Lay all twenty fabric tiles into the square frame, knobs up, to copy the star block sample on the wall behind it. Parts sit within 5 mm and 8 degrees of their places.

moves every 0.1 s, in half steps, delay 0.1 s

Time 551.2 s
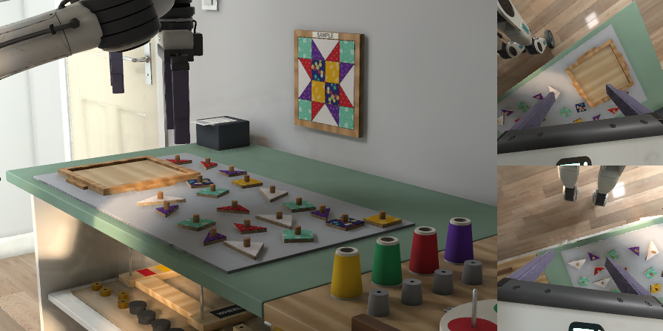C513 R470567596500600500483500599128e458513523 L428564720500600501483499599128e354509710

hold
B505500498
B518500492
B534500486
B546499481
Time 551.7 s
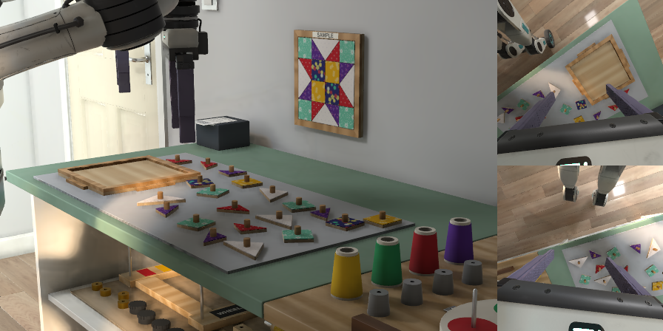C513 R474567595501600500485500599128e461513522 L434563720501600501485499599128e358509710

B551499479
B548499480
B538499484
B523500490
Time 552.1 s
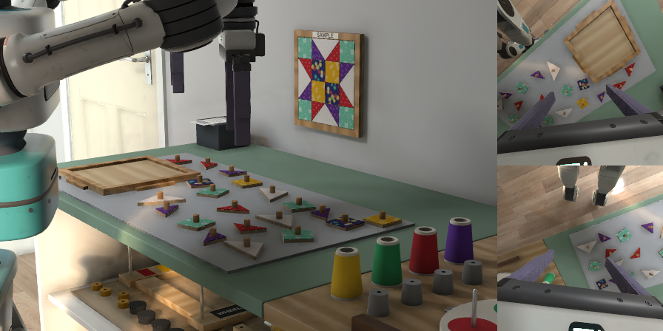C513 R499568590500600500491500600128e481513518 L467564718499600501492499600128e393509713

hold
hold
hold
hold
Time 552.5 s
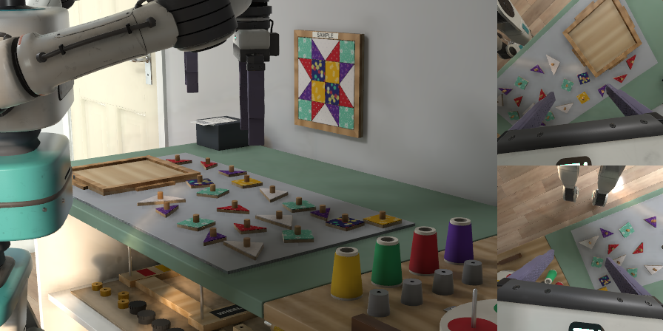C513 R500567590500600500492500600128e483513518 L469563718500600501492499600128e395509714

hold
hold
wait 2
L500502502
L497506505498496500500
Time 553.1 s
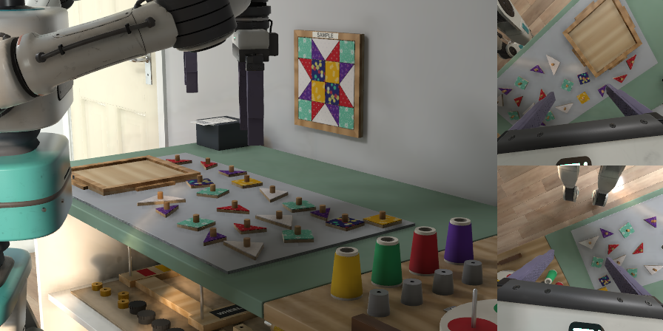C513 R500567590500600500492500600128e483513518 L469564718500600501492499600128e395509714

L496512509496494499500
L495518513494492499500
L494524515492490498500e488526507
L494530515490488498500e488530507
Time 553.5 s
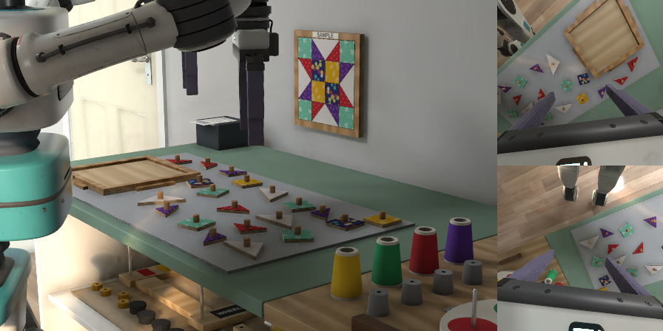C513 R500567590500600500492500600128e483513518 L468567720501600497487503599128e394514715

L495536511490488498500
L498542508488488497500
L503548505486488499500e500552510
L509552498486490499500e508556510
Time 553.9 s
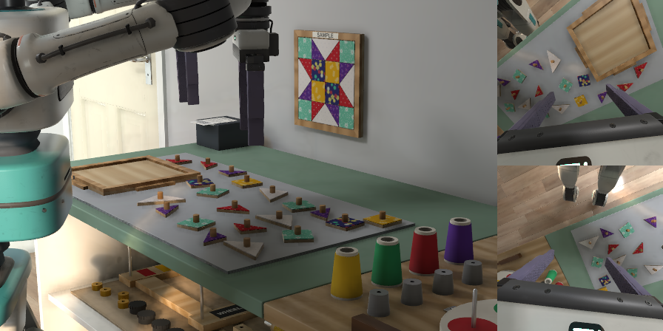C513 R500567590500600500492500600128e483514518 L468574722504599490479511597128e392520717

L517556490487492501500e515556508
L523556481487494501500e523552508
L531556475487498501500e528554503
Re500498502 L541552467489500501500e539550500
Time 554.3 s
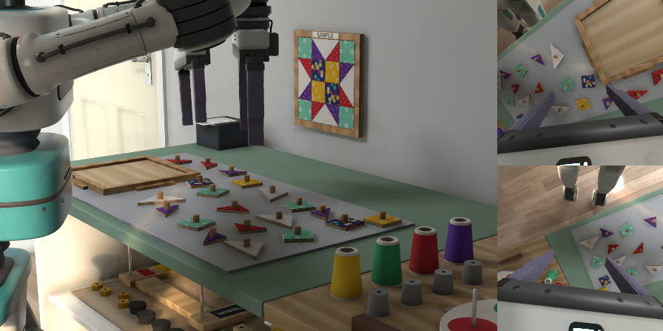C513 R500567590500600500492500600128e483513518 L472588719505597478473522594128e397535719

L547548460491502502500e550544498
L557540452495504503500e559538494
L560534451498508501500e564528491
L560522451502510500500e565514489
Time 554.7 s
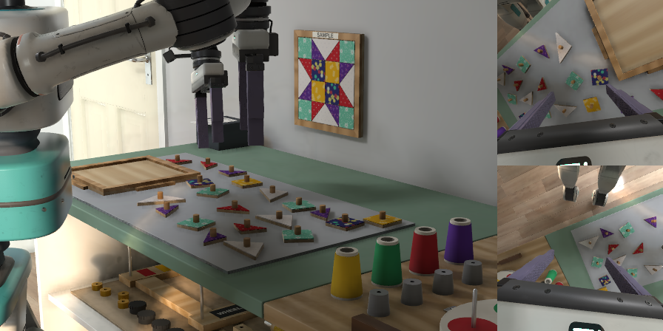C513 R500567590500600500492500600128e483513518 L483597710502596472475527593128e410544717

L559514453506510501500e563502487
L560504457508510500500e564494485
L557496463510510500500e562488483
L553488468513510499500e558482482
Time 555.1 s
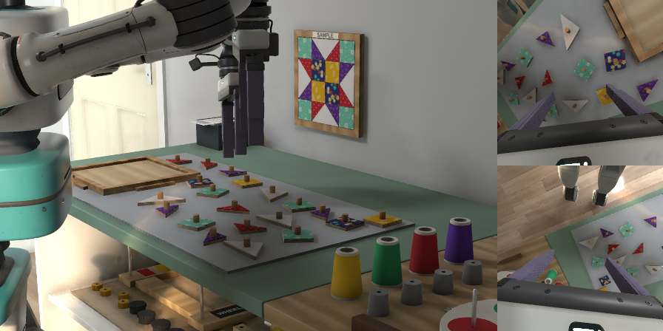C513 R500567590500600500492500600128e483513518 L496600700499597476482523596128e424543714

L550482473515508498500e554480481
L546480481517508498500e546476481
L541478485515508498500e539470483
L535476490515506498500e534470486
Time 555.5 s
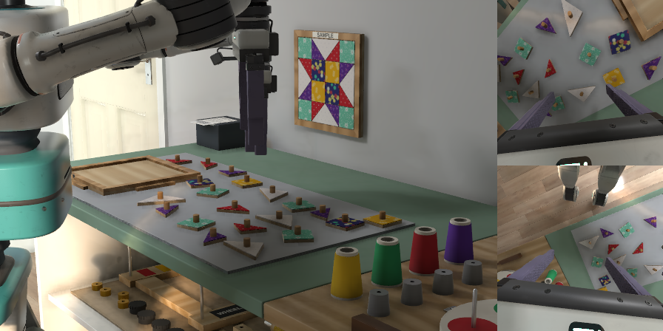C513 R500567590500600500492500600128e483513518 L507596695498599488489512599128e435537709

L529476493515504498500e527474484
L524480496511502497500e522476487
L517484498509502498500e513480491
L511488499506502500500
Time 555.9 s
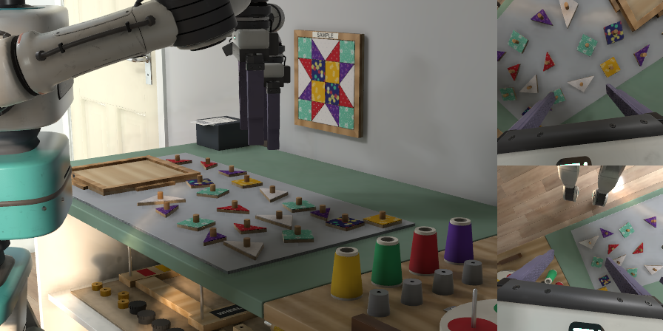C513 R500567590500600500492500600128e483513518 L513591694500600498491502600128e440532706

L506492500
hold
hold
R500500494 L500504500500500498460
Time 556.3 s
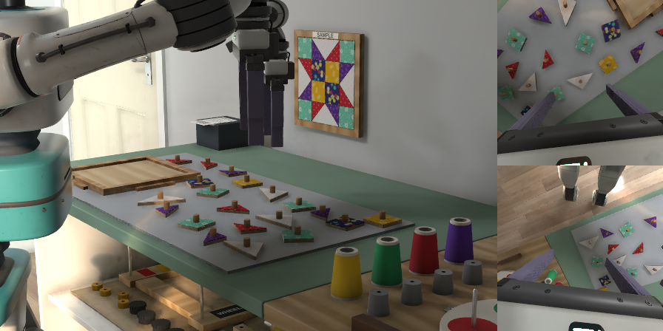C513 R500567590500600500492500600128e483513518 L514590694500600500492500600128e441531706

R498500483 L500508500500500498460
R497500456 L500518500500500500460
R494500424 L500530500
R493500387 L500546500500500500460
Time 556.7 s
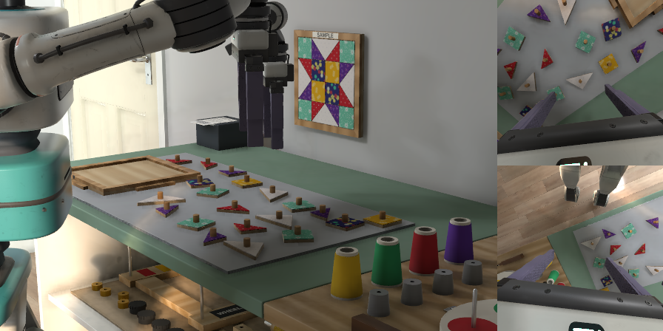C513 R500567583500600500492500600128e482514508 L514593694500600500492500600100e440533706

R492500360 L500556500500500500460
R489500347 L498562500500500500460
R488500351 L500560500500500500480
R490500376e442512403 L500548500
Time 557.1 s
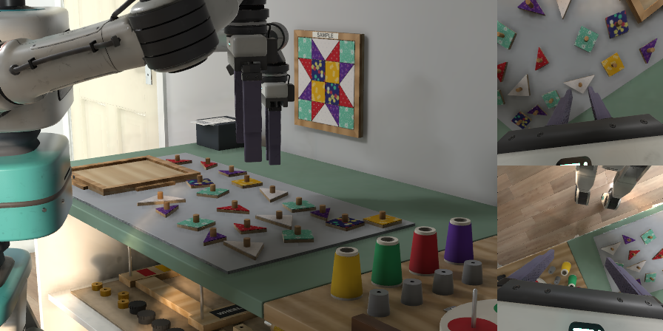C513 R498567552501600501492499600128e472519480 L514605694500600500492500600030e440538706

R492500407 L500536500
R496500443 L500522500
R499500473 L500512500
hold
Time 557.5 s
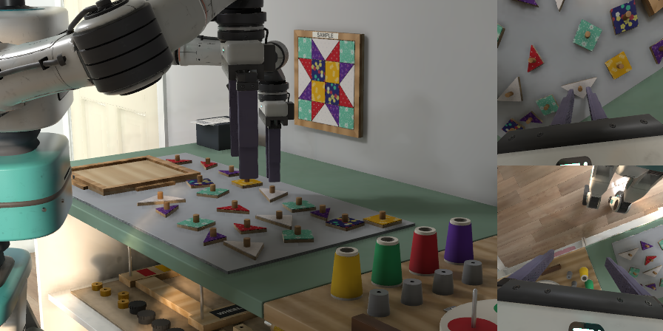C513 R496568535500600501492499600128e464520469 L514612694500600500492500600030e440540706

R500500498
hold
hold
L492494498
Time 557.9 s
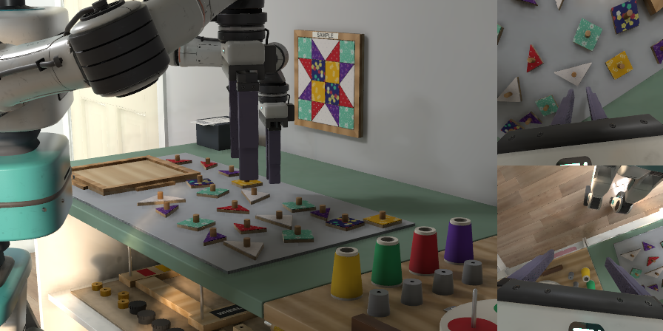C513 R497568534500600500492500600128e464520469 L514612694500600500492500600030e440540706

L481488495
L463490491
L452498486
L458506487e469494517
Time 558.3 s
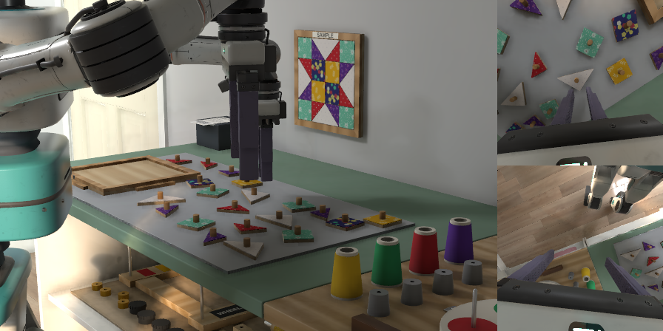C513 R497568534500600500492500600128e464520469 L507611691500600500492500600030e434539710

L475512492
L488512497
L496508499
hold
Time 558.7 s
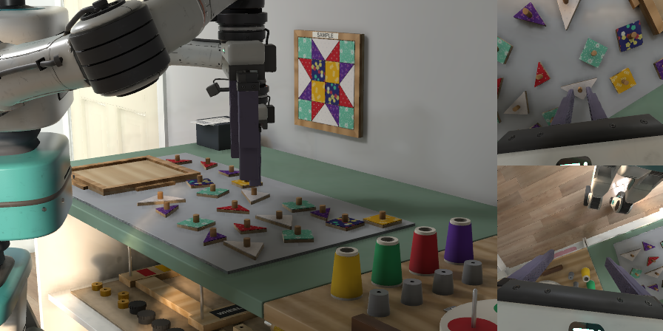C513 R497568534500600500492500600128e464520469 L503613690500600500492500600030e431539711

hold
L500500500
hold
L500502500
L500512500
L500524500
L500524500
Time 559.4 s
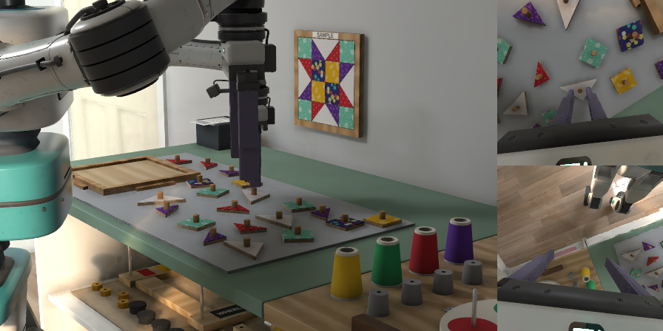C513 R497568534500600500492500600128e464520469 L503615690500600500492500600030e431540711

L500518500500500500470
L500510500
hold
hold
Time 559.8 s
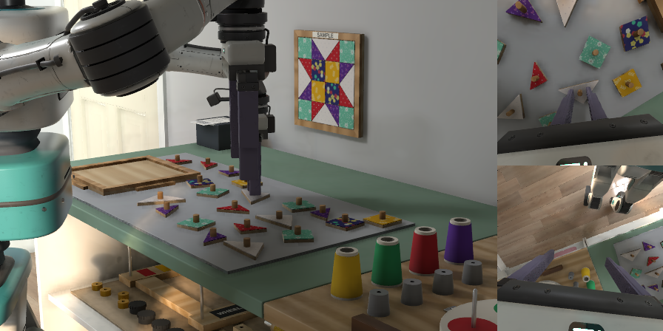C513 R497568534500600500492500600128e464520469 L503618690500600500492500600030e432541711

hold
hold
hold
hold
L495476503500502500500
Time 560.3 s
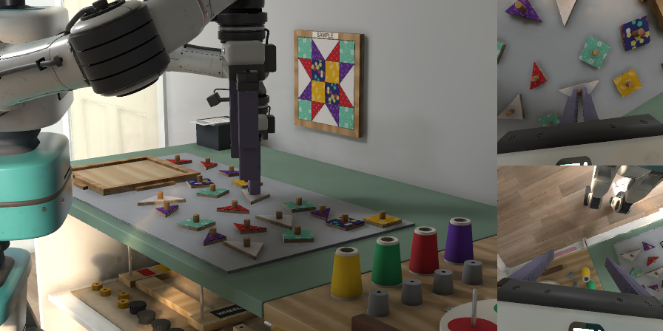C513 R497568534500600500492500600128e464520469 L503618690500600500492500600011e432541711

L489454510500504500500
L471448526500510500500
L448456543500520500500
L424470566500530500500
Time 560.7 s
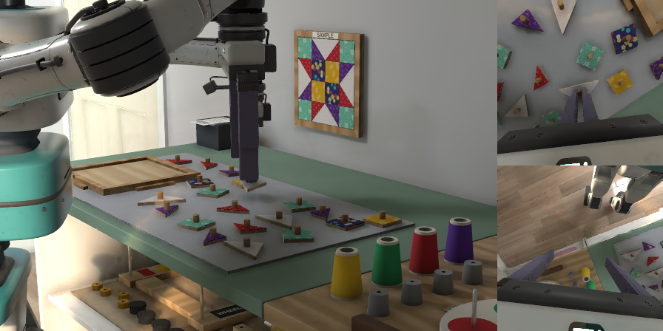C513 R497568534500600500492500600128e465520469 L499609694500600500498500600011e424538714

L403482581500536502500
L393492591500540502500
L388500594500542500500
L386502595500544500500
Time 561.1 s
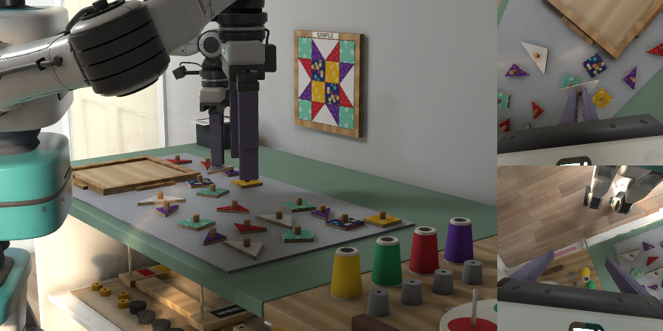C513 R497568534500600500492500600128e464520469 L477606712500600500526500597011e399536719

L387500596502544500500e394494494
L387500596501544502500e404498486
L387500596500544502500e414502483
L387500596500544500500
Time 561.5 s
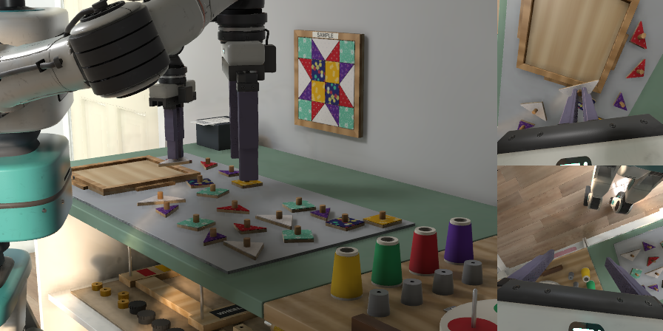C513 R497568534500600500492500600128e464520469 L452606733500600500556500583011e377535716

R500500500 L387500596502544500500
L390502592502542500500
L400504586502540500500
L419512570502532500500
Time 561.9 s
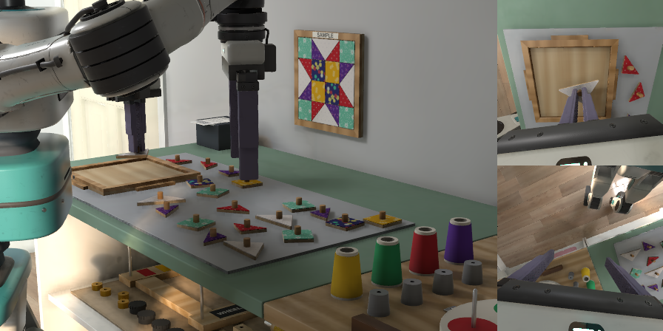C513 R497567534500600500492500600128e464520469 L430606752500600499577500564011e367534712

L439520553502524500500
L463526532502516500500
L484528515502508500500
L495522505
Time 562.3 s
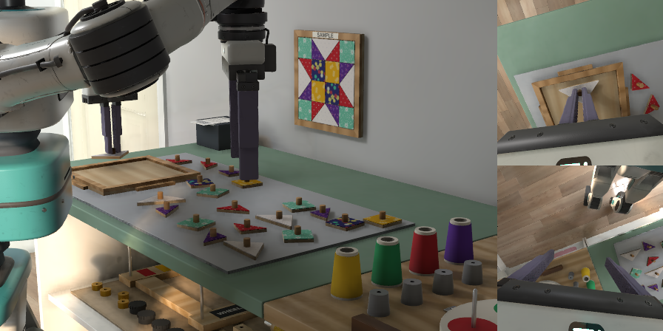C513 R497567534500600500492500600128e464520469 L416611764500600500588500548011e364534711

L500512500
hold
L502500500
hold
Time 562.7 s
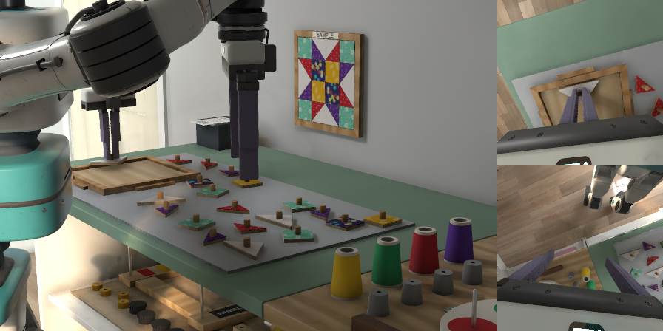C513 R497567534500600500492500600128e464520469 L415613764500600500588500547011e364534711

hold
L500508500
L498514500
L498514501
L498510501
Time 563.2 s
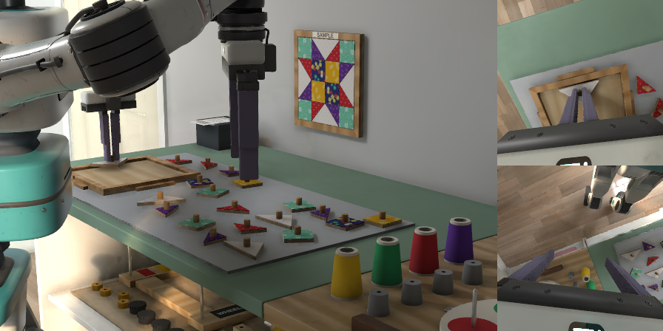C513 R497567534500600500492500600128e465520470 L415615764500600500588500547011e364534711

hold
L500502502500500500519
hold
hold
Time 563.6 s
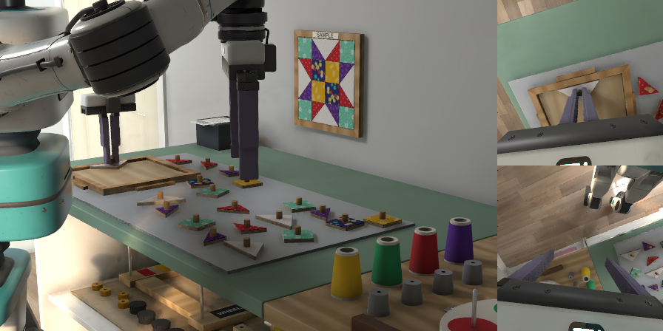C513 R497567534500600500492500600128e464520469 L415616765500600500588500547011e365534711

hold
hold
hold
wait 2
L503476497e496504499
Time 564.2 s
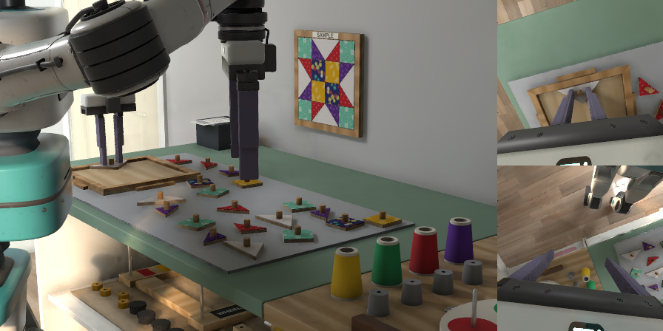C513 R497567534500600500492500600128e464520469 L415616765500600500588500547030e365534711

L507454487
L520452468
L535462449
L553478427
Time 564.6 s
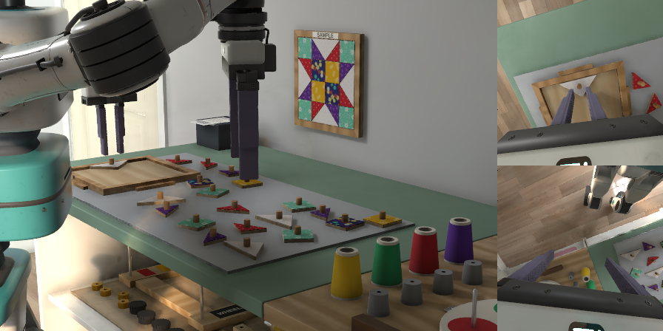C513 R496567534500600500492500600128e465520470 L418607760500600500588500547030e362534710

L566494407
L576500395e515504508
L581500390e524506512
L581500388e539504518
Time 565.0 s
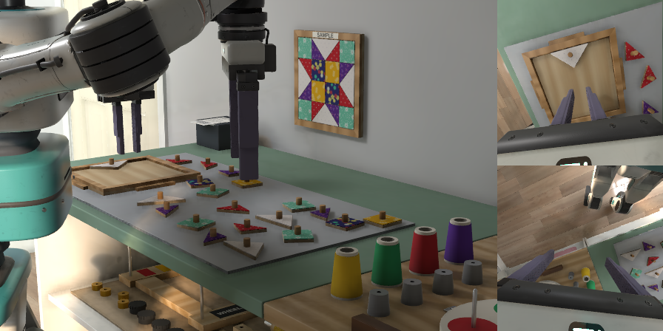C513 R497567534500600500492500600128e465520470 L431606742500600501588500547030e363533710

L581500388498498500500e552504521
L581502388e564504524
L580502388e577506523
L579500390
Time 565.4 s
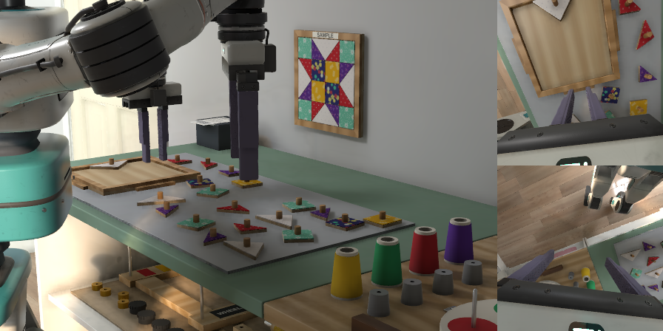C513 R497567534500600500492500600128e465520470 L451606715500600501588500548030e379535716

L581500390
L581500390
L579500390500498500500
L580498388
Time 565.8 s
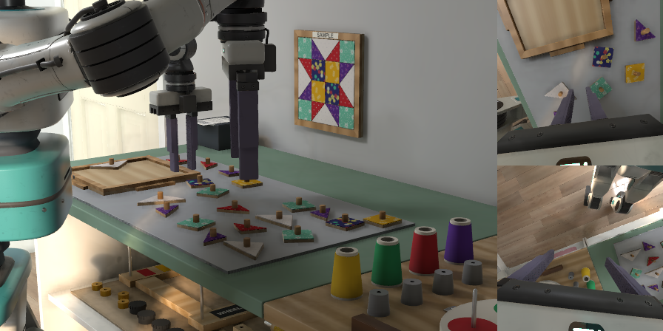C513 R497567534500600500492500600128e465520470 L469606690500600501588500548030e403536718

L581500388
L581500390e628500466
L579500390498500500500
L581498388
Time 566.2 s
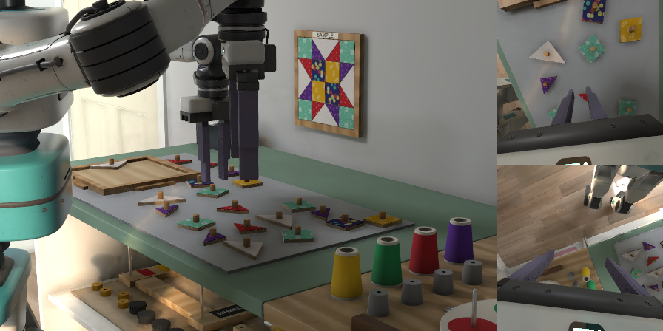C513 R497568534500600500492500600128e465520470 L487606666500600501587500549030e432537711

L580500388
L580500388
L579500390499498498500
L578500394e583494407
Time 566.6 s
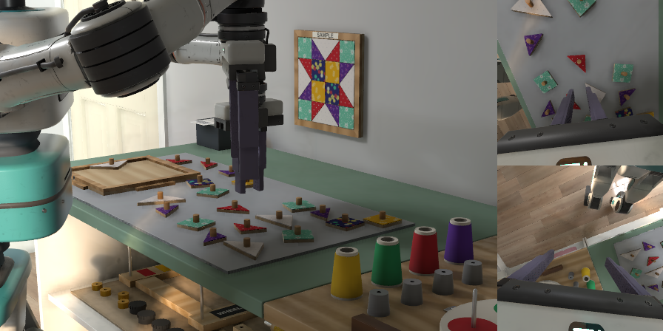C513 R497567534500600500492500600128e465520470 L504606641499600500587501549030e456538693

L572502401e571492404
L562508418e551502418
L546518441
L527526466
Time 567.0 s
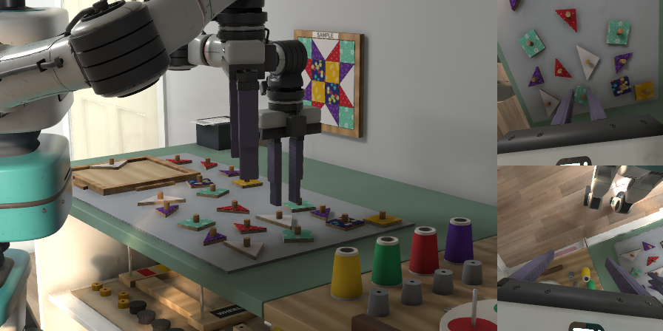C513 R497567534500600500492500600128e465520470 L517606623499600500587501550030e467538677

L514530485
L505522495
L502512500
hold
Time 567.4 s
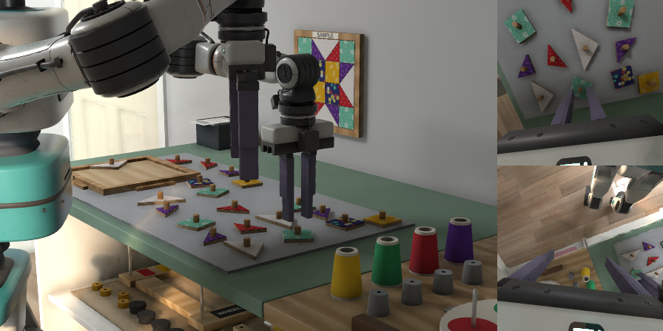C513 R497567534500600500492500600128e465520470 L521612618500600500587500550030e469541672

hold
hold
L500514500
L500528500
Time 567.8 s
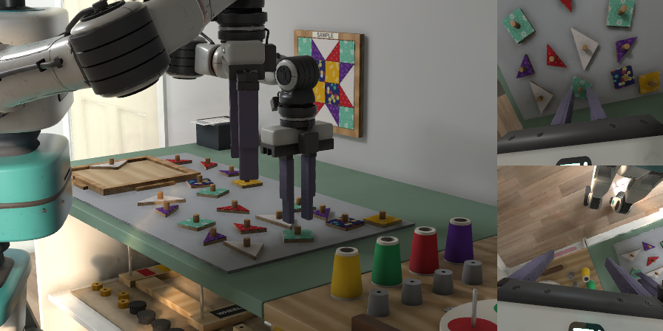C513 R497567534500600500492500600128e465520470 L521614618500600500587500550030e469542672

L500528500
L500518500500500500470
L500508500
hold
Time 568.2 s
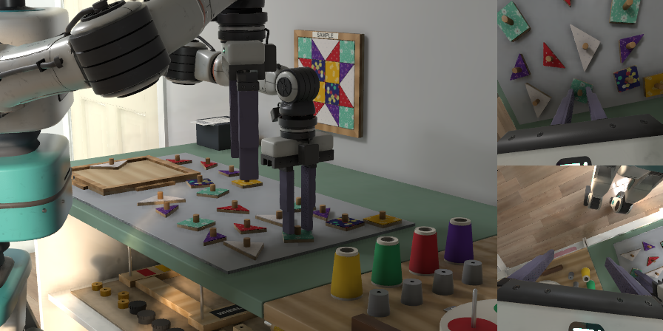C513 R497567534500600500492500600128e465520470 L521618618500600500587500550030e469544671

hold
hold
hold
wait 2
L497478503
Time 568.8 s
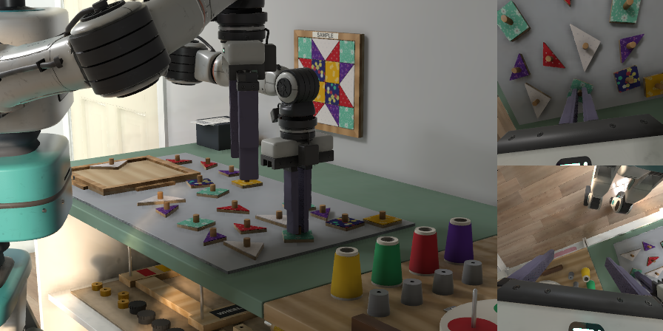C513 R497567534500600500492500600128e465520470 L521618618500600500587500550011e469544671

L491454512500498500500
L474448531500496500500
L452458550500494500500
L433470572500490502500e451484582
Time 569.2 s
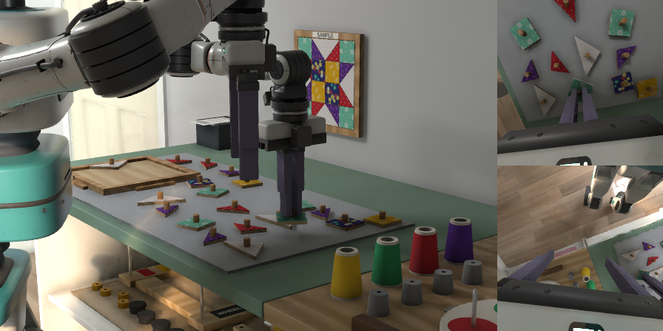C513 R497568534500600500492500600128e464520470 L516608624501600500585499552011e465540680

L415482592500488502500e431488596
L405492606500488502500e408492605
L400498611501486502500e395498598
L398502611501486502500e383496588
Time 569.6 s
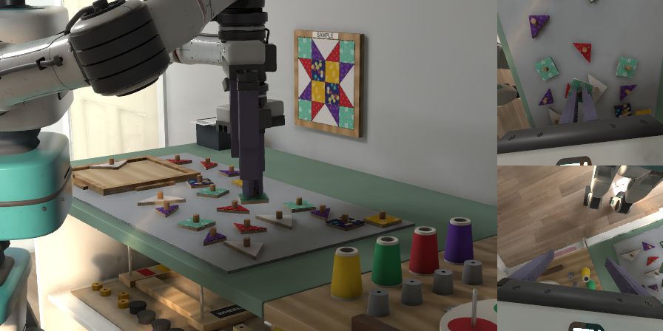C513 R497567535500600500492500600128e464520469 L496605646501600500580499560011e445538703

L398504611501486504500e369496579
L398502611499486504500e361496562
L398500611500486502500
L398502613501486502500
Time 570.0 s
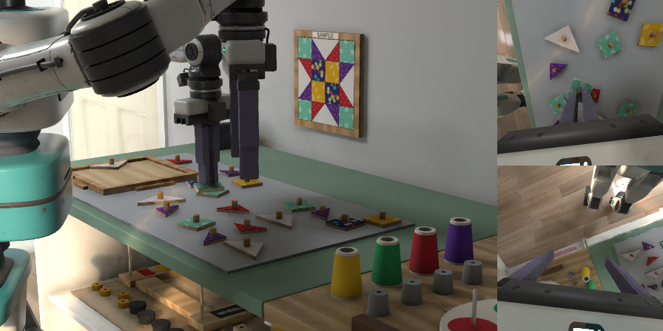C513 R497567534500600500492500600128e464520469 L474605670501600499573500568011e414537717

L398502613501486502500
L398502611501486502500
L398500611501486502500
L400500611500486502500e364494466
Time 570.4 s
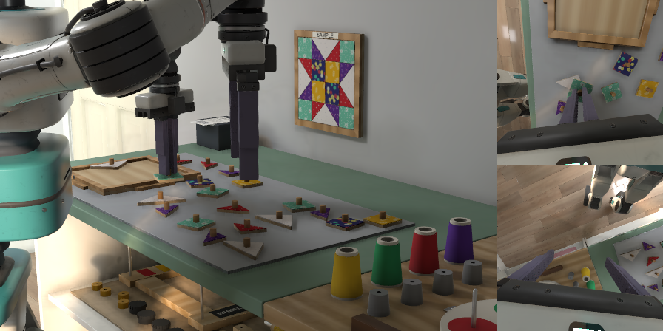C513 R497567534500600500492500600128e464520469 L454606691501600500566500575011e387535718

L400500611500486500500e375500454
L401502609502486500500
L399502609501486502500
L400500611501486502500e435496457
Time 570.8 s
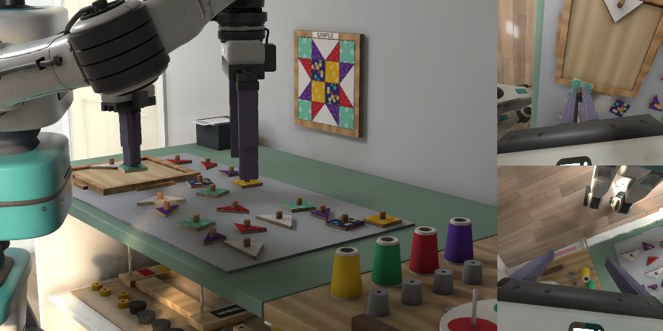C513 R497567534500600500492500600128e464520469 L429606718500600499557500582011e355533706

L400500611502486500500e450502463
L404502606502488500500e462502470
L409504599502488500500
L428510583502490500500
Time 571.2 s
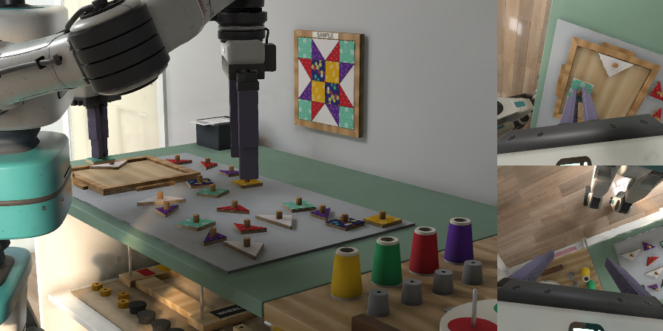C513 R497567534500600500492500600128e464520469 L408606741501600499549501587011e346533699

L447520563501492502500
L470528538
L487530517502498500500
L497520505
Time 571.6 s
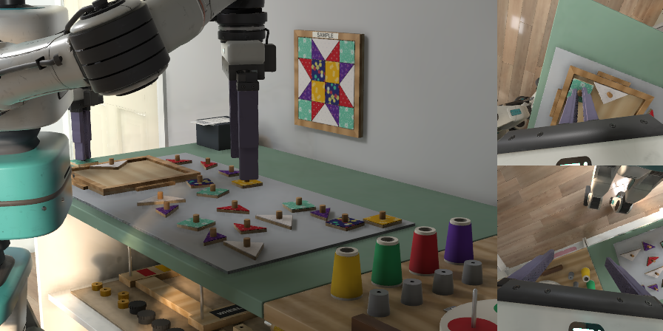C513 R497567534500600500492500600128e464520469 L400612751500600499545501589011e347534699

L500510502
L500504500
hold
hold
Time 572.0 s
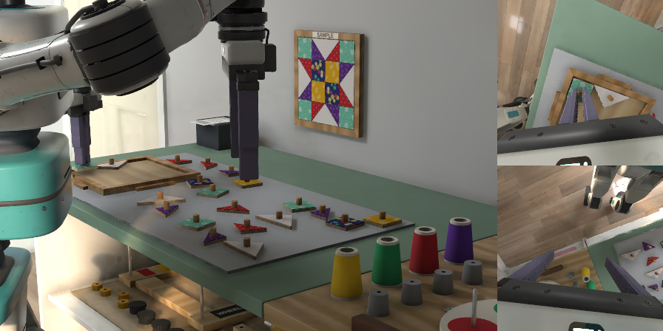C513 R497567534500600500492500600128e464520469 L400613751500600500545500589011e347534699

L502508500
L500514500
L498514501
L496510501
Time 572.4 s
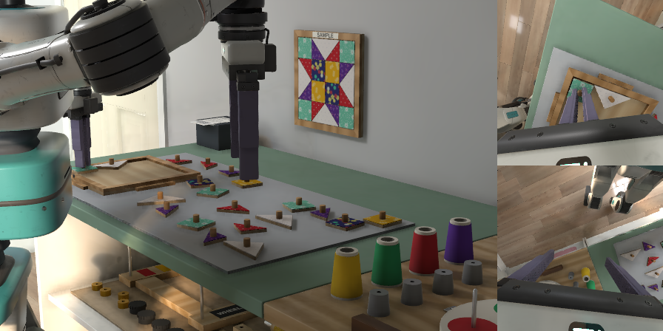C513 R497567534500600500492500600128e464520469 L400615751500600500545500589011e347534699

L496506501
L498502501500500500519
hold
hold
hold
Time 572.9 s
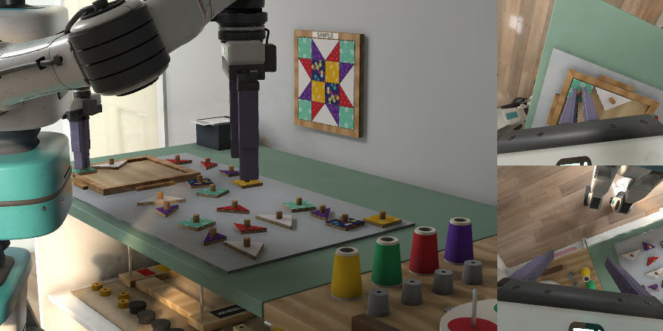C513 R497567534500600500492500600128e464520469 L399616751500600500545500589011e347535699

L500502500
hold
hold
hold
L503478495
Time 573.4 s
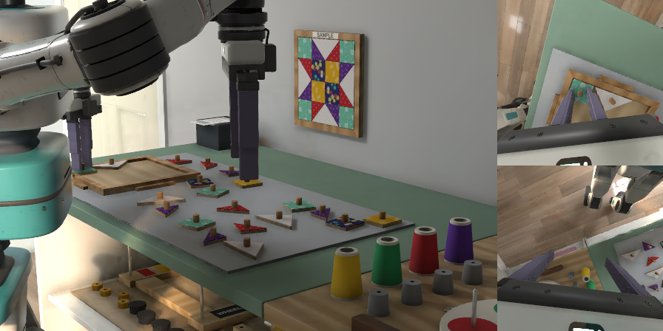C513 R497567534500600500492500600128e464520469 L399616751500600500545500589030e347535699

L507454487e492494492
L520450468e492492492
L538460446500498502500e493494494
L558478418
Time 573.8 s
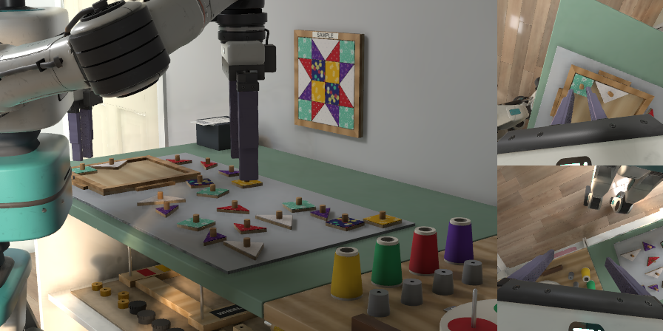C513 R496568534500600500492500600128e465521470 L401608748501600500545500589030e345533698

L571494398500498500500
L578500385500496500500
L582500378e525502523
L584502377498498500500e545508536
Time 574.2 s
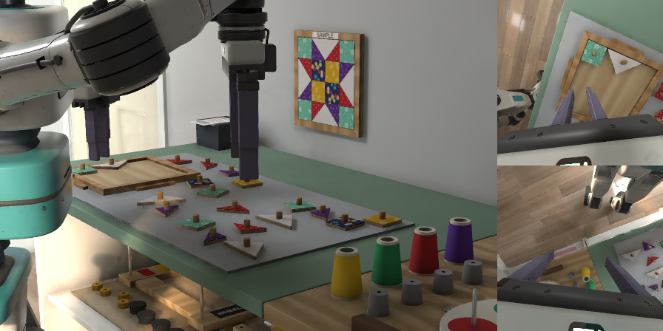C513 R497567534500600500492500600128e464520469 L418605723500600501543499590030e348532700

L584502377e565506547
L584500377498498500500e581506555
L582500376498496500500e603508557
L585500375e632508556
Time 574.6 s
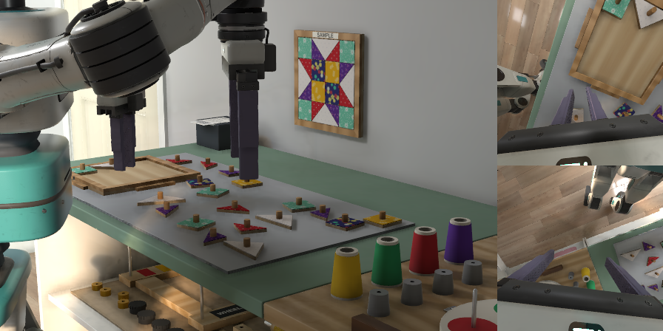C513 R497567534500600500492500600128e465520469 L436605696500600501541499591030e367533712

L583502374496498499500e653514547
L583500374498496500500
L583500374
L583500374498498500500
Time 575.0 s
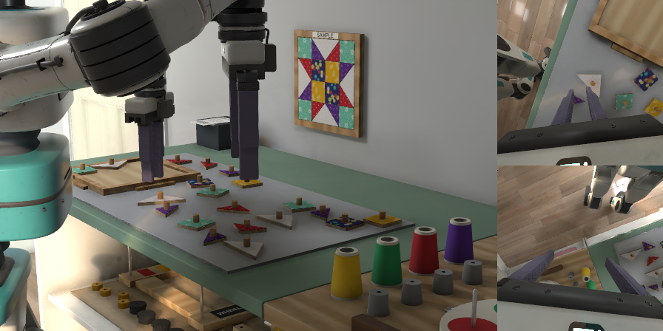C513 R496567534500600500492500600128e465520470 L454606669500600501539499592030e404536718

L582500376
L581500374498496500500e665506440
L581502374e651498422
L583500374499496498500
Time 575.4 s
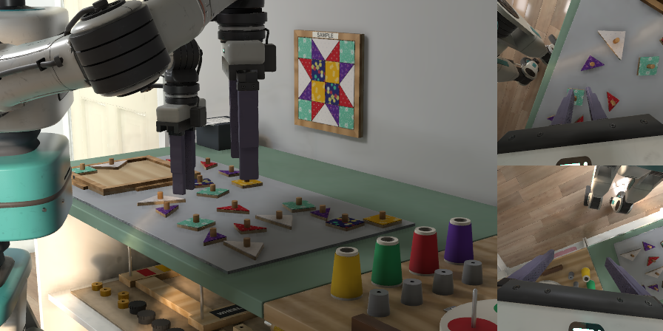C513 R497568534500600500492500600128e465521470 L472606642499600501537499593030e442538705

L583500374
L580500380
L574502386498498500500
L561508406
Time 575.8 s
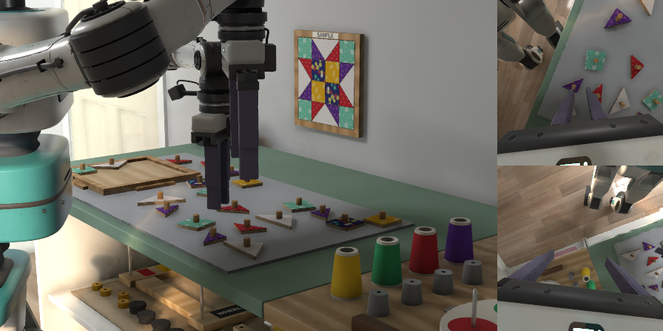C513 R497567534500600500492500600128e465521470 L489606615499600501536499593030e464539681

L546518431497498497500
L529528460
L516532484499498498500
L508522494
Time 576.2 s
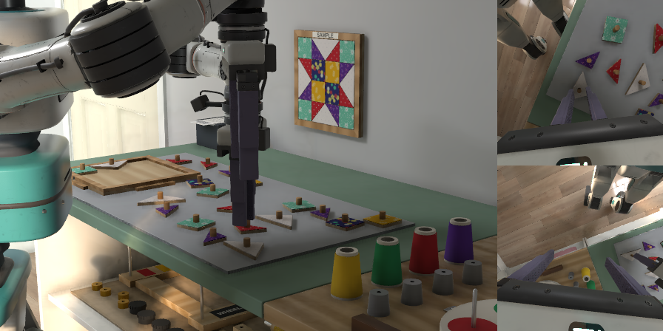C513 R497567534500600500492500600128e465521470 L497609602499600500535500594030e469541672

L502512499
hold
hold
hold
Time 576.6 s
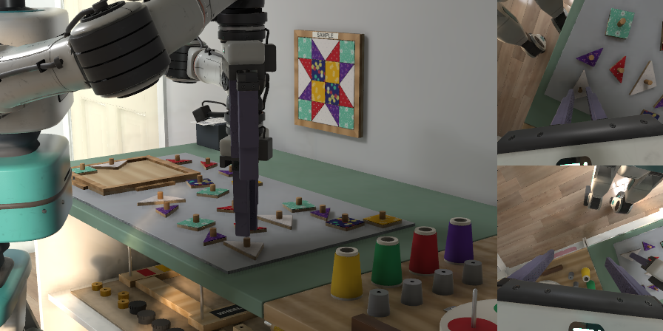C513 R497567534500600500492500600128e465521470 L498612602500600500534500594030e469543671

L500514500e500500498
L500528500
L500528500
L500518500500500500470
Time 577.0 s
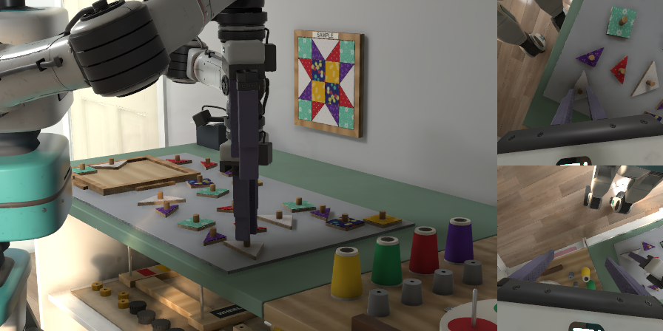C513 R497567534500600500492500600128e464520469 L498616602500600500534500594030e469544671

L500508500
hold
hold
hold
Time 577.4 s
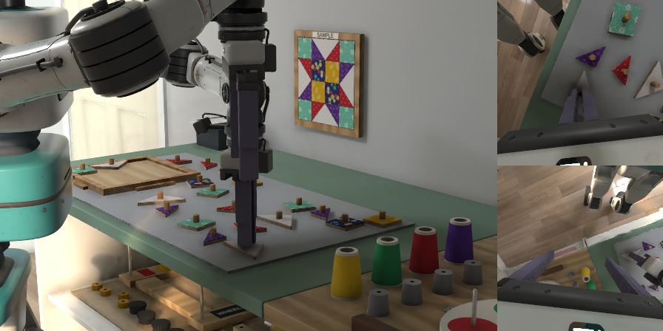C513 R497567534500600500492500600128e464520469 L498618602500600500534500594011e469545671

hold
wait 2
L497478503
L493456513
L480448532
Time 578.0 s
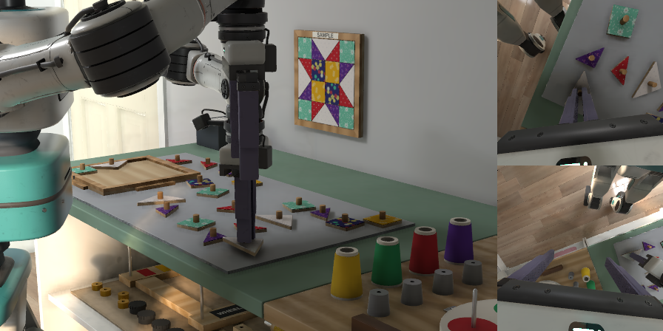C513 R497567534500600500492500600128e464520469 L497613603500600500534500594011e469543672

L468456556
L450470584
L437482604e432484600
L428492616
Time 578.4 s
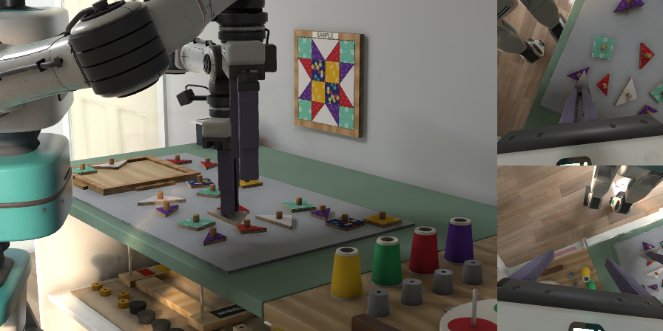C513 R497567534500600500492500600128e464520469 L487606620501600499534500594011e458539690

L424498621501498502500
L422502621
L422502621
L422502623501498502500
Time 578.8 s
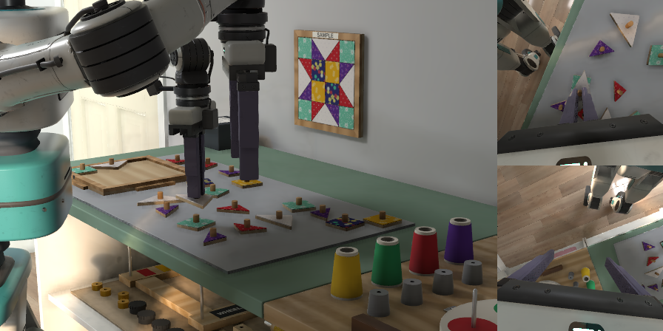C513 R497567534500600500492500600128e464520469 L470606646501600499534500594011e431538711

L420502622
L418502622
L418500622
L420500620e328488488
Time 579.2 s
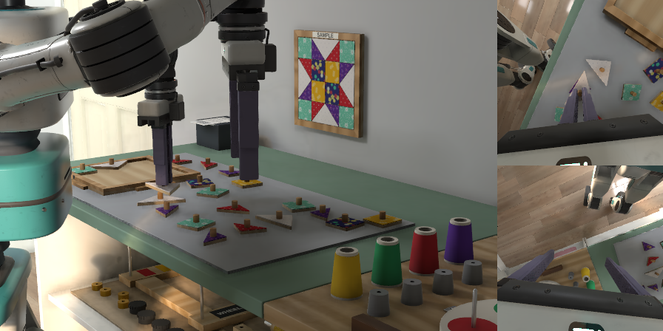C513 R497567534500600500492500600128e464520469 L452606673501600500533500595011e392535718

L419502620501498502500e337492468
L417502619e357490452
L417500619502498500500e374492444
L419500620
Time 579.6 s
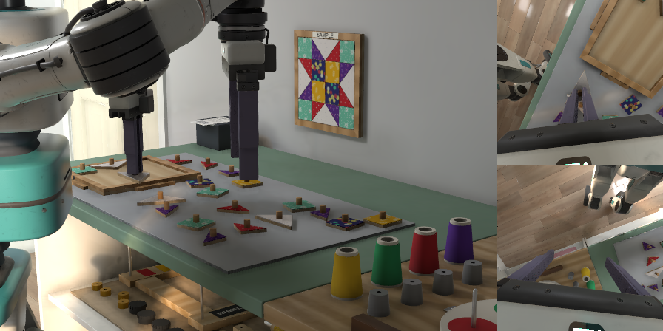C513 R497567534500600500492500600128e464520469 L434606698500600499531500595011e360533708

L419502620
L418502615e441494454
L421502608502498500500e461500466
L437510587e475504477
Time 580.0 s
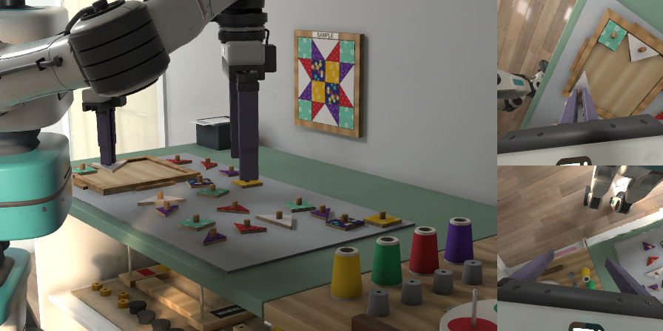C513 R496568534500600500492500600128e464521469 L416606723500600499531500595011e346532698

L452520566e492504492
L473528541
L487532519
L496524507
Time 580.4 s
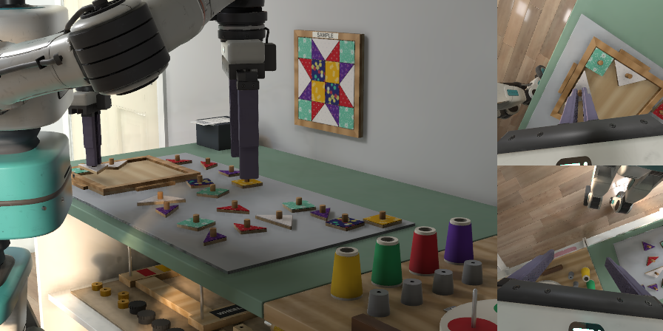C513 R497567534500600500492500600128e464520469 L409612733500600500530500595011e344533697

L500510502
hold
hold
L502508500
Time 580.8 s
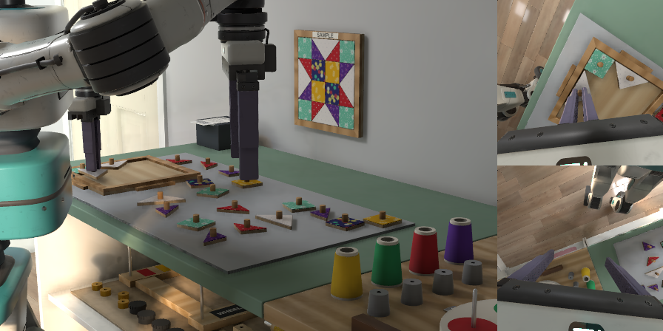C513 R497567534500600500492500600128e464520469 L409613733500600500531500595011e344533697

L502516500
L500514498
L499508498
hold
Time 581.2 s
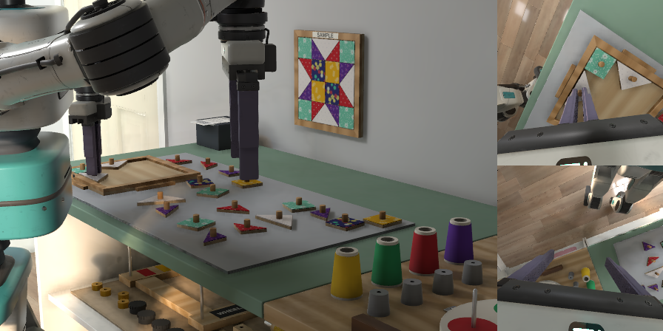C513 R497567534500600500492500600128e464520469 L409616733500600500531500595011e345533697

L498504500500500500519
hold
hold
hold
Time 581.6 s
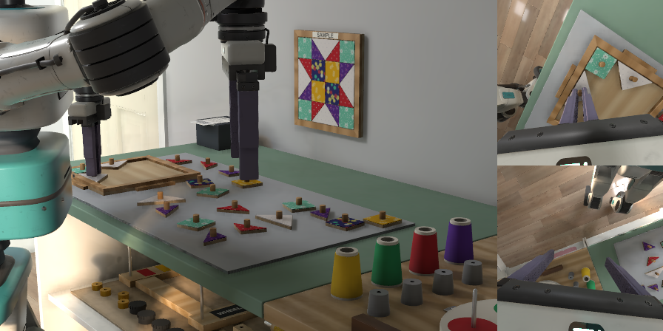C513 R497567534500600500492500600128e464520469 L409616733500600500531500595019e345533697

hold
hold
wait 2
L503476497
L509454488
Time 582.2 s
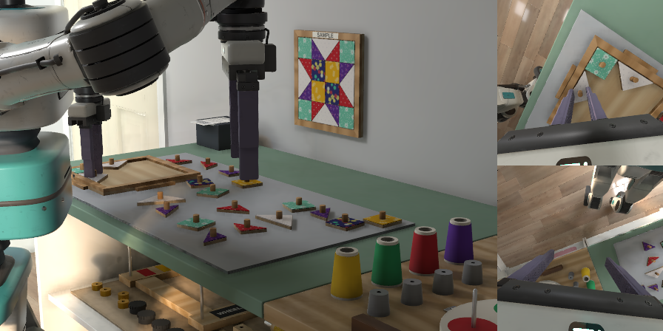C513 R497567535500600500492500600128e464520469 L409614732500600500531500595030e344533697

L523452467500498500500e502496500
L538460446e507500506
L557476421500496500500e520500517
L570494400e532500529
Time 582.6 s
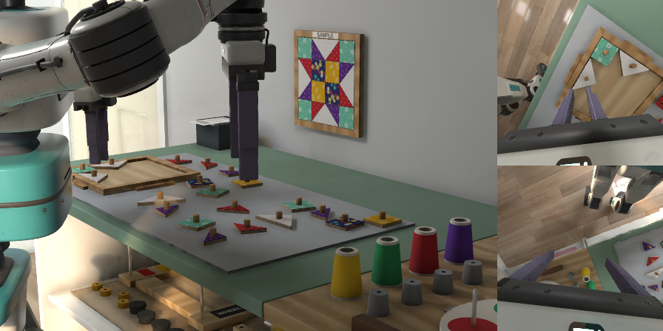C513 R496567534500600500492500600128e465520470 L417606721500600501529499596030e346532698

L580500388498496500500e553502542
L583500383498494501500e575506556
L583500381e598508562
L583502381498496500500e617510560
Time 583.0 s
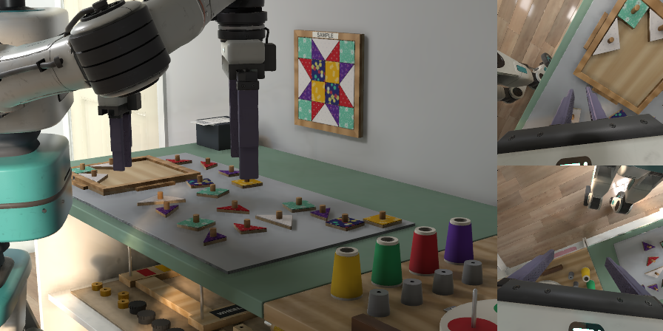C513 R497567534500600500492500600128e465520470 L433605699499600501526499597030e356533706

L584502379498494500500
L586500379498494500500
L586500379498494500500
L585500381
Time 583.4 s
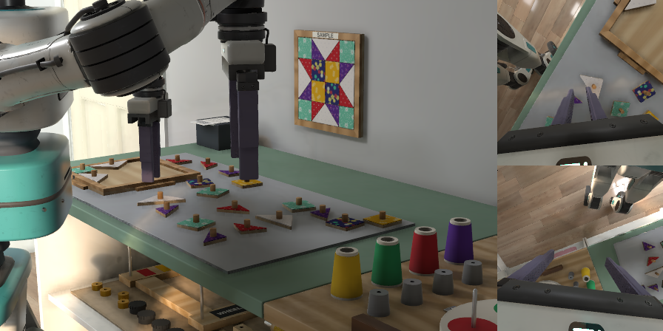C513 R497567534500600500492500600128e465520470 L454606669499600501522499598030e398536719

L582500385499496498500
L577502389499494498500e657504459
L564510409e620504456
L549518434
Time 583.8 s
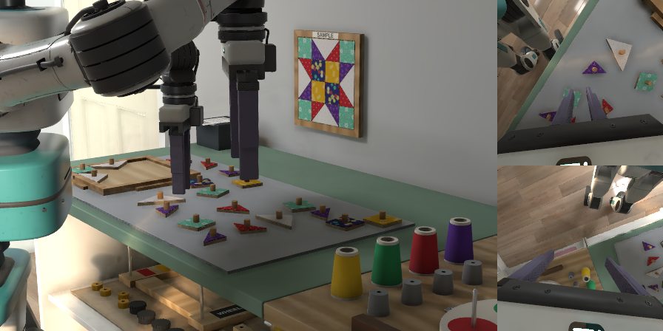C513 R497568534500600500492500600128e465520470 L470606646500600501519499598030e432538711

L530526462498498500500
L515530483
L506522493
L502512499
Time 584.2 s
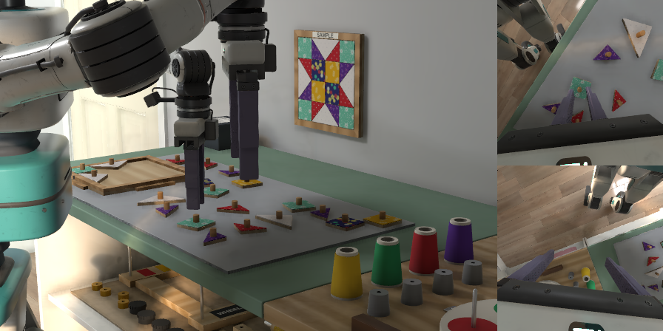C513 R497567534500600500492500600128e465520470 L474612640499600500518500598030e439541707

hold
hold
hold
L500514500
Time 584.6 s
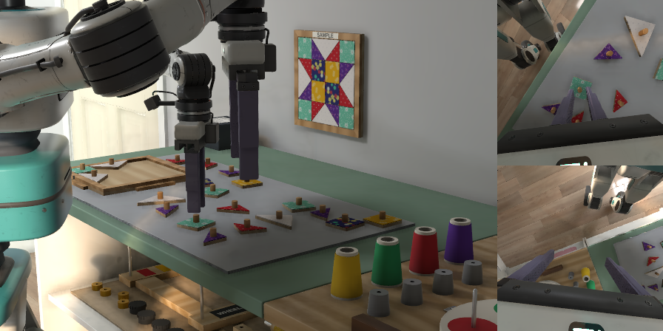C513 R497567534500600500492500600128e465520470 L474613641500600500518500598030e439541707

L498528500
L498526500
L500518500500500498470
L500510500
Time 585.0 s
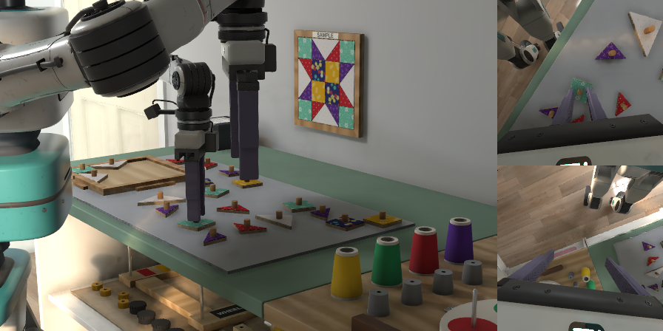C513 R497567534500600500492500600128e464520469 L474617641500600500518500598030e439543707

L500502500500500500500
hold
hold
hold
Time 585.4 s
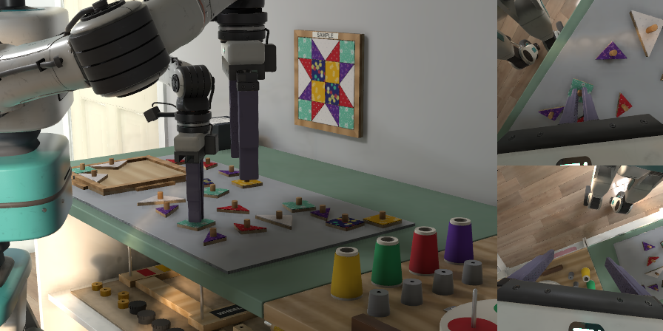C513 R497567534500600500492500600128e464520469 L474618640500600500518500598011e439543707

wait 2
L497478505500502500500
L493454513500508500500
L480450530500522500500
L465456551500536500500
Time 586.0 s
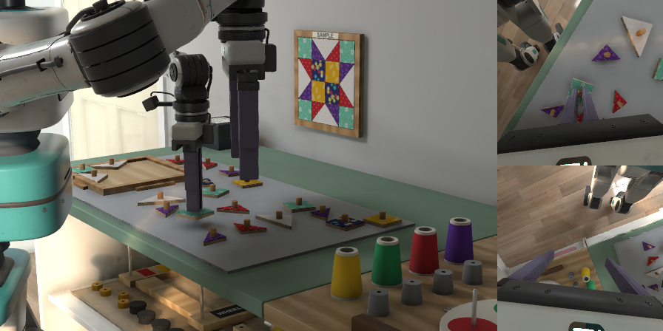C513 R497567534500600500492500600128e464520469 L472610644500600500526500597011e435540709

L450470578500554502500
L436482599500568502500
L427492610500576500500
L427498612502578500500
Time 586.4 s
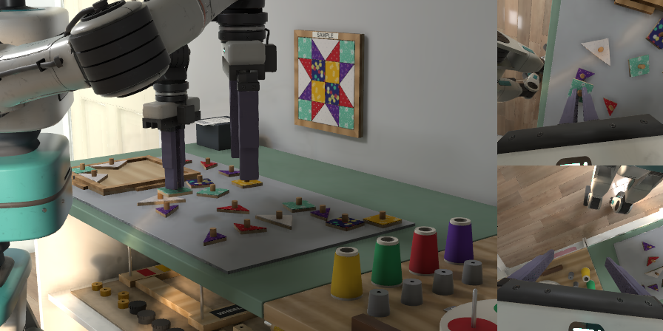C513 R497567534500600500492500600128e464520469 L458606664501600499568500574011e405537718

L429502610502578500500
L430502608502576500500e354492480
L430500608502576500500
L432500607502576500500
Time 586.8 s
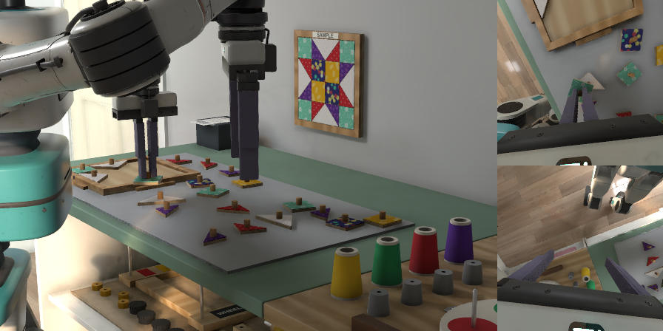C513 R497567534500600500492500600128e464520469 L443606688501600499597500525011e372534714

L430502606502576500500
L432502607502576500500e418494455
L437506596502568500500e439502462
L450514576502556500500
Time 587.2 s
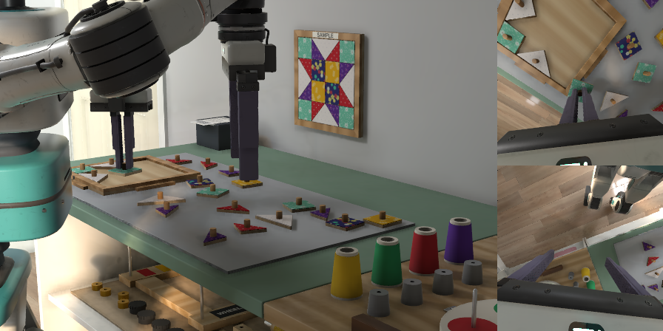C513 R497567534500600500492500600128e464520469 L428606710500600499596499471011e353533704

L466524553502538500500
L483532529502520500500
L493526511502510500500
L499516504
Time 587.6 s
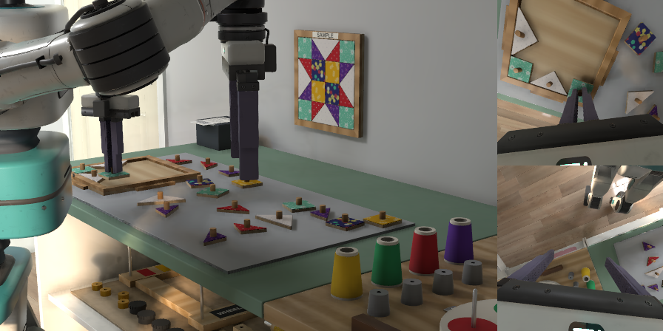C513 R497568534500600500492500600128e464520469 L423612718500600500588500453011e351532702

hold
hold
L500500498
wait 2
L500508500
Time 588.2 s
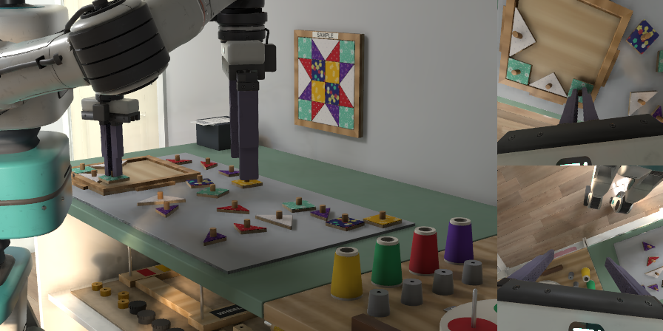C513 R497567534500600500492500600128e464520469 L423613718500600500588500453011e351532702

L500514500
L497514495
L496510491
L496504493
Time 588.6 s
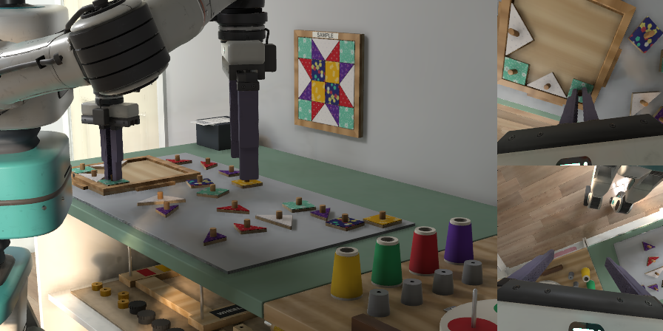C513 R497567534500600500492500600128e464520469 L423616717500600500588500453011e351532703

L499502498500500500519
hold
hold
hold
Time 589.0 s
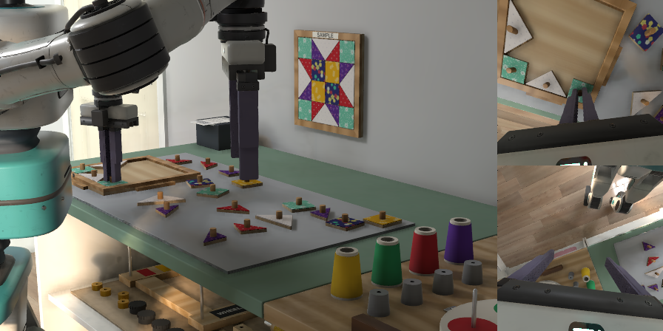C513 R497567534500600500492500600128e464520469 L422616717500600500588500453012e351532702

hold
hold
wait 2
L503478497e495504497
L508454492e497506497
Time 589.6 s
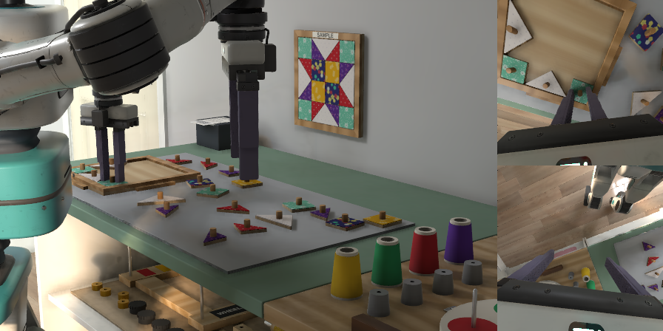C513 R497567534500600500492500600128e464520469 L423615717500600500588500453030e351532702

L522450477
L540460456
L561478437
L577494422
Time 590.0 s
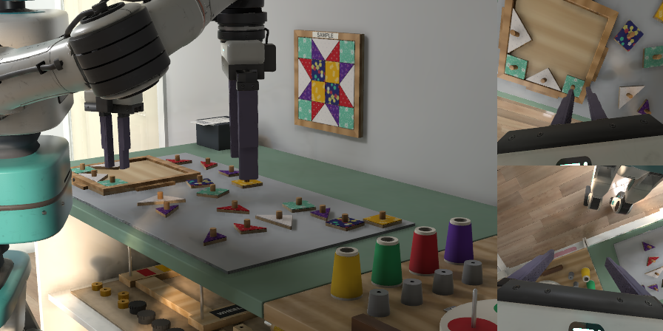C513 R496567534500600500492500600128e465521470 L429606710500600501588500453030e357532706

L583500416
L580502417
L566510432
L550518449
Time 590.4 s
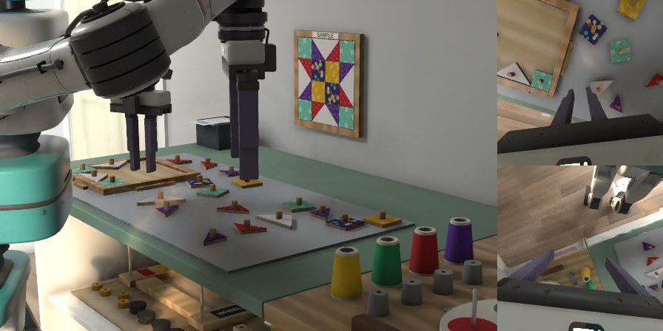C513 R497567534500600500492500600128e465521470 L447606692500600501588501453030e378534716

L530526470
L514528487
L505522497
L502512499
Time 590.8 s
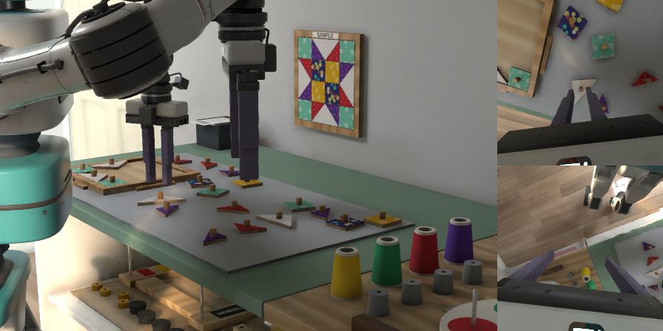C513 R497567534500600500492500600128e465521470 L452611686500600500588500453030e385535717

hold
L500500500
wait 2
L498514500
L499528498
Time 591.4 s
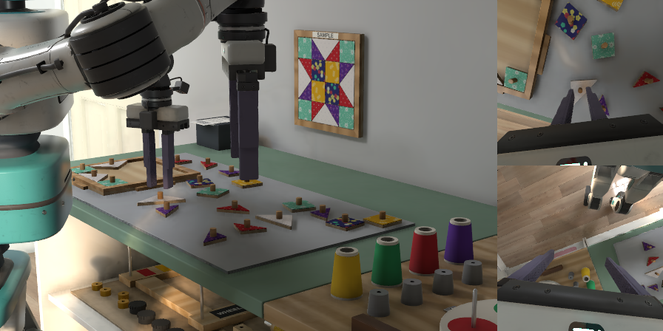C513 R497567534500600500492500600128e465521470 L452612686500600500588500453030e385535717

L499528498
L500518500500500500470
L500508500
hold
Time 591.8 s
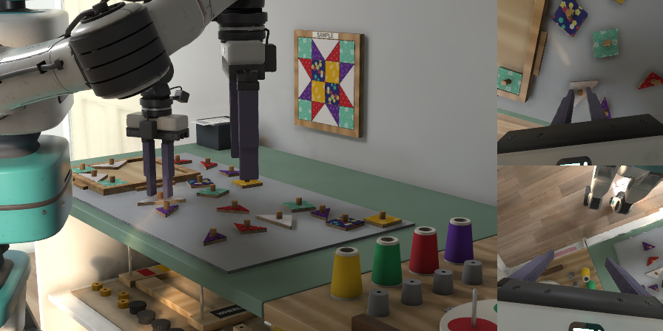C513 R497567534500600500492500600128e465521470 L452618686500600500588500453030e386535718

hold
hold
hold
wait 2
L499476506500498500500
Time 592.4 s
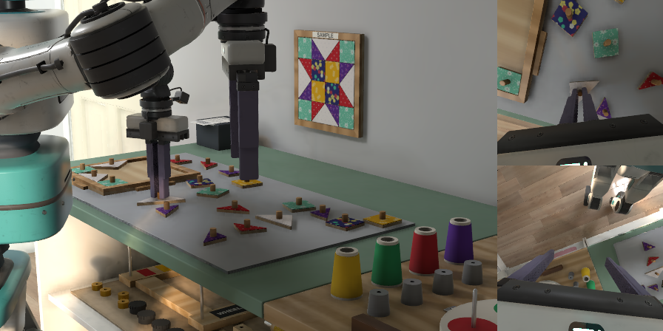C513 R497567534500600500492500600128e465521470 L452618686500600500588500453011e386535718

L497454514500496500500
L490450533500492500500
L484458556500486500500e457498491
L477470583500478500500e448502487
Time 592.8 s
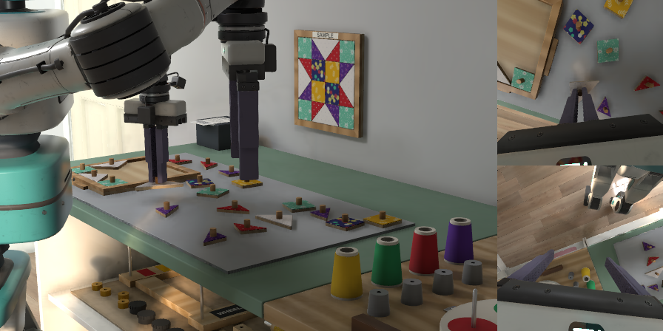C513 R497567534500600500492500600128e465521470 L450608693500600500591500459011e379534716

L470482604500472500500
L466494613500470502500
L469502610500472500500
L475510591502476500500
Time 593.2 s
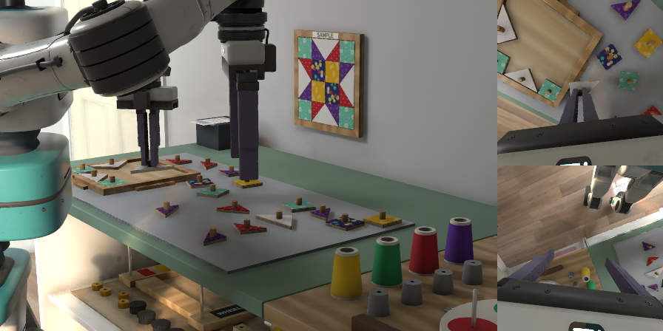C513 R497568534500600500492500600128e464520469 L443606716500600499598500479011e369533713

L481520569502482500500e490506498
L489528543502490500500
L495530519502494500500
L499522506
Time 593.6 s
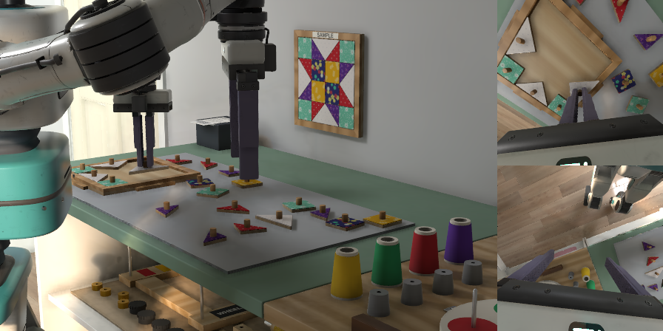C513 R497567534500600500492500600128e464520469 L440611727500600499599500489011e368534712

L501512502
L500504500
hold
hold
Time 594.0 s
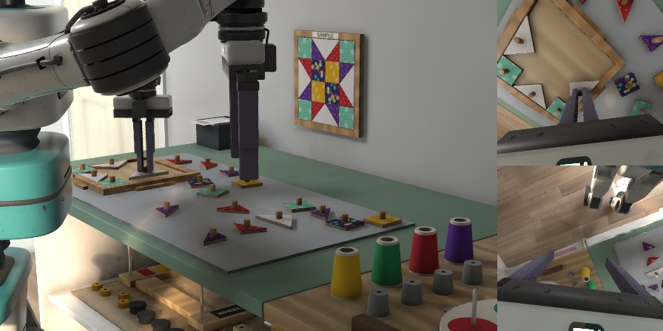C513 R497567534500600500492500600128e464520469 L440613727500600500599500489011e368534712

hold
L500506498
L500514498
L502514499
L503510497
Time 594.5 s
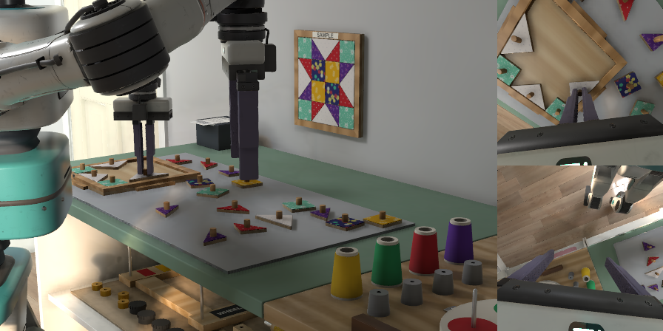C513 R497567534500600500492500600128e464520469 L440615727500600500599500489011e368534713

hold
L500502500500500500519
L500502500
hold
hold
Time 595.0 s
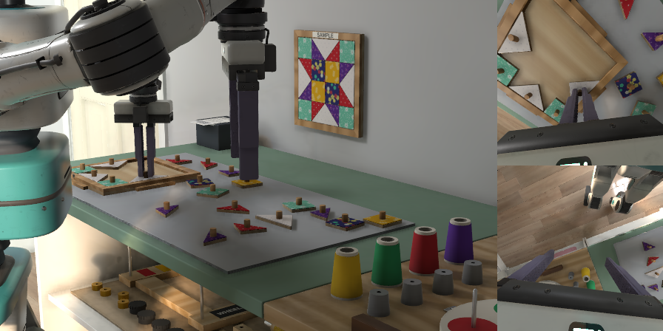C513 R497567534500600500492500600128e464520469 L441616726500600500599500489011e369534713

hold
hold
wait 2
L503476497
L509454488
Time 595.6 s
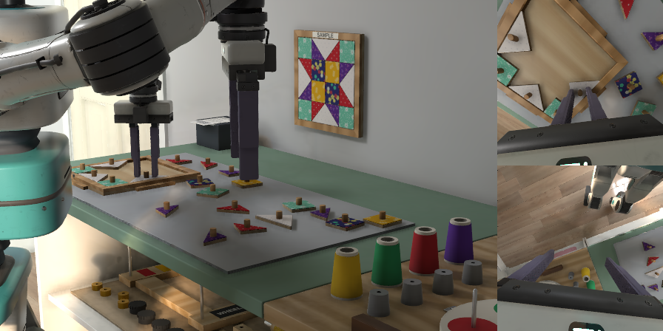C513 R497567534500600500492500600128e464520469 L441616726499600500599501489030e369533713

L524452471
L543460453
L565478430
L580494409
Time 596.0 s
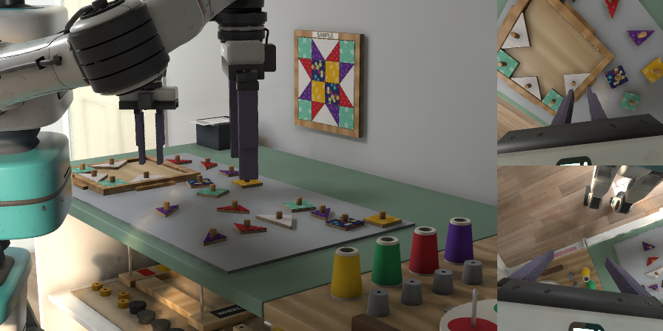C513 R497567534500600500492500600128e465520469 L448606718500600500599500489030e376534715

L589500399
L593500393
L595500392
L595500392
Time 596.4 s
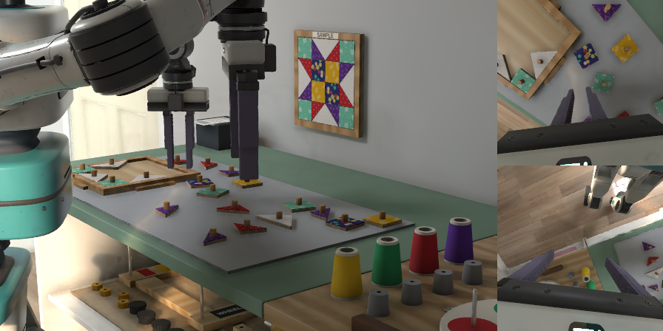C513 R497567534500600500492500600128e465520469 L468606696499600500599501489030e401535718

L595500394
L595500394e631506469
L595500392e629500456
L595498392
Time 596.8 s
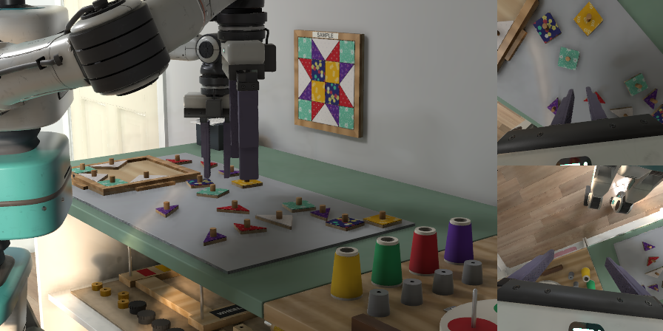C513 R497568534500600500492500600128e465520470 L489606672499600500599501489030e430537712

L590500395
L586502404
L571508421
L552518441
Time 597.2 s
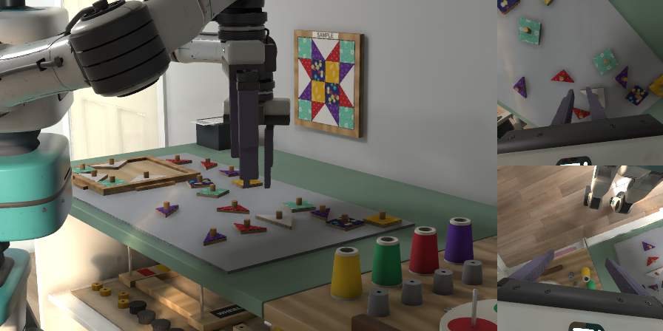C513 R497567534500600500492500600128e465520470 L508606650499600500599501489030e453538696

L531526467
L514530485
L505522495
L500512500
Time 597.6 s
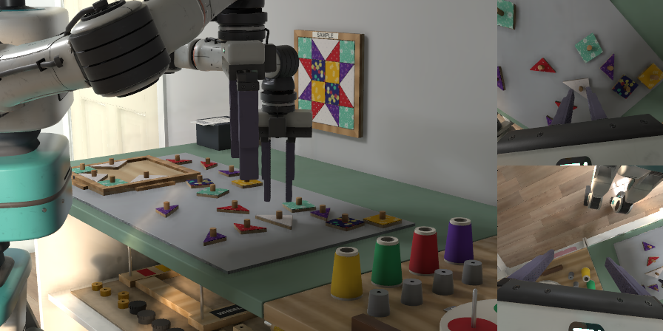C513 R497567534500600500492500600128e465520470 L514611643499600500599501489030e457541691

L500504500
L500502500
hold
hold
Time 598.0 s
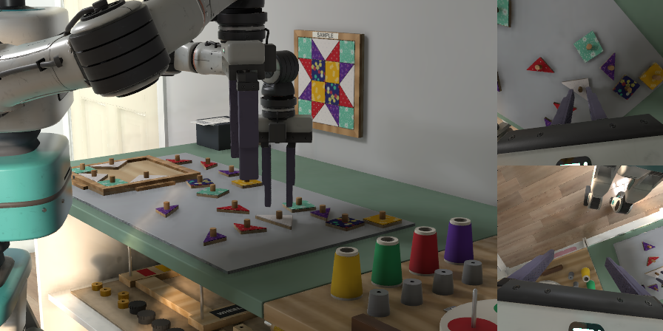C513 R497567534500600500492500600128e464520469 L514612643500600500599500489030e457542692

L502514500
L502528500e503504497
L502528500
L502516500500500498470
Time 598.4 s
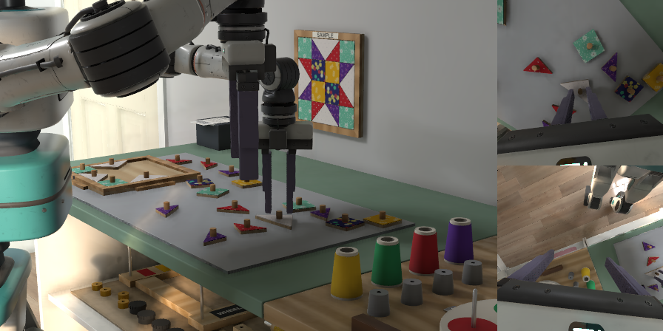C513 R497568534500600500492500600128e464520469 L514617643500600500599500489030e457542691

L500508500
hold
hold
L498500500
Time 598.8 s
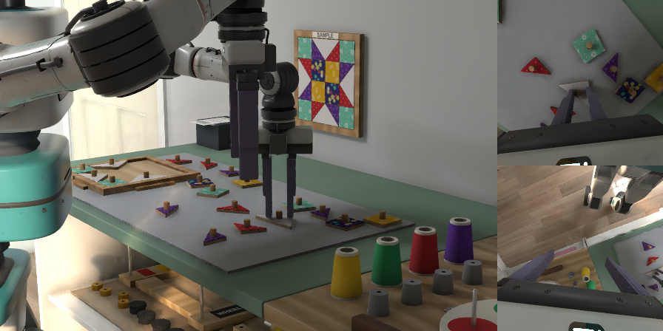C513 R497567534500600500492500600128e465520470 L514618643500600500599500489011e457543691

hold
hold
hold
L499478506500496500500
L493454513500492500500
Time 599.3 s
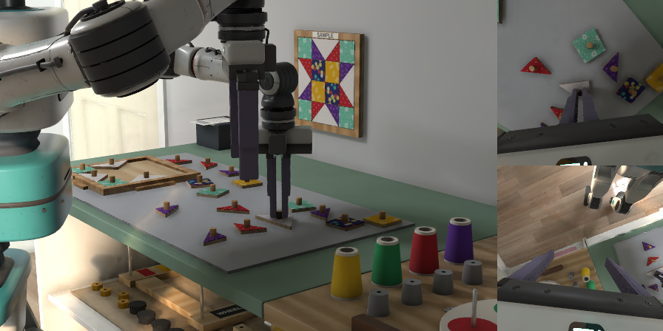C513 R497567534500600500492500600128e465520470 L514618644500600500599500489011e456542692

L482448531500478500500
L468456552500460502500
L454470577500440502500
L442482599500426502500
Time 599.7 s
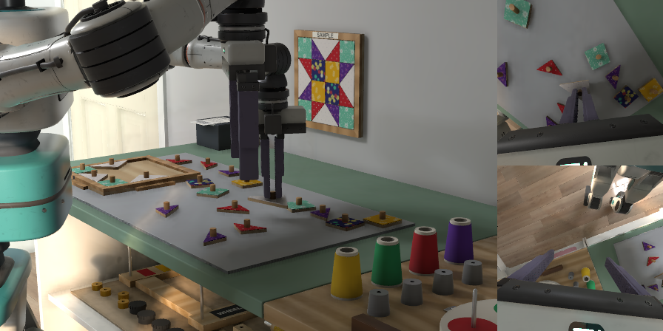C513 R497567534500600500492500600128e464520469 L510608650501600500600499507011e451539697

L436492610500418502500e408492564
L433498613500414502500e403488556
L432502615501412502500
L432502615501410502500
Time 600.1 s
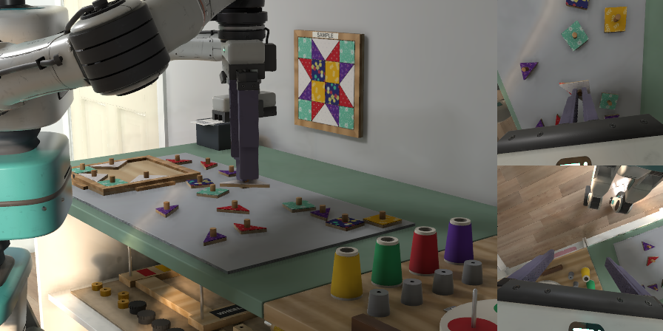C513 R496568534500600500492500600128e464521469 L495606676500600499572500569011e426537714

L432500615502410500500
L432500615500412500500
L432500615500412502500
L432500615500412502500
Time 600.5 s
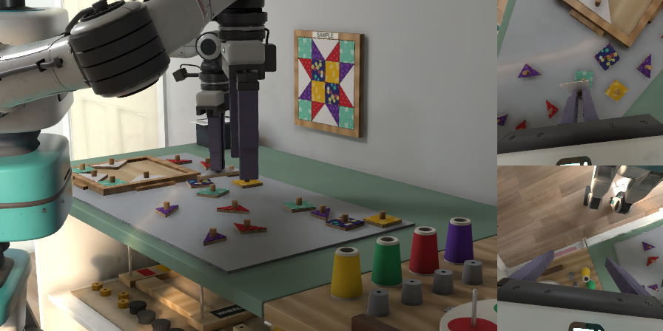C513 R497567534500600500492500600128e464520470 L480606702501600499512500599011e404536718

L432500615502412500500
L434500615502412500500
L434500615500412500500
L432500615500412500500
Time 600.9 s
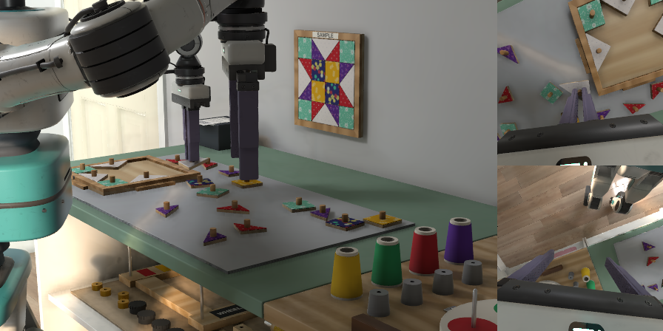C513 R497567534500600500492500600128e464520469 L465606727500600499447501585011e389535718

L435502612501416502500
L439504604501422502500
L450512584502436500500
L464518563502452500500
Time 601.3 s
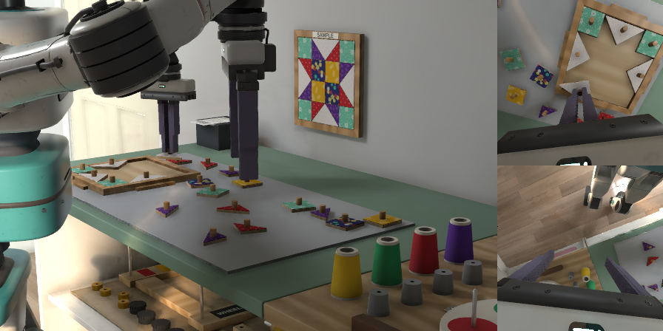C513 R497567534500600500492500600128e464520469 L452606749500600499410500543011e385534717

L478526538502470500500
L492530516502486500500
L499522506
L500512502
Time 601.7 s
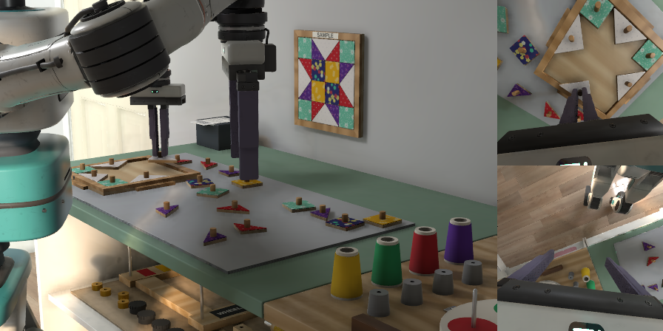C513 R497567534500600500492500600128e464520470 L446611758500600500402500519011e384534717

hold
hold
hold
L500508498
L502514499500502500500
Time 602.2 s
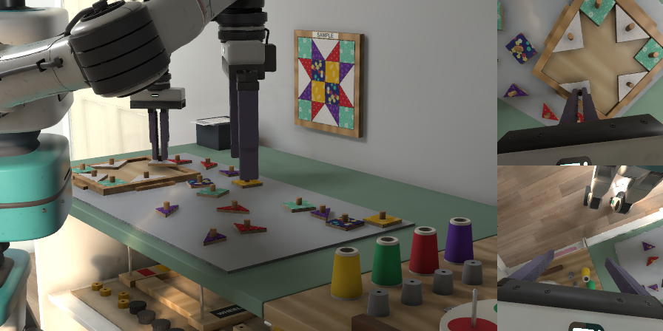C513 R497567534500600500492500600128e465520470 L446613758500600500402500519011e385534717

L502514500
L503510503
hold
L502502500500500500519
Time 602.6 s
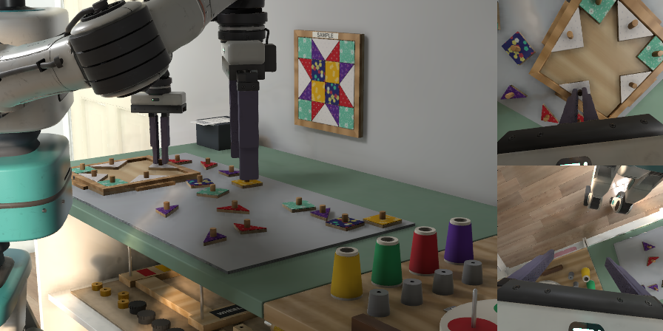C513 R497567534500600500492500600128e465520470 L447616759500600500402500520011e386534718

L500502500
hold
hold
hold
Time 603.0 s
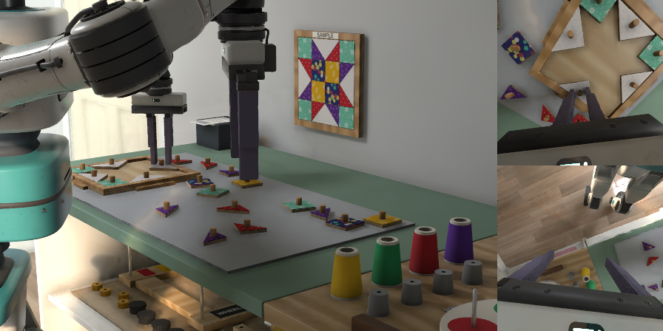C513 R497567534500600500492500600128e465520470 L447616759500600500402500520030e386534718

hold
hold
L503476497
L509454490500504500500e492504500
L523452473500512500500
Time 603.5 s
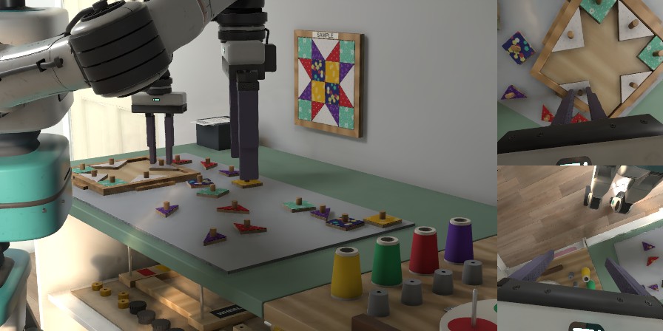C513 R497567534500600500492500600128e465521470 L447612758500600500402500520030e385534717

L541462452500520500500
L561478431500530500500
L575492414500538500500
L584500403500542502500
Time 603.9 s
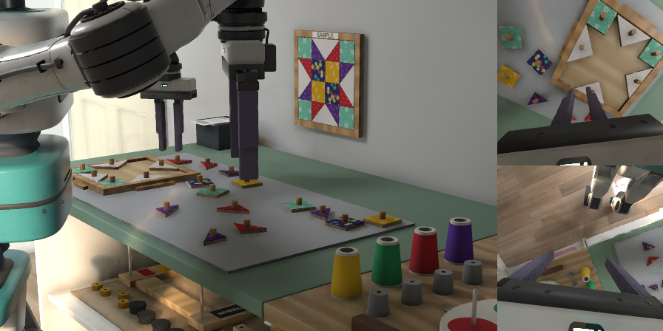C513 R496567534500600500492500600128e465521470 L458606746500600501407500538030e389535718

L587502398498544501500
L590502397498546500500e570504501
L589500399500546498500e577502499
L589500399500544500500e586502493
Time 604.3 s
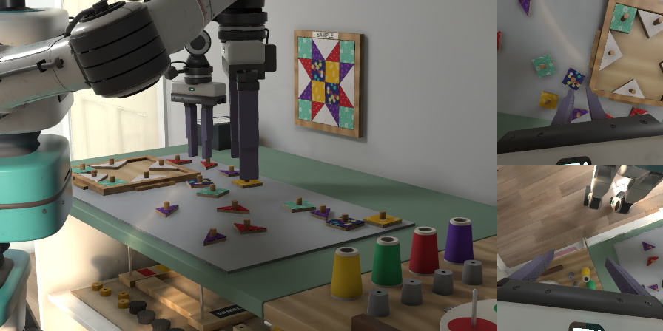C513 R497567535500600500492500600128e465520469 L477606724500600500426500567030e405536718

L590500397498544500500e594502486
L590498397498544500500
L589498399500544498500
L589500399500544498500
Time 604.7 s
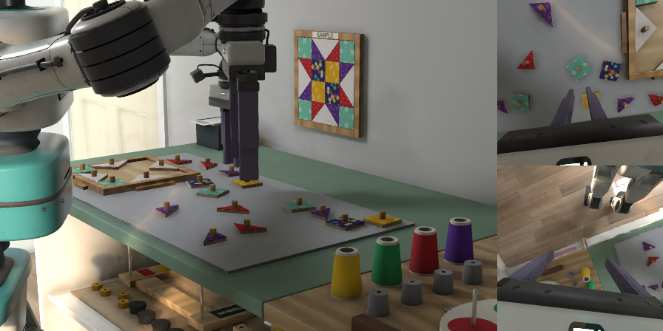C513 R497568534500600500492500600128e465520470 L497606701499600500452500588030e427537713

L587502398498544500500
L584500402498544500500
L580502409500540498500e585498439
L566508424500532498500e572498442
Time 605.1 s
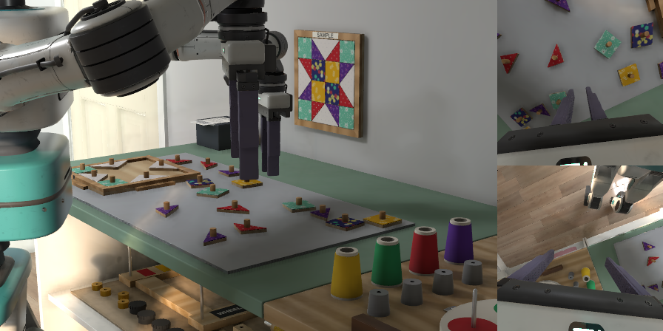C513 R497567534500600500492500600128e465520470 L516606679499600500484500599030e448538701

L549516444500524498500
L529526468499516498500
L514530485
L505522495500502500500
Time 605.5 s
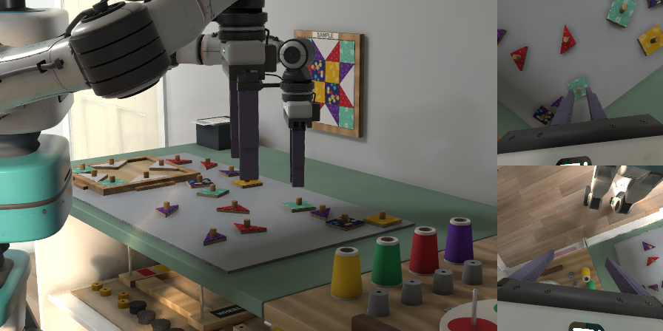C513 R497567534500600500492500600128e465521470 L525609669500600500500500600030e455539694

L502510499
L500504500
hold
hold
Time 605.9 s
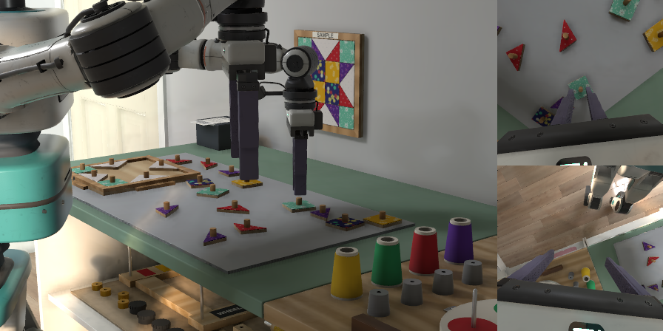C513 R497567534500600500492500600128e465521470 L526612668500600500501500600030e456541693

hold
L500514502
L497528503
L497528503
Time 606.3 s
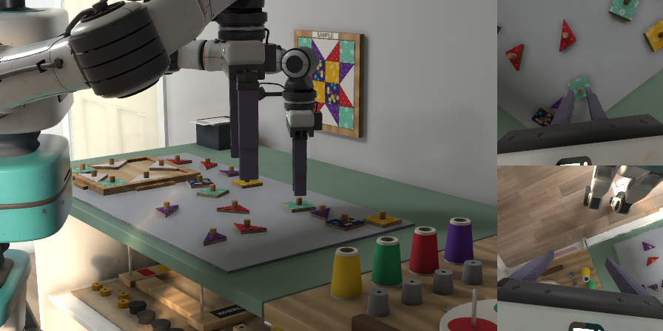C513 R497567534500600500492500600128e465521470 L526615668500600500501500600030e455542693

L500518500500500498470
hold
L500502500
hold
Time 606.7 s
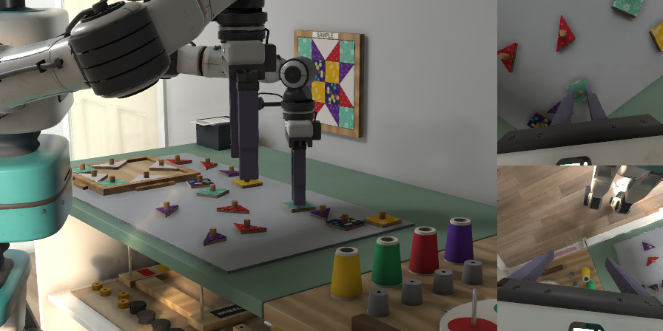C513 R497567534500600500492500600128e465521470 L526618668500600500501500600030e455543693

hold
hold
hold
hold
L497478503
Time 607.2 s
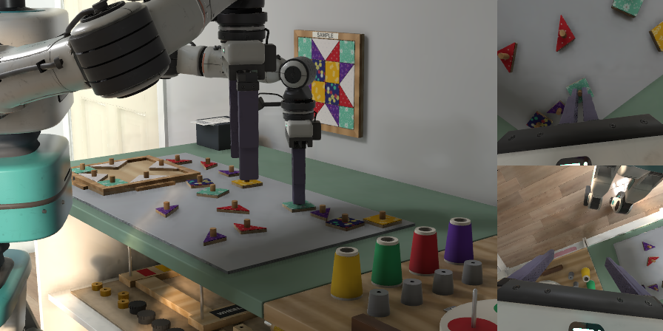C513 R497567534500600500492500600128e465521470 L526618669500600500501500600011e455543693

L489454512500498500500
L472448528500496502500
L452456550500494502500e452474546
L430470573498492500500
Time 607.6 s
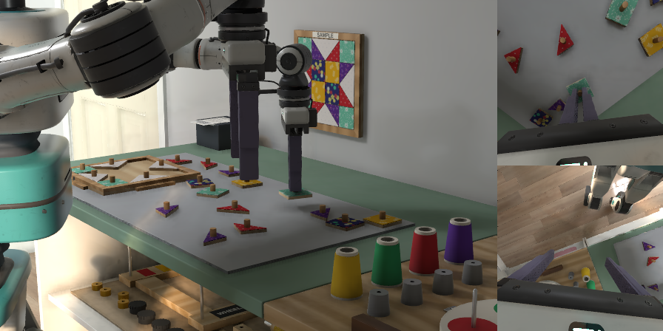C513 R497567534500600500492500600128e465521470 L523610672500600500499500600011e452540697

L411482591500490500500
L398494602500490502500
L395498608500488502500
L395500608500488502500
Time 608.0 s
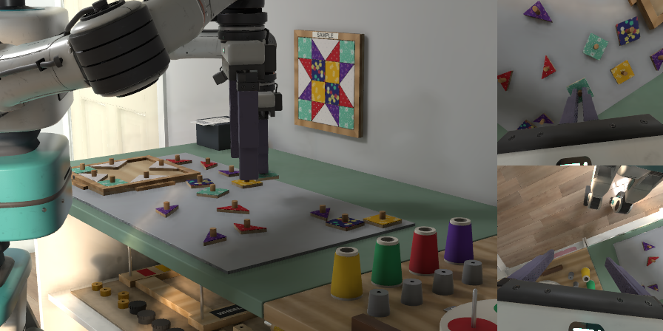C513 R497568534500600500492500600128e464520469 L502606694501600500491500600011e425537714

L395500608500488502500
L395502608500488502500
L395502608500488502500
L400500605501488502500
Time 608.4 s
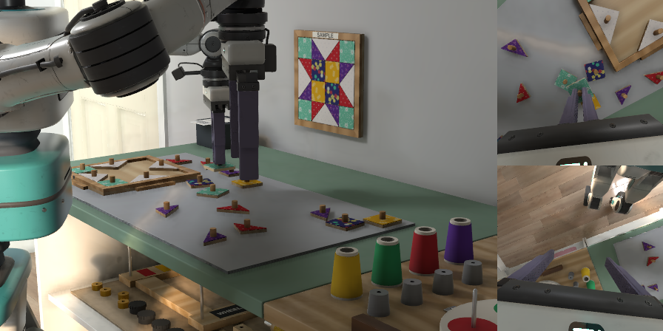C513 R497567534500600500492500600128e464520469 L481606714501600500483501599011e406537718

L405502598502488500500
L422512580502490500500
L442520560
L466524537500496502500
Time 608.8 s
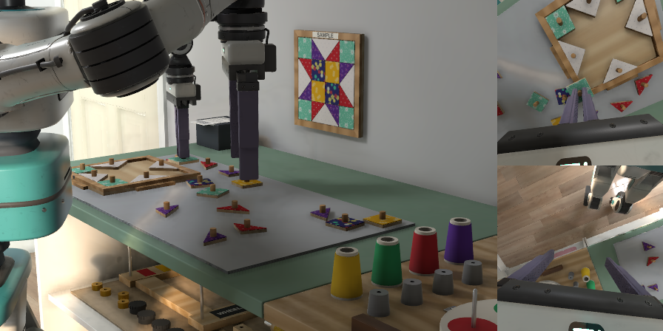C513 R496567534500600500492500600128e464520469 L459607737500600500474500597011e386534718

L485524517
L497518505
L500512500
L500508500
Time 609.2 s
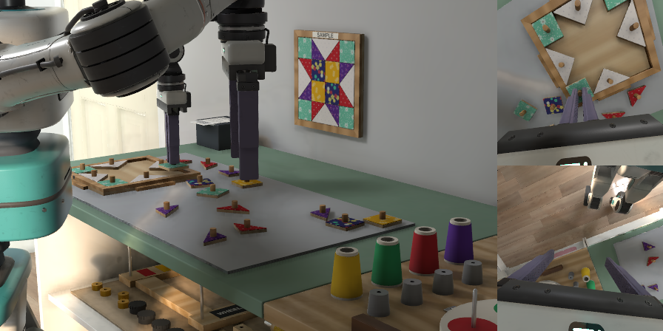C513 R497567534500600500492500600128e464520469 L456612740500600500473500596011e386534717

L500506500
hold
hold
hold
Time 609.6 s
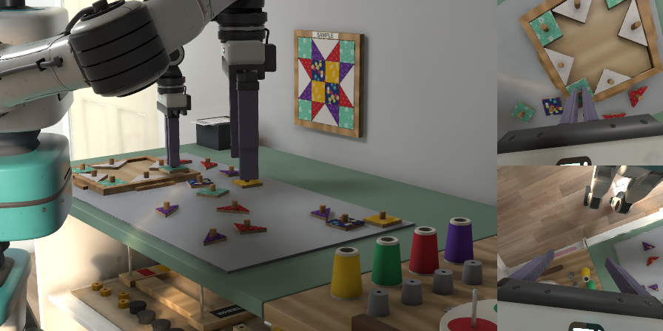C513 R497567534500600500492500600128e464520469 L456613740500600500473500596011e386534717

L500508498
L500514498
L502514499
L504510501
L504506501
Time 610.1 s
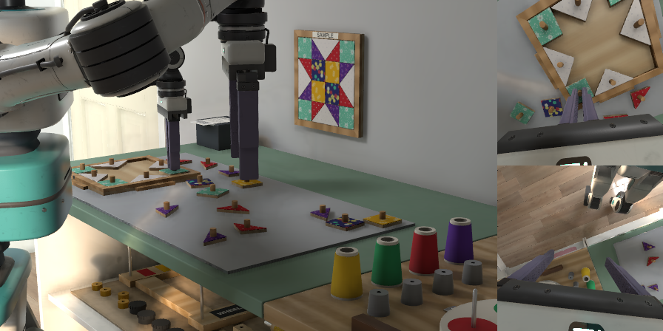C513 R497567534500600500492500600128e465520470 L456615740500600500473500596011e387534718

L502502500500500498519
hold
L500502500500500500500
hold
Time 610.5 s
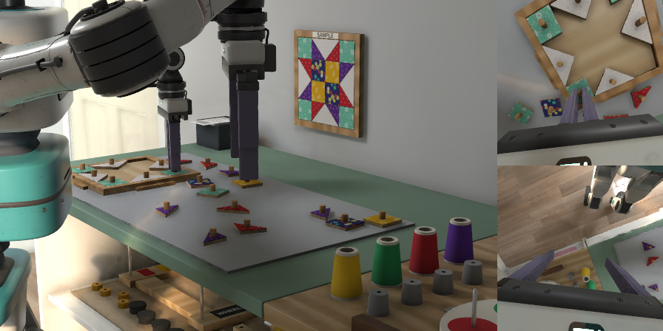C513 R496567534500600500492500600128e464520469 L456616740500600500473500596011e386534718

hold
hold
hold
hold
L503478495e496504501
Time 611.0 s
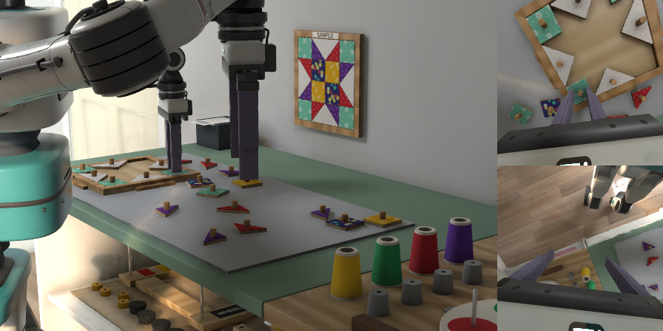C513 R497567534500600500492500600128e464520469 L456616740500600500473500596030e386534718

L507454487500502500500e496504501
L518450467e503502503
L532460446500504500500e516502502
L549478419500506500500
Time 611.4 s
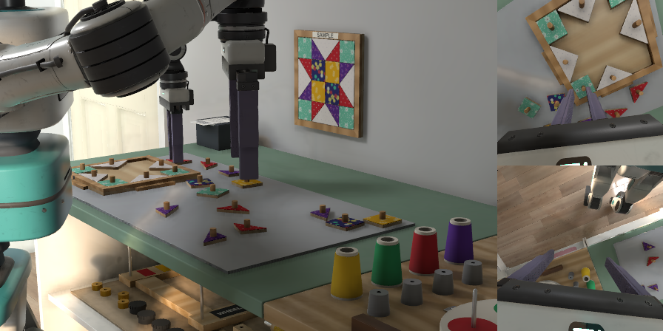C513 R496567534500600500492500600128e465520470 L460607735500600500474500596030e387535718

L560494400500508500500
L564500390500508502500
L564502392500508502500
L553510410498508500500
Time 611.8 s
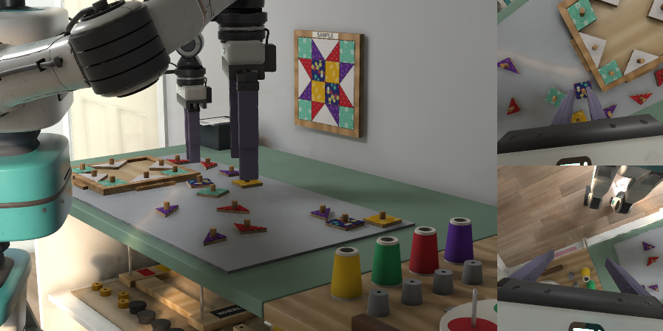C513 R497567534500600500492500600128e465520470 L473606713500600501479499598030e400536719

L539518434498506500500
L522526460
L511530482
L503522495
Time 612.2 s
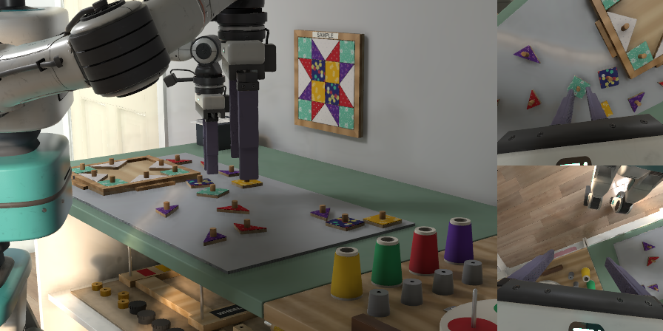C513 R497567534500600500492500600128e465520470 L480610700500600500483500599030e408538718

L502512500
hold
hold
hold
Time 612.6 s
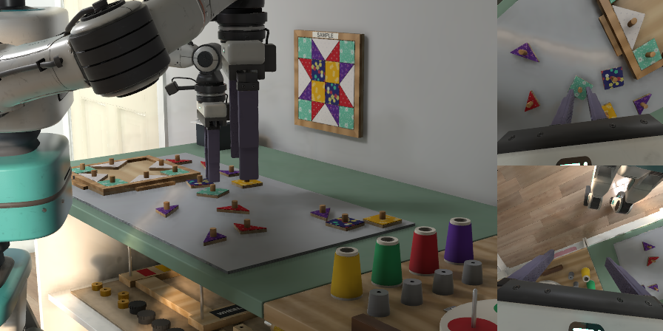C513 R497567534500600500492500600128e465520470 L480613700500600500483500599030e408538718

L500514500
L500528500
L500526500
L500518500500500500470
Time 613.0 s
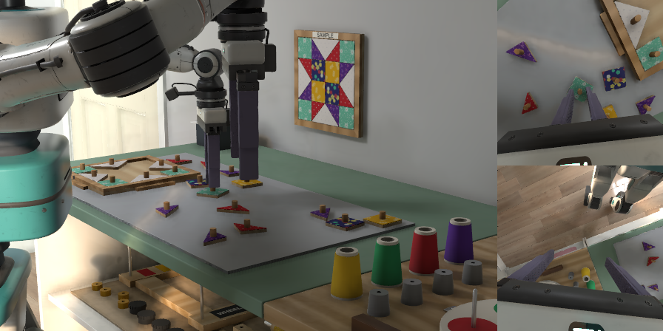C513 R497567534500600500492500600128e464520469 L480617700500600500483500599030e408539718

hold
hold
L500500500
hold
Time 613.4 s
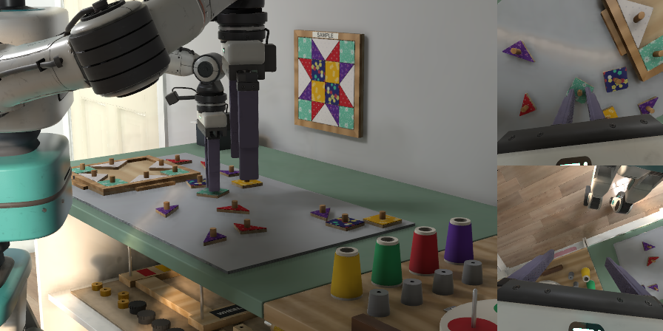C513 R497567534500600500492500600128e464520469 L480618700500600500483500599011e409539718

hold
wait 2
L497478503
L493454511500496500500
L481448528500488500500
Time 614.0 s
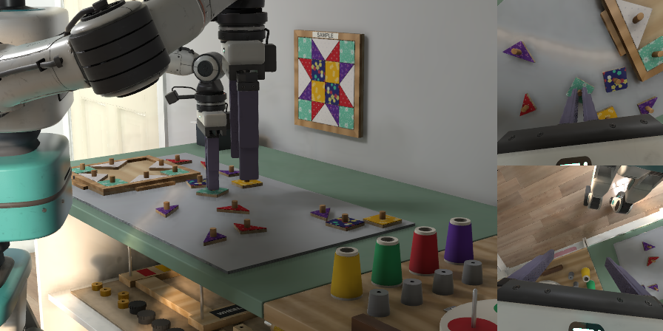C513 R497567534500600500492500600128e465520470 L480615701500600500482500598011e407538718

L467456551500478500500
L452470575500468500500
L441482595500460500500
L433494605500456500500
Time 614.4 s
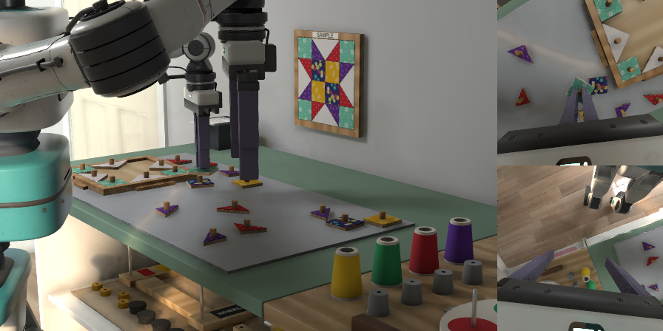C513 R497567534500600500492500600128e465520470 L473607711500600500467500595011e399536719

L430498608500454500500e439496495
L429500612501452502500e450500494
L429500612501452502500e460500494
L429500610502452500500e470496497
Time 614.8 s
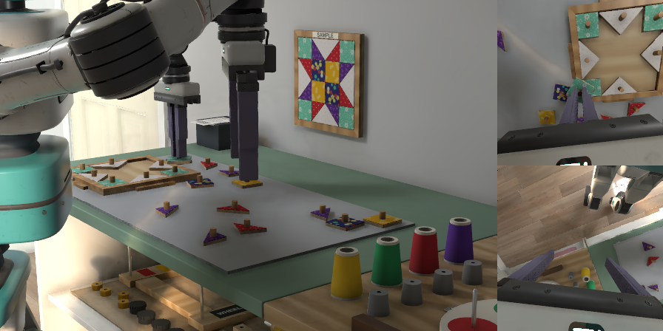C513 R496568534500600500492500600128e465521470 L458606735500600499437501577011e385535717

L431500611502454500500e481496495
L434502607502456500500e496500501
L436506599502458500500e504504501
L449512582502464500500
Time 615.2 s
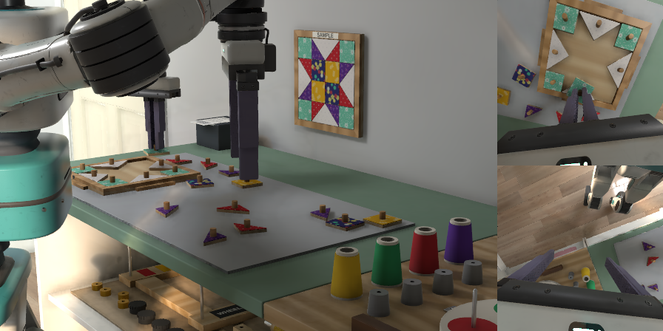C513 R497567534500600500492500600128e464520469 L441606762500600499412501547011e382535717

L462518561502474500500
L481522536502486500500
L491524518502494500500
L498520508
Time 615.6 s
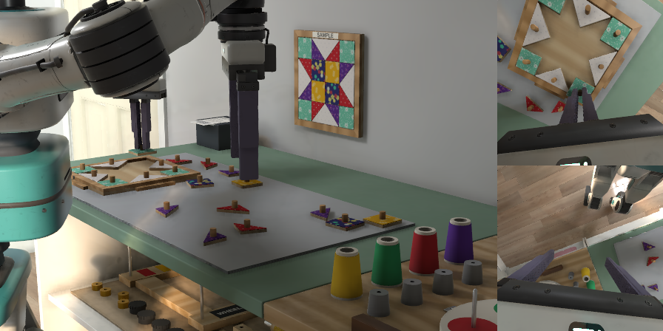C513 R497567534500600500492500600128e464520470 L433610773500600499405500531011e384535717

L500514502
L500508498
L500504498
L500502500
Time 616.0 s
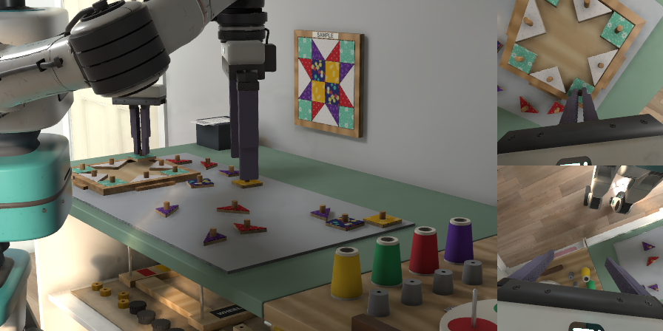C513 R497567534500600500492500600128e465520470 L433613774500600500405500531011e385535717

hold
hold
L500508500500498500500
L500514500
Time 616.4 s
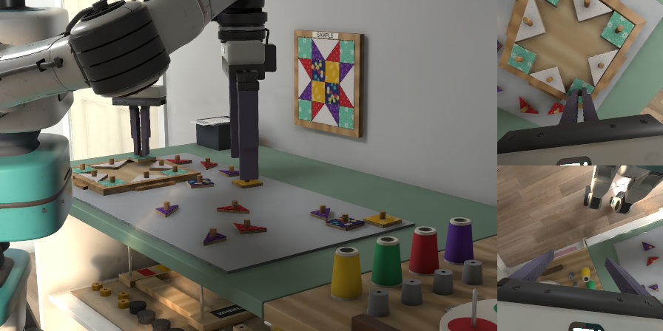C513 R497567534500600500492500600128e465520470 L433614774500600500405500530011e385535717

L501514502
L501508504
L499504504
L500504502500500500519
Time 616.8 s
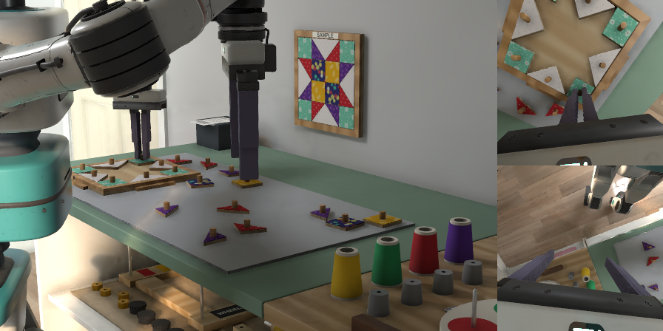C513 R497567534500600500492500600128e465520470 L433616774500600500405500530011e386535718

hold
hold
hold
hold
L500500500
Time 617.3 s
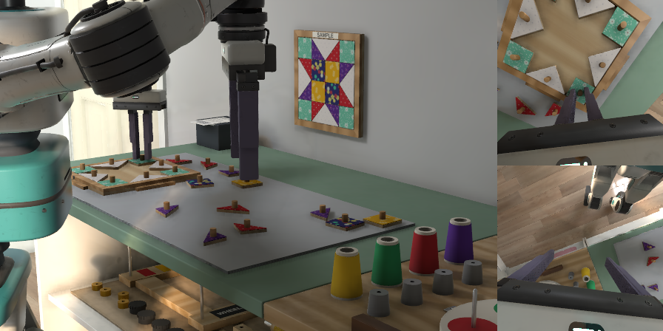C513 R497567534500600500492500600128e465520470 L433616775500600500405500530029e386535718

hold
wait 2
L504476501
L510454502502500500500
L527450507502502500500
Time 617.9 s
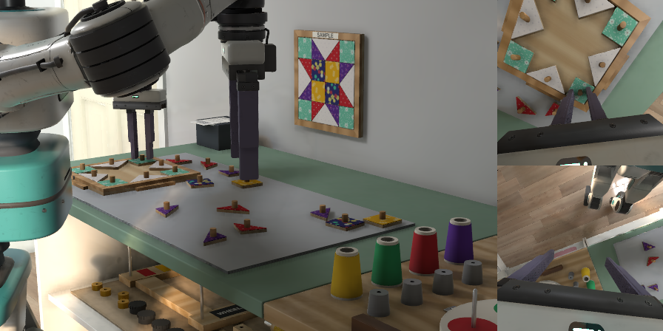C513 R497567534500600500492500600128e465520470 L434613775500600500405500530030e386535718

L546460514504502499500
L564478516506504500500
L572494518506506500500
L567508519505504497500
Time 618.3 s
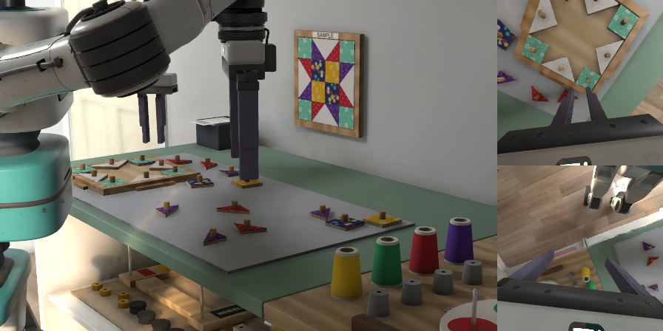C513 R497567534500600500492500600128e465520470 L445605778501600503405500532030e398536719

L556518516505504497500
L534526511504502499500
L517530506
L505522503
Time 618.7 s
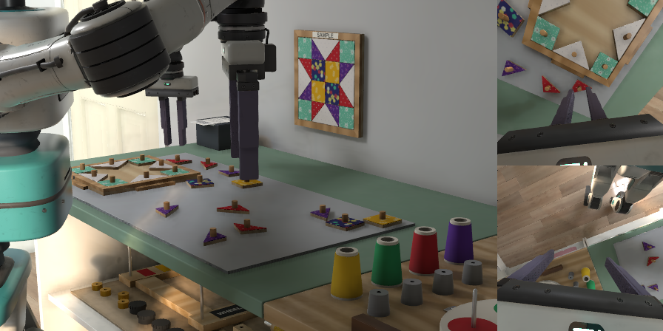C513 R497567534500600500492500600128e465520470 L455610781502600506406500534030e407538718

L502512500
hold
hold
hold
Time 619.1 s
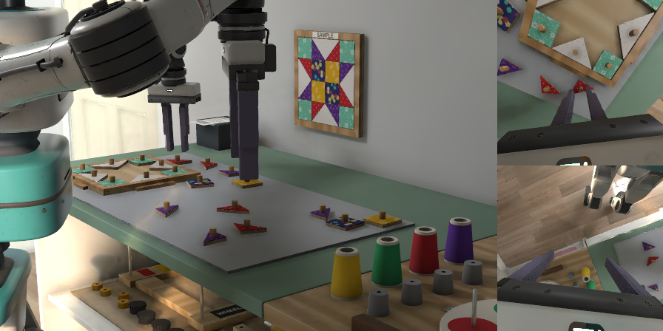C513 R497567534500600500492500600128e465520470 L456612781502600506406500534030e408538718

hold
hold
L498500500
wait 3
L498514501
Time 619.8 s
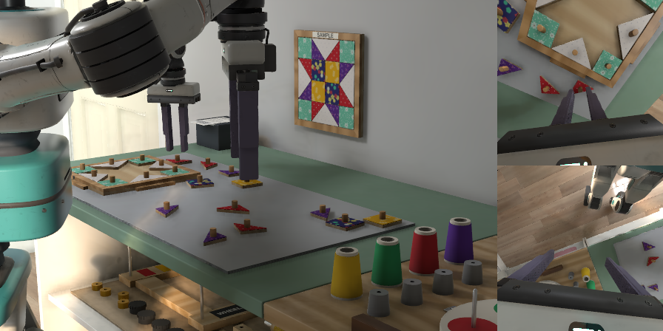C513 R497567534500600500492500600128e465520470 L455612781502600506406500534030e407538718

L496528501
L498528500
L500518500500500500470
L500508500
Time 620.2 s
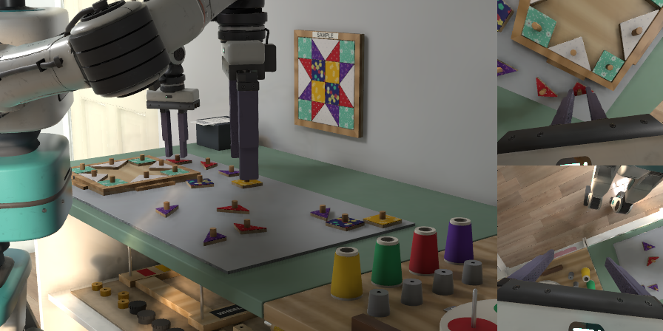C513 R497567534500600500492500600128e465520470 L455617781502600506406500534030e408539718

hold
hold
hold
hold
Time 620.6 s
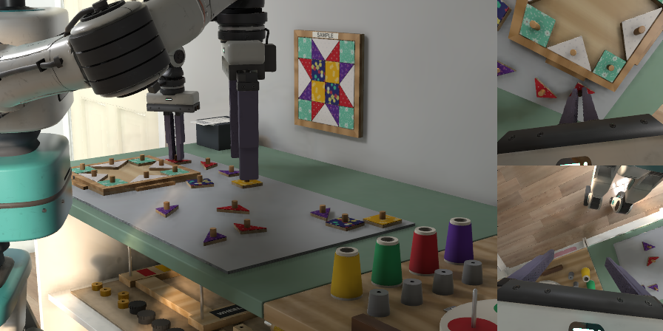C513 R497567534500600500492500600128e465520470 L455618781502600506406500534010e408539718

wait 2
L500478494
L496454483
L488448458500498500500
L482456434500496500500
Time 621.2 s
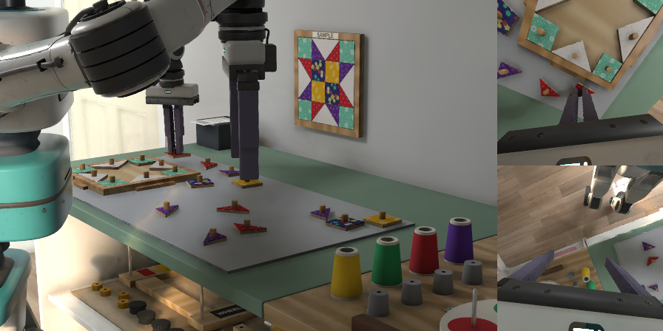C513 R497567534500600500492500600128e465520470 L454610776502600507406500534010e400537719

L477472410498494500500
Re500498500 L475486395498492500500e412492490
L476504399498492500500
L480520417496494501500
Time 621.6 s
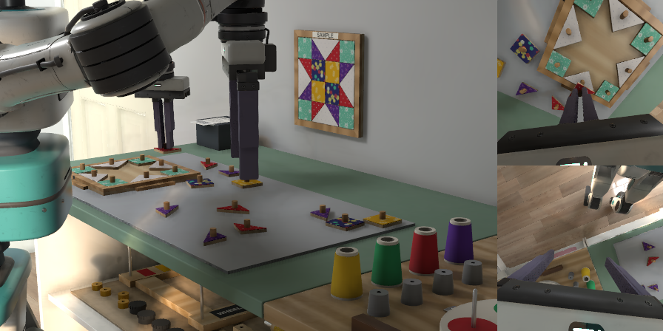C513 R497567534500600500492500600128e465520470 L449606756503600508404500529010e380534716

L486530447
L494532474
L499524489
L499512498
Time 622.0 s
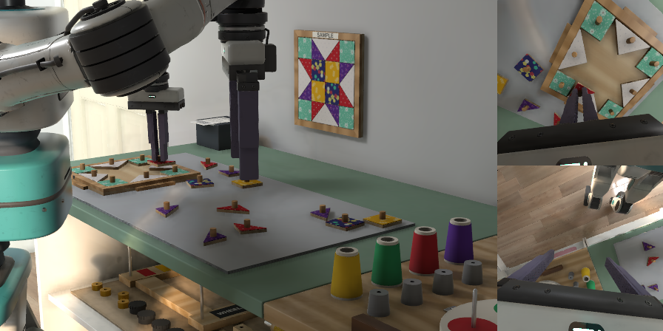C513 R497567534500600500492500600128e464520469 L447612748502600506404500528010e377534716

L500504500
hold
hold
L500508500
L502516500500498500500
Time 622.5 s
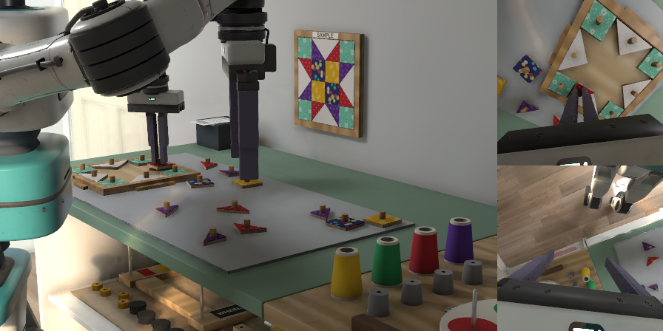C513 R497567534500600500492500600128e464520469 L447613748502600506404500528010e377534716

L506514501
L510508502
L506506501
L502504500502500500519
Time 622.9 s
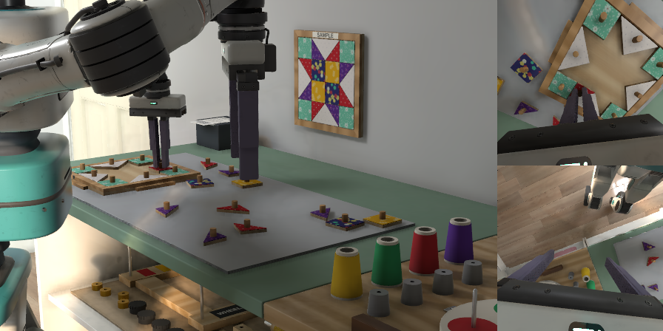C513 R497567534500600500492500600128e464520469 L448616748502600506404500527010e379534716

hold
L500502500500500500500
hold
hold
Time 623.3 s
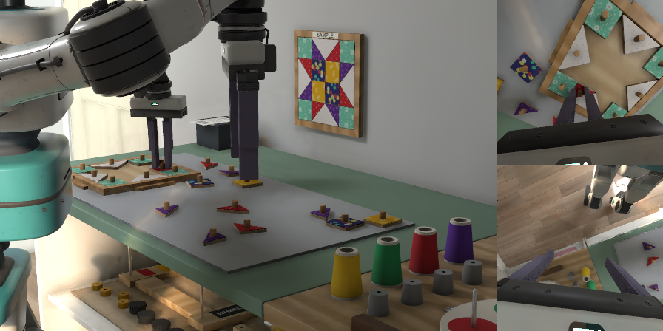C513 R497567534500600500492500600128e464520469 L449616748502600507404500527029e379534716

hold
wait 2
L503476497
L509454488
L526450471
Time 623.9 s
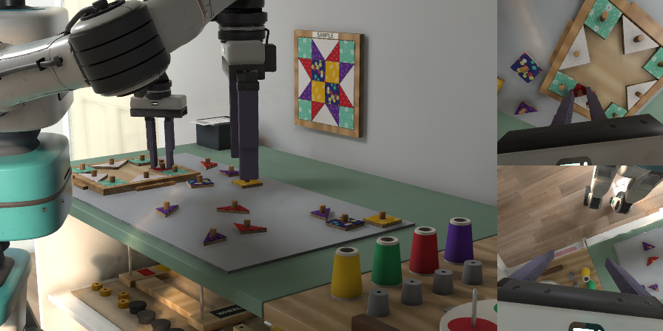C513 R497567534500600500492500600128e464520469 L449614748502600507404500527029e379534716

L545460451498502500500
L569478429
L584494410498502501500
L594500398498502501500
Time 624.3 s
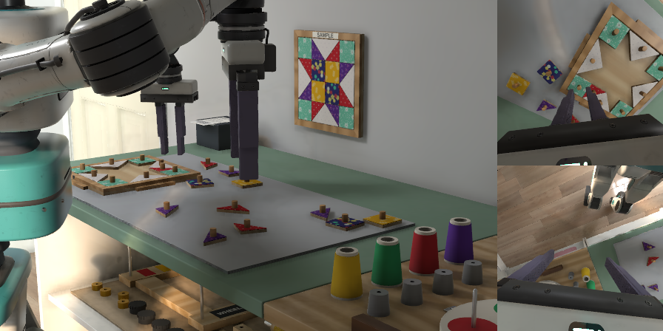C513 R496567534500600500492500600128e464520469 L461605735502600506404500528029e388534718

L599500393498504501500
L599500391
L599500391498502500500e609508492
L599500393496502499500e614502481
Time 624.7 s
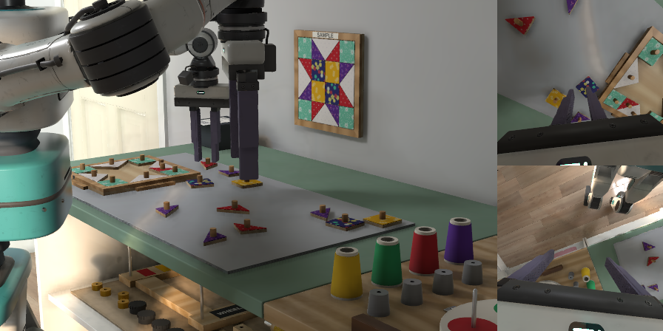C513 R497567534500600500492500600128e465520470 L482606711501600505405499530029e411537718

L599498393496504499500
L599500393
L599500391498502500500
L599500391496504499500
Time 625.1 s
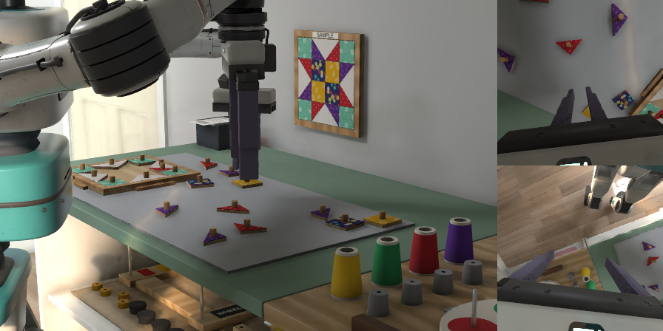C513 R497567534500600500492500600128e465520470 L504605688500600503405500531029e436538708

L599500393e608500424
L596500396498502500500e600494414
L590502403498502500500
L574510419
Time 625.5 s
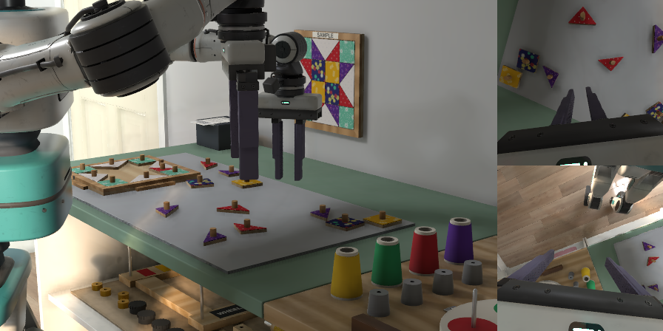C513 R497568534500600500492500600128e465521470 L523606667499600501406499533029e454538695

L554518441499502498500
L533526467
L518530486
L507524496
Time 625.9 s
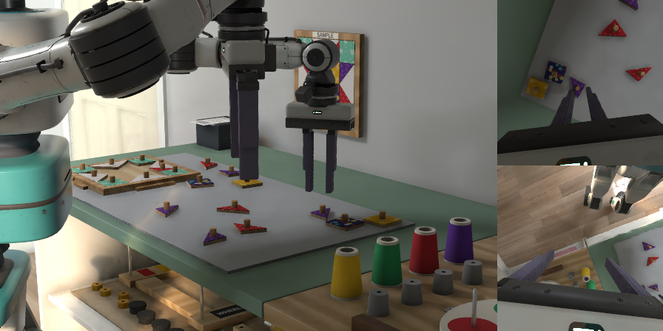C513 R497567534500600500492500600128e465521470 L536609653499600500406499534029e466540679

L502512500
hold
hold
hold
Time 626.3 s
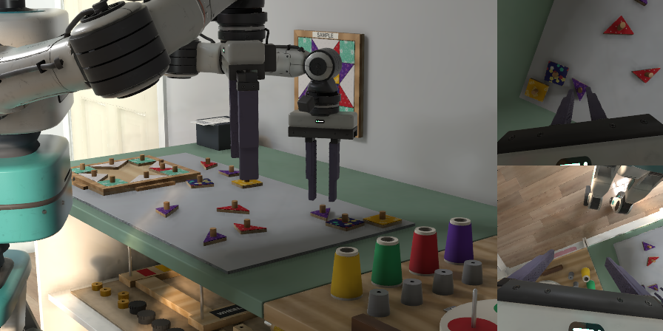C513 R497567534500600500492500600128e465521470 L536612653500600500406500534029e466542678

L500516500
L500528500
L500528500
L502518500500502500470
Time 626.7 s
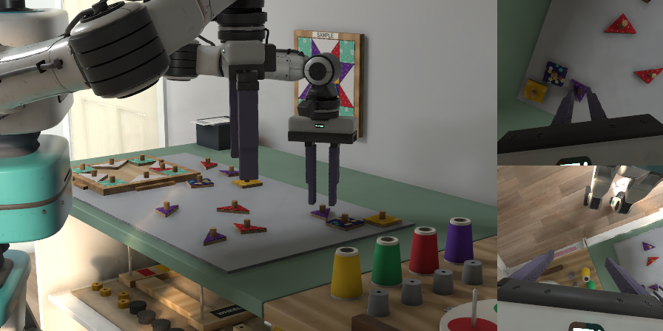C513 R497567534500600500492500600128e465521470 L536616653500600500406500534029e466544678

hold
L500502500
hold
hold
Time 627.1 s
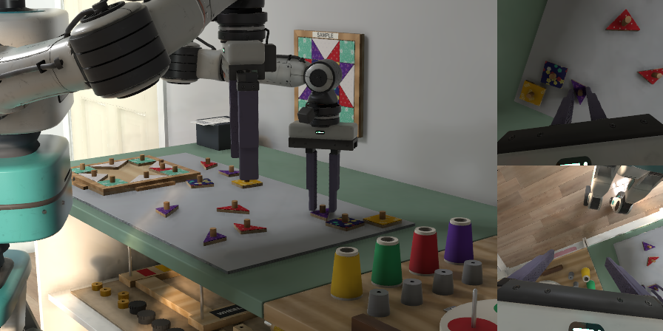C513 R497567534500600500492500600128e465521470 L537618653500600500406500535011e466544678

hold
hold
hold
L495478505
L489456512
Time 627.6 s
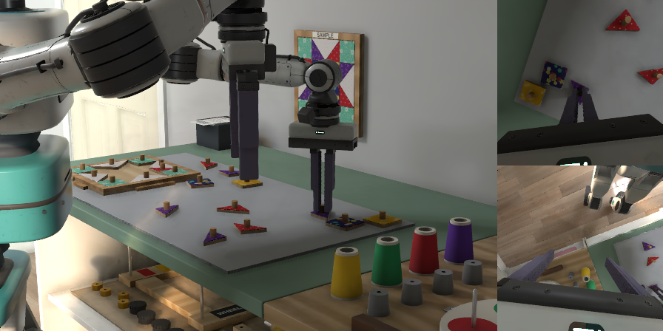C513 R497568534500600500492500600128e464521470 L536616653500600500406500535011e466544679

L474448529
L455456549e462472561
L434470576
L417482595
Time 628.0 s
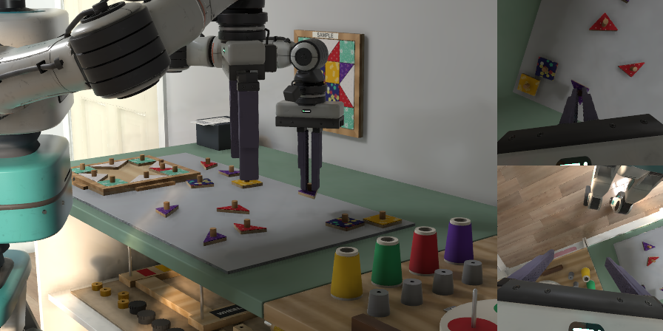C513 R497568534500600500492500600128e464521470 L529607661501600500406501535011e461539687

L405492606
L401498609
L400500611
L400502611e387492556
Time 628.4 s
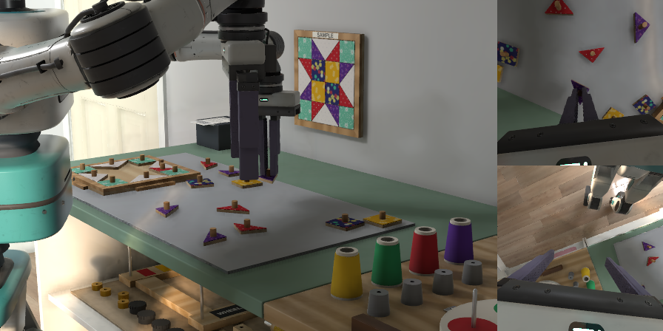C513 R497567534500600500492500600128e464521470 L506606688501600500406501535011e433539710

L400502611e388488544
L400500611
L398500611
L401500609
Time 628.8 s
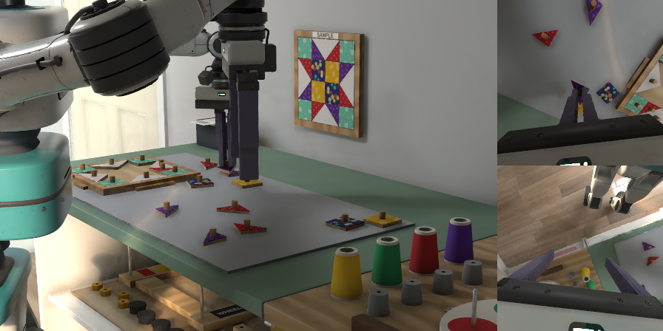C513 R497568534500600500492500600128e464520469 L483606712501600500406501535011e408536718

L403500610
L402500612
L400500611
L401500609e434496494
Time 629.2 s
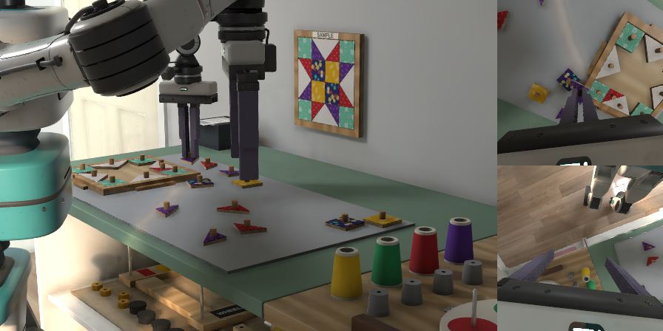C513 R497567534500600500492500600128e464520469 L461606736500600500406500535011e389534718

L405502606e448502493
L411504599
L426512581
L446520561
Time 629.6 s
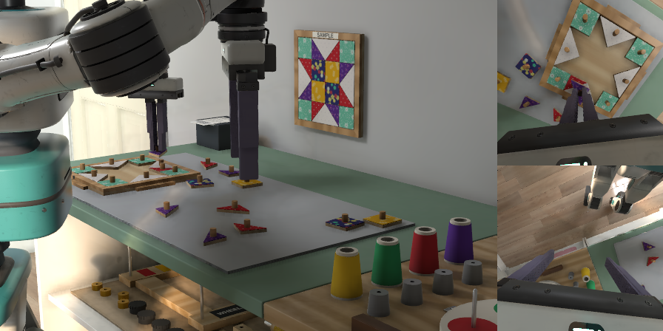C513 R497567534500600500492500600128e464520469 L444606756500600499406500535011e381534717

L470526536
L485530517
L495524505
L500512502
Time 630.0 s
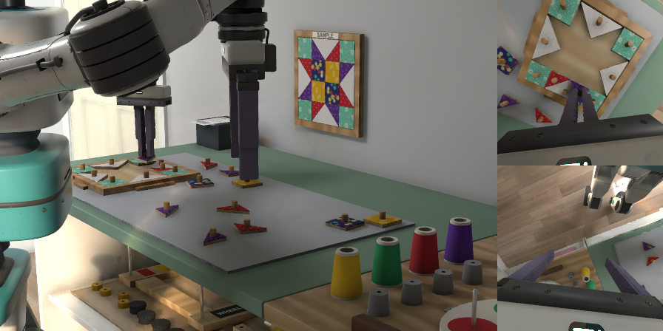C513 R497567534500600500492500600128e464520469 L437613763500600500406500535011e380534716

hold
hold
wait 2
L502506499
L502514499500498500500
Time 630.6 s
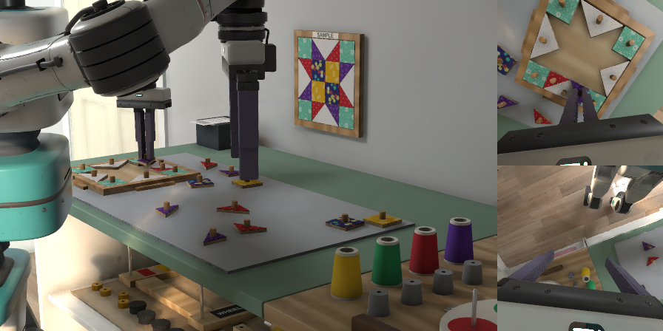C513 R497567534500600500492500600128e464520470 L437614763500600500406500535011e380534716

L503514503
L504510507
L502506507
L500504502500500500519
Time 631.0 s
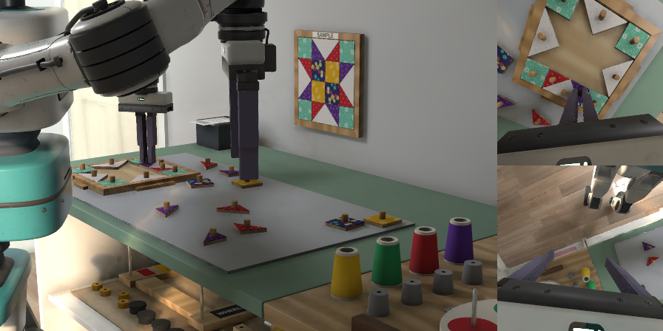C513 R497567534500600500492500600128e464520470 L438616764500600500406500534011e382534717

L500502500
hold
hold
hold
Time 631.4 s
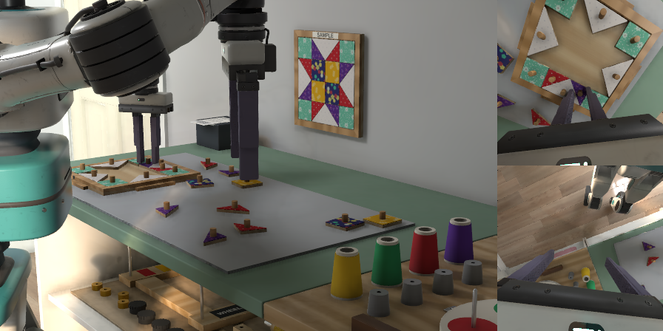C513 R497567534500600500492500600128e464520470 L438616764500600500406500534030e382534717

hold
L504476501
L510454502
L528450503500500498500
L552460507502500499500
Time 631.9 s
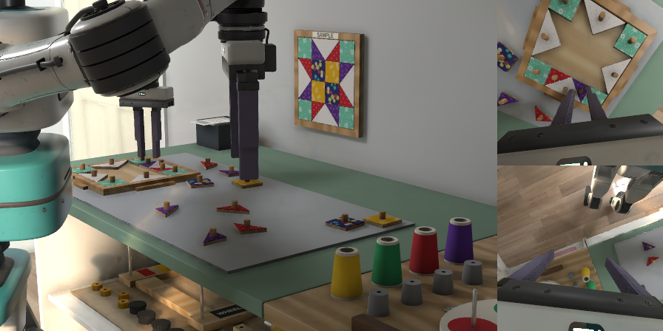C513 R497567534500600500492500600128e464520470 L439611764500600500406500534030e382534717

L578478511504500499500
L596494514504500499500
L603500515506500500500
L599502515507500498500
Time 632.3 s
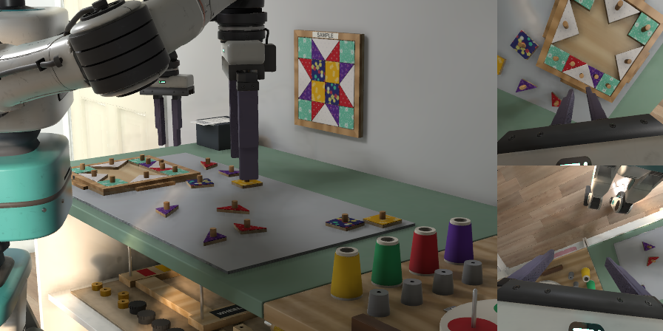C513 R497567534500600500492500600128e464520470 L458606767501600503406500534030e401536718

L583508513505500497500
L562516509504500499500
L537526507504502499500
L517530504e516504496
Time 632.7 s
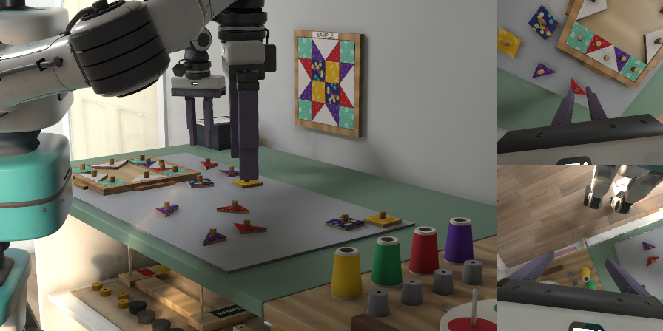C513 R497567534500600500492500600128e464520469 L474608769502600506406500535030e416538716

L505522503e508496500
L502510500e500500498
L500504500e498500501
Le498502500
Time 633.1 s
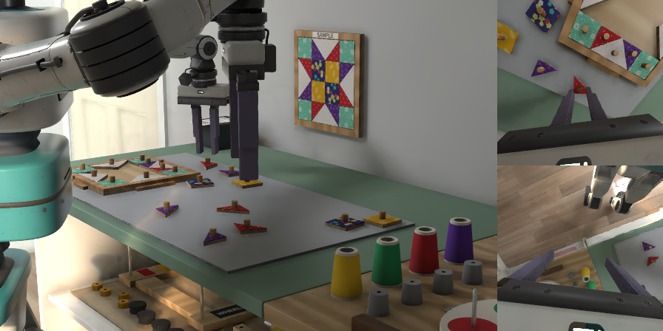C513 R497567534500600500492500600128e464520469 L476612769502600506406500535030e417538716

hold
hold
L500514500
L500528502
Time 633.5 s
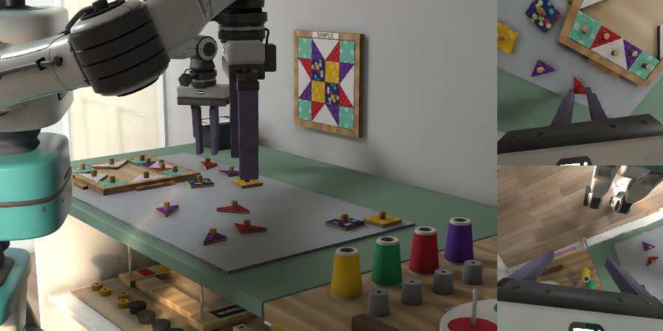C513 R497567534500600500492500600128e464520469 L475613769502600507406500535030e417539716

L500528502
L500518500500500500470
L500508500
hold
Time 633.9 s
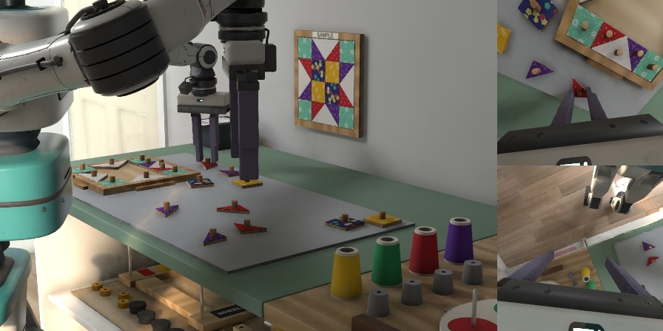C513 R497567534500600500492500600128e464520469 L475618770502600506406500535030e418541716

hold
hold
hold
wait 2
L496476499
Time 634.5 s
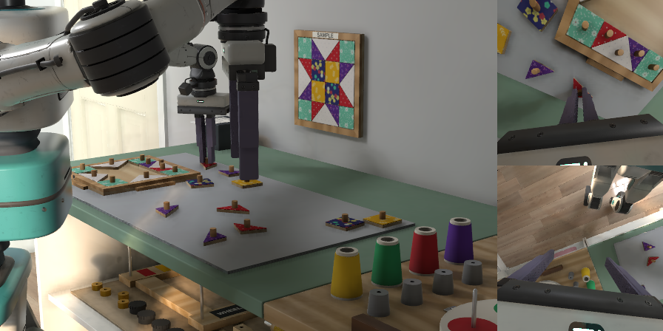C513 R497567534500600500492500600128e464520469 L475618770502600506406500535011e418541716

L486454499500502500500
L460448496500510500500
L432456493500518500500
L397470493498526500500
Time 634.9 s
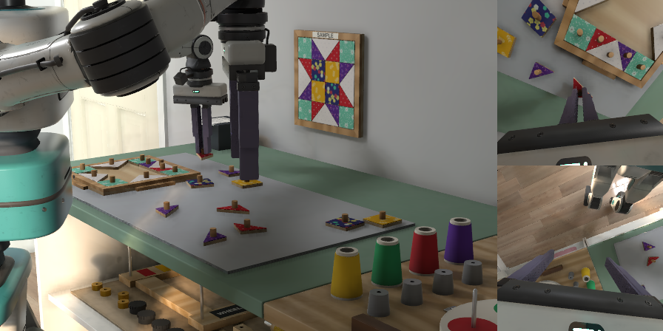C513 R497568534500600500492500600128e464520469 L469609769503600507408500540011e406537718

L373484489498530500500
L363494488498532500500e363486486
L367500487498532501500e380494476
L389512489498528501500
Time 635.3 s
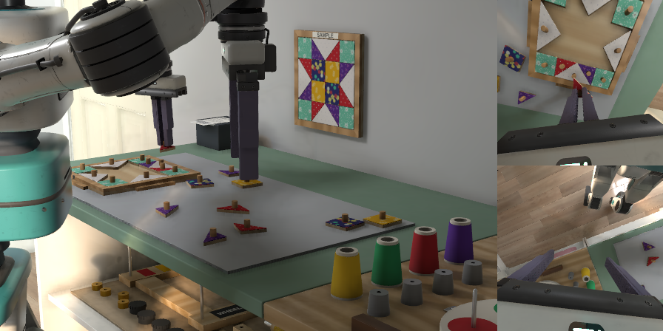C513 R496568534500600500492500600128e464520470 L442606767505600506420500559011e377534715

L418522492498522501500
L450528496500512502500
L476530498500506500500
L492522500500502500500
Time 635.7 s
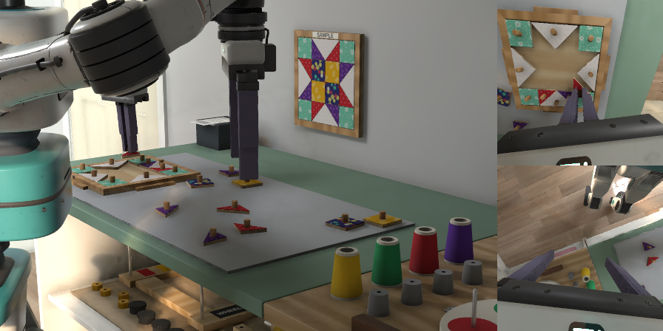C513 R497567534500600500492500600128e464520469 L426610765505600505429500570011e367533712

L498512501
L500504500
hold
hold
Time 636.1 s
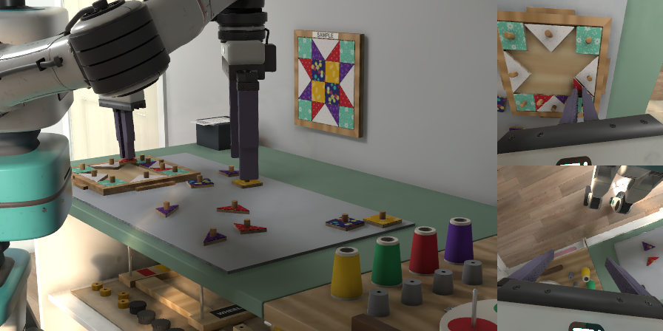C513 R497567534500600500492500600128e464520469 L425613765505600505429500570011e367533712

hold
L500508500
L500514500
L499514506
L498510510
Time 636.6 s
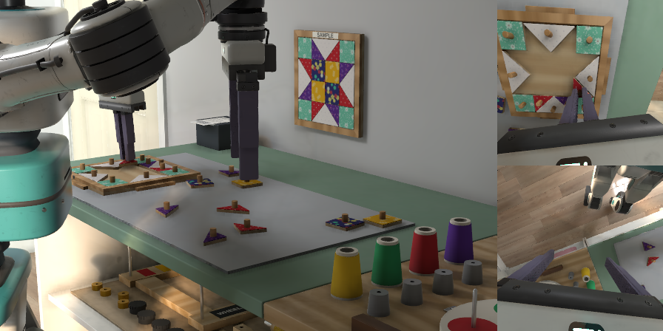C513 R497567534500600500492500600128e464520469 L425615765505600505429500570011e368533712

L499506506
L501502502500500500519
hold
hold
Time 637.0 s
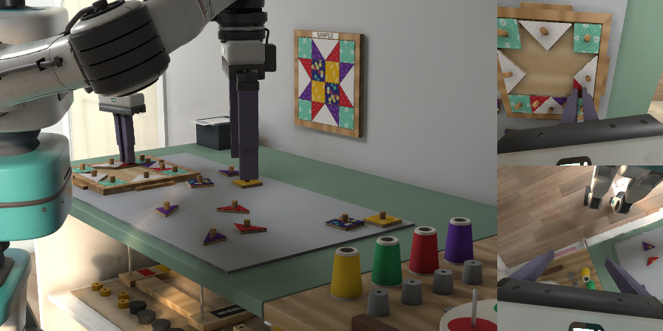C513 R497567534500600500492500600128e464520469 L425616766505600505429500570011e369533713

hold
hold
hold
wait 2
L505478497
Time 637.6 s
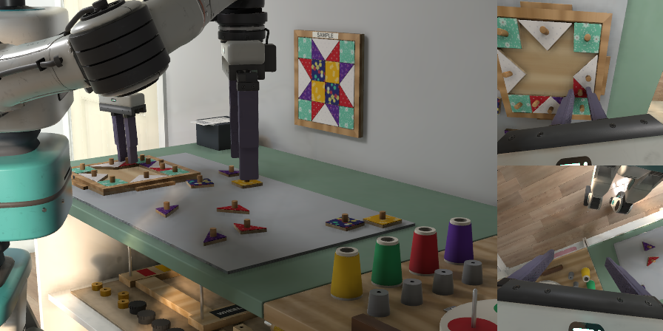C513 R497567534500600500492500600128e464520469 L425616767505600505429500570030e369533713

L514456495
L538452487
L567460478498500501500
L601478467497500503500
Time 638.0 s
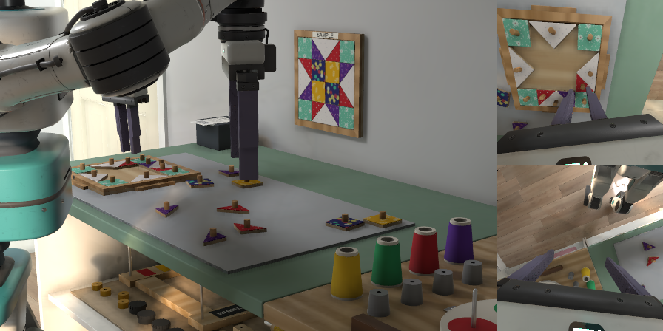C513 R496567534500600500492500600128e464520469 L431607764505600505429500570030e372533714

L625494461497500503500
L641500457497500503500
L646500454497500503500
L643500455497500503500
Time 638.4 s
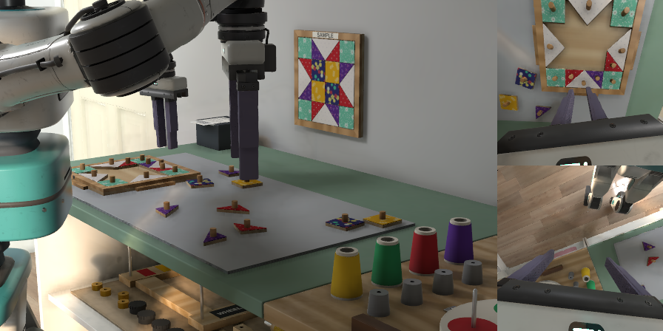C513 R497567534500600500492500600128e464520470 L459605756502600502429500570030e396535718

Re500500500 L632502457e624510492
L610510466498500501500e603506483
L581516475e581504483
L547528485
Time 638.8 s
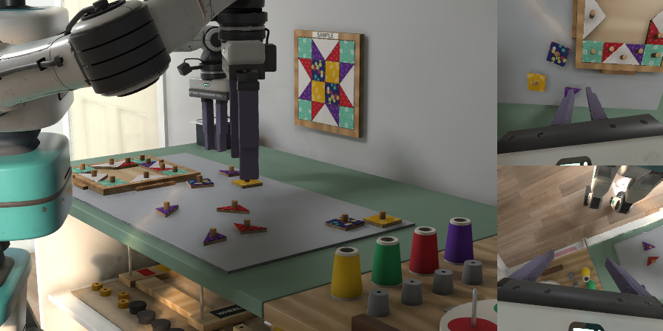C513 R497568534500600500492500600128e465520470 L486607747500600500429500570030e420537715

L524530494
L508522500
L502512500
hold
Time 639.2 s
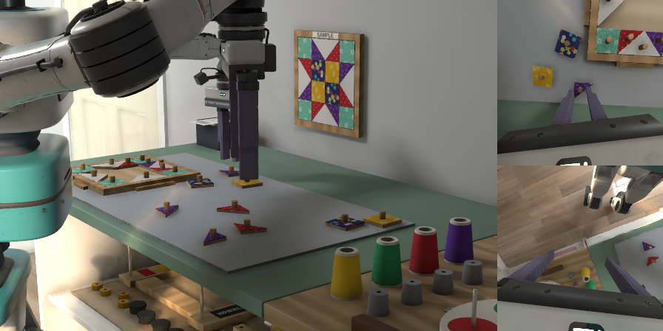C513 R497567534500600500492500600128e465520470 L491612746500600500429500570030e423539714

hold
hold
L500514500
L500528498
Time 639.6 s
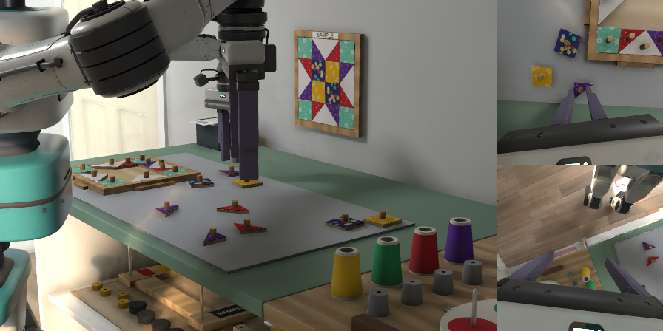C513 R497567534500600500492500600128e465520470 L491614746500600500429500570030e423539714

L500528498
L500518500500500500470
L500510500
hold
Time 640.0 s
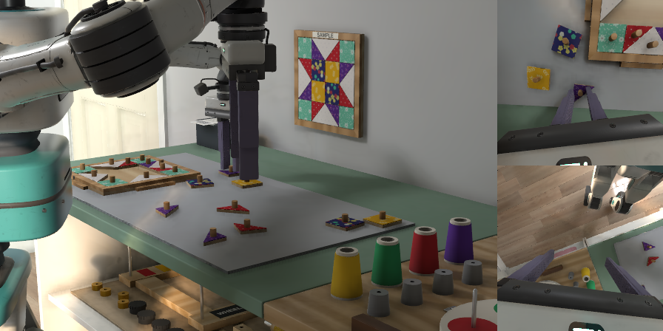C513 R497567534500600500492500600128e465520470 L491618746500600500429500570030e423541714

hold
hold
hold
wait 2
L494476500
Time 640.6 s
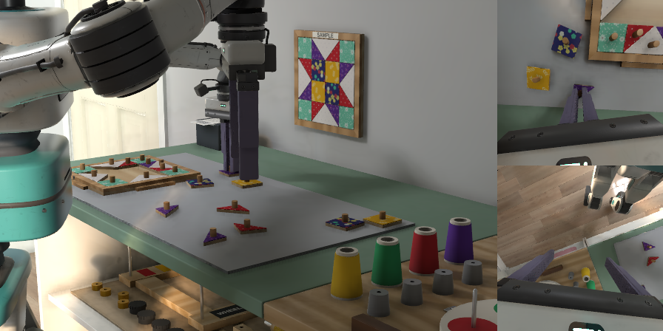C513 R497567534500600500492500600128e465520470 L491618746500600500429500570011e423541714

L485454502
L462448505
L434456508500498500500
L402470513
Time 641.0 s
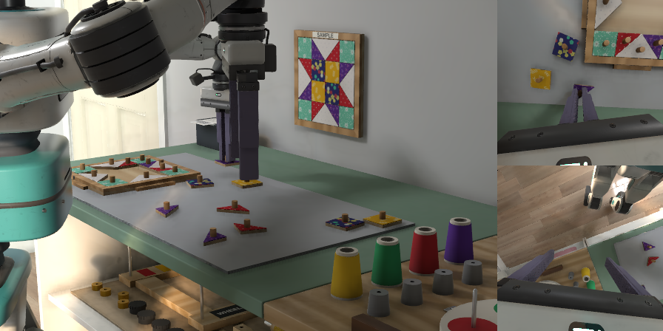C513 R497568534500600500492500600128e465520470 L485609746500600501429500570011e413538717

L377482515498496501500
L362492517498496501500
L356498516
L355500518500496502500
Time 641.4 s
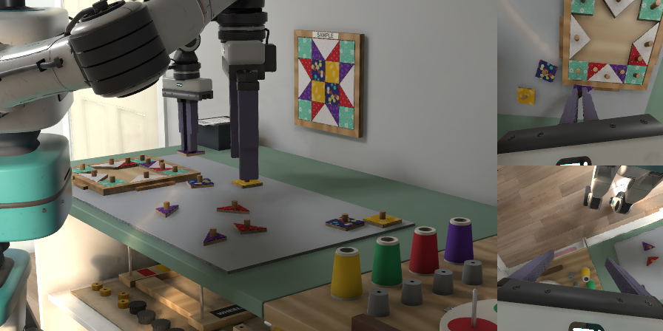C513 R497567534500600500492500600128e465520470 L457606750500600500427500568011e385534717

L355502518e384490469
L360502517498496500500e396498464
L370504515498496500500
L394512513
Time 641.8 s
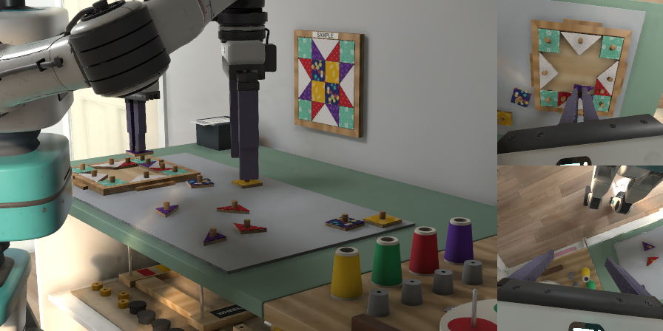C513 R497567534500600500492500600128e465520469 L426606753501600500425501566011e362532709

L421520509500498502500
L453526507
L476530504
L492522500
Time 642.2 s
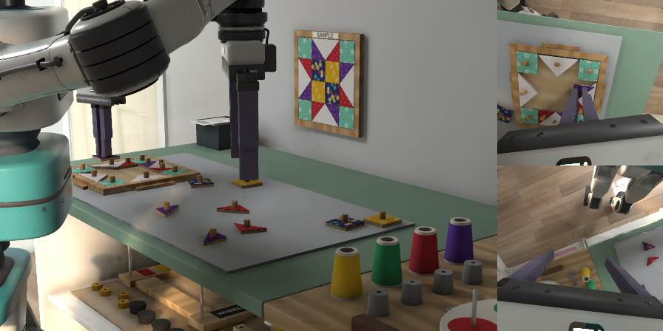C513 R497567534500600500492500600128e464520469 L411611755500600500424501565011e356532706

L500512500
hold
hold
hold
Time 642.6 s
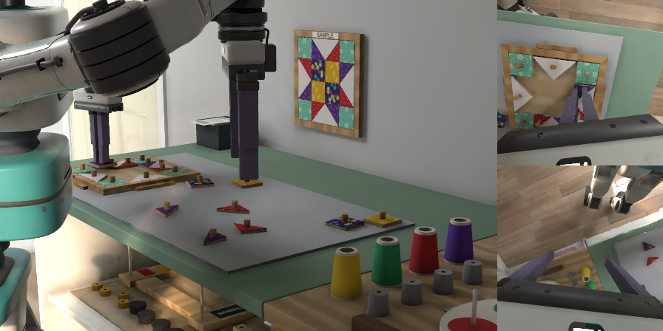C513 R497567534500600500492500600128e464520469 L411613755500600500424500565011e356532706

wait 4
L502506499
L502514500
L497514503
L491510504
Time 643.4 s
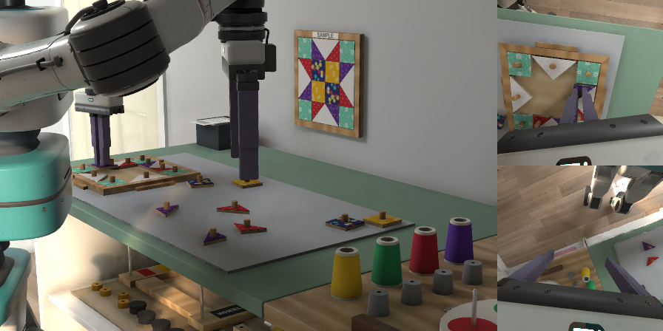C513 R497567534500600500492500600128e465520469 L411615755500600500424500565011e356532706

L493506502
L498502501500500500519
hold
hold
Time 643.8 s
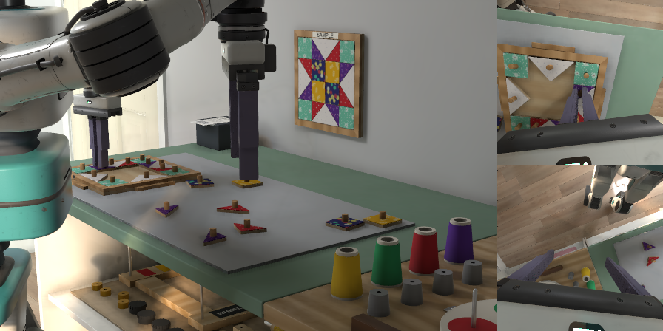C513 R497567534500600500492500600128e465520469 L410616756500600500424500565011e356532706

hold
hold
hold
L503478497
L507456489
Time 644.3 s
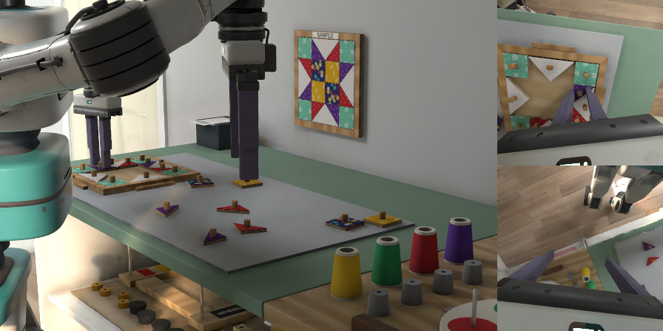C513 R497567534500600500492500600128e465520469 L410614756500600500424500565030e356532706

L520452468e491494494
L536460447e491496494
L554476425e500500500
L567492405e509502506
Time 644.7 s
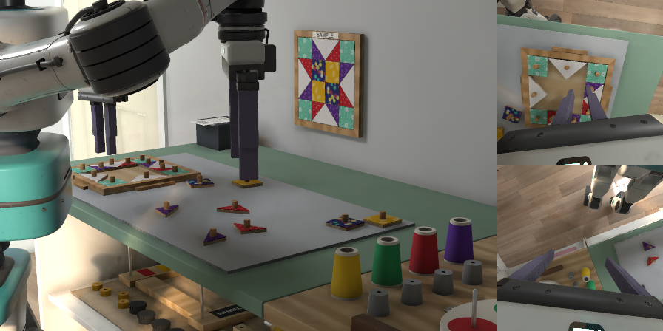C513 R497567534500600500492500600128e465520470 L418606744500600500424500565030e354531705

L576500393500500500500
L580502388
L580502386
L582500386e562508532
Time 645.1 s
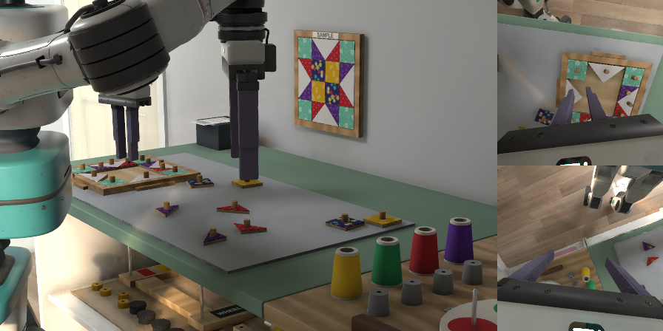C513 R497567534500600500492500600128e464520469 L435606720500600501424499565030e361530709

L582500386e576516535
L582500386e592516535
L580500386e607516533
L580502386
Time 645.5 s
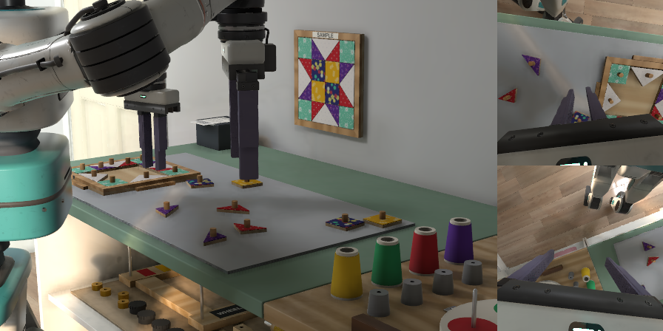C513 R497567534500600500492500600128e465520470 L453606695500600501424500565030e381534717

L580500386
L580500386
L580500386
L580500386
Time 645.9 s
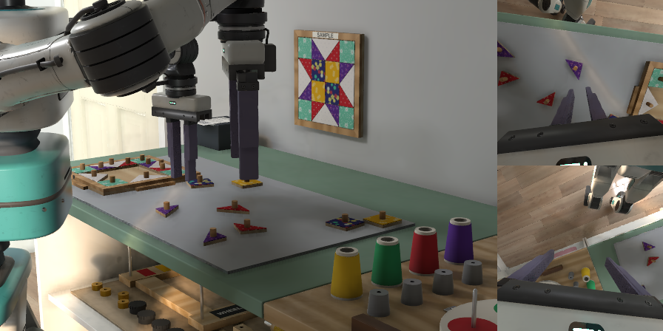C513 R497567534500600500492500600128e465520470 L470606670500600500424500565030e412537717

L580500384
L580500386500500500500
L579500390e622506432
L573500397e605502425
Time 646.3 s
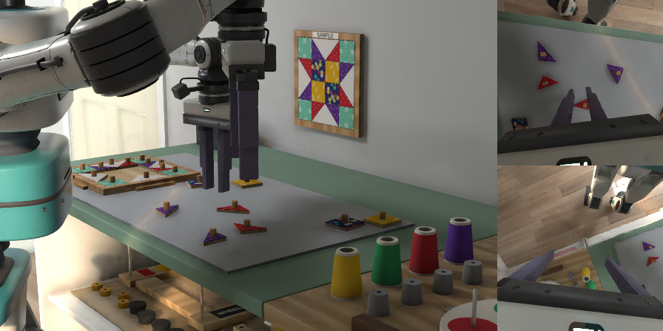C513 R497567534500600500492500600128e465520470 L488606645499600501424499565030e443540704

L558508416e575504438
L545518437e551508451
L528526464
L513530483
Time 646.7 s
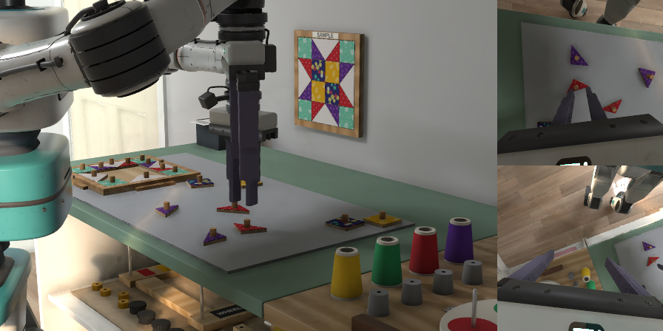C513 R497567534500600500492500600128e465520470 L498609631499600501424499565030e456542692

L505522495
L500512500
hold
hold
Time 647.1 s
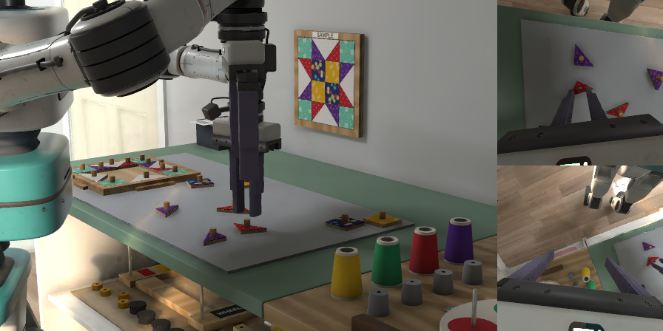C513 R497567534500600500492500600128e465520470 L498613630500600500424499565030e456543692

hold
L500514500
L500528500
L498528500
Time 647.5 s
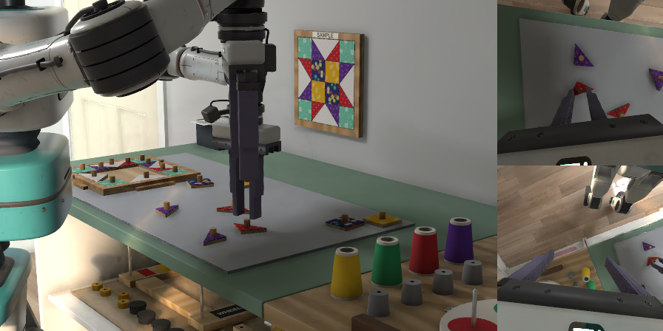C513 R497567534500600500492500600128e465520469 L498615630500600500424500565030e456544692

L498518500500500500470
L500508500
hold
hold
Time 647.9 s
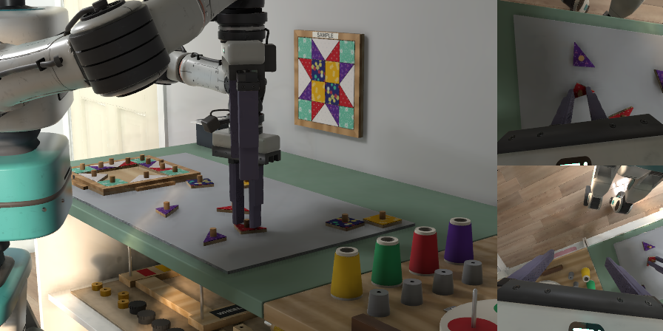C513 R497567534500600500492500600128e465520469 L498618630500600500424500565024e456546692

hold
hold
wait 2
L497478503500502500500
L493454511500504500500
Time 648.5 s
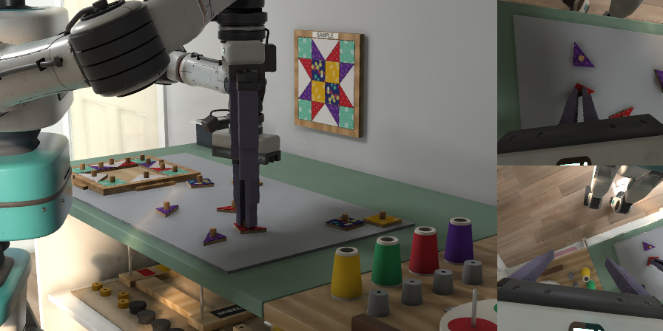C513 R497567534500600500492500600128e465520469 L498618630500600500424500565011e456546692

L481448528500510500500
L465456549500518500500
L449470574500526500500
L436482593500534502500e408484572
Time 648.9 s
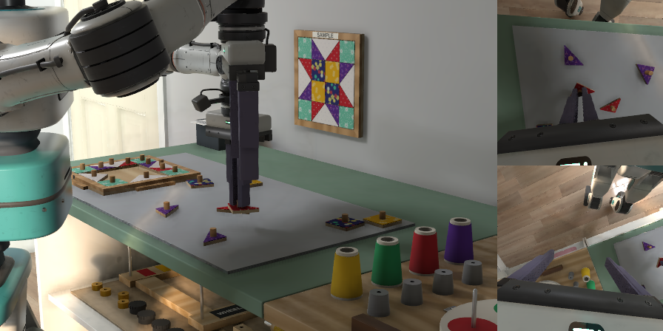C513 R497567534500600500492500600128e464520469 L492607638501600500431501573011e446541702

L427494603500538502500e389482571
L424500607500538502500
L423500609501540502500
L423500609501540502500
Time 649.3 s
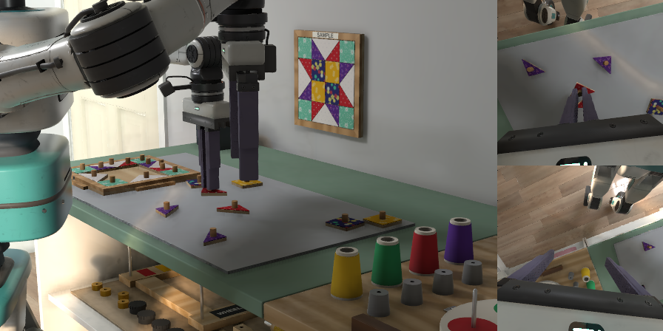C513 R497567534500600500492500600128e465521470 L476606661501600499455501589011e419538716

L423500609502540500500
L423500609502540500500
L423500609501540502500
L423500609500540502500
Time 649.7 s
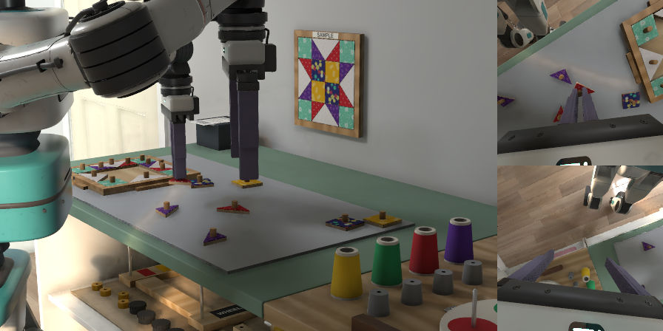C513 R497567534500600500492500600128e464521470 L459606685500600500484500599011e388535718

L423500611500540500500
L423502609502540500500e402488469
L426502605502540500500e421492468
L432504598502538500500e435498471
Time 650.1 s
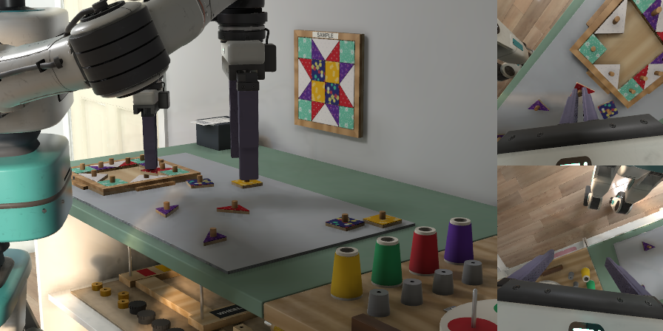C513 R496567534500600500492500600128e464521470 L442606709500600499513501599011e366532711

L445510581502530500500
L458520560502524500500
L475528535502514500500
L490530516502506500500
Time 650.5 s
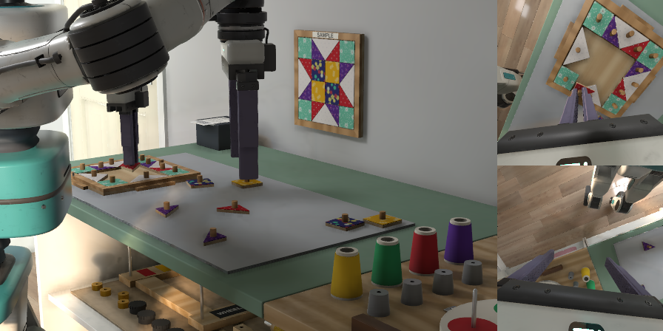C513 R497568534500600500492500600128e464520469 L431609725500600499534501594011e359531708

L497522505
L500510502
L502504500
hold
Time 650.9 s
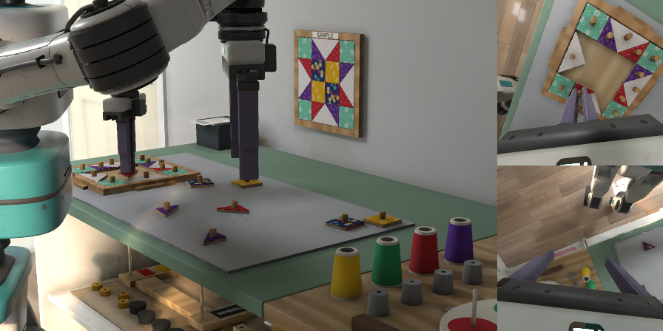C513 R497567534500600500492500600128e464520469 L430613726500600500535500594011e359531708

hold
hold
L500506500500502500500
L500514498
L500514494
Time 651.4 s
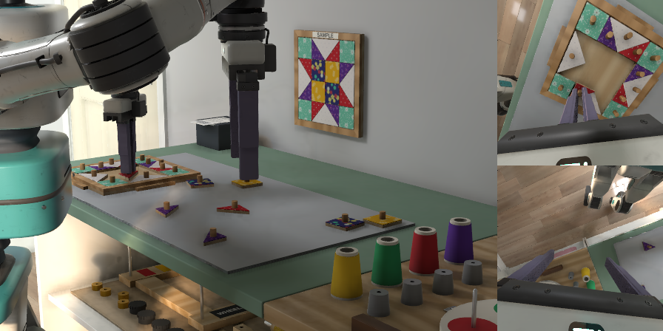C513 R497567534500600500492500600128e464520469 L431614726500600500536500593011e360531708

L500510492
L501504494
L500502498500500500519
hold
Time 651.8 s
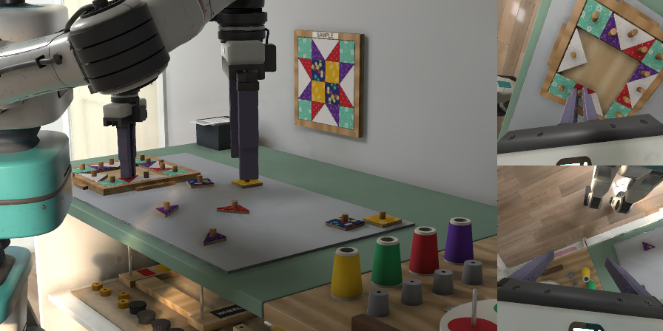C513 R497567534500600500492500600128e464520469 L431616725500600500536500593011e360531708

L500502500
hold
hold
hold
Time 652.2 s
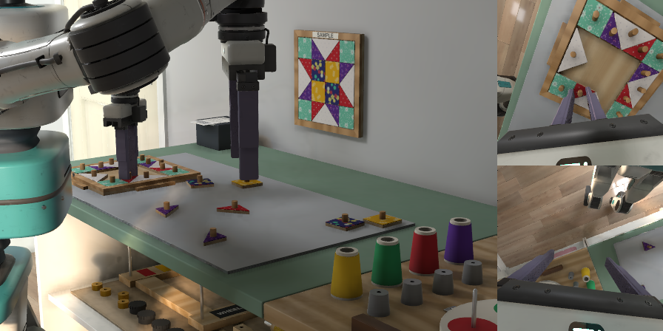C513 R497567534500600500492500600128e464520469 L431616725500600500536500593030e360531708

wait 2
L503476497
L511454490
L525452475
L541462459
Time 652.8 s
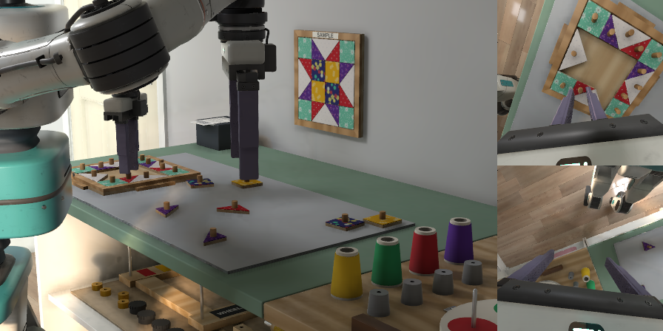C513 R497567534500600500492500600128e464520469 L432610723500600500536500593030e361530709

L563478439
L579492423
L590500413
L593500410
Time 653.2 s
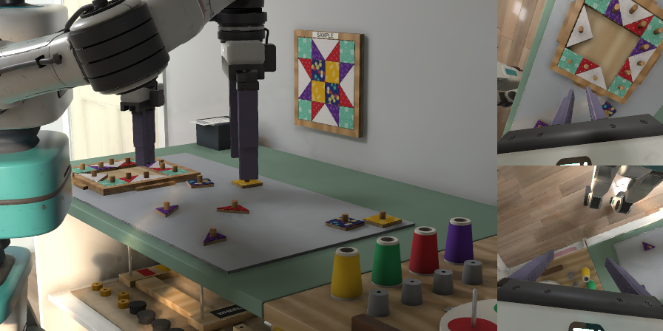C513 R497567534500600500492500600128e464520469 L447605709500600501536500593030e376532715

L593500410
L593500410
L593502408499498498500
L593500408e628512493
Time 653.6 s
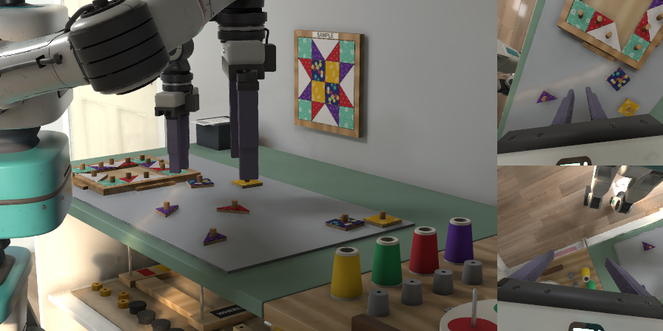C513 R497567534500600500492500600128e464520469 L468606689499600500536500593030e403536718

L590500413e623508479
L584500420e614504471
L566510432500500500500
L552516449
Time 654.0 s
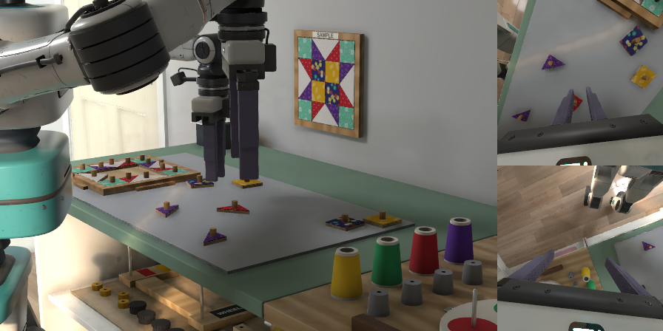C513 R497568534500600500492500600128e465520469 L487606670500600500535500594030e428537713

L530526470
L514530487
L505522495
L502510499
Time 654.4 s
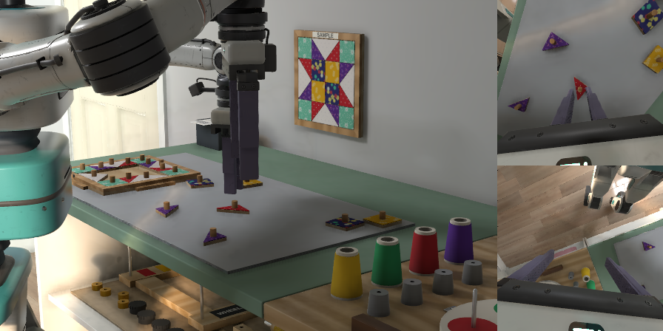C513 R497567534500600500492500600128e465520469 L492611665499600500535500594030e433539710

L500504500
hold
hold
hold
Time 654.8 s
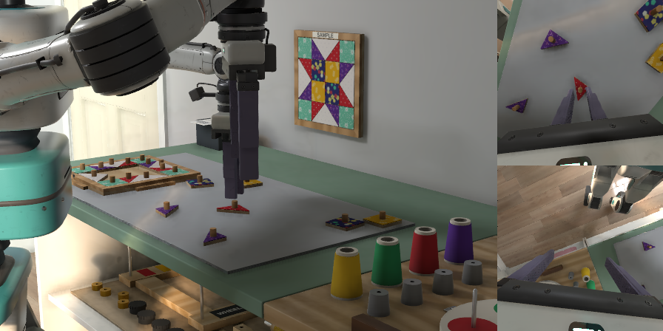C513 R497567534500600500492500600128e464520469 L492613664500600500535500594030e433539710

L500514500
L500528502
L500526502
L500518500500500500470
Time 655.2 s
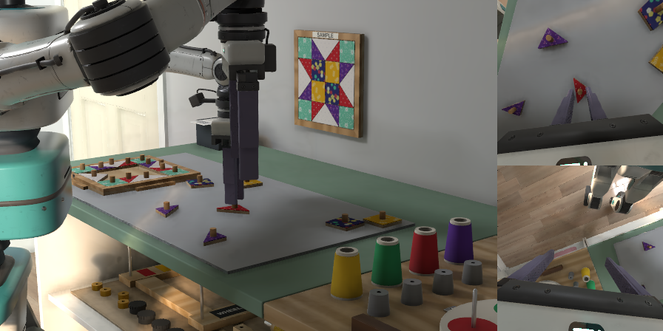C513 R497567534500600500492500600128e464520469 L492617665500600500535500594030e433541710

hold
hold
L500500500
hold
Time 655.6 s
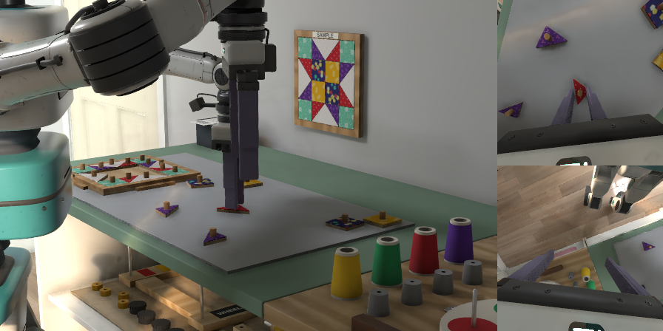C513 R497567534500600500492500600128e464520469 L492618665500600500535500594011e433541710

hold
hold
hold
L495478503
L487454509
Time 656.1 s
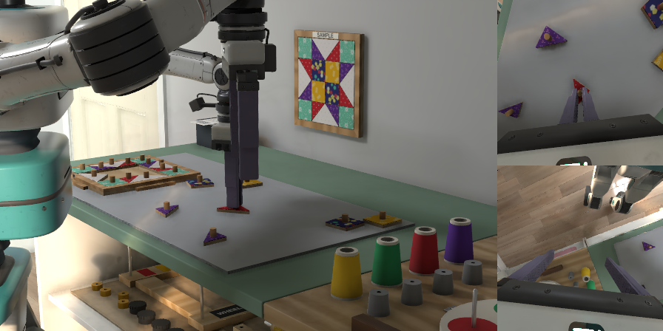C513 R497567534500600500492500600128e464520469 L492616665500600500535500594011e433541710

L470448528500498500500
L452456546500496500500
L427470568500496500500
L408482586500494502500
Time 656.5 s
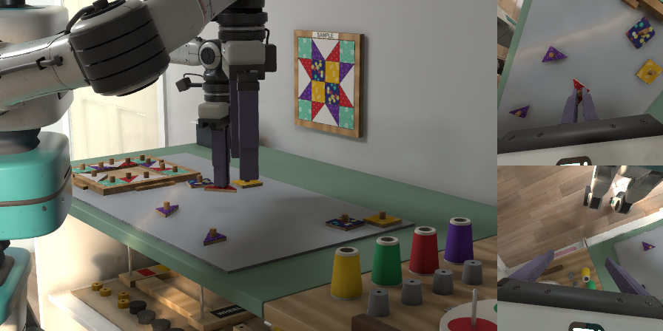C513 R497567534500600500492500600128e464520469 L484607672501600500533499594011e425538714

L398494596500494502500
L395498599500494502500
L392500601500494502500
L390500602500494500500
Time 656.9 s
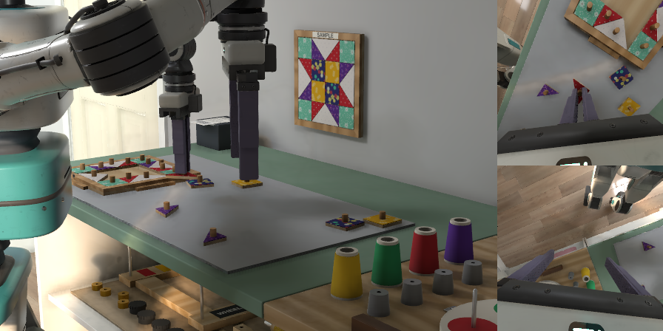C513 R497567534500600500492500600128e464520469 L459606696500600499528500596011e386534718

L392500603502494500500e372484466
L390500602501492502500e385492459
L392502603500492502500
L392502601500494500500
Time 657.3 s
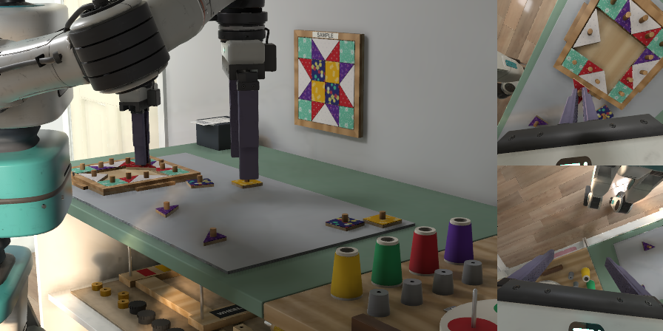C513 R497567534500600500492500600128e464519469 L435606719500600499523501597011e360531709

L395502598502494500500
L403502591e453498466
L421510575501496502500e472504479
L442518558502496500500e484508488
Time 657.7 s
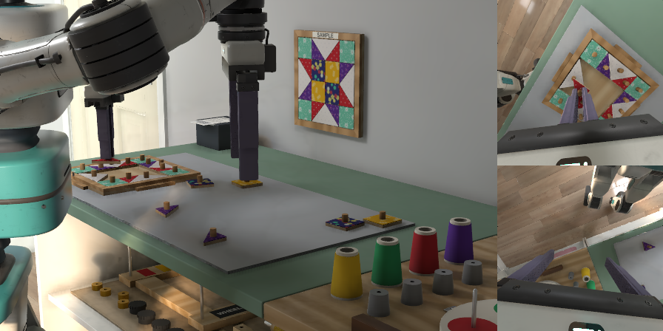C513 R496568534500600500492500600128e464520469 L413607738500600499519501598011e349530701

L467528535e491506494
L484530516e500504500
L495522505
L500512500
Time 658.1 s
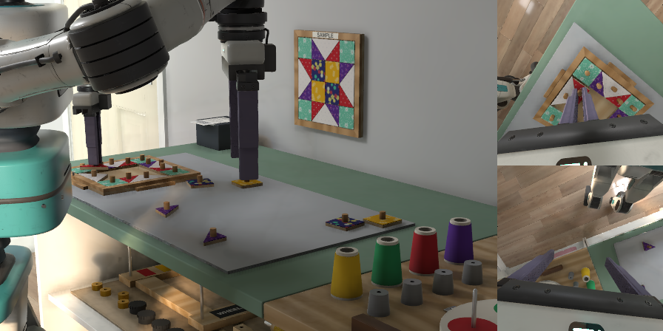C513 R497568534500600500492500600128e464520469 L408612743500600500519500598011e348531700

hold
L500500500
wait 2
L500508500500498500500
L500514500
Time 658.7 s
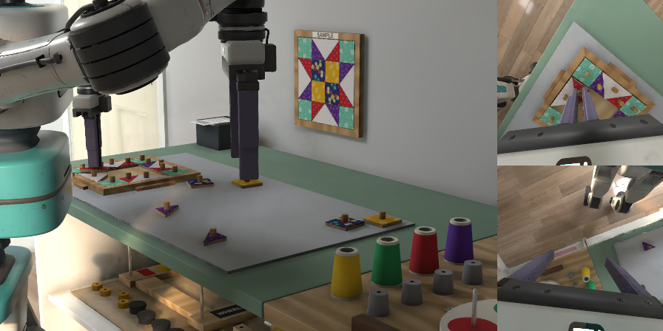C513 R497567534500600500492500600128e464520469 L408613743500600500518500598011e348531700

L494514499
L490510498
hold
L498502500500500500519
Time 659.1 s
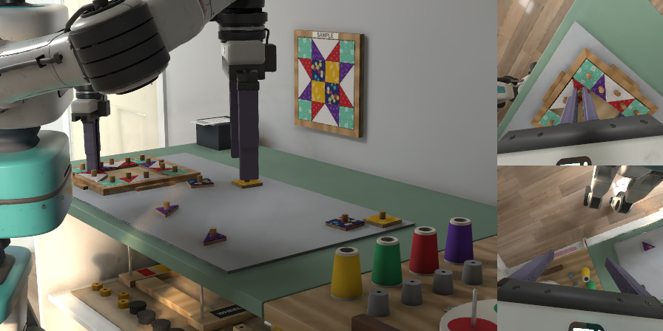C513 R497567534500600500492500600128e464520469 L407616743500600500518500598011e348532700

hold
hold
hold
hold
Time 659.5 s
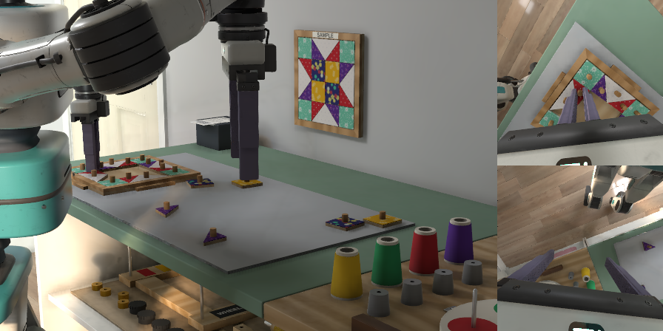C513 R497567534500600500492500600128e464520469 L407616743500600500518500598030e348532700

hold
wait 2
L503478495
L509456488
L522450468
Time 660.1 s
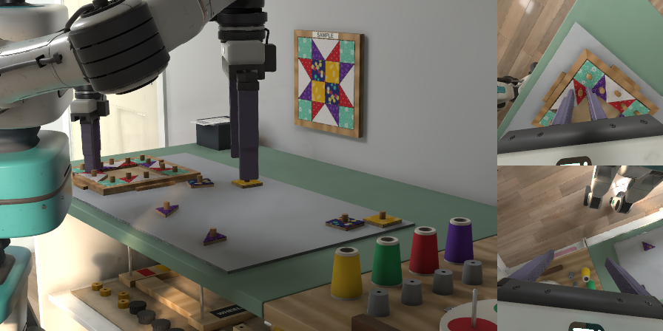C513 R497567535500600500492500600128e464520469 L408613742501600500518500598030e347530699

L536460445
L554478417e509502506
L567494395e519504515
L576500385e531502524
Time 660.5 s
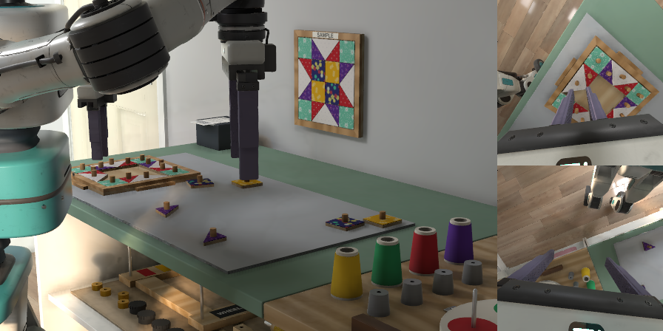C513 R497567534500600500492500600128e464520469 L417606728500600501518499598030e349530700

L580500378e549506537
L580500376e571508547
L579500375e590508551
L577502373498500501500e612514555
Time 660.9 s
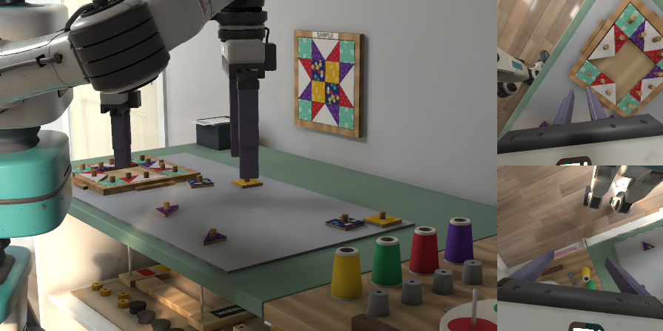C513 R496567534500600500492500600128e464520469 L434606701500600501518499598030e363531710

L579500373
L577500373498500500500
L575500372
L575502372
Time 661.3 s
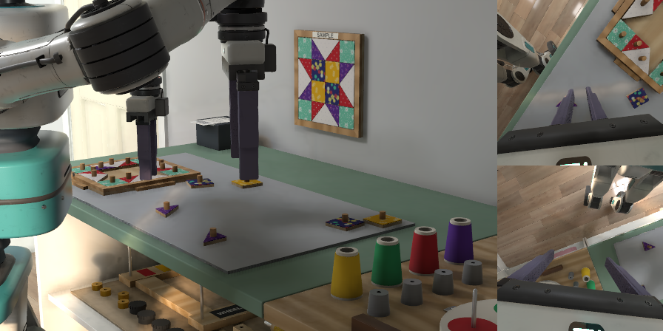C513 R497567534500600500492500600128e465520469 L451605673500600501518499598030e397535719

L576502370
L574500370e678516449
L572500369e664508430
L568498375e642506418
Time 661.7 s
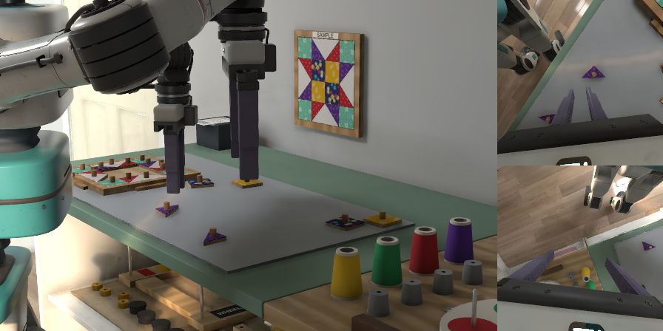C513 R497567534500600500492500600128e465520469 L467606645500600501518500598030e437538708

L564500382e619506410
L553508404
L539518427
L523528458
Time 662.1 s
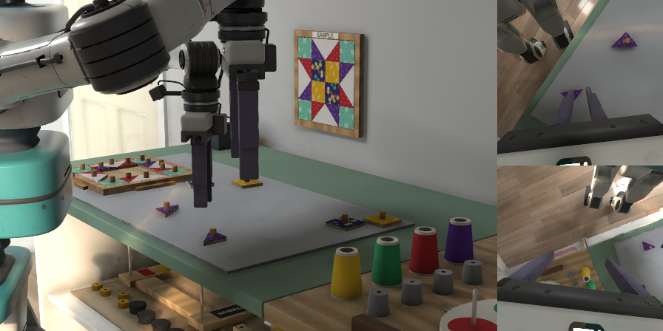C513 R497567534500600500492500600128e465520469 L479606623499600501518499598030e455540694

L513530481
L505522495
L502512500
hold
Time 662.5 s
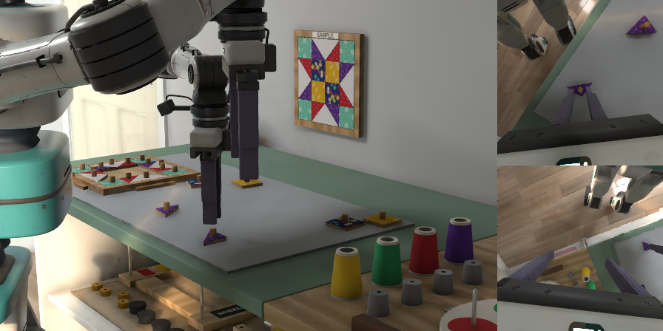C513 R497567534500600500492500600128e464520469 L482612617500600500518500598030e459543689

L500502500
hold
hold
L502514500
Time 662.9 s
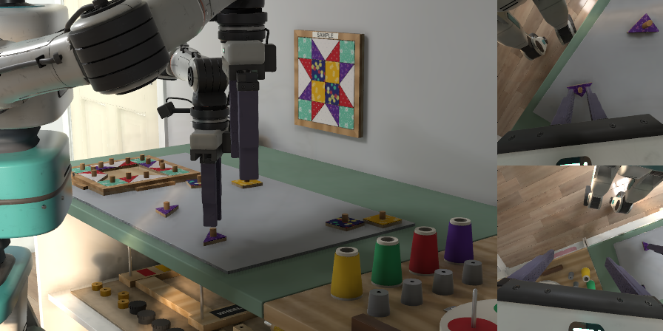C513 R497567534500600500492500600128e464520469 L482613617500600500518500598030e459543689

L502528500
L500526500
L500518500500500500470
hold
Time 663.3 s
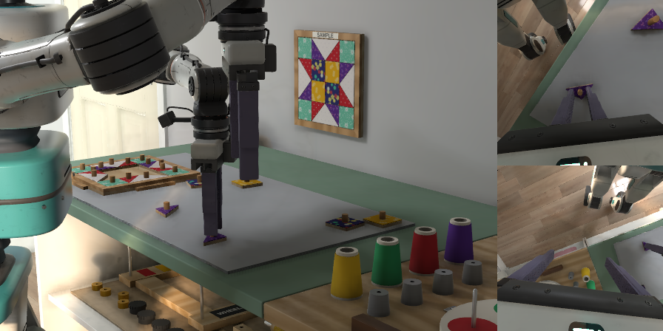C513 R497567534500600500492500600128e464520469 L482618617500600500518500598030e459546688

L500504500
hold
hold
hold
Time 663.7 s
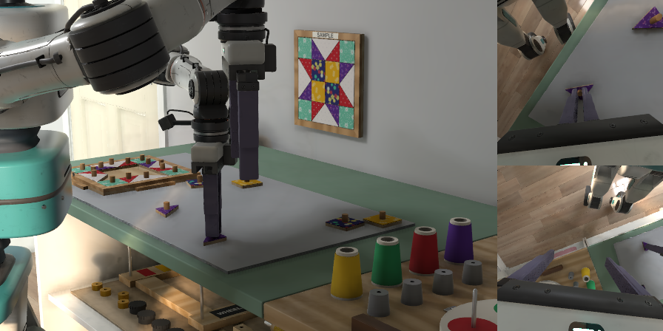C513 R497567534500600500492500600128e464520469 L483618617500600500518500598011e458546688

hold
hold
L497476503
L493454513
L481448534
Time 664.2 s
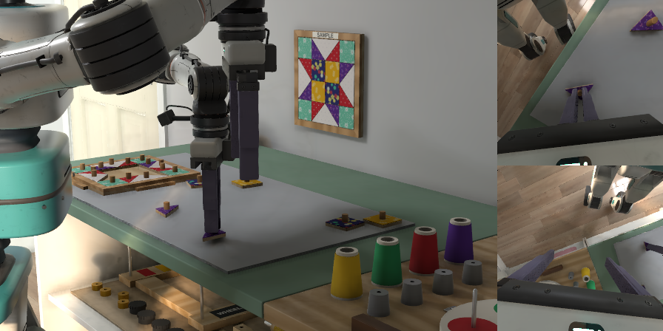C513 R497567534500600500492500600128e464520469 L482613619500600500518500598011e458544690

L467456558
L452470585e426474574
L440482607502502500500
L431492619
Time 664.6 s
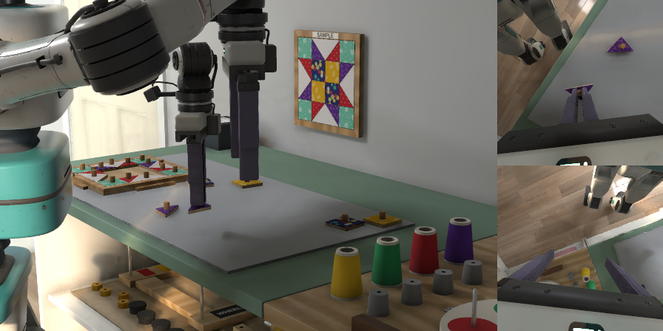C513 R497568534500600500492500600128e464520469 L472606636501600500518500598011e441539705

L428498624501502502500
L427502626
L427502628501502502500
L427502628
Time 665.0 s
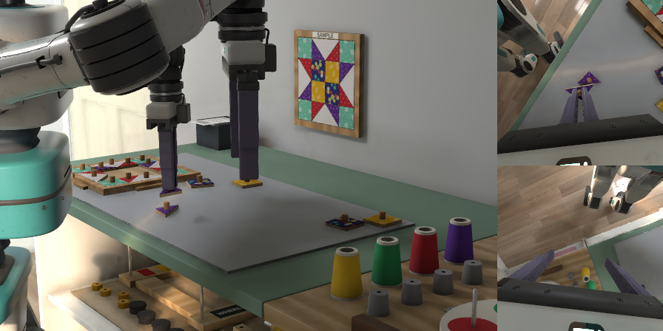C513 R497567534500600500492500600128e464520469 L456606664500600500520500598011e404536718

L427500626500502500500
L429500629e341482469
L427500628502502500500e363488455
L427500626e385490451
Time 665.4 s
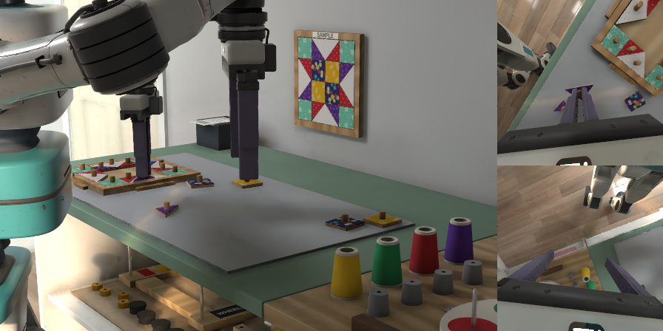C513 R497567534500600500492500600128e464520469 L442606688501600499521501598011e375532715

L427500626502502500500e411490451
L432502625e436494459
L436504616e454494468
L445512596502502500500e472496479
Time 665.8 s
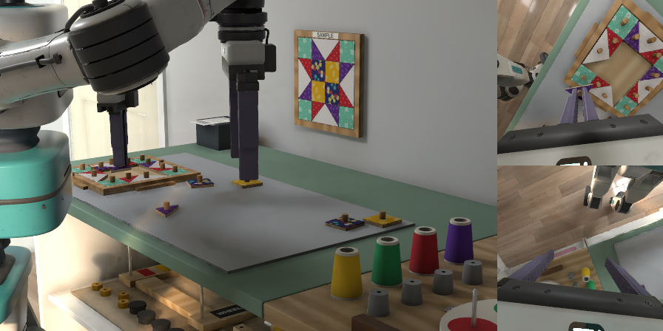C513 R497567534500600500492500600128e464520469 L425606718501600499522501598011e352530703

L459520572e490502491
L477526544
L491530520
L498524508
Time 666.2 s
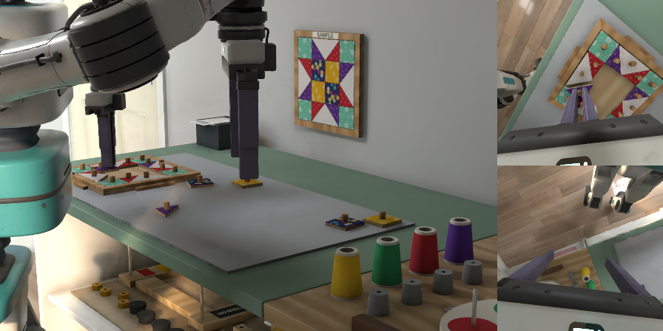C513 R497567534500600500492500600128e464519469 L419611728500600499523500597011e350530702

L500512502
hold
hold
hold
L502508500
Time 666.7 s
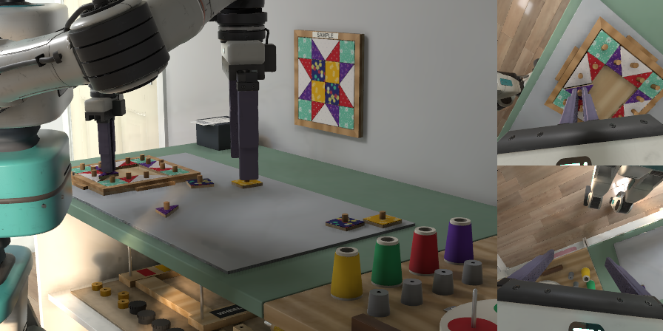C513 R497567534500600500492500600128e464519469 L419613729500600500523500597011e350530702

L500514498
L497514495
L494510490
hold
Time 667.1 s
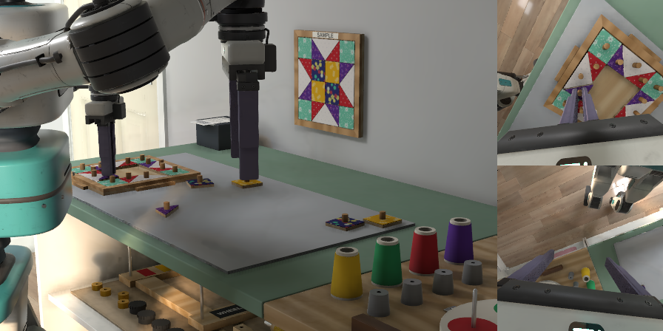C513 R497567534500600500492500600128e464519469 L418615728500600500523500597011e350530702

L499502498500500500519
hold
hold
hold
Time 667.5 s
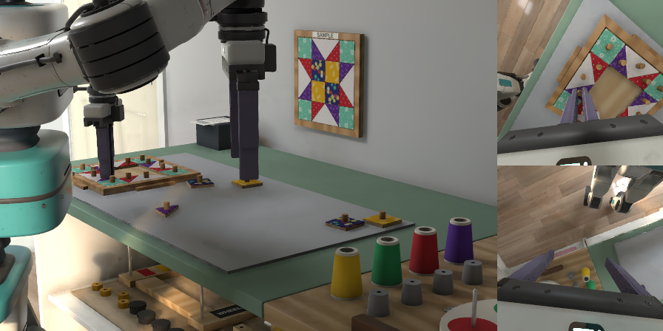C513 R497567534500600500492500600128e464519469 L418616727500600500523500597011e350530701

hold
hold
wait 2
L503478497
L507456489
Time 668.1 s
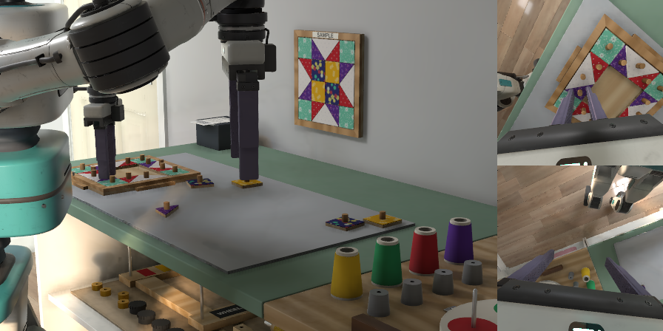C513 R497567534500600500492500600128e464519469 L418615727500600500523500597030e350530701

L518452469
L532460448e509502506
L548478423e526508519
L561492404e540508531
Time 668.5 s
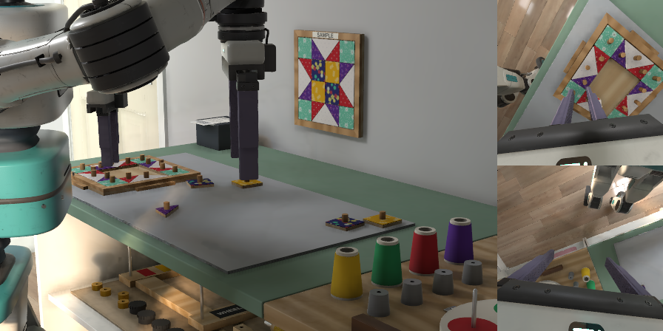C513 R496568534500600500492500600128e464520469 L423606719500600500523500597030e352530703

L568500393e560504540
L571502390e583506546
L571500388500500502500e601512550
L569498387e618516546
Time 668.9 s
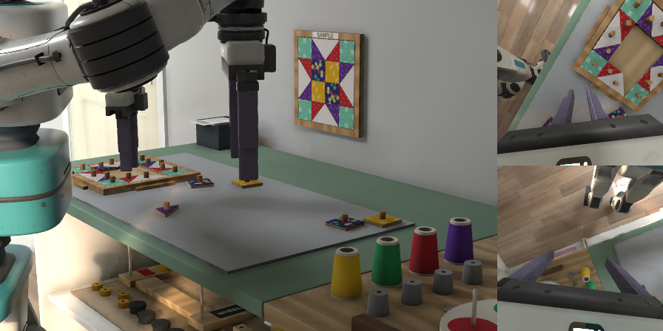C513 R497568534500600500492500600128e464520469 L439606695500600501523499597030e369531713

L567500389
L565502397
L554510417
L540518438
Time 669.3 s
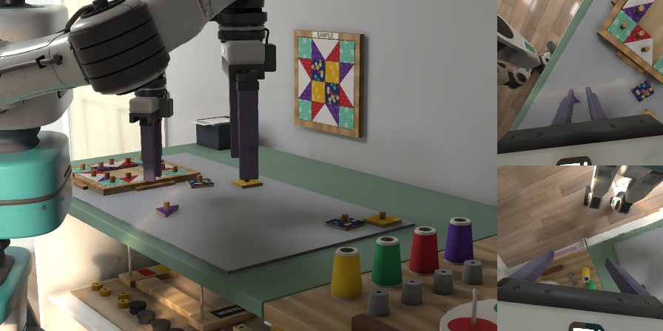C513 R497567534500600500492500600128e465520469 L451606674499600501523499597030e392534718

L524526463
L511530482
L503522495
L502510500
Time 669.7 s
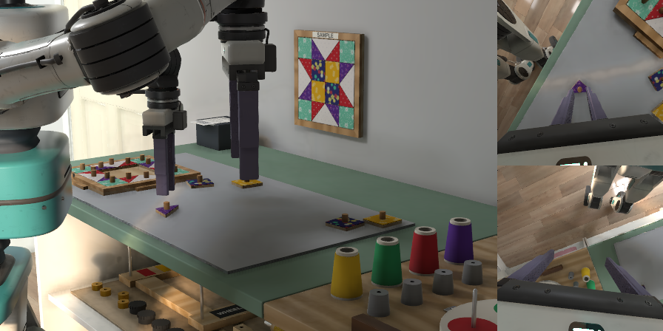C513 R497567534500600500492500600128e464520469 L457612665499600500523500597030e406537718

L500504500
hold
L500500500
hold
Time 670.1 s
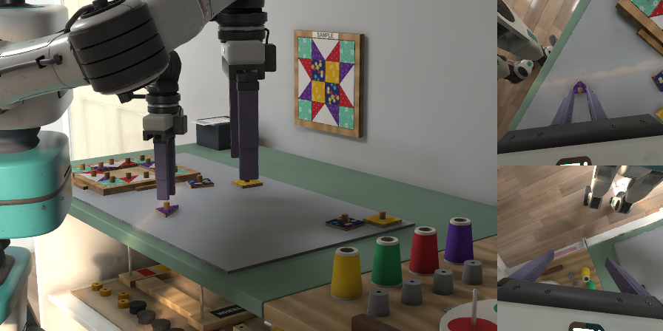C513 R497567534500600500492500600128e464520469 L457612665500600500523500597030e406537718

L500502500
L500514500
L500526500
L500526500
L500518500500500498470
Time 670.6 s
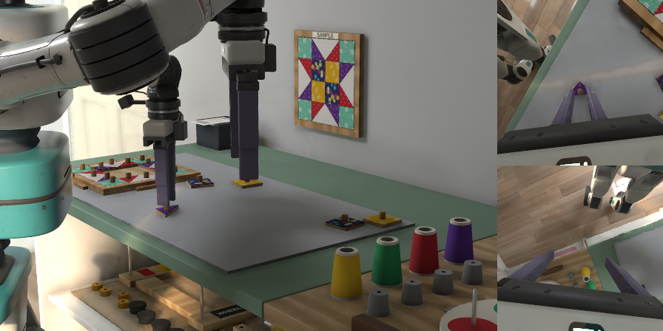C513 R497567534500600500492500600128e464520469 L457616665499600500523500597030e406538718

L500510500
L500502500500500500500
L500500500
hold
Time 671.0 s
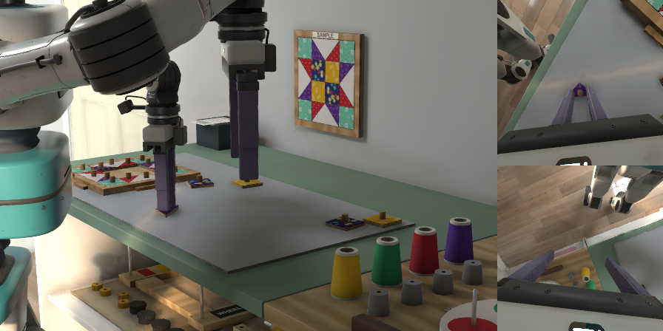C513 R497567534500600500492500600128e464520469 L457618665500600500523500597030e406538718

hold
hold
hold
hold
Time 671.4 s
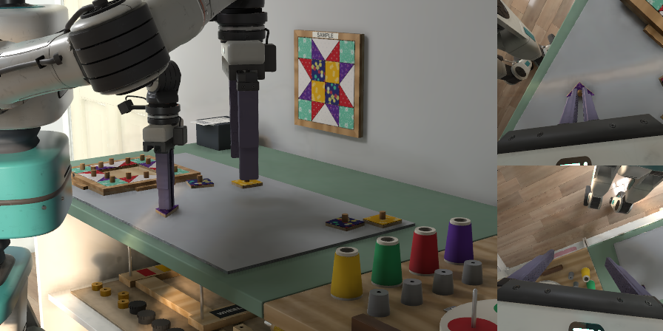C513 R497567534500600500492500600128e464520469 L457618665500600500523500597011e406538718

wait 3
L499476504500504500500
L497454512500508500500
L494450533500520500500
L489456559500534500500
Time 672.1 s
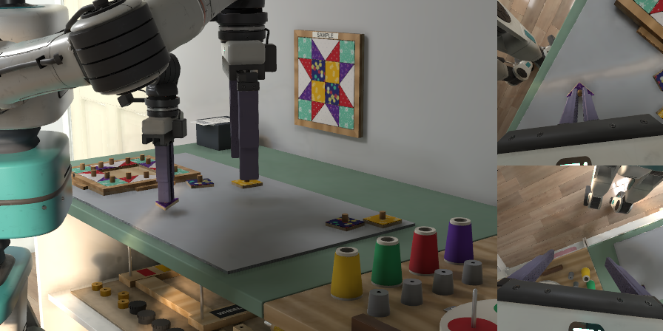C513 R497567534500600500492500600128e464520469 L457612667500600500528500596011e401536718

L485470587500550502500
L481482609500564500500
L480492623500572500500e418492490
L478498629502576500500e431496487
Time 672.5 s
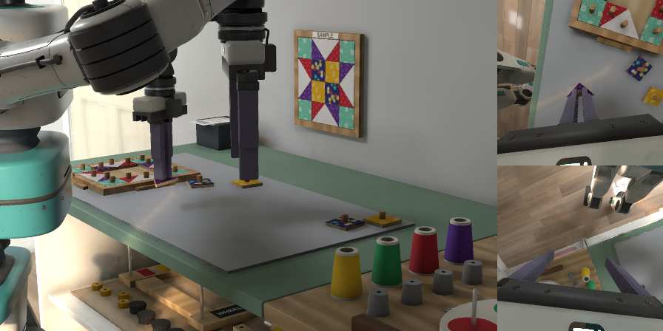C513 R497567534500600500492500600128e464520469 L454606687500600499564501577011e383533717

L478502629502578499500e444496486
L478502629502578499500e462496488
L479502625502576500500e479496493
L481504617502570500500e488498497
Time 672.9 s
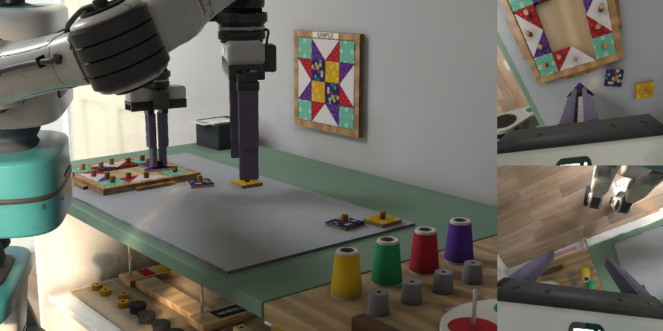C513 R496568534500600500492500600128e464520469 L449606715500600499595500530011e374532714

L484510597502558499500e496500499
L488520573502544499500e500498500
L493530544504528501500e505504503
L499530520502514500500e508502502
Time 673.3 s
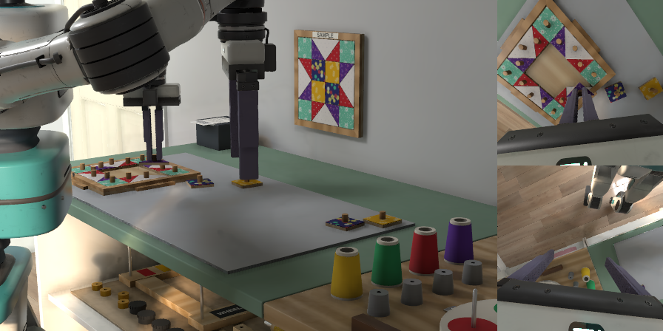C513 R497567534500600500492500600128e464520469 L445609735500600499600500492011e374532715

L502522507
L500512500
hold
L500500500
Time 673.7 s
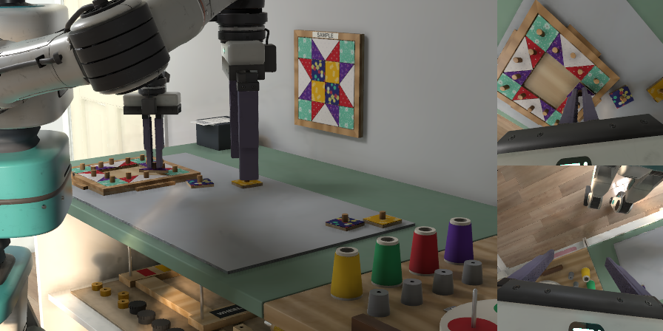C513 R497568534500600500492500600128e464520469 L445613736500600500599500488011e374532715

hold
hold
L500508500
L500514500500502500500
L505514497
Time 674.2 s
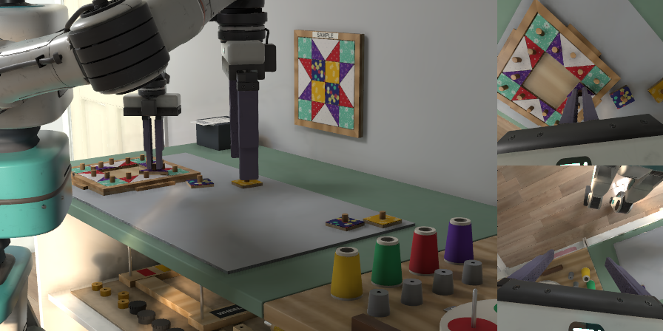C513 R497567534500600500492500600128e464520469 L445614736500600500599500487011e375532715

L508510494
L505506495
L500504498500500500519
L500502500
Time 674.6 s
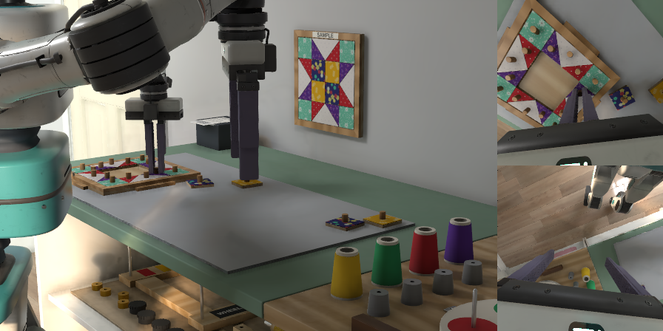C513 R497567534500600500492500600128e464520469 L446616735500600500599500487011e376532715

hold
hold
hold
hold
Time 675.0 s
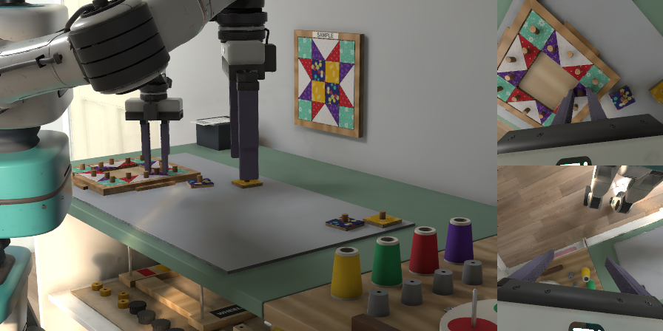C513 R497567534500600500492500600128e464520469 L446616735500600500599500487030e376532715

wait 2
L503476497
L509454490
L525450473
L547460454
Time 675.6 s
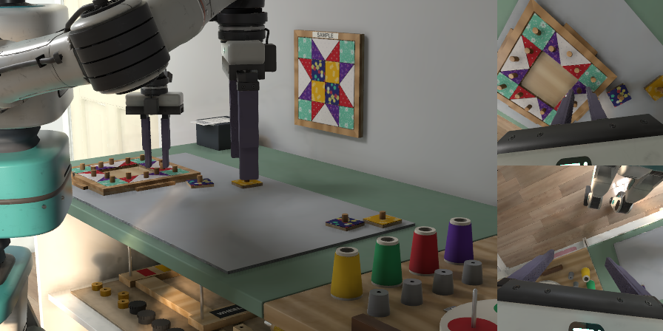C513 R497567534500600500492500600128e464520469 L448610734500600500599500487030e376532715

L568478433
L585494416
L594500406
L599500401500500500500
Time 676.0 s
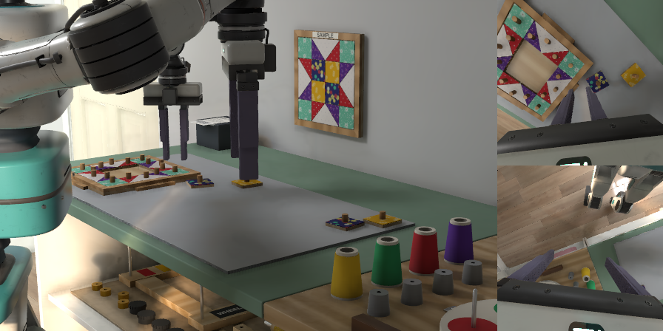C513 R497567534500600500492500600128e464520469 L461606721500600500599500487030e386533718

L599500399
L599500399
L599500399e618508480
L599500399e619504468
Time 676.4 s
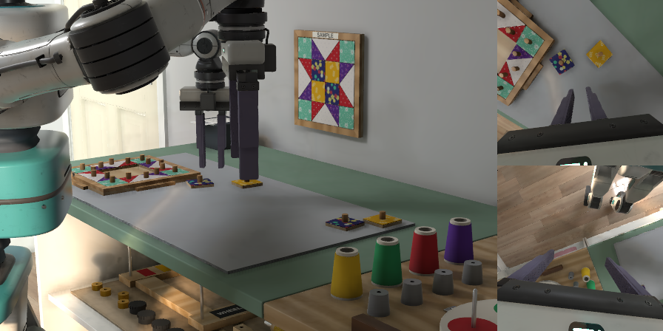C513 R497567534500600500492500600128e465520469 L486606696500600500599500487030e417537716

L601498400e620502456
L599500399
L599500399
L599500399
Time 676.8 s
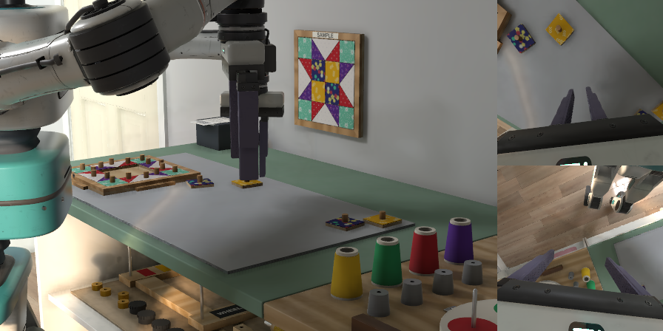C513 R497568534500600500492500600128e464520469 L505606676499600500599501487030e437537708

L599500399
L601500401
L598500405
L591502409
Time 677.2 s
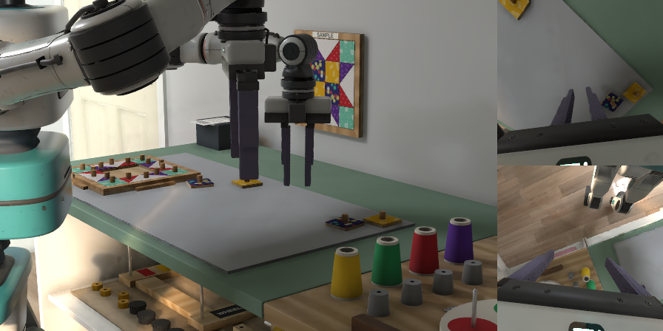C513 R497567534500600500492500600128e465520469 L527606654499600500599501487030e460538687

L574510426
L557518446
L534526469
L517530488
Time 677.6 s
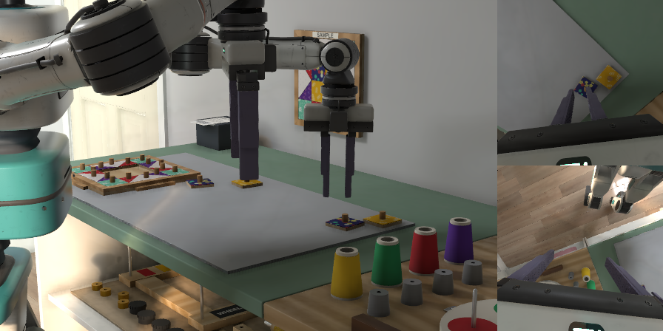C513 R497567534500600500492500600128e465520469 L543607638499600500599501487030e473539662

L507524498
L502512500
hold
hold
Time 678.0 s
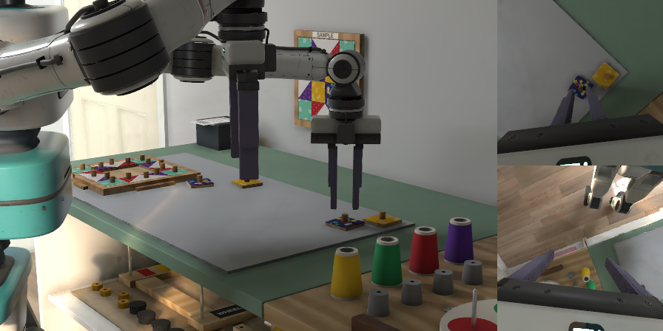C513 R497567534500600500492500600128e464520469 L545612636500600500599500487030e474541658

L501516502
L503530503
L502528500
L500518500500500500470
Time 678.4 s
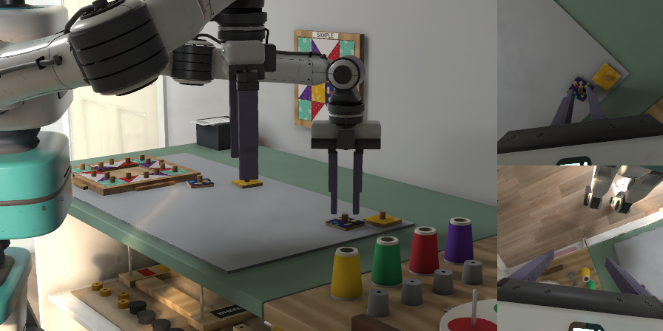C513 R497567534500600500492500600128e464520469 L546616636500600500599500487030e474543657

L500508500
hold
hold
L500500500
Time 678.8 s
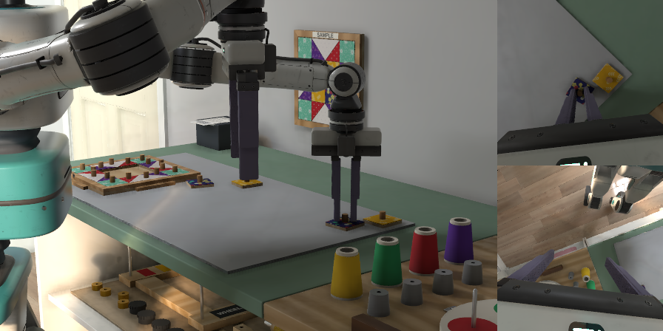C513 R497567534500600500492500600128e464520469 L546618636500600500599500487011e474544656

hold
hold
hold
L500484500e501484502
L500468500
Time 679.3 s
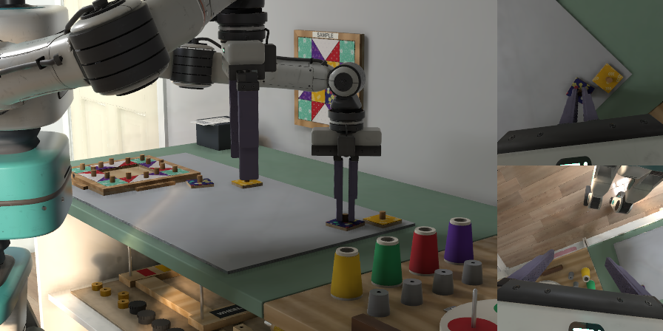C513 R497567534500600500492500600128e464520469 L546617636500600500599500487011e474543657

L495456503500498500500
L487454509500492500500
L473462526500480500500
L452472542500466502500
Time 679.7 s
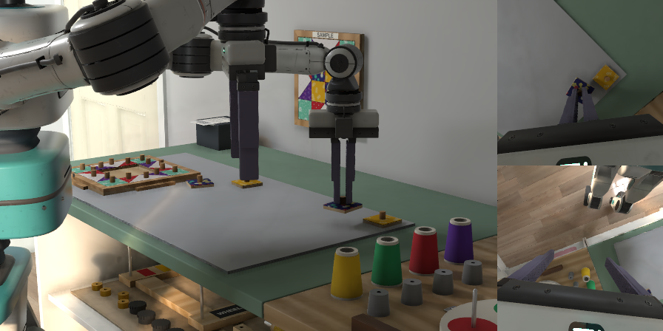C513 R497568534500600500492500600128e464520469 L543608639501600500600499495011e472539665

L427486562500448502500
L408496578500434502500
L396502587498426501500e418498622
L391502590500422502500
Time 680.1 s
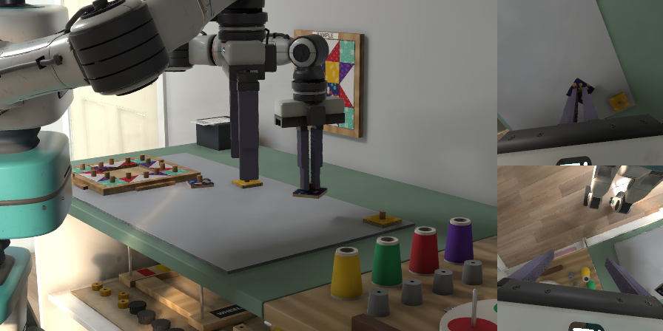C513 R497567534500600500492500600128e464520469 L527606652501600500594499533011e463539684

L390500592499420504500
L390502592499420504500
L390502592500420502500
L390502592500420502500
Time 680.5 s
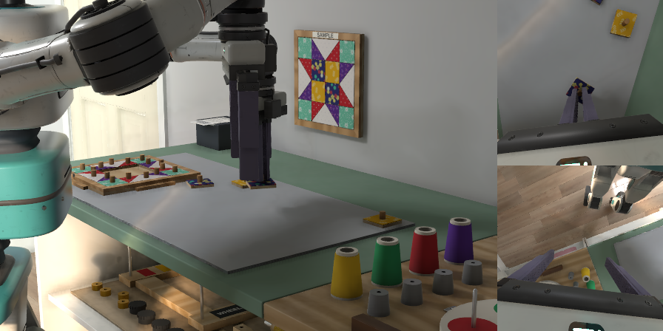C513 R497567534500600500492500600128e464520469 L503606672501600500559499581011e440538706

L390500592499422504500
L392500593499422504500
L392502593500420502500
L390502592500420500500
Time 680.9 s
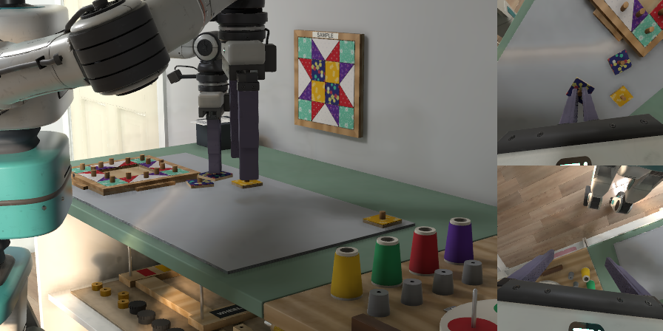C513 R497567534500600500492500600128e464520469 L476606695500600500495500600011e405536718

L390500592500422502500
L392500593500422502500
L393500591500422502500e388484478
L391500590500422502500e396488470
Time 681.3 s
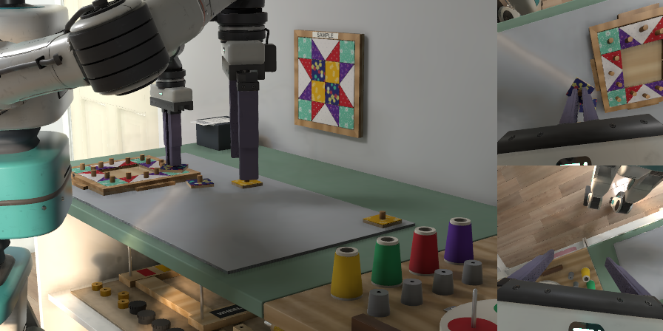C513 R497567534500600500492500600128e464520469 L455606712500600500445500584011e383532717

L396502587502426500500e409494467
L403506583501430502500
L421512567501442502500
L440520549500458502500
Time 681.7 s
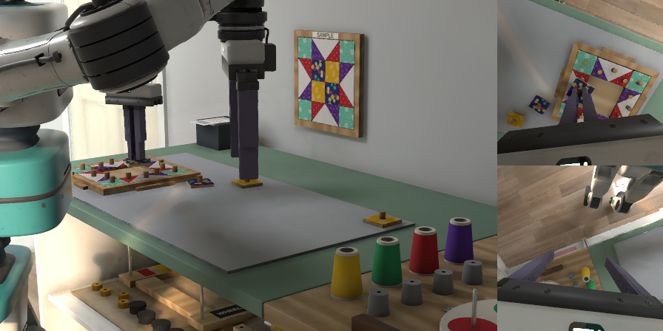C513 R496567534500600500492500600128e464519469 L431607732500600500407500538011e361530709

L466526531502476500500
L484528515502488500500
L495522505
L500512502
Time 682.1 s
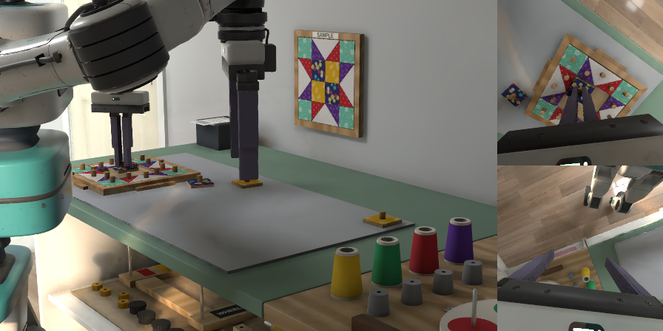C513 R497567534500600500492500600128e464519469 L426612736500600500403500526011e359530708

hold
hold
hold
L500506498
L500514498
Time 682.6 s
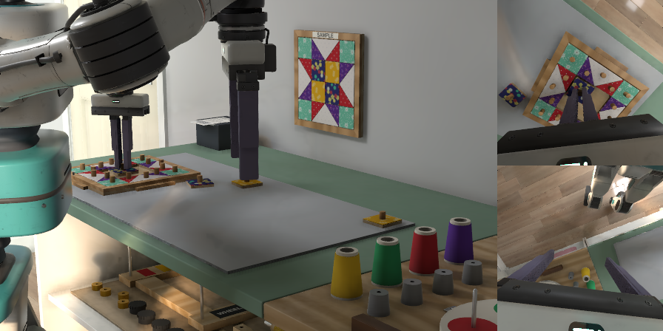C513 R497567534500600500492500600128e464519469 L426613736500600500404500526011e359530708

L499514496
L497510495
L499506498
L500502500500500500519
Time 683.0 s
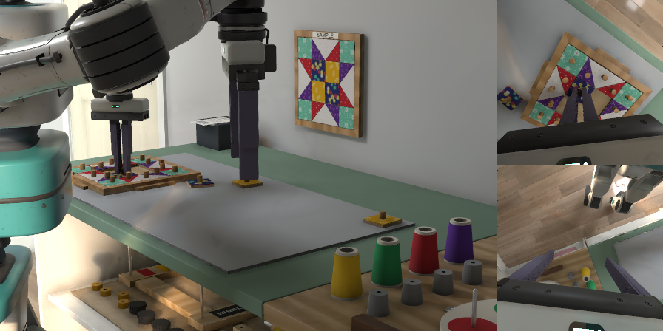C513 R497567534500600500492500600128e464519469 L426616736500600500404500527011e359529708

L500502500
hold
hold
hold
hold
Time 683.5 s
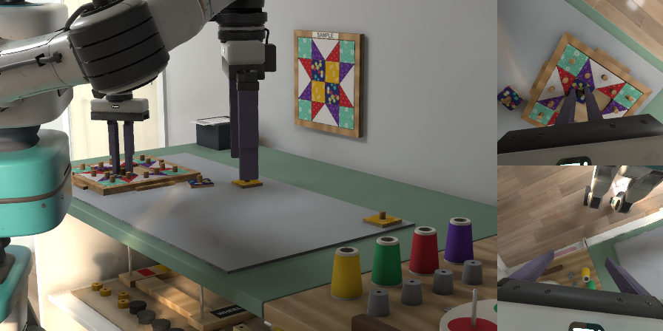C513 R497567534500600500492500600128e464519469 L426616736500600500404500527030e359529708

hold
hold
L505476497
L513454491500504498500
L528450478502508499500e507506504
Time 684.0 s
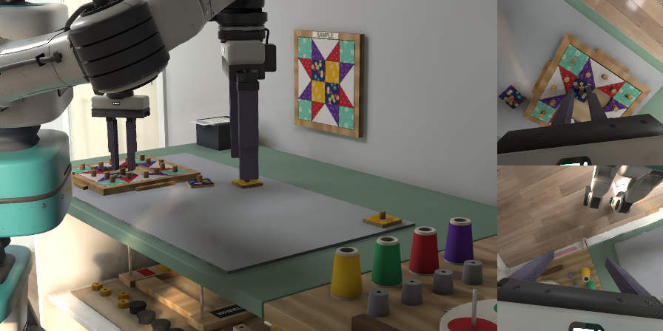C513 R497567534500600500492500600128e464519469 L427611735500600500404500528030e359529707

L550458463502512500500
L577474447504518499500
L597490434507522498500
L607498426507524498500
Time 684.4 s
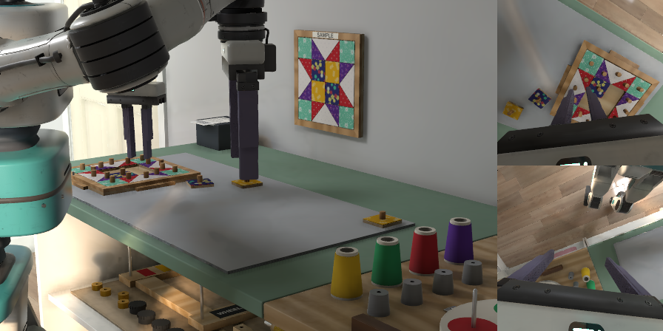C513 R497567534500600500492500600128e464519469 L440605726501600503407500538030e364530710

L613500421505526497500
L613500421505528495500
L614500421505528495500
L614500421505526495500
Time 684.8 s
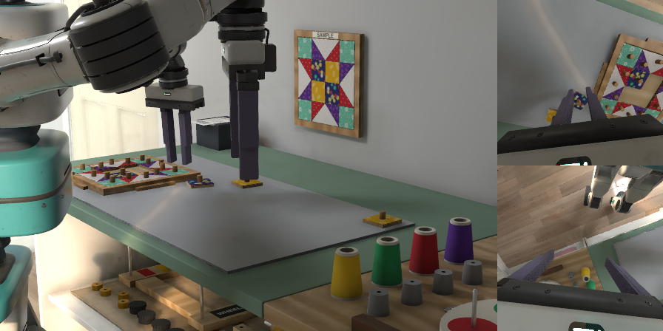C513 R497567534500600500492500600128e464519469 L465605709504600508417499556030e385532717

L615500419506526493500
L613500419506526493500
L613500421506528493500
L614500421504528493500e615508467
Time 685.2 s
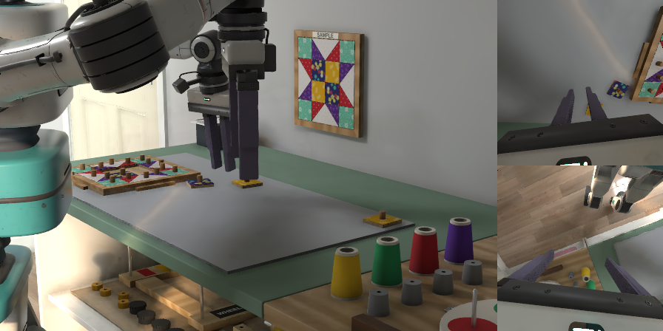C513 R497567534500600500492500600128e464519469 L490605691510599511430499571030e412537717

L614498421504526493500
L614496421504526493500
L613500419504528493500
L613502421504528493500
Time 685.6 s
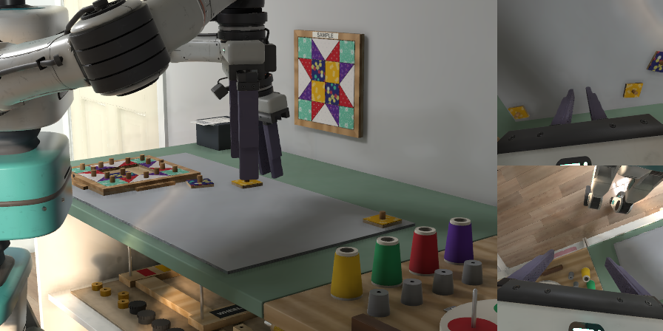C513 R497567534500600500492500600128e465520469 L518605671517598511448499585030e444539704

L614500421502526490500
L614500421502526490500
L612500423502528490500e577498408
L610500424502526490500e568496402
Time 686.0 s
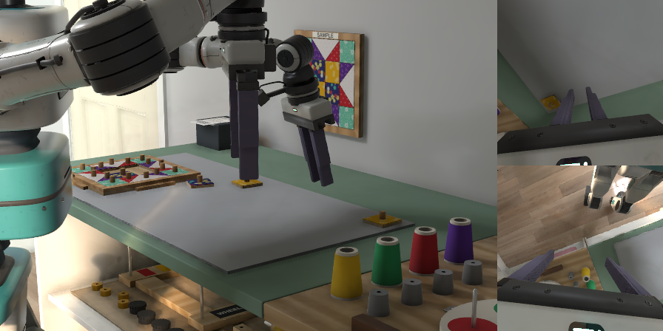C513 R497567534500600500492500600128e465520469 L540605656523597509464500593030e458540690

L604502429502524490500e554500400
L584510443500520492500e544508408
L564516458500516494500e530508423
L539526477501510494500
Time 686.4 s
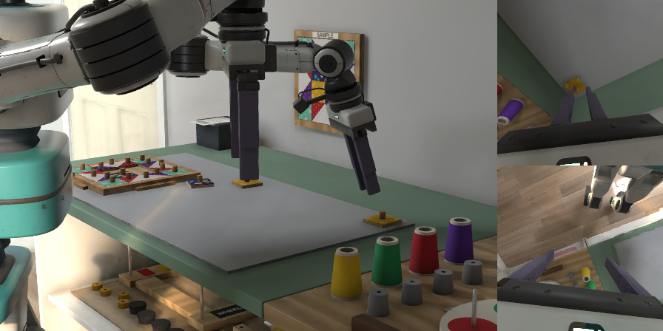C513 R497567534500600500492500600128e465520469 L562606640529596505481500598030e472540664

L521532491501504496500
L508524500
L503512503
hold
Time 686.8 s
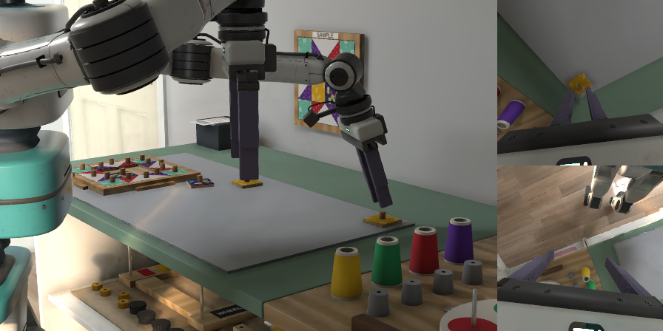C513 R497567534500600500492500600128e464520469 L564611639530595505483500599030e473543660

hold
hold
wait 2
L498502501
hold
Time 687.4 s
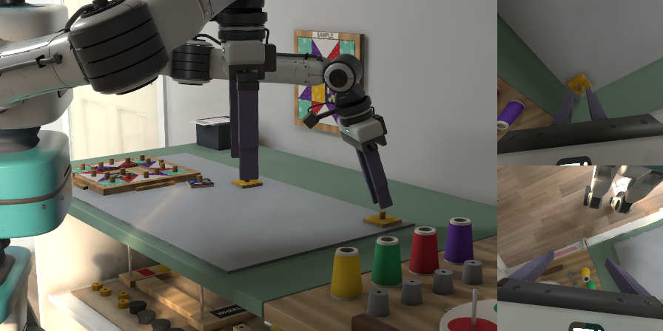C513 R497567534500600500492500600128e464520469 L564612639530595505483500599030e473543660

hold
hold
L500514500
L500526502
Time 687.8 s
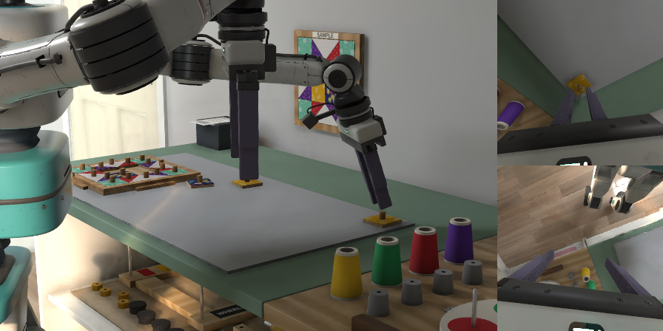C513 R497567534500600500492500600128e464520469 L564613640530595505483500599030e473543660

L500526502
L500518500500500500470
L500510498
hold
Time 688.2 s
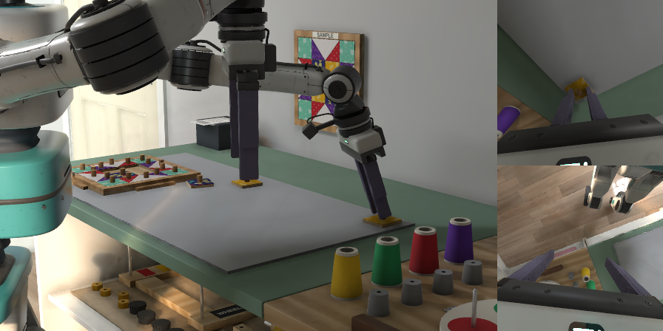C513 R497567534500600500492500600128e464520469 L564617640530595505483500599019e473546660

hold
hold
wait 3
L495476503
L487454509
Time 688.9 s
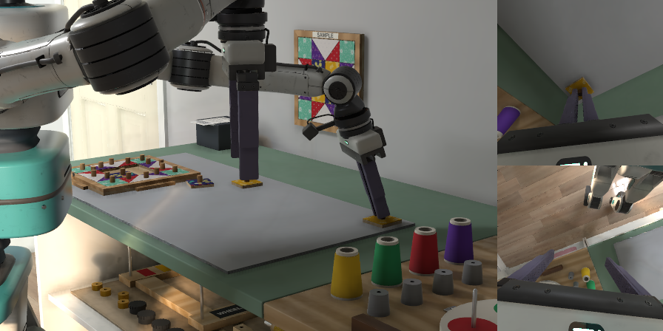C513 R497567534500600500492500600128e464520469 L564617640530595505483500599011e473545661

L468448527
L450456545
L424470566e450482611
L403482581500502502500e428488622
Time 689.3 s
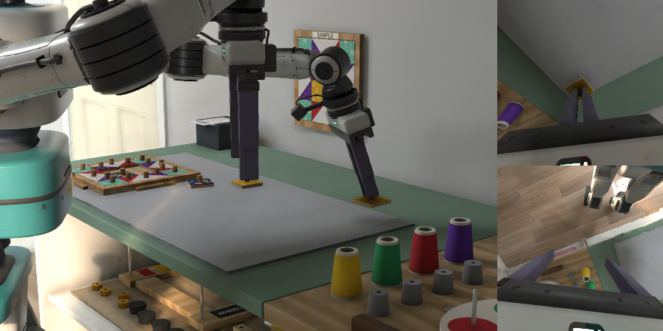C513 R497567534500600500492500600128e464520469 L556606647531595506483500599011e465541679

L388494592e410494622
L384500595e396494612
L383502597
L383500597500502502500
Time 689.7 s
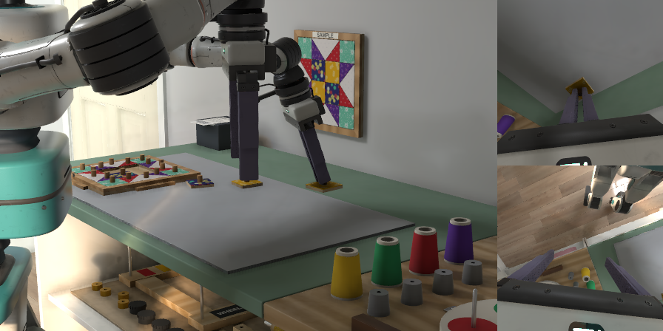C513 R497568534500600500492500600128e464520469 L532605666532595505484500599011e443539704

L383502597
L383502597
L383502597
L383502597
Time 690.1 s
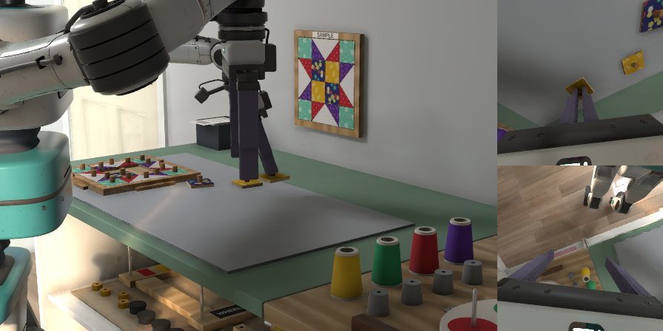C513 R497567534500600500492500600128e464520469 L506605687532595505485500599011e413538717

L384502595500502502500
L386500595
L386500595
L386500595e381480474
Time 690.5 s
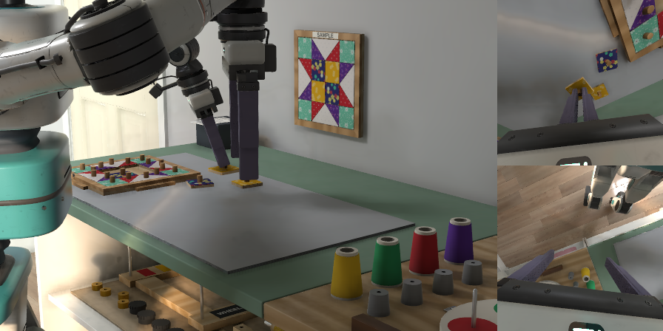C513 R497567534500600500492500600128e464520469 L481605708531595504486500599011e382532717

L386500595e387488466
L386502593
L388502592501502502500
L396504585
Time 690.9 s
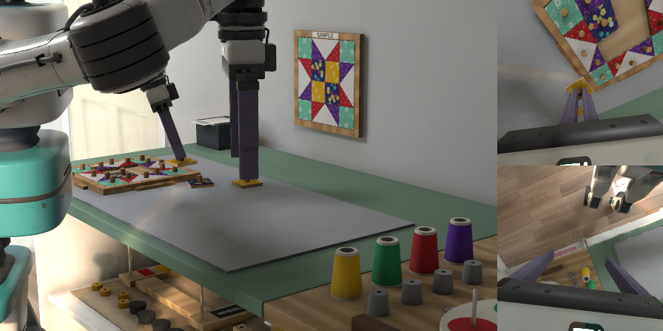C513 R497567534500600500492500600128e464519469 L459605726531595504486501599011e364530711

L417512570500502500500
L437520552
L463524532
L484522515
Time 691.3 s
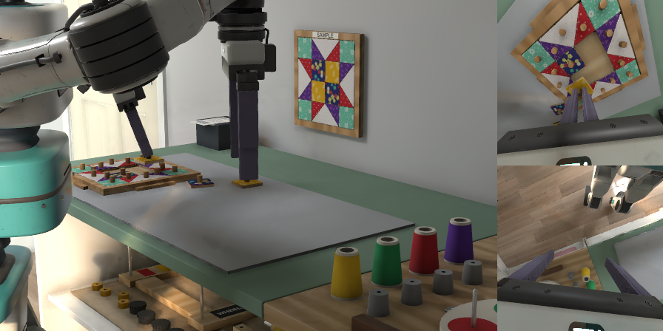C513 R497567534500600500492500600128e464520469 L438608743531595503487501599011e353529704

L495518505e500506500
L498514501e498510500
L500508500
L502504500
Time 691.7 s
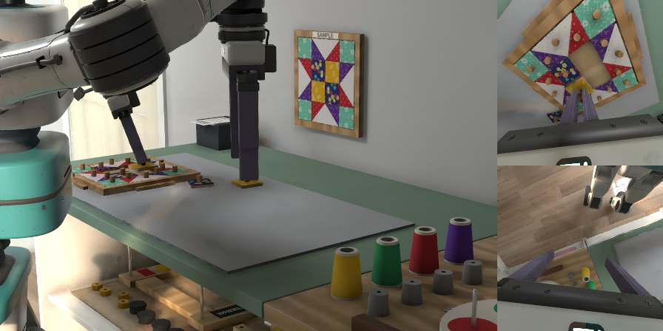C513 R497567534500600500492500600128e464519469 L437611744531595504487500599011e353530704

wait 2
L500500500
hold
L500502500
L498508500
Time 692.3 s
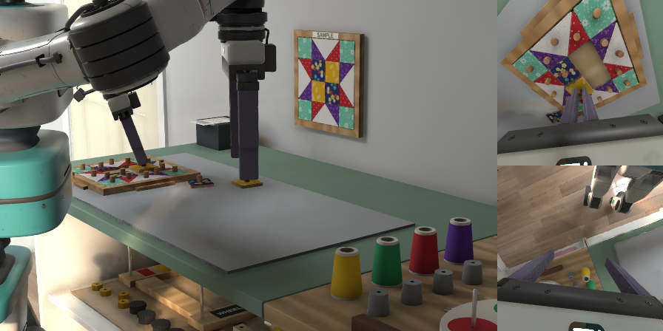C513 R497567534500600500492500600128e464520469 L437612744531595504487500599011e354530704

L499514498500498500500
L500512498
L502510499
L502506500
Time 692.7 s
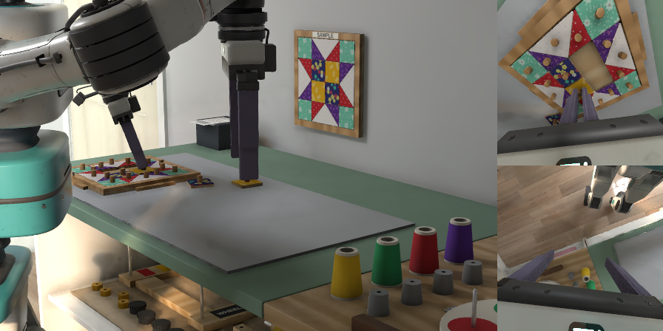C513 R497567534500600500492500600128e464520469 L437615744531595504486500599011e354531705

hold
hold
L500502500500500500519
hold
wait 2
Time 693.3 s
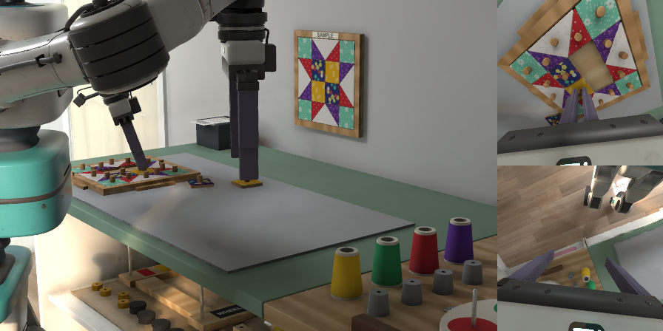C513 R497567534500600500492500600128e464520469 L438615744531595504486500599025e354531705

hold
hold
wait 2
L504476499
L510454494500500502500
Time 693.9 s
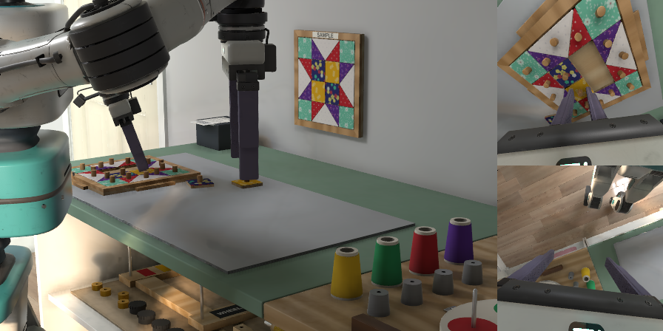C513 R497567534500600500492500600128e464520469 L438613744531595504486500599030e354530705

L525452482500500508500
L547460468499500514500
L573478456497498520500
L590494444496498524500
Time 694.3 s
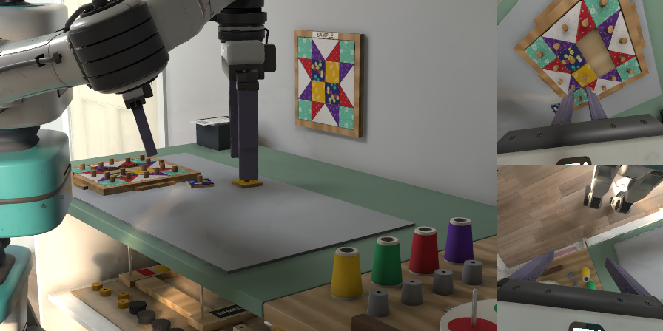C513 R496567534500600500492500600128e464520469 L448605737521598503485500599030e364528710

L596504439496498524500
L593508443496496524500
L576514453497498520500
L557520463497500514500
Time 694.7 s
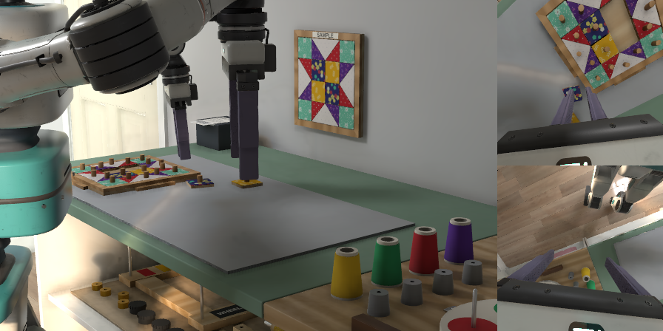C513 R497567534500600500492500600128e464519469 L467606725504600501484500599030e390533718

L534526478498500508500
L517530490
L505522497
L500510500
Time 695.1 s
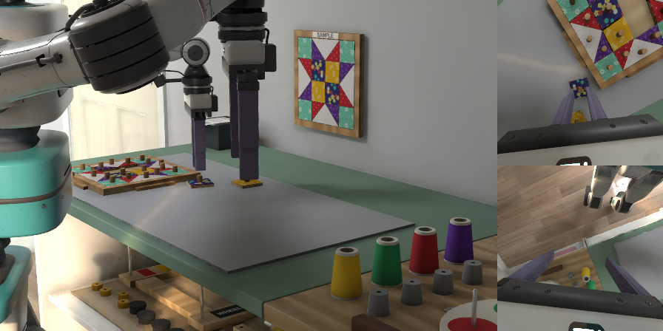C513 R497567534500600500492500600128e464519469 L472612722500600500483500599030e398535719

L500504502
hold
hold
hold
L500514500
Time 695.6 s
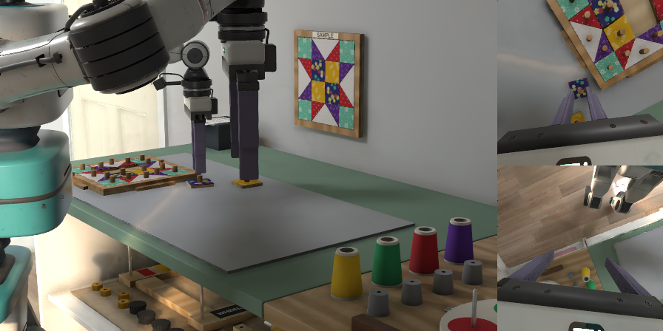C513 R497567534500600500492500600128e464520469 L472613722500600500484500599030e398535719

L502528500
L502526500
L500518500500500500470
hold
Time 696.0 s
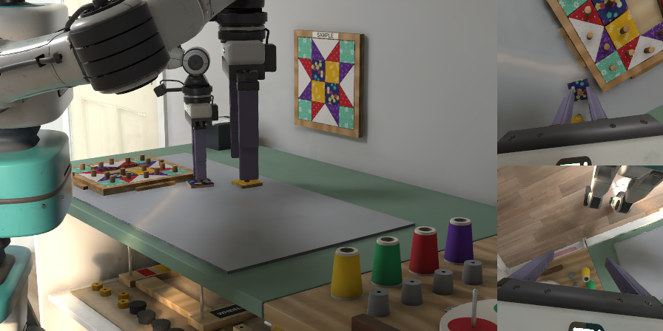C513 R497567534500600500492500600128e464520469 L472617722500600500483500599030e399536719

L500502500
hold
hold
L500500500
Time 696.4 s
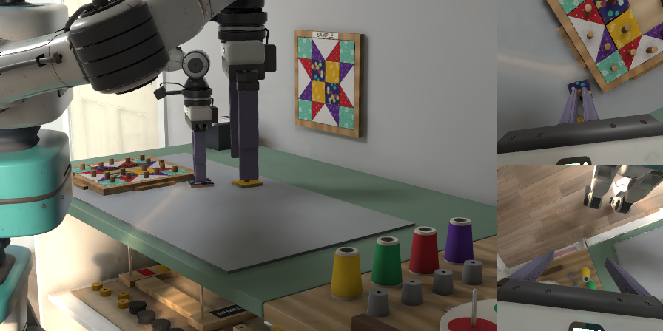C513 R497567534500600500492500600128e464520469 L472618722500600500483500599011e399536719

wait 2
L500486500
L500468500
L498456501500498500500
L490454508
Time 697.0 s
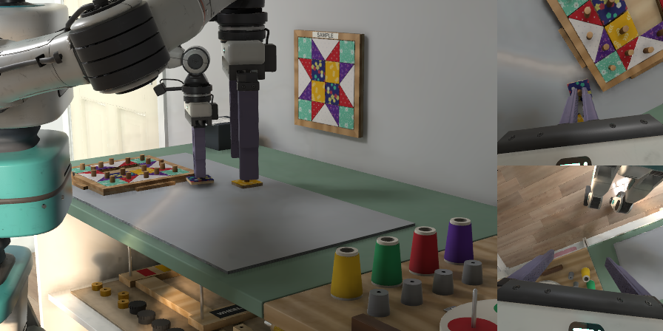C513 R497567534500600500492500600128e464520469 L472613722500600500483500599011e398535719

L474462520500494502500
L456472534500490502500
L436484550500486500500e441490498
L419496562500482500500e430488491
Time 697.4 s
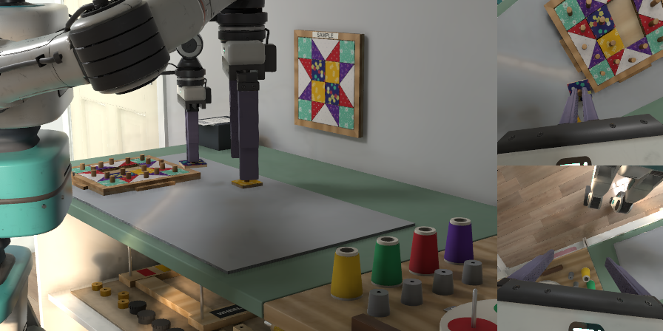C513 R497568534500600500492500600128e464520469 L465606728500600500478500597011e389533718

L408502570500480500500e429490488
L405502573500480500500e434484484
L410502572500480500500e444486484
L413502569501482502500
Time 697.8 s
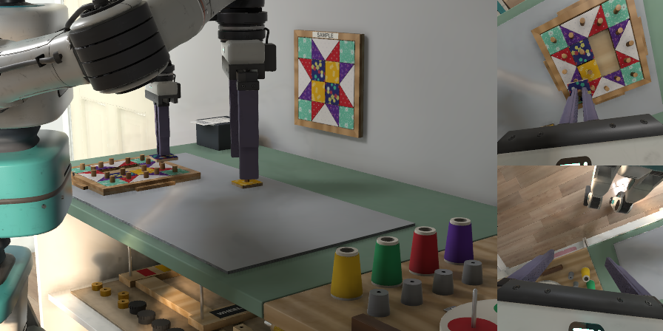C513 R497567534500600500492500600128e464520469 L448606741501600500465501594011e377530716

L431510555502486500500
L447520540502488500500
L469522525
L484524513
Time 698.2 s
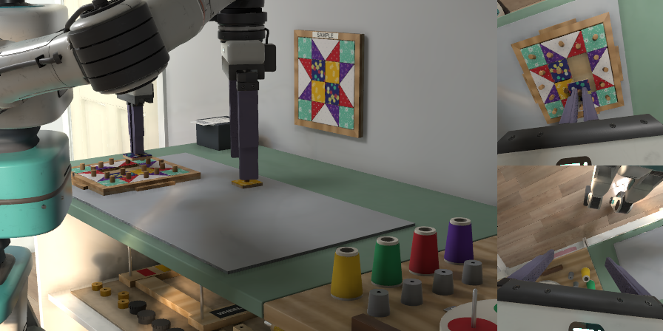C513 R497567534500600500492500600128e464520469 L431609754500600500454500589011e370529713

L495520505500498500500
L500514500
L500508498
L500504500
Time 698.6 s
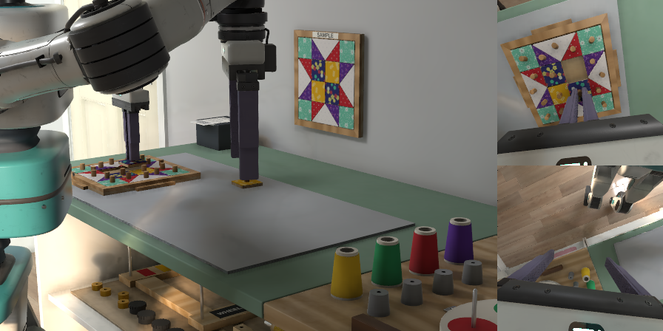C513 R497567534500600500492500600128e464520469 L430613755500600500453500588011e370529713

L500502500
hold
hold
hold
L500506500
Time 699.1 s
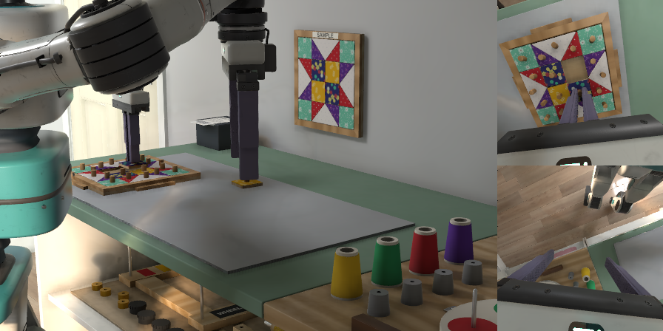C513 R497567534500600500492500600128e464520469 L430613755500600500453500588011e370529713

L500514500
L500514502
L500510502
hold
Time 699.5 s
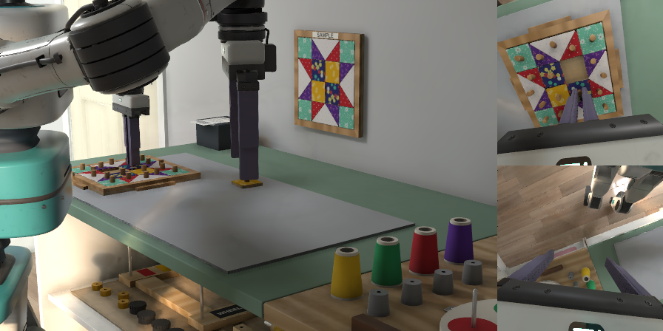C513 R497567534500600500492500600128e464520469 L430615756500600500453500588011e371529713

L500502500500500500519
hold
hold
hold
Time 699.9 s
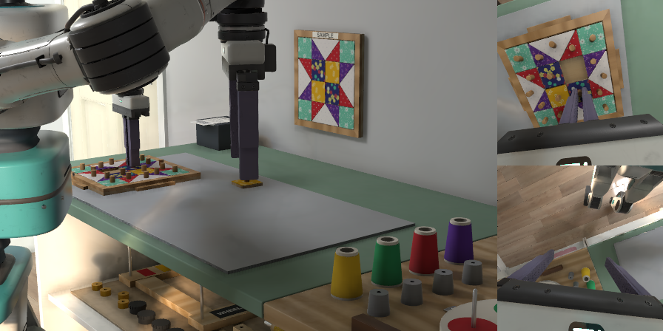C513 R497567534500600500492500600128e464520469 L430616756500600500453500588030e371529713

hold
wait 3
L505478497
L514456493
L533450483
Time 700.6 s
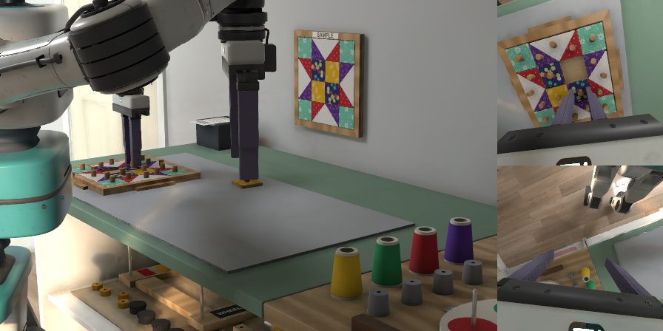C513 R497567534500600500492500600128e464520469 L430614755500600500453500588030e371529713

L557460471
L585478457
L606494446
L620500439
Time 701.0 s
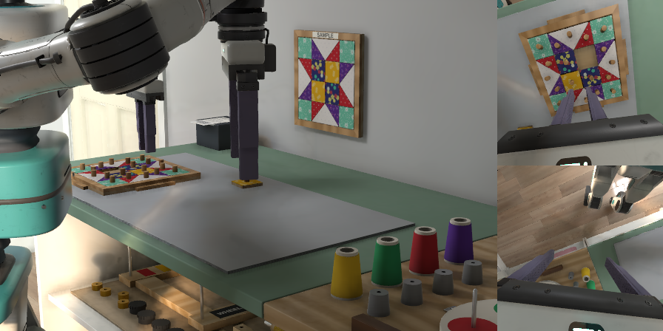C513 R496567534500600500492500600128e464520469 L442606749500600500453500588030e376529715

L625502436
L627500437
L625500436
L621500437
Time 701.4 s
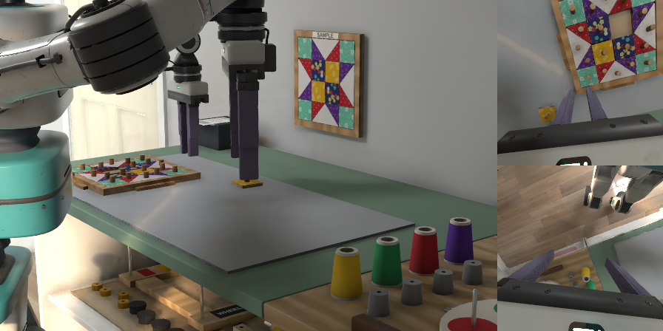C513 R497567534500600500492500600128e464520469 L473606734500600500453500588030e403536718

L613502442e607514485
L594508453
L570516466
L540528479
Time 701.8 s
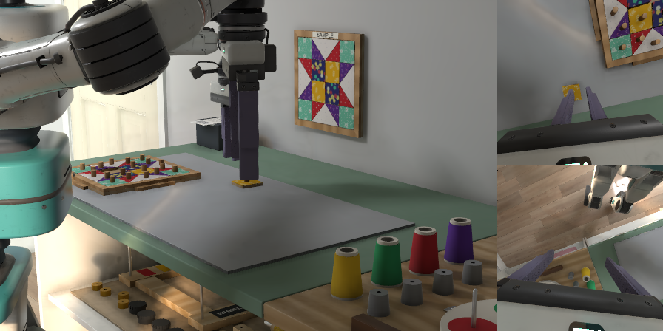C513 R497568534500600500492500600128e464520469 L496607722500600500453500588030e423539714

L519530490
L505522497
L502510500
L500504500
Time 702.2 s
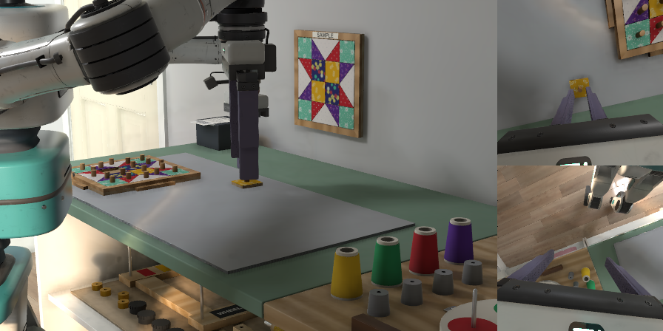C513 R497567534500600500492500600128e464520469 L500612720500600500453500588030e425541713

hold
hold
hold
L500514500
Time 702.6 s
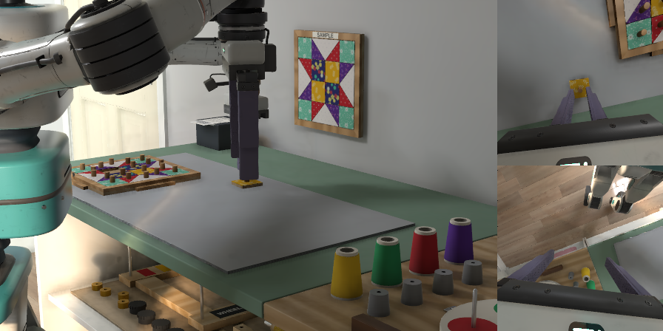C513 R497567534500600500492500600128e464520469 L500612720500600500453500588030e425541714

L500528500
L500528500
L500518500500500500470
L500508500
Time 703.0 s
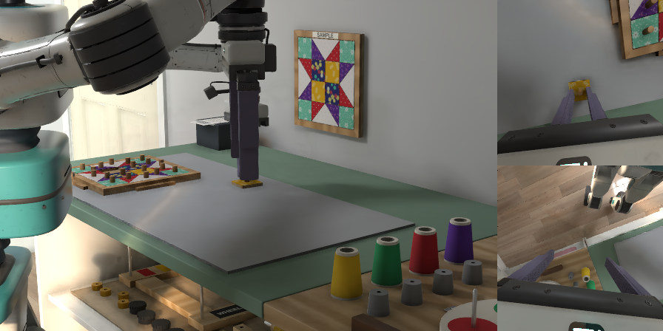C513 R497567534500600500492500600128e464520469 L500618720500600500453500588030e425542713

hold
hold
hold
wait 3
L496476501500502500500
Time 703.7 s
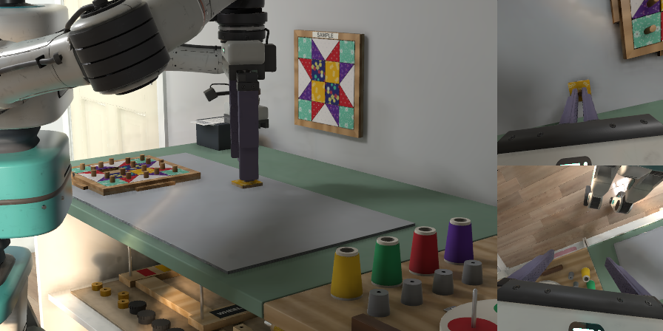C513 R497567534500600500492500600128e464520469 L500618720500600500453500588011e425542713

L486454505500506500500
L468450511500518500500
L444458517500530502500
L417468527500542502500
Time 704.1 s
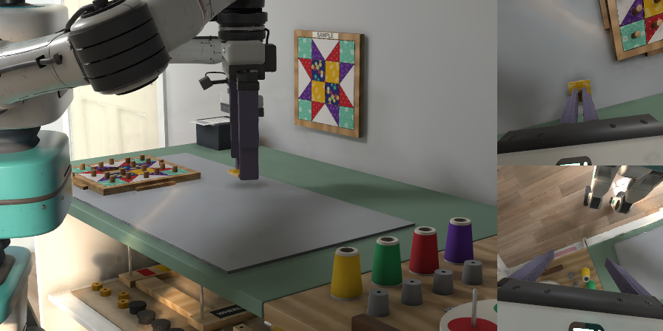C513 R497567534500600500492500600128e464520469 L495609722500600500462500592011e418539716

L396482536500554500500
L383494541498560500500
L379498540498562501500
L378500542500564502500
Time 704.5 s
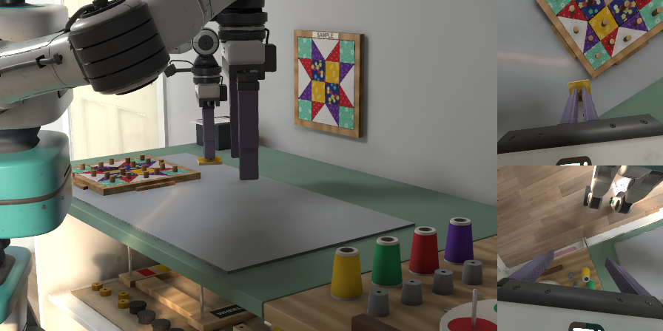C513 R497567534500600500492500600128e464520469 L471606730501600500502500600011e394534718

L378500542500566502500e396480486
L378500542500566500500
L379500540500564500500
L381502540500562502500
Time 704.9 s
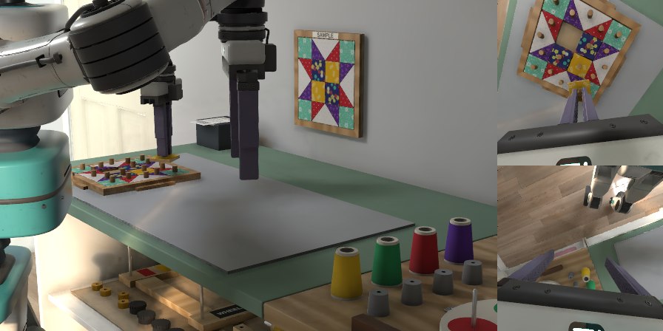C513 R497567534500600500492500600128e464520469 L444606739501600500549500587011e371529713

L390504536500558500500
L410510531502548500500
L433518522502538500500
L461524515500522502500
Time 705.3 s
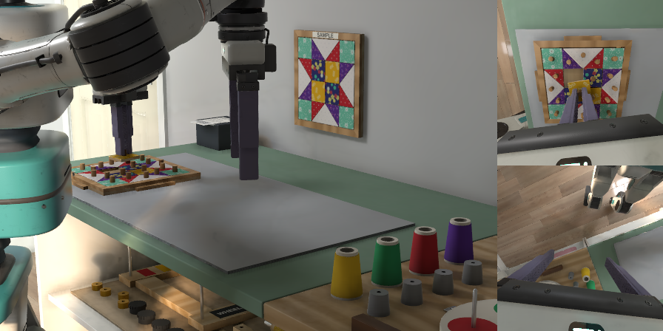C513 R496567534500600500492500600128e464520469 L422607746501600500579499561011e358526707

L482524508500510502500e493508496
L495518503
L500512500
L500508500
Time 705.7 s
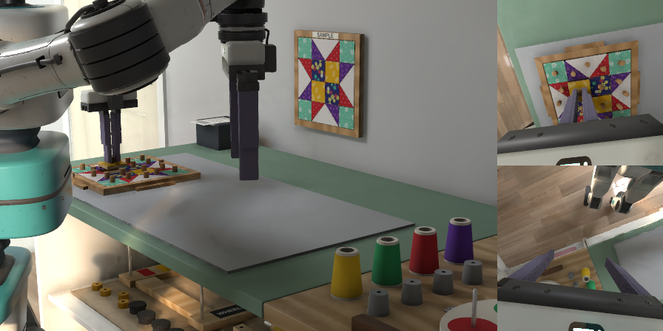C513 R497567534500600500492500600128e464520469 L418612747500600500583500555011e358527707

L500506500
hold
hold
hold
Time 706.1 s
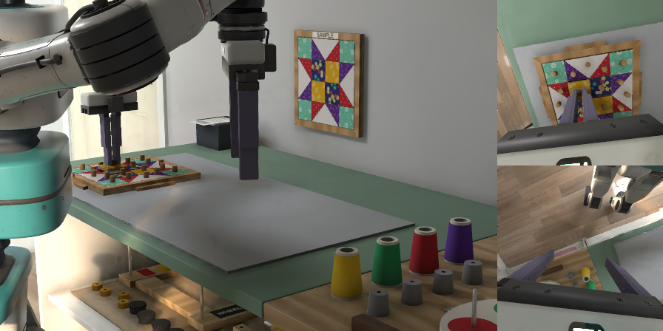C513 R497567534500600500492500600128e464520469 L418613747500600500583500555011e358527707

L500508500
L500514500
L500514500
L500510500
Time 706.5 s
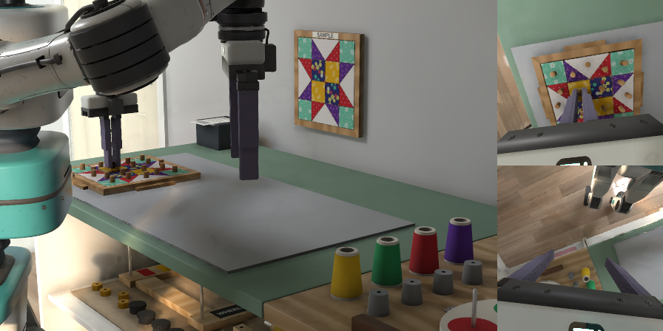C513 R497567534500600500492500600128e464520469 L418615747500600500583500555011e359527707

L500506500
L500502500500500500519
hold
hold
hold
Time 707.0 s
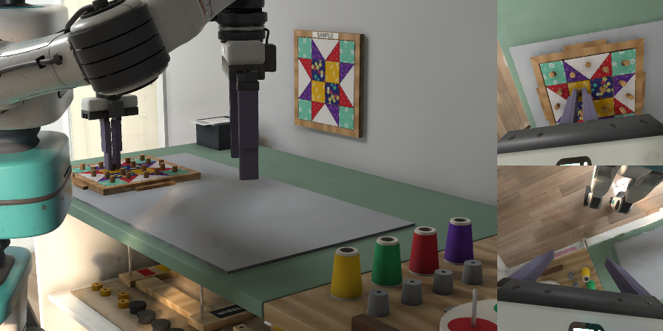C513 R497567534500600500492500600128e464520469 L418616747500600500583500555011e359527707

hold
hold
hold
hold
L500488500
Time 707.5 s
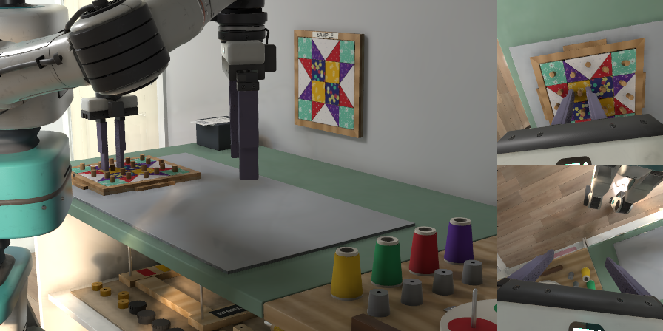C513 R497567534500600500492500600128e464520469 L418616747500600500583500555030e359527707

L500472500
L499452496
L497436487500502500530
L494424474
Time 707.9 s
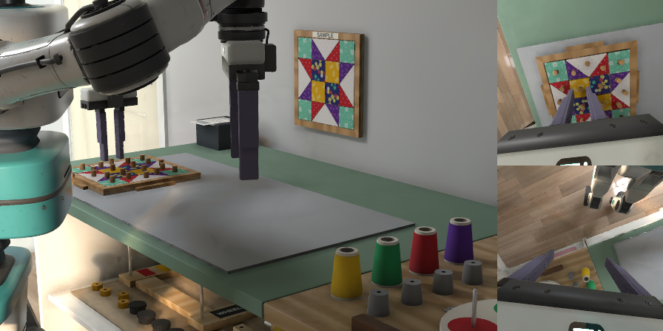C513 R497567534500600500492500600128e464520469 L418606746500600500584500555030e356526706

L493418463500500500540e474492481
L491422454500500500540
L491432452498500500540
L492448459498500500520
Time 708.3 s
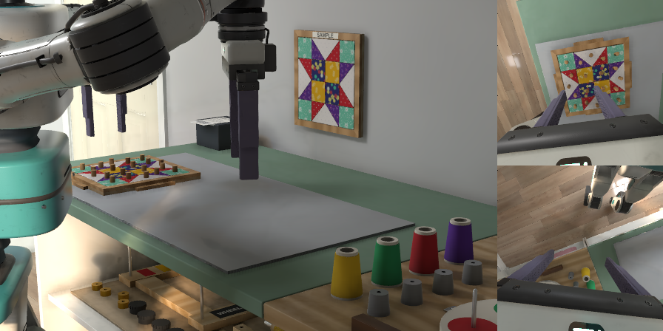C513 R497567534500600500492500600128e465520469 L416589737500600501584500555070e350523701

L495464472
L498480483
L500492492
L500496498
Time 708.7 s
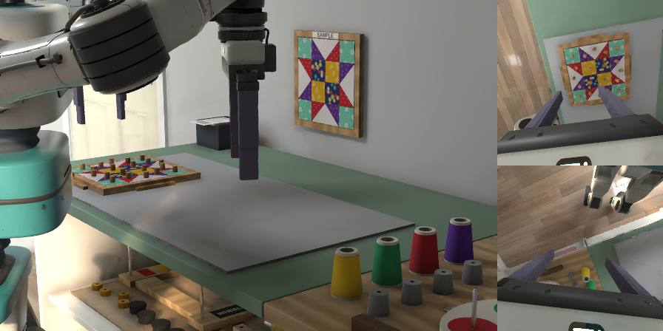C513 R497567534500600500492500600128e464520469 L416584733500600500584500555089e348522699

hold
hold
L500502500
hold
hold
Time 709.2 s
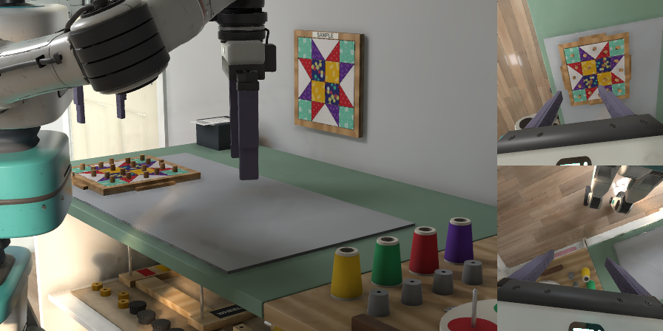C513 R497567534500600500492500600128e464520469 L415584733500600500584500555089e348522699

hold
hold
hold
hold
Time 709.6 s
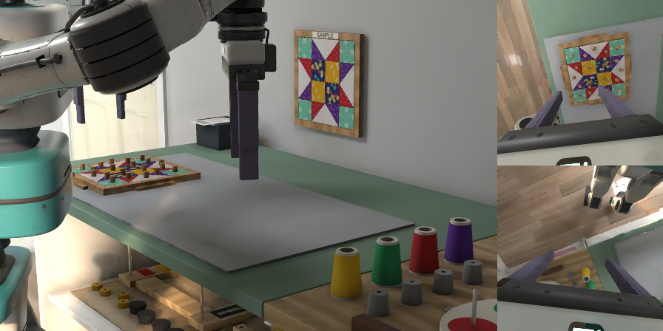C513 R497567534500600500492500600128e464520469 L415584733500600500584500555089e348522699

hold
hold
hold
hold
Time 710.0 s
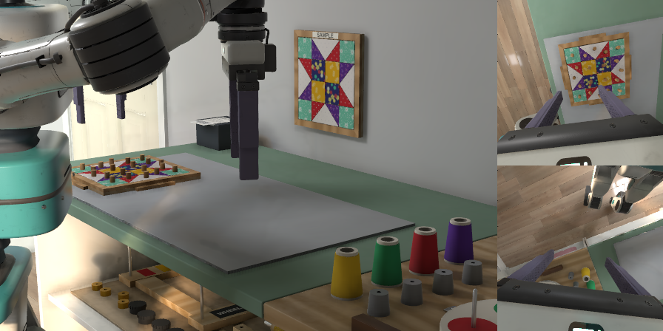C513 R497567534500600500492500600128e464520469 L415584733500600500584500555089e348522699

done
